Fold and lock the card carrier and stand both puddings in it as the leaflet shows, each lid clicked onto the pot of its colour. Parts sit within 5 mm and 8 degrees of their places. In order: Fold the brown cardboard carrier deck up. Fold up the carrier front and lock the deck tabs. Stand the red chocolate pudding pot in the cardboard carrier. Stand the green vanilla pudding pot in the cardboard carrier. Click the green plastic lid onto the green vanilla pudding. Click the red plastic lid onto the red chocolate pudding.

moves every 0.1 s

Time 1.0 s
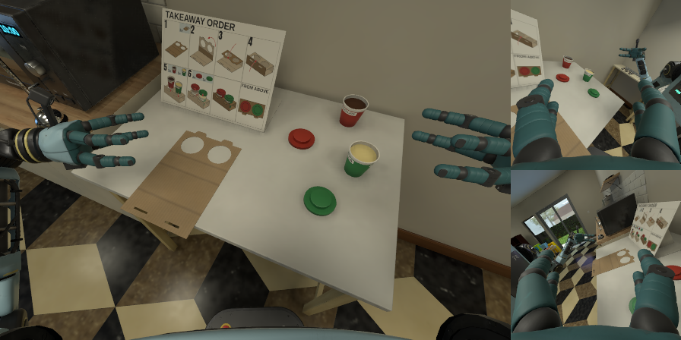C555 R560559304407507537537542583112t519434631i519566631m481566631r481434631e602600223 L441578324597508521523458412112t519566631i519434631m481434631r481566631e398607245 E499554

R500500499 L500500499
B501504503
B504514511
R498499499 B508528522
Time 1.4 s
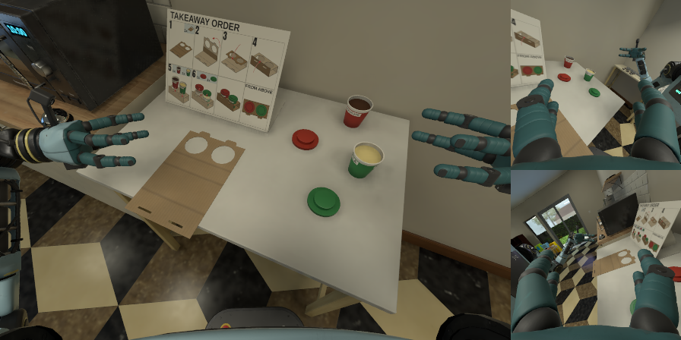C554 R559559304407506537536542583112t519434631i519566631m481566631r481434631e601600222 L441578325597509521523459412112t519566631i519434631m481434631r481566631e398608246 E499554

L494501500 B511541532
B513552540
B514559545
B515561546
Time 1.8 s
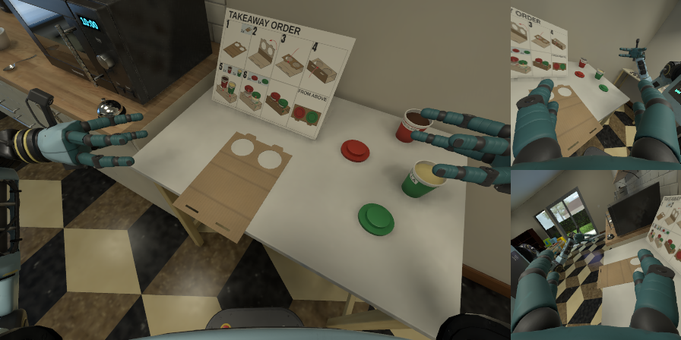C555 R559559304407507537537542583112t519434631i519566631m481566631r481434631e605600219 L441578324597508521523458412112t519566631i519434631m481434631r481566631e402607245 E499554

B515559545
B513553541
B511544535
B508532526
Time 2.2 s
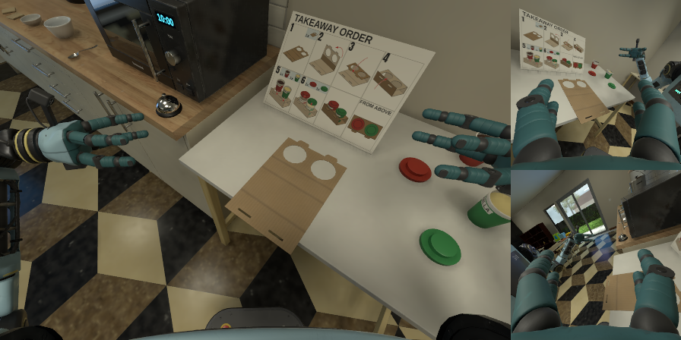C555 R560558304407508537537542583112t519434631i519566631m481566631r481434631e605600220 L442578324597508521522458412112t519566631i519434631m481434631r481566631e402607245 E499554

B505519515
hold
hold
hold
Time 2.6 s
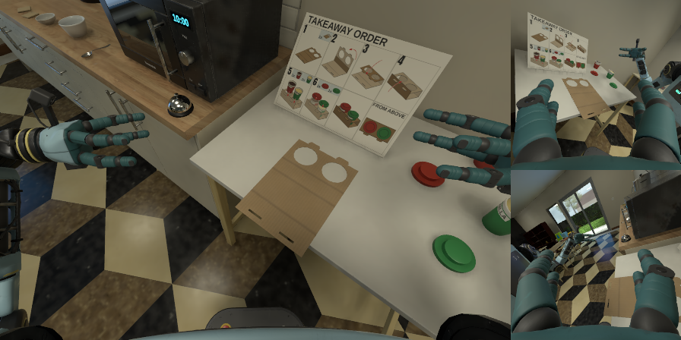C555 R560559304407507537537542583112t519434631i519566631m481566631r481434631e602600223 L442578324597508521523458412112t519566631i519434631m481434631r481566631e398608245 E499554

hold
hold
hold
hold
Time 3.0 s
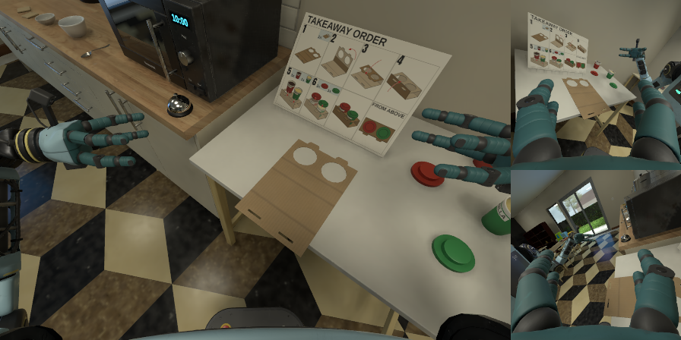C555 R560559304407507537537542583112t519434631i519566631m481566631r481434631e602600222 L441578324597508521523458412112t519566631i519434631m481434631r481566631e399607245 E499554

hold
hold
hold
hold
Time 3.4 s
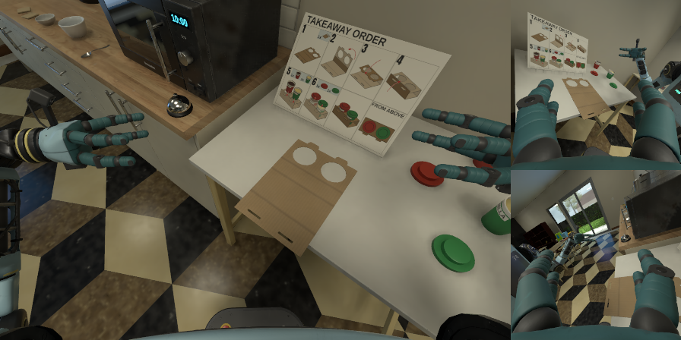C555 R560559304407507537537542583112t519434631i519566631m481566631r481434631e602600223 L441578324597508521523458412112t519566631i519434631m481434631r481566631e398607245 E499554

hold
hold
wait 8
Lt500487505i500507503m500507503r500493503
Lt500458509i500522508m500522508r500478508
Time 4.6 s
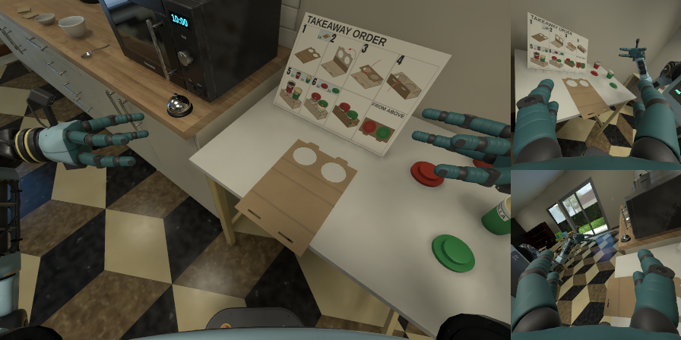C555 R560559304407507537537542583112t519434631i519566631m481566631r481434631e602600223 L441578324597508521523458412112t519564632i519435631m481435631r481565631e398607245 E499554

Lt500432504i500540509m500540509r500460509
Lt500417485i500550505m500550505r500450505
Lt500433475i500534503m500534503r500466503
Lt500462480i500519500m500519500r500481500
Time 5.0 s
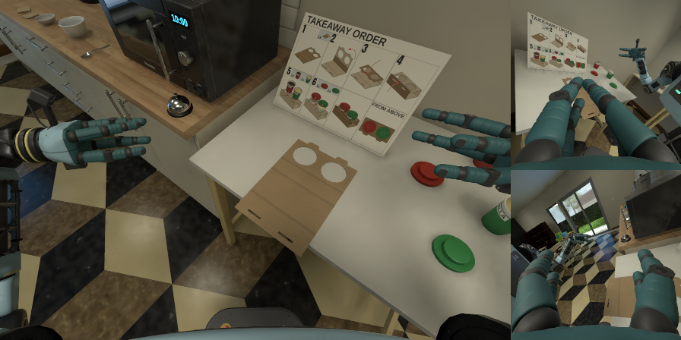C555 R560559304407507537537542583112t519434631i519566631m481566631r481434631e602600223 L441578324597508521523458412000t519483630i519473641m481479640r481521640e398607245 E499554

Li500514499m500506500r500494500
Lt498492493i500517498m500503498r500497498
Lt493500498i500519491m500503491r500497491
Lt487513501i500518477m500503477r500497477
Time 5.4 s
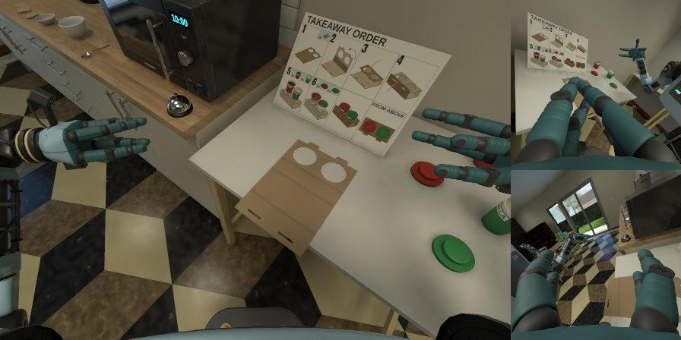C555 R560559304407507537537542583112t519434631i519566631m481566631r481434631e602600223 L441578324597508521523458412000t517482629i519472641m481487639r481513639e398607245 E499554

Lt485520503i500517469m500503469r500497469
Lt490517502i500509474m500499473r500501473
Lt496507500i500504483m500497483r500503483
Lt498503500i500500490m500500492r500500492
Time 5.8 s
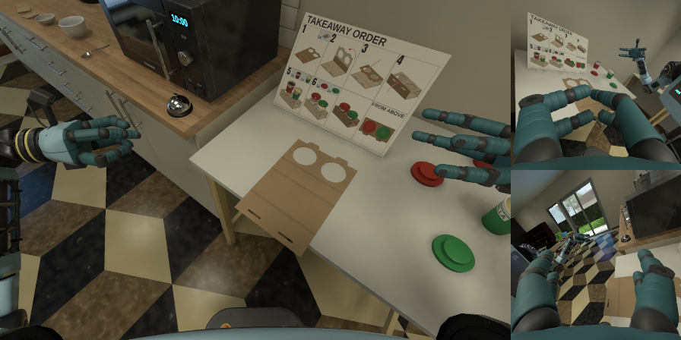C555 R560559304407507537537542583112t519434631i519566631m481566631r481434631e602600223 L441578324597508521523458412000t503499631i519486612m481489609r481511609e398607245 E499554

Li500499495m500498497r500502497
Li500500496m500499498r500501498
R499501500499500500500
R497504504496499501500e500501506 Lt499499500
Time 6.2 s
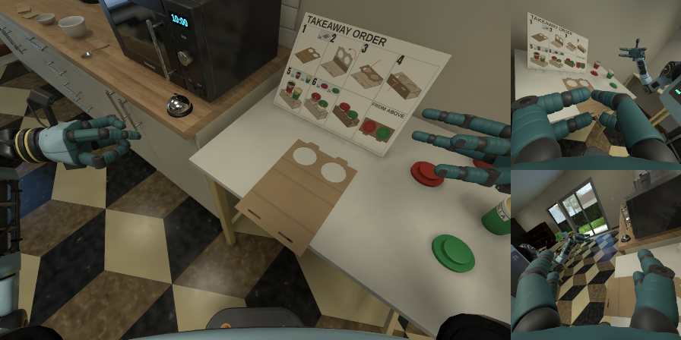C555 R559559304407507537537542583112t519434631i519566631m481566631r481434631e602600223 L441578324597508521523458412000t502501632i519486607m481488606r481512606e398607245 E499554

R494509510491498501500e501503512
R490516517485497501500e501504521 Li500501499
R484523523479497501500e501505528 Lt499500500
R478530528473496499500e501504534
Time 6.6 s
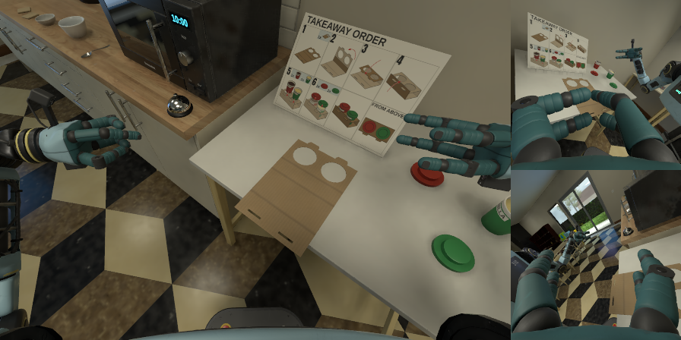C555 R557564309406511533533554577112t519434631i519566631m481566631r481434631e602602229 L441578324597508521523458412000t502500632i519487606m481488605r481512605e398607245 E499554

R471538531467496496500e501503541
R466545534462497492500e501499546
R462553534459499487500e501496549
R462559533457502481500e502491551
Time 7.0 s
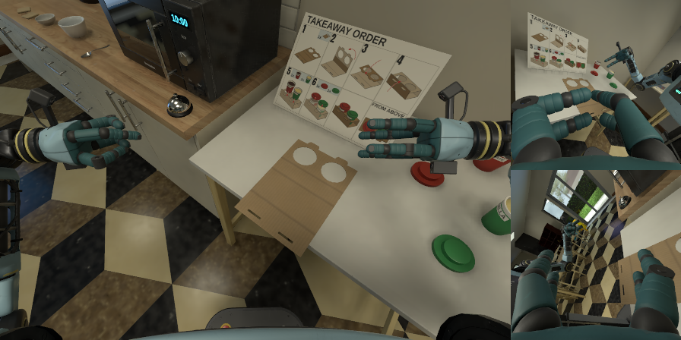C555 R546578320406528520534579551112t519434631i519566631m481566631r481434631e603602243 L441578324597508521523458412000t501500632i519487606m481488605r481512605e398607245 E499554

R466566530456506475500e502486551
R474570528457511469500e502481550
R487572524461516463500e502477547
R502572522466521459500e502474542
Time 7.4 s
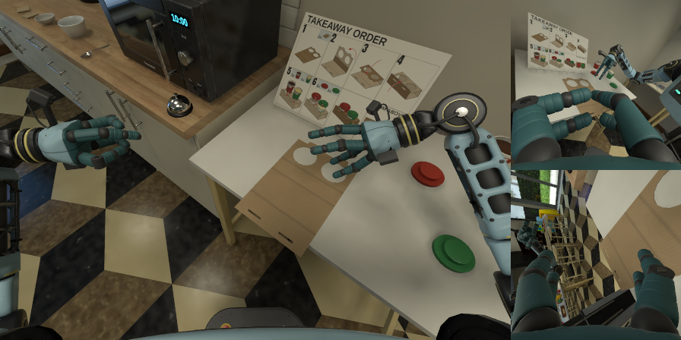C555 R536602330422562505562578505112t519434631i519566631m481566631r481434631e603596260 L441578324597508521523458412000t501500632i519487606m481488605r481512605e398607245 E499554

R518568520472525457500e503472537
R532560520478528457500e503471532
R543551518484529459500e503472527
R549540517490528462500e503474522
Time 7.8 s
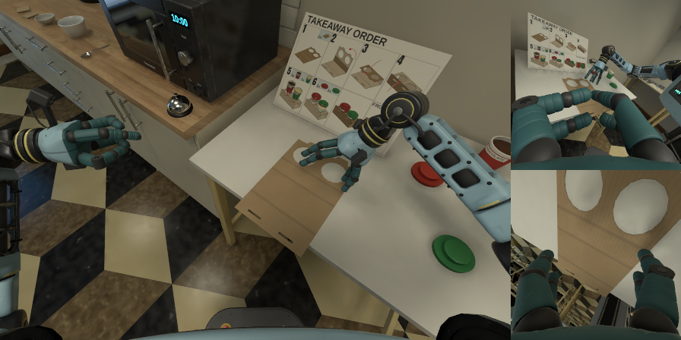C555 R545624337460592499586537464112t519434631i519566631m481566631r481434631e604588271 L441578324597508521523458412000t501500632i519487606m481488605r481512605e398607244 E499554

R549530514494525466500e503477517
R545520512498521471500e502481514
R536512508499516478500e501486510
R525506505500511486500e501491506
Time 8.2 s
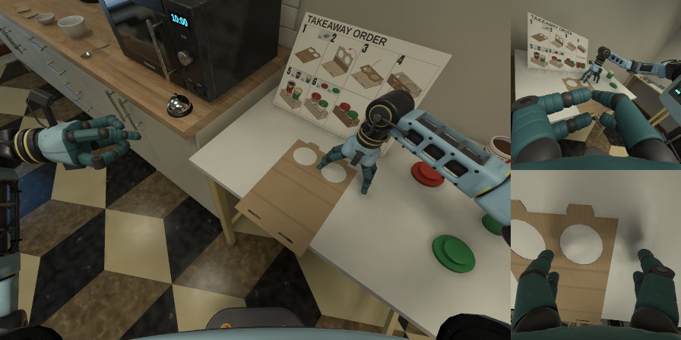C555 R561633341494600499581505441112t519434631i519566631m481566631r481434631e605581276 L441578324597508521523458412000t501500632i519487606m481488605r481512605e398607244 E499554

R513502502501506493500
hold
R501500499
hold
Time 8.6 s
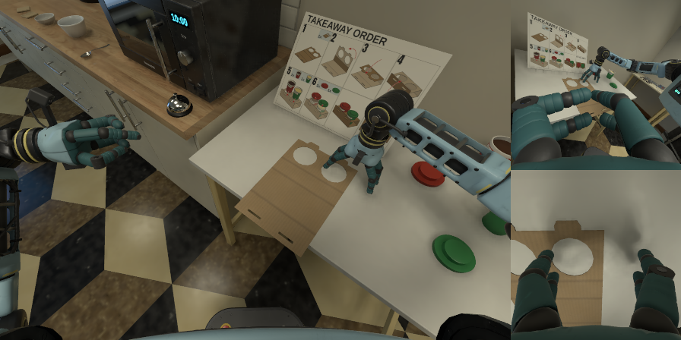C555 R565634342500600500578500437112t519434631i519566631m481566631r481434631e605579277 L441578324597508521523458412000t501500632i519487606m481488605r481512605e398607245 E499554

hold
R500499499
hold
R500498498
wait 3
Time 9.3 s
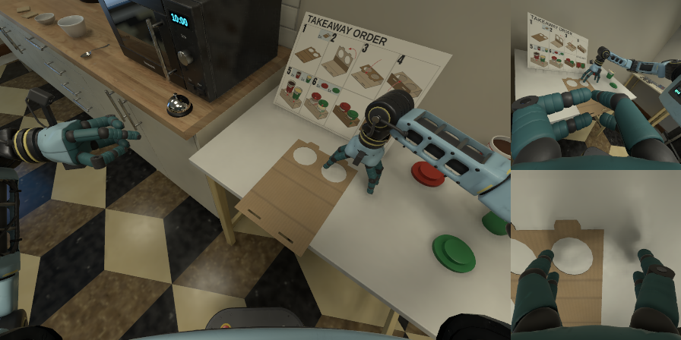C555 R565633341500600500578500437112t519434631i519566631m481566631r481434631e606579276 L441578324597508521523458412000t501500632i519487606m481488605r481512605e398607245 E499554

Rt500504500i500495500m500495500r500505500 L508508500501503503500
R500500499500500499500t500512500i500488500m500488500r500512500 L518518501503506507500
Rt500512500 L529529503504510511500
Rt500511500i500489500m500489500r500511500 L536536504506513514500
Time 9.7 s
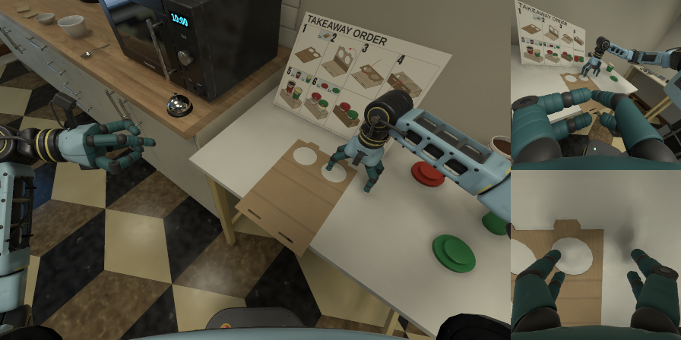C555 R565633341500600500578500437094t519446631i519555631m481555631r481445631e606579277 L448584325598515514519463409000t501500632i519487606m481488605r481512605e399607247 E499554

Rt500511500i500489500m500489500r500511500 L539540504506514516500
Rt500511496i500489498m500489498r500511498 L541543503507515517500
Rt500511491i500489493m500489493r500511493 L542543503507515517500
Rt500515484i500488487m500488487r500512487 L542543504507515517500
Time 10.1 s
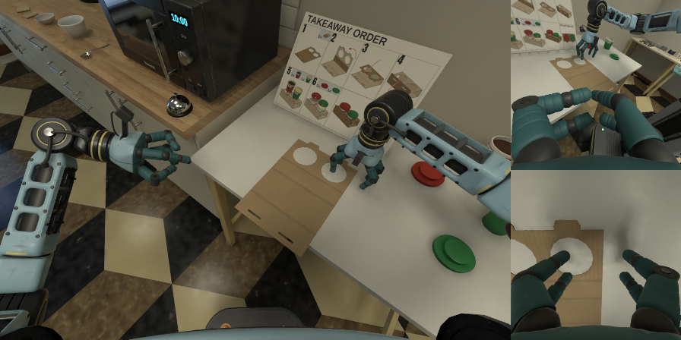C555 R565633341501600500578500437067t519459626i519542628m481542628r481458628e605579277 L461599326594533499508473404000t501500632i519487606m481488605r481512605e400607254 E499554

Rt500515484i500484483m500484483r500516483 L542543504506515518500
Rt500512487i500486485m500487485r500514485 L542543504506515518500
Rt500509492i500490489m500490489r500510489 L542543504507515518500
Rt500506496i500492493m500492493r500508493 L543543504507515517500e526499529
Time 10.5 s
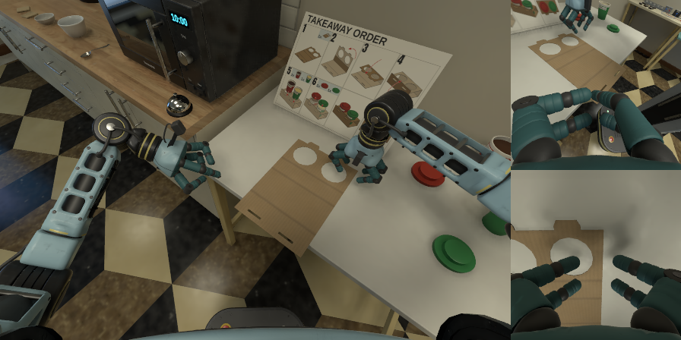C555 R565633341501600500578500437035t519475610i519527612m481527612r481473612e605579276 L475614327585551486495480402000t501500632i519487606m481488605r481512605e405606263 E499554

Rt500503498i500498497m500497497r500502497 L542542503507514517500
Rt500502499i500497498m500497498r500503498 L540540503507514516500
Ri500500499m500500499r500500499 L534534502506512514500
Rt500504499i500496498m500496498r500504498 L526526502505509511500
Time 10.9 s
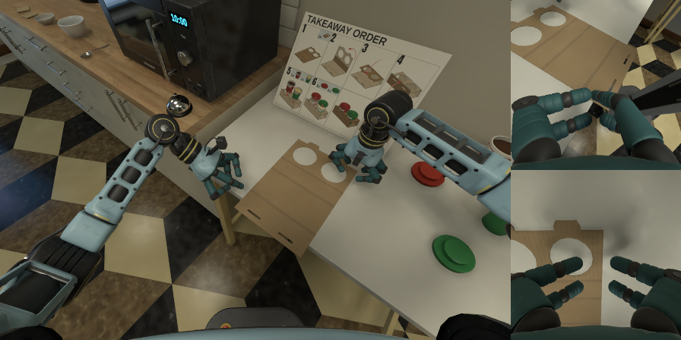C555 R564634341501600500578500437030t519478609i519524609m481524609r481476609e605579276 L488628328572566477483485403000t501500632i519487606m481488605r481512605e414605272 E499554

R500499499t500500501i500498500m500498500r500502500 L515515501503505507500
Rt500502499i500495498m500495498r500505498
Rt500498501i500500501m500500501r500500501
Rt500499500 L500500499
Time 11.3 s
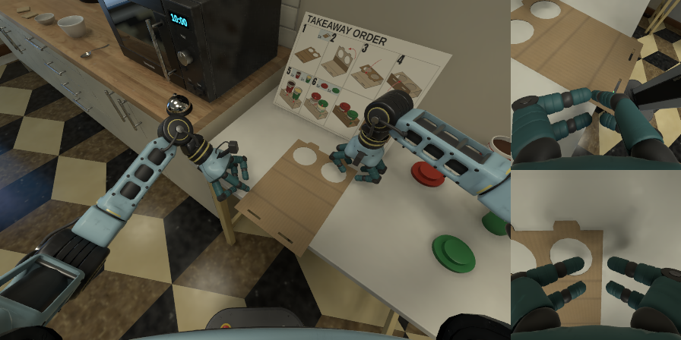C555 R565633341501600500578500437026t519479609i519521609m481521609r481479608e605579276 L491631328568570476480486403000t501500632i519487606m481488605r481512605e417605275 E499554

Ri500501501m500501501r500499501
hold
R499504498 L499504499
R499512497 L498512498
R498519496 L498518497
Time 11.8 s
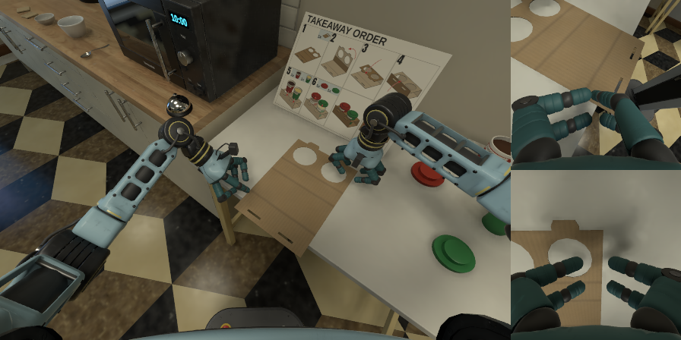C555 R565636341500600500578500437027t519478609i519522609m481522609r481478609e605580276 L490633328568569476480486403000t501500632i519487606m481488605r481512605e417605274 E499554

R498521497 L498519497
R499519497500501500500 L499516498
R499516498 L499512499
R500512498 L499507499
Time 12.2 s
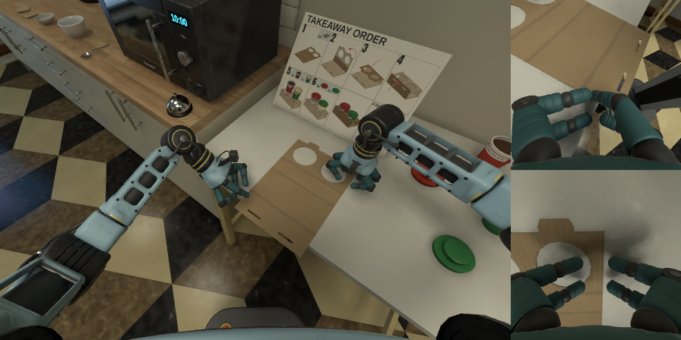C555 R564642340500600500577500436027t519478609i519522609m481522609r481478609e605582275 L490638328568569476480486403000t501500632i519487606m481488605r481512605e418606273 E499554

R500509499500500500500 Lt500499500
hold
R499503500
hold
Lt499501500
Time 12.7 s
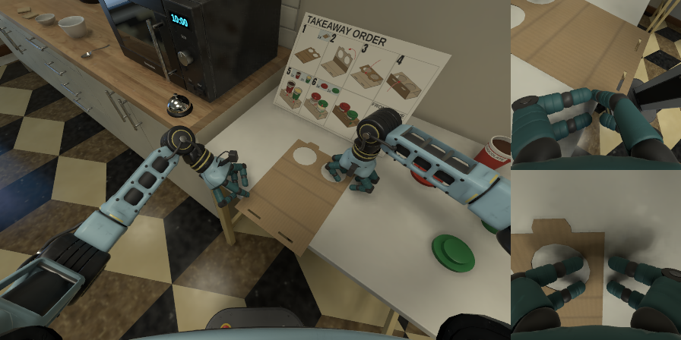C555 R564644341500600500577500436027t519478609i519522609m481522609r481478609e604583276 L490639329568569476480486403000t502499632i519487606m481488605r481512605e418606274 E499554

Lt498501500
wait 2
Rr500499501
Rt500504500i500495500m500495500r500504500 L500503499
Lt498501500
Rt500505500r500505500
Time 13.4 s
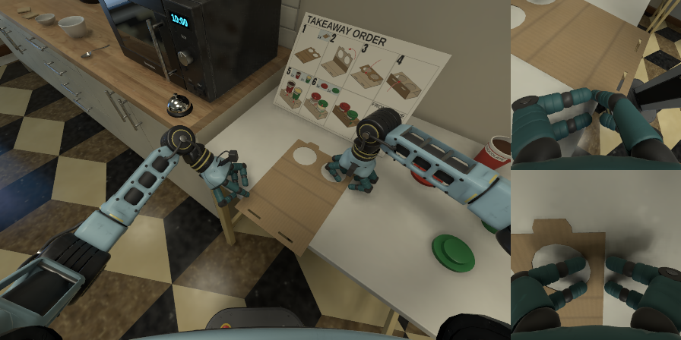C555 R564644341500600500577500436020t519482608i519518609m481518609r481481608e604583276 L490638329568569476480486403000t502499633i519487606m481488605r481512605e418606274 E499554

Rt500504500i500495500m500495500r500504500
Rt500504501i500496501m500496501r500504501 Lt498502500
R500500499t500504501i500496501m500496501r500504501 Lt498503500
Ri500501500m500501500r500500501
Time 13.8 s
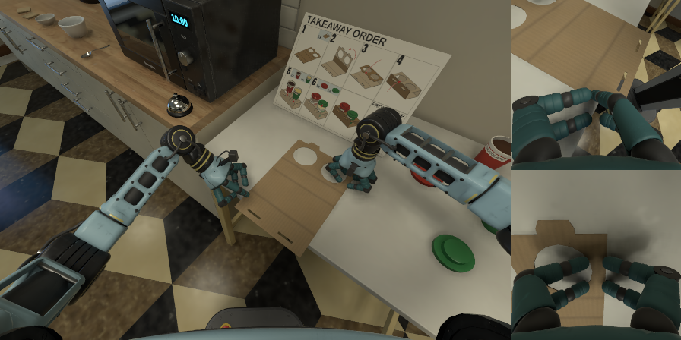C555 R564644341500600500577500436014t519485610i519515610m481515610r481484610e604583276 L490638329568569476480486403000t501499633i519487606m481488605r481512605e418606274 E499554

Rt500501498i500497498m500497498r500503498
Rt500503497i500494496m500494496r500505496 Lt498502499
Rt500504496i500492494m500492494r500507495
Ri500492495m500492495
R500501499
Lt498501500
Lt498500499
hold
Lt498501500
Lt498500499
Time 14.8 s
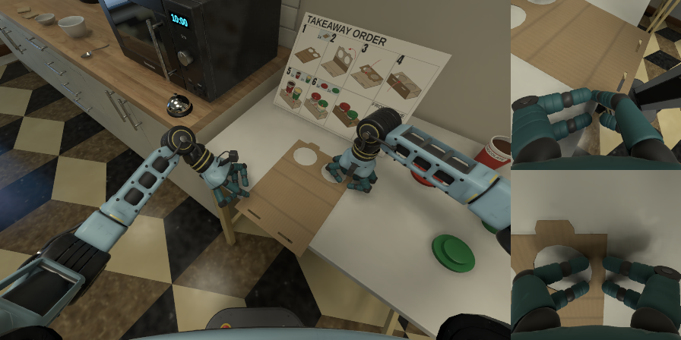C555 R564644341500600500577500436014t519485609i519515609m481515609r481484609e604583276 L490638328568569476480486403000t501500632i519487606m481488605r481512605e418606274 E499554

R500498499501500499500
R500494499503500498500 Lt497501500
R499489499505500496500 Lt497499499
R499484498507500494500 Lt497500500
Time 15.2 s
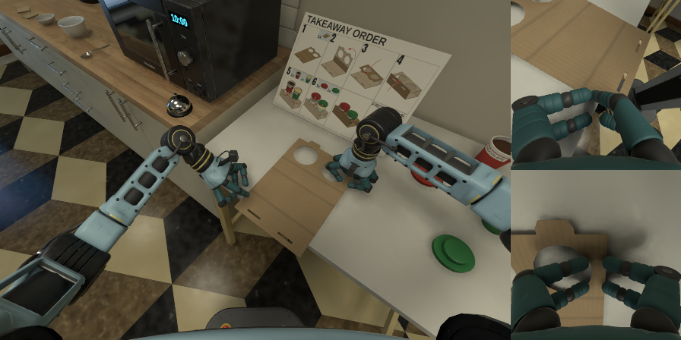C555 R564642341503600503577500436014t519485609i519515609m481515609r481483609e605582275 L490638328568569476480486403000t501499632i519487606m481488605r481512605e417606274 E499554

R498479497510500492500 Lt498501500
R497474497513500490500
R496469495515499488500 Lt498502500
R494466493516499487500
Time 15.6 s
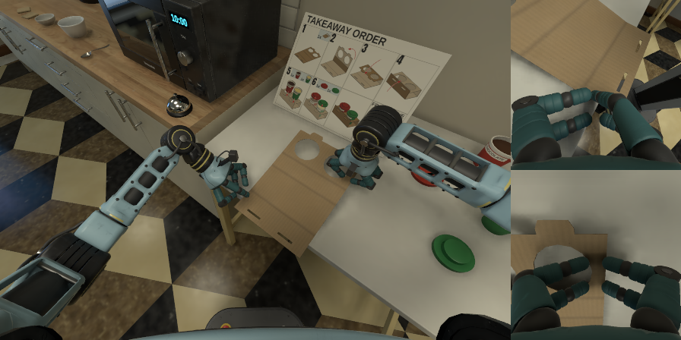C555 R564633340515597518577500436014t519485609i519515609m481515609r481483609e607580274 L490638328568569476480486403000t501499633i519487606m481488605r481512605e417606274 E499554

R492465491517500486500
R491465490517500485500 Lt498502500
R489466488518500485500
R488466487518499486500e496495508 Lt498503500
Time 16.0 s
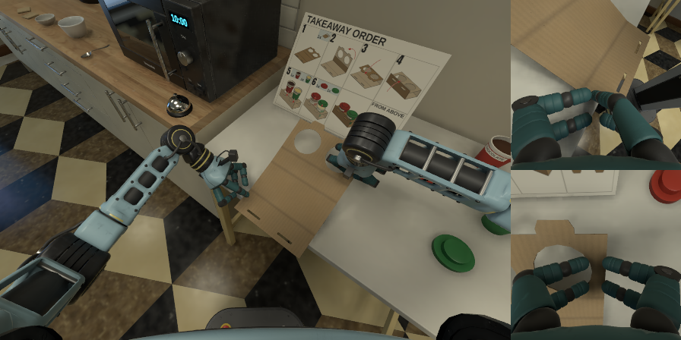C555 R562621337531587537577500436014t519485609i519515609m481515609r481483609e608578274 L490638329568569476480486403000t501500633i519487606m481488605r481512605e417606274 E499554

R486467485517499486500e495490513
R484468483517499486500e492486518
R483471482516500486500e489484522
R481475482515499487500e486474528 Lt498502499
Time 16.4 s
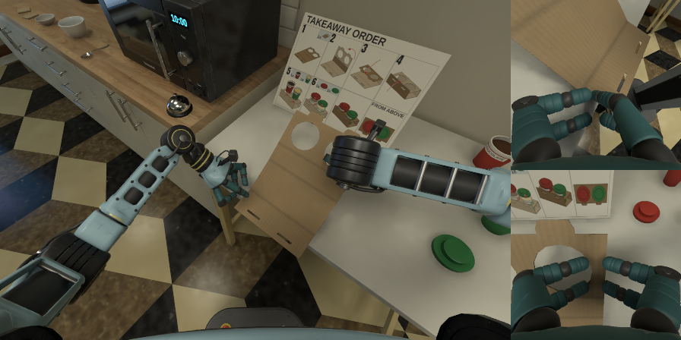C555 R557610332544572554577500436014t519485609i519515609m481515609r481483609e606574279 L490638329568569476480486403000t501500633i519487606m481488605r481512605e417606274 E499554

R481478483513499489500e482451536
R484482485511499490500e478436538 Lt498501499
R490486488508500492500e476435532
R498495496502501496500e485449517 Lt498500499e500500500
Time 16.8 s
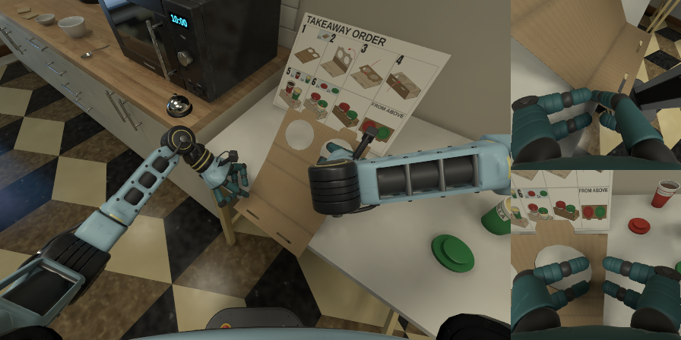C555 R553604328550559563578501437014t519485609i519515609m481515609r481484609e600557290 L490639329568569476480486403000t501500632i519487606m481488605r481512605e418606274 E499554

R505504504495501502500e499465501 Le503502499
R511514511489501508500e512481489
R514520515485501511500 Lt498499499
R515524517483500513500
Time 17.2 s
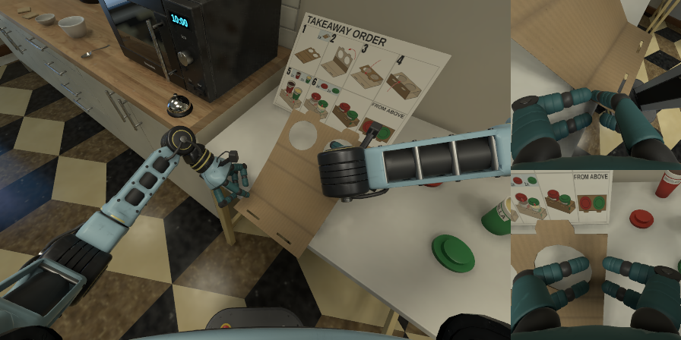C555 R556609331546570555577500436014t519485609i519515609m481515609r481483609e602548289 L490639328568569476480486403000t502500632i519487606m481488605r481512605e418606273 E499554

R514526517482500514500
R514527516482500514500
R513528515483500514500
R511528513484499514500
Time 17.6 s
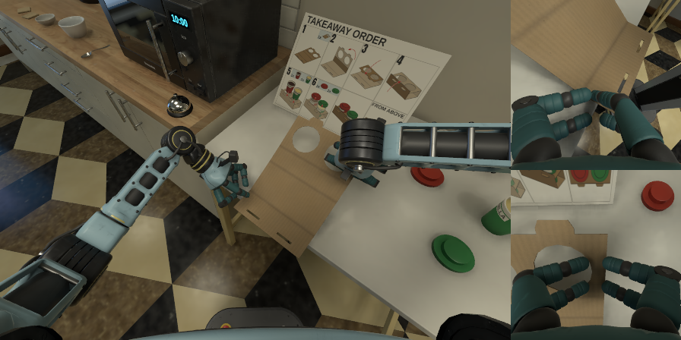C555 R560619336533586539577499436014t519485609i519515609m481515609r481483609e607550283 L490639328568569476480486403000t501500632i519487606m481488605r481512605e418606273 E499554

R510528511485499513500
R508524509487500511500
R507520507489500509500 L499501500t497499500
R505519506490500508500 L500493500t497499500
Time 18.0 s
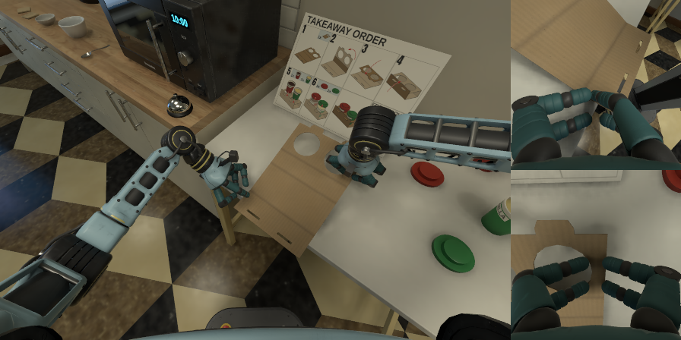C555 R563627339522594525577500436014t519485609i519515609m481515609r481483609e609552281 L490638328568569476480486403000t500499633i519487606m481488605r481512605e418606273 E499554

R505521505490500509500 L502485503501499501500t498500499
R505526504488500510500 L512483513502494501500t499500499
R504529503487500511500t500504498i500493496r500508494 L521487524504489501500t500502500
R503527502488500510500 L529493533505485501500t500502500
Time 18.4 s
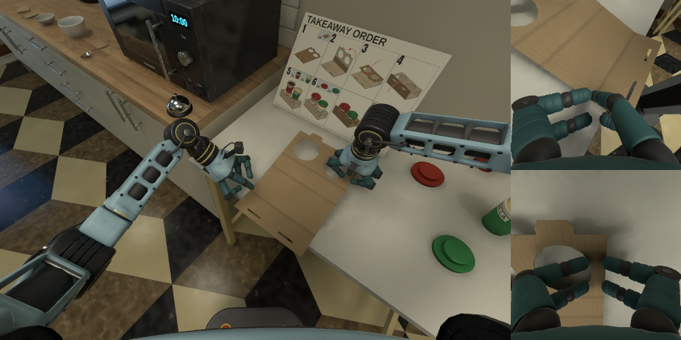C555 R564636340510599512577499436011t519486608i519513608m481513608r481486608e608555281 L495634333569571483488488401000t501499633i519487606m481488605r481512605e420605275 E499554

R502524502490500509500 L533497538506483502500t501501500
R501520501491500508500t500503499i500495498m500496498r500504499 L535498540506482502500
R500517500493500507500t500503499m500497500 L536499540507481502500e531495514
R500511500t500503502i500499504m500499504r500500505 L530499534506484501500
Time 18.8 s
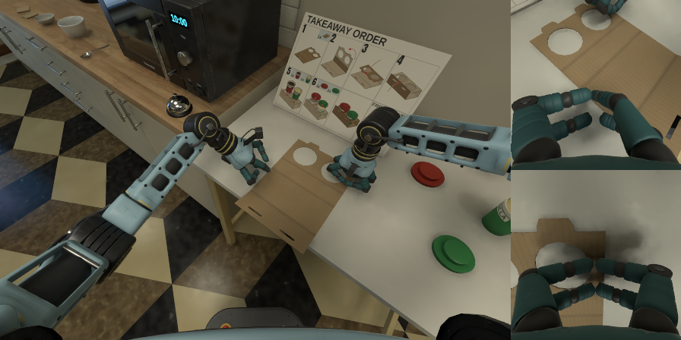C555 R564643340501600501577500436000t519490606i519507605m481507605r481491605e607559283 L507634347569573501508494400000t501500633i519487606m481488605r481512605e428603280 E499554

R500505499498500502500i500499505r500501505
Rt500503503i500498504m500498504 L507499508
Rt500504502i500497502m500497502r500503502
Rt500502500i500499500m500499500 L500500499501499500500
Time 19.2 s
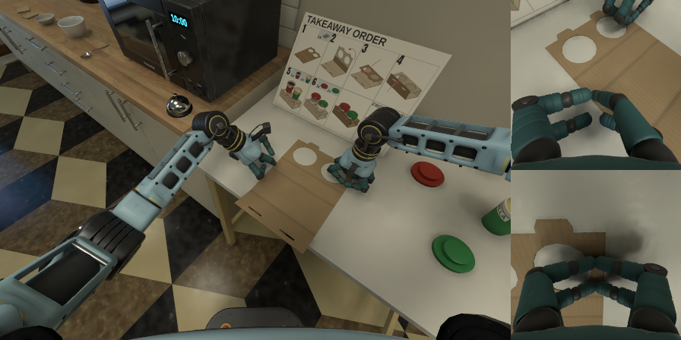C555 R564644340500600500577500436000t519493610i519506610m481506609r481492609e606559283 L510634351568573507514497401000t501500633i519487606m481488605r481512605e432602282 E499554

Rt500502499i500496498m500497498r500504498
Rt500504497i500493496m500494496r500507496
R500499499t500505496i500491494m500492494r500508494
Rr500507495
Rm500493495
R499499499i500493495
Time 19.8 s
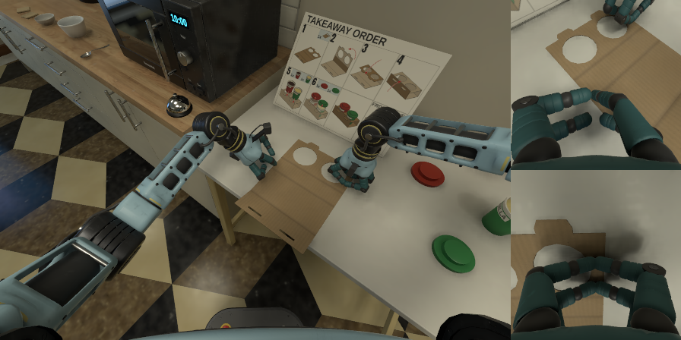C555 R564644340500600500577500436000t519494609i519505609m481505609r481494609e606559283 L510634351568573508514497401000t501500633i519487606m481488605r481512605e432603282 E499554

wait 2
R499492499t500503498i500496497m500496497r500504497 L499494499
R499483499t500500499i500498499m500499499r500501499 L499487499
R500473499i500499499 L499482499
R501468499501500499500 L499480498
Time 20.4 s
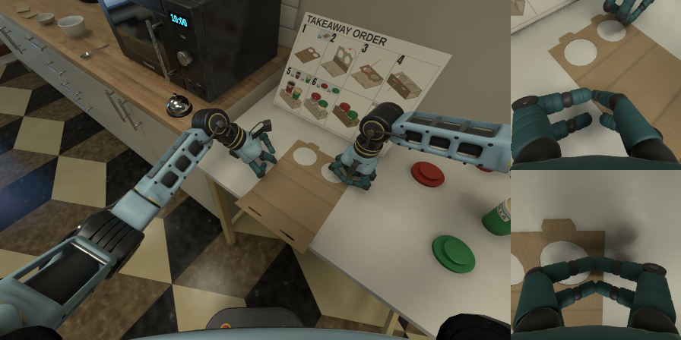C555 R564639340500600500577500436000t519493609i519505609m481506609r481493609e607558282 L510631351568573508514498401000t501500633i519487606m481488605r481512605e432602282 E499554

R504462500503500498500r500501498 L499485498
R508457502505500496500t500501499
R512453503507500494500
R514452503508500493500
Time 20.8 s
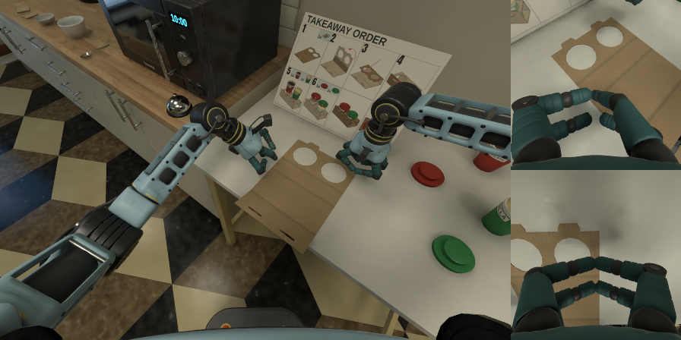C555 R567626341504600505577500436000t519493609i519505609m481506609r481493608e610553279 L510627351568573508514497401000t501500633i519487606m481488605r481512605e431601283 E499554

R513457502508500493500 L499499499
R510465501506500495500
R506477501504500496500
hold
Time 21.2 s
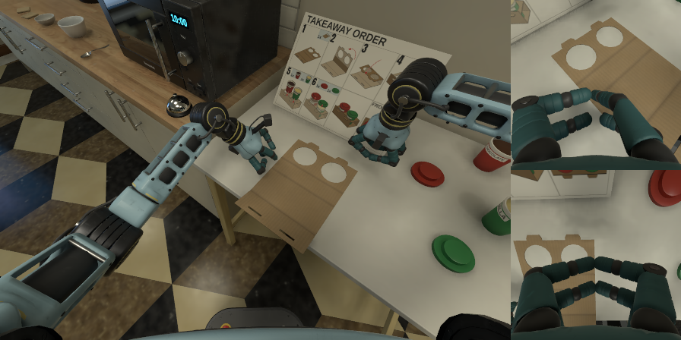C555 R571613342510599513577501436000t519493609i519505609m481506609r481493608e613550275 L510627351568573508514497401000t501500633i519487606m481488605r481512605e431601283 E499554

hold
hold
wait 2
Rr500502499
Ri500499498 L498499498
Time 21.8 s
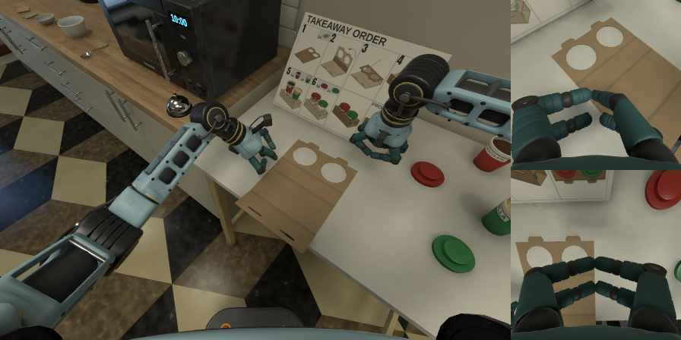C555 R571612342511598514577500436000t519493609i519505609m481506609r481493608e613549275 L510627351568573508514497401000t501500633i519487606m481488605r481512605e431601283 E499554

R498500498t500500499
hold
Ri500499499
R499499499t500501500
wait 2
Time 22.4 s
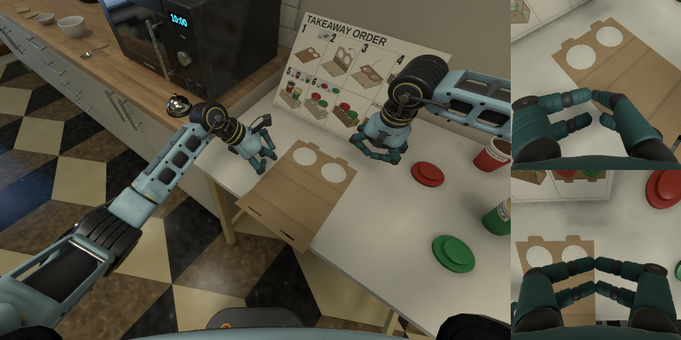C555 R571613342511598514577500436000t519492608i519506608m481506609r481493608e613549275 L510627351568573508514497401000t501500633i519487606m481488605r481512605e431601283 E499554

R496508498499500502500t500499500i500501500m500501499r500499499 L494500492499503500500
R492520497496500503500t500492501i500509501m500509501r500492501 L486501484498507499500
R487535496493500505500t500486501i500516501m500516501r500486501e493509512 L476503472496512499500
R483545495491500507500t500486501i500516501m500516501r500486501e489511515 L468505464495516498500
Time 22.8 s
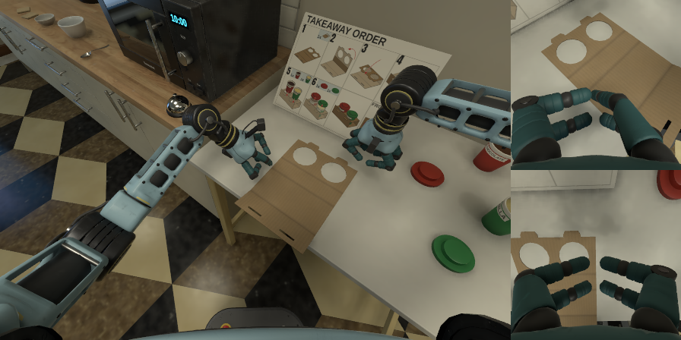C555 R568620342507599508577500436017t519483609i519515609m481515610r481484609e611551277 L505628345569572500506495400000t501500633i519487606m481488605r481512605e428602281 E499554

R483545495492500507500t500491500 L463506459494518498500
R486538495493500506500t500497500i500505500m500505500 L462506457493519498500
R490525496496500504500m500501499 L467505461494517498500e481505486
L474504468495514498500
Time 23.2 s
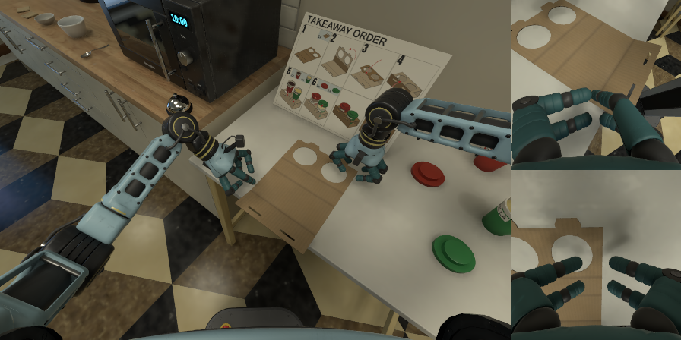C555 R564633340501600500577500436029t519477610i519523610m481523609r481477609e608555281 L493630331569570482486489402000t501500633i519487606m481488605r481512605e419604276 E499554

Rt500501500i500499500r500501500 L483503479496509499500
R500500499
hold
L499500498
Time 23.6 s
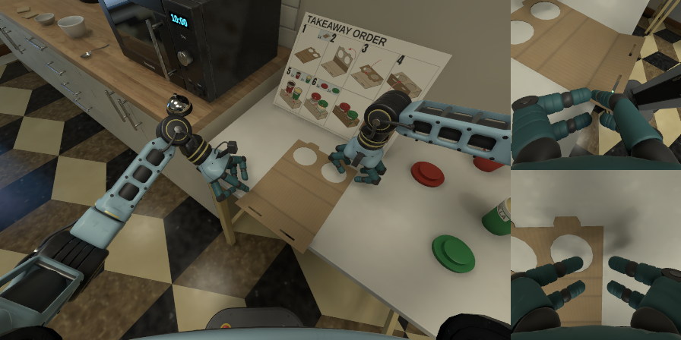C555 R564633340500600500577500436028t519478609i519522609m481522609r481478609e608555282 L490630328568569476480486403000t501500633i519487606m481488605r481512605e417605274 E499554

L499499498500501500500
hold
hold
R499508499 L499509499
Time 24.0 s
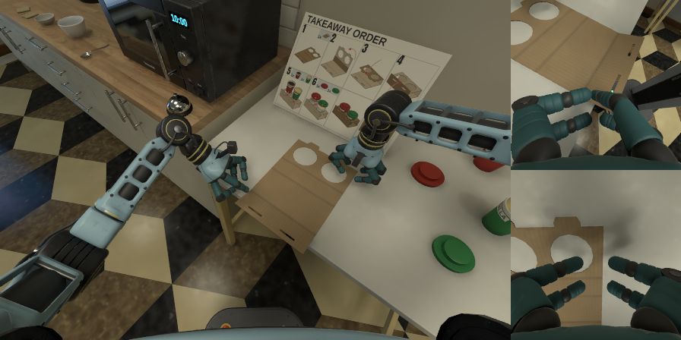C555 R564633340500600500577500436028t519478609i519522609m481522609r481478609e608555282 L490630328568569476480486403000t501500633i519487606m481488605r481512605e417605274 E499554

R499516499 L499517499
R499522499 L500521499
R499521498 L500519499
R499518498 L500514499
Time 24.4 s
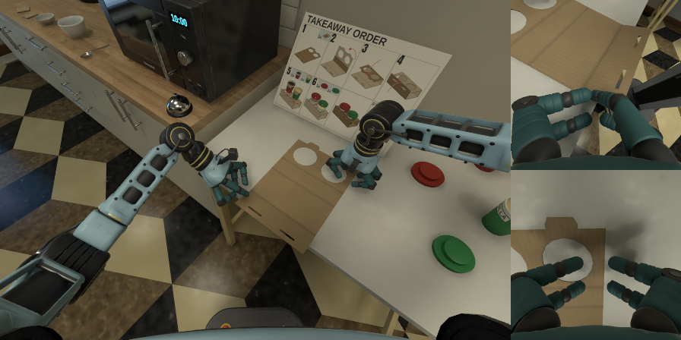C555 R564640340500600500577500436028t519478609i519522609m481522609r481478609e607558283 L490637327568569475480486403000t501500633i519487606m481488605r481512605e417606273 E499554

R500515498 L499510499
R500511499
R500507499
R499504499
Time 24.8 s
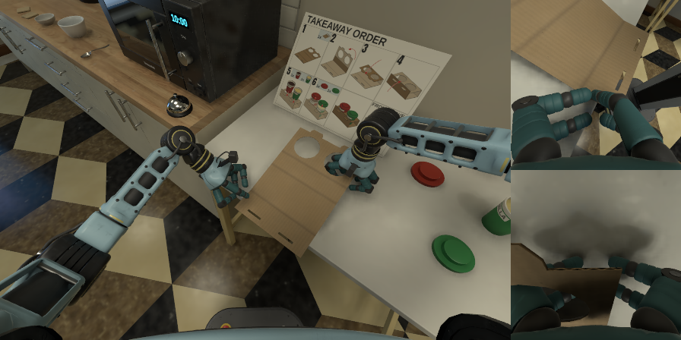C555 R564644340500600500577500436028t519478609i519522609m481522609r481478609e606559283 L490638328568569476480486403000t502500633i519487606m481488605r481512605e418606273 E499554

Lt499500499
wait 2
Rr500499500 L499501499
Rt500505500i500495500m500495500r500505500 L499502499
hold
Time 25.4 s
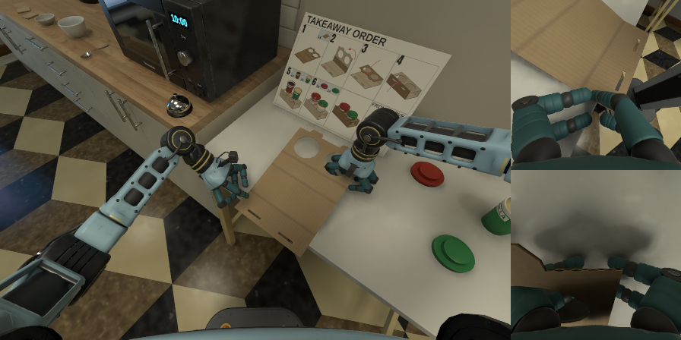C555 R564644340500600501577500436023t519480609i519520609m481520609r481480609e606560284 L490639328568569476480486403000t502500632i519487606m481488605r481512605e418606273 E499554

Rt500505500i500495500 Lt499499500
Rt500505500i500495500m500495500r500505500
Rt500505500i500495500m500495500r500505500
Rt500505500i500495500r500505500
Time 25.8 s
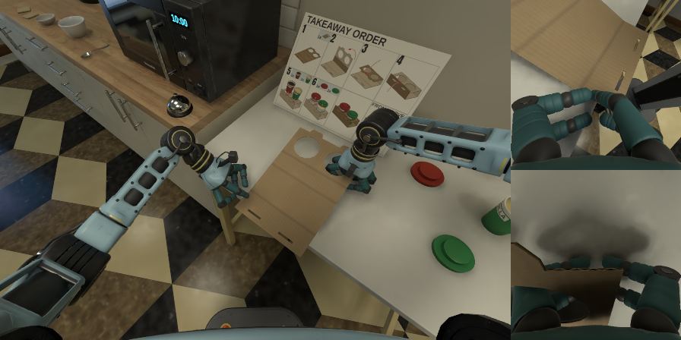C555 R564644340500600501577500436011t519487609i519514609m481515609r481486609e606560284 L490639328568569476480486403000t502499632i519487606m481488605r481512605e418606273 E499554

Rt500505500i500495500m500495500r500505500
Rt500505500i500495500m500495500r500505500 Lt499500499
Rt500505500i500495500r500505500
Rt500505500i500495500m500496500r500505500
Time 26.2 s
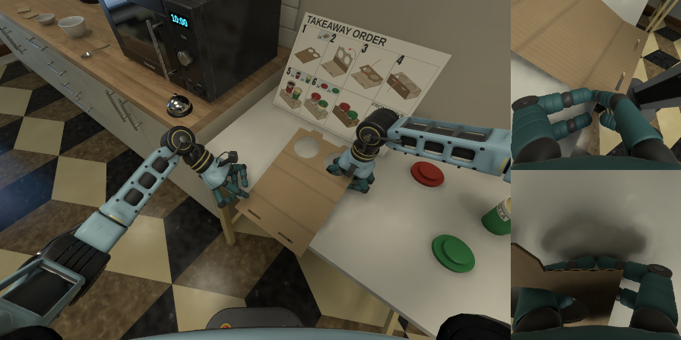C555 R564644340500600501577500436000t519493609i519509609m481510609r481492609e606560284 L490639328568569476480486403000t502499632i519487606m481488605r481512605e418606273 E499554

Rt500504500i500495500m500496500r500505500 Lt498500500
Rm500496500
Rt500501500i500499500m500499500r500500501
Rt500503498i500496497m500497498r500503498 Lt498501499
Rt500505497i500494496m500495496r500506496 Lt498502500
Rt500505496i500492494m500493495r500507494
Rt500505496 Lt498501499
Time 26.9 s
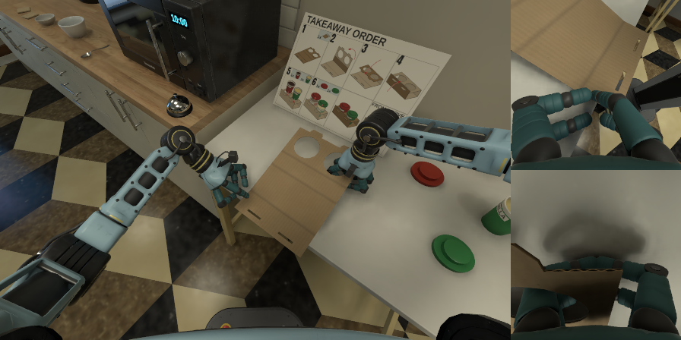C555 R564644340500600501577500436000t519495609i519506609m481507608r481495608e606560284 L490638328568569476480486403000t501500633i519487606m481488605r481512605e417606273 E499554

Lt499502499
Rr500506496
Lt498501499
Lt498500499
hold
Lt498499499
R500494499 L499497499
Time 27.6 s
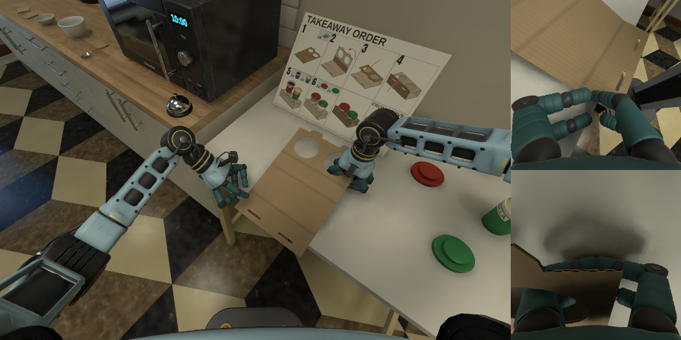C555 R564644340500600501577500436000t519496609i519506609m481507608r481495608e606560284 L490639328568569476480486403000t502500632i519487606m481488605r481512605e417606273 E499554

R500485499t500502499i500497498m500498499r500502499 L499489499
R500475500t500501499i500498499m500499499r500500499 L499480499
R501468499t500500499m500500499 L500474499t499500500
R504462500502500498500i500498499 L500473499
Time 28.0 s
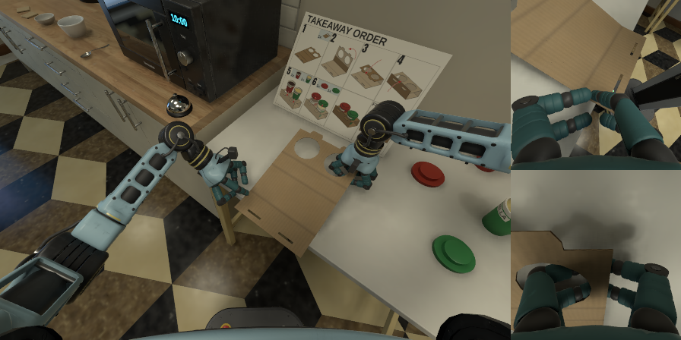C555 R564638340500600501577500436000t519495609i519507609m481507609r481494609e608557282 L490634327568569476480486403000t501499632i519487606m481488605r481512605e417605273 E499554

R508457501505500496500i500498498 L499475499e501496505
R512453503507500494500 L499480499
R515450503508500493500t500503498i500496497m500496498r500504498
R514454503507500494500t500505497i500493495m500493496r500506496
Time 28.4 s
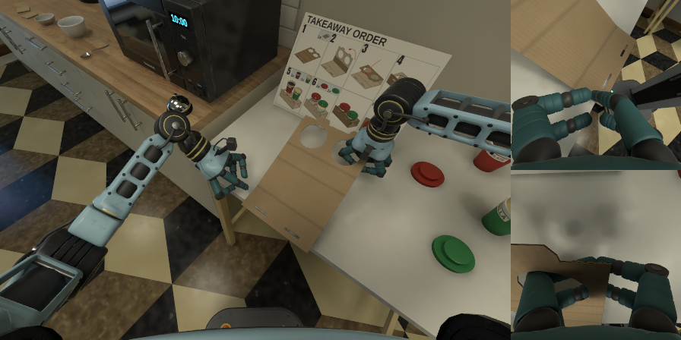C555 R568623341506600508577500437000t519494609i519507609m481508608r481494608e611552278 L490627327568570476480486403000t501499632i519487606m481488605r481512605e417604275 E499554

R512462502506500495500
R508474501504500496500r500506496
R504486500
Rt500505497i500493495
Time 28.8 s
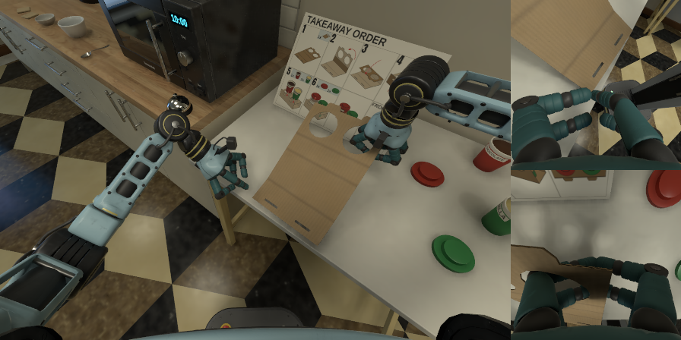C555 R571613342511599513577500437000t519495608i519506609m481506608r481495608e613550275 L490627328568569476480486403000t501499632i519487606m481488605r481512605e417604275 E499554

hold
hold
R497509498502500499500e498498502 L500488501500497500500
R494519498503500497500e497503505 L502476505500493500500
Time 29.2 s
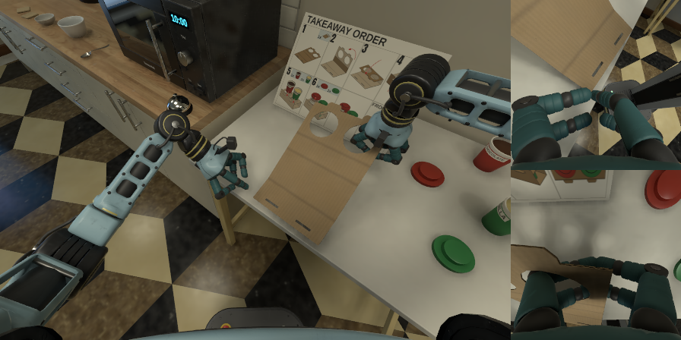C555 R571613342511598514577500436000t519496608i519506609m481506608r481495608e613549275 L490626328568569476480486403000t501499632i519487606m481488605r481512605e417604275 E499554

R492527498505500496500e496505506 L509469510501490500500
R491530498505500496500 L518470514503488500500
R491531498505500497500 L531478519505488501500
R492531498505500497500 L542486523507488501500
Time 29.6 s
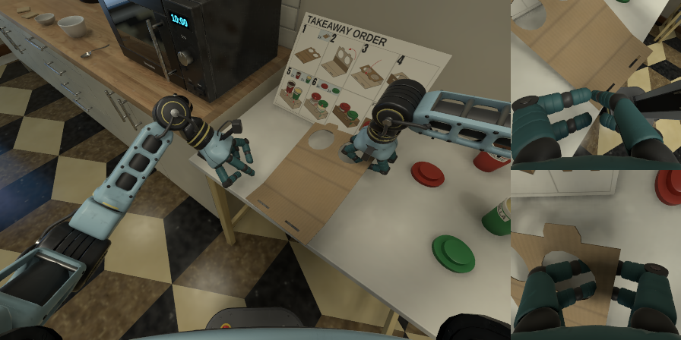C555 R569622342516597519577500436000t519496608i519506609m481506608r481495608e612551278 L495616333570570487493488401000t501499632i519487606m481488605r481512605e419602278 E499554

R493529498505500496500 L548495525507488501500
R493527498505500496500 L549500524507488501500e533497513
R493525497505500496500 L545507519506489501500e532499508
R493524497505500497500 L541513514505490501500
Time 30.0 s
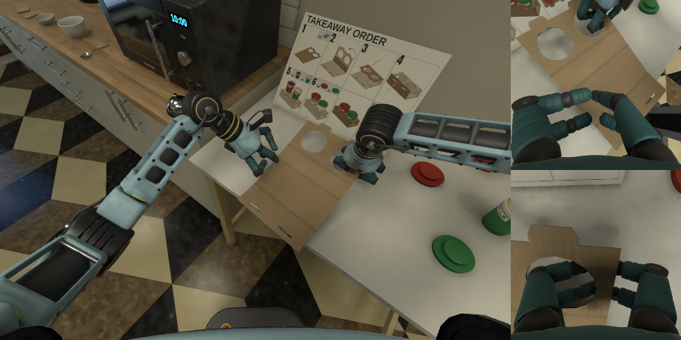C555 R566632342520595524577500436000t519496608i519506609m481506608r481495608e609555280 L511616341569572501506495400000t501499632i519487606m481488605r481512605e429601283 E499554

R494522497505500497500 L538519509504491501500
R494520498505499497500 L535522506503492501500
R496514498 L532522504502493501500
Rt500502499i500497498m500498499r500502499 L527520503502494501500
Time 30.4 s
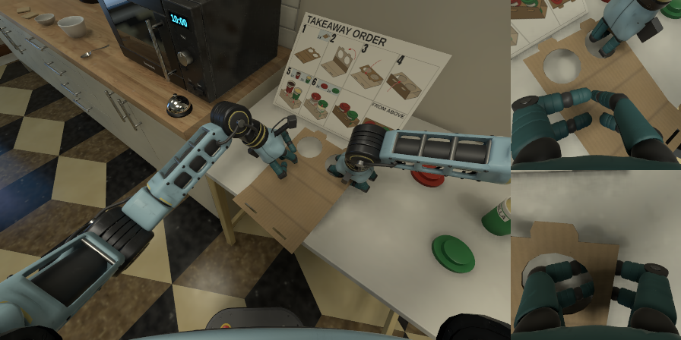C555 R565639342523593529577500437000t519496608i519506609m481506608r481495608e607558282 L524623344568573509515498401000t501499632i519487606m481488605r481512605e437601283 E499554

R499502499501500499500t500501500i500498499m500500499r500501500 L517513502
Rt500500499m500500499r500501499 L508507500
R499499499i500498498r500501499
Ri500498498
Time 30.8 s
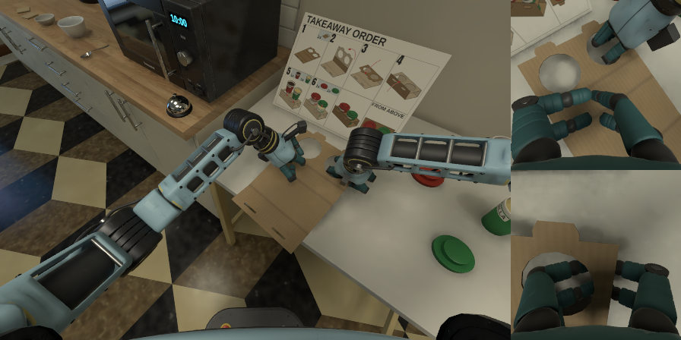C555 R565640342524593529577500437000t519494609i519507609m481508608r481495609e607558282 L528626345567573512518500402000t501499632i519487606m481488605r481512605e440601283 E499554

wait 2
L499499499
L499500500500501500500
R498498497503503498500i500499499 L499507501500504500500
R496496495506505495500 L499515503500507500500
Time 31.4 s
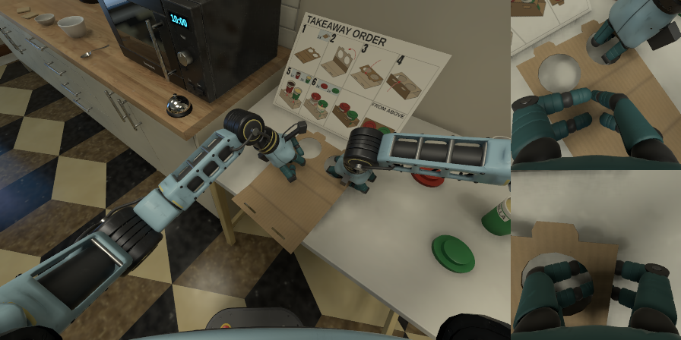C555 R565640342524592530577500436000t519494609i519507609m481508608r481495609e607558282 L529627345567573511517500401000t501499632i519487606m481488605r481512605e440601283 E499554

R495495493510507491500 L499520503500507500500
R496495493512507488500 L499519503500506500500
R497496494514505486500 L499516501
R498496497515503485500 L499514500e506502498
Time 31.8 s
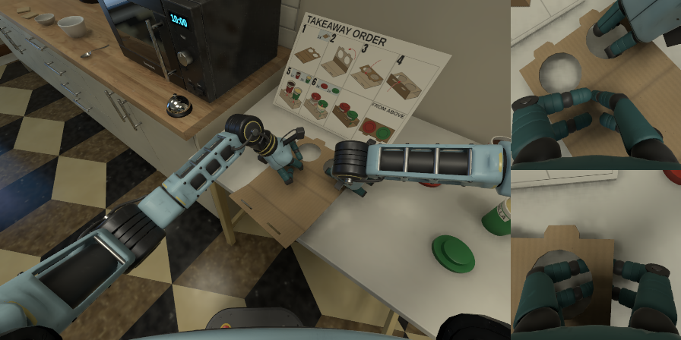C555 R564639340537584539572500431000t519494608i519508609m481508608r481495609e604560285 L529633346568573506510499400000t501499632i519487606m481488605r481512605e442600284 E499554

R498496498514502487500t500502498i500496497m500496497r500504497e485506513 L499513499
R498497499511501490500t500504497i500493495m500493496r500506495e487504511 L499513499
R499498499507500494500t500503498i500495496m500495497r500504497 L499512499t500501500
R499498500504500496500t500503498i500494496r500504497 L499511499t500501501
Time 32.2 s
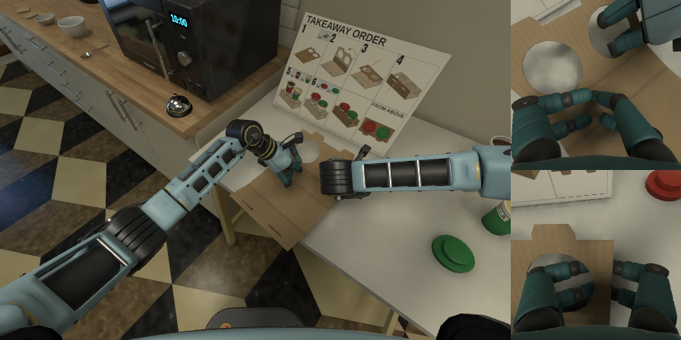C555 R564637340548573549571500430000t519495608i519507608m481507608r481495608e600561289 L529637347568573506509500400000t501498631i519487606m481488605r481512605e443601283 E499554

R498497499504500496500t500504498m500495497r500505497 L499508499500500500500
R497495498506500493500
R496493496510500490500i500493496 Lt499504501
R496492495512500488500t500505498m500494496r500506496
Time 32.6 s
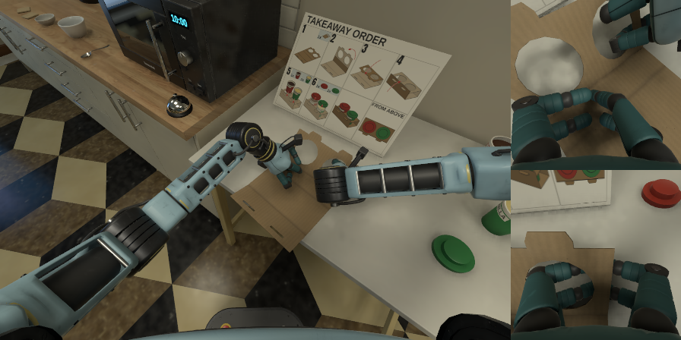C555 R564636340553566554571500430000t519495608i519507608m481507608r481495608e598562291 L529639347568573506509500400000t502497632i519487606m481488605r481512605e443601283 E499554

R495492495514500486500t500504498m500495497r500505497 L499502498t499505501
R494491495514501486500i500494496r500504497e475505516 Lt498505501
R495492495512501488500r500505496e476502515
R496493496509500491500i500493495m500494496e480499512
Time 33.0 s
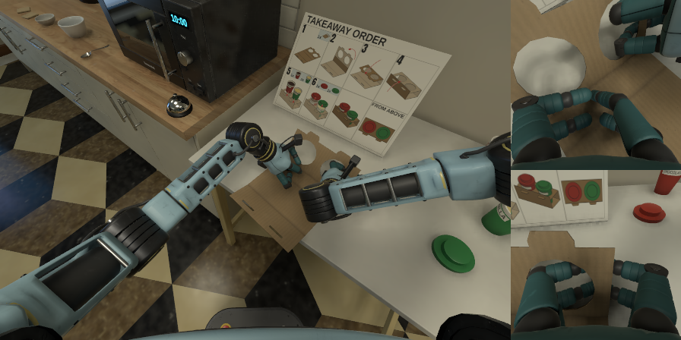C555 R563633338562548562571500429000t519495609i519507609m481507608r481495608e591564295 L529638347568573506509500400000t502498632i519487606m481488605r481512605e443601283 E499554

Rt500505497i500492495r500506496e487499507 Lt498505502
R498497499503500497500
Lt498505501
Lt499506501
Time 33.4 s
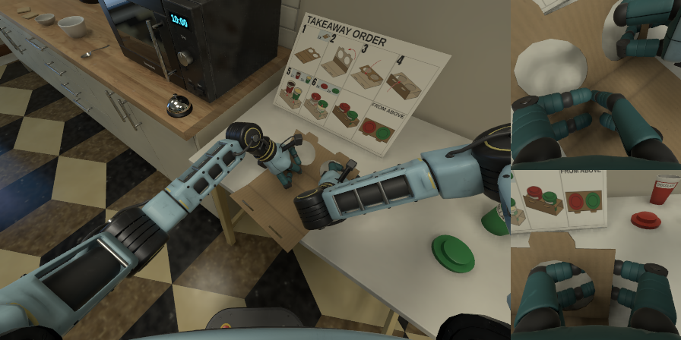C555 R562633338564542565571500430000t519496609i519507609m481507608r481495608e588564297 L529638347568573506509500400000t501498632i519487606m481488605r481512605e443601283 E499554

hold
hold
R500501500497500503500t500502498i500494496m500496497r500504497 Lt498506502
R501503501493500507500t500492500i500504499m500505500r500494500
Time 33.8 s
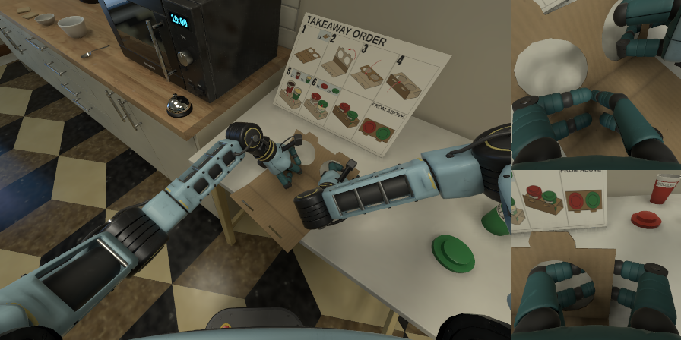C555 R563633338563544564571500430000t519495609i519507609m481507608r481495608e588564297 L529639347568573506509500400000t501499632i519487606m481488605r481512605e443601283 E499554

R503505503490500510500t500484502i500516502m500516503r500482503 Lt498506502
R504506503487500513500t500481502i500520502m500519503r500479503 Lt499507501
R504507503486500513500t500484502i500520502
R503507503486500514500i500515500m500509501
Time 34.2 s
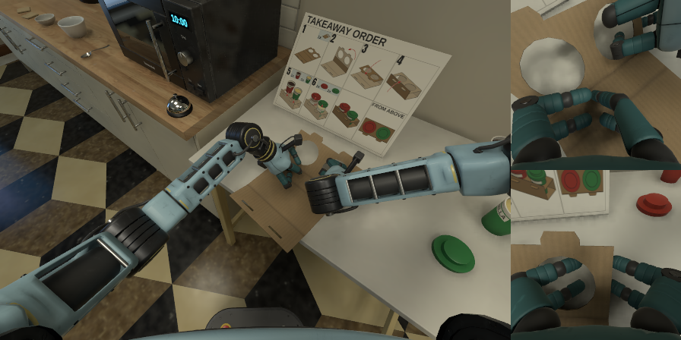C555 R564636339556561556571500430035t519475611i519526612m481524611r481476611e594561294 L529639347568573506509500400000t502499632i519487606m481488605r481512605e443601283 E499554

R502506502488500512500i500506500
R501504502491500509500t500498500i500500499r500498500 Lt498505501
R500502501495500506500
R500500500
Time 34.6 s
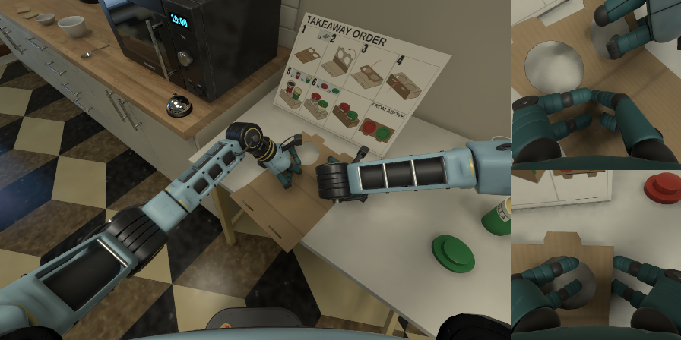C555 R564638340549571550571500429037t519473611i519527611m481527611r481473611e599559291 L529639347568573506509500400000t502500632i519487606m481488605r481512605e443601283 E499554

hold
Lt498504502
Ri500500501
Lt498505502
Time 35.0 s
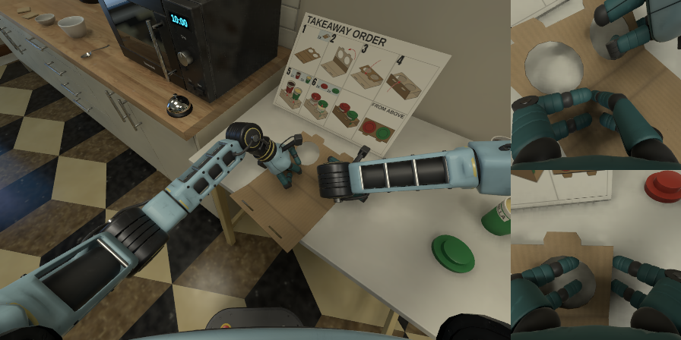C555 R564637340549572550571501429037t519473611i519527611m481527611r481473611e599559290 L529638347568573506509500400000t501499632i519487606m481488605r481512605e443601283 E499554

Lt498507502
hold
R500499500 Lt498508502
hold
Lt498508502
Lt499509502
Lt499507501
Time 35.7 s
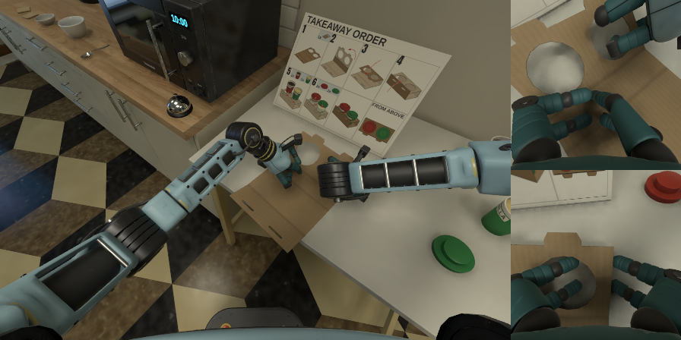C555 R564637340549572550571500430037t519473611i519527612m481527611r481473611e599559290 L529638347568573507509500400000t501499633i519487606m481488605r481512605e443601283 E499554

R500500500 Lt499508501
Lt499509502
R497495496t500486511i500514513m500514513r500486513 Lt499508501
R491486490t500472520i500521519m500521519r500479519
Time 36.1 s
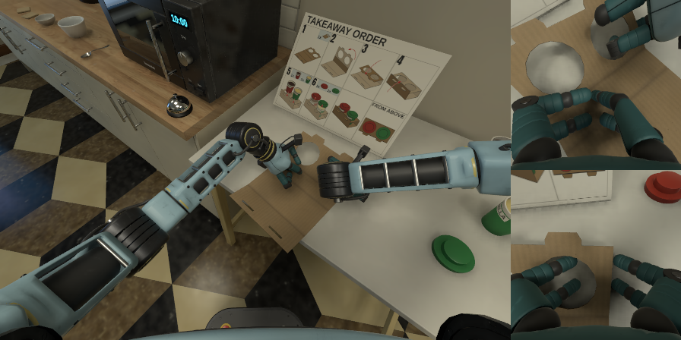C555 R564637340549572550571500430050t519466618i519532618m481532618r481468618e599559290 L529639347568573506509500400000t502500632i519487606m481488605r481512605e443601283 E499554

R486476487498500501500t500472519m500519517r500481517 L498498497500502500500
R485470489496499503500t500484511i500514509m500514509r500486509 L496489496500504500500t498508502
R490468499492499506500t500496504 L487484495499506500500t498509502
R497470511487498510500 L475484494497508500500t498503501
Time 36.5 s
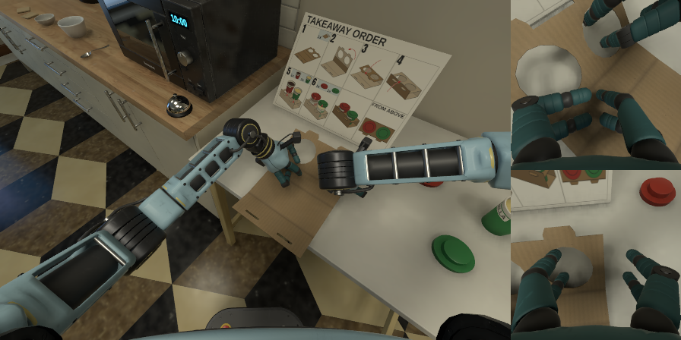C555 R560628337545577546572500430089t518444634i519550631m481550630r481450631e600555289 L526635346568573503505499400005t501509634i519487606m481488605r481512605e442601284 E499554

R503471521484498513500t500503501 L459491492495510499500t498502500
R506472527482497515500t500503499 L447496491494513498500t499495499e473500500
R508474528482497516500t500503497 L440499490493514498500t500491498e472500499
R509476529482496516500t500502497 L438500490492514498500
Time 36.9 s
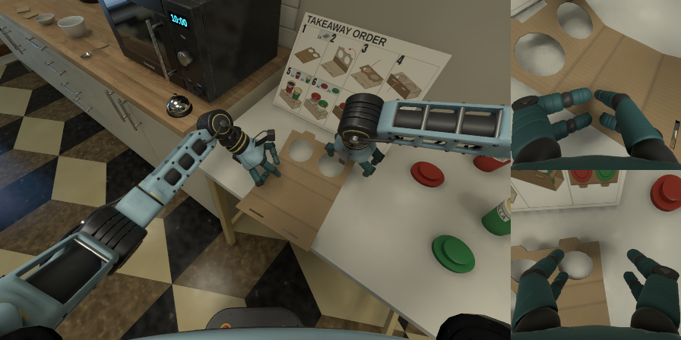C555 R562619346530591529574497433086t518448632i519551631m481551631r481449631e605550285 L510634343569572489491493401000t501503634i519487606m481488605r481512605e433601284 E499554

R511482530482496516500 L444500491493513498500t500494498
R514492530483495516500 L454500492494511499500
R516504528485495514500 L468500494496508499500
R517515523488495511500 L482500496
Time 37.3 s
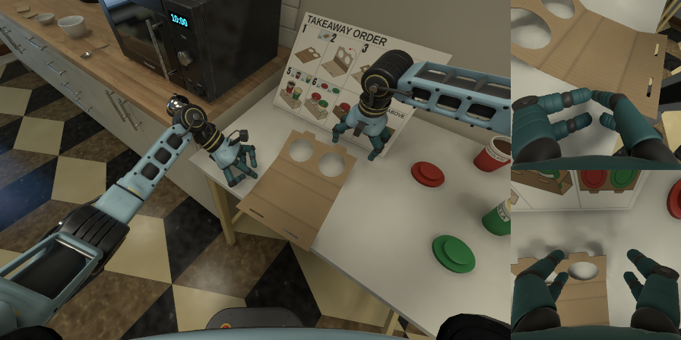C555 R566617355512599511578498437086t518449631i519551631m481551631r481449631e604549286 L495634340568569477480487403000t501499632i519487606m481488605r481512605e426599283 E499554

R514516516492496508500
R509511508
R504504502
hold
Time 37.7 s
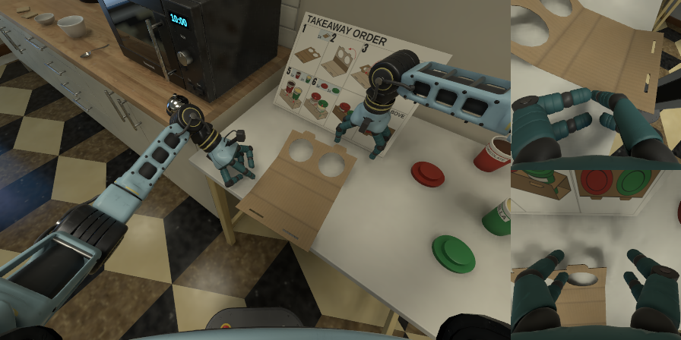C555 R569621358506600506580499440086t518449631i519551631m481551631r481449631e601552288 L494634340568569475479487403000t501499632i519487606m481488605r481512605e425599283 E499554

hold
hold
R496504506499496501500 L501503493500497500500
R492508513498491502500 L501507487500494500500
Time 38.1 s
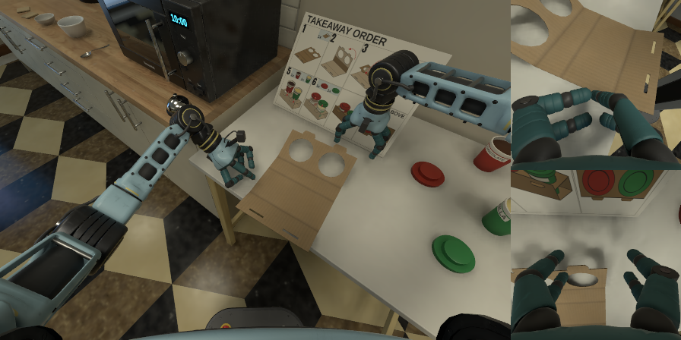C555 R569622360505600505581499441086t518449631i519551631m481551631r481449631e601552289 L494635339568569476480486403000t501499632i519487606m481488605r481512605e425599283 E499554

R488511520497487502500 L501510483500493500500
R487513522497486503500 L501510483500493500500
R488517519496488503500 L501509488500495500500
R491521514496491504500 L500509492
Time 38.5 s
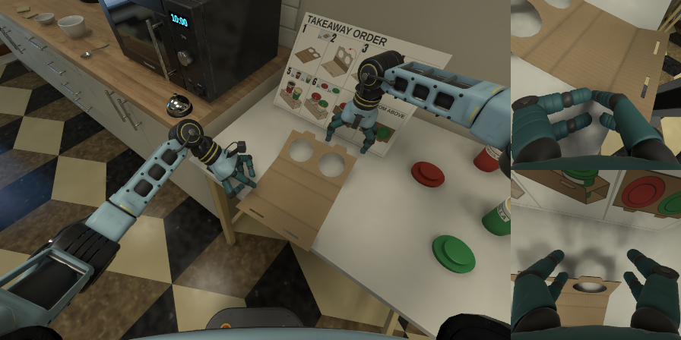C555 R565627367501600501589499454086t518449631i519551631m481551631r481449631e593555295 L495638335569570482488487402000t501499632i519487606m481488605r481512605e422604277 E499554

R495524507495495504500
R497523501496497504500
R497512497497498503500
R495499494499496501500 Lt500502500
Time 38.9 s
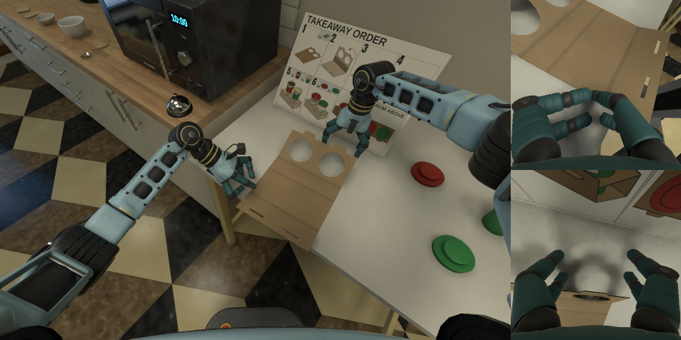C555 R564633368497600496591501458086t518449631i519551631m481551631r481449631e587560298 L495639335570569482488487402000t502498632i519487606m481488605r481512605e421605276 E499554

R493486492500493500500
R490478490500490500500 Lt499502501
R488473488500487501500e509484496 Lt499501500
R485471486499485501500
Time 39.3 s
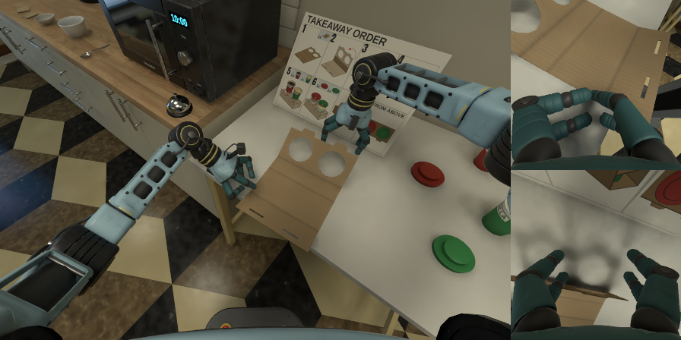C555 R561626365497600496595502469086t518449631i519551631m481551631r481449631e590557297 L495638335570569482488487402000t502498632i519487606m481488605r481512605e421604276 E499554

R483472484499482502500 Lt499502501
R481475484498479503500r500499501 Lt499502501
R479480483498477504500
R478484482497477504500 Lt499503501
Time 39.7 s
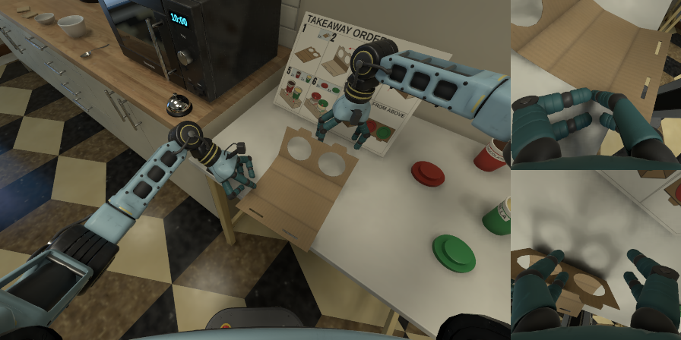C555 R554618359495600494600505493086t518449631i519551631m481551631r481449632e592552296 L495638335570569482488487402000t501499632i519487606m481488605r481512605e421604277 E499554

R477487481497478505500r500499500
R476490480497478505500
R476493481497478506500
R476496482497478506500r500498499
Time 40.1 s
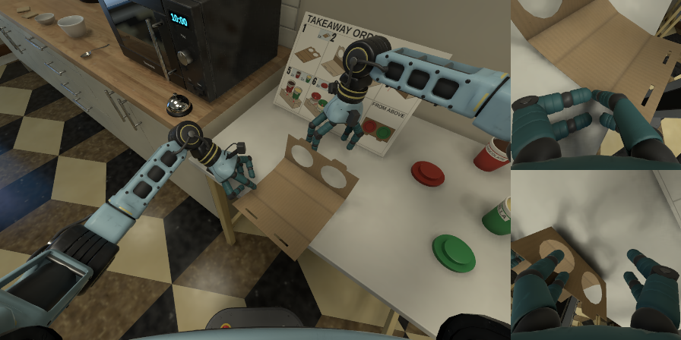C555 R546615353491599489598511518086t518449631i519551631m481551631r481450632e593551296 L495638335570569482488487402000t501501633i519487606m481488605r481512605e421604277 E499554

R477499484496478507500
R477501485496478508500
R478503486496479509500
R478504486496479509500r500497499 Lt498500499
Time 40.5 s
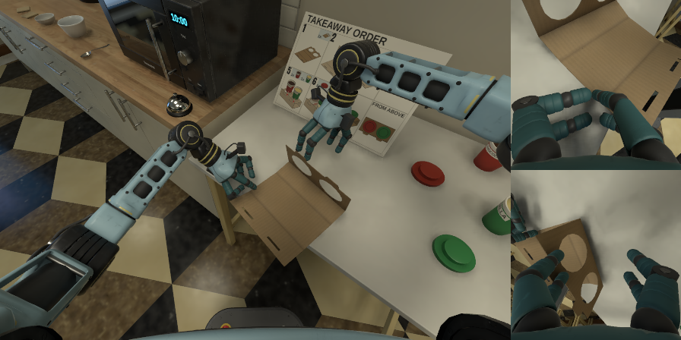C555 R539615348486597482589520541086t518449631i519551631m481551631r481450631e591553296 L495638335570569482488486402000t501502633i519487606m481488605r481512605e421604277 E499554

R479506486497479509500
R479508486497479509500
R478510485497479510500r500498500 Lt499499498
R478511486497479510500r500499500 Lt499498498
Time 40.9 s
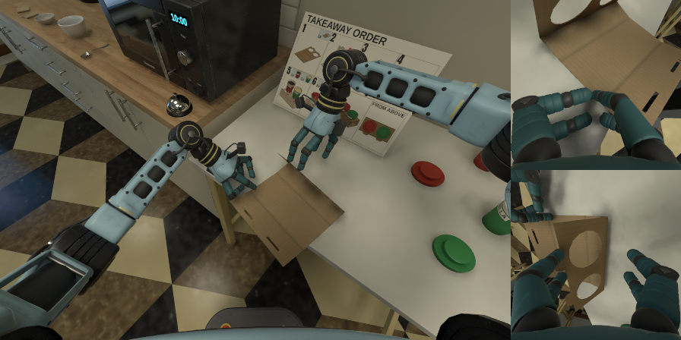C555 R532618344481595474573531561085t518449631i519551631m481551631r481447631e589556298 L495638335570569482488486402000t501502633i519487606m481488605r481512605e421604277 E499554

R477513485498480510500r500501500
R478515485498481510500
R480518484497485510500r500502501
R483519484495489509500 Lt498497499
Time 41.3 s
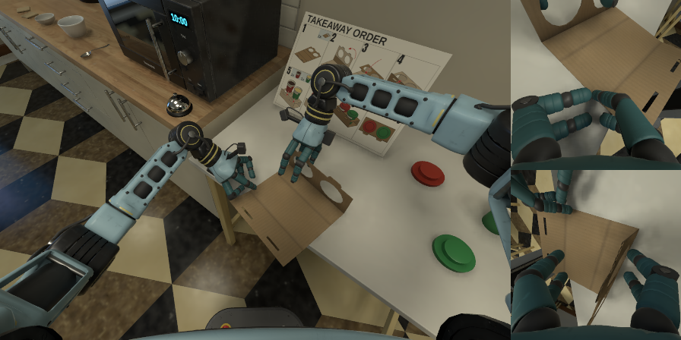C555 R524623339477591467555540573086t518449631i519551631m481551631r481449631e586560299 L495638335570569482488486402000t501501632i519487606m481488605r481512605e421605277 E499554

R488519486494494507500
R492517489494498505500
R494515493494500505500 Lt499497498
R496514495493500505500
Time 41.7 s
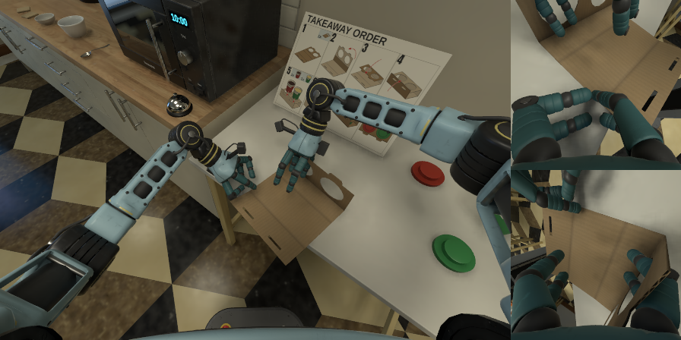C555 R521629335472587460549549572086t518449631i519551631m481551631r481449631e584565299 L495638335570569482488486402000t501500633i519487606m481488605r481512605e421604277 E499554

R498510497 Lt499497498
R499505498
Ri500501500
Lt498496498
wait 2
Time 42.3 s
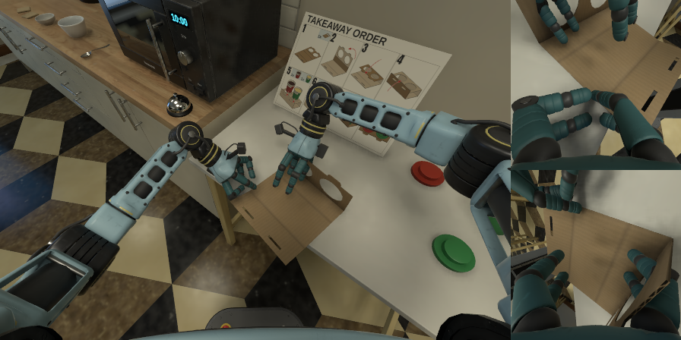C555 R521631335470585457548552570086t518449631i519551631m481551631r481449631e583567299 L495638335570569482488486402000t501500632i519487606m481488605r481512605e421605277 E499554

R500501504499496500500
R499500508499491500500
R499500512499487500500
R498499514500485500500
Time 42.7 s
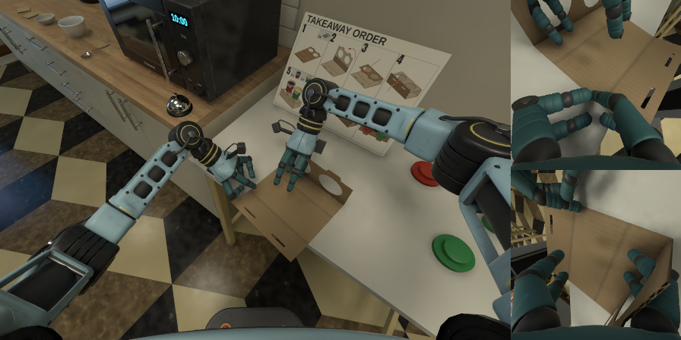C555 R521630337474585454541553574086t518449631i519551631m481551631r481449631e579567301 L495638335570569482488486402000t501498632i519487606m481488605r481512605e421604277 E499554

R501496514500487500500i500499500
R505493512500491500500
R510490512 Lt499499499
R513489512 Lt499500499
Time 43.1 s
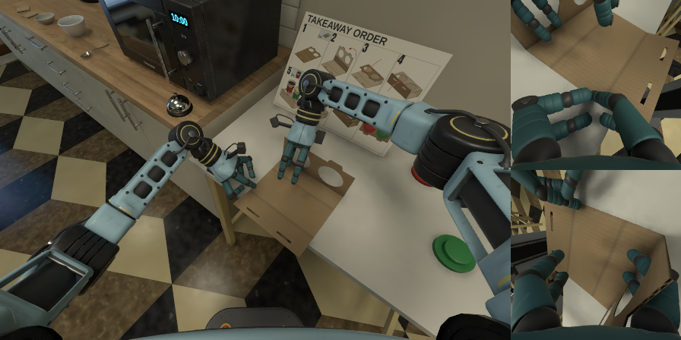C555 R523628342479585451533553578085t518449631i519551631m481548631r481449631e572566303 L495638335570569482488487402000t501497631i519487606m481488605r481512605e421604277 E499554

R516488515m500502500
R518489519m500504500
R521487521500503499500i500501500m500505500 Lt498503501
R522486522501505499500 Lt499502501
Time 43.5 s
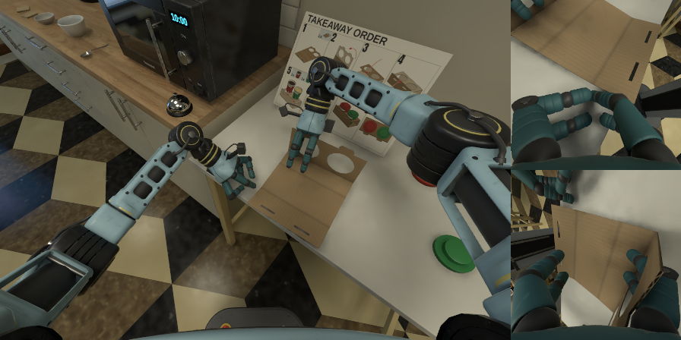C555 R529624348478585451534553577085t518449631i519550631m481551631r481449631e569564304 L495638334570569482488486402000t501497631i519487606m481488605r481512605e421604276 E499554

R524483521502509498500m500501500 Lt499503501
R526481520503512497500i500501500
R526480517505516494500 Lt499504501
R525481513506518492500 L501500498
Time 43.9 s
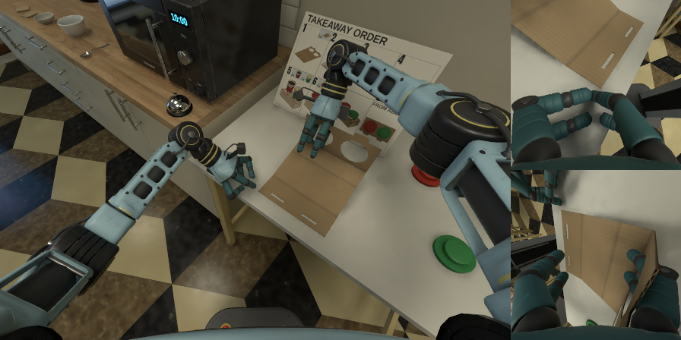C555 R538618355475587458548549573086t518449631i519551631m481551631r481449631e568561304 L495638334570569482488487402000t501498631i519487606m481488605r481512605e421605276 E499554

R524481511508519490500 L501495499t499505501
R522483509508518489500 L502489500
R521484508509519489500e526483494 L507486505500501500500t499502501
R520486507508519489500 L513487511500502500500t500499500e518490515
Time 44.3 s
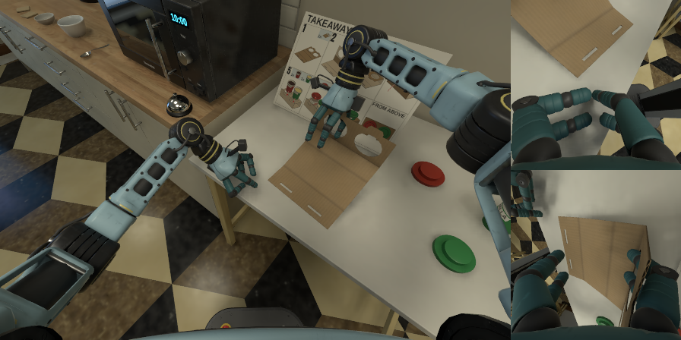C555 R545613359479593472568535564086t518449631i519551631m481551631r481449631e579556302 L496636335569570481487486402000t501502633i519487606m481488605r481512605e421604277 E499554

R519489506508519490500 L517491515500503500500t500498499
R518492505507520490500 L519494516500503500500t500498499
R517495504507520491500 L513496511
R516496503507521491500
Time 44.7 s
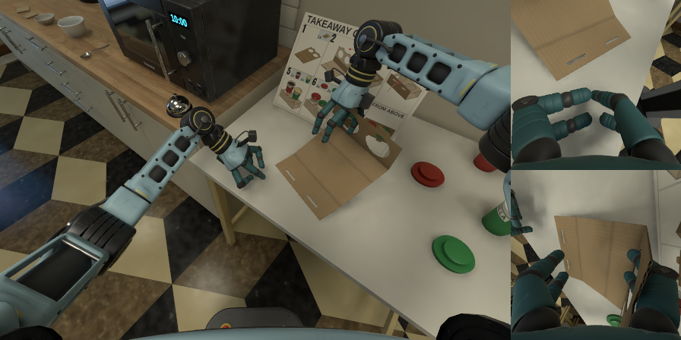C555 R551611361484597484585522549086t518449631i519551631m481551631r481449631e586552299 L502634340569569479484486402000t501500632i519487606m481488605r481512605e428600283 E499554

R514497502507520491500
R513498501506520491500
R513500501506520492500
R514501501506521492500
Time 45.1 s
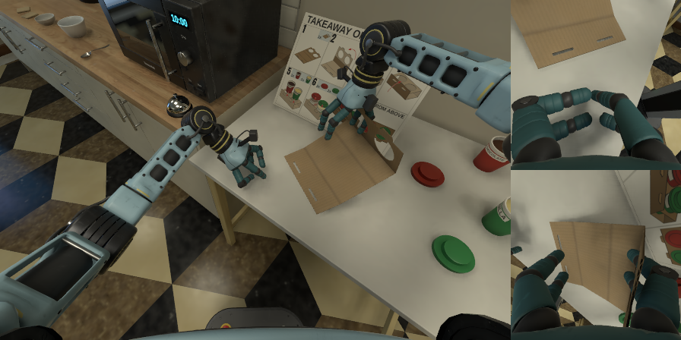C555 R556611363492599494595510528086t518449631i519551631m481551631r481449631e591550296 L502634340569569479484486402000t501500632i519487606m481488605r481512605e429600284 E499554

R514501502507521492500
R513501501506520492500
R510500501505516493500
R508500500504512495500
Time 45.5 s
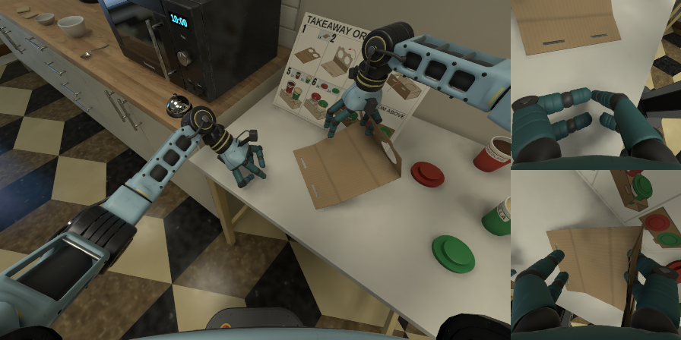C555 R561612364500600501600500507086t518449631i519551631m481551631r481449631e594549294 L502634340569570479484486402000t501500632i519487606m481488605r481512605e429600283 E499554

R504500500503507497500
hold
Rm500499500
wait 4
R499499498
hold
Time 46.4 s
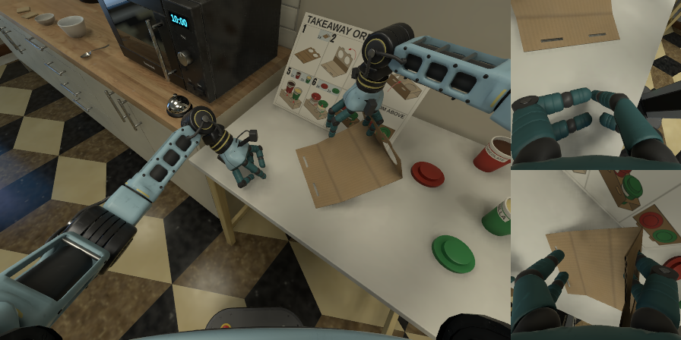C555 R562612364502600503600498503086t518449631i519551631m481551631r481449631e595549293 L502634340569570479484486402000t501500632i519487606m481488605r481512605e429600283 E499554

hold
hold
R491499495500496499500 L492497500
R482498491499491499500 L485494501
R473498488499487500500 L478492502
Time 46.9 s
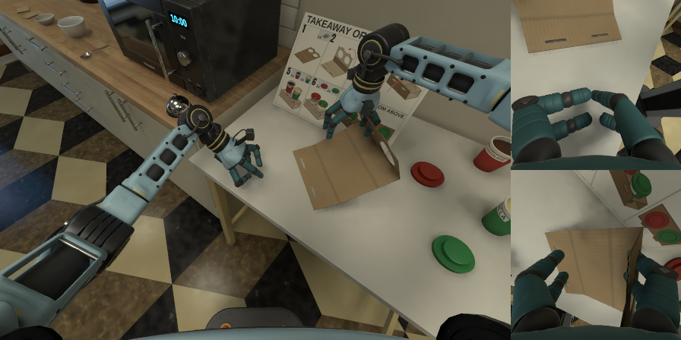C555 R558612362502600503600498508086t518449631i519551631m481551631r481449631e595549294 L499633341569570479484486402000t501500632i519487606m481488605r481512605e428600283 E499554

R468498486499484501500 L477491502
R465500485499482501500e492496504 L477492502
R464501483499480502500e492499505 L480493502
R464502483499480503500e491501506 L486495501
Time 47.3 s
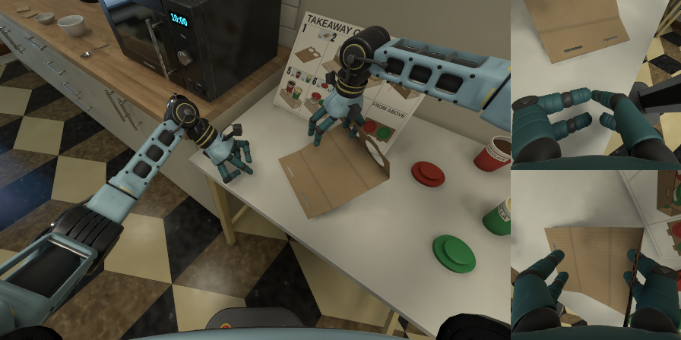C555 R547611358500600502596499529086t518449631i519551631m481551631r481449631e593548295 L492630342569569479485486402000t501500632i519487606m481488605r481512605e424599283 E499554

R463504483498479504500e490502506
R463506483497479505500e488504507
R464508483496479506500
R466510484494480508500
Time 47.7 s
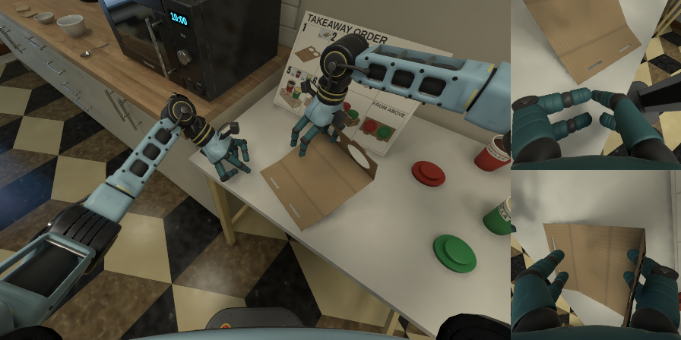C555 R535613352495600498586506552086t518449631i519551631m481551631r481449631e590548297 L491629342569569479484486402000t501500632i519487606m481488605r481512605e423599283 E499554

R469513485492482509500
R472516486490484510500
R475518487489485511500
R478518490487488512500
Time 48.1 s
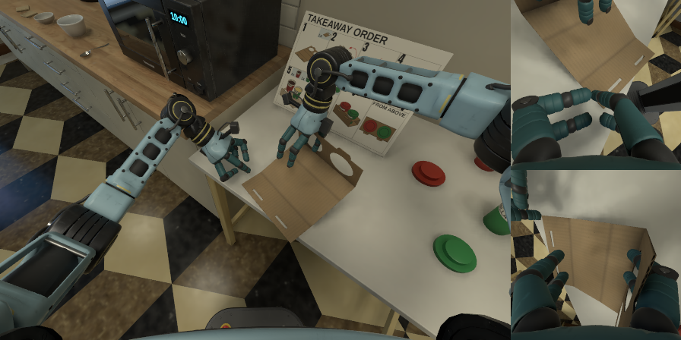C555 R525618348485598484573522565086t518449631i519551631m481551631r481449631e585553299 L491629342569570479484486402000t501500632i519487606m481488605r481512605e423599283 E499554

R481518492486491512500
R485517494486494512500
R488515496487497511500
R492513498489499509500
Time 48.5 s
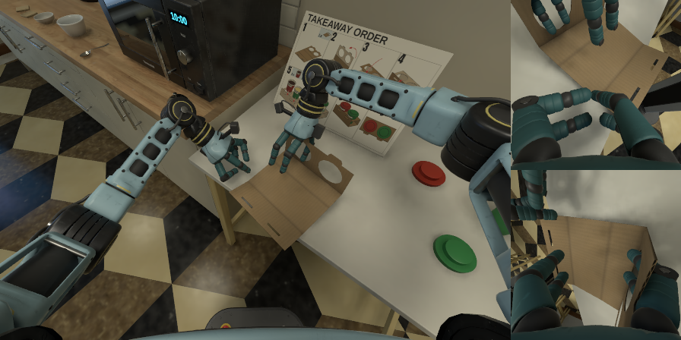C555 R520624346474591467564542565086t518449631i519551631m481551631r481449631e579560302 L491629342569570479484486402000t501500632i519487606m481488605r481512605e423599283 E499554

R494511498491499507500
R497507498494500505500
hold
hold
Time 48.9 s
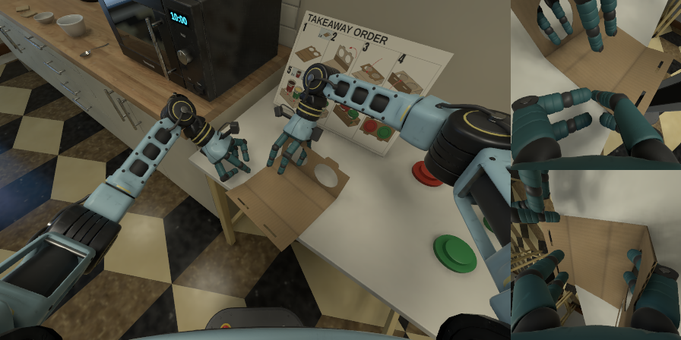C555 R519626346469587461561550562086t518449631i519551631m481551631r481449631e575563302 L491629342569569479484486402000t501500632i519487606m481488605r481512605e423599283 E499554

R500499499500500500500
hold
hold
hold
L505505498
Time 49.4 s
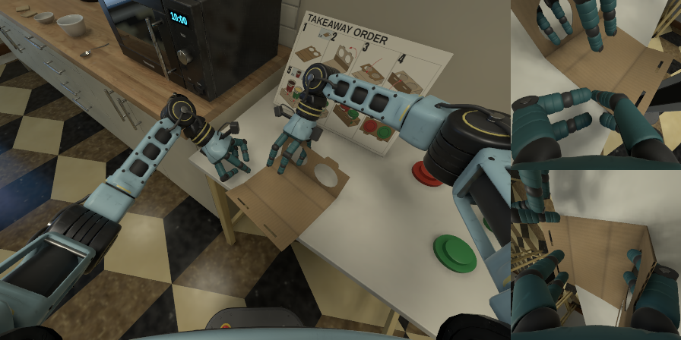C555 R519626346469587461561550562086t518449631i519551631m481551631r481449631e574563302 L491629342569569479484486402000t501500632i519487606m481488605r481512605e423599283 E499554

L510511497
L512515496
Ri500501499 L511515496
L508514497
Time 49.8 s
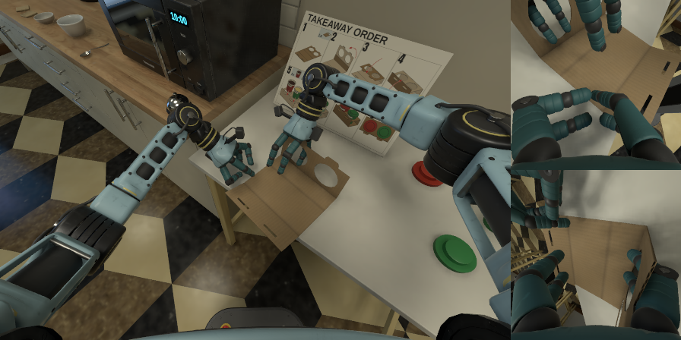C555 R519626346469587461561550562086t518449631i519551631m481551631r481449631e574563302 L494633341569569479484486402000t501500632i519487606m481488605r481512605e425600283 E499554

L504513497
L501510498
L500508498
L502505496
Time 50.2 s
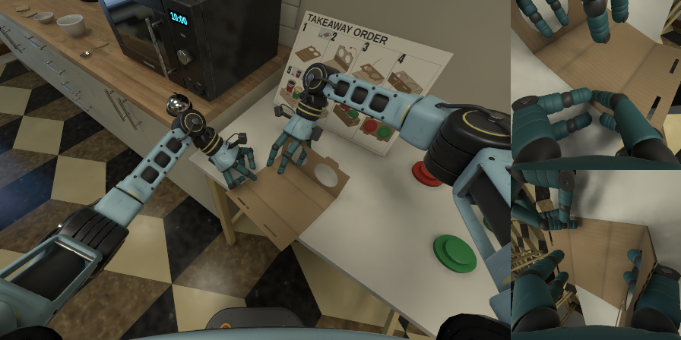C555 R519626346469587461561550562086t518449631i519551631m481551631r481449631e574563302 L495637341569569479484486402000t501500632i519487606m481488605r481512605e426600282 E499554

L505502493
Ri500500501 L507501490
L508501489
L508501489
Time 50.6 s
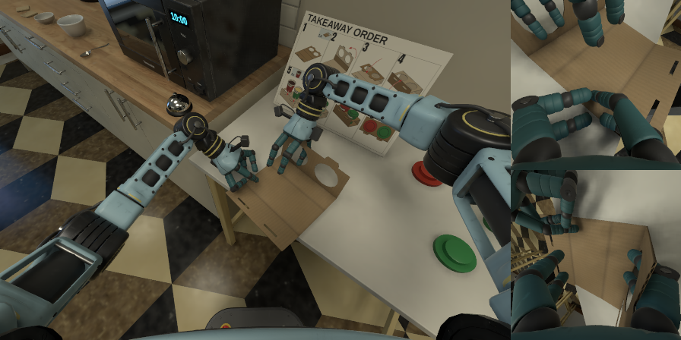C555 R519626346469587461561550562086t518449631i519551631m481551631r481449631e574563303 L497638339569569479484486402000t501498632i519487606m481488605r481512605e425602281 E499554

L507502489t500502501
L506503491
L504505493t500504502
R503497499
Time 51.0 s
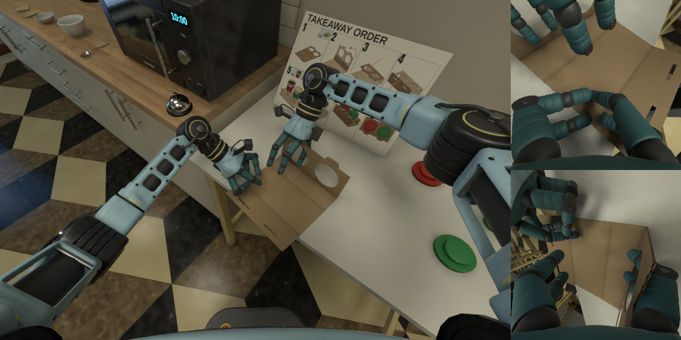C555 R519626346469587461561550562086t518449631i519551631m481551631r481449631e574563303 L499638337569569480485487402000t502496631i519487606m481488605r481512605e425603280 E499554

R505495500 L502506497t499506502
R509493502 Le506499498
R510493504 Lt499508503
R512494508 Lt499508503
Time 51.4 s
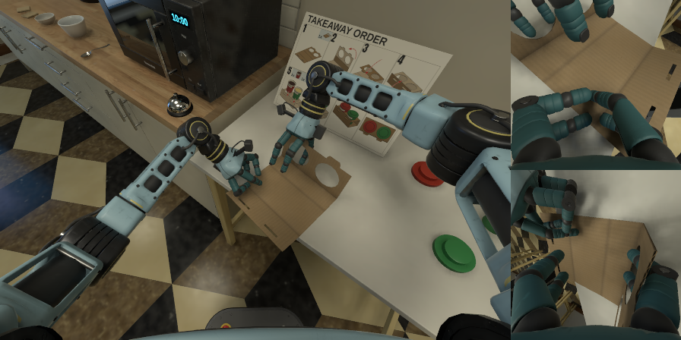C555 R521625347469587461561550562086t518449631i519551631m481551631r481449631e575563303 L499639337569569480484487402000t502496631i519487606m481488605r481512605e426603280 E499554

R512495511 Lt499509503
R512496512
R512497511 Lt499510503
R509498508 Lt499510503
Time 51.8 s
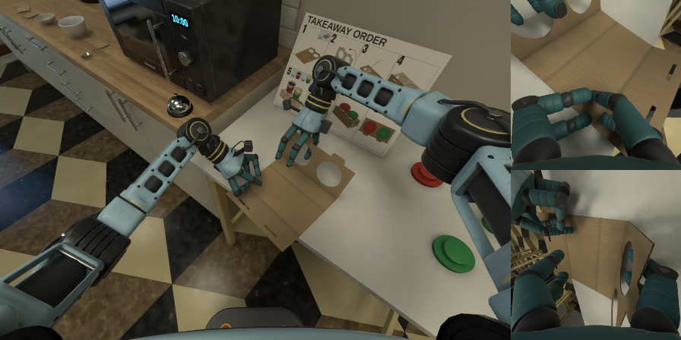C555 R525624351469587461561550562086t518449631i519551631m481551631r481449631e573563303 L499639337569569480484487402000t502497631i519487606m481488605r481512605e426603280 E499554

Lt498511503
hold
hold
Lt498511504
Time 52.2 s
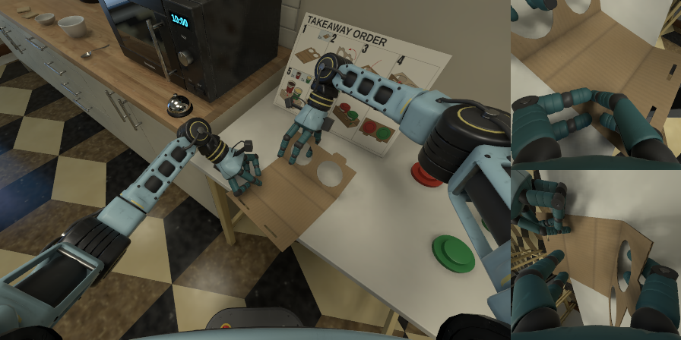C555 R526624352469587461561550562086t518449631i519551631m481551631r481449631e572562304 L499639337569569480485487402000t501497631i519487606m481488605r481512605e426603280 E499554

Lt498512504
L502506496
hold
R501500499
Lt499513503
hold
Lt499514504
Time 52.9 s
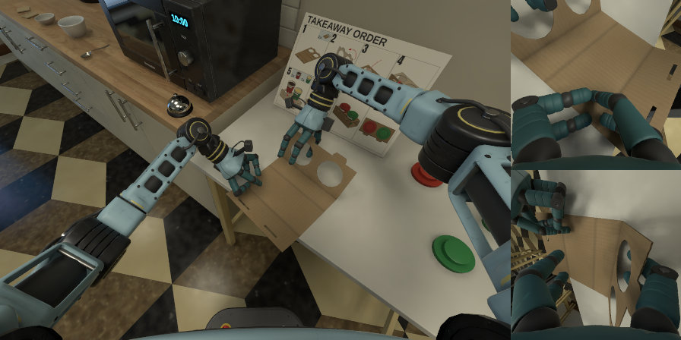C555 R526624352469587461561550562086t518449631i519551631m481551631r481449631e572562303 L499639337569569480485487402000t501498631i519487606m481488605r481512605e426603279 E499554

hold
hold
Lt498513503
hold
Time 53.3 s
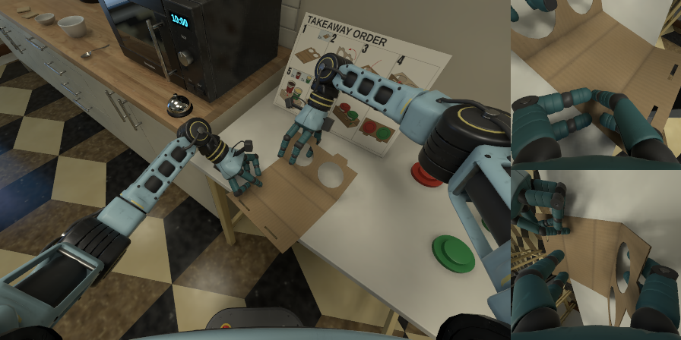C555 R526624352469587461561550562086t518449631i519551631m481551631r481449631e572562303 L499639337569569480485487402000t502500633i519487606m481488605r481512605e426603280 E499554

R505498500502500499500
R513496501506501497500
R523494504510502494500
R530493505513503492500
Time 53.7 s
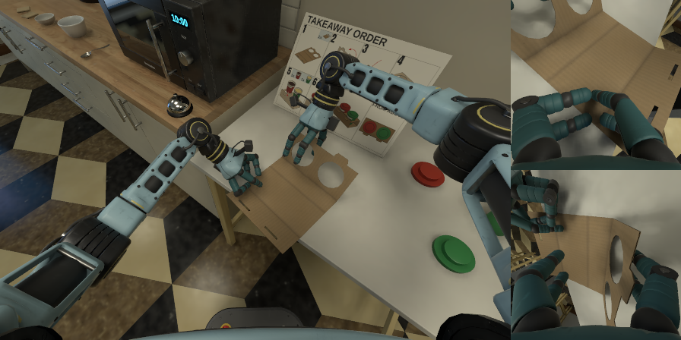C555 R531623353472590468564543564086t518449631i519551631m481551631r481449631e577561302 L499639337569569480485487402000t502500632i519487606m481488605r481512605e426603279 E499554

R533493506514504491500 Lt498511503
R533495505514504490500
R532496505513504489500
R530499504512505488500 Lt498508502
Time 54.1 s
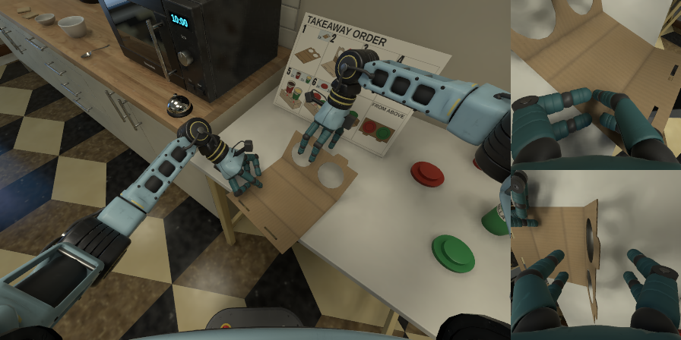C555 R542622356482597484571524566086t518449631i519551631m481551631r481449631e588557298 L499639337569569480484487402000t501503634i519487606m481488605r481512605e426603280 E499554

R529500503511505488500 Lt497507501
R527502503510506488500
R525503504510507488500 Lt497506501
R521505506509508488500 Lt498506501
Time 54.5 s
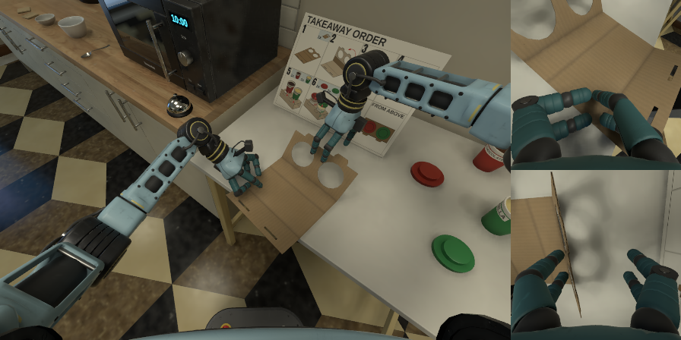C555 R551622357495600497578506563086t518449631i519551631m481551631r481449631e593554295 L499638337569569480484487402000t501502634i519487606m481488605r481512605e426603280 E499554

R517504507508508490500 Lt498507501
R513502505507510492500 Lt498505500
R509496501505512495500 Lt498507501
R504486495503514497500 Lt498505501
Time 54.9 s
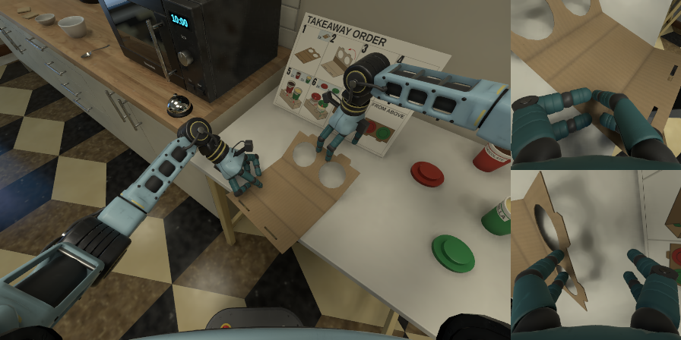C555 R556623359504600504585494553086t518449631i519551631m481551631r481449631e595553294 L499639337569569479484487402000t501502633i519487606m481488605r481512605e426603280 E499554

R501478493502517499500
R501473493501520501500 Lt498505500
R504475496500522502500 L500503497
R507479500499523502500 L500498498t498504500
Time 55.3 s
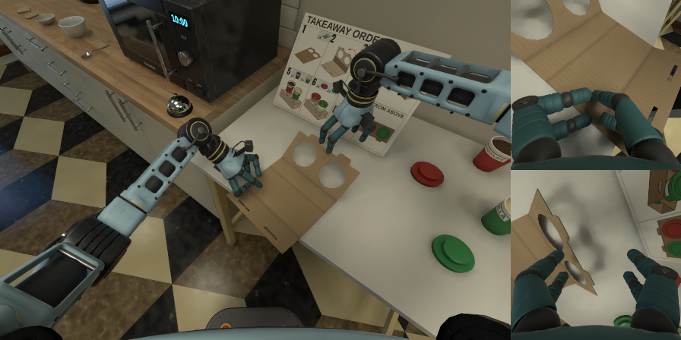C555 R557614357504600505595494532086t518449631i519551631m481551631r481449631e598550292 L499639337569569479484486402000t501502633i519487606m481488605r481512605e426603280 E499554

R509486502499523502500 L499493501500501501500
R511492504500523502500 L496490506500502500500
R512496504500523502500 L493488511500504500500t499498499
R514499505500522501500 L491491513500505500500t500495498
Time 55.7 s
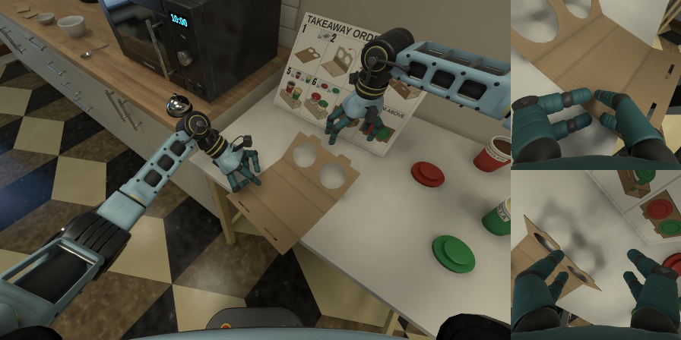C555 R561612358503600503600497505086t518449631i519551631m481551631r481449631e599549291 L498636339568569477482486403000t501504634i519487606m481488605r481512605e426602281 E499554

R513501505500520501500 L492493512500505500500
R510502504500517501500 L494496508t500497499
R507501502500512500500e498497501
R503500500500506500500 Lt500499500
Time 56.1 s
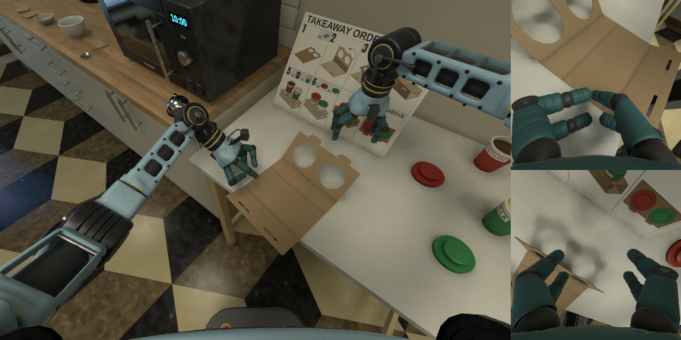C555 R564612360502600502599498487086t518449631i519551631m481551631r481449631e599549291 L496634341567569475478486403000t501500632i519487606m481488605r481512605e428598285 E499554

hold
hold
hold
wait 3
R498499498
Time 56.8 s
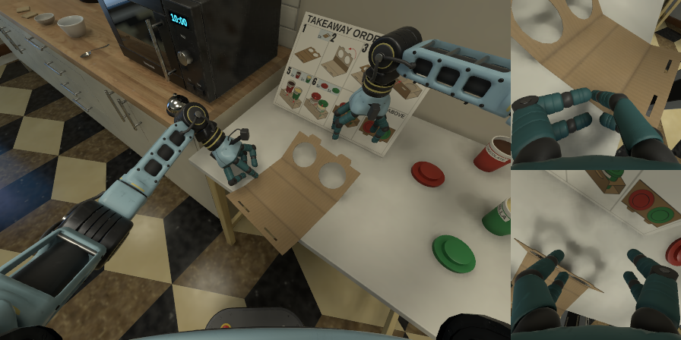C555 R565612360502600502599498486086t518449631i519551631m481551631r481449631e599548291 L496634341567569475478486403000t501500632i519487606m481488605r481512605e428598285 E499554

hold
hold
hold
R500508498500501500500 L499505497
R500516497500502501500 L498511496
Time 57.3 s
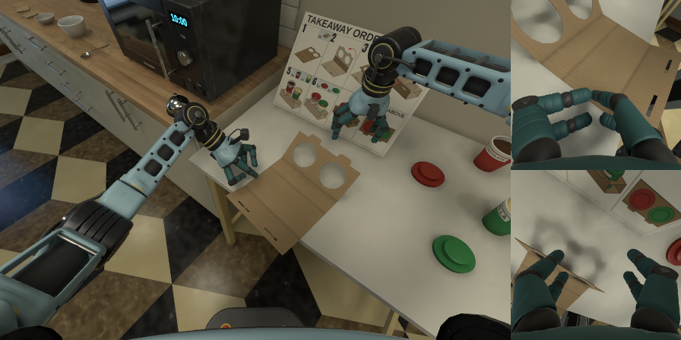C555 R564612360502600502599498486086t518449631i519551631m481551631r481449631e599548291 L496635341567569475478486403000t501500632i519487606m481488605r481512605e428598285 E499554

R500523496499503501500 L498513496
R500525497499503502500 L499511497
R500526497498502502500 L499509498
R499525498497501503500 L499507498
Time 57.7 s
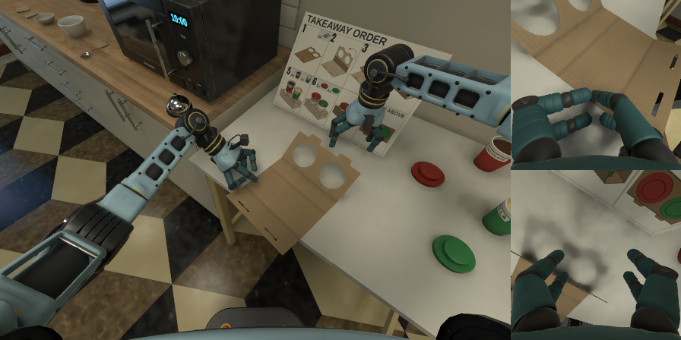C555 R565621359501600501598499483086t518449631i519551631m481551631r481449631e598552291 L496638341568569475478486403000t501500632i519487606m481488605r481512605e428599284 E499554

R499523497497500504500 L499506498
R498520498497500504500 L500506499
R496511497
R493500495499499501500 Lt498502500
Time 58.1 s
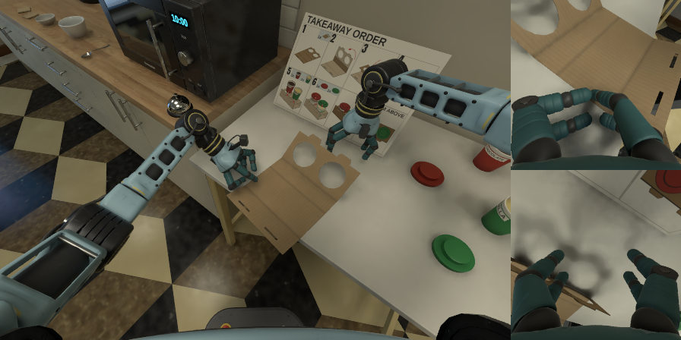C555 R564628359497600497598503482086t518449631i519551631m481551631r481449631e597555293 L496639341568569475478486403000t503499632i519487606m481488605r481512605e428599285 E499554

R489490492500498501500
R486484489500497500500
R484482487500496500500 Lt497501500
R481481485499496501500
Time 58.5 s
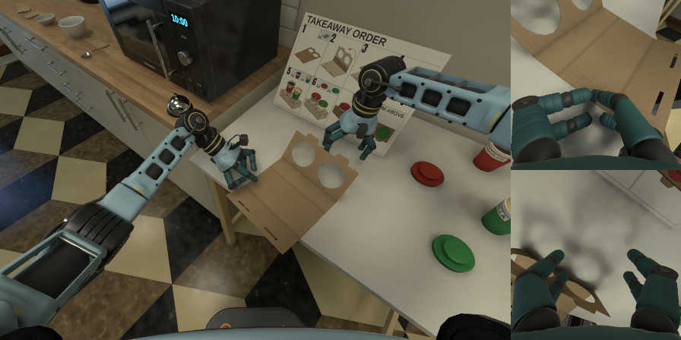C555 R560624356496600497599503485086t518449631i519551631m481551631r481449631e599554292 L496639341568569475478486403000t502499633i519487606m481488605r481512605e428599285 E499554

R479482484499495502500 Lt497501499
R478484483498493502500
R476486483498491503500 Lt497502499
R474488484497489504500
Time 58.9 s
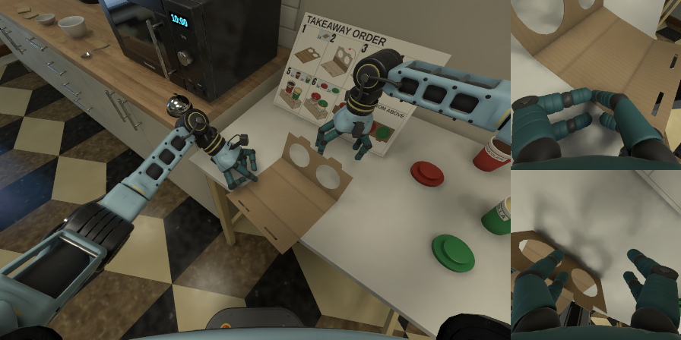C555 R553618350495600496600505493086t518449631i519551631m481551631r481449632e599552291 L496638341568569475478486403000t502500632i519487606m481488605r481512605e428599285 E499554

R473490484496487506500
R472493485496485507500
R473497486495483509500r500499499
R475499488496483509500
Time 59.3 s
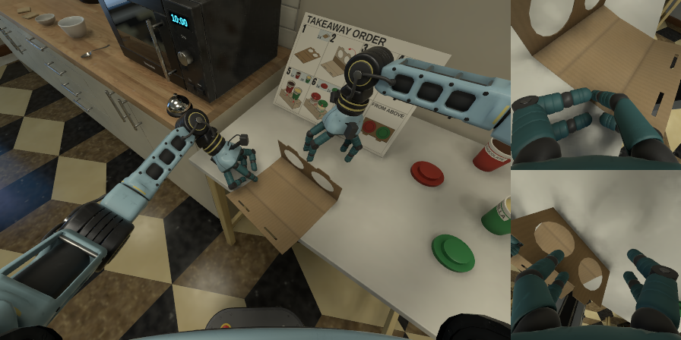C555 R543615345488599490599513509086t518449631i519551631m481551631r481450631e598552292 L496638341568569475478486403000t501500632i519487606m481488605r481512605e428599285 E499554

R479501491496485508500
R484501493497488506500
R490501496498493504500
hold
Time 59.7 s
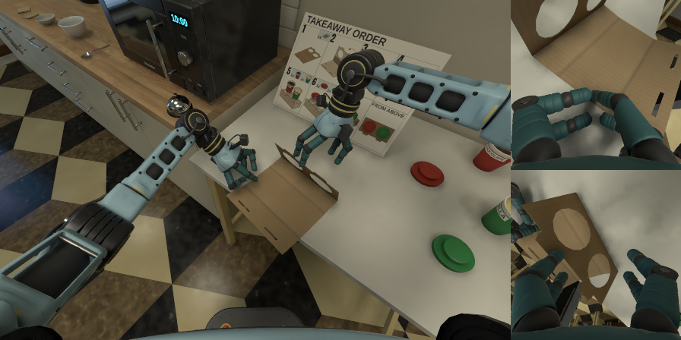C555 R537616342483597484595521523086t518449631i519551631m481551631r481449631e596553293 L496638341568569475478486403000t501500632i519487606m481488605r481512605e428599285 E499554

R498500499500499501500
hold
Lt497501500
hold
hold
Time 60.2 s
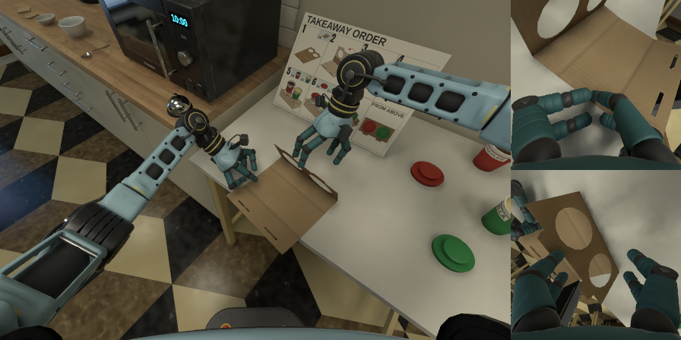C555 R537616342482597484595522524086t518449631i519551631m481551631r481449631e596554293 L496638341568569475478486403000t501499633i519487606m481488605r481512605e428599285 E499554

hold
R500500501 Lt497503500
Lt497503500
Lt498502499
hold
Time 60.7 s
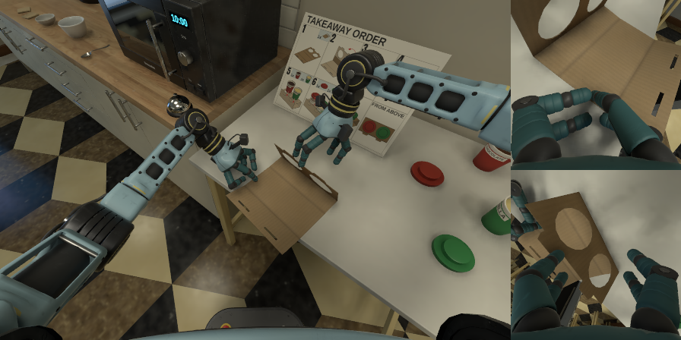C555 R537616342482597484595522524086t518449631i519551631m481551631r481449631e596554293 L496638341568569475478486403000t500499633i519487606m481488605r481512605e428599285 E499554

R499500500 Lt498503499
Lt498504500
Lt498503499
R501499500500498500500t500505500i500496500m500496500r500506501
R503497500500494500500 Lt498502499
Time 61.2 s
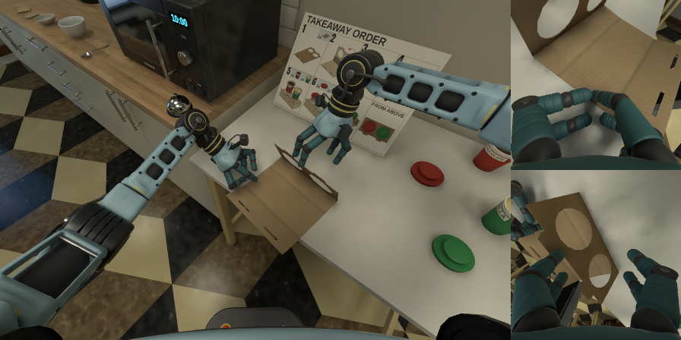C555 R537616342482597484595522524085t518450631i519551631m481550631r481449631e596554293 L496638341568569475478486403000t502500632i519487606m481488605r481512605e428599285 E499554

R506497500501489500500t500505500m500496500r500506500 Lt498501499
R506497501502484500500t500505497i500496500m500496500r500504499
R504500502503481500500t500505495i500496500m500495498r500504497 Lt497502500
R501504504505480500500t500506491i500496498m500495496r500505492e496498503 Lt497501500
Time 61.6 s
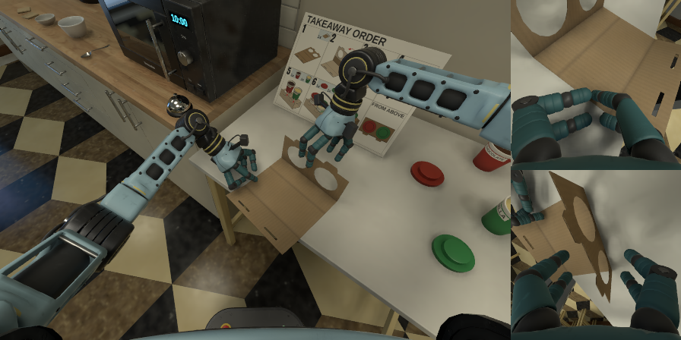C555 R539615343484597483589521539072t519457629i519546631m481545631r481456630e596553293 L496639341568569475478486403000t502500631i519487606m481488605r481512605e428599285 E499554

R498507505506480501500t500505491i500496496m500495492r500505491
R497509505507481501500t500505492i500495492m500495491r500505491
R497511505507484501500t500506493i500495491m500495491r500506492 Lt497500500
R497513503506487500500t500507494i500495491m500494492r500506493
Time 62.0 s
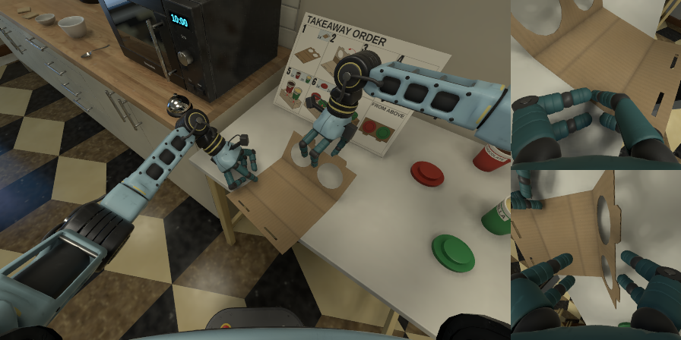C555 R539618345487598487578518559059t519465618i519540625m481538622r481463620e595554294 L496639341568569475478486403000t501500632i519487606m481488605r481512605e428599285 E499554

R497515501504492499500t500507494i500495492m500494493r500507494 Lt497501500
R497516500503496498500t500506495i500494493m500493494r500507494 Lt497502500
R497514499502499498500t500504496i500493494m500493494r500506495 Lt497502500
R498509499t500503497i500493494m500494495r500504496 Lt498501499
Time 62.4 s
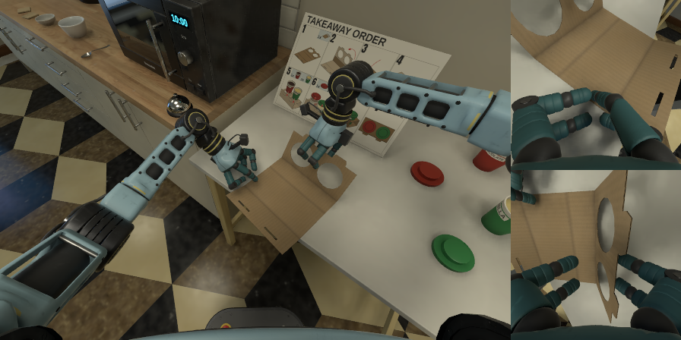C555 R538623345489599490574515566044t519473612i519533616m481531615r481471613e595555295 L496638341568569475478486403000t500499633i519487606m481488605r481512605e428599285 E499554

Rt500503497i500494495r500503497 Lt498503499
Rt500503498m500497497r500503497
Rt500504499i500497497m500497498r500503498
Rt500505500i500497498m500497498r500503499 Lt498503499
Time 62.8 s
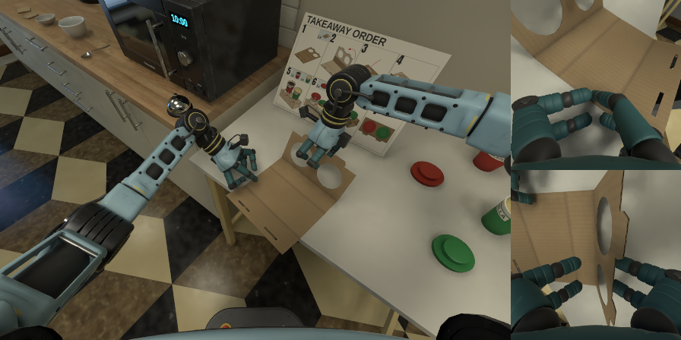C555 R538624345489599491574514566034t519476609i519527611m481526611r481474610e595556295 L496638341568569475478486403000t501500633i519487606m481488605r481512605e428599285 E499554

Rt500505500i500497498m500497499r500504499
Rt500505500i500497498m500497499r500504499
Rt500505500i500497499m500497499r500506499 Lt497501499
Rt500505500i500496499m500495499r500505500 Lt497501499
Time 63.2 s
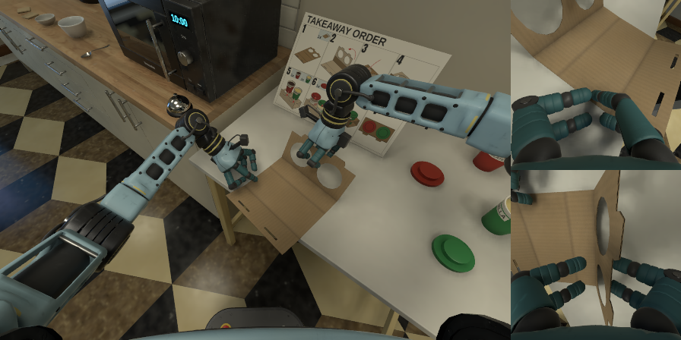C555 R538624345489599491574514566025t519483609i519524609m481523610r481479609e595556294 L496639341568569475478486403000t502500632i519487606m481488605r481512605e428599285 E499554

Rt500505500i500495500m500495500r500505500
Rt500505500i500495500m500495500r500505500
Rt500505500i500495500m500495500r500505500
Rt500505500i500495500m500495500r500505500 Lt497501500
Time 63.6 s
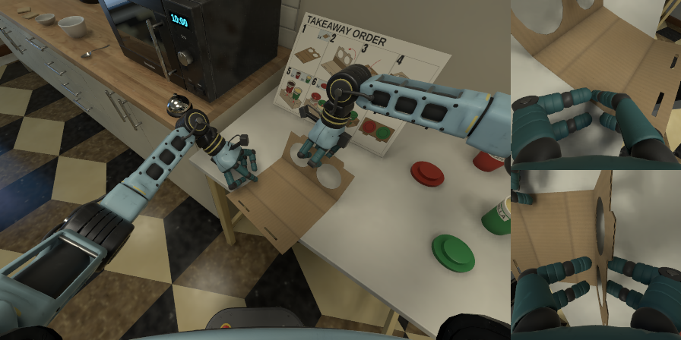C555 R538624345489599491574514566014t519489609i519519609m481518609r481485609e595556295 L496639341568569475478486403000t502500632i519487606m481488605r481512605e428599285 E499554

Rt500505500i500495500m500495500r500505500
Rt500505500i500495500m500495500r500505500
Rt500504500i500495500m500495500r500505500 Lt497501500
Ri500495500m500495500r500505500 Lt497502500
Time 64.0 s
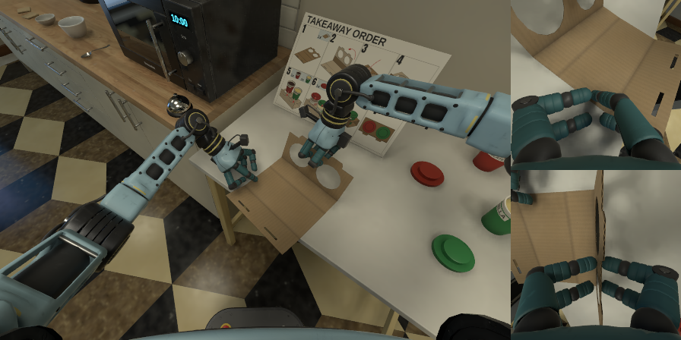C555 R538624345489599491574514566002t519494609i519513609m481513610r481490609e595556295 L496638341568569475478486403000t501500632i519487606m481488605r481512605e428599285 E499554

Ri500495500m500495500r500505500
Ri500495500m500499499r500504500 Lt497502500
Rt500501499i500499499m500498498r500501499
Rt500503497i500497497m500496496r500502497
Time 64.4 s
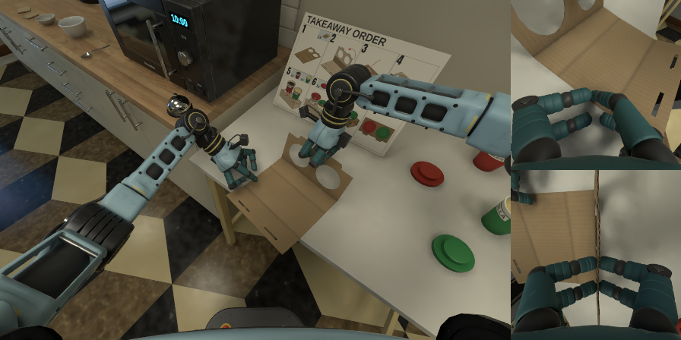C555 R538624345489599491574514566000t519495609i519509610m481510609r481494609e595556295 L496638341568569475478486403000t501499632i519487606m481488605r481512605e428599285 E499554

R497499498503500498500t500505496i500494495m500493495r500505495
R494499496505500495500t500505496i500493494m500493495 Lt497503500
R491497493509500491500i500494496 Lt497503500
R488496490511500487500 L499507498t498501499
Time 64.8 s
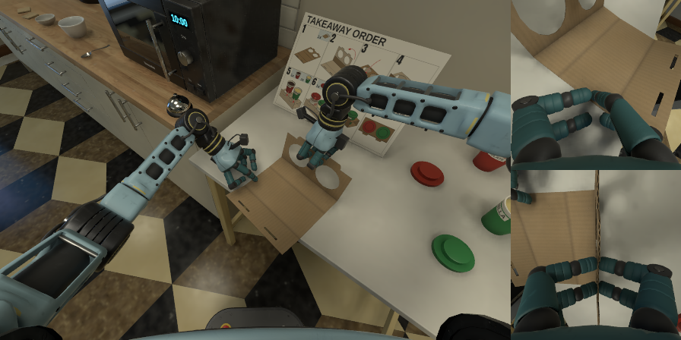C555 R537623344494600496575507566000t519496608i519509608m481509608r481496607e594555295 L496638341568569475478486403000t500499633i519487606m481488605r481512605e428599285 E499554

R486496488513500485500 Lt498503499
R485495488513500485500 Lt498499498
R486494488513500486500 Lt498503499
R486492489512500487500 Lt498501498
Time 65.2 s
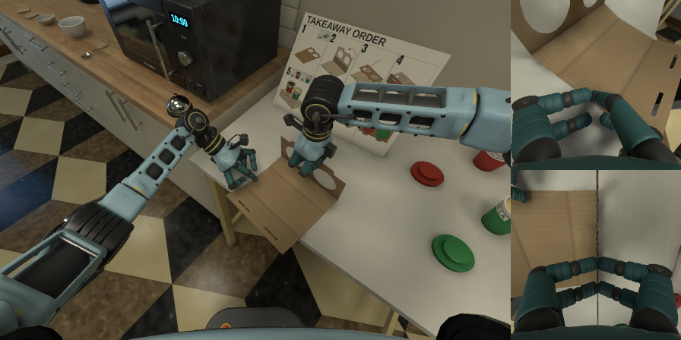C555 R533622340511599511574484566000t519496608i519509608m481509608r481496607e591551297 L496638341568569475478486403000t500498633i519487606m481488605r481512605e428599285 E499554

R487492489510500488500 Lt498504499
R487490489509501489500 Lt498504499
R488490490507501491500
R489490490506500493500 Lt498502499
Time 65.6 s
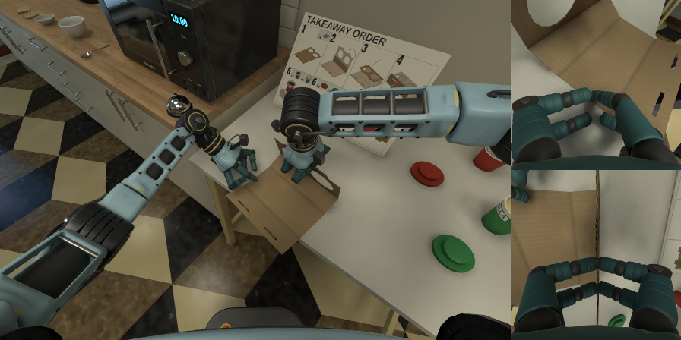C555 R529619337524595522571468563000t519496608i519509608m481509608r481496607e585549300 L496639341568569475478486403000t502500632i519487606m481488605r481512605e428599285 E499554

R492492493505500495500 Lt497505501
hold
hold
Lt497504501
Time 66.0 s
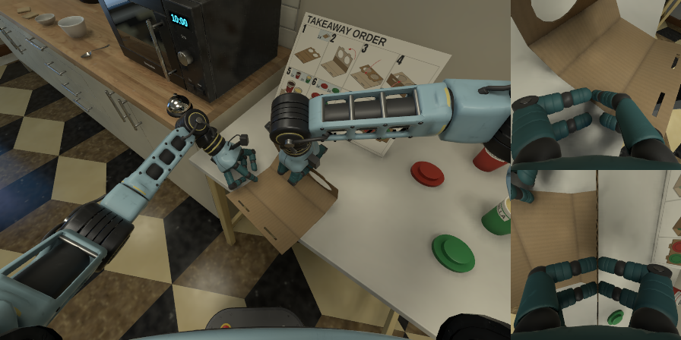C555 R527617335528592526569462561000t519496608i519509608m481509608r481496607e583547301 L496639341568569475478486403000t502501632i519487606m481488605r481512605e428599285 E499554

Ri500494495m500495497r500503498
Lt497503500
R497499498501500499500 Lt497501500
R493497494503500496500
R487495489506500493500 Lt497501500
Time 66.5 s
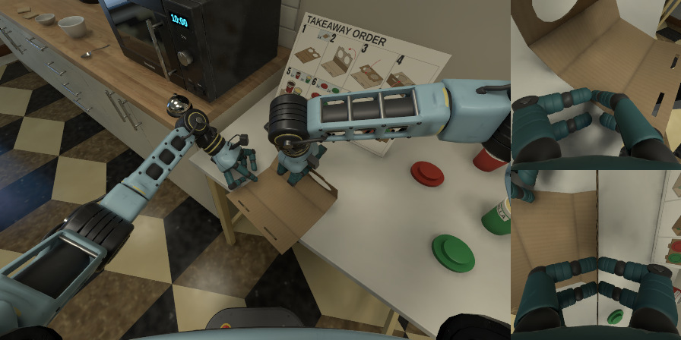C555 R527617335529592527569460561000t519496608i519509608m481509608r481496607e582547301 L496638341568569475478486403000t501500632i519487606m481488605r481512605e428599285 E499554

R483495485509500490500
R480497483510500489500
R479499482510500489500
R479502482509500490500e460497508
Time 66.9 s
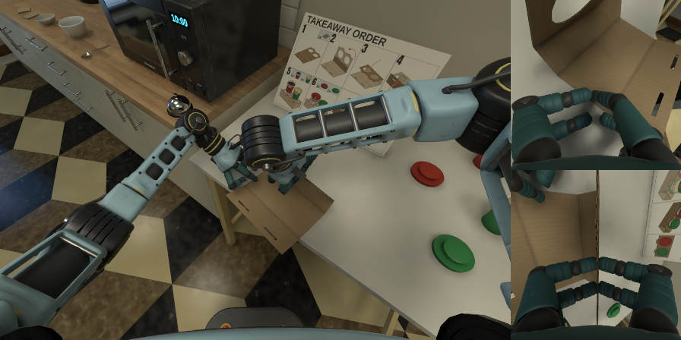C555 R521616330540584536563446556000t519496608i519509608m481509608r481495607e572546305 L496638341568569475478486403000t501499632i519487606m481488605r481512605e428599285 E499554

R480505482508501491500e458495506
R480508483508501491500e455491504
R481510483508500492500e453491501
R482512484507500492500e455495499
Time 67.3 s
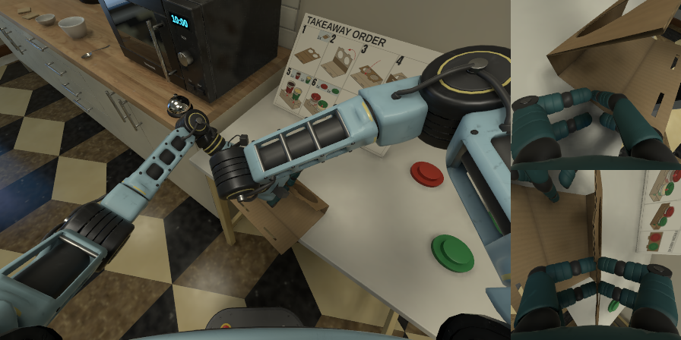C555 R515618324549576544557435550000t519496608i519509608m481509608r481495607e557545306 L496639341568569475478486403000t501500632i519487606m481488605r481512605e428599285 E499554

R483513484506500493500e458501497
R483515486506500494500e459502495
R484516486505500495500e460502493
R487514489505500496500 Lt497502499
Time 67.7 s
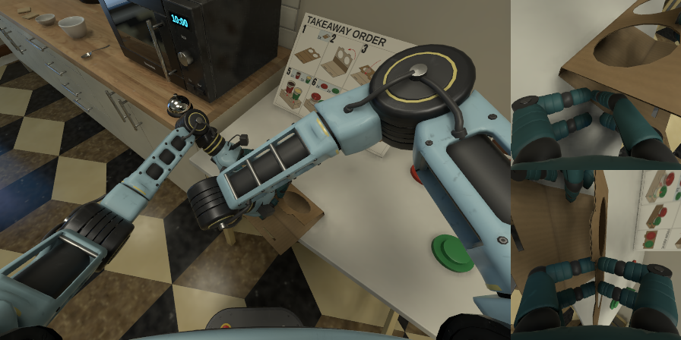C555 R510623320555568549551427545000t519496608i519509608m481509608r481495608e542545305 L496639341568569475478486403000t501500633i519487606m481488605r481512605e428599285 E499554

R491509492
R496504496501500499500
Rt500505495m500496498 Lt497502499
hold
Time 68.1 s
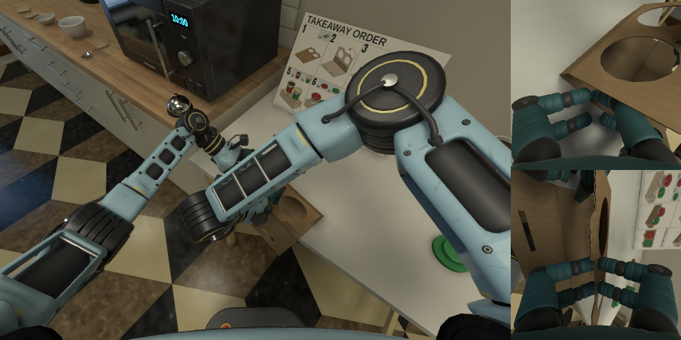C555 R508625318557565550549424543000t519496608i519509608m481509608r481495608e537546304 L496638341568569475478486403000t501500632i519487606m481488605r481512605e428599285 E499554

hold
R505493505497500504500t500503498i500496498m500497499r500502499 Lt497500499
R511487510493501507500t500501500i500499500m500499500r500501500
R516481515490502511500t500498500i500502500m500502500r500498500 Lt497500499
R520479519489502513500t500496500i500504500m500504500r500496500
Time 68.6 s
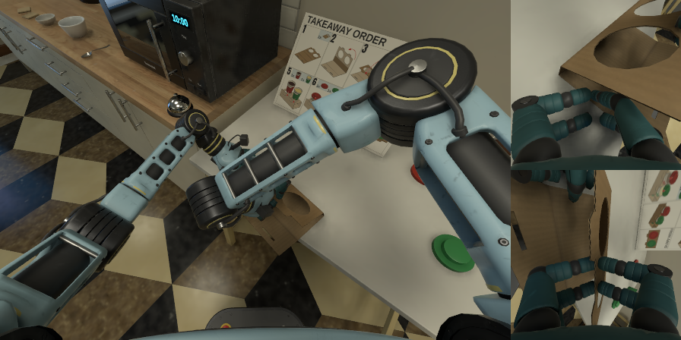C555 R510622320553572546554430547000t519495609i519510609m481509608r481494609e545542305 L496639341568569475478486403000t501499632i519487606m481488605r481512605e428599285 E499554

R522479521488501514500t500490499i500508499m500508499r500491499
R524481522489501513500t500480500i500518503m500518503r500481501
R522484519490500512500t500471511i500529517m500529517r500470513
R519488516491500510500t500469520i500535522m500535522r500465522
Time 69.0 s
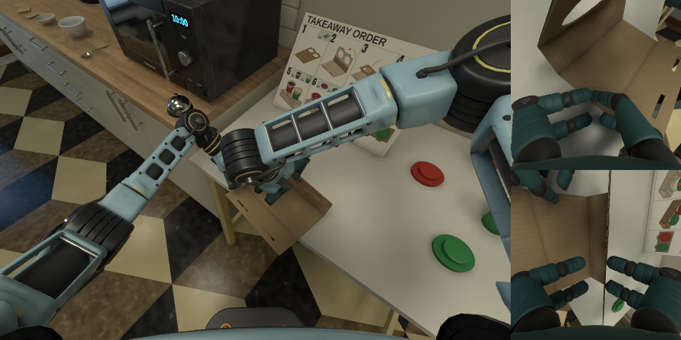C555 R517616327541584535564446554033t519476612i519525613m481525613r481478612e564537305 L496639341568569475478486403000t501500632i519487606m481488605r481512605e428599285 E499554

R513492511t500473519i500523517m500524517r500474519
R507496506497500503500t500484511i500515509m500515509
Rr500492504
Lt496500499
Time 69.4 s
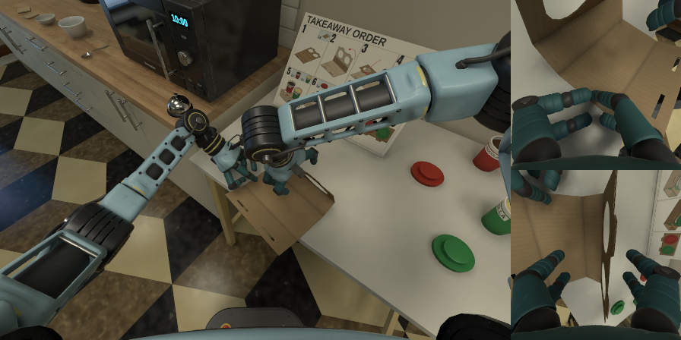C555 R520614329536588531567453557085t519449631i519550631m481550631r481452630e571536303 L496639341568569475478486403000t501500632i519487606m481488605r481512605e428599285 E499554

Ri500501500
hold
R499495499499500502500
R498486498496500505500 Lt497501499
R498476499493500509500
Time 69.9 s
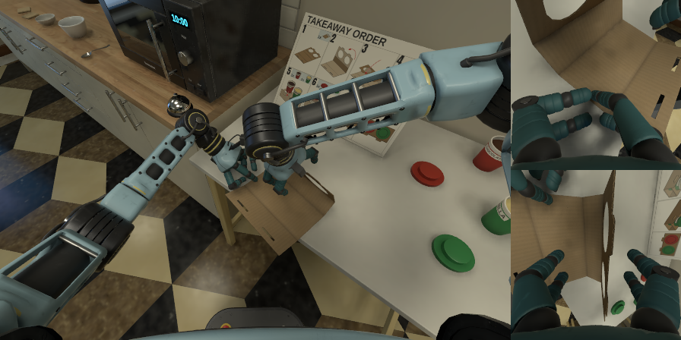C555 R520612329534589530568455558086t519449631i519551631m481551631r481449631e572535303 L496638341568569475478486403000t501499632i519487606m481488605r481512605e428599285 E499554

R499469502490500511500
R504466510488500514500
R509468519486500515500
R515473527486500516500
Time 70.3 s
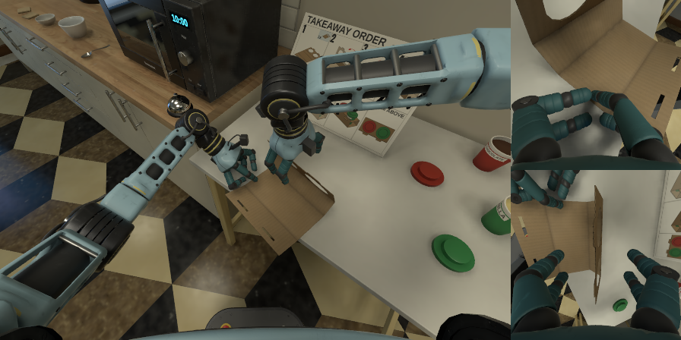C555 R521602331520596518573473562086t519449631i519551631m481551631r481449631e581533299 L496638341568569475478486403000t501499632i519487606m481488605r481512605e428599285 E499554

R520480531486500517500
R523488531486501517500
R525497529486500516500
R524503524488500514500
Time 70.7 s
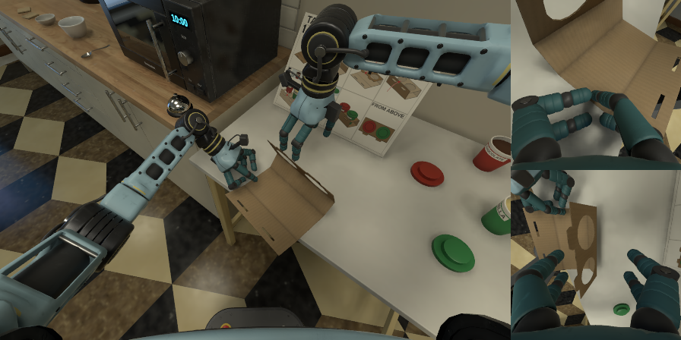C555 R527596341501600501576499565086t519449631i519551631m481551631r481449631e589537296 L496638341568569475478486403000t501500632i519487606m481488605r481512605e428599285 E499554

R520506519491500511500
R514506512494500508500
R507504507
hold
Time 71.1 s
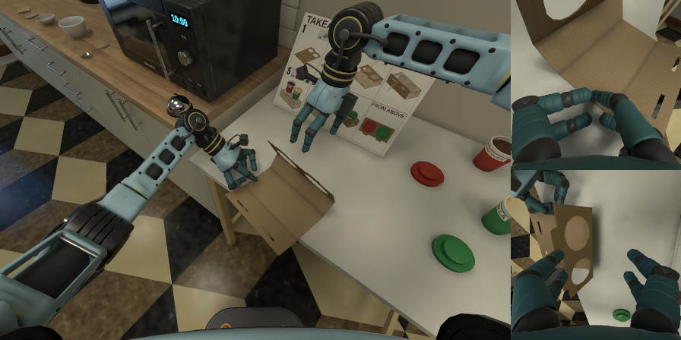C555 R533598346489599492576514564086t519449631i519551631m481551631r481449631e592541296 L496638341568569475478486403000t501500632i519487606m481488605r481512605e428599285 E499554

hold
R500500500
hold
R500502500
R502511500498501501500
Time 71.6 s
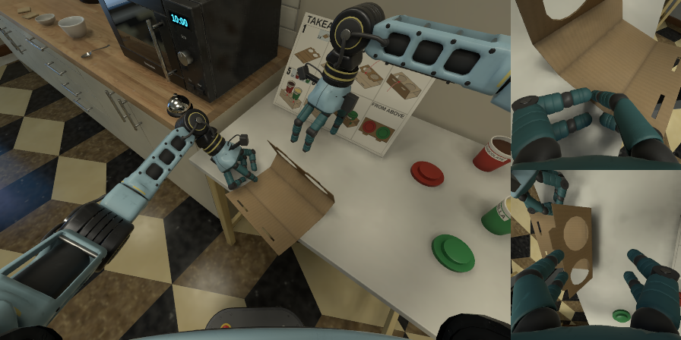C555 R533599346489599492575514564086t519449631i519551631m481551631r481449631e592542296 L496638341568569475478486403000t501500632i519487606m481488605r481512605e428599285 E499554

R504522501497501503500
R506531502496501504500
R505534501497501504500
R499531497497501504500
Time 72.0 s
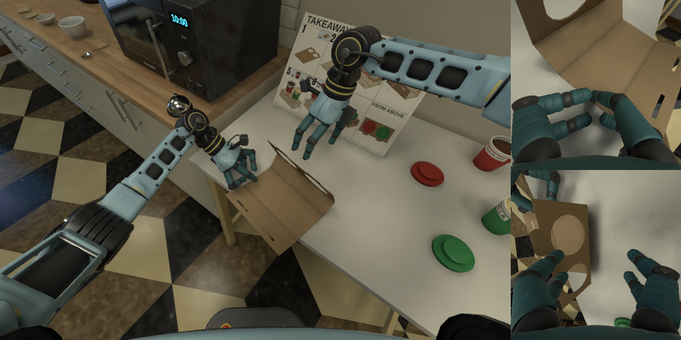C555 R534608346485598488576520563086t519449631i519551631m481551631r481449631e593546296 L496638341568569475478486403000t501500632i519487606m481488605r481512605e428599285 E499554

R492525492497501504500e500510501
R486519488497500504500e498508502
R483515486496500505500e497505502
R482513485495500505500e497507502 Lt497500499
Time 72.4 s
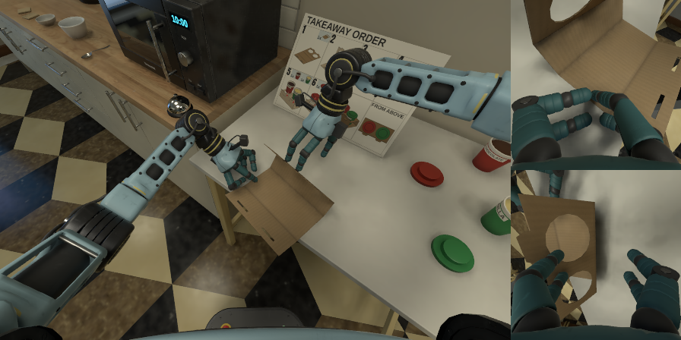C555 R530615342480597484575526561086t519449631i519551631m481551631r481449631e592549296 L496639341568569475478486403000t501500632i519487606m481488605r481512605e428599285 E499554

R482512485495500506500
R482513485495500507500
R483516486495500507500
R484517487495500507500
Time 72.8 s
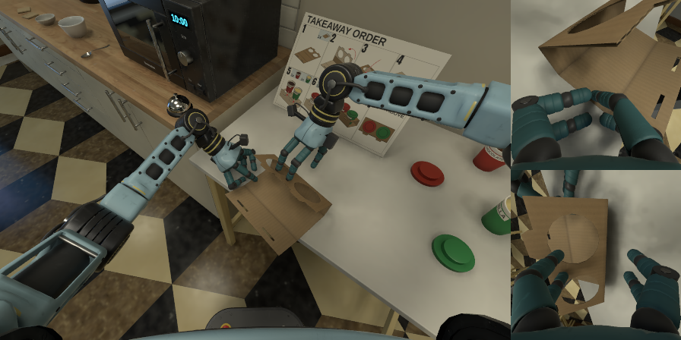C555 R524620337473594478572535560086t519449631i519551631m481551631r481449631e592552296 L496638341568569475478486403000t501499632i519487606m481488605r481512605e428599285 E499554

R484518487495500506500
R485519488495500506500
R487518490496500505500
R491513493
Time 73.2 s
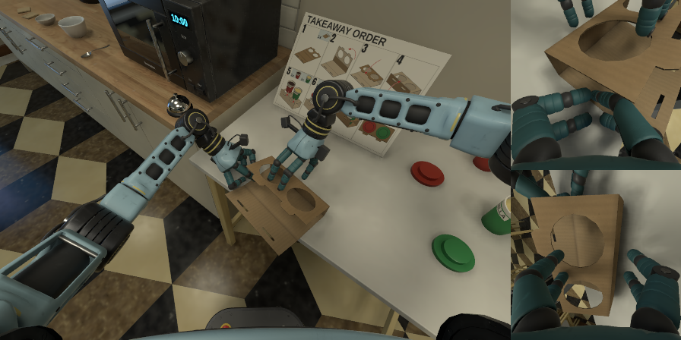C555 R519626334467590473570543558086t519449631i519551631m481551631r481449631e591557297 L496638341568569475478486403000t501499632i519487606m481488605r481512605e428599285 E499554

hold
hold
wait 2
L500503499500501501500
L499500500500503501500
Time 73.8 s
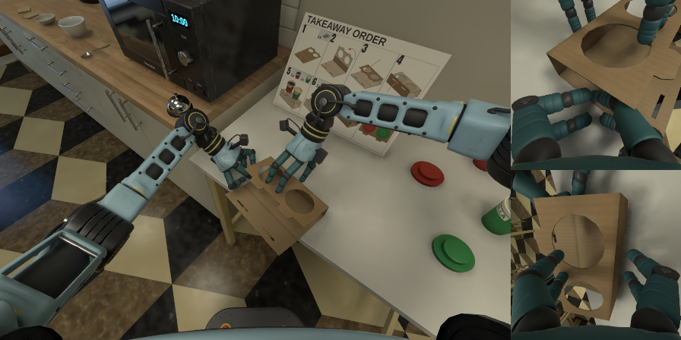C555 R518627333466590473569543557086t519449631i519551631m481551631r481449631e591558297 L496638341568569475478486403000t501499632i519487606m481488605r481512605e428599285 E499554

L496498503500504501500
L491496506
L484494507501500500500
R499500498500500500500 L477491504501498500500t498500499
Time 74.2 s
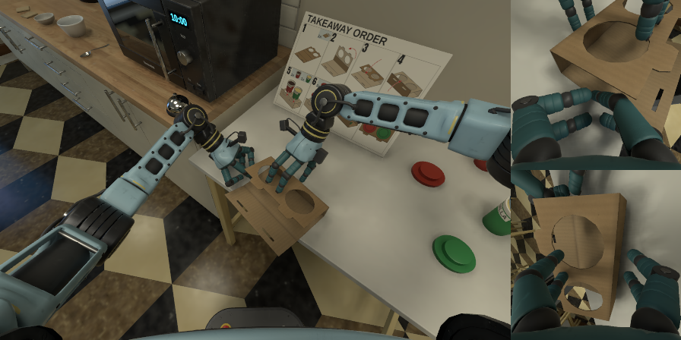C555 R518627332466590473570544557086t519449631i519551631m481551631r481449631e591558296 L494637342567569472475486404000t501500632i519487606m481488605r481512605e428597286 E499554

R498503497499500501500 L470487496501496500500t500500499
R497507496 L466483487502495499500t500500499
R497509496499500501500 L464479477504493500500t500500501e461514469
R497510496499500501500 L465477468506492501500t500500501e458515460
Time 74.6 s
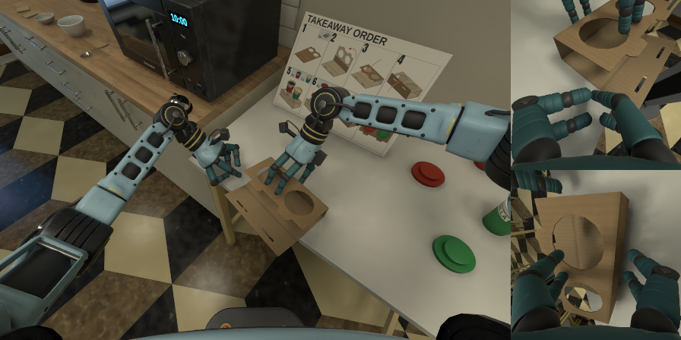C555 R518628332465589472569545557086t519449631i519551631m481551631r481449631e591559296 L483632340568570478481489403000t501500632i519487606m481488605r481512605e418600280 E499554

R497510496499500502500 L471479461508489504500
R497510496499500502500 L479483458508486507500
R498507497 L491489458506483508500t500500499
R499504498 L501494461504481509500
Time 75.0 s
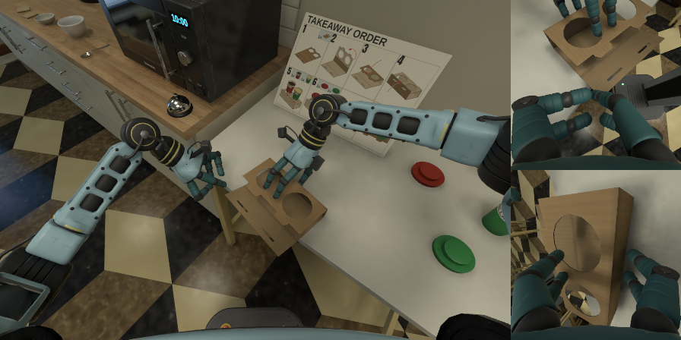C555 R517632331463588470568547556086t519449631i519551631m481551631r481449631e590561296 L475627328565576496497497400000t501499633i519487606m481488605r481512605e404604265 E499554

L510499465502480508500
L515502468500480508500e497508476
L519504470499480507500
L521506471499479506500
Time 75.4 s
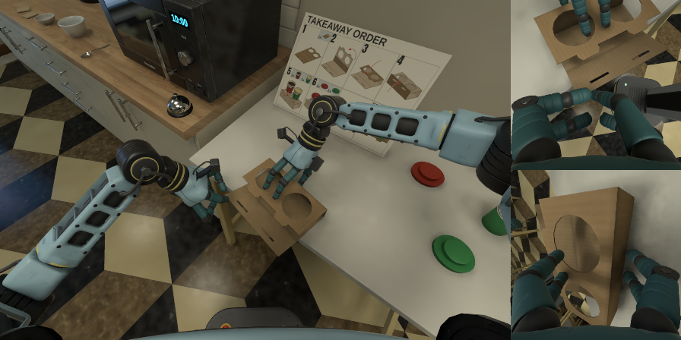C555 R517632331463588470568547556086t519449631i519551631m481551631r481449631e590561297 L479627317556582511520499402000t501500632i519487606m481488605r481512605e400606256 E499554

R500500499 L522508472499479504500
L521509474499480503500
L518508478499483502500
L514508483499487502500
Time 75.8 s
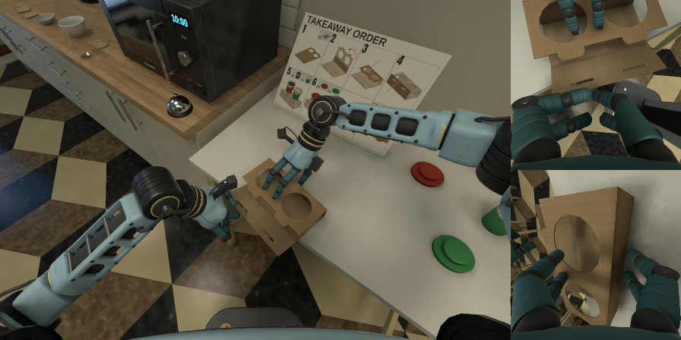C555 R517632331463588470568547556086t519449631i519551631m481551631r481449631e590561297 L486630309549584523542500409000t501500632i519487606m481488605r481512605e404610250 E499554

L509517490499492501500
L506525496
L506524501
L507515504e509505499
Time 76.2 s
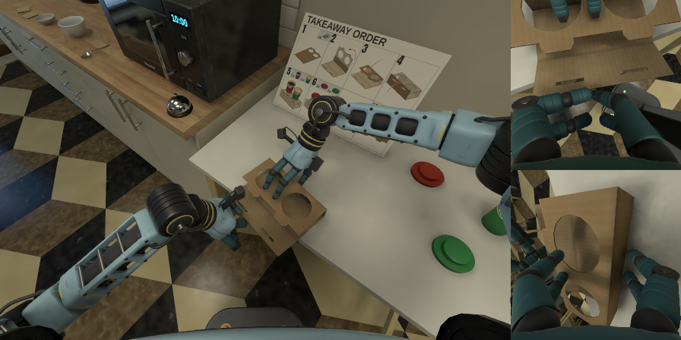C555 R517632331463588470568547556086t519449631i519551631m481551631r481449631e590561297 L488637307546585525549499413000t501500632i519487606m481488605r481512605e406612247 E499554

L507505505
L506499504500501501500
L505493504500501502500
L506487504499502502500
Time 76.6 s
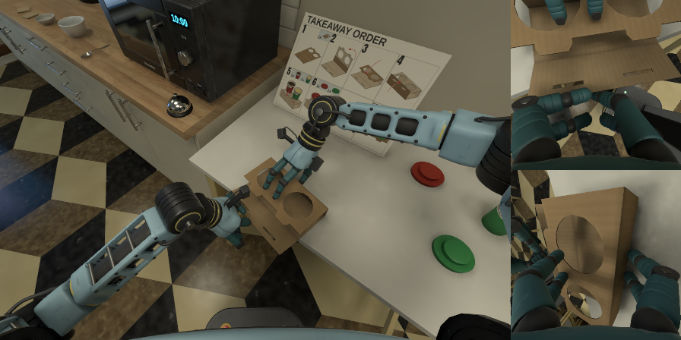C555 R517632331463588470568547556086t519449631i519551631m481551631r481449631e590561297 L490638309546585525548500412000t501500632i519487606m481488605r481512605e409613249 E499554

L508483506499502503500t500499500
L509482507498503503500
Rm500499500 L507487505
Ri500499501
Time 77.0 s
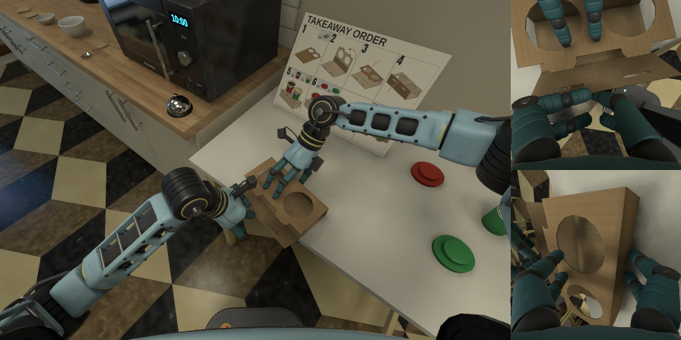C555 R517632331464588471568547556087t519449631i519552631m481552631r481449631e590561297 L493632311543587522546500411000t501499632i519487606m481488605r481512605e412613255 E499554

Ri500498501m500498500 L501498500t500500501
Lt500501501
hold
Lt500502501
Rm500497500 L501498500500500501500t500501500
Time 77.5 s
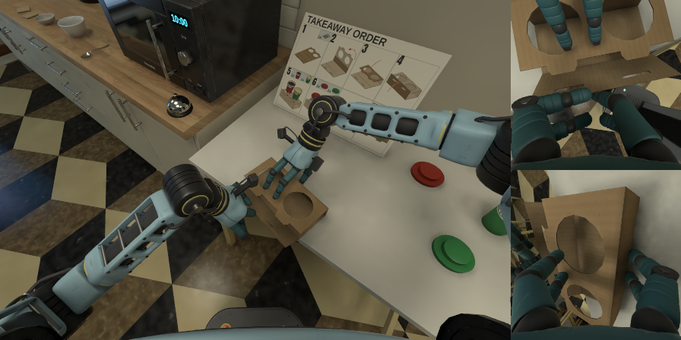C555 R517632331464588471568547556087t519449631i519552631m481552631r481449631e590561297 L493632311544587522545499411000t501500633i519487606m481488605r481512605e413613256 E499554

Ri500497500 L503494502500501501500
R500499499498500501500 L506491504499502502500
R501498500496500504500m500497500 L508490506499503503500
R501497500496500505500 L510491507t500499499
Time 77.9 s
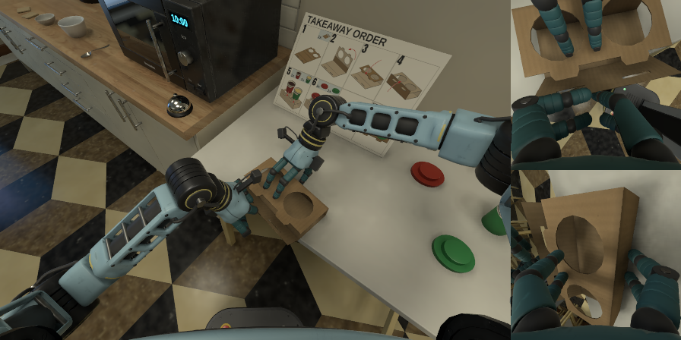C555 R517632331462587469568549555086t519449631i519552631m481552631r481449631e590562297 L495630312542588520544500410000t501501633i519487606m481488605r481512605e415612260 E499554

R501498500 L511492508
R500499499499500503500 L512493509
R500499499499500502500 L512493509500500500500
R500499499498500502500m500497501 L511494508e515500511
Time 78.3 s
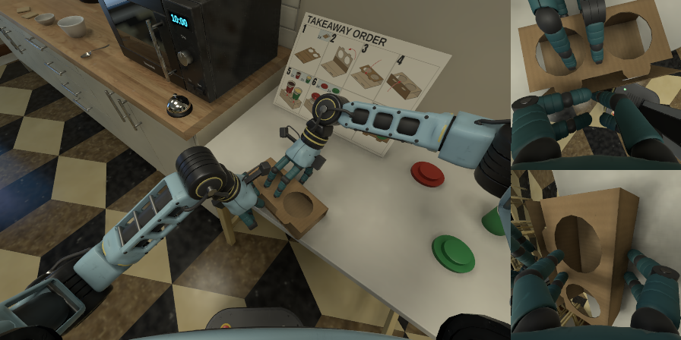C555 R517632331459585467565553554086t519449631i519551631m481551631r481449631e590563296 L498627315541589520543500410000t501500632i519487606m481488605r481512605e420611265 E499554

R501499500i500497501 L509496507e513500509
R501500500500500500500 L507497505e510500506
R500500499503500497500 L504498503t500499500
R499501498504500495500
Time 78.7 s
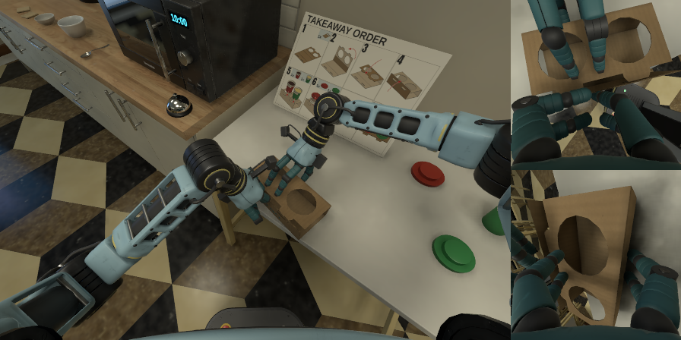C555 R517631332458585466565553554085t519449631i519550631m481551631r481449631e590563296 L501626317541589519543500410000t501500632i519487606m481488605r481512605e423611267 E499554

R498502498505500494500i500498500
R498503498504500495500
hold
Rm500499500
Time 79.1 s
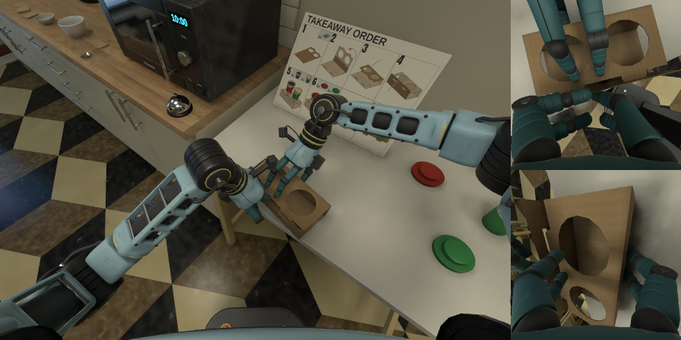C555 R517632332463588470568547556084t519449631i519549631m481550631r481449631e590561297 L501626318541589519543500410000t501500632i519487606m481488605r481512605e423611267 E499554

R500500499501500499500i500500499
hold
Ri500501500
Rm500501500
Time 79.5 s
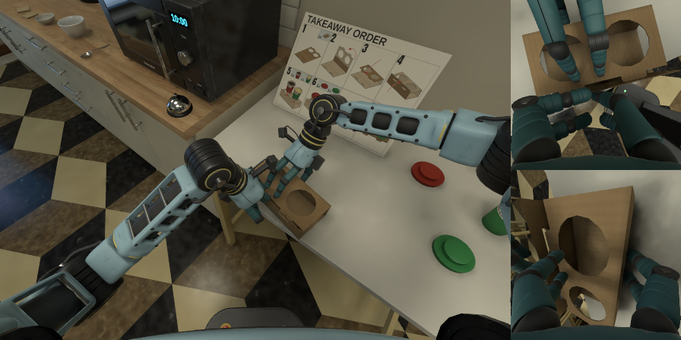C555 R517632332464588471568547556085t519449631i519550631m481550631r481448631e590561296 L501626318541589519543500410000t501500632i519487606m481488605r481512605e423611267 E499554

Ri500501500r500501500
Rt500497500i500503500m500504500r500498500
R499500498i500503500 L501500500
R498500497501500499500t500497500 L502500501
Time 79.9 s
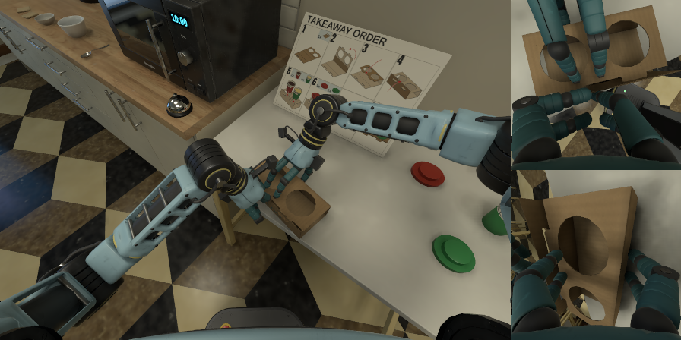C555 R517632332464589471568547556090t519447631i519553631m481553631r481447631e590561296 L501626318541589519543500410000t501499632i519487606m481488605r481512605e423611267 E499554

R497500496501500498500r500498500 L503499502
R496499496502500498500 L503499502
Rt500501500 L503499502
Rt500501500
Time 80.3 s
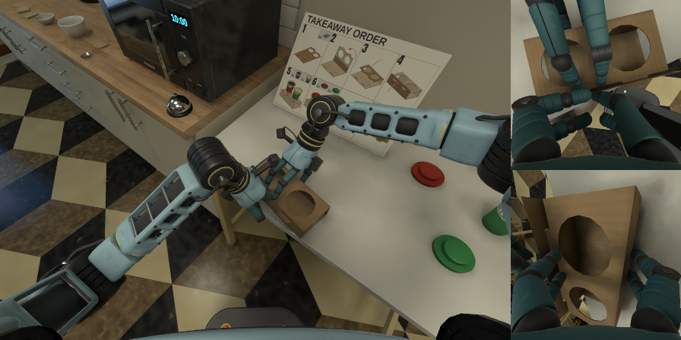C555 R517632331466590472569544557093t519446631i519556631m481556631r481446631e590561297 L502626318541589519543500410000t501500632i519487606m481488605r481512605e424611268 E499554

Rm500498500
Rm500497500
Ri500497501r500500501
Ri500496501m500495501
hold
Ri500495501r500501500
R499496498m500494501 L498499498
R500489499i500494501 L493497494e487495502
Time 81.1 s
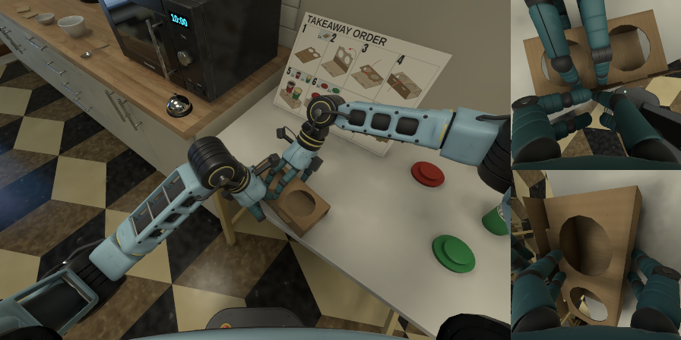C555 R517632331466590472569544557093t519447631i519556631m481556631r481445631e590560297 L502626318541589519543500410000t501499632i519487606m481488605r481512605e424611268 E499554

R500482499500500499500m500493501 L488495491500501500500e480493502
R501477500 L484492490500502499500
R501472499501502497500i500501500m500501500 L480488494500505497500
R502466498503504494500m500503500 L478483500501509495500
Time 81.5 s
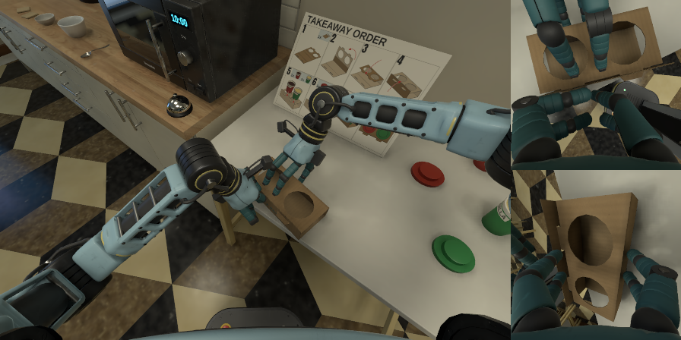C555 R517625331466590473570543557088t519447631i519551632m481550631r481446631e591557296 L498624316543589519541500409000t501499632i519487606m481488605r481512605e418609268 E499554

R503458497505507490500i500503500 L475477506502513494500
R503450496507510486500 L473472510502516492500t500501500
R503449495507511486500e499465499 L471470512502517491500
R502455495506510487500e497468499 L471470512502518491500
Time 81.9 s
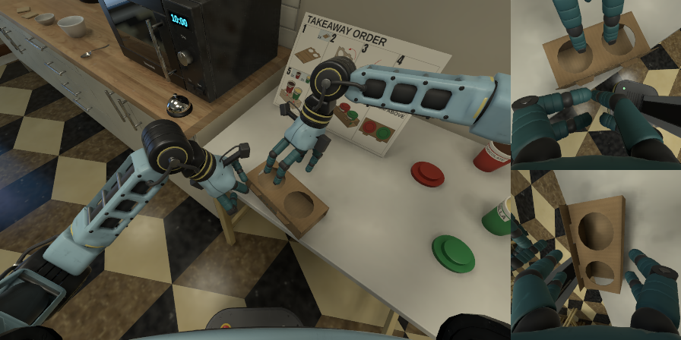C555 R518610330477596482580529552091t519447631i519553632m481553631r481446631e592548295 L490615319552584513525499403000t501500632i519487606m481488605r481512605e409605268 E499554

R501469496504507491500e495476500 L474473511502516492500
R501483497e495487501 L479478509502513493500
R501493498501501498500e497495501 L486485506502508495500
R501498499
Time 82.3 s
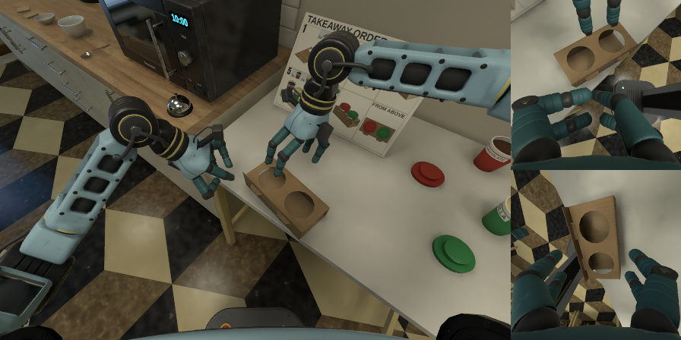C555 R519602330484598487586521548091t519447631i519554632m481553631r481446631e592541295 L482607322561579505509500400000t501500632i519487606m481488605r481512605e405602269 E499554

hold
R500500499 L500499499500501500500
hold
hold
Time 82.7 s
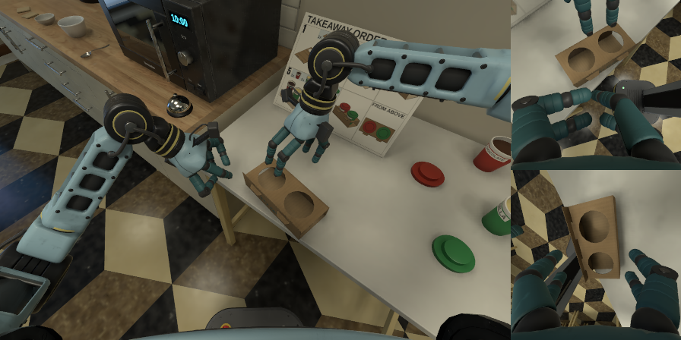C555 R519602330484598487585521548091t519447631i519554632m481553631r481446631e592541295 L481607323562579505507500400000t501500632i519487606m481488605r481512605e405602269 E499554

hold
hold
R500499498 L501500498
hold
hold
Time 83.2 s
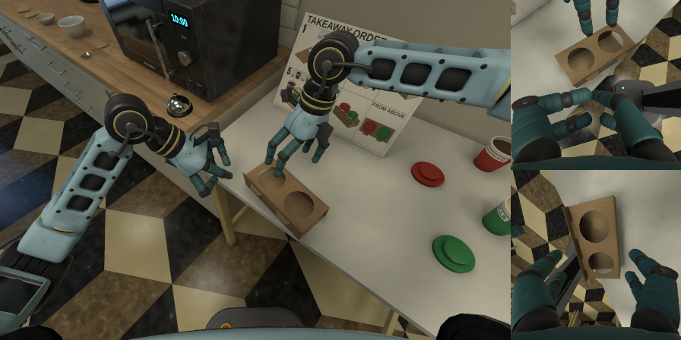C555 R519602330484598487585521548091t519447631i519554632m481553631r481446631e592541295 L482607322562579505507500400000t501500632i519487606m481488605r481512605e405602269 E499554

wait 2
Rt500498501i500502500m500503500r500498500
Rt500494501i500506500m500507500r500494500
Rt500490500i500510500m500510500r500490500
Rt500490500i500510500m500510500r500490500
Rt500493499
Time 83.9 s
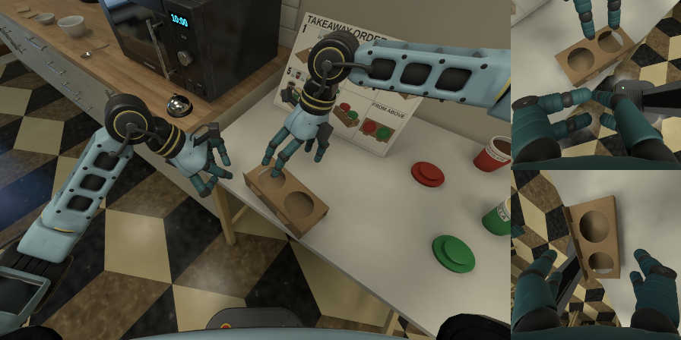C555 R519602330484598487585521548109t519437631i519562632m481562631r481437631e592541295 L482607322562579505507500400000t501500632i519487606m481488605r481512605e405602269 E499554

hold
Rm500502500
hold
E498499
E483495
E454488
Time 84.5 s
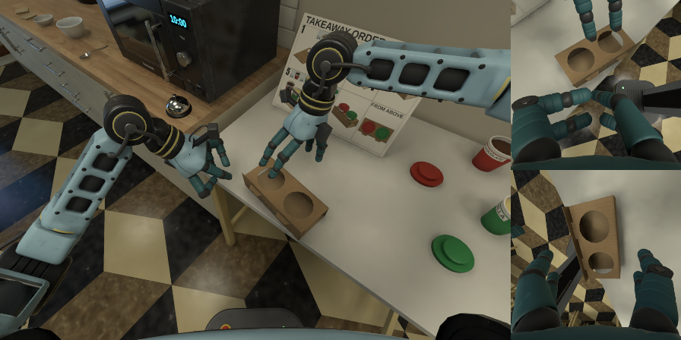C554 R518602330484598487585521549112t519434631i519566632m481567631r481434631e591541296 L480607322562579505509500400000t501500632i519487606m481488605r481512605e404602268 E498554

E419479
E389471
E372466
E370465
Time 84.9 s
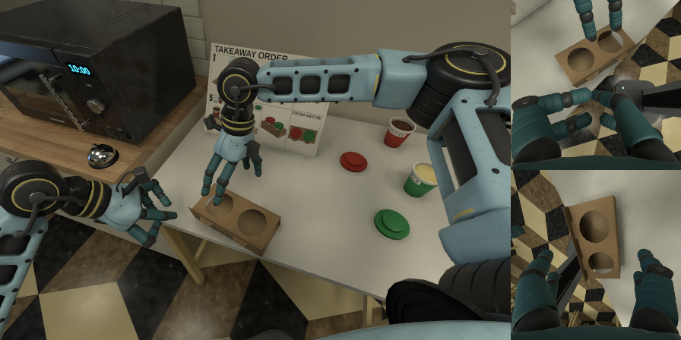C548 R479604329490598482559521578112t519434631i519566632m481567631r481434631e559543326 L447609308555579529546500411000t501500632i519487606m481488605r481512605e398604229 E475548

R501499499 E385469
E415477
E450487
hold
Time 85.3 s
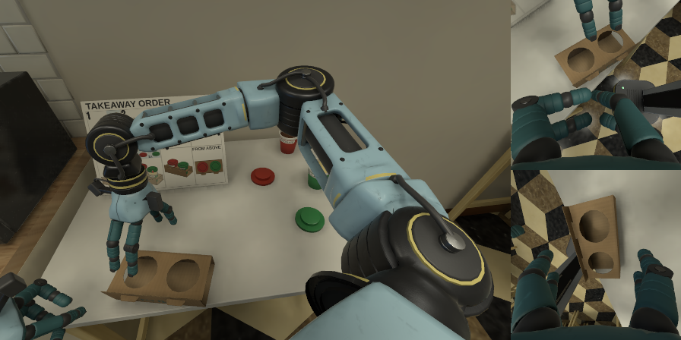C542 R441606312498598479523521595112t519434631i519566632m481567631r481434631e516545342 L421611280539579548578500437000t501500632i519487606m481488605r481512605e407606188 E452542

L501500500
hold
hold
hold
hold
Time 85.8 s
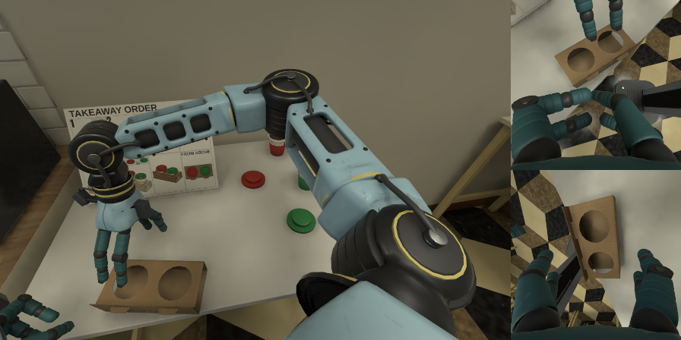C542 R438606311499598479520521596112t519434631i519566632m481567631r481434631e513546343 L419611278537579549580500440000t501500632i519487606m481488605r481512605e408606185 E450542

R508500511502503501500t500506501i500495500m500495500r500505500
R515500524504506502500
R524500540506509504500t500505500
R530501549508511506500t500503499i500497499m500496499r500503499
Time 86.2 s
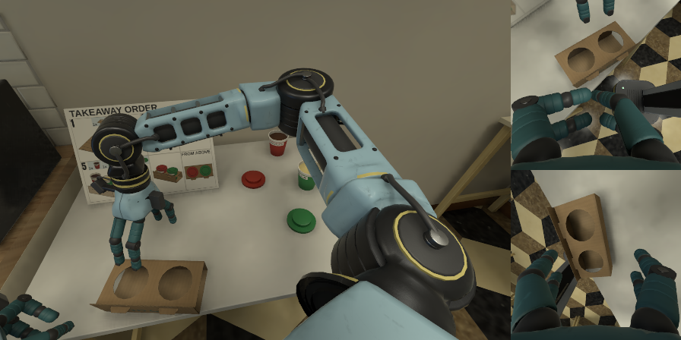C542 R443607320495599484527517595105t519440632i519561632m481562632r481439631e519546344 L419611278537579549580500440000t501500632i519487606m481488605r481512605e409606185 E450542

R534501555509512506500t500501500i500498501m500497501r500503501
R535501557510513506500t500506501i500491502m500490502r500510502
R536501557510514506500t500501500i500499500m500499500r500501500
R536501557510514506500t500499500
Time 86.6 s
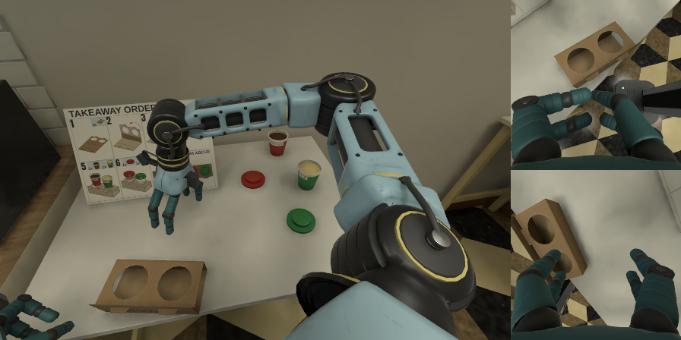C542 R455607339485599496540510591097t519443632i519556633m481556632r481444632e537548345 L419611278537579549580500440000t501500632i519487606m481488605r481512605e408606185 E450542

R536501556510514506500t500497499e548505493
R537501556510514506500i500502499
R537501555510514506500
R535501552510513506500
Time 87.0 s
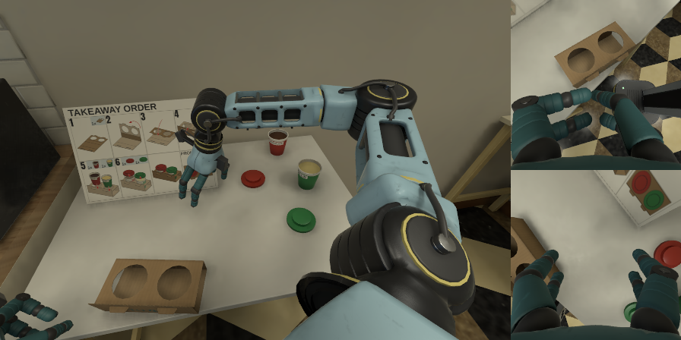C542 R467607358478597509554504584102t519441631i519559631m481559631r481441631e553550343 L419610278537579549580500440000t501500632i519487606m481488605r481512605e408606186 E450542

R526500537508510504500
hold
hold
R500499500
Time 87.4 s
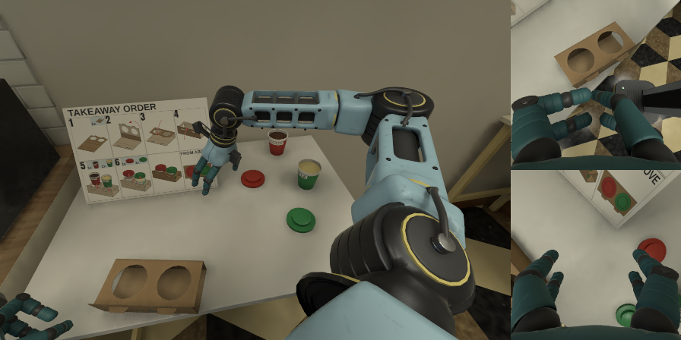C542 R472607366477596516559501580102t519441631i519559631m481559631r481441631e559552340 L419610278537579549580500440000t501500632i519487606m481488605r481512605e408606186 E450542

hold
hold
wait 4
R500499498
Re499506501 Le501500501
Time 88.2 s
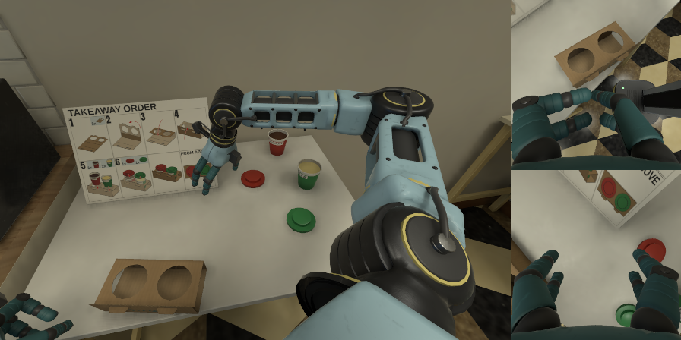C542 R472607366477596516559501581102t519441631i519559631m481559631r481441631e559552340 L419610278537579549580500440000t501500632i519487606m481488605r481512605e408606186 E450542

Re499510502
R500500499e499515501 Le502500501
Re499516501 Le502500501
Re498516500
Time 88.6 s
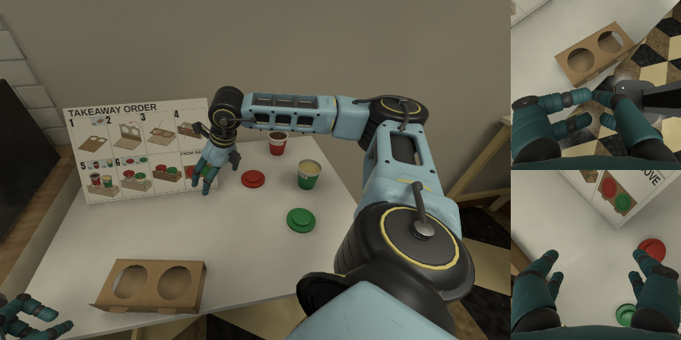C542 R471607366477596516559501581102t519441631i519559631m481559631r481441631e559556341 L419611278537579549580500440000t501500632i519487606m481488605r481512605e408606186 E450542

Re498516499
Re498518499
Re498520499
Re496521499
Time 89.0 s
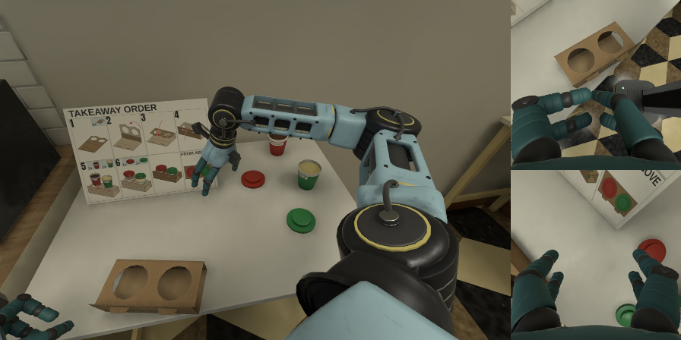C542 R471608366477596516559501581102t519441631i519559631m481559631r481441631e559562340 L419611278537579549580500440000t501500632i519487606m481488605r481512605e409607186 E450542

Re496526498
Re495529497
Re490535496
Re487540494
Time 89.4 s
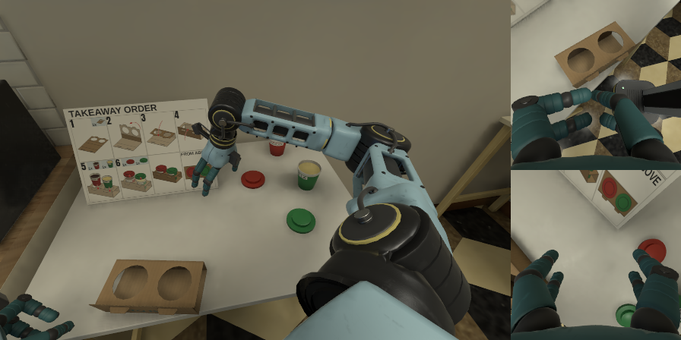C542 R471608366477596516559501581102t519441631i519559631m481559631r481441631e557571340 L419611278537579549580500440000t501500632i519487606m481488605r481512605e409607186 E450542

Re482546491
Re477551487
Re471552484
Re475540486
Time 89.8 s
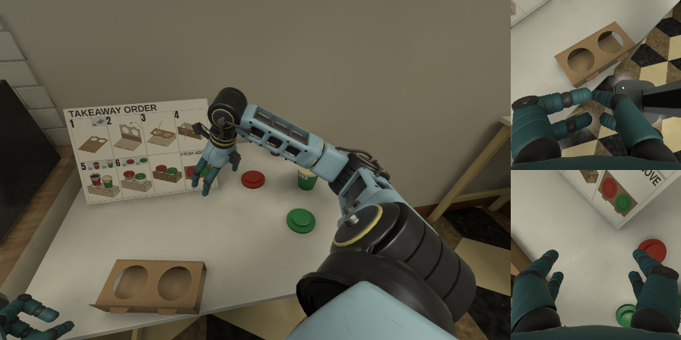C542 R471608366476596516559501581102t519441631i519559631m481559631r481441631e551587336 L419611278537579549580500440000t501500632i519487606m481488605r481512605e409607186 E450542

hold
R500499498
hold
hold
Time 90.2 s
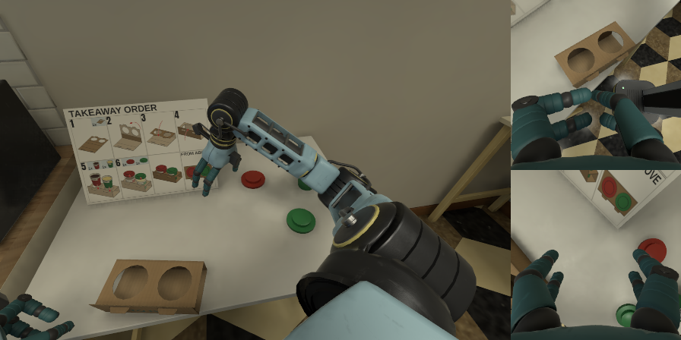C542 R471608366477596516559501581102t519441631i519559631m481559631r481441631e547593334 L419611278537579549580500440000t501500632i519487606m481488605r481512605e409607186 E450542

R509499510502503502500e514491502
R519500523505507503500e526486500
R532500537508511505500e536486496
R539501546509513506500e536491490
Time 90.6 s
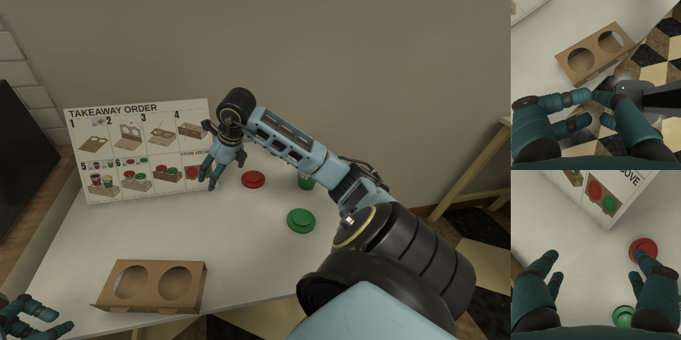C542 R476608372475594522564499577102t519441631i519559631m481559631r481441631e554589333 L419611278537579549580500440000t501500632i519487606m481488605r481512605e409607186 E450542

R543501551510514507500e533496487
R544501553511515507500e527501485
R544501554512516507500e521505485
R544501554512516507500e515508486
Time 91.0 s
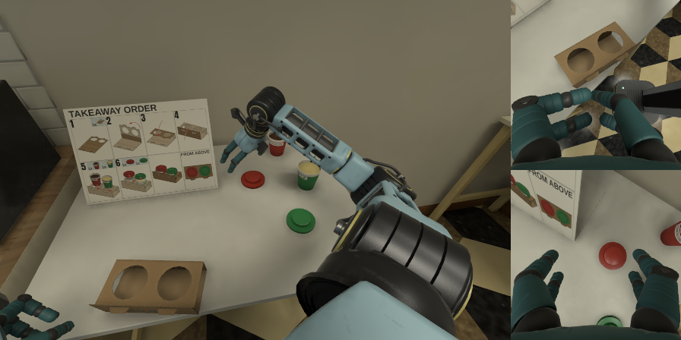C542 R490609390472589537576497565102t519441631i519559631m481559631r481441631e563589329 L419611278537579549580500440000t501500632i519487606m481488605r481512605e409607186 E450542

R544502554512516507500e510509487
R545502554512516507500e506509490
R545502554512517507500e503508492
R545502554512517507500e500507495
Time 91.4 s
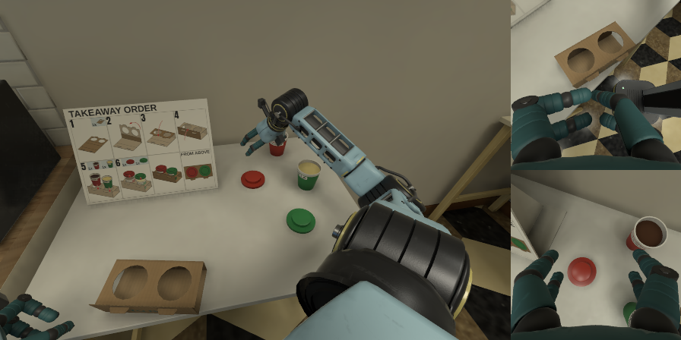C542 R505609409473581552587497549102t519441631i519559631m481559631r481441631e566592325 L419611278537579549580500440000t501500632i519487606m481488605r481512605e409607186 E450542

R543502553512516507500
R541502551511515507500
R535501543510513506500
R528501533508511504500
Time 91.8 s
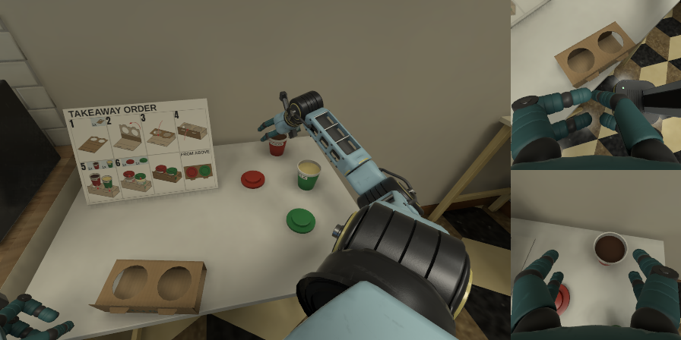C542 R519610427477572566594500533102t519441631i519559631m481559631r481441631e565592325 L419611278537579549580500440000t501500632i519487606m481488605r481512605e409607186 E450542

R517500519
R508500508
hold
hold
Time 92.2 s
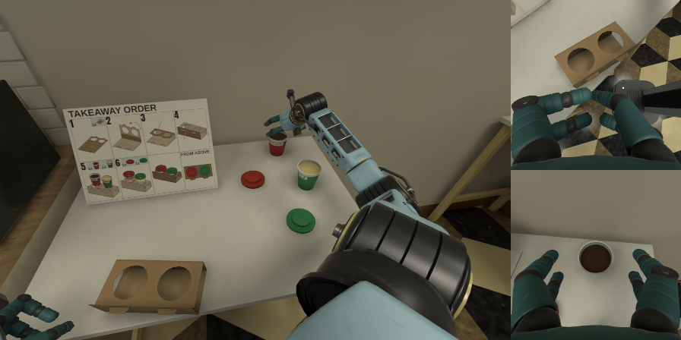C542 R524610432480568570596500528102t519441631i519559631m481559631r481441631e565592326 L419611278537579549580500440000t501500632i519487606m481488605r481512605e409607186 E450542

hold
R498508506
R496516513
R495522518e483501510
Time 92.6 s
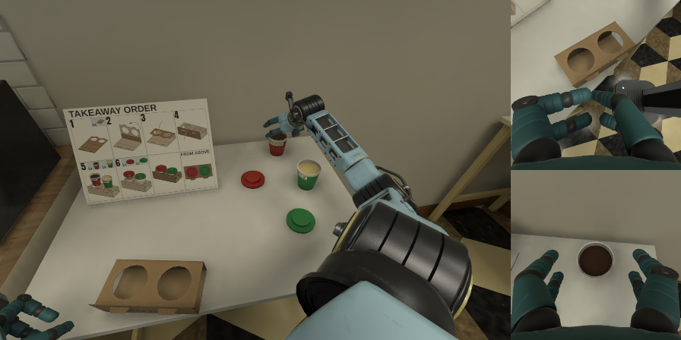C542 R523613435480569570596500528102t519441631i519559631m481559631r481441631e563592327 L419611278537579549580500440000t501500632i519487606m481488605r481512605e408607186 E450542

R495522519
R494520518
R494517516
R495513513
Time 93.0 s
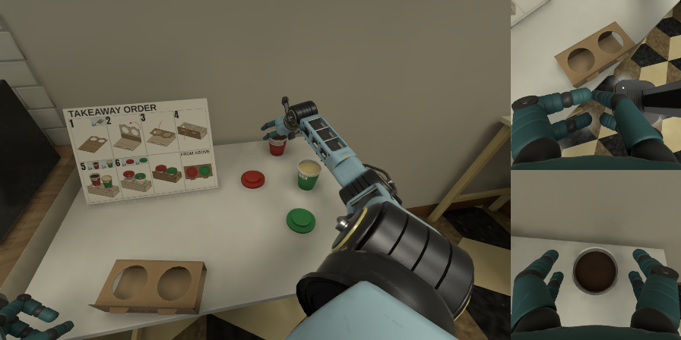C542 R521620441480569570596500528102t519441631i519559631m481559631r481441631e557591330 L419611278537579549580500440000t501500632i519487606m481488605r481512605e409607186 E450542

R497510510
hold
R499502502
hold
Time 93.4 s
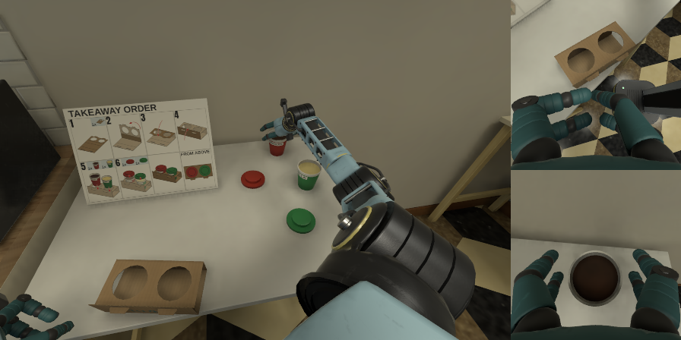C542 R521623444480568570596500528102t519441631i519559631m481559631r481441631e554591332 L419611278537579549580500440000t501500632i519487606m481488605r481512605e409607186 E450542

Rt500506500i500495500m500495500r500505500
Rt500513500i500488500m500489500r500511500
Rt500512500m500489500r500511500
Rt500512500i500489500m500489500r500511500
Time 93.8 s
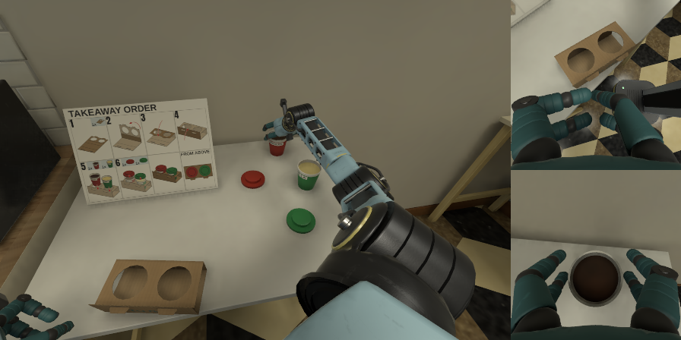C542 R520623444480568570596500528080t519453631i519549631m481549631r481451631e554591332 L419611278537579549580500440000t501500632i519487606m481488605r481512605e409607186 E450542

Rt500505500i500490500m500489500r500510500
Rt500505500i500496500m500496500r500504500
Rt500504500i500496500m500501500r500498500
Rt500502500m500498500r500503500
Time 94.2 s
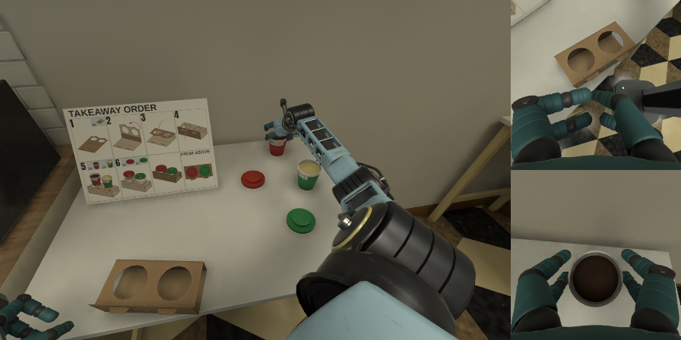C542 R520623444480568570596500528067t519459631i519543631m481545631r481453631e554591332 L419611278537579549580500440000t501500632i519487606m481488605r481512605e409607186 E450542

Rt500504500i500493500m500492500r500509500
Rt500507499i500488499m500486499r500515499
Ri500488499m500486499r500515499
Rt500498500i500503500m500496500r500505500
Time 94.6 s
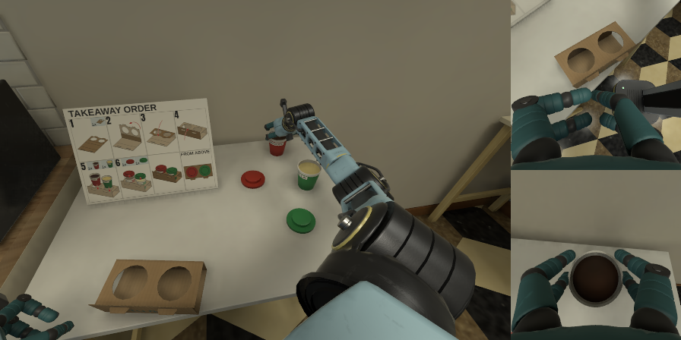C542 R520623444480568570596500528051t519465630i519532631m481544631r481456631e554591332 L419611278537579549580500440000t501500632i519487606m481488605r481512605e409607186 E450542

Ri500507500m500496500r500506500
Rm500495500r500507500
Rm500493499r500508500
Rr500509500
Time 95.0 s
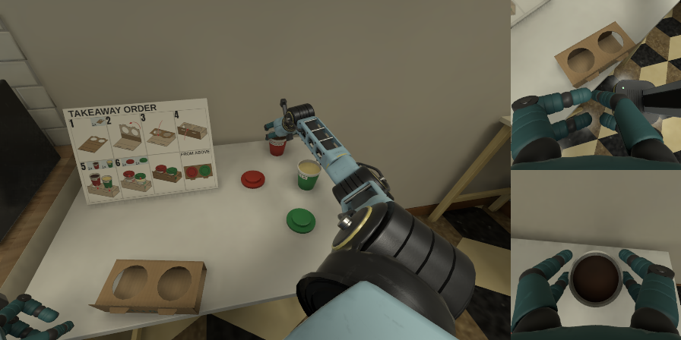C542 R520623444480568570596500528063t519460631i519540631m481544631r481455631e554591332 L419611278537579549580500440000t501500632i519487606m481488605r481512605e409607186 E450542

Rm500492499r500510500
Rm500491500r500511500
Rm500490500r500511500
Rm500489500r500512500
R500496498m500488500r500513500
R500488497
R499479495500499500500m500487500r500514499
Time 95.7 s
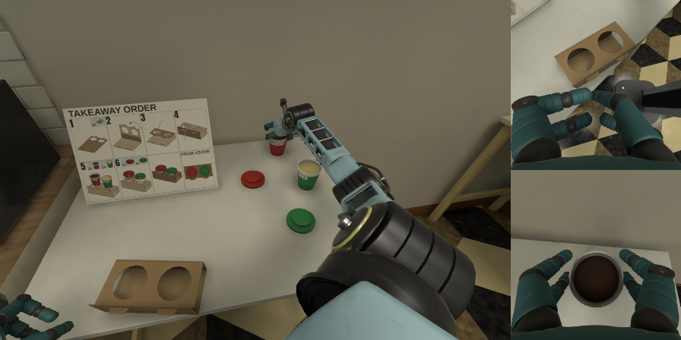C542 R520622444480568570596500528063t519460631i519540631m481545631r481456631e554591332 L419611278537579549580500440000t501500632i519487606m481488605r481512605e409607185 E450542

R494474488501494500500m500486500r500514499
R488476478501489500500m500485500r500515499
R481483467500483501500m500483500e517505488
R475488459500479501500r500515499e517508485
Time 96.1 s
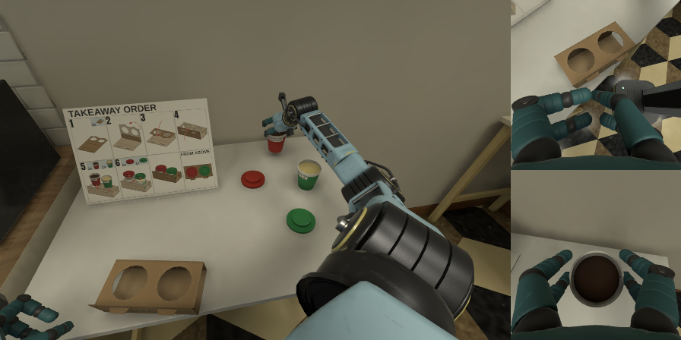C542 R517615438473568568593500537063t519460631i519540631m481545631r481457631e559590330 L419611278537579549580500440000t501500632i519487606m481488605r481512605e409607185 E450542

R472491455500477500500m500482499r500516499e516509484
R471492453500476500500m500481499e515508485
R471492453500475500500m500480499r500517499e512507487
R471493453499474500500m500479498e509506489
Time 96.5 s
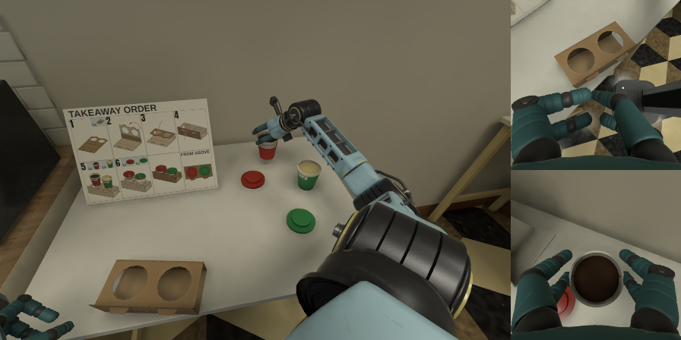C542 R507613424456568559580500560064t519460631i519540631m481544631r481457631e565594324 L419611278537579549580500440000t501500632i519487606m481488605r481512605e409607185 E450542

R471493454499474500500m500479498r500518498
R470493454500475501500m500478498r500519498
R470492453500475501500m500477497
R470492453500475501500r500520498
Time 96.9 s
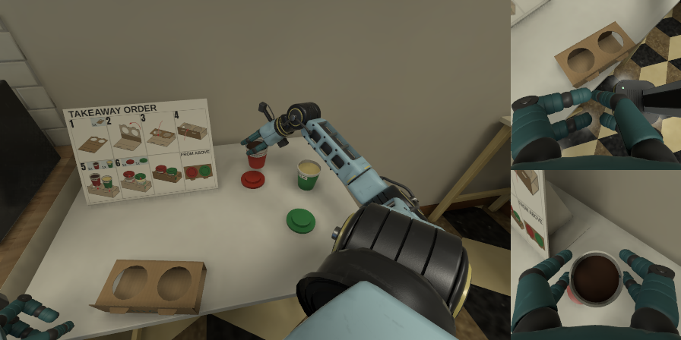C542 R496611408441568544559499581064t519460631i519540631m481544631r481457631e567595321 L419611278537579549580500440000t501500632i519487606m481488605r481512605e409607185 E450542

R470493453499474500500m500476497r500521498
R470493453499474500500m500476497e498502501
R470493454500475500500m500475497r500522498
R470492454500475501500r500523498
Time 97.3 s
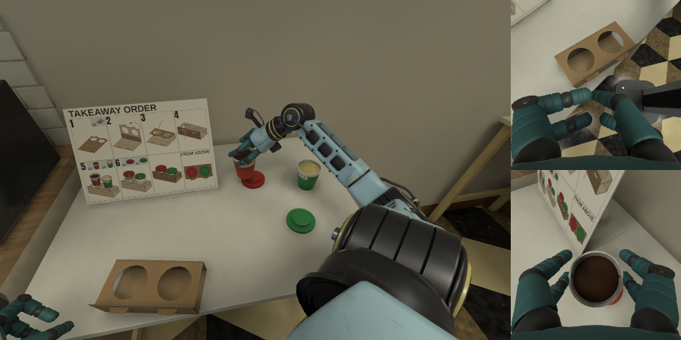C542 R486609393431568525534500594064t519460631i519540631m481543631r481457631e567596321 L419611278537579549580500440000t501500632i519487606m481488605r481512605e409607186 E450542

R470492453500475501500m500474497 L500499498
R470492453499474500500m500473496r500524497
R470492453500474500500r500525497
R469492454500475500500m500472496
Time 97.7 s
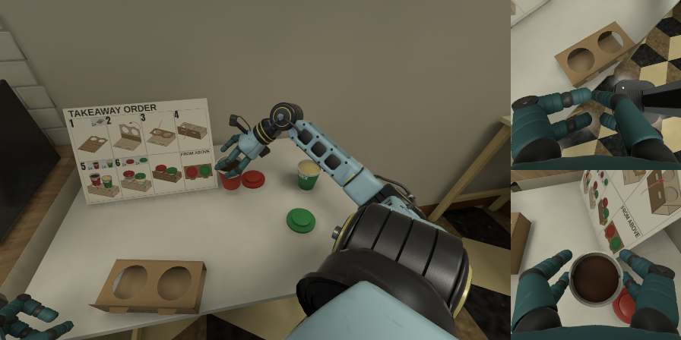C542 R476607378427568505506500600064t519460631i519540631m481543631r481457631e566595323 L419611278537579549580500440000t501500632i519487606m481488605r481512605e408607186 E450542

R469493454500475501500r500526497e485498511
R469493454499475501500m500471496e481499512
R469492454500475501500r500527496e478499513
R469492454500475500500m500470495e476499514
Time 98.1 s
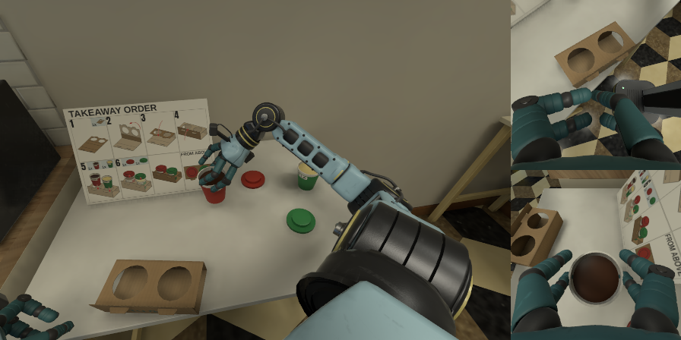C542 R465605362429568484478500597064t519460631i519540631m481543631r481457631e561594327 L419611278537579549580500440000t501500632i519487606m481488605r481512605e409607186 E450542

R469492453500475500500r500528496
R469492454500475500500m500469495r500529496
R469492453500474501500
R469492454500475501500m500468494r500530496
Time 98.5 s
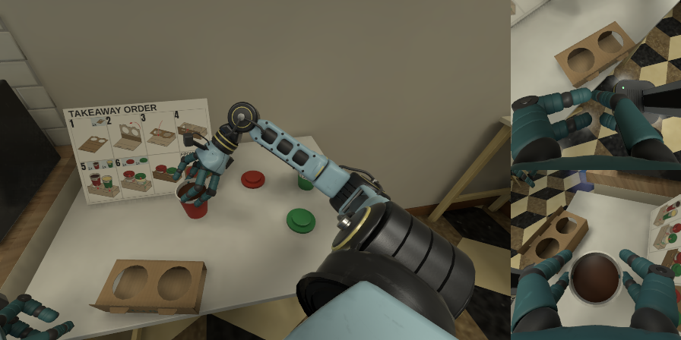C542 R455603347436569465451499587064t519460631i519540631m481543631r481457631e552594331 L419611278537579549580500440000t501500632i519487606m481488605r481512605e409607186 E450542

R469492453499475500500m500467494
R469492454500475500500r500531495
R469492454500475500500r500532495
R470492456500477501500m500466493
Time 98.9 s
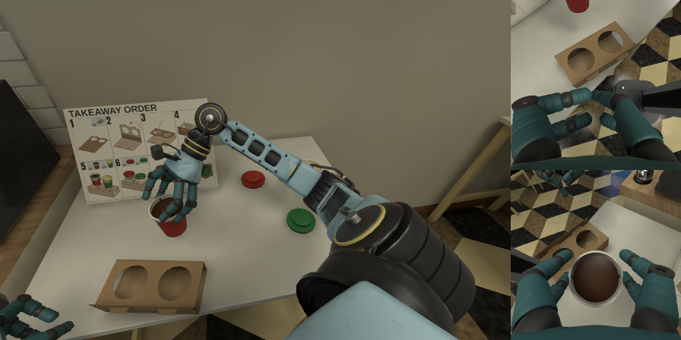C542 R445601332449568448428500569064t519460631i519540631m481543631r481457631e537595334 L419611278537579549580500440000t501500632i519487606m481488605r481512605e409607186 E450542

R475493462500480501500m500465493r500533495
R481495470500485500500
R489496482500491500500r500534494
Rm500464492
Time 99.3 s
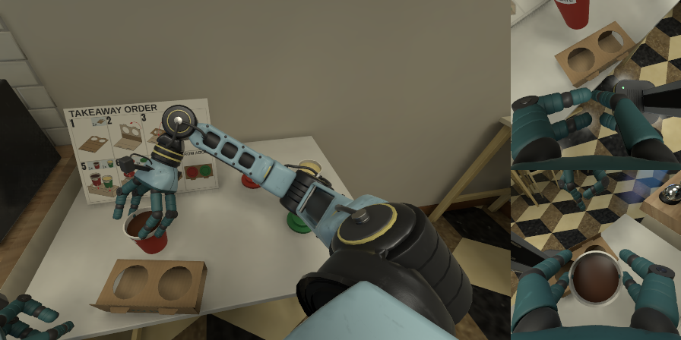C542 R437600321461568439416500554064t519460631i519540631m481543631r481457631e526595334 L419611278537579549580500440000t501500632i519487606m481488605r481512605e409607186 E450542

Rm500463492r500535494
hold
Rr500536493
Rm500462491
Rr500537493
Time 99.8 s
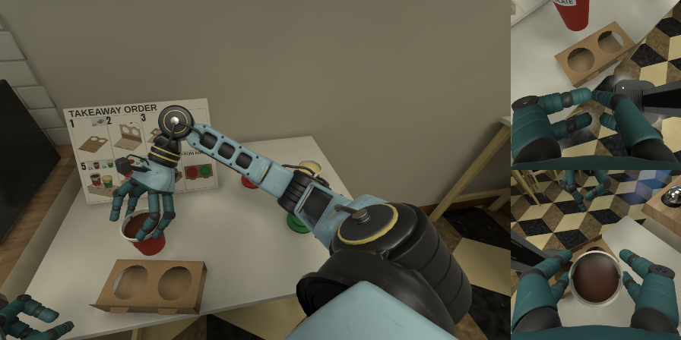C542 R437599320461568438415500553064t519460631i519540631m481543631r481457631e525594334 L419611278537579549580500440000t501500632i519487606m481488605r481512605e409607186 E450542

R497499493m500461491e494503497
R491500483r500538492e489505494
R484502472m500460490
R479503465r500539492
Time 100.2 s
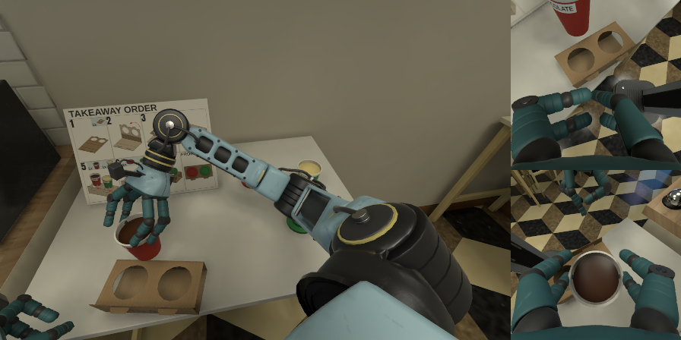C542 R434600316461568438415500553064t519460631i519540631m481543631r481457631e522596332 L419611278537579549580500440000t501500632i519487606m481488605r481512605e409607185 E450542

R479506464
R483511469m500459490r500540491
R488518478
R494524488
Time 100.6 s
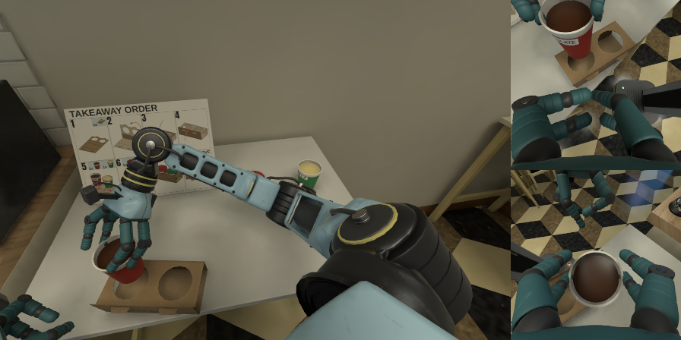C542 R428604306461568438415500553064t519460631i519540631m481543631r481457631e518599330 L419611278537579549580500440000t501500632i519487606m481488605r481512605e409607186 E450542

R498527495m500458489r500541490
R501530498
R502530499r500542490
R501529499m500457489
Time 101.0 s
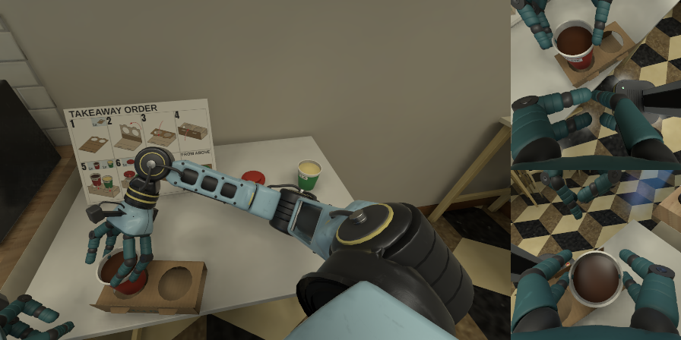C542 R427614305461568438415500553064t519460631i519540631m481543631r481457631e520602327 L419611278537579549580500440000t501500632i519487606m481488605r481512605e409607186 E450542

R501525500
R501520500r500543489
R501514500
R501510499
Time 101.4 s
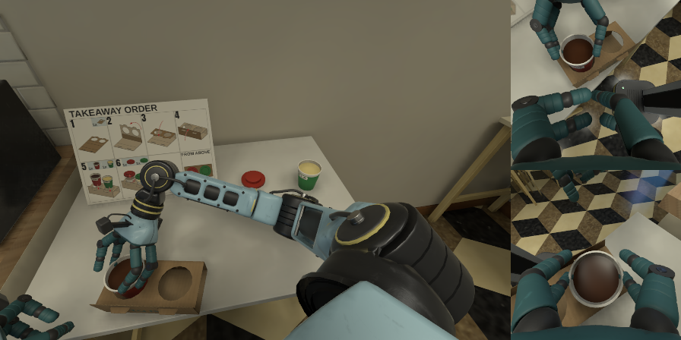C542 R427621305461568438415500553064t519460631i519540631m481543631r481457631e522604326 L419611278537579549580500440000t501500632i519487606m481488605r481512605e409607186 E450542

R501507499
hold
hold
hold
hold
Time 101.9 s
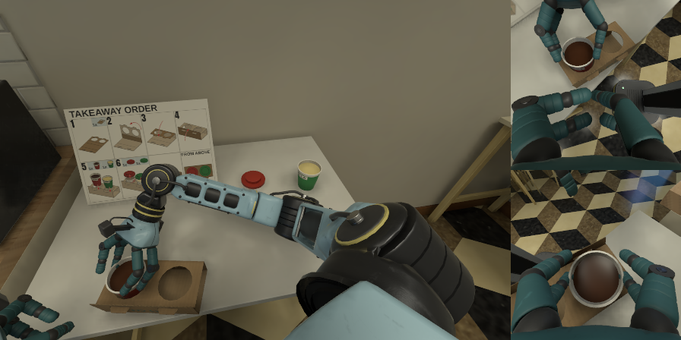C542 R427623305461568438415500553064t519460631i519540631m481543631r481457631e522604326 L419611278537579549580500440000t501500632i519487606m481488605r481512605e409607186 E450542

hold
Rt500487500i500513500m500467496r500532496
Rt500475500i500524500m500480505r500520505
Rt500480501i500524500m500485507r500514507
Rt500485500m500489507r500510507
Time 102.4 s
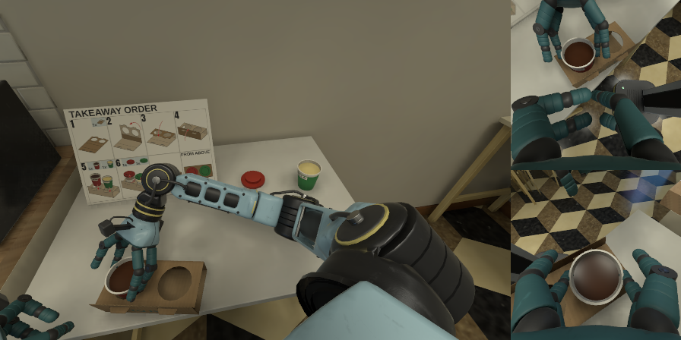C542 R427623305461568438415500553107t519438632i519562631m481544636r481456636e522604326 L419611278537579549580500440000t501500632i519487606m481488605r481512605e409607186 E450542

Rm500494504r500505504
Rt500497499m500498502r500502502
Rm500502500r500498500
Rm500506499r500494499
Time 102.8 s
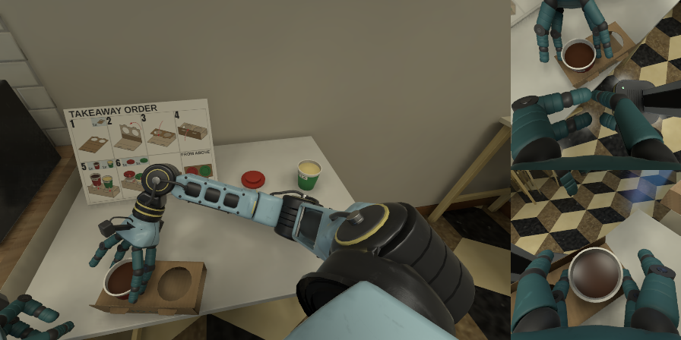C542 R427623305461568438415500553112t519434631i519566631m481546638r481453638e522604326 L419611278537579549580500440000t501500632i519487606m481488605r481512605e409607186 E450542

Rm500510498r500491498
Rm500512497r500487496
Rm500514495r500486494
Rm500512495r500488495
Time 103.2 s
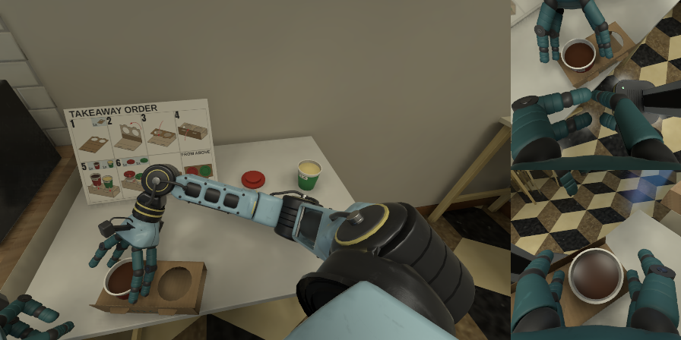C542 R427623305461568438415500553112t519434631i519566631m481559635r481440634e522604326 L419611278537579549580500440000t501500632i519487606m481488605r481512605e409607186 E450542

Rm500509496
hold
R501499500
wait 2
R502490501e497500500
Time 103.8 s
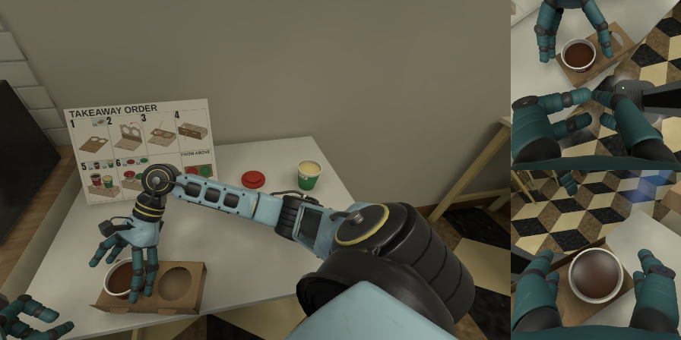C542 R427623305461568438415500553112t519434631i519566631m481566631r481435632e522604326 L419611278537579549580500440000t501500632i519487606m481488605r481512605e409607186 E450542

R503480502t500506500i500495500m500495499r500504499
R507469506500501500500
R513466512500503500500t500505500i500495500m500496500r500504500
R524473519500510500500i500498500
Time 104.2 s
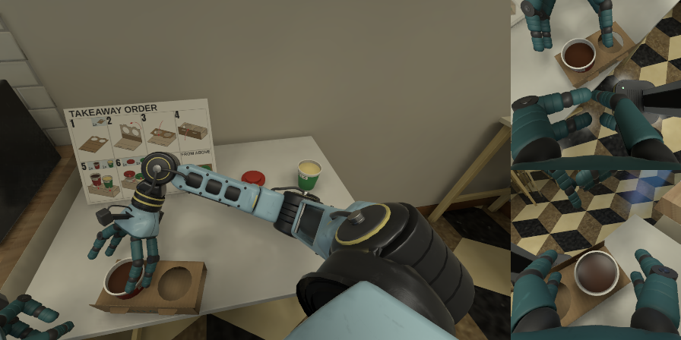C542 R429615307460568439416500554105t519440631i519561631m481561631r481438631e522602328 L419611278537579549580500440000t501500632i519487606m481488605r481512605e409607186 E450542

R535483524500516500500t500505501i500492502m500493502r500508502
R542492526500521499500t500501500i500499500m500499500r500501500
R544496526499523499500t500504501i500495501m500495501r500505501e561497498
R543498525499523499500t500498500i500502499m500501499r500499499e561494494
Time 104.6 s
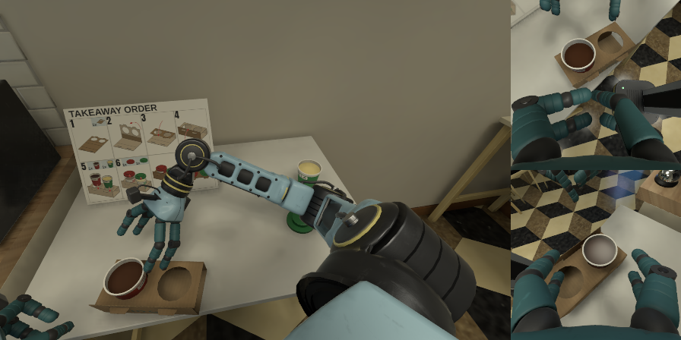C542 R441611316448568449430500571099t519442631i519557632m481558632r481442632e539601329 L419611278537579549580500440000t501500632i519487606m481488605r481512605e409607186 E450542

R543499525499523499500r500499499e561491490
R542500524500523499500e560487488
R542500524500523499500e557486483
R542500524500523499500e552489477
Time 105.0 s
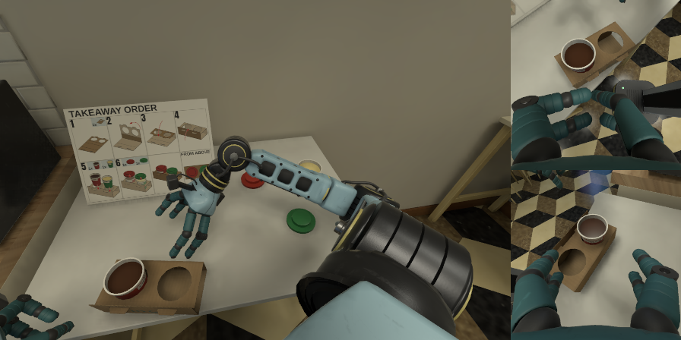C542 R455610325436568464452501588102t519441632i519559631m481559631r481441631e560597325 L419611278537579549580500440000t501500632i519487606m481488605r481512605e409607186 E450542

R542499524500523499500e545495471
R542499524500524499500
R542500525500524499500
R543500525500524499500
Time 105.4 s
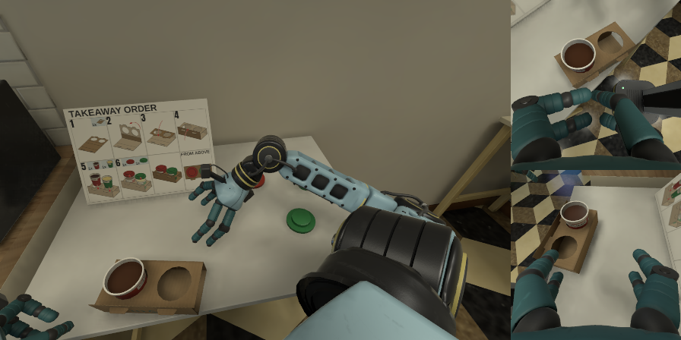C542 R468610333429569482477501597102t519441632i519559631m481559631r481441631e574597314 L419611278537579549580500440000t501500632i519487606m481488605r481512605e409607186 E450542

R543501525500524498500
R543501525500524498500
R543501525500524498500
R543500526500525499500
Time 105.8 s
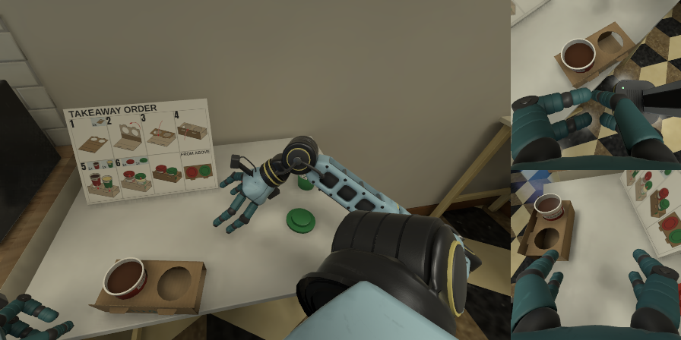C542 R482610342428569502504502600102t519441632i519559631m481559631r481441631e580600300 L419611278537579549580500440000t501500632i519487606m481488605r481512605e408607186 E450542

R543500526500525499500
R542500525500525499500
R542501525500524499500
R542501525500524499500
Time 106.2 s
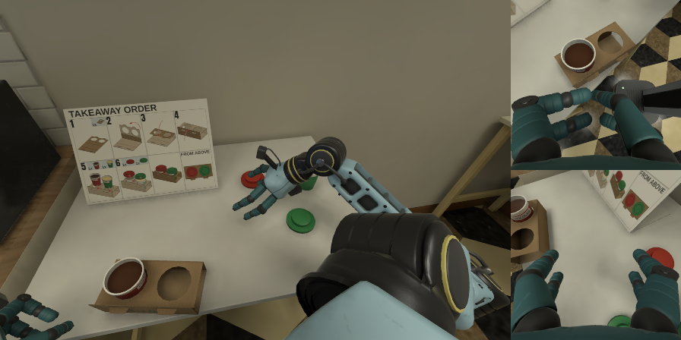C542 R496610351432570521532502595102t519441632i519559631m481559631r481441631e582601288 L419611278537579549580500440000t501500632i519487606m481488605r481512605e408607186 E450542

R542501525500524499500
R542500525500525499500
R542500525500525499500
R542500525500525499500
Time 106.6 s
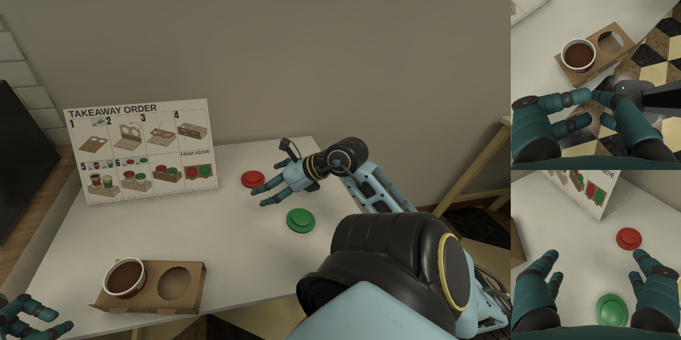C542 R510609360441570539556501583102t519441632i519559631m481559631r481441631e582602281 L419611278537579549580500440000t501500632i519487606m481488605r481512605e408607186 E450542

R542500525500525499500
R542501525499525499500
R542501525499525499500
R542500526500525499500
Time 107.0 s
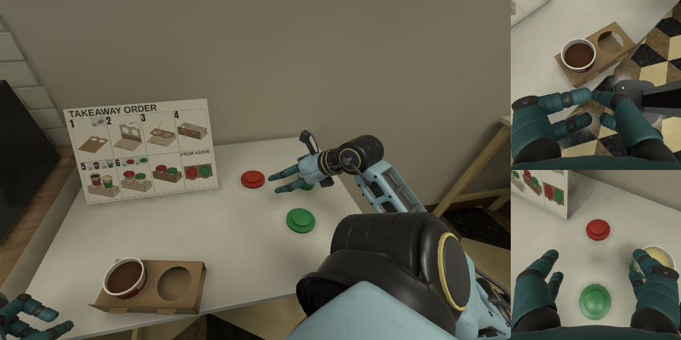C542 R524609369454571553577501564102t519441632i519559631m481559631r481441631e582603279 L419611278537579549580500440000t501500632i519487606m481488605r481512605e408607186 E450542

R542500526500524499500
R541500525500524499500e495505504
R539501523500523499500
R533501520500520500500
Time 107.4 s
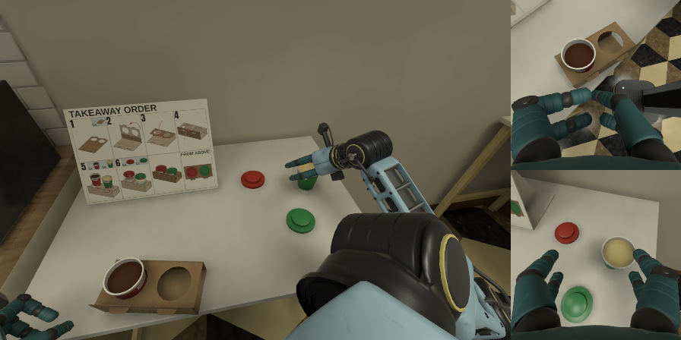C542 R538609378471572563591501541102t519441632i519559631m481559631r481441631e581604280 L419611278537579549580500440000t501500632i519487606m481488605r481512605e408607186 E450542

R526501515500516500500
R517501509
R508500503500505499500
hold
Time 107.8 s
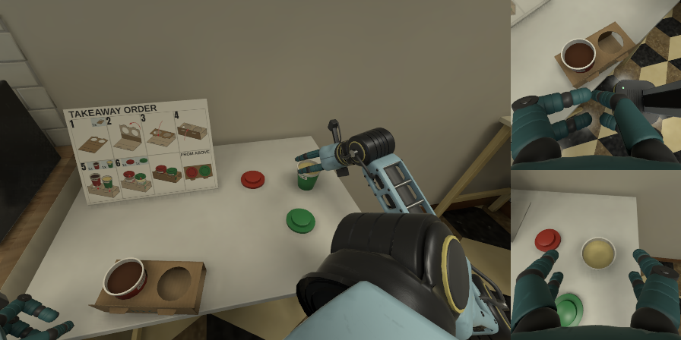C542 R545610382480572567596501528102t519441632i519559631m481559631r481441631e580604282 L419611278537579549580500440000t501500632i519487606m481488605r481512605e408607186 E450542

hold
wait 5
R500499498
hold
hold
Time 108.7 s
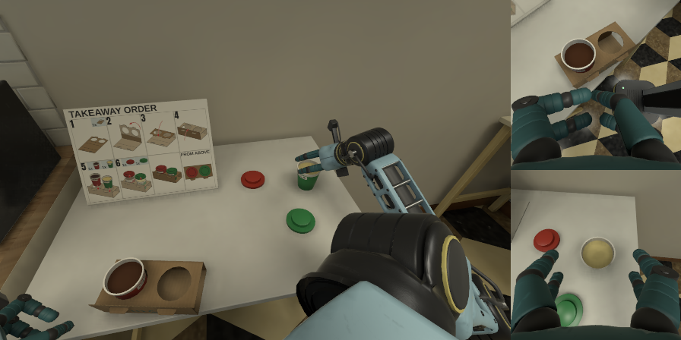C542 R545610382481572567596500528102t519441632i519559631m481559631r481441631e580604282 L419611278537579549580500440000t501500632i519487606m481488605r481512605e408607186 E450542

R499506505
R498513513
R497518519
R496520520
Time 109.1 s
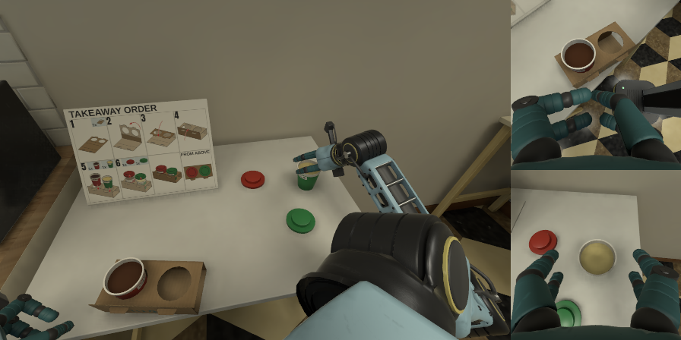C542 R544614387481572567596500528102t519441632i519559631m481559631r481441631e580604284 L419611278537579549580500440000t501500632i519487606m481488605r481512605e408607186 E450542

R496518518
R496516516
R497514514
R497514512
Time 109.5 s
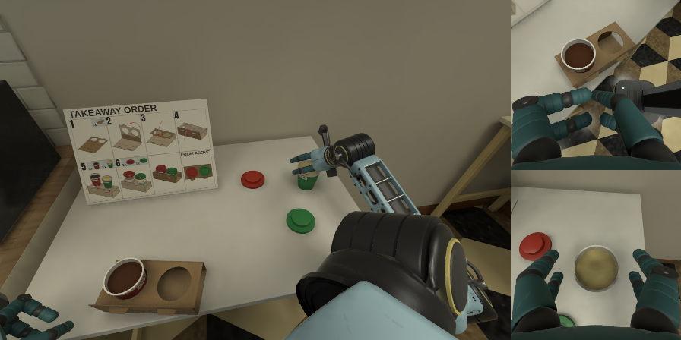C542 R543620393481572567596500528102t519441632i519559631m481559631r481441631e579605288 L419611278537579549580500440000t501500632i519487606m481488605r481512605e408607186 E450542

R497511510
R497509507
R499505504
hold
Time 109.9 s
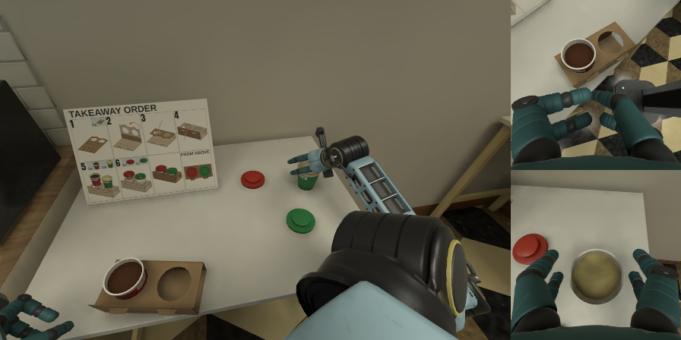C542 R542623396481572567596500528102t519441632i519559631m481559631r481441631e578605290 L419611278537579549580500440000t501500632i519487606m481488605r481512605e408607186 E450542

hold
Rt500505500i500494500m500494500r500506500
Rt500511500i500488500m500488500r500512500
Rt500511500m500488500r500512500
Rt500510500i500489500m500489500r500512500
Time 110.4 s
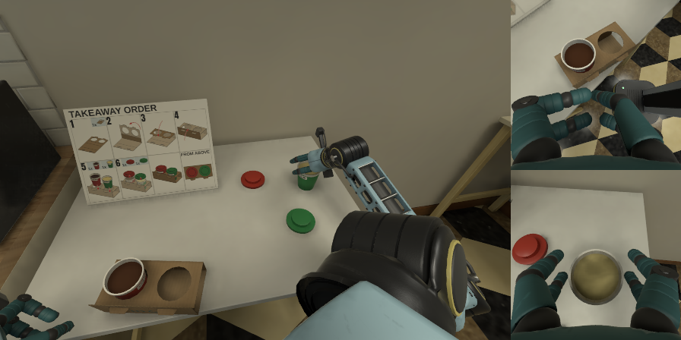C542 R542623396481572567596500528084t519450632i519550631m481550631r481450631e578605290 L419611278537579549580500440000t501500632i519487606m481488605r481512605e408607186 E450542

Rt500510500i500490500m500490500r500505500
Rt500502500i500495500m500495500r500505500
Rt500504500i500491500m500491500r500510500
Rt500505500i500489500m500487500r500515500
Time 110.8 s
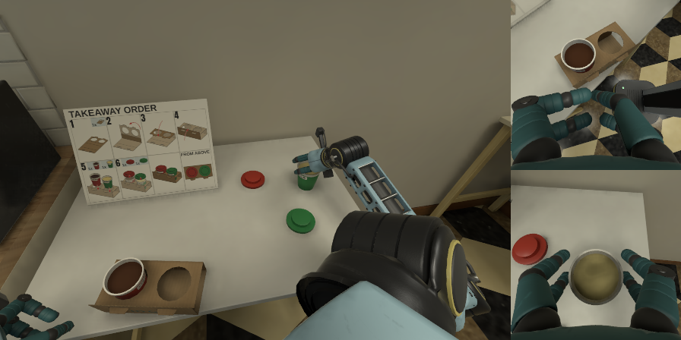C542 R542623396481572567596500528069t519456632i519542631m481545631r481455631e578605290 L419611278537579549580500440000t501500632i519487606m481488605r481512605e408607186 E450542

hold
hold
Rr500513500
Rt500498500i500507500m500495500r500505500
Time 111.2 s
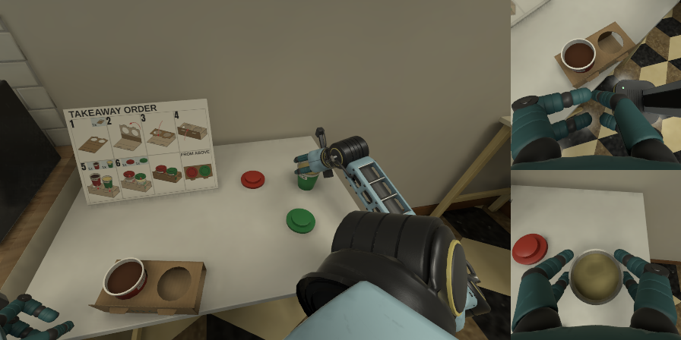C542 R542623396481572567596500528054t519462632i519533631m481544631r481456631e578605290 L419611278537579549580500440000t501500632i519487606m481488605r481512605e408607186 E450542

Rm500494500r500506500
Rr500507500
Rm500492500r500508500
Rr500509500
Rm500491499r500510499
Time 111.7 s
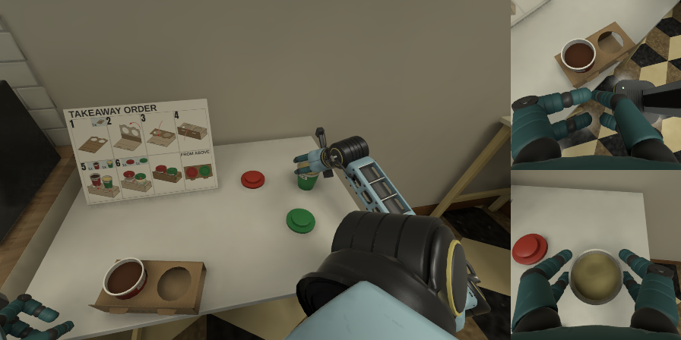C542 R542623396481572567596500528063t519460632i519540631m481544631r481455631e578605290 L419611278537579549580500440000t501500632i519487606m481488605r481512605e408607186 E450542

R499493498m500490499r500511499
R499483498500499500500m500489499r500511499
R495476494501496500500m500488500r500512500
R489475487501490500500m500487500r500513500
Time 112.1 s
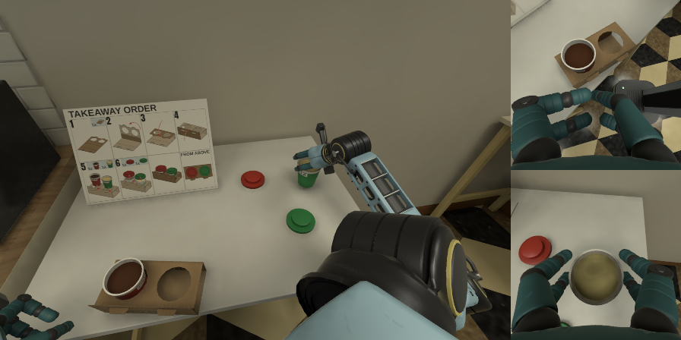C542 R541619395479572566595500530064t519460632i519540631m481544631r481456631e579604290 L419611278537579549580500440000t501500632i519487606m481488605r481512605e408607186 E450542

R482479480500485500500e505497497
R476485474500480500500m500486499r500514499
R473489471500477500500m500485499r500515499
R471492470500475500500m500484499r500516499
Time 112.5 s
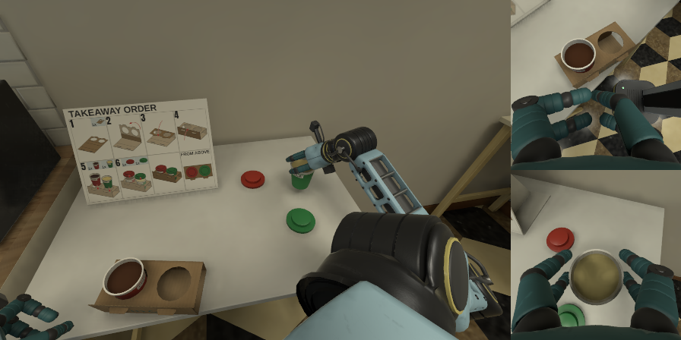C542 R533614387465572560586500550064t519460632i519540631m481544631r481456631e580603289 L419611278537579549580500440000t501500632i519487606m481488605r481512605e408607186 E450542

R471492469500475500500m500483499
R471492469500475501500r500517499
R471493469500475501500m500482499r500518499
R470493469500474501500m500481499
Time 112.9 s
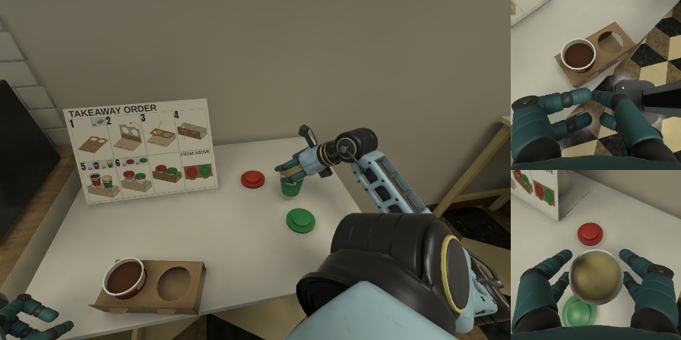C542 R523612377449572548569500573064t519460632i519540631m481544631r481456631e582602287 L419611278537579549580500440000t501500632i519487606m481488605r481512605e408607186 E450542

R470493469500474500500m500480499r500519499
R470492469500474500500r500520499
R470492470500475500500m500479498
R470492470500475500500m500479498r500521498
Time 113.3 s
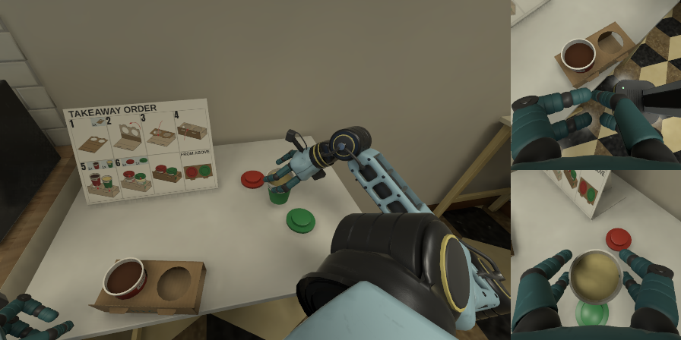C542 R512610367438572532545499589064t519460632i519540631m481544631r481456631e583600289 L419611278537579549580500440000t501500632i519487606m481488605r481512605e408607186 E450542

R470493470499475500500m500478498r500522498
R470493470499475500500m500477498r500523498
R470493470500475500500
R470492470500475501500m500476497r500524497
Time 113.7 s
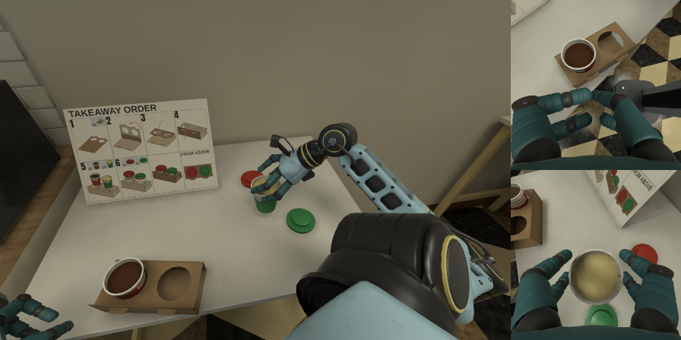C542 R502608357432572513518499598064t519460632i519540631m481543631r481456631e583598294 L419611278537579549580500440000t501500632i519487606m481488605r481512605e408607186 E450542

R470492469500474501500r500525497
R470492470500475500500m500475497
R470492470500475500500m500474497r500526497
R470492470500475500500r500527497
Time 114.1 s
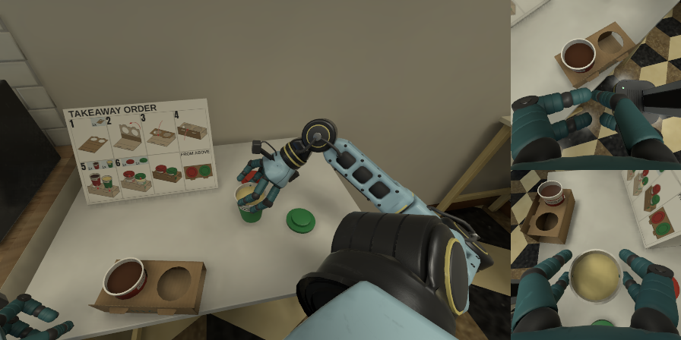C542 R492605347431572492489499599064t519460632i519540631m481543631r481456631e582596302 L419611278537579549580500440000t501500632i519487606m481488605r481512605e408607186 E450542

R470493470500475500500m500473496r500527496
R469492470500475501500r500528496
R469492470500475501500m500472497r500529496
R469492470500475501500m500471496
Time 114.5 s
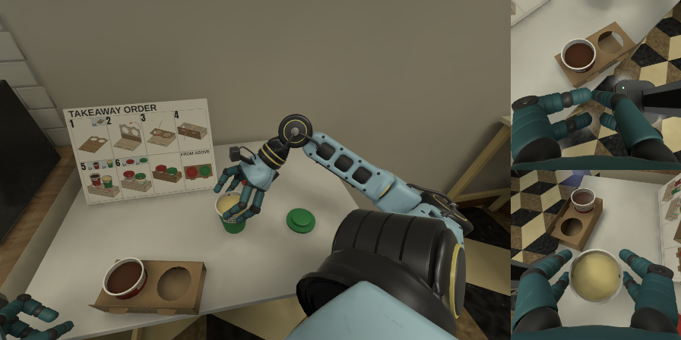C542 R481603336436572473460499592064t519460632i519540631m481543631r481456631e579591313 L419611278537579549580500440000t501500632i519487606m481488605r481512605e408607186 E450542

R469492470500475500500r500530496
R469492470500475500500m500470496r500530495
R469492470500476500500r500531495
R472493473500478500500m500469495e472468536
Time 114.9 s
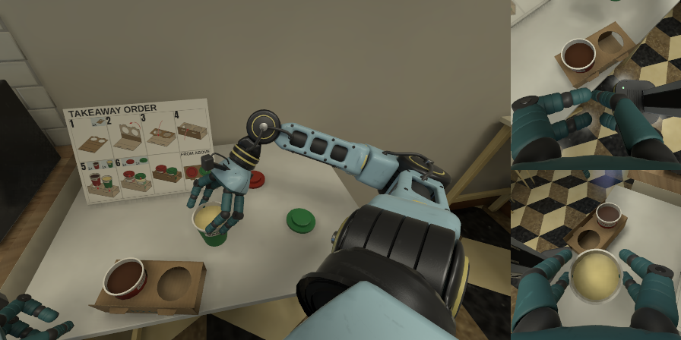C542 R471601326447572455435500576064t519460632i519540631m481543631r481456631e573579327 L419611278537579549580500440000t501500632i519487606m481488605r481512605e409607186 E450542

R475494476500480500500r500532495e466494526
R479494480500483501500m500468495r500533494
R484495484500487501500m500468495
R491496490500492501500m500467494r500534494
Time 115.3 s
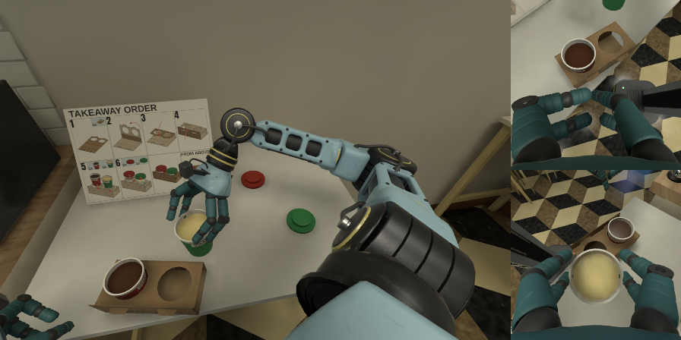C542 R464600320456572446422500563064t519460632i519540631m481543631r481457631e562579335 L419611278537579549580500440000t501500632i519487606m481488605r481512605e409607186 E450542

R496498495r500534493
Rm500466494r500535493
Rm500466493
Rm500465493r500536492
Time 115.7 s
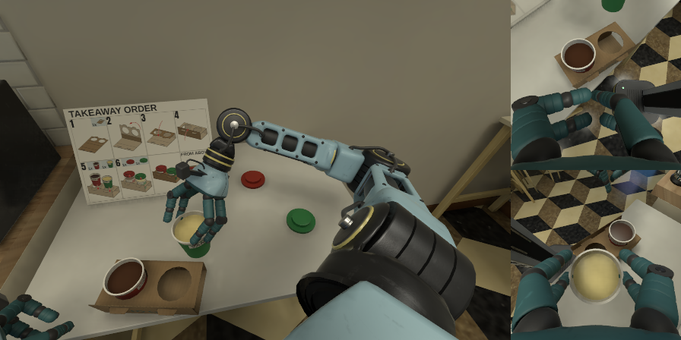C542 R464600319457572445421499561064t519460632i519540631m481543631r481457631e560581335 L419611278537579549580500440000t501500632i519487606m481488605r481512605e409607186 E450542

R500499498
R494499490m500464493r500537492
R487500480m500463492
R479501470r500538492
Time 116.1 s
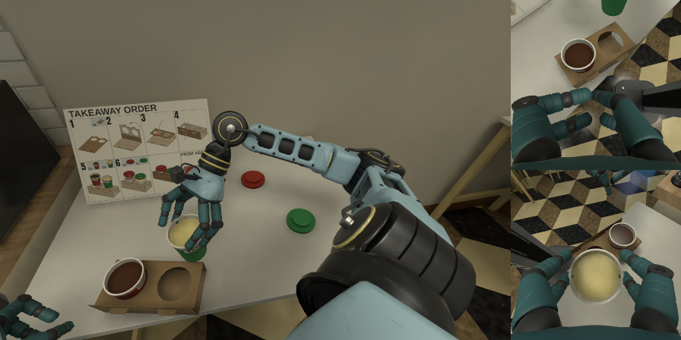C542 R461600316457572445421499562064t519460632i519540631m481543631r481457631e558582335 L419611278537579549580500440000t501500632i519487606m481488605r481512605e409607186 E450542

R475502465r500538491
R476507467m500462492r500539491
R480513472m500462491
R487520481500500500500m500461491
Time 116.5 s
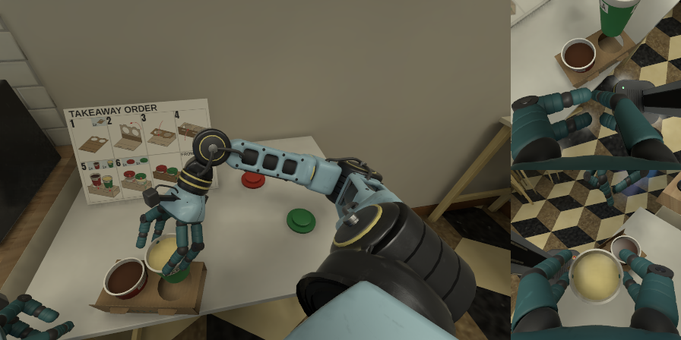C542 R453603306457572445421499561064t519460632i519540631m481543631r481457631e550588336 L419611278537579549580500440000t501500632i519487606m481488605r481512605e409607186 E450542

R494525489r500540491
R499528495
R501529498m500460490r500540490
R501529499r500541490
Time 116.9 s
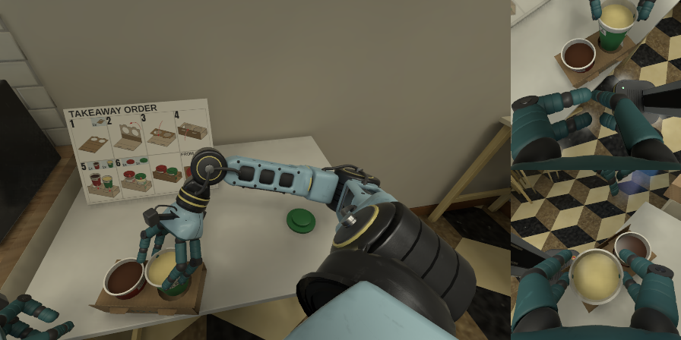C542 R452613304457572445421500561064t519460632i519540631m481543631r481457631e550591334 L419611278537579549580500440000t501500632i519487606m481488605r481512605e409607186 E450542

R500529500
R501525500m500459490
R501519499r500542490
R501513499
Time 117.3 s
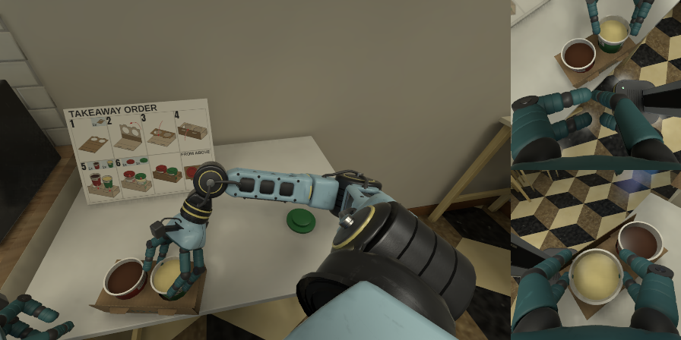C542 R452621304457572445421500561064t519460632i519540631m481543631r481457631e551593332 L419611278537579549580500440000t501500632i519487606m481488605r481512605e409607186 E450542

R501509499m500458490
R501505499
R501502499r500543490
Rr500543489
Rm500457489
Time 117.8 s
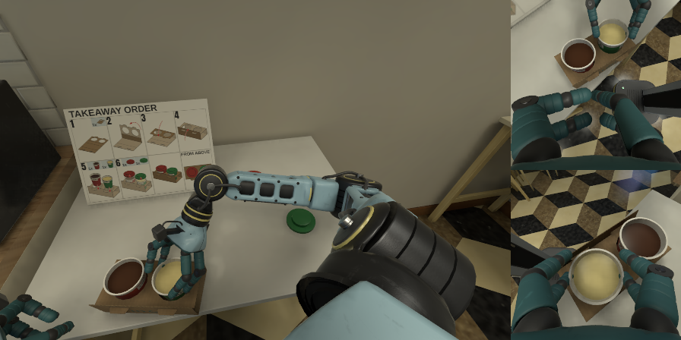C542 R452623304457572445421500561064t519460632i519540631m481543631r481457631e551594332 L419611278537579549580500440000t501500632i519487606m481488605r481512605e409607186 E450542

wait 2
Rt500489499i500511499m500466495r500534495
Rt500480500i500520500m500475502r500524502
Rm500478503r500521503
Rm500481504r500518504
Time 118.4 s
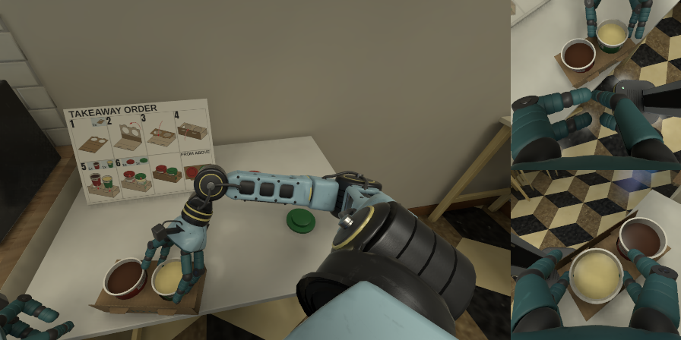C542 R452623304457572445421499561096t519443632i519555632m481544634r481457634e551594332 L419611278537579549580500440000t501500632i519487606m481488605r481512605e409607186 E450542

Rt500497499m500484502r500514502
Rm500488502r500511502
Rm500491501r500508501
Rm500495500r500505500
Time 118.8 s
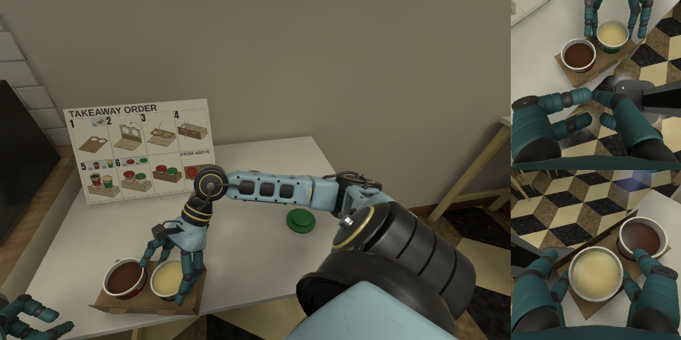C542 R452623304457572445421499561103t519440631i519559631m481543636r481457636e551594331 L419611278537579549580500440000t501500632i519487606m481488605r481512605e409607186 E450542

Rm500499499r500501499
Rm500502499r500498499
Rm500505498r500495498
Rm500508498r500492498
Rm500512497r500488497
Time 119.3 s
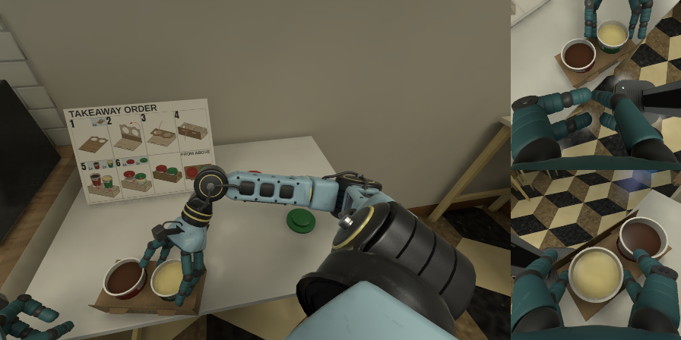C542 R452623304457572445421500561103t519440631i519559631m481547634r481452634e551594331 L419611278537579549580500440000t501500632i519487606m481488605r481512605e409607186 E450542

Rm500512497r500489497
Rm500509498r500491498
hold
Rm500503499
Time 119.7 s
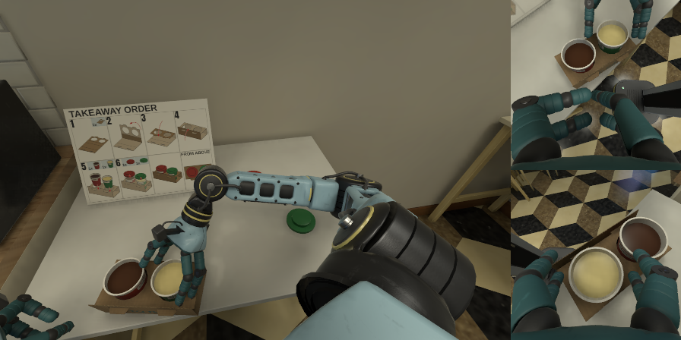C542 R452623304457572445421500561103t519440631i519559631m481559631r481441631e551594331 L419611278537579549580500440000t501500632i519487606m481488605r481512605e409607186 E450542

hold
hold
R501490500
R502479501t500507500i500495499m500494500r500505499
R507469505500501500500t500513500i500489499m500488500r500511499
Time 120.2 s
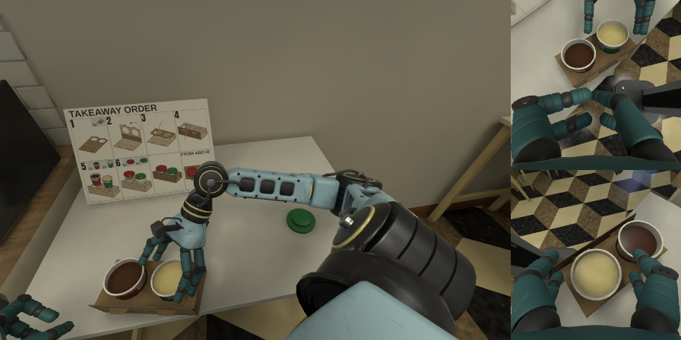C542 R452619304457572445421500561097t519444631i519557631m481557631r481443631e551593332 L419611278537579549580500440000t501500632i519487606m481488605r481512605e409607186 E450542

R514466511500504500500t500512500i500489500m500488500r500511500
R528473518500510500500t500501500i500498500m500498500r500502500
R539482522500516500500t500505501i500492501m500492501r500508501
R540491520500517499500t500504500i500495500m500495500r500505500e557416500
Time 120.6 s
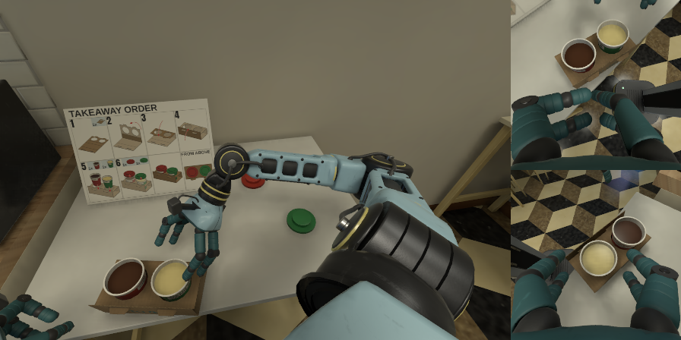C542 R461611311450572451430499571080t519452631i519548631m481548632r481451631e562583333 L419611278537579549580500440000t501500632i519487606m481488605r481512605e409607186 E450542

R531495508500512499500t500504500i500495500m500495500r500505500e536397503 Le500500502
R524498505500510499500t500506500i500491500m500491500r500509500e517395499
R522499510500511499500t500500499i500499500m500499500r500501500e510410490
R530500517500516499500t500499500m500501500e514423476
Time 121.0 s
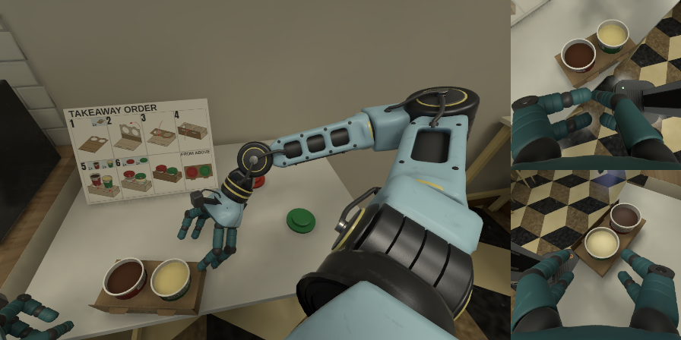C542 R470610314445573458440500580070t519457631i519542631m481542632r481457631e572549333 L419611278537579549580500440000t501500632i519487606m481488605r481512605e409607186 E450542

R539499521500519499500t500498500
R547500523501523499500
R550500523501524499500e532467450
R550502522500524499500e533483449
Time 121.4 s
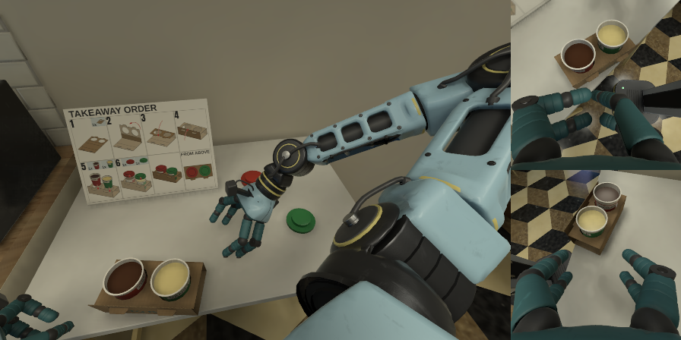C542 R484611322437573474462500593073t519455631i519544631m481545631r481456631e579529320 L419611278537579549580500440000t501500632i519487606m481488605r481512605e409607186 E450542

R549504521500524499500e533495449
R549507521500523499500e529500450
R548508521500523499500e525504451
R548509521500523498500e522507453
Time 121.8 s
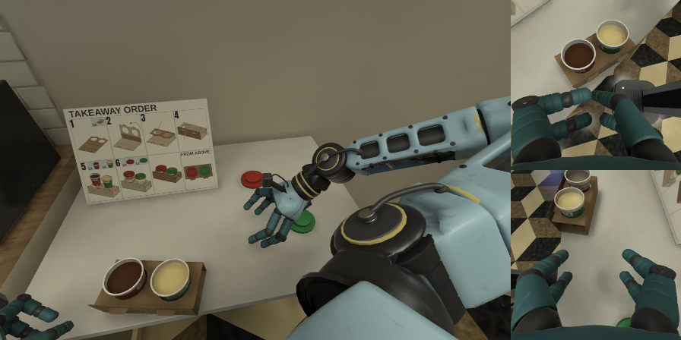C542 R500612330432573492489500599073t519455631i519544631m481545631r481456631e590529302 L419611278537579549580500440000t501500632i519487606m481488605r481512605e409607186 E450542

R548510521500523498500e519510454
R549511521500523498500e516512456
R549512521500523498500e512512460
R548513521499523498500
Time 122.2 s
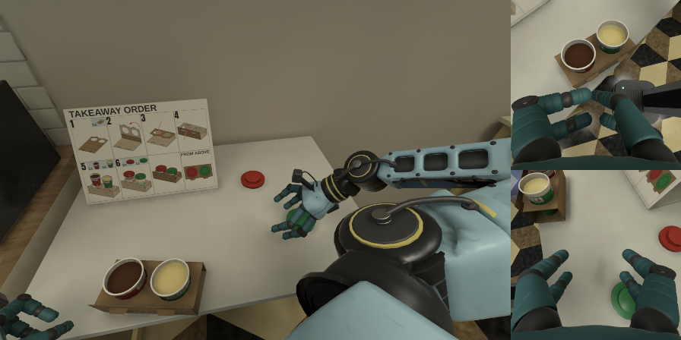C542 R517616338433574511516500599073t519455631i519544631m481545631r481456631e595533286 L419611278537579549580500440000t501500632i519487606m481488605r481512605e408607186 E450542

R548514521499523498500e502500477
R547514521500523498500e496488488
R546514521500523498500e493481497
R540512519500520498500e493483503
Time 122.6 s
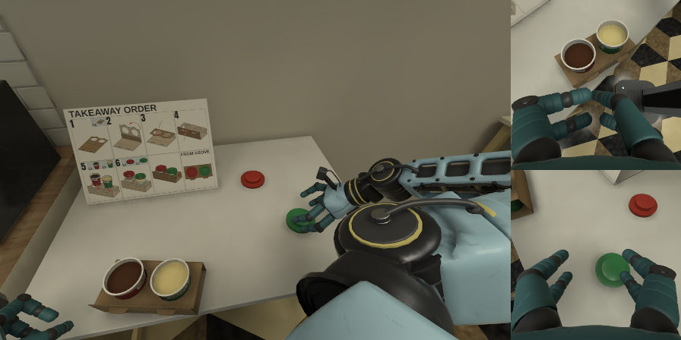C542 R532621346439575527542501591073t519455631i519544631m481545631r481456631e595531280 L419611278537579549580500440000t501500632i519487606m481488605r481512605e408607186 E450542

R532510515500517498500e496491502
R521507510501511499500e499497501
R511503504e500499499
Re500499500
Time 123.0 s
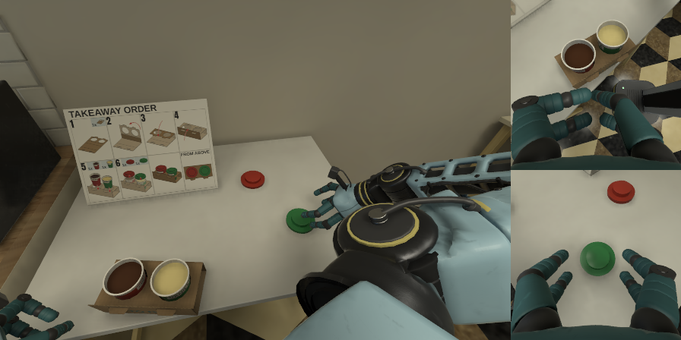C542 R539624350444575535553500585073t519455631i519544631m481545631r481456631e595529281 L419611278537579549580500440000t501500632i519487606m481488605r481512605e408607186 E450542

hold
hold
hold
hold
R496506502
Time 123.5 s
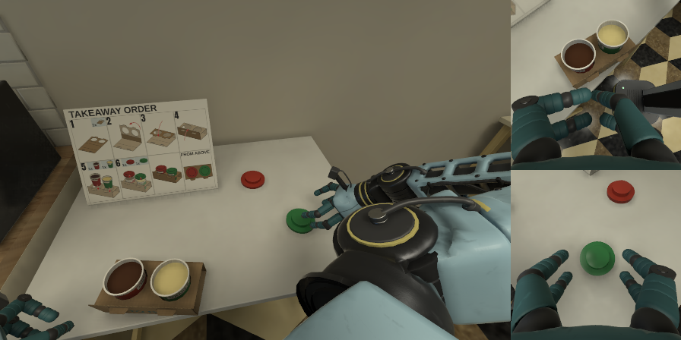C542 R539624350444575535553500585073t519455631i519544631m481545631r481456631e595529281 L419611278537579549580500440000t501500632i519487606m481488605r481512605e408607186 E450542

R491514505e503513516
R487520508e504518522
R486521510e504519523
R487519509e502517523
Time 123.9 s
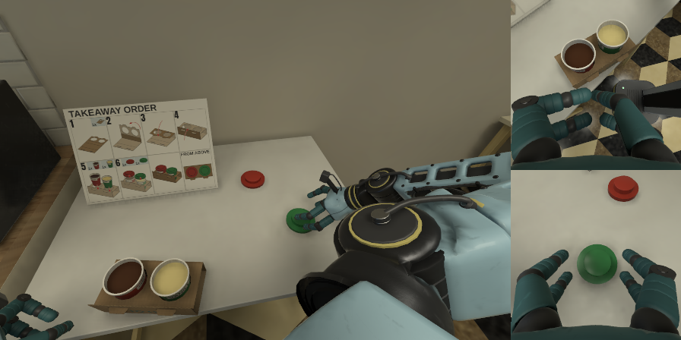C542 R535630353444575535553500585073t519455631i519544631m481545631r481456631e596534287 L419611278537579549580500440000t501500632i519487606m481488605r481512605e408607186 E450542

R487517508e500515523
R488515506e500513519
R489514505e499512518
R491511504e499509514
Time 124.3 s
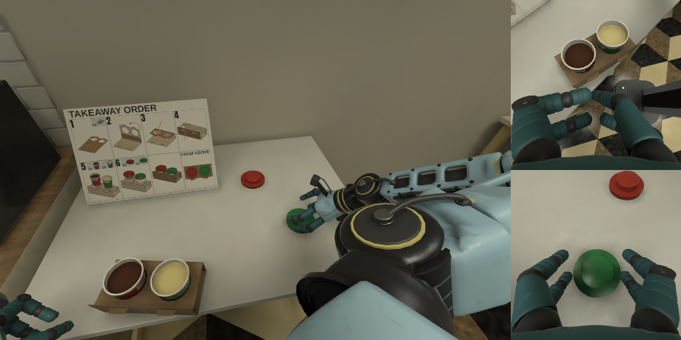C542 R531636355444575535553500585073t519455631i519544631m481545631r481456631e596539294 L419611278537579549580500440000t501500632i519487606m481488605r481512605e408607186 E450542

R493509503e498507513
R496505502e498504509
R498502500e499501505
Re500500501
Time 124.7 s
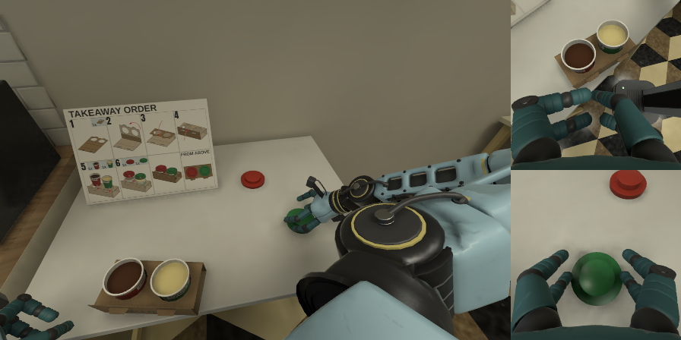C542 R530638356444575535553500585073t519455631i519544631m481545631r481456631e596541297 L419611278537579549580500440000t501500632i519487606m481488605r481512605e408607186 E450542

Rt500506500i500495500m500495500r500505500
Rt500512500i500489500m500489500r500511500
Rt500512500i500489500m500489500r500511500
Rt500501500i500499500m500499500r500501500
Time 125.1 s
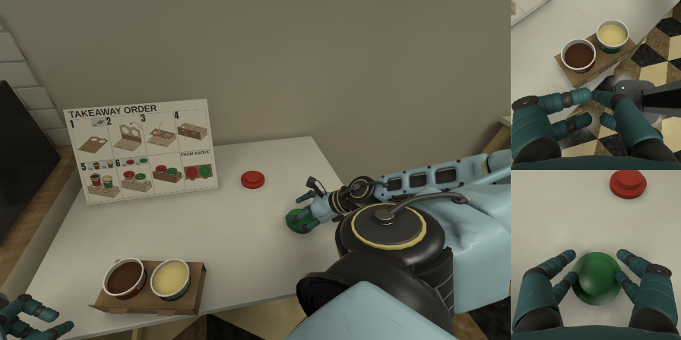C542 R530638356444575535553500585053t519466631i519535631m481536631r481464631e596541297 L419611278537579549580500440000t501500632i519487606m481488605r481512605e409607186 E450542

Rt500505499i500493499m500493499r500507499
Rt500508499i500487498m500487498r500513498
Rt500511498i500484497m500484497r500516497
hold
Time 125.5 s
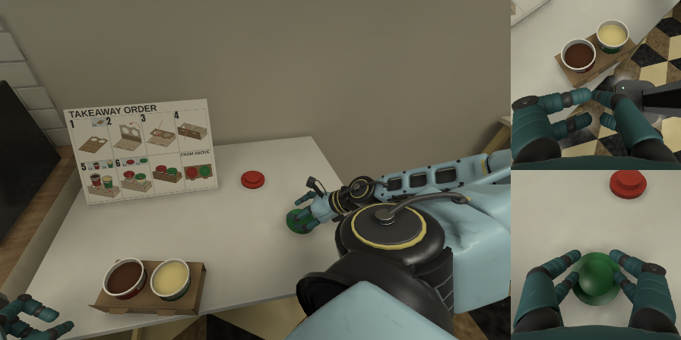C542 R530638356444575535553500585034t519474630i519524630m481534631r481467631e596541297 L419611278537579549580500440000t501500632i519487606m481488605r481512605e408607186 E450542

Rt500496501i500505501m500497500r500502500
Ri500509502r500502500
Rm500497500r500503500
Rm500496500
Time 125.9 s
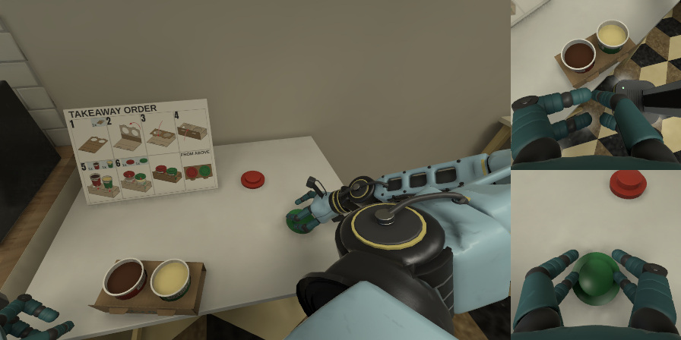C542 R530638356444575535553500585046t519469631i519531631m481534631r481466631e596541297 L419611278537579549580500440000t501500632i519487606m481488605r481512605e408607186 E450542

Rm500495500r500504500
Rr500505500
Rm500495500
Rm500495500r500506500
Rm500494500
hold
R500494499r500506499
R499485499m500493499r500507499
R494477499500497500500
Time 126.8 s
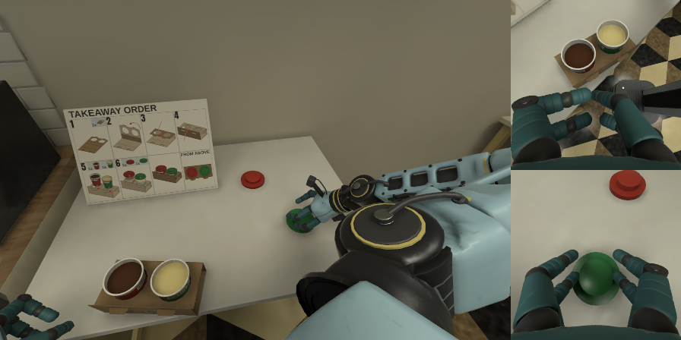C542 R530636356444575535553500585046t519469631i519531631m481533632r481467631e595540296 L419611278537579549580500440000t501500632i519487606m481488605r481512605e408607186 E450542

R486474500500492500500r500507499
R477476501500486500500m500493498
R468479502500481500500r500508499
R462482502500478500500m500493498
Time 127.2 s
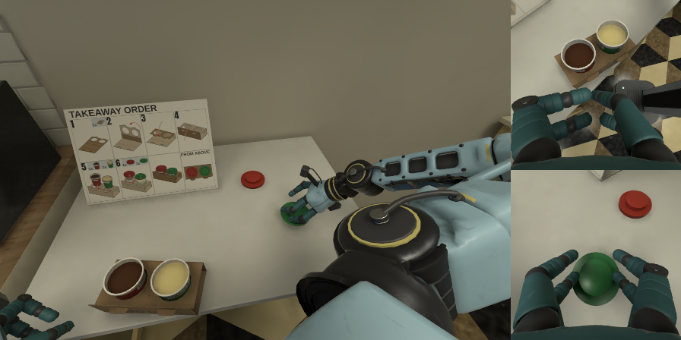C542 R523628357440576527541500591046t519469631i519531631m481532631r481467631e594537298 L419611278537579549580500440000t501500632i519487606m481488605r481512605e409607186 E450542

R459484502500477500500
R459485499500477501500m500493499
R459485494501476501500r500508498
R459484487501476501500r500509498
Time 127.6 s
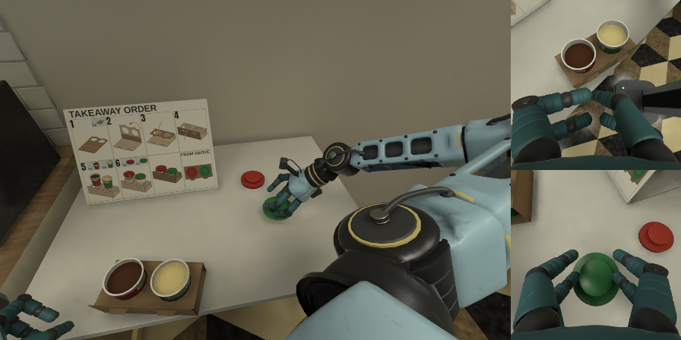C542 R509623356435576510515500599046t519468631i519531631m481532631r481467631e592540306 L419611278537579549580500440000t501500632i519487606m481488605r481512605e409607186 E450542

R458484480501476500500
R457484473500477500500m500492499
R457485468500477500500
R457485464500476501500
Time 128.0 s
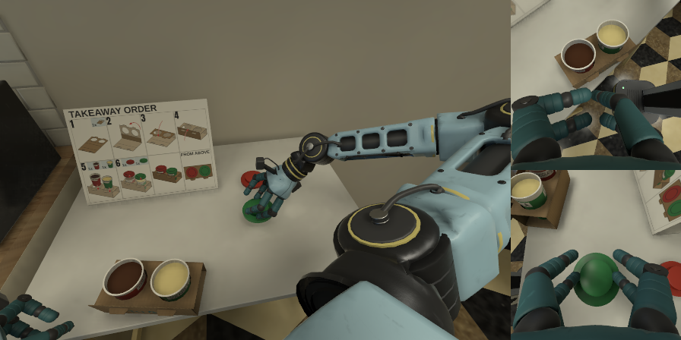C542 R495618349435576492488500599046t519468631i519531631m481532631r481468631e588543314 L419611278537579549580500440000t501500632i519487606m481488605r481512605e409607186 E450542

R457485460500476501500
R457485457500476501500r500508499
R457485453500477500500
R458485451500477500500m500491499
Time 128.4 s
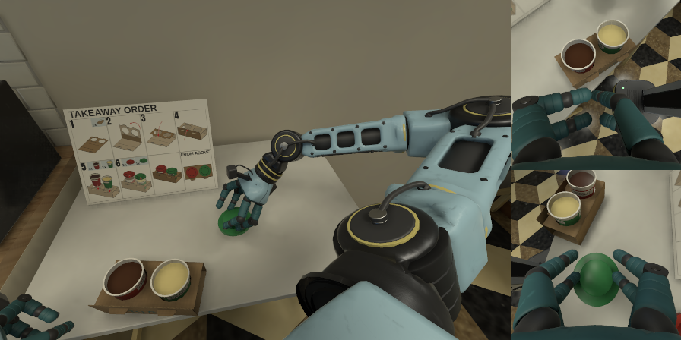C542 R481613335440576475461500592046t519468631i519531631m481532631r481468631e582548323 L419611278537579549580500440000t501500632i519487606m481488605r481512605e409607186 E450542

R459485450500477500500
R463487454500480501500
R470489462500484501500
R480492473500489501500
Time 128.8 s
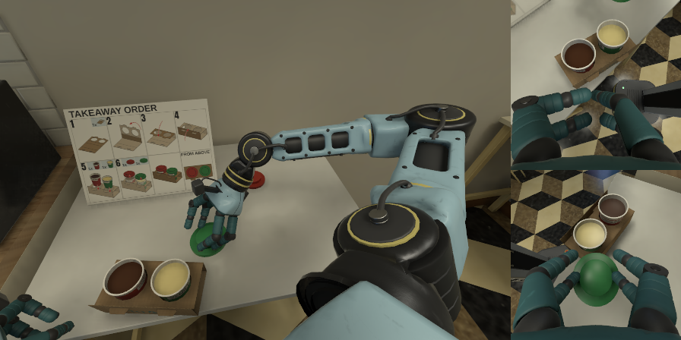C542 R468609319448576461440500580046t519468631i519531631m481532631r481468631e572556333 L419611278537579549580500440000t501500632i519487606m481488605r481512605e409607186 E450542

R490495485
hold
hold
hold
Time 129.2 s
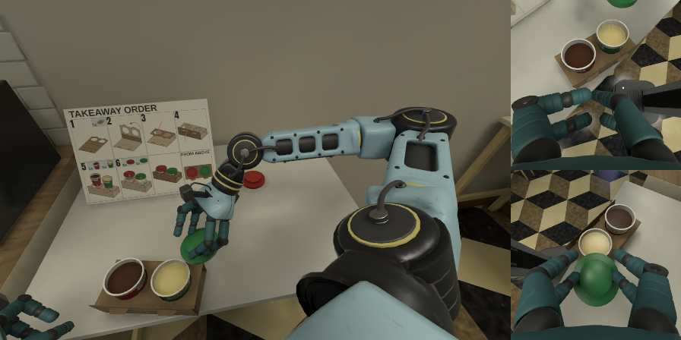C542 R465608316449576458436499577046t519468631i519531631m481531631r481468631e569558335 L419611278537579549580500440000t501500632i519487606m481488605r481512605e409607186 E450542

hold
Rm500492500
hold
hold
Rm500492499r500509499
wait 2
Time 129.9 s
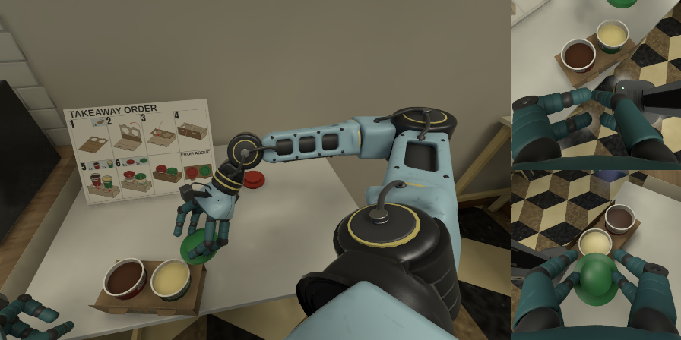C542 R465608316449575458436499577046t519468631i519531631m481531632r481468631e569558335 L419611278537579549580500440000t501500632i519487606m481488605r481512605e409607186 E450542

Rm500492498
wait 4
R490501490
R481503482
R472505474
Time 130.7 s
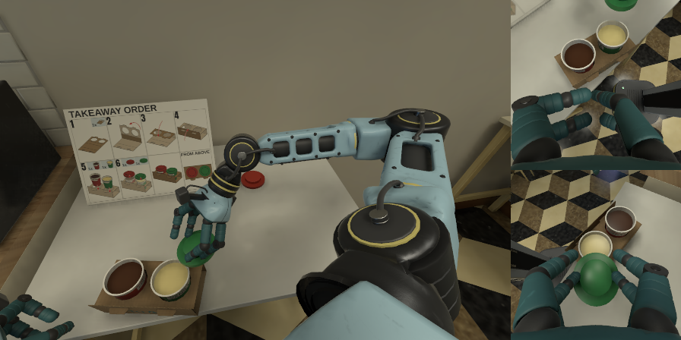C542 R463609314449575458436499577046t519468631i519531631m481531631r481469631e566560337 L419611278537579549580500440000t501500632i519487606m481488605r481512605e409607186 E450542

R469506472
R471508473500500500500
R475509477
R484512484
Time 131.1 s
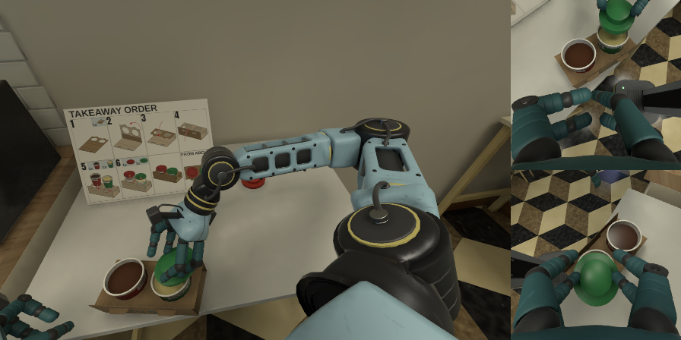C542 R453611305450576458436500577046t519468631i519531631m481531631r481469631e556567341 L419611278537579549580500440000t501500632i519487606m481488605r481512605e409607186 E450542

R491513490r500508499
R497513496m500492498
R500510498
R500508499e499499501
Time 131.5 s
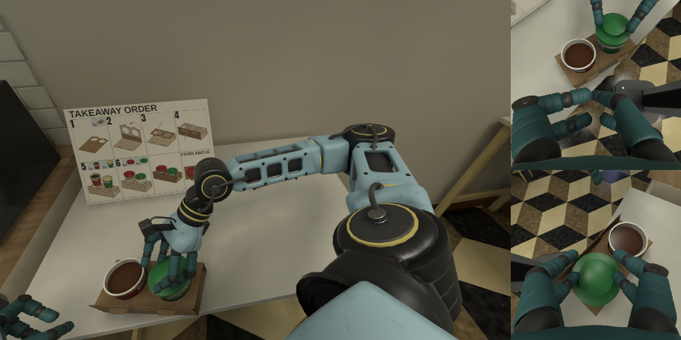C542 R450616303450576458436500577046t519468631i519531631m481533631r481468631e553570341 L419611278537579549580500440000t501500632i519487606m481488605r481512605e409607186 E450542

R500506499
Rm500490498r500510498
R501502499
Rm500489498r500511498
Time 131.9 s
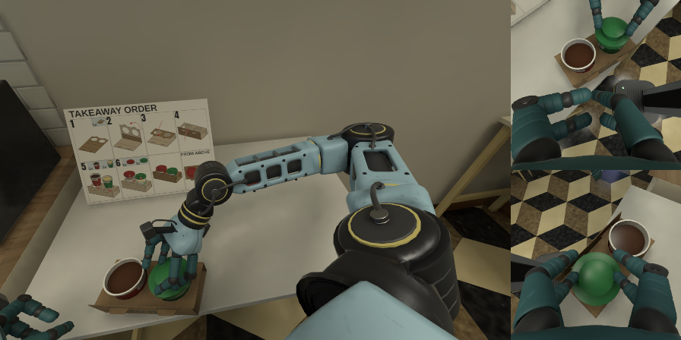C542 R450617303449575458436500577046t519468631i519531631m481534631r481467631e553569342 L419611278537579549580500440000t501500632i519487606m481488605r481512605e409607186 E450542

R501500499m500488498
Rr500512498
Rm500487498
R500502499
R500504499m500486498r500513498
R501507499
R501510499
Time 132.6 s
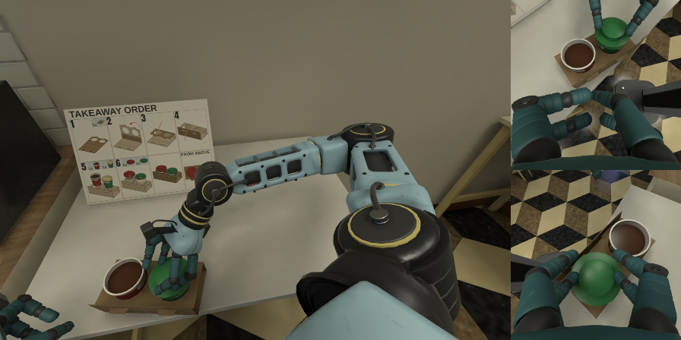C542 R450618303449575458436499577046t519468631i519531631m481534631r481467631e552569342 L419611278537579549580500440000t501500632i519487606m481488605r481512605e409607186 E450542

R500511500m500485498r500514498
R500511500
Rm500484498r500514498
Rm500483498
Rm500483498r500515498
Rm500482498
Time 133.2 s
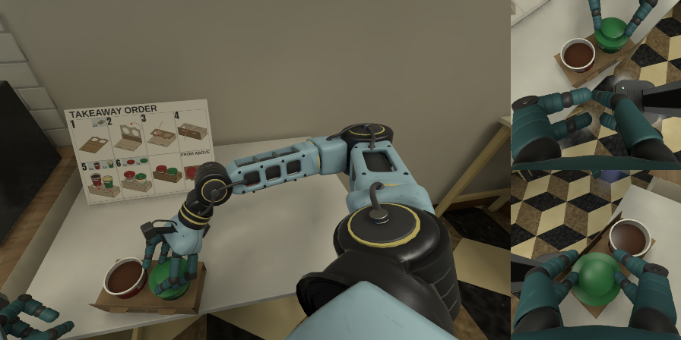C542 R450618304449576458436499577046t519468631i519531631m481534631r481467631e552569343 L419611279537579549580500440000t501500632i519487606m481488605r481512605e408607187 E450542

Rr500516498
R501507500m500481498
R501504500
R501501500r500517499
R501498499t500493500i500507500m500487499r500511500
R501498499t500485500i500515500m500497500r500501501
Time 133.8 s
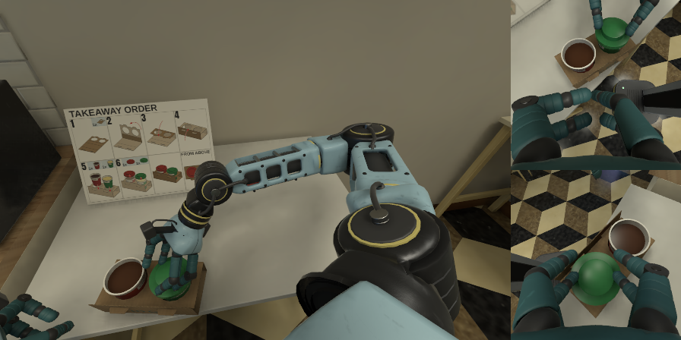C542 R450618303450576458436500577053t519465631i519534631m481533632r481466632e553569342 L419611278537579549580500440000t501500632i519487606m481488605r481512605e409607186 E450542

Rm500499500r500499501
Rm500502500r500497500
Rm500504500r500496500
Rm500506500r500494500
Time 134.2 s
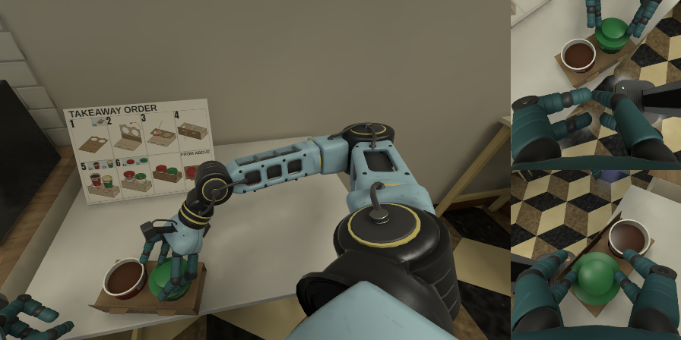C542 R450617303449576458436499577075t519454631i519546631m481536632r481462632e553569342 L419611278537579549580500440000t501500632i519487606m481488605r481512605e409607186 E450542

Rm500507500r500492499
Rm500508499r500493499
Rm500507499r500495499
hold
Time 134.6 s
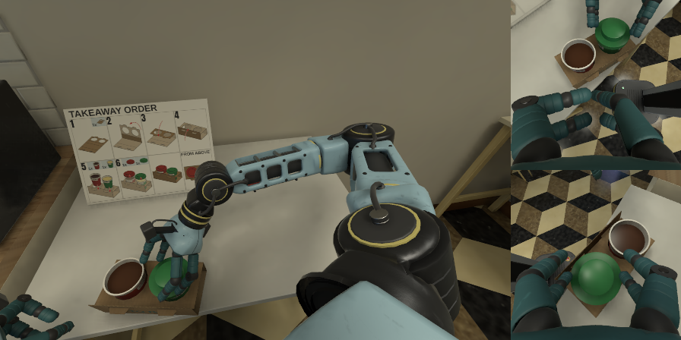C542 R450617303449576458436499577076t519454631i519546631m481544631r481455631e553569342 L419611278537579549580500440000t501500632i519487606m481488605r481512605e409607186 E450542

hold
L495500492
L488500485
L481500476
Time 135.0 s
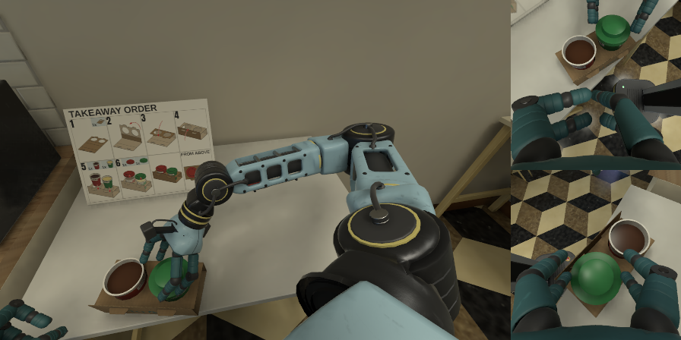C542 R450617303449575458436499577076t519454631i519546631m481546631r481454631e553569341 L417611275537579549580500440000t501500632i519487606m481488605r481512605e409606184 E450542

L478500472
L480499474
L484500479
L490500487
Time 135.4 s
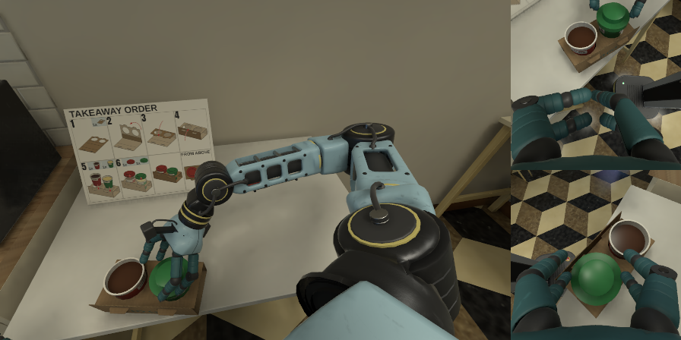C542 R450617303449576458436499577076t519454631i519546631m481546631r481454631e553569342 L410611268537578550580500440000t501500632i519487606m481488605r481512605e408605176 E450542

hold
hold
hold
hold
R501491499
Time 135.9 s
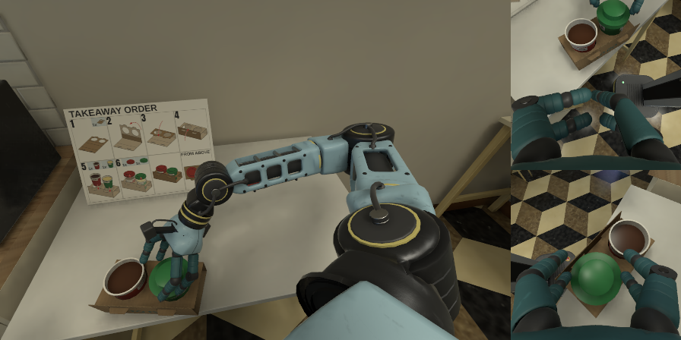C542 R450617303449576458436499577076t519454631i519546631m481546631r481454631e553569342 L409611267537579549580500440000t501500632i519487606m481488605r481512605e408604175 E450542

R501483499
R503476501
R506474503i500499500m500498500r500501500
R508474505t500504500i500493500m500493500r500507500
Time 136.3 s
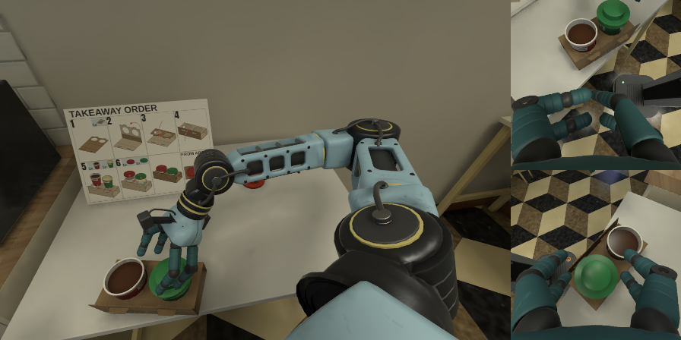C542 R451610304449576459436499577075t519454631i519546631m481545631r481455631e554567342 L409611267537579549580500440000t501500632i519487606m481488605r481512605e408604175 E450542

R509477506t500500499i500499500m500499500r500501500
R506485504t500501500m500501500r500499500
R504492502
hold
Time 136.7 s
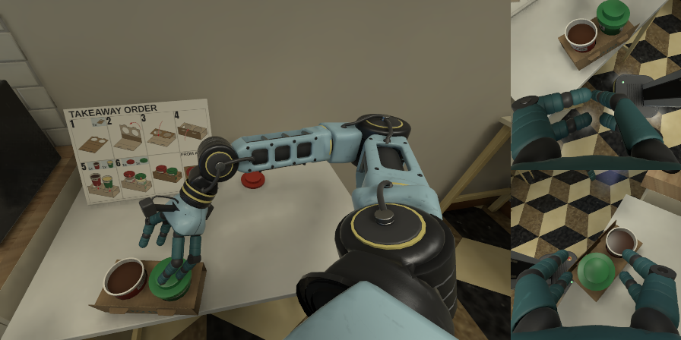C542 R453605306449576458436499577073t519455631i519544631m481544631r481456631e557564341 L409611267537579549580500440000t501500632i519487606m481488605r481512605e408604175 E450542

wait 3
R500500500
R498500502500502500500
R496501506499505500500e500504500
R493502511499508501500e499508499
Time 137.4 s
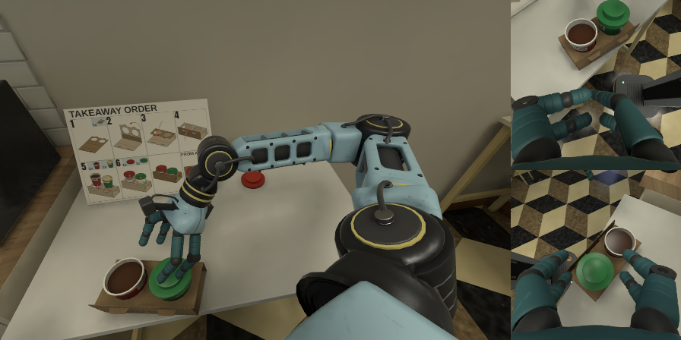C542 R453605307449575459437500578073t519455631i519544631m481545631r481455631e557565341 L409611267537579549580500440000t501500632i519487606m481488605r481512605e408604175 E450542

R491502516499511501500e500513498
R489503521499514501500e500517497
R489504527498518501500e502520495
R490505534498522501500e504520494
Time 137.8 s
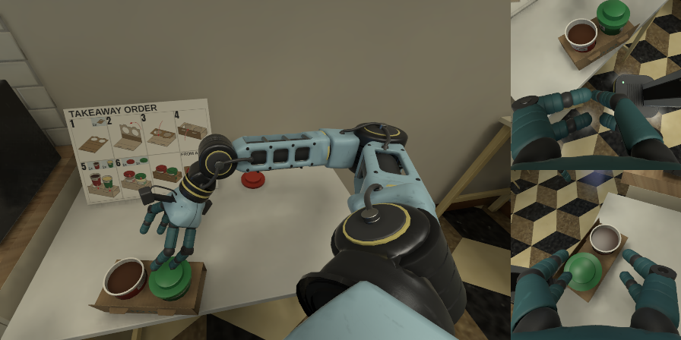C542 R449606313442574466450501586073t519455631i519544631m481545631r481455631e557569340 L409611267537579549580500440000t501500632i519487606m481488605r481512605e408604175 E450542

R493507541497526501500e507523491
R497509550496529501500e510523489
R503511558496533501500e513524486
R511514565496536500500e517522484
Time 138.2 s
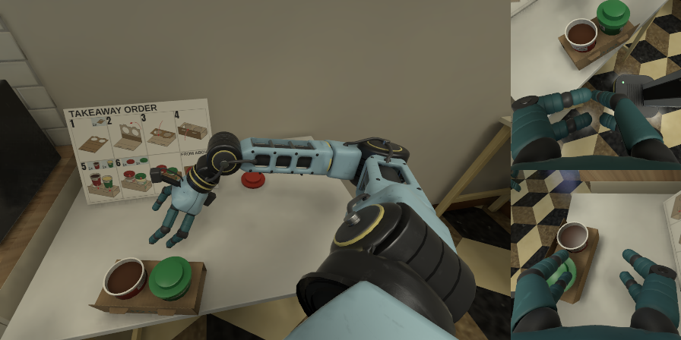C542 R447609329434573482479505598073t519455631i519544631m481545631r481455631e560577337 L409611267537579549580500440000t501500632i519487606m481488605r481512605e408604175 E450542

R522517571496538500500e520521481
R533520575497540499500e523519478
R545522577498541498500e525515477
R556522576499541497500e526511476
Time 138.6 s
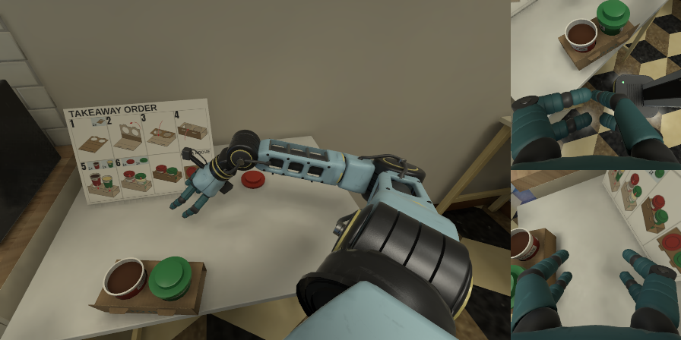C542 R456615355432573509523510597073t519455631i519545631m481545631r481455631e567583330 L409611267537579549580500440000t501500632i519487606m481488605r481512605e408604175 E450542

R564521572500540496500e526506477
R570517566502537496500e525502477
R571513559503534495500e524498479
R569509551504530495500e521495482
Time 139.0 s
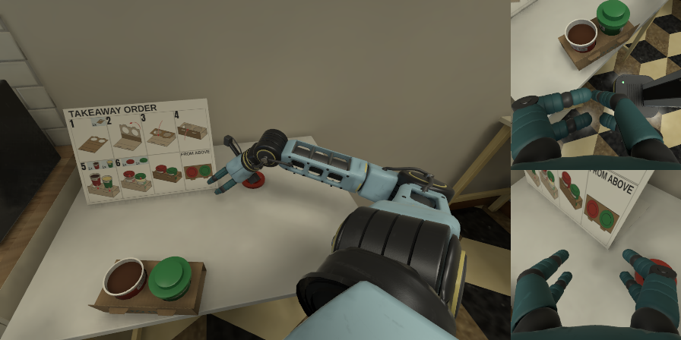C542 R478621378444575536562508578073t519455631i519545631m481545631r481455631e576585322 L409611267537579549580500440000t501500632i519487606m481488605r481512605e408604175 E450542

R563506542504526495500e518493485
R553503532505521495500e514494488
R541501522504516496500e510494492
R527499513503510497500e507495495
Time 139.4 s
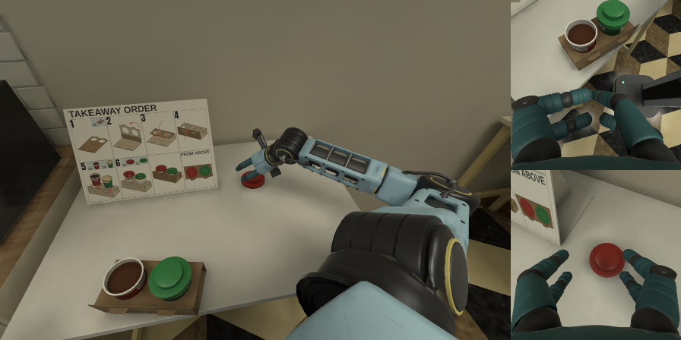C542 R497623391460576551580502560073t519455631i519545631m481545631r481455631e581583317 L409611267537579549580500440000t501500632i519487606m481488605r481512605e407604175 E450542

R514499506
R505499502501502499500
hold
hold
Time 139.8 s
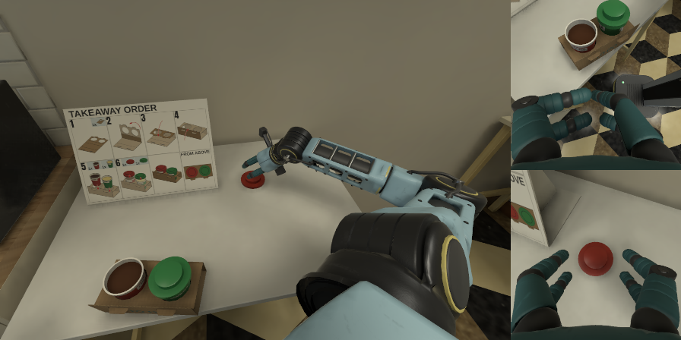C542 R501623393463576554583500556073t519455631i519545631m481545631r481455631e582582316 L409611267537579549580500440000t501500632i519487606m481488605r481512605e407604175 E450542

hold
R500498498
R500498498500501500500
hold
hold
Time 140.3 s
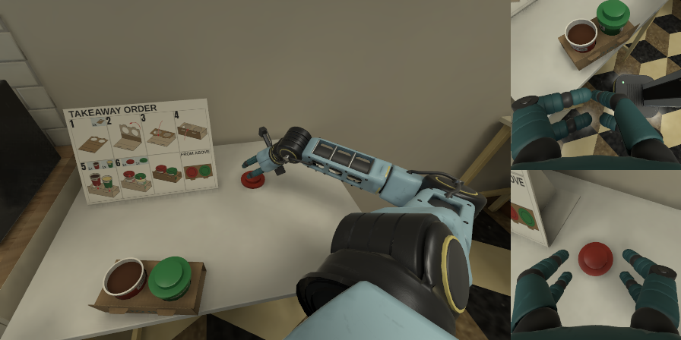C542 R501623393464576554583500556073t519455631i519545631m481545631r481455631e582582316 L409611267537579549580500440000t501500632i519487606m481488605r481512605e407604175 E450542

hold
R496508504
R492518509
R490524513
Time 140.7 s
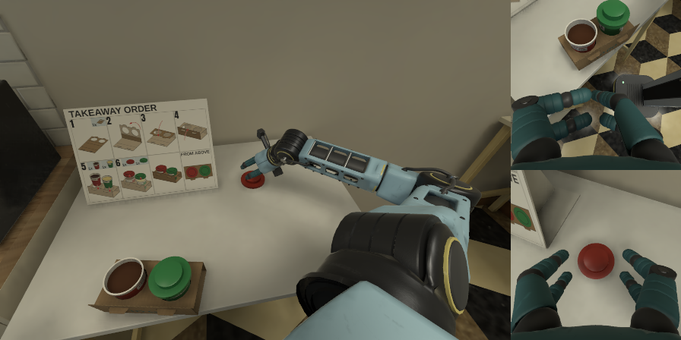C542 R499627395464576554583500555073t519455631i519545631m481545631r481455631e581581318 L409611267537579549580500440000t501500632i519487606m481488605r481512605e407604175 E450542

R489525514
R490523514
R491520513
R493516511
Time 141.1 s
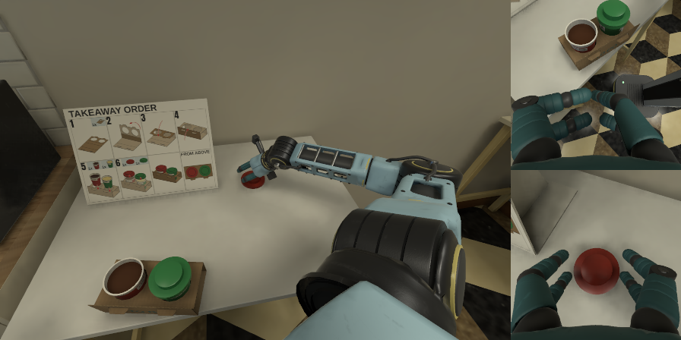C542 R496634400464576554583500555073t519455631i519545631m481545631r481455631e577579324 L409611267537579549580500440000t501500632i519487606m481488605r481512605e408604175 E450542

R495511508
R497506504
R499502501
hold
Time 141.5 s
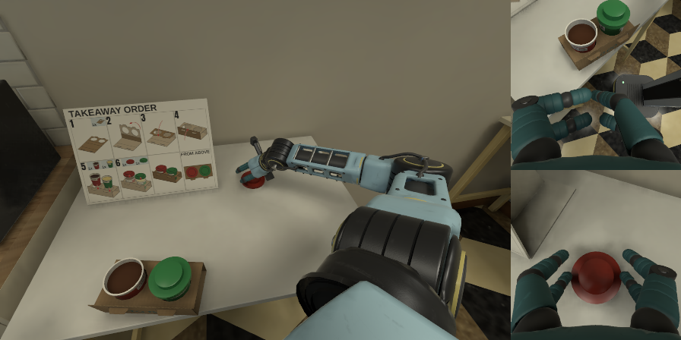C542 R495637402464576554583500555073t519455631i519545631m481545631r481455631e574578327 L409611267537579549580500440000t501500632i519487606m481488605r481512605e408604175 E450542

Rt500506500i500494500m500494500r500506500
Rt500512500i500488500m500488500r500512500
Rt500512500i500488500m500488500
Rt500501500i500497500m500497500r500503500
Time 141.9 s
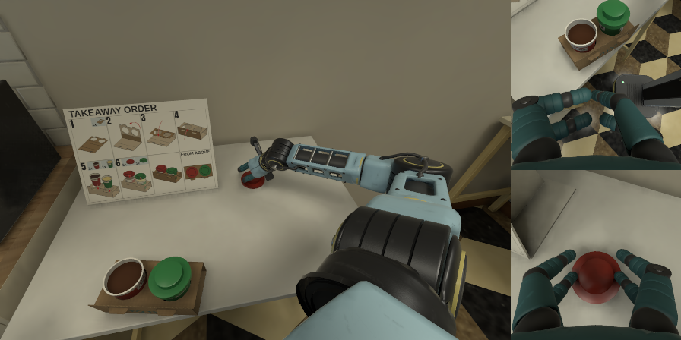C542 R495637402464576554583500555052t519466631i519535631m481535631r481465631e574578327 L409611267537579549580500440000t501500632i519487606m481488605r481512605e408604175 E450542

Rt500505499i500492499m500491499r500508499
Rt500502500i500498500m500498500r500502500
Rt500507499i500492499m500492499r500508499
Rt500507499i500490498m500488498r500512498
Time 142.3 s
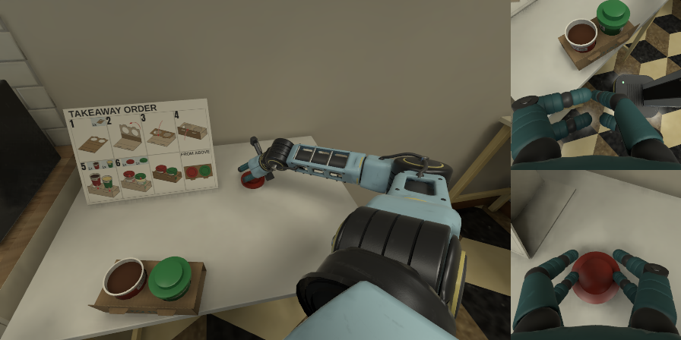C542 R495637402464576554583500555044t519470631i519530631m481533631r481466631e574578327 L409611267537579549580500440000t501500632i519487606m481488605r481512605e408604175 E450542

Rt500508499i500488498m500486498r500514498
Rt500497501i500504501m500498500r500502500
Rr500502500
Rr500503500
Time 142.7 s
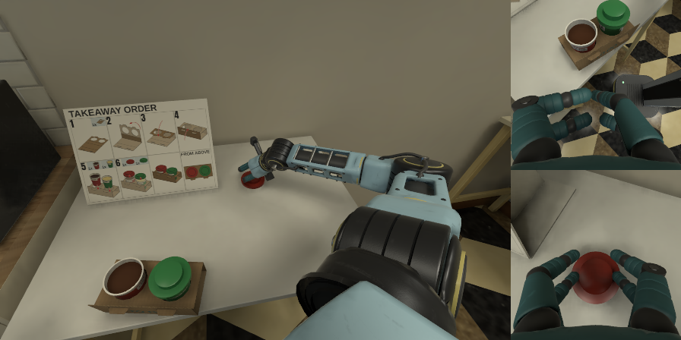C542 R495637402464576554583500555043t519469631i519529631m481533631r481466631e574578327 L409611267537579549580500440000t501500632i519487606m481488605r481512605e408604175 E450542

Rt500498500i500504500m500498500
Rr500504500
Rm500497500
R500494498r500504500
R500484498m500496500r500504500
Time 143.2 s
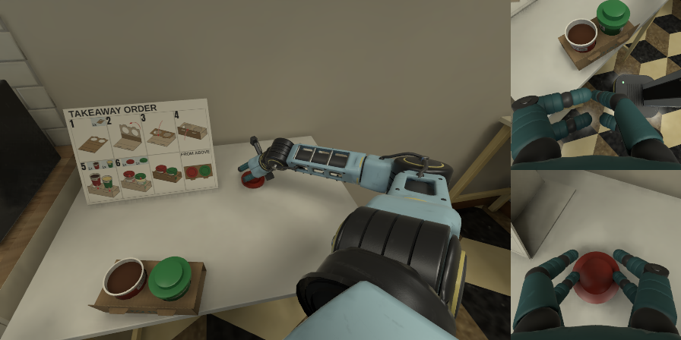C542 R495636402464576554583500555047t519469631i519531631m481533631r481467631e574578327 L409611267537579549580500440000t501500632i519487606m481488605r481512605e408604175 E450542

R497476494r500505499
R492471487500499500500
R483471475500498500500m500495500
R474471464500497500500
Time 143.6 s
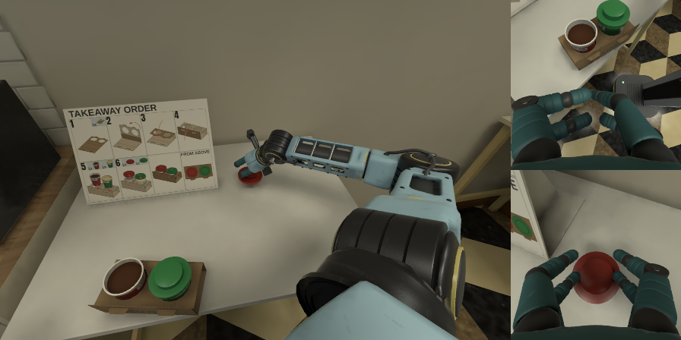C542 R491627397463576554583500556047t519469631i519532631m481533632r481468631e576576326 L409611267537579549580500440000t501500632i519487606m481488605r481512605e407604175 E450542

R468471455500497500500
R464471450500497500500m500494499
R463471448500497500500r500505500e490476516
R463473447500496500500m500494499e486477518
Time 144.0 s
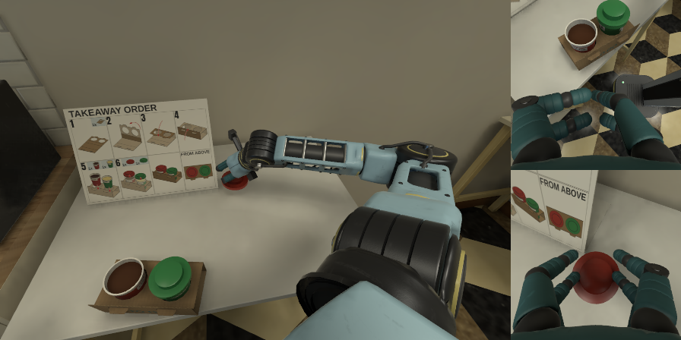C542 R479618381461575553581500559047t519469631i519532631m481532631r481468631e574573329 L409611267537579549580500440000t501500632i519487606m481488605r481512605e408604175 E450542

R466475447m500494499e482494515
R467478445500496500500e478521509
R467481442500496500500m500494499r500506499
R467483440499496500500
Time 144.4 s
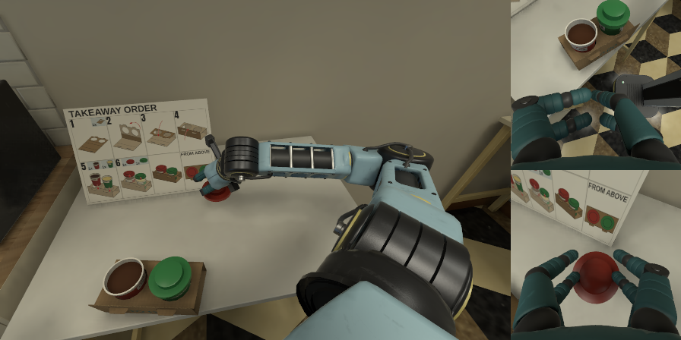C542 R468611363460575552578499562047t519469631i519532631m481532631r481468631e567576333 L409611267537579549580500440000t501500632i519487606m481488605r481512605e408604175 E450542

R468486438499496501500
R470489437499496501500
R471491436500496500500r500506499
R472493436500496500500m500494499e446526502
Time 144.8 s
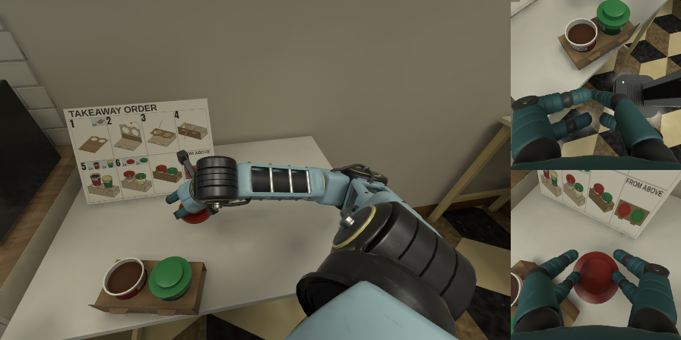C542 R457607342457576550576500565047t519469631i519532631m481532631r481468631e553590334 L409611267537579549580500440000t501500632i519487606m481488605r481512605e408604175 E450542

R473495436500496500500e444513505
R475497436500496500500e443502508
R476499435499496500500e440496506
R477500435499496500500e436492503
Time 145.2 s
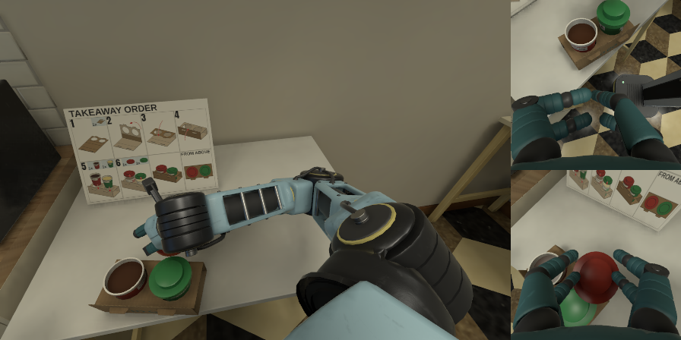C542 R449606321455575548573499568047t519469631i519532631m481532631r481468631e533593336 L409611267537579549580500440000t501500632i519487606m481488605r481512605e408604175 E450542

R478501435m500494498r500506498e434488499
R479502436499497500500e433484495
R481503443499497500500e440482492
R485503453499497500500m500494499r500507499e451483490
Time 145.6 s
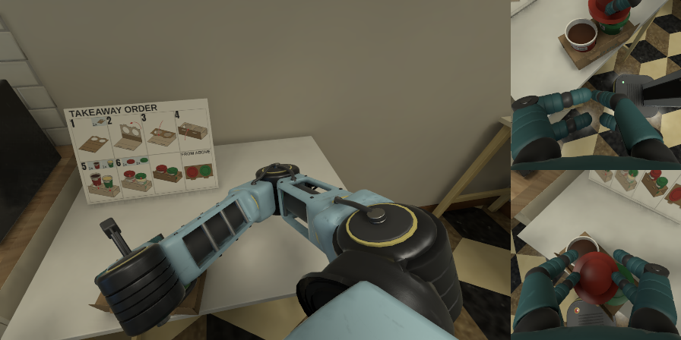C542 R441607300454575547571500571047t519469631i519532631m481532630r481468630e511589335 L410611267537579549580500440000t501500632i519487606m481488605r481512605e408604175 E450542

R490502467e467487492
R496501482
hold
Rm500494500
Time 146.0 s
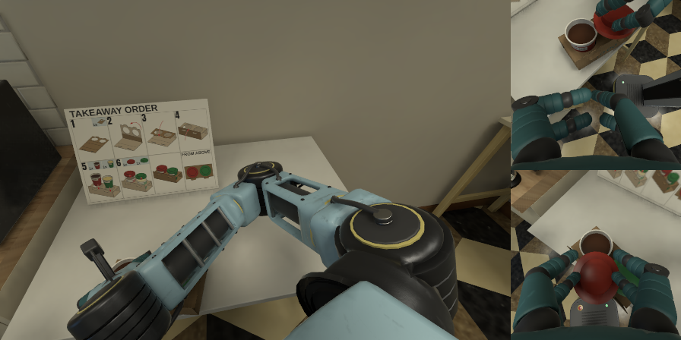C542 R439608294453575546570500571047t519469631i519532631m481532630r481469630e502586332 L410611267537579549580500440000t501500632i519487606m481488605r481512605e408604175 E450542

Rr500506500
Rm500493500
hold
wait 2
R502500501
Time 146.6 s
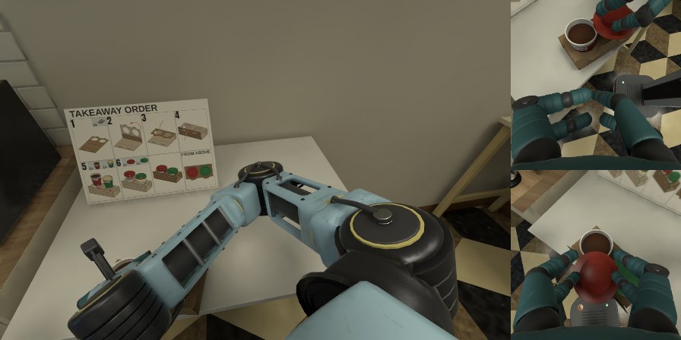C542 R439608294453576546570500572047t519469631i519532631m481531631r481468631e503586332 L410611267537579549580500440000t501500632i519487606m481488605r481512605e408604175 E450542

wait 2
Rm500494499
hold
Rr500507499
R499500501
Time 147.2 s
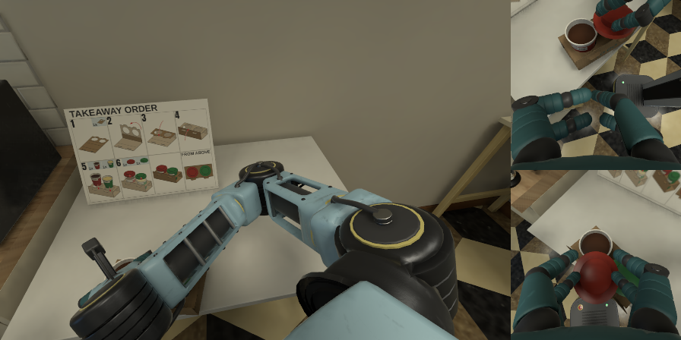C542 R439608294453576546570500572047t519469631i519532631m481531631r481468631e503586333 L410611267537579549580500440000t501500632i519487606m481488605r481512605e408604175 E450542

R492501508e501488507
R484503517m500495499e502477512
R476505524e502468515 L501499500
R473506527e502467514
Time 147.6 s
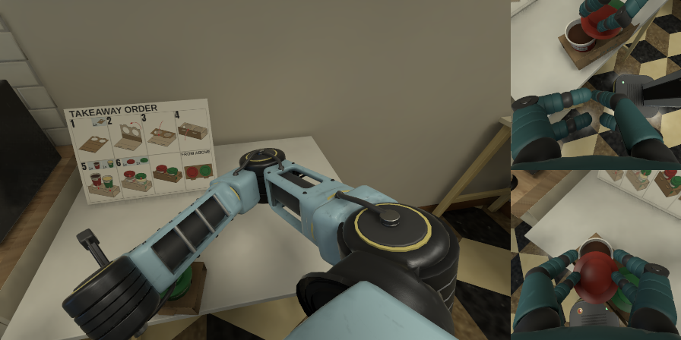C542 R433609300453576546570500571047t519469631i519532631m481531631r481469631e503580335 L409611267537579549580500440000t501500632i519487606m481488605r481512605e408604175 E450542

R475508526e502471511
R480510522e502477508
R487512514
R494513507
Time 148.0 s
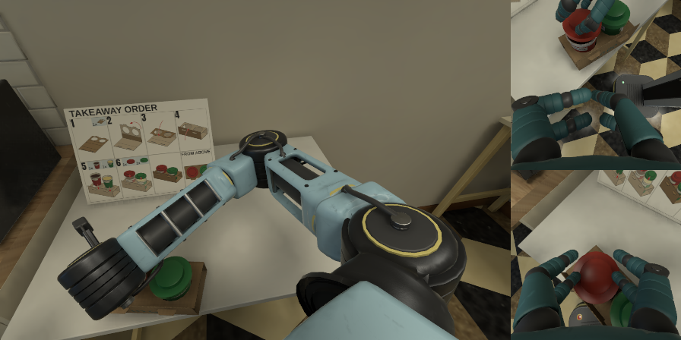C542 R427613307453576546570500571047t519469631i519532631m481532631r481469631e503572338 L410611267537579549580500440000t501500632i519487606m481488605r481512605e408604175 E450542

R498512503
R500510501
R501508500m500493499
R502506500m500492499
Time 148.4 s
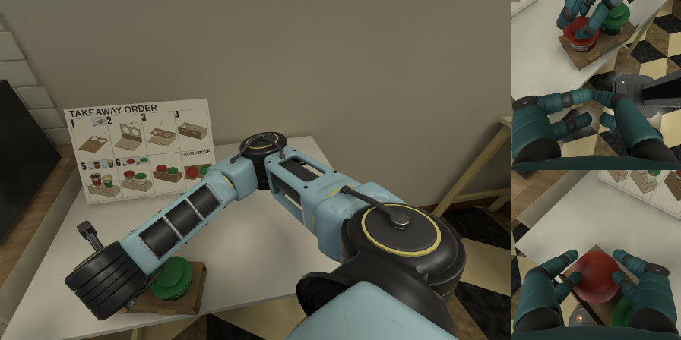C542 R426616307453576546570500571047t519469631i519532631m481532631r481469631e504573338 L410611267537579549580500440000t501500632i519487606m481488605r481512605e408604175 E450542

R502505500
R501504500
Rr500506499
Rm500494500
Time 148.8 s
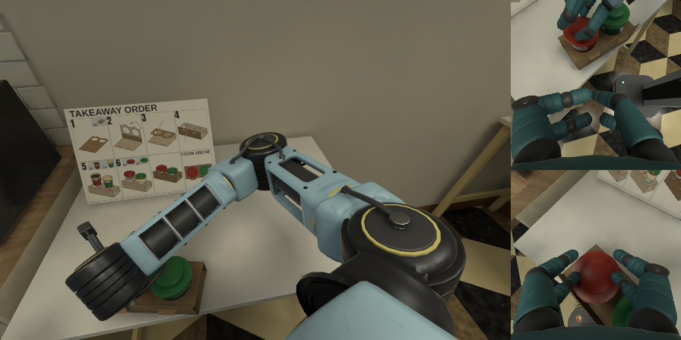C542 R426616308453576546570500572047t519469631i519532631m481531630r481468631e504573338 L409611267537579549580500440000t501500632i519487606m481488605r481512605e408604175 E450542

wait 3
Rr500508499
R501502500
R502501501m500495500
Rm500495501
R501500500
R501500499
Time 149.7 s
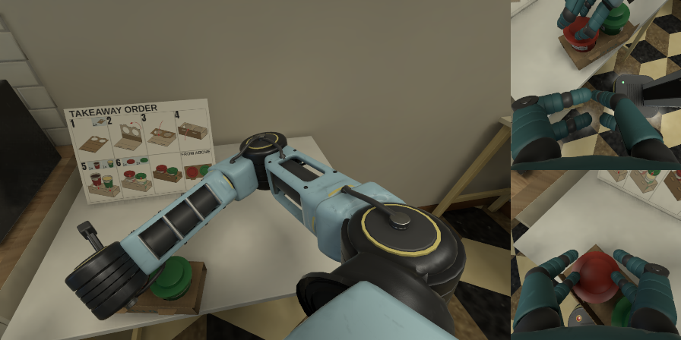C542 R426616308453576546570500571047t519469631i519532631m481531632r481468631e504573338 L409611267537579549580500440000t501500632i519487606m481488605r481512605e408604175 E450542

R501500498m500495500r500508499
R500499499r500508499
R499499500
hold
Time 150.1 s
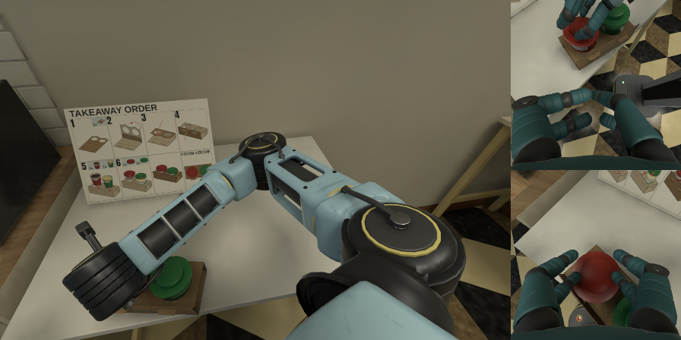C542 R426616307453576546570500571047t519469631i519532631m481532632r481469631e503573338 L409611267537579549580500440000t501500632i519487606m481488605r481512605e408604175 E450542

R501499501m500495499
hold
R501501501
R501502500
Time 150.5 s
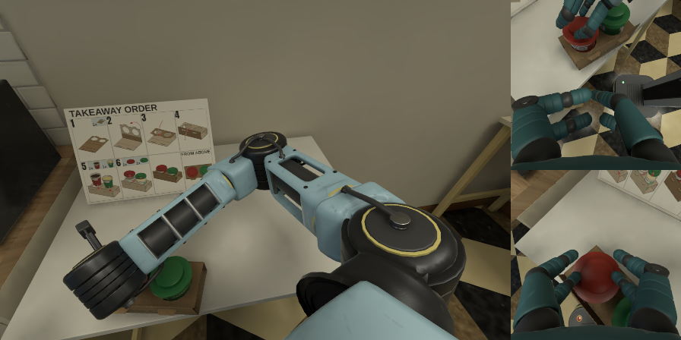C542 R426616308453576546570500572047t519469631i519532631m481532631r481469631e504572338 L410611267537579549580500440000t501500632i519487606m481488605r481512605e408604175 E450542

R501502500
hold
R501502500r500506499
hold
Rm500494499
R502500502
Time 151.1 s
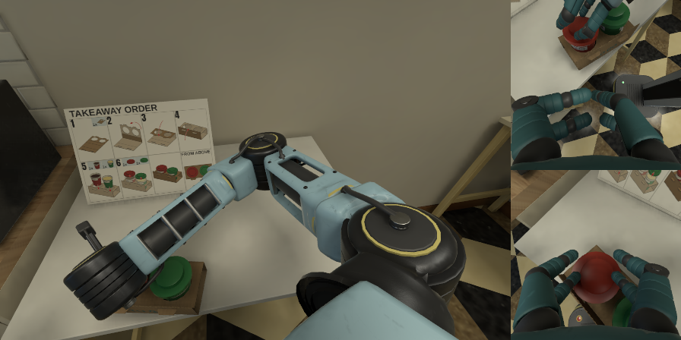C542 R426616308453576546570500572047t519469631i519532631m481532631r481469631e503573338 L409611267537579549580500440000t501500632i519487606m481488605r481512605e408604175 E450542

R503500502
R502500501m500495499
R503499500
R503499499
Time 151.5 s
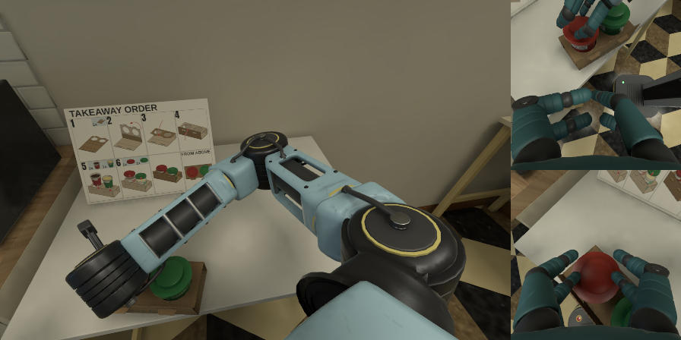C542 R426616308453576546570500572047t519469631i519532631m481531631r481469631e504573338 L409611267537579549580500440000t501500632i519487606m481488605r481512605e408604175 E450542

R502501499r500506499
hold
R500502499
R501502500
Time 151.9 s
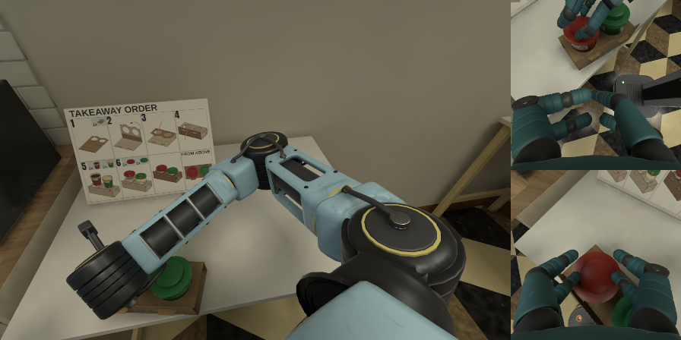C542 R426616308453576546570500572047t519469631i519532631m481531631r481469631e504573338 L410611267537579549580500440000t501500632i519487606m481488605r481512605e408604175 E450542

Rm500496500
hold
R502501500
R502500499
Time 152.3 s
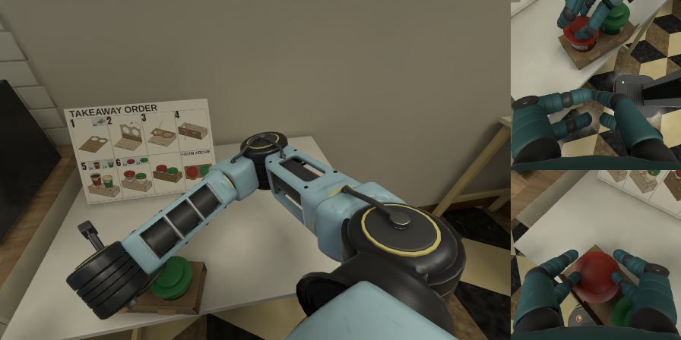C542 R426616308453576546570500572047t519469631i519532631m481531631r481469631e504573339 L409611267537579549580500440000t501500632i519487606m481488605r481512605e408604175 E450542

hold
R501499498
R500499498m500496500
hold
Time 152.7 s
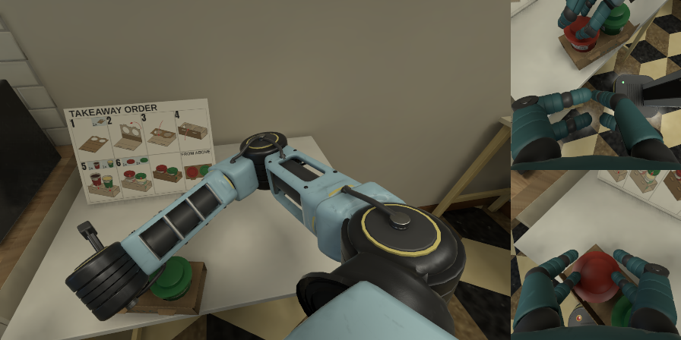C542 R427616307453576546570500572047t519469631i519532631m481531631r481469631e504573338 L410611267537579549580500440000t501500632i519487606m481488605r481512605e408604175 E450542

R500499498r500505499
R500499499
R500500499
R501501500
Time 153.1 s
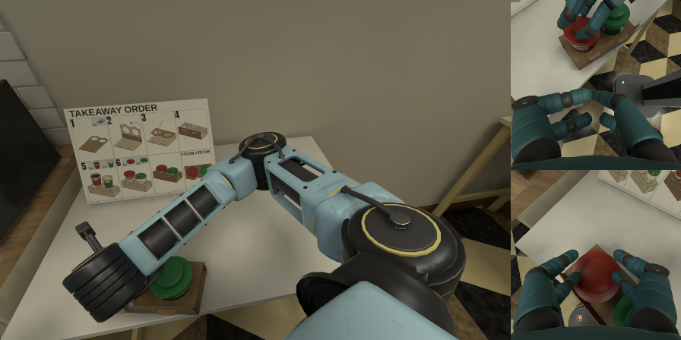C542 R426616307453576546570500571047t519469631i519532631m481532631r481469631e503573338 L410611267537579549580500440000t501500632i519487606m481488605r481512605e408604175 E450542

R501502500
hold
R501502499r500504500
R502502500
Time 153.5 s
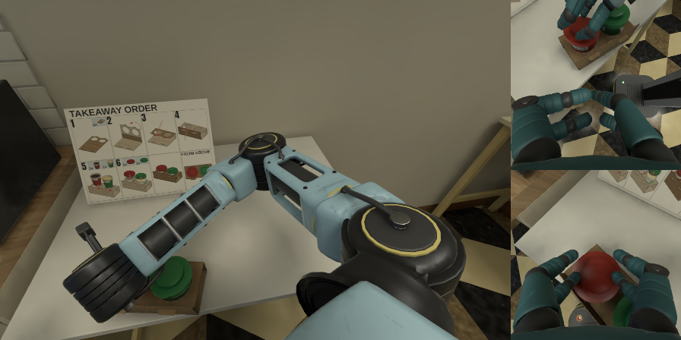C542 R426616307453576546570500572047t519469631i519532631m481532631r481469631e503573338 L409611267537579549580500440000t501500632i519487606m481488605r481512605e408604175 E450542

R501502500r500504500
R501501500
R499500500r500504499
hold
R499499501
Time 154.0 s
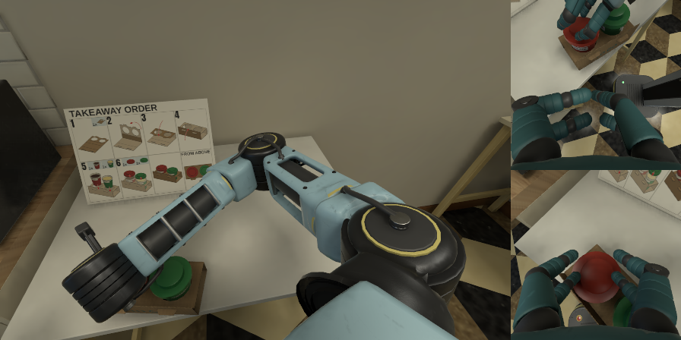C542 R426616307453576546570500572047t519469631i519532631m481531631r481469631e503573338 L409611267537579549580500440000t501500632i519487606m481488605r481512605e408604175 E450542

hold
hold
R500501500
Rr500503500
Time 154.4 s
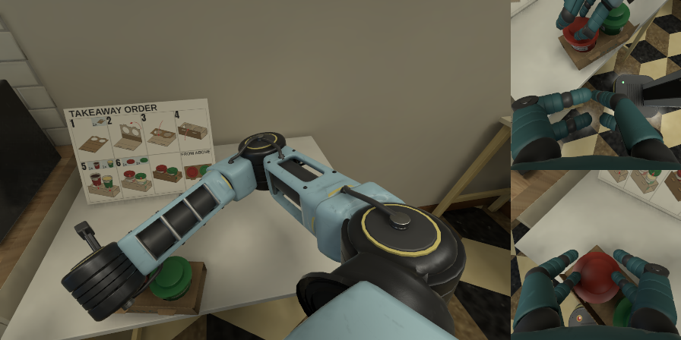C542 R426616307453576546570500571047t519469631i519532631m481532631r481469631e503573338 L409611267537579549580500440000t501500632i519487606m481488605r481512605e408604175 E450542

R500502499
hold
R500502500
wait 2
R500500502
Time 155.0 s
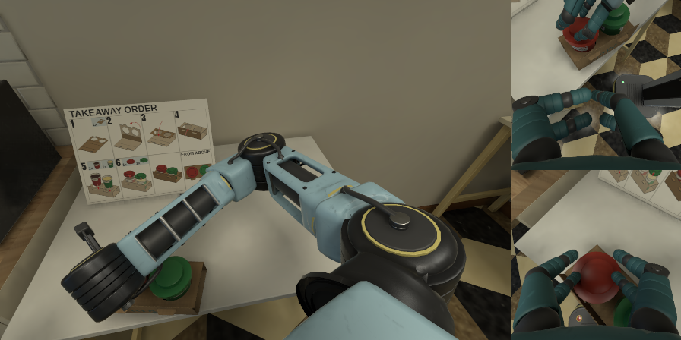C542 R425616307453576546570500572047t519469631i519532631m481532631r481469631e503573338 L409611267537579549580500440000t501500632i519487606m481488605r481512605e408604175 E450542

Rm500496500
R499500502
R500499502r500503499
R501500502
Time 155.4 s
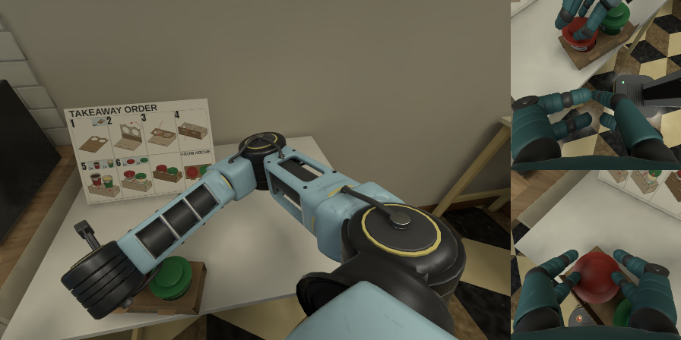C542 R425616308453576546570500572047t519469631i519532631m481531631r481469631e503572338 L409611267537579549580500440000t501500632i519487606m481488605r481512605e408604175 E450542

R502501501
R502502500r500503500
hold
R501502500
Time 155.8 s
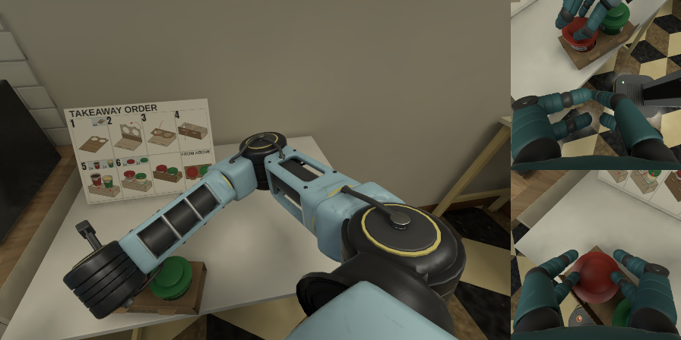C542 R426616308453576546570500572047t519469631i519532631m481530631r481467631e504573338 L409611267537579549580500440000t501500632i519487606m481488605r481512605e408604175 E450542

hold
hold
R502500502m500498500
Rr500505499
R503500501
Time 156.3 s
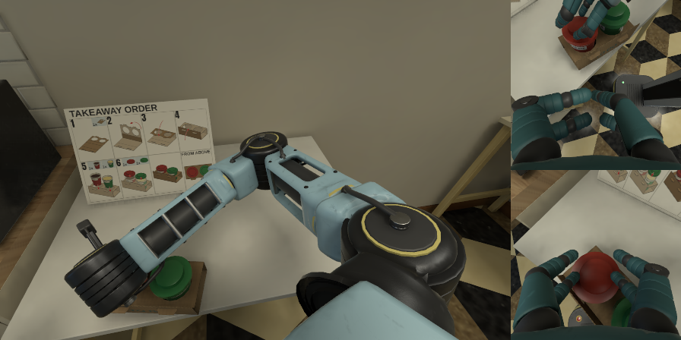C542 R426616308453576546570500572047t519469631i519532631m481530631r481468631e504572338 L409611267537579549580500440000t501500632i519487606m481488605r481512605e408604175 E450542

R503499500
R503500500m500499500
R502501500
R501502499r500505500
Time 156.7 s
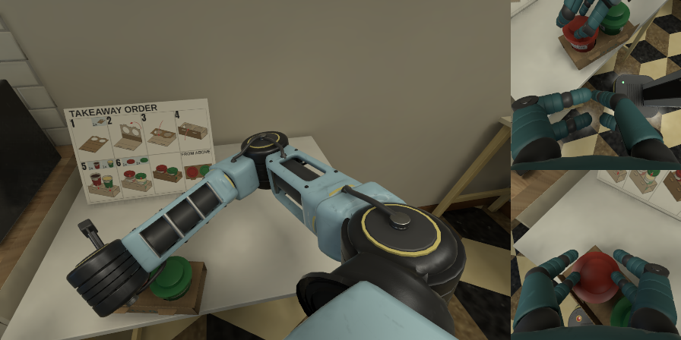C542 R426616308453576546570500571047t519469631i519532631m481531631r481468631e504572339 L410611267537579549580500440000t501500632i519487606m481488605r481512605e408604175 E450542

hold
R501502500
hold
R501501501
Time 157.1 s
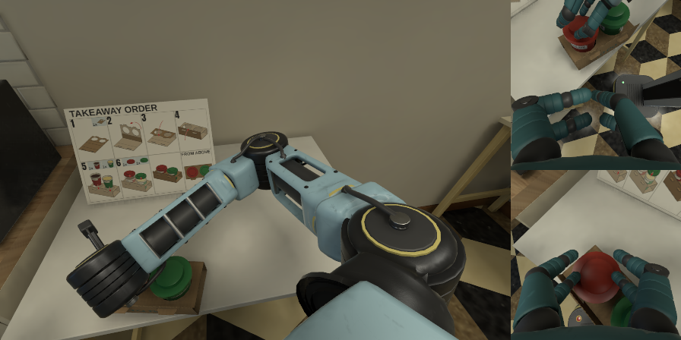C542 R426616308453576546570500572047t519469631i519532631m481532631r481469631e504573339 L409611267537579549580500440000t501500632i519487606m481488605r481512605e408604175 E450542

R502500500
hold
R502500499
R503499499
R502500498r500504499
R502501499
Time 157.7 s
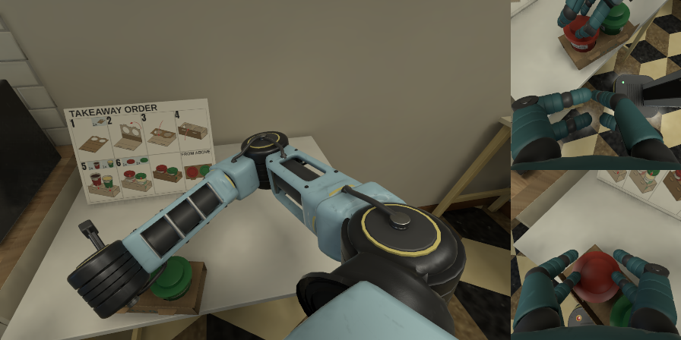C542 R427616308453576546570500572047t519469631i519532631m481532631r481469631e505573339 L410611267537579549580500440000t501500632i519487606m481488605r481512605e408604175 E450542

R501502500
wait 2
R501502500
R501501499
R501500498
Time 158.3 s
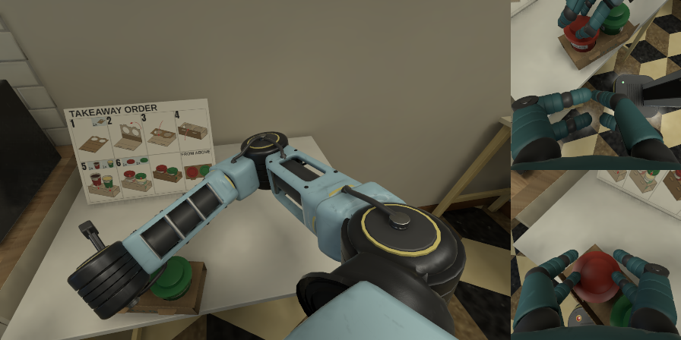C542 R427616308453576546570500571047t519469631i519532631m481532631r481469631e504573339 L409611267537579549580500440000t501500632i519487606m481488605r481512605e408604175 E450542

R501500499
R501499499r500503500
R501499498m500497501
hold
R500499498
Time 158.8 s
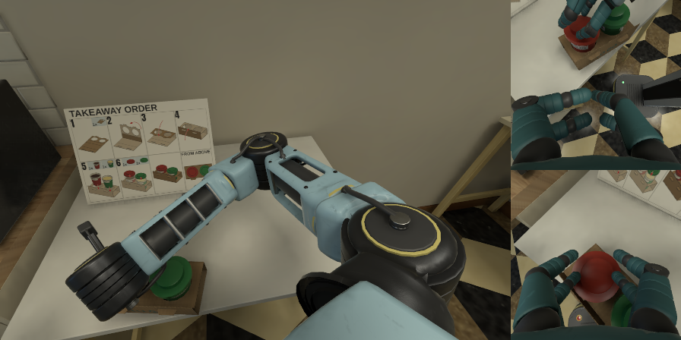C542 R427616307453576546570500571047t519469631i519532631m481532632r481469631e504573338 L410611267537579549580500440000t501500632i519487606m481488605r481512605e408604175 E450542

R500499498m500497500
R500500499
R501502500m500497499
hold
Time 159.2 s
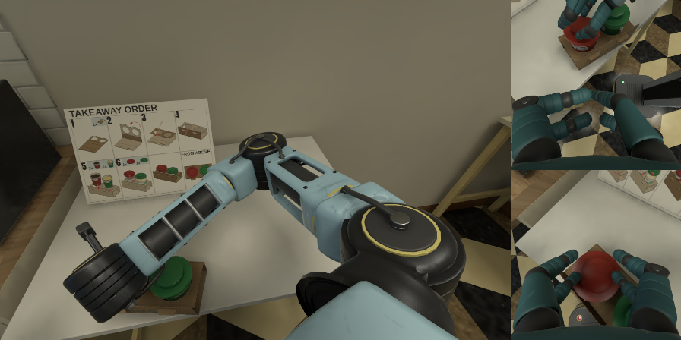C542 R427616307453576546570500572047t519469631i519532631m481532632r481469631e504573338 L410611267537579549580500440000t501500632i519487606m481488605r481512605e408604175 E450542

hold
R502501500r500503499
R502502500
R501501500
R500500499
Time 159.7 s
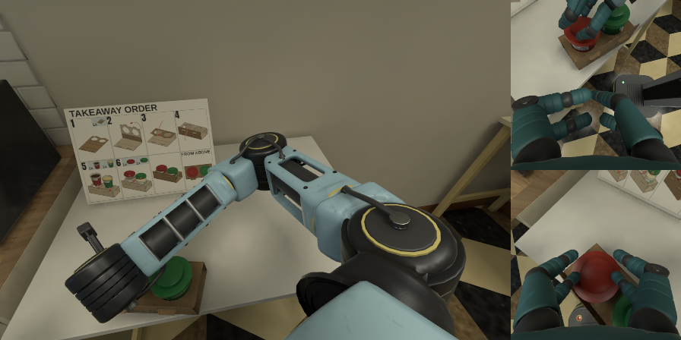C542 R427616307453576546570500572047t519469631i519532631m481531631r481468631e504573338 L410611267537579549580500440000t501500632i519487606m481488605r481512605e408604175 E450542

R499500499
R499499500
R499499500
Rm500498499
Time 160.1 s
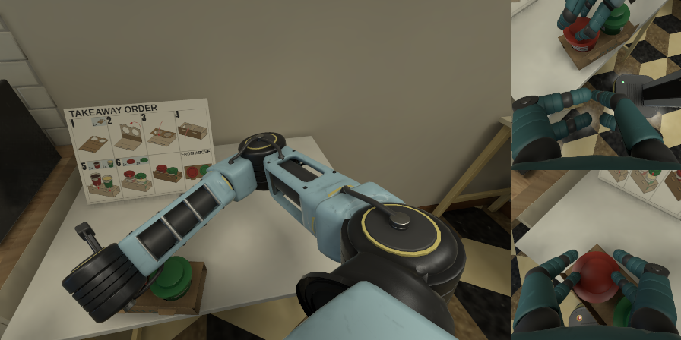C542 R426616307453576546570500572047t519469631i519532631m481531631r481468631e503573338 L410611267537579549580500440000t501500632i519487606m481488605r481512605e408604175 E450542

R501501499
hold
R501502499r500503500
Rm500497500
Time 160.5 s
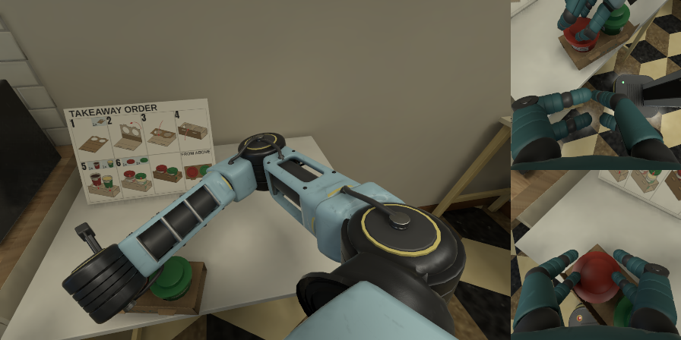C542 R426616307453576546570500572047t519469631i519532631m481532630r481469631e503573338 L410611267537579549580500440000t501500632i519487606m481488605r481512605e408604175 E450542

R501502499
R501502500
Rr500503500
R501503500
Rm500497501
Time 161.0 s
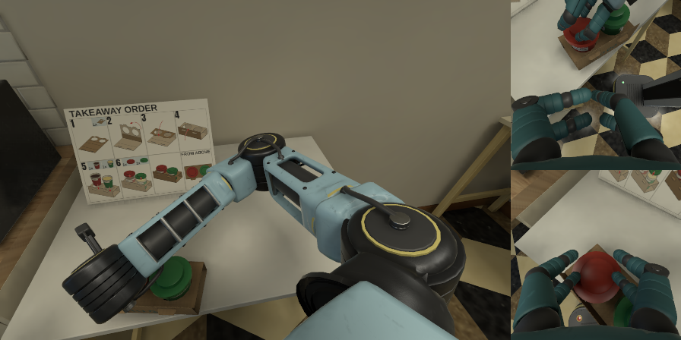C542 R426616307453576546570500572047t519469631i519532631m481532630r481468631e503573338 L409611267537579549580500440000t501500632i519487606m481488605r481512605e408604175 E450542

R501503500500500500500
R501504500501500499500
R501504500501499498500
R501505500502499496500m500497501
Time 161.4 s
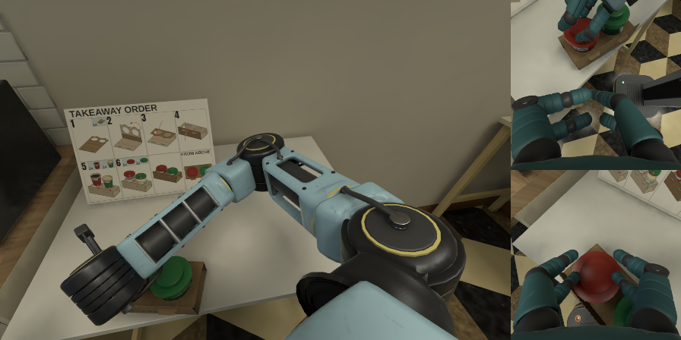C542 R426616307454576547570498572047t519469631i519532631m481532631r481468631e502573338 L409611267537579549580500440000t501500632i519487606m481488605r481512605e408604175 E450542

R500505500502499495500r500504500
R500505501502500495500
R500505501502500495500
R501506501503500494500
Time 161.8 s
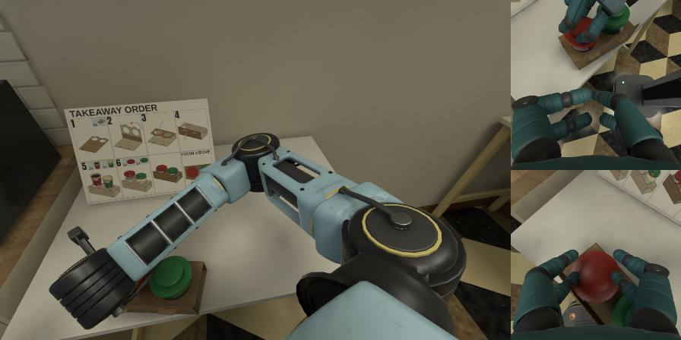C542 R426617307459577549569492572047t519469631i519532631m481531631r481468631e500572337 L409611267537579549580500440000t501500632i519487606m481488605r481512605e408604176 E450542

R502506501502500494500
R502507502
R503508502499501497500r500505499
R503509502497501499500m500498499
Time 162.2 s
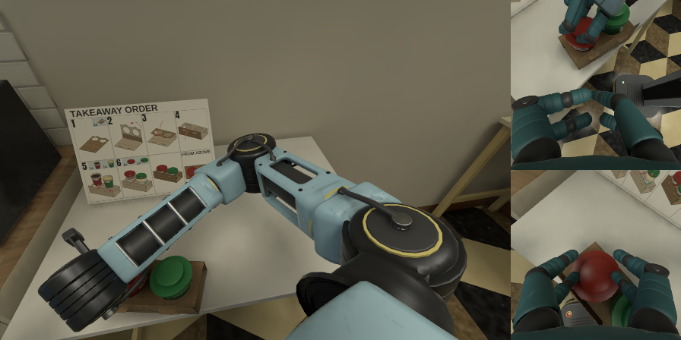C542 R426617307462578549569488572047t519469631i519532631m481531632r481468631e498572336 L409611267537579549580500440000t501500632i519487606m481488605r481512605e408604176 E450542

R503510502495502500500r500506500
R502510502493502502500
R503511502493502502500
R503511501494501501500
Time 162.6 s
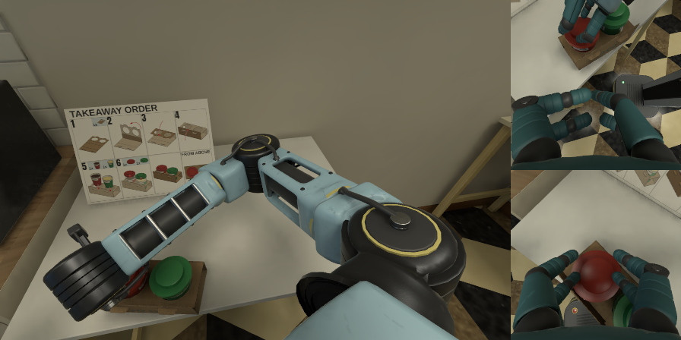C542 R425617307461581545570494571047t519469631i519532631m481533630r481469631e500573337 L409611267537579549580500440000t501500632i519487606m481488605r481512605e408604176 E450542

R502511501495501499500
R501512500497500497500m500496501
R501512500499499497500
R502512500501498497500
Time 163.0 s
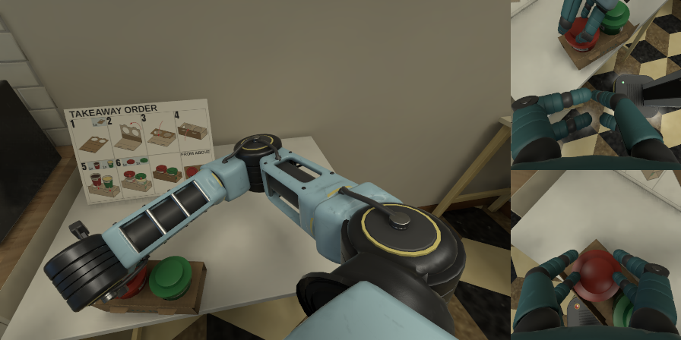C542 R425618307463583542570495571047t519469631i519532631m481533630r481468631e500573337 L409611267537579549580500440000t501500632i519487606m481488605r481512605e408604176 E450542

R503513501502497498500m500494501
R503511501m500494502r500505501
R502507501m500494502
R501505501
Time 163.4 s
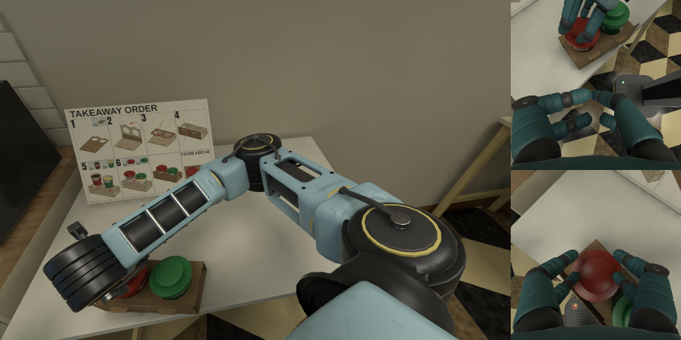C542 R425618307463583542569494572047t519469631i519532631m481533631r481468631e500572338 L409611267537579549580500440000t501500632i519487606m481488605r481512605e407604176 E450542

R501504501m500494501
R501503501r500506500
R501503501m500494500
R501503501m500494500
hold
R501502501
Rm500494499r500507499
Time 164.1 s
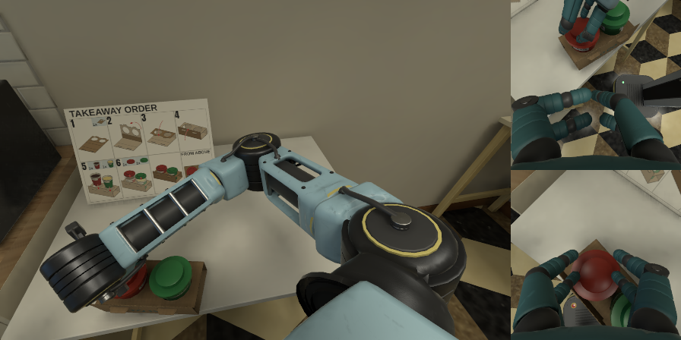C542 R426617307464583543568492573047t519469631i519532631m481532632r481468632e500572337 L409611267537579549580500440000t501500632i519487606m481488605r481512605e408604175 E450542

R501503501
hold
R501501501
hold
R501500501m500494499r500507498
R502499500
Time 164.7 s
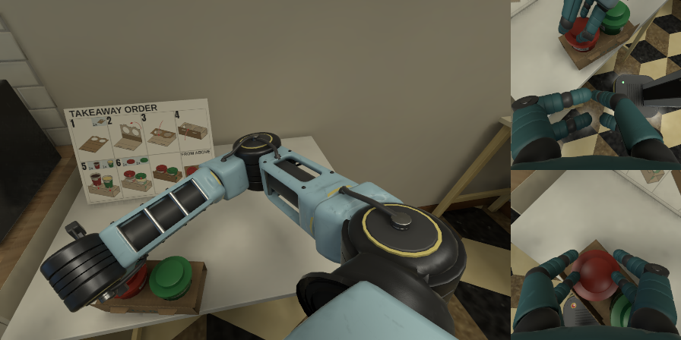C542 R426617307464583543568492573047t519469631i519532631m481532632r481468632e500572337 L409611267537579549580500440000t501500632i519487606m481488605r481512605e408604175 E450542

R502500499r500507498
R501500498
R499499498
R499500499r500507499
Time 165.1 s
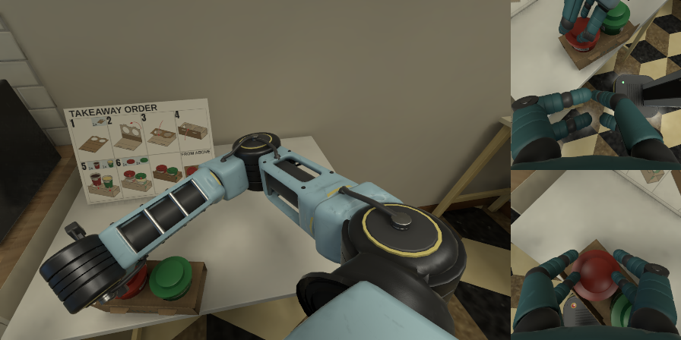C542 R426617307464583543568492573047t519469631i519532631m481532631r481468631e500572337 L410611267537579549580500440000t501500632i519487606m481488605r481512605e408604175 E450542

R500501499r500507499
R501502500
hold
R501502500
Rm500494498
Rr500505500
hold
R501499500m500494499
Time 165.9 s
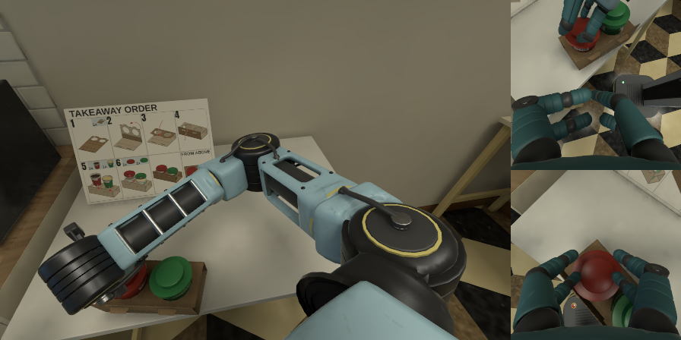C542 R425617306464583543568492573047t519469631i519532631m481532630r481470631e500572336 L409611267537579549580500440000t501500632i519487606m481488605r481512605e408604175 E450542

R501498500
R501498501m500494500r500504500
R502499503
R502500504
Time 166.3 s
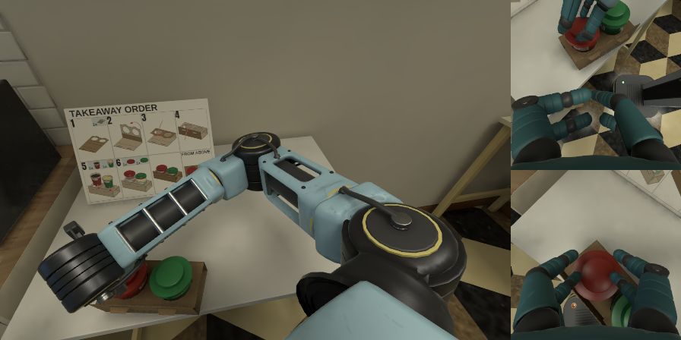C542 R426617307464583543568493573047t519469631i519532631m481529630r481470631e500572337 L410611267537579549580500440000t501500632i519487606m481488605r481512605e408604175 E450542

R502502503
R501504502m500498500r500503499
Rm500499500
Rr500502499
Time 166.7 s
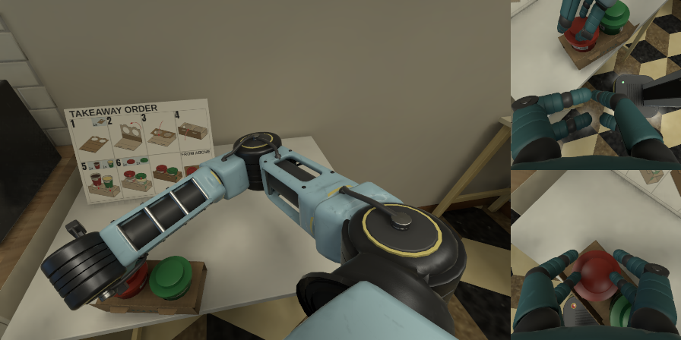C542 R425617308464583543568493573047t519469631i519532631m481529630r481470631e500572337 L409611267537579549580500440000t501500632i519487606m481488605r481512605e408604175 E450542

Rm500500501
Rm500501501r500502500
hold
Rm500502501
R501500500
Rm500503501
Rr500501500
Rm500503501r500500501
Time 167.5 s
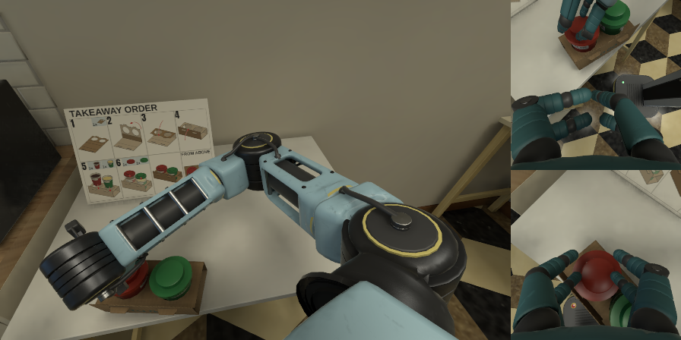C542 R426617307464583543568492573047t519469631i519532631m481530631r481470631e500572337 L409611267537579549580500440000t501500632i519487606m481488605r481512605e408604175 E450542

R501500500500500500500
hold
R501500500m500503501r500499500
hold
Rr500498500
R501500500
Rr500498500
hold
Rt500495500i500504500m500507500r500494500
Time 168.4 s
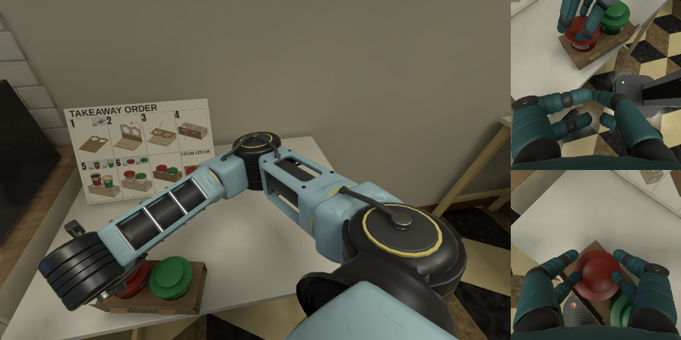C542 R426616307464583543568492573047t519469631i519532631m481532632r481469631e500571337 L410611267537579549580500440000t501500632i519487606m481488605r481512605e408604175 E450542

Rt500485500i500514500m500519499r500485500
Rt500486500i500514500m500521498r500485500
Rm500513499
Rm500502500r500496500
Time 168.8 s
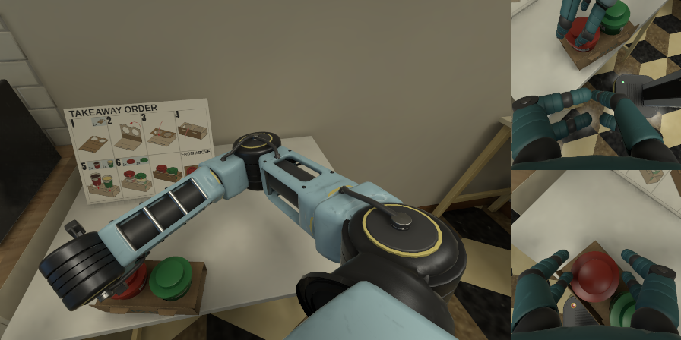C542 R426617307464583543568492573073t519455631i519544631m481549631r481455631e500571337 L410611267537579549580500440000t501500632i519487606m481488605r481512605e408604175 E450542

Rm500497500
hold
hold
R501492500
R502484500
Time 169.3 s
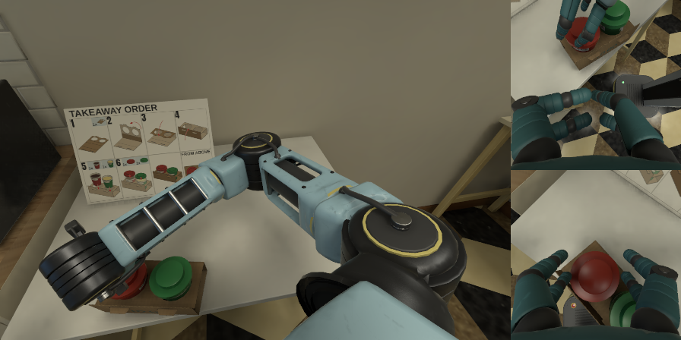C542 R426616307464583543568492573075t519454631i519546631m481547631r481454631e500571337 L410611267537579549580500440000t501500632i519487606m481488605r481512605e408604175 E450542

R505474497
R509467492t500494500i500506500m500505500r500494500
R515459484t500482500i500518500m500517500r500482500e494471502
R519453478t500482500i500520500m500519500r500481500e491455500
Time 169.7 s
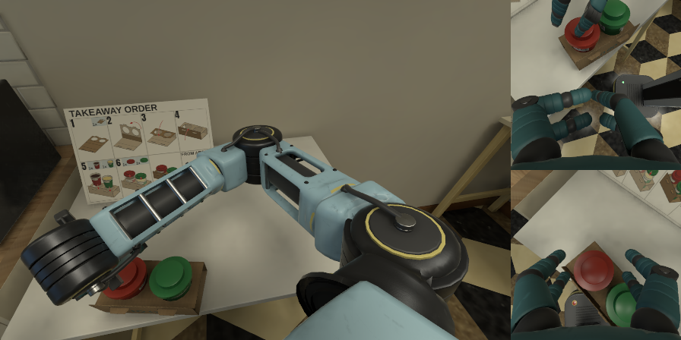C542 R428606305464583542568493573088t519447632i519551631m481551631r481449632e500566337 L410611267537579549580500440000t501500632i519487606m481488605r481512605e408604175 E450542

R522450475t500487499i500515500r500485499e492441498
R523450475500500500500e496438496
R521458478t500498500e499445494
R517467483e501456493
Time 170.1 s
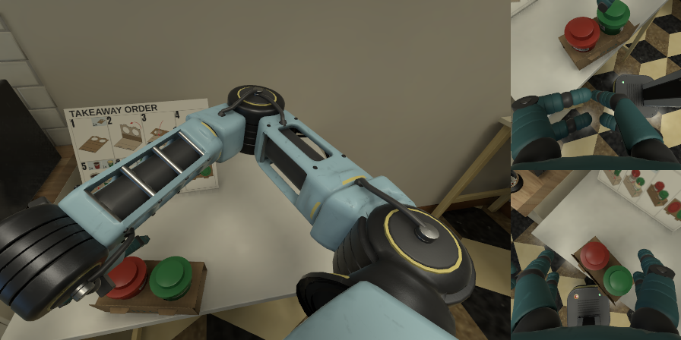C542 R435590297463583543568493573112t519434631i519566631m481566631r481434631e498547337 L410611267537579549580500440000t501500632i519487606m481488605r481512605e408604175 E450542

R510480490e500473494
R505490495
hold
hold
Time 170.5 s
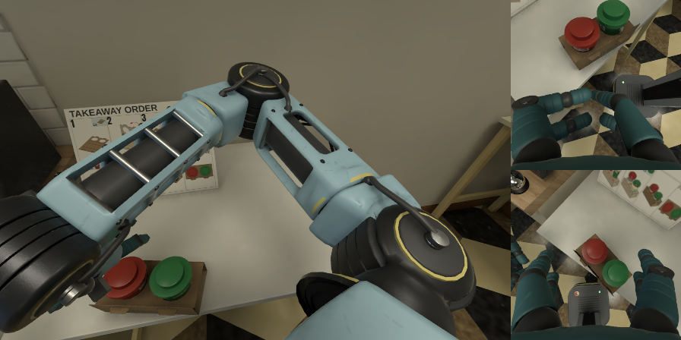C542 R437585294463583542568493573112t519434631i519566631m481566631r481434631e498541335 L410611267537579549580500440000t501500632i519487606m481488605r481512605e408604175 E450542

hold
R497511506501501502500t500512500i500488500m500487500r500512500
R493523511501501505500
R489535517502501507500t500511500i500489500m500488500r500512500
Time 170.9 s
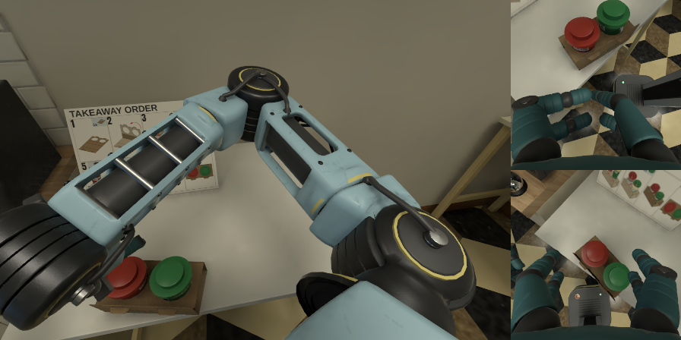C542 R435590297462581543569494572096t519444631i519556632m481556631r481444631e498542336 L410611267537579549580500440000t501500632i519487606m481488605r481512605e408604175 E450542

R487539519502500508500t500510499i500490499m500489499r500511499
R487541520502500508500t500510500i500490500m500495500r500510500
R487540519501500508500t500504500i500496500m500495500r500504500
R489536516501500506500t500503500i500496500m500496500r500504500
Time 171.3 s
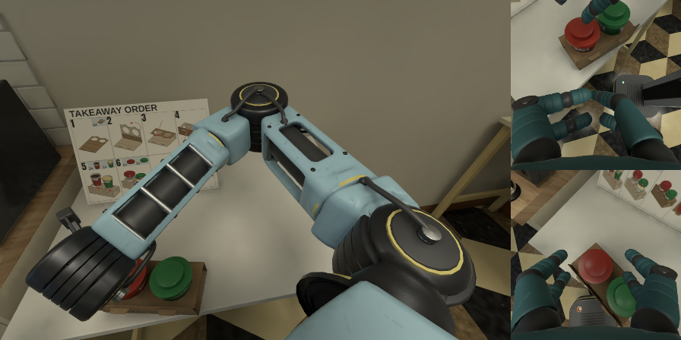C542 R430603303455577545570499572079t519453631i519548631m481549631r481453631e500549338 L410611267537579549580500440000t501500632i519487606m481488605r481512605e408604175 E450542

R490531513501500504500t500502500i500497500m500495500r500504500
R492526509t500506500i500491500m500490500r500509500
R494522506t500502500i500498500m500497500r500502500
R497518504t500499500m500501500r500499500
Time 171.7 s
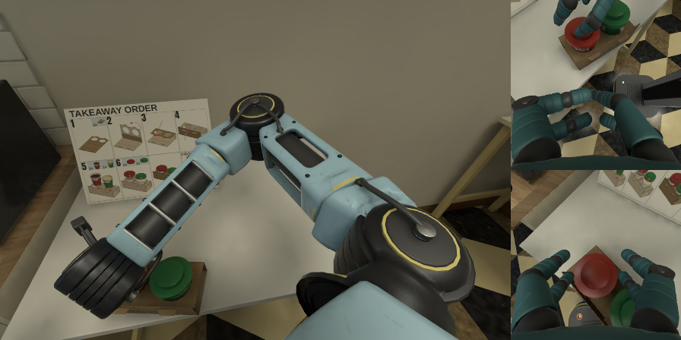C542 R427612306453576546570500572070t519457631i519543631m481542631r481458631e500554339 L410611267537579549580500440000t501500632i519487606m481488605r481512605e408604175 E450542

R499516502t500498500
R500514501
R501514500
hold
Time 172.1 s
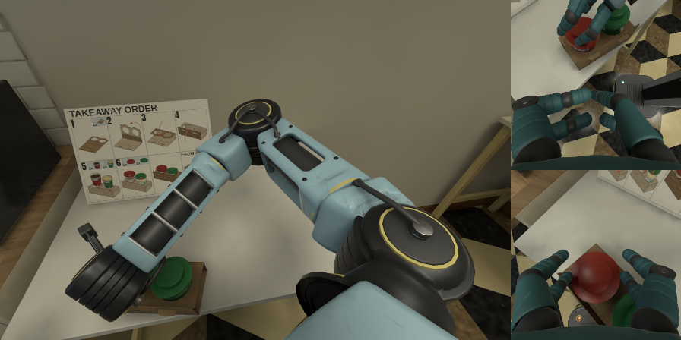C542 R427617307453576546570500572073t519455631i519545631m481545631r481456631e500557339 L410611267537579549580500440000t501500632i519487606m481488605r481512605e408604175 E450542

hold
R501501499
Rt500506500i500495500m500494500r500506500
Rt500512500i500489500m500488500r500512500
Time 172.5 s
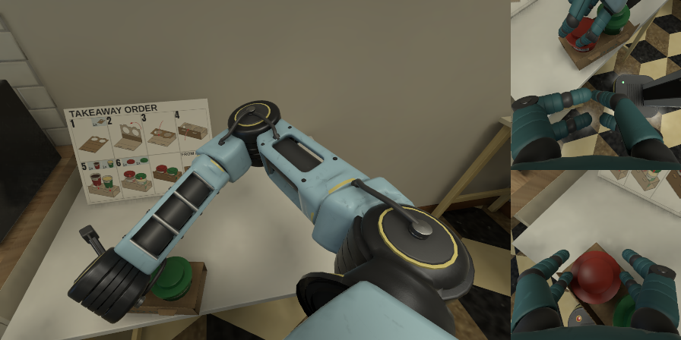C542 R427618307453576546570500572068t519458631i519543631m481543631r481458631e500557338 L410611267537579549580500440000t501500632i519487606m481488605r481512605e408604175 E450542

Ri500489500m500488500
Rt500501500i500498500m500497500r500502500
Rt500505499i500492499m500492499r500508499
Rt500509499i500487498m500486498r500514498
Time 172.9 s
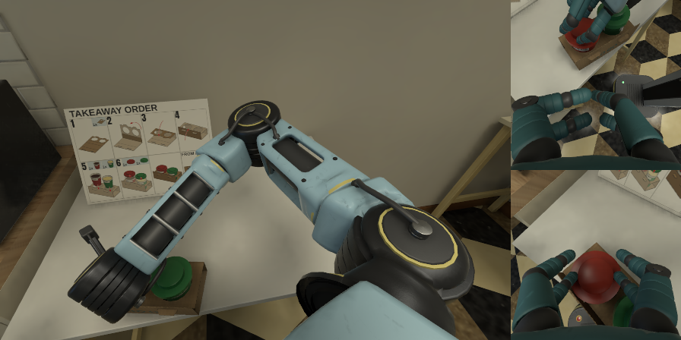C542 R427618307453576546570500572051t519466631i519534631m481534631r481465631e500557338 L410611267537579549580500440000t501500632i519487606m481488605r481512605e408604175 E450542

Rt500512498i500483497m500483497r500518497
Rr500516497
Rt500496501i500506501m500498500r500503500
hold
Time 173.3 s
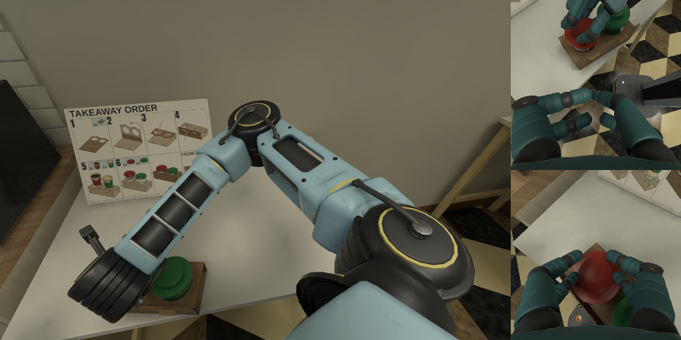C542 R427618307453576546570500572035t519473630i519524630m481534631r481466631e500557338 L410611267537579549580500440000t501500632i519487606m481488605r481512605e408604175 E450542

hold
Rm500496500r500505500
Rt500499500
Rr500506500
Rm500495500
R501498500r500507499
R501495501m500494500
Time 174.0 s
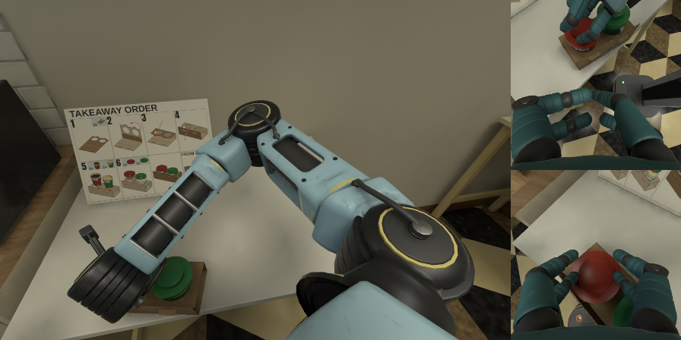C542 R427618307453576546570500572046t519469631i519531631m481534631r481466631e500557339 L410611267537579549580500440000t501500632i519487606m481488605r481512605e408604175 E450542

R501492501r500508499
R501489501m500493499
R501490501m500492499r500508499
R501493503r500508499
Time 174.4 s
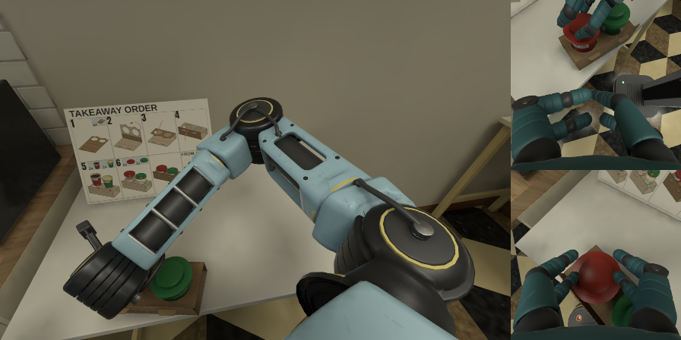C542 R427615307453576546570500572046t519469631i519531631m481534632r481467631e500556339 L410611267537579549580500440000t501500632i519487606m481488605r481512605e408604175 E450542

Rm500491499
R502498502r500509499
Rm500491498
Rm500490498r500510498
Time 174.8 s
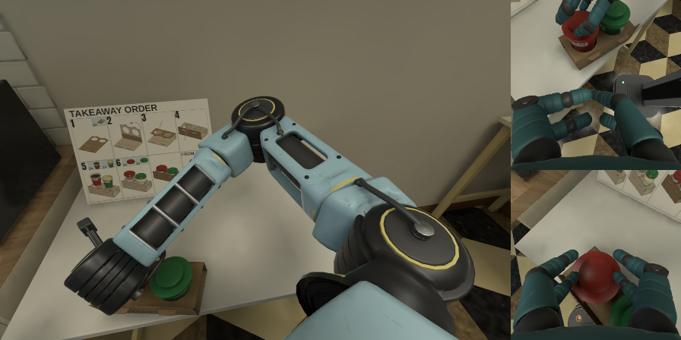C542 R427614308453576546570500572046t519469631i519531631m481534632r481467631e501556339 L410611267537579549580500440000t501500632i519487606m481488605r481512605e408604175 E450542

hold
Rm500490498
Rm500489498r500511498
hold
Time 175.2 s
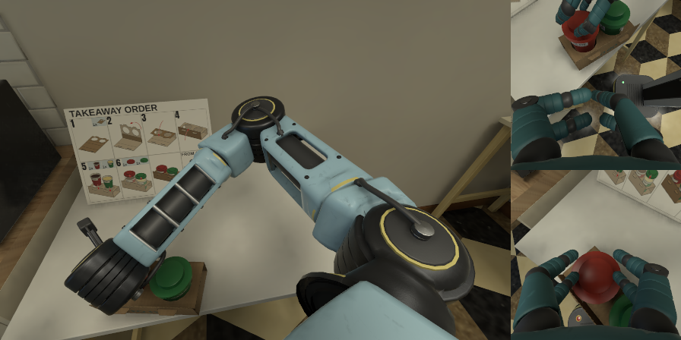C542 R427614308453576546570500572046t519469631i519531631m481533631r481467631e501556339 L410611267537579549580500440000t501500632i519487606m481488605r481512605e408604175 E450542

R501501500
R501503499m500488498r500512498
R501505499
R501506499m500488497
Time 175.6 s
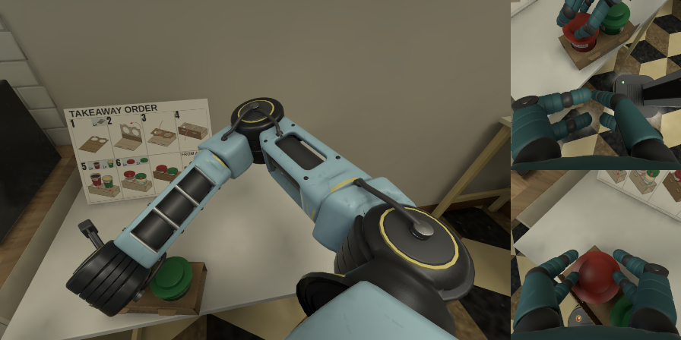C542 R427616308453576546570500572046t519469631i519531631m481533631r481467631e501556339 L410611267537579549580500440000t501500632i519487606m481488605r481512605e408604175 E450542

R501506500m500487497r500513498
R501505500
hold
Rm500487498
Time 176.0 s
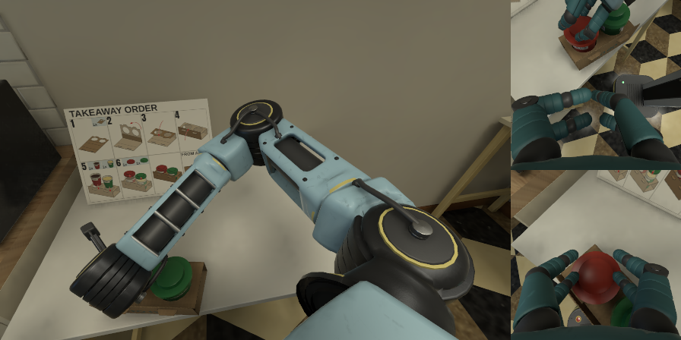C542 R427617308453575546570500572046t519469631i519531631m481533631r481467631e501557339 L410611267537579549580500440000t501500632i519487606m481488605r481512605e408604175 E450542

Rr500514497
R501500500m500486498
Rr500515497
hold
Rt500488500i500512500m500498500r500502500
Rt500485500i500515500m500503500r500497500
R501500500i500513500m500505500r500495500
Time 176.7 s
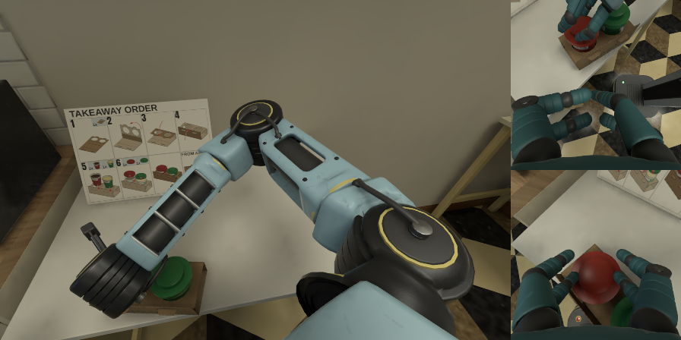C542 R427618308453576546570500572063t519460631i519539631m481534631r481466631e501557339 L410611267537579549580500440000t501500632i519487606m481488605r481512605e408604175 E450542

Rm500506500r500493500
Rm500508500r500492500
Rm500508500r500492500
Rr500494500
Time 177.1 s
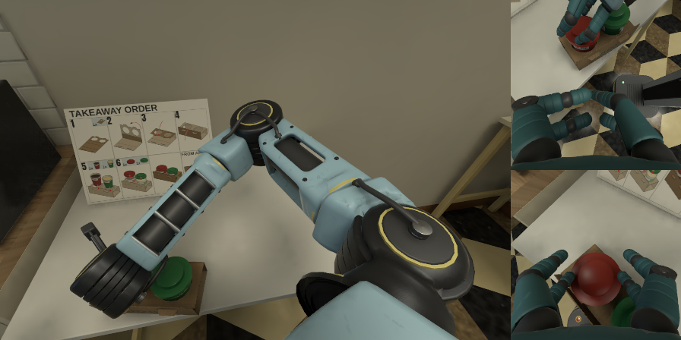C542 R427618308453576546570500572075t519454631i519546631m481542631r481458631e501557339 L410611267537579549580500440000t501500632i519487606m481488605r481512605e408604175 E450542

Rm500504500
hold
hold
R502490499r500499500
R503480498
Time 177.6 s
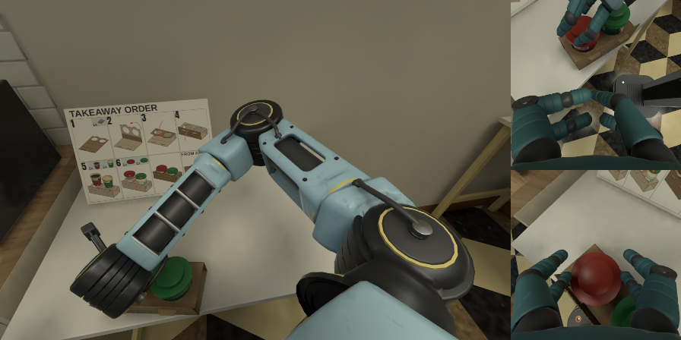C542 R427617308453576546570500572076t519454631i519546631m481546631r481455631e501557339 L410611267537579549580500440000t501500632i519487606m481488605r481512605e408604175 E450542

R506470496
R509465492t500494500i500506500m500507500r500493500e503481501
R516459486t500482500i500518500m500518500r500482500e503477500
R521453480t500481500i500519500m500519500r500481500
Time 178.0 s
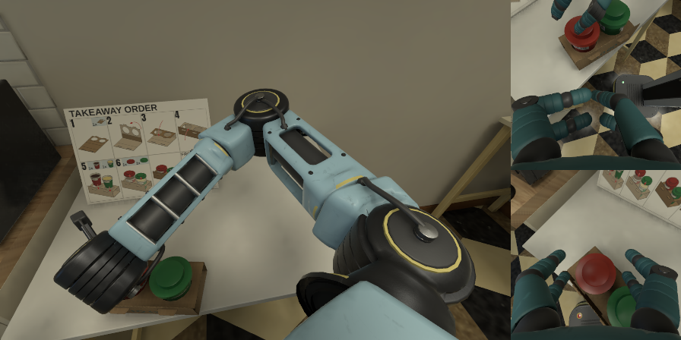C542 R429606306453576546570500572088t519447632i519551632m481552632r481448632e502551339 L410611267537579549580500440000t501500632i519487606m481488605r481512605e408604175 E450542

R525450477500500500500
R525450477
R522458480
R517467484i500501500m500501500
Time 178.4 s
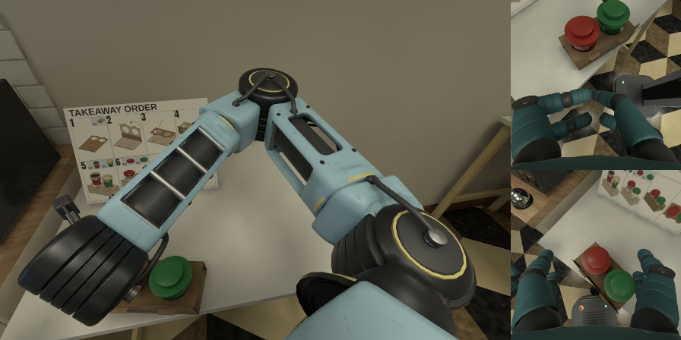C542 R437589298452575545569500572112t519434631i519566631m481566631r481434631e502543338 L410611267537579549580500440000t501500632i519487606m481488605r481512605e408604175 E450542

R511481491
R506491495
hold
hold
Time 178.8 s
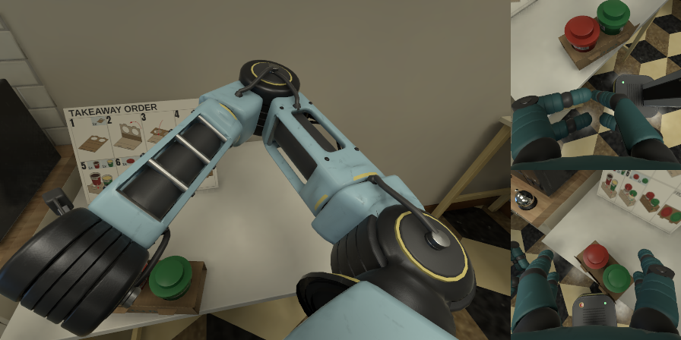C542 R440585296453576545570500572112t519434631i519566631m481566631r481434631e502541338 L409611267537579549580500440000t501500632i519487606m481488605r481512605e408604175 E450542

hold
hold
hold
hold
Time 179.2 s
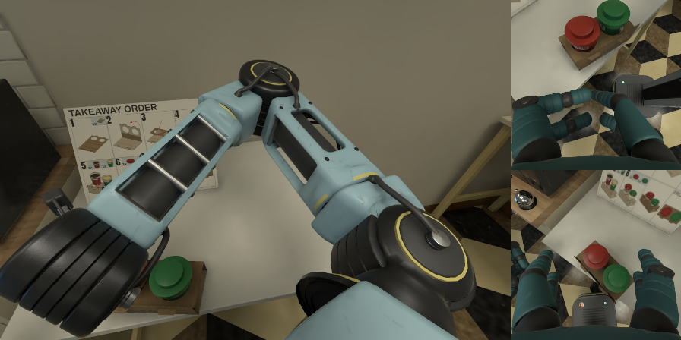C542 R439585296453576546570500572112t519434631i519566631m481566631r481434631e502540338 L410611267537579549580500440000t501500632i519487606m481488605r481512605e408604175 E450542

hold
hold
hold
hold
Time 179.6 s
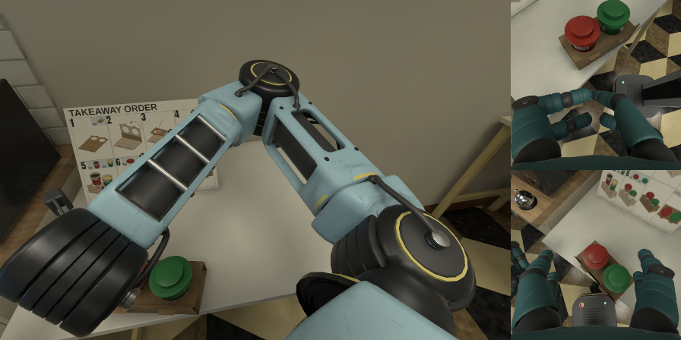C542 R439585296453576546570500572112t519434631i519566631m481566631r481434631e502541338 L410611267537579549580500440000t501500632i519487606m481488605r481512605e408604175 E450542

done
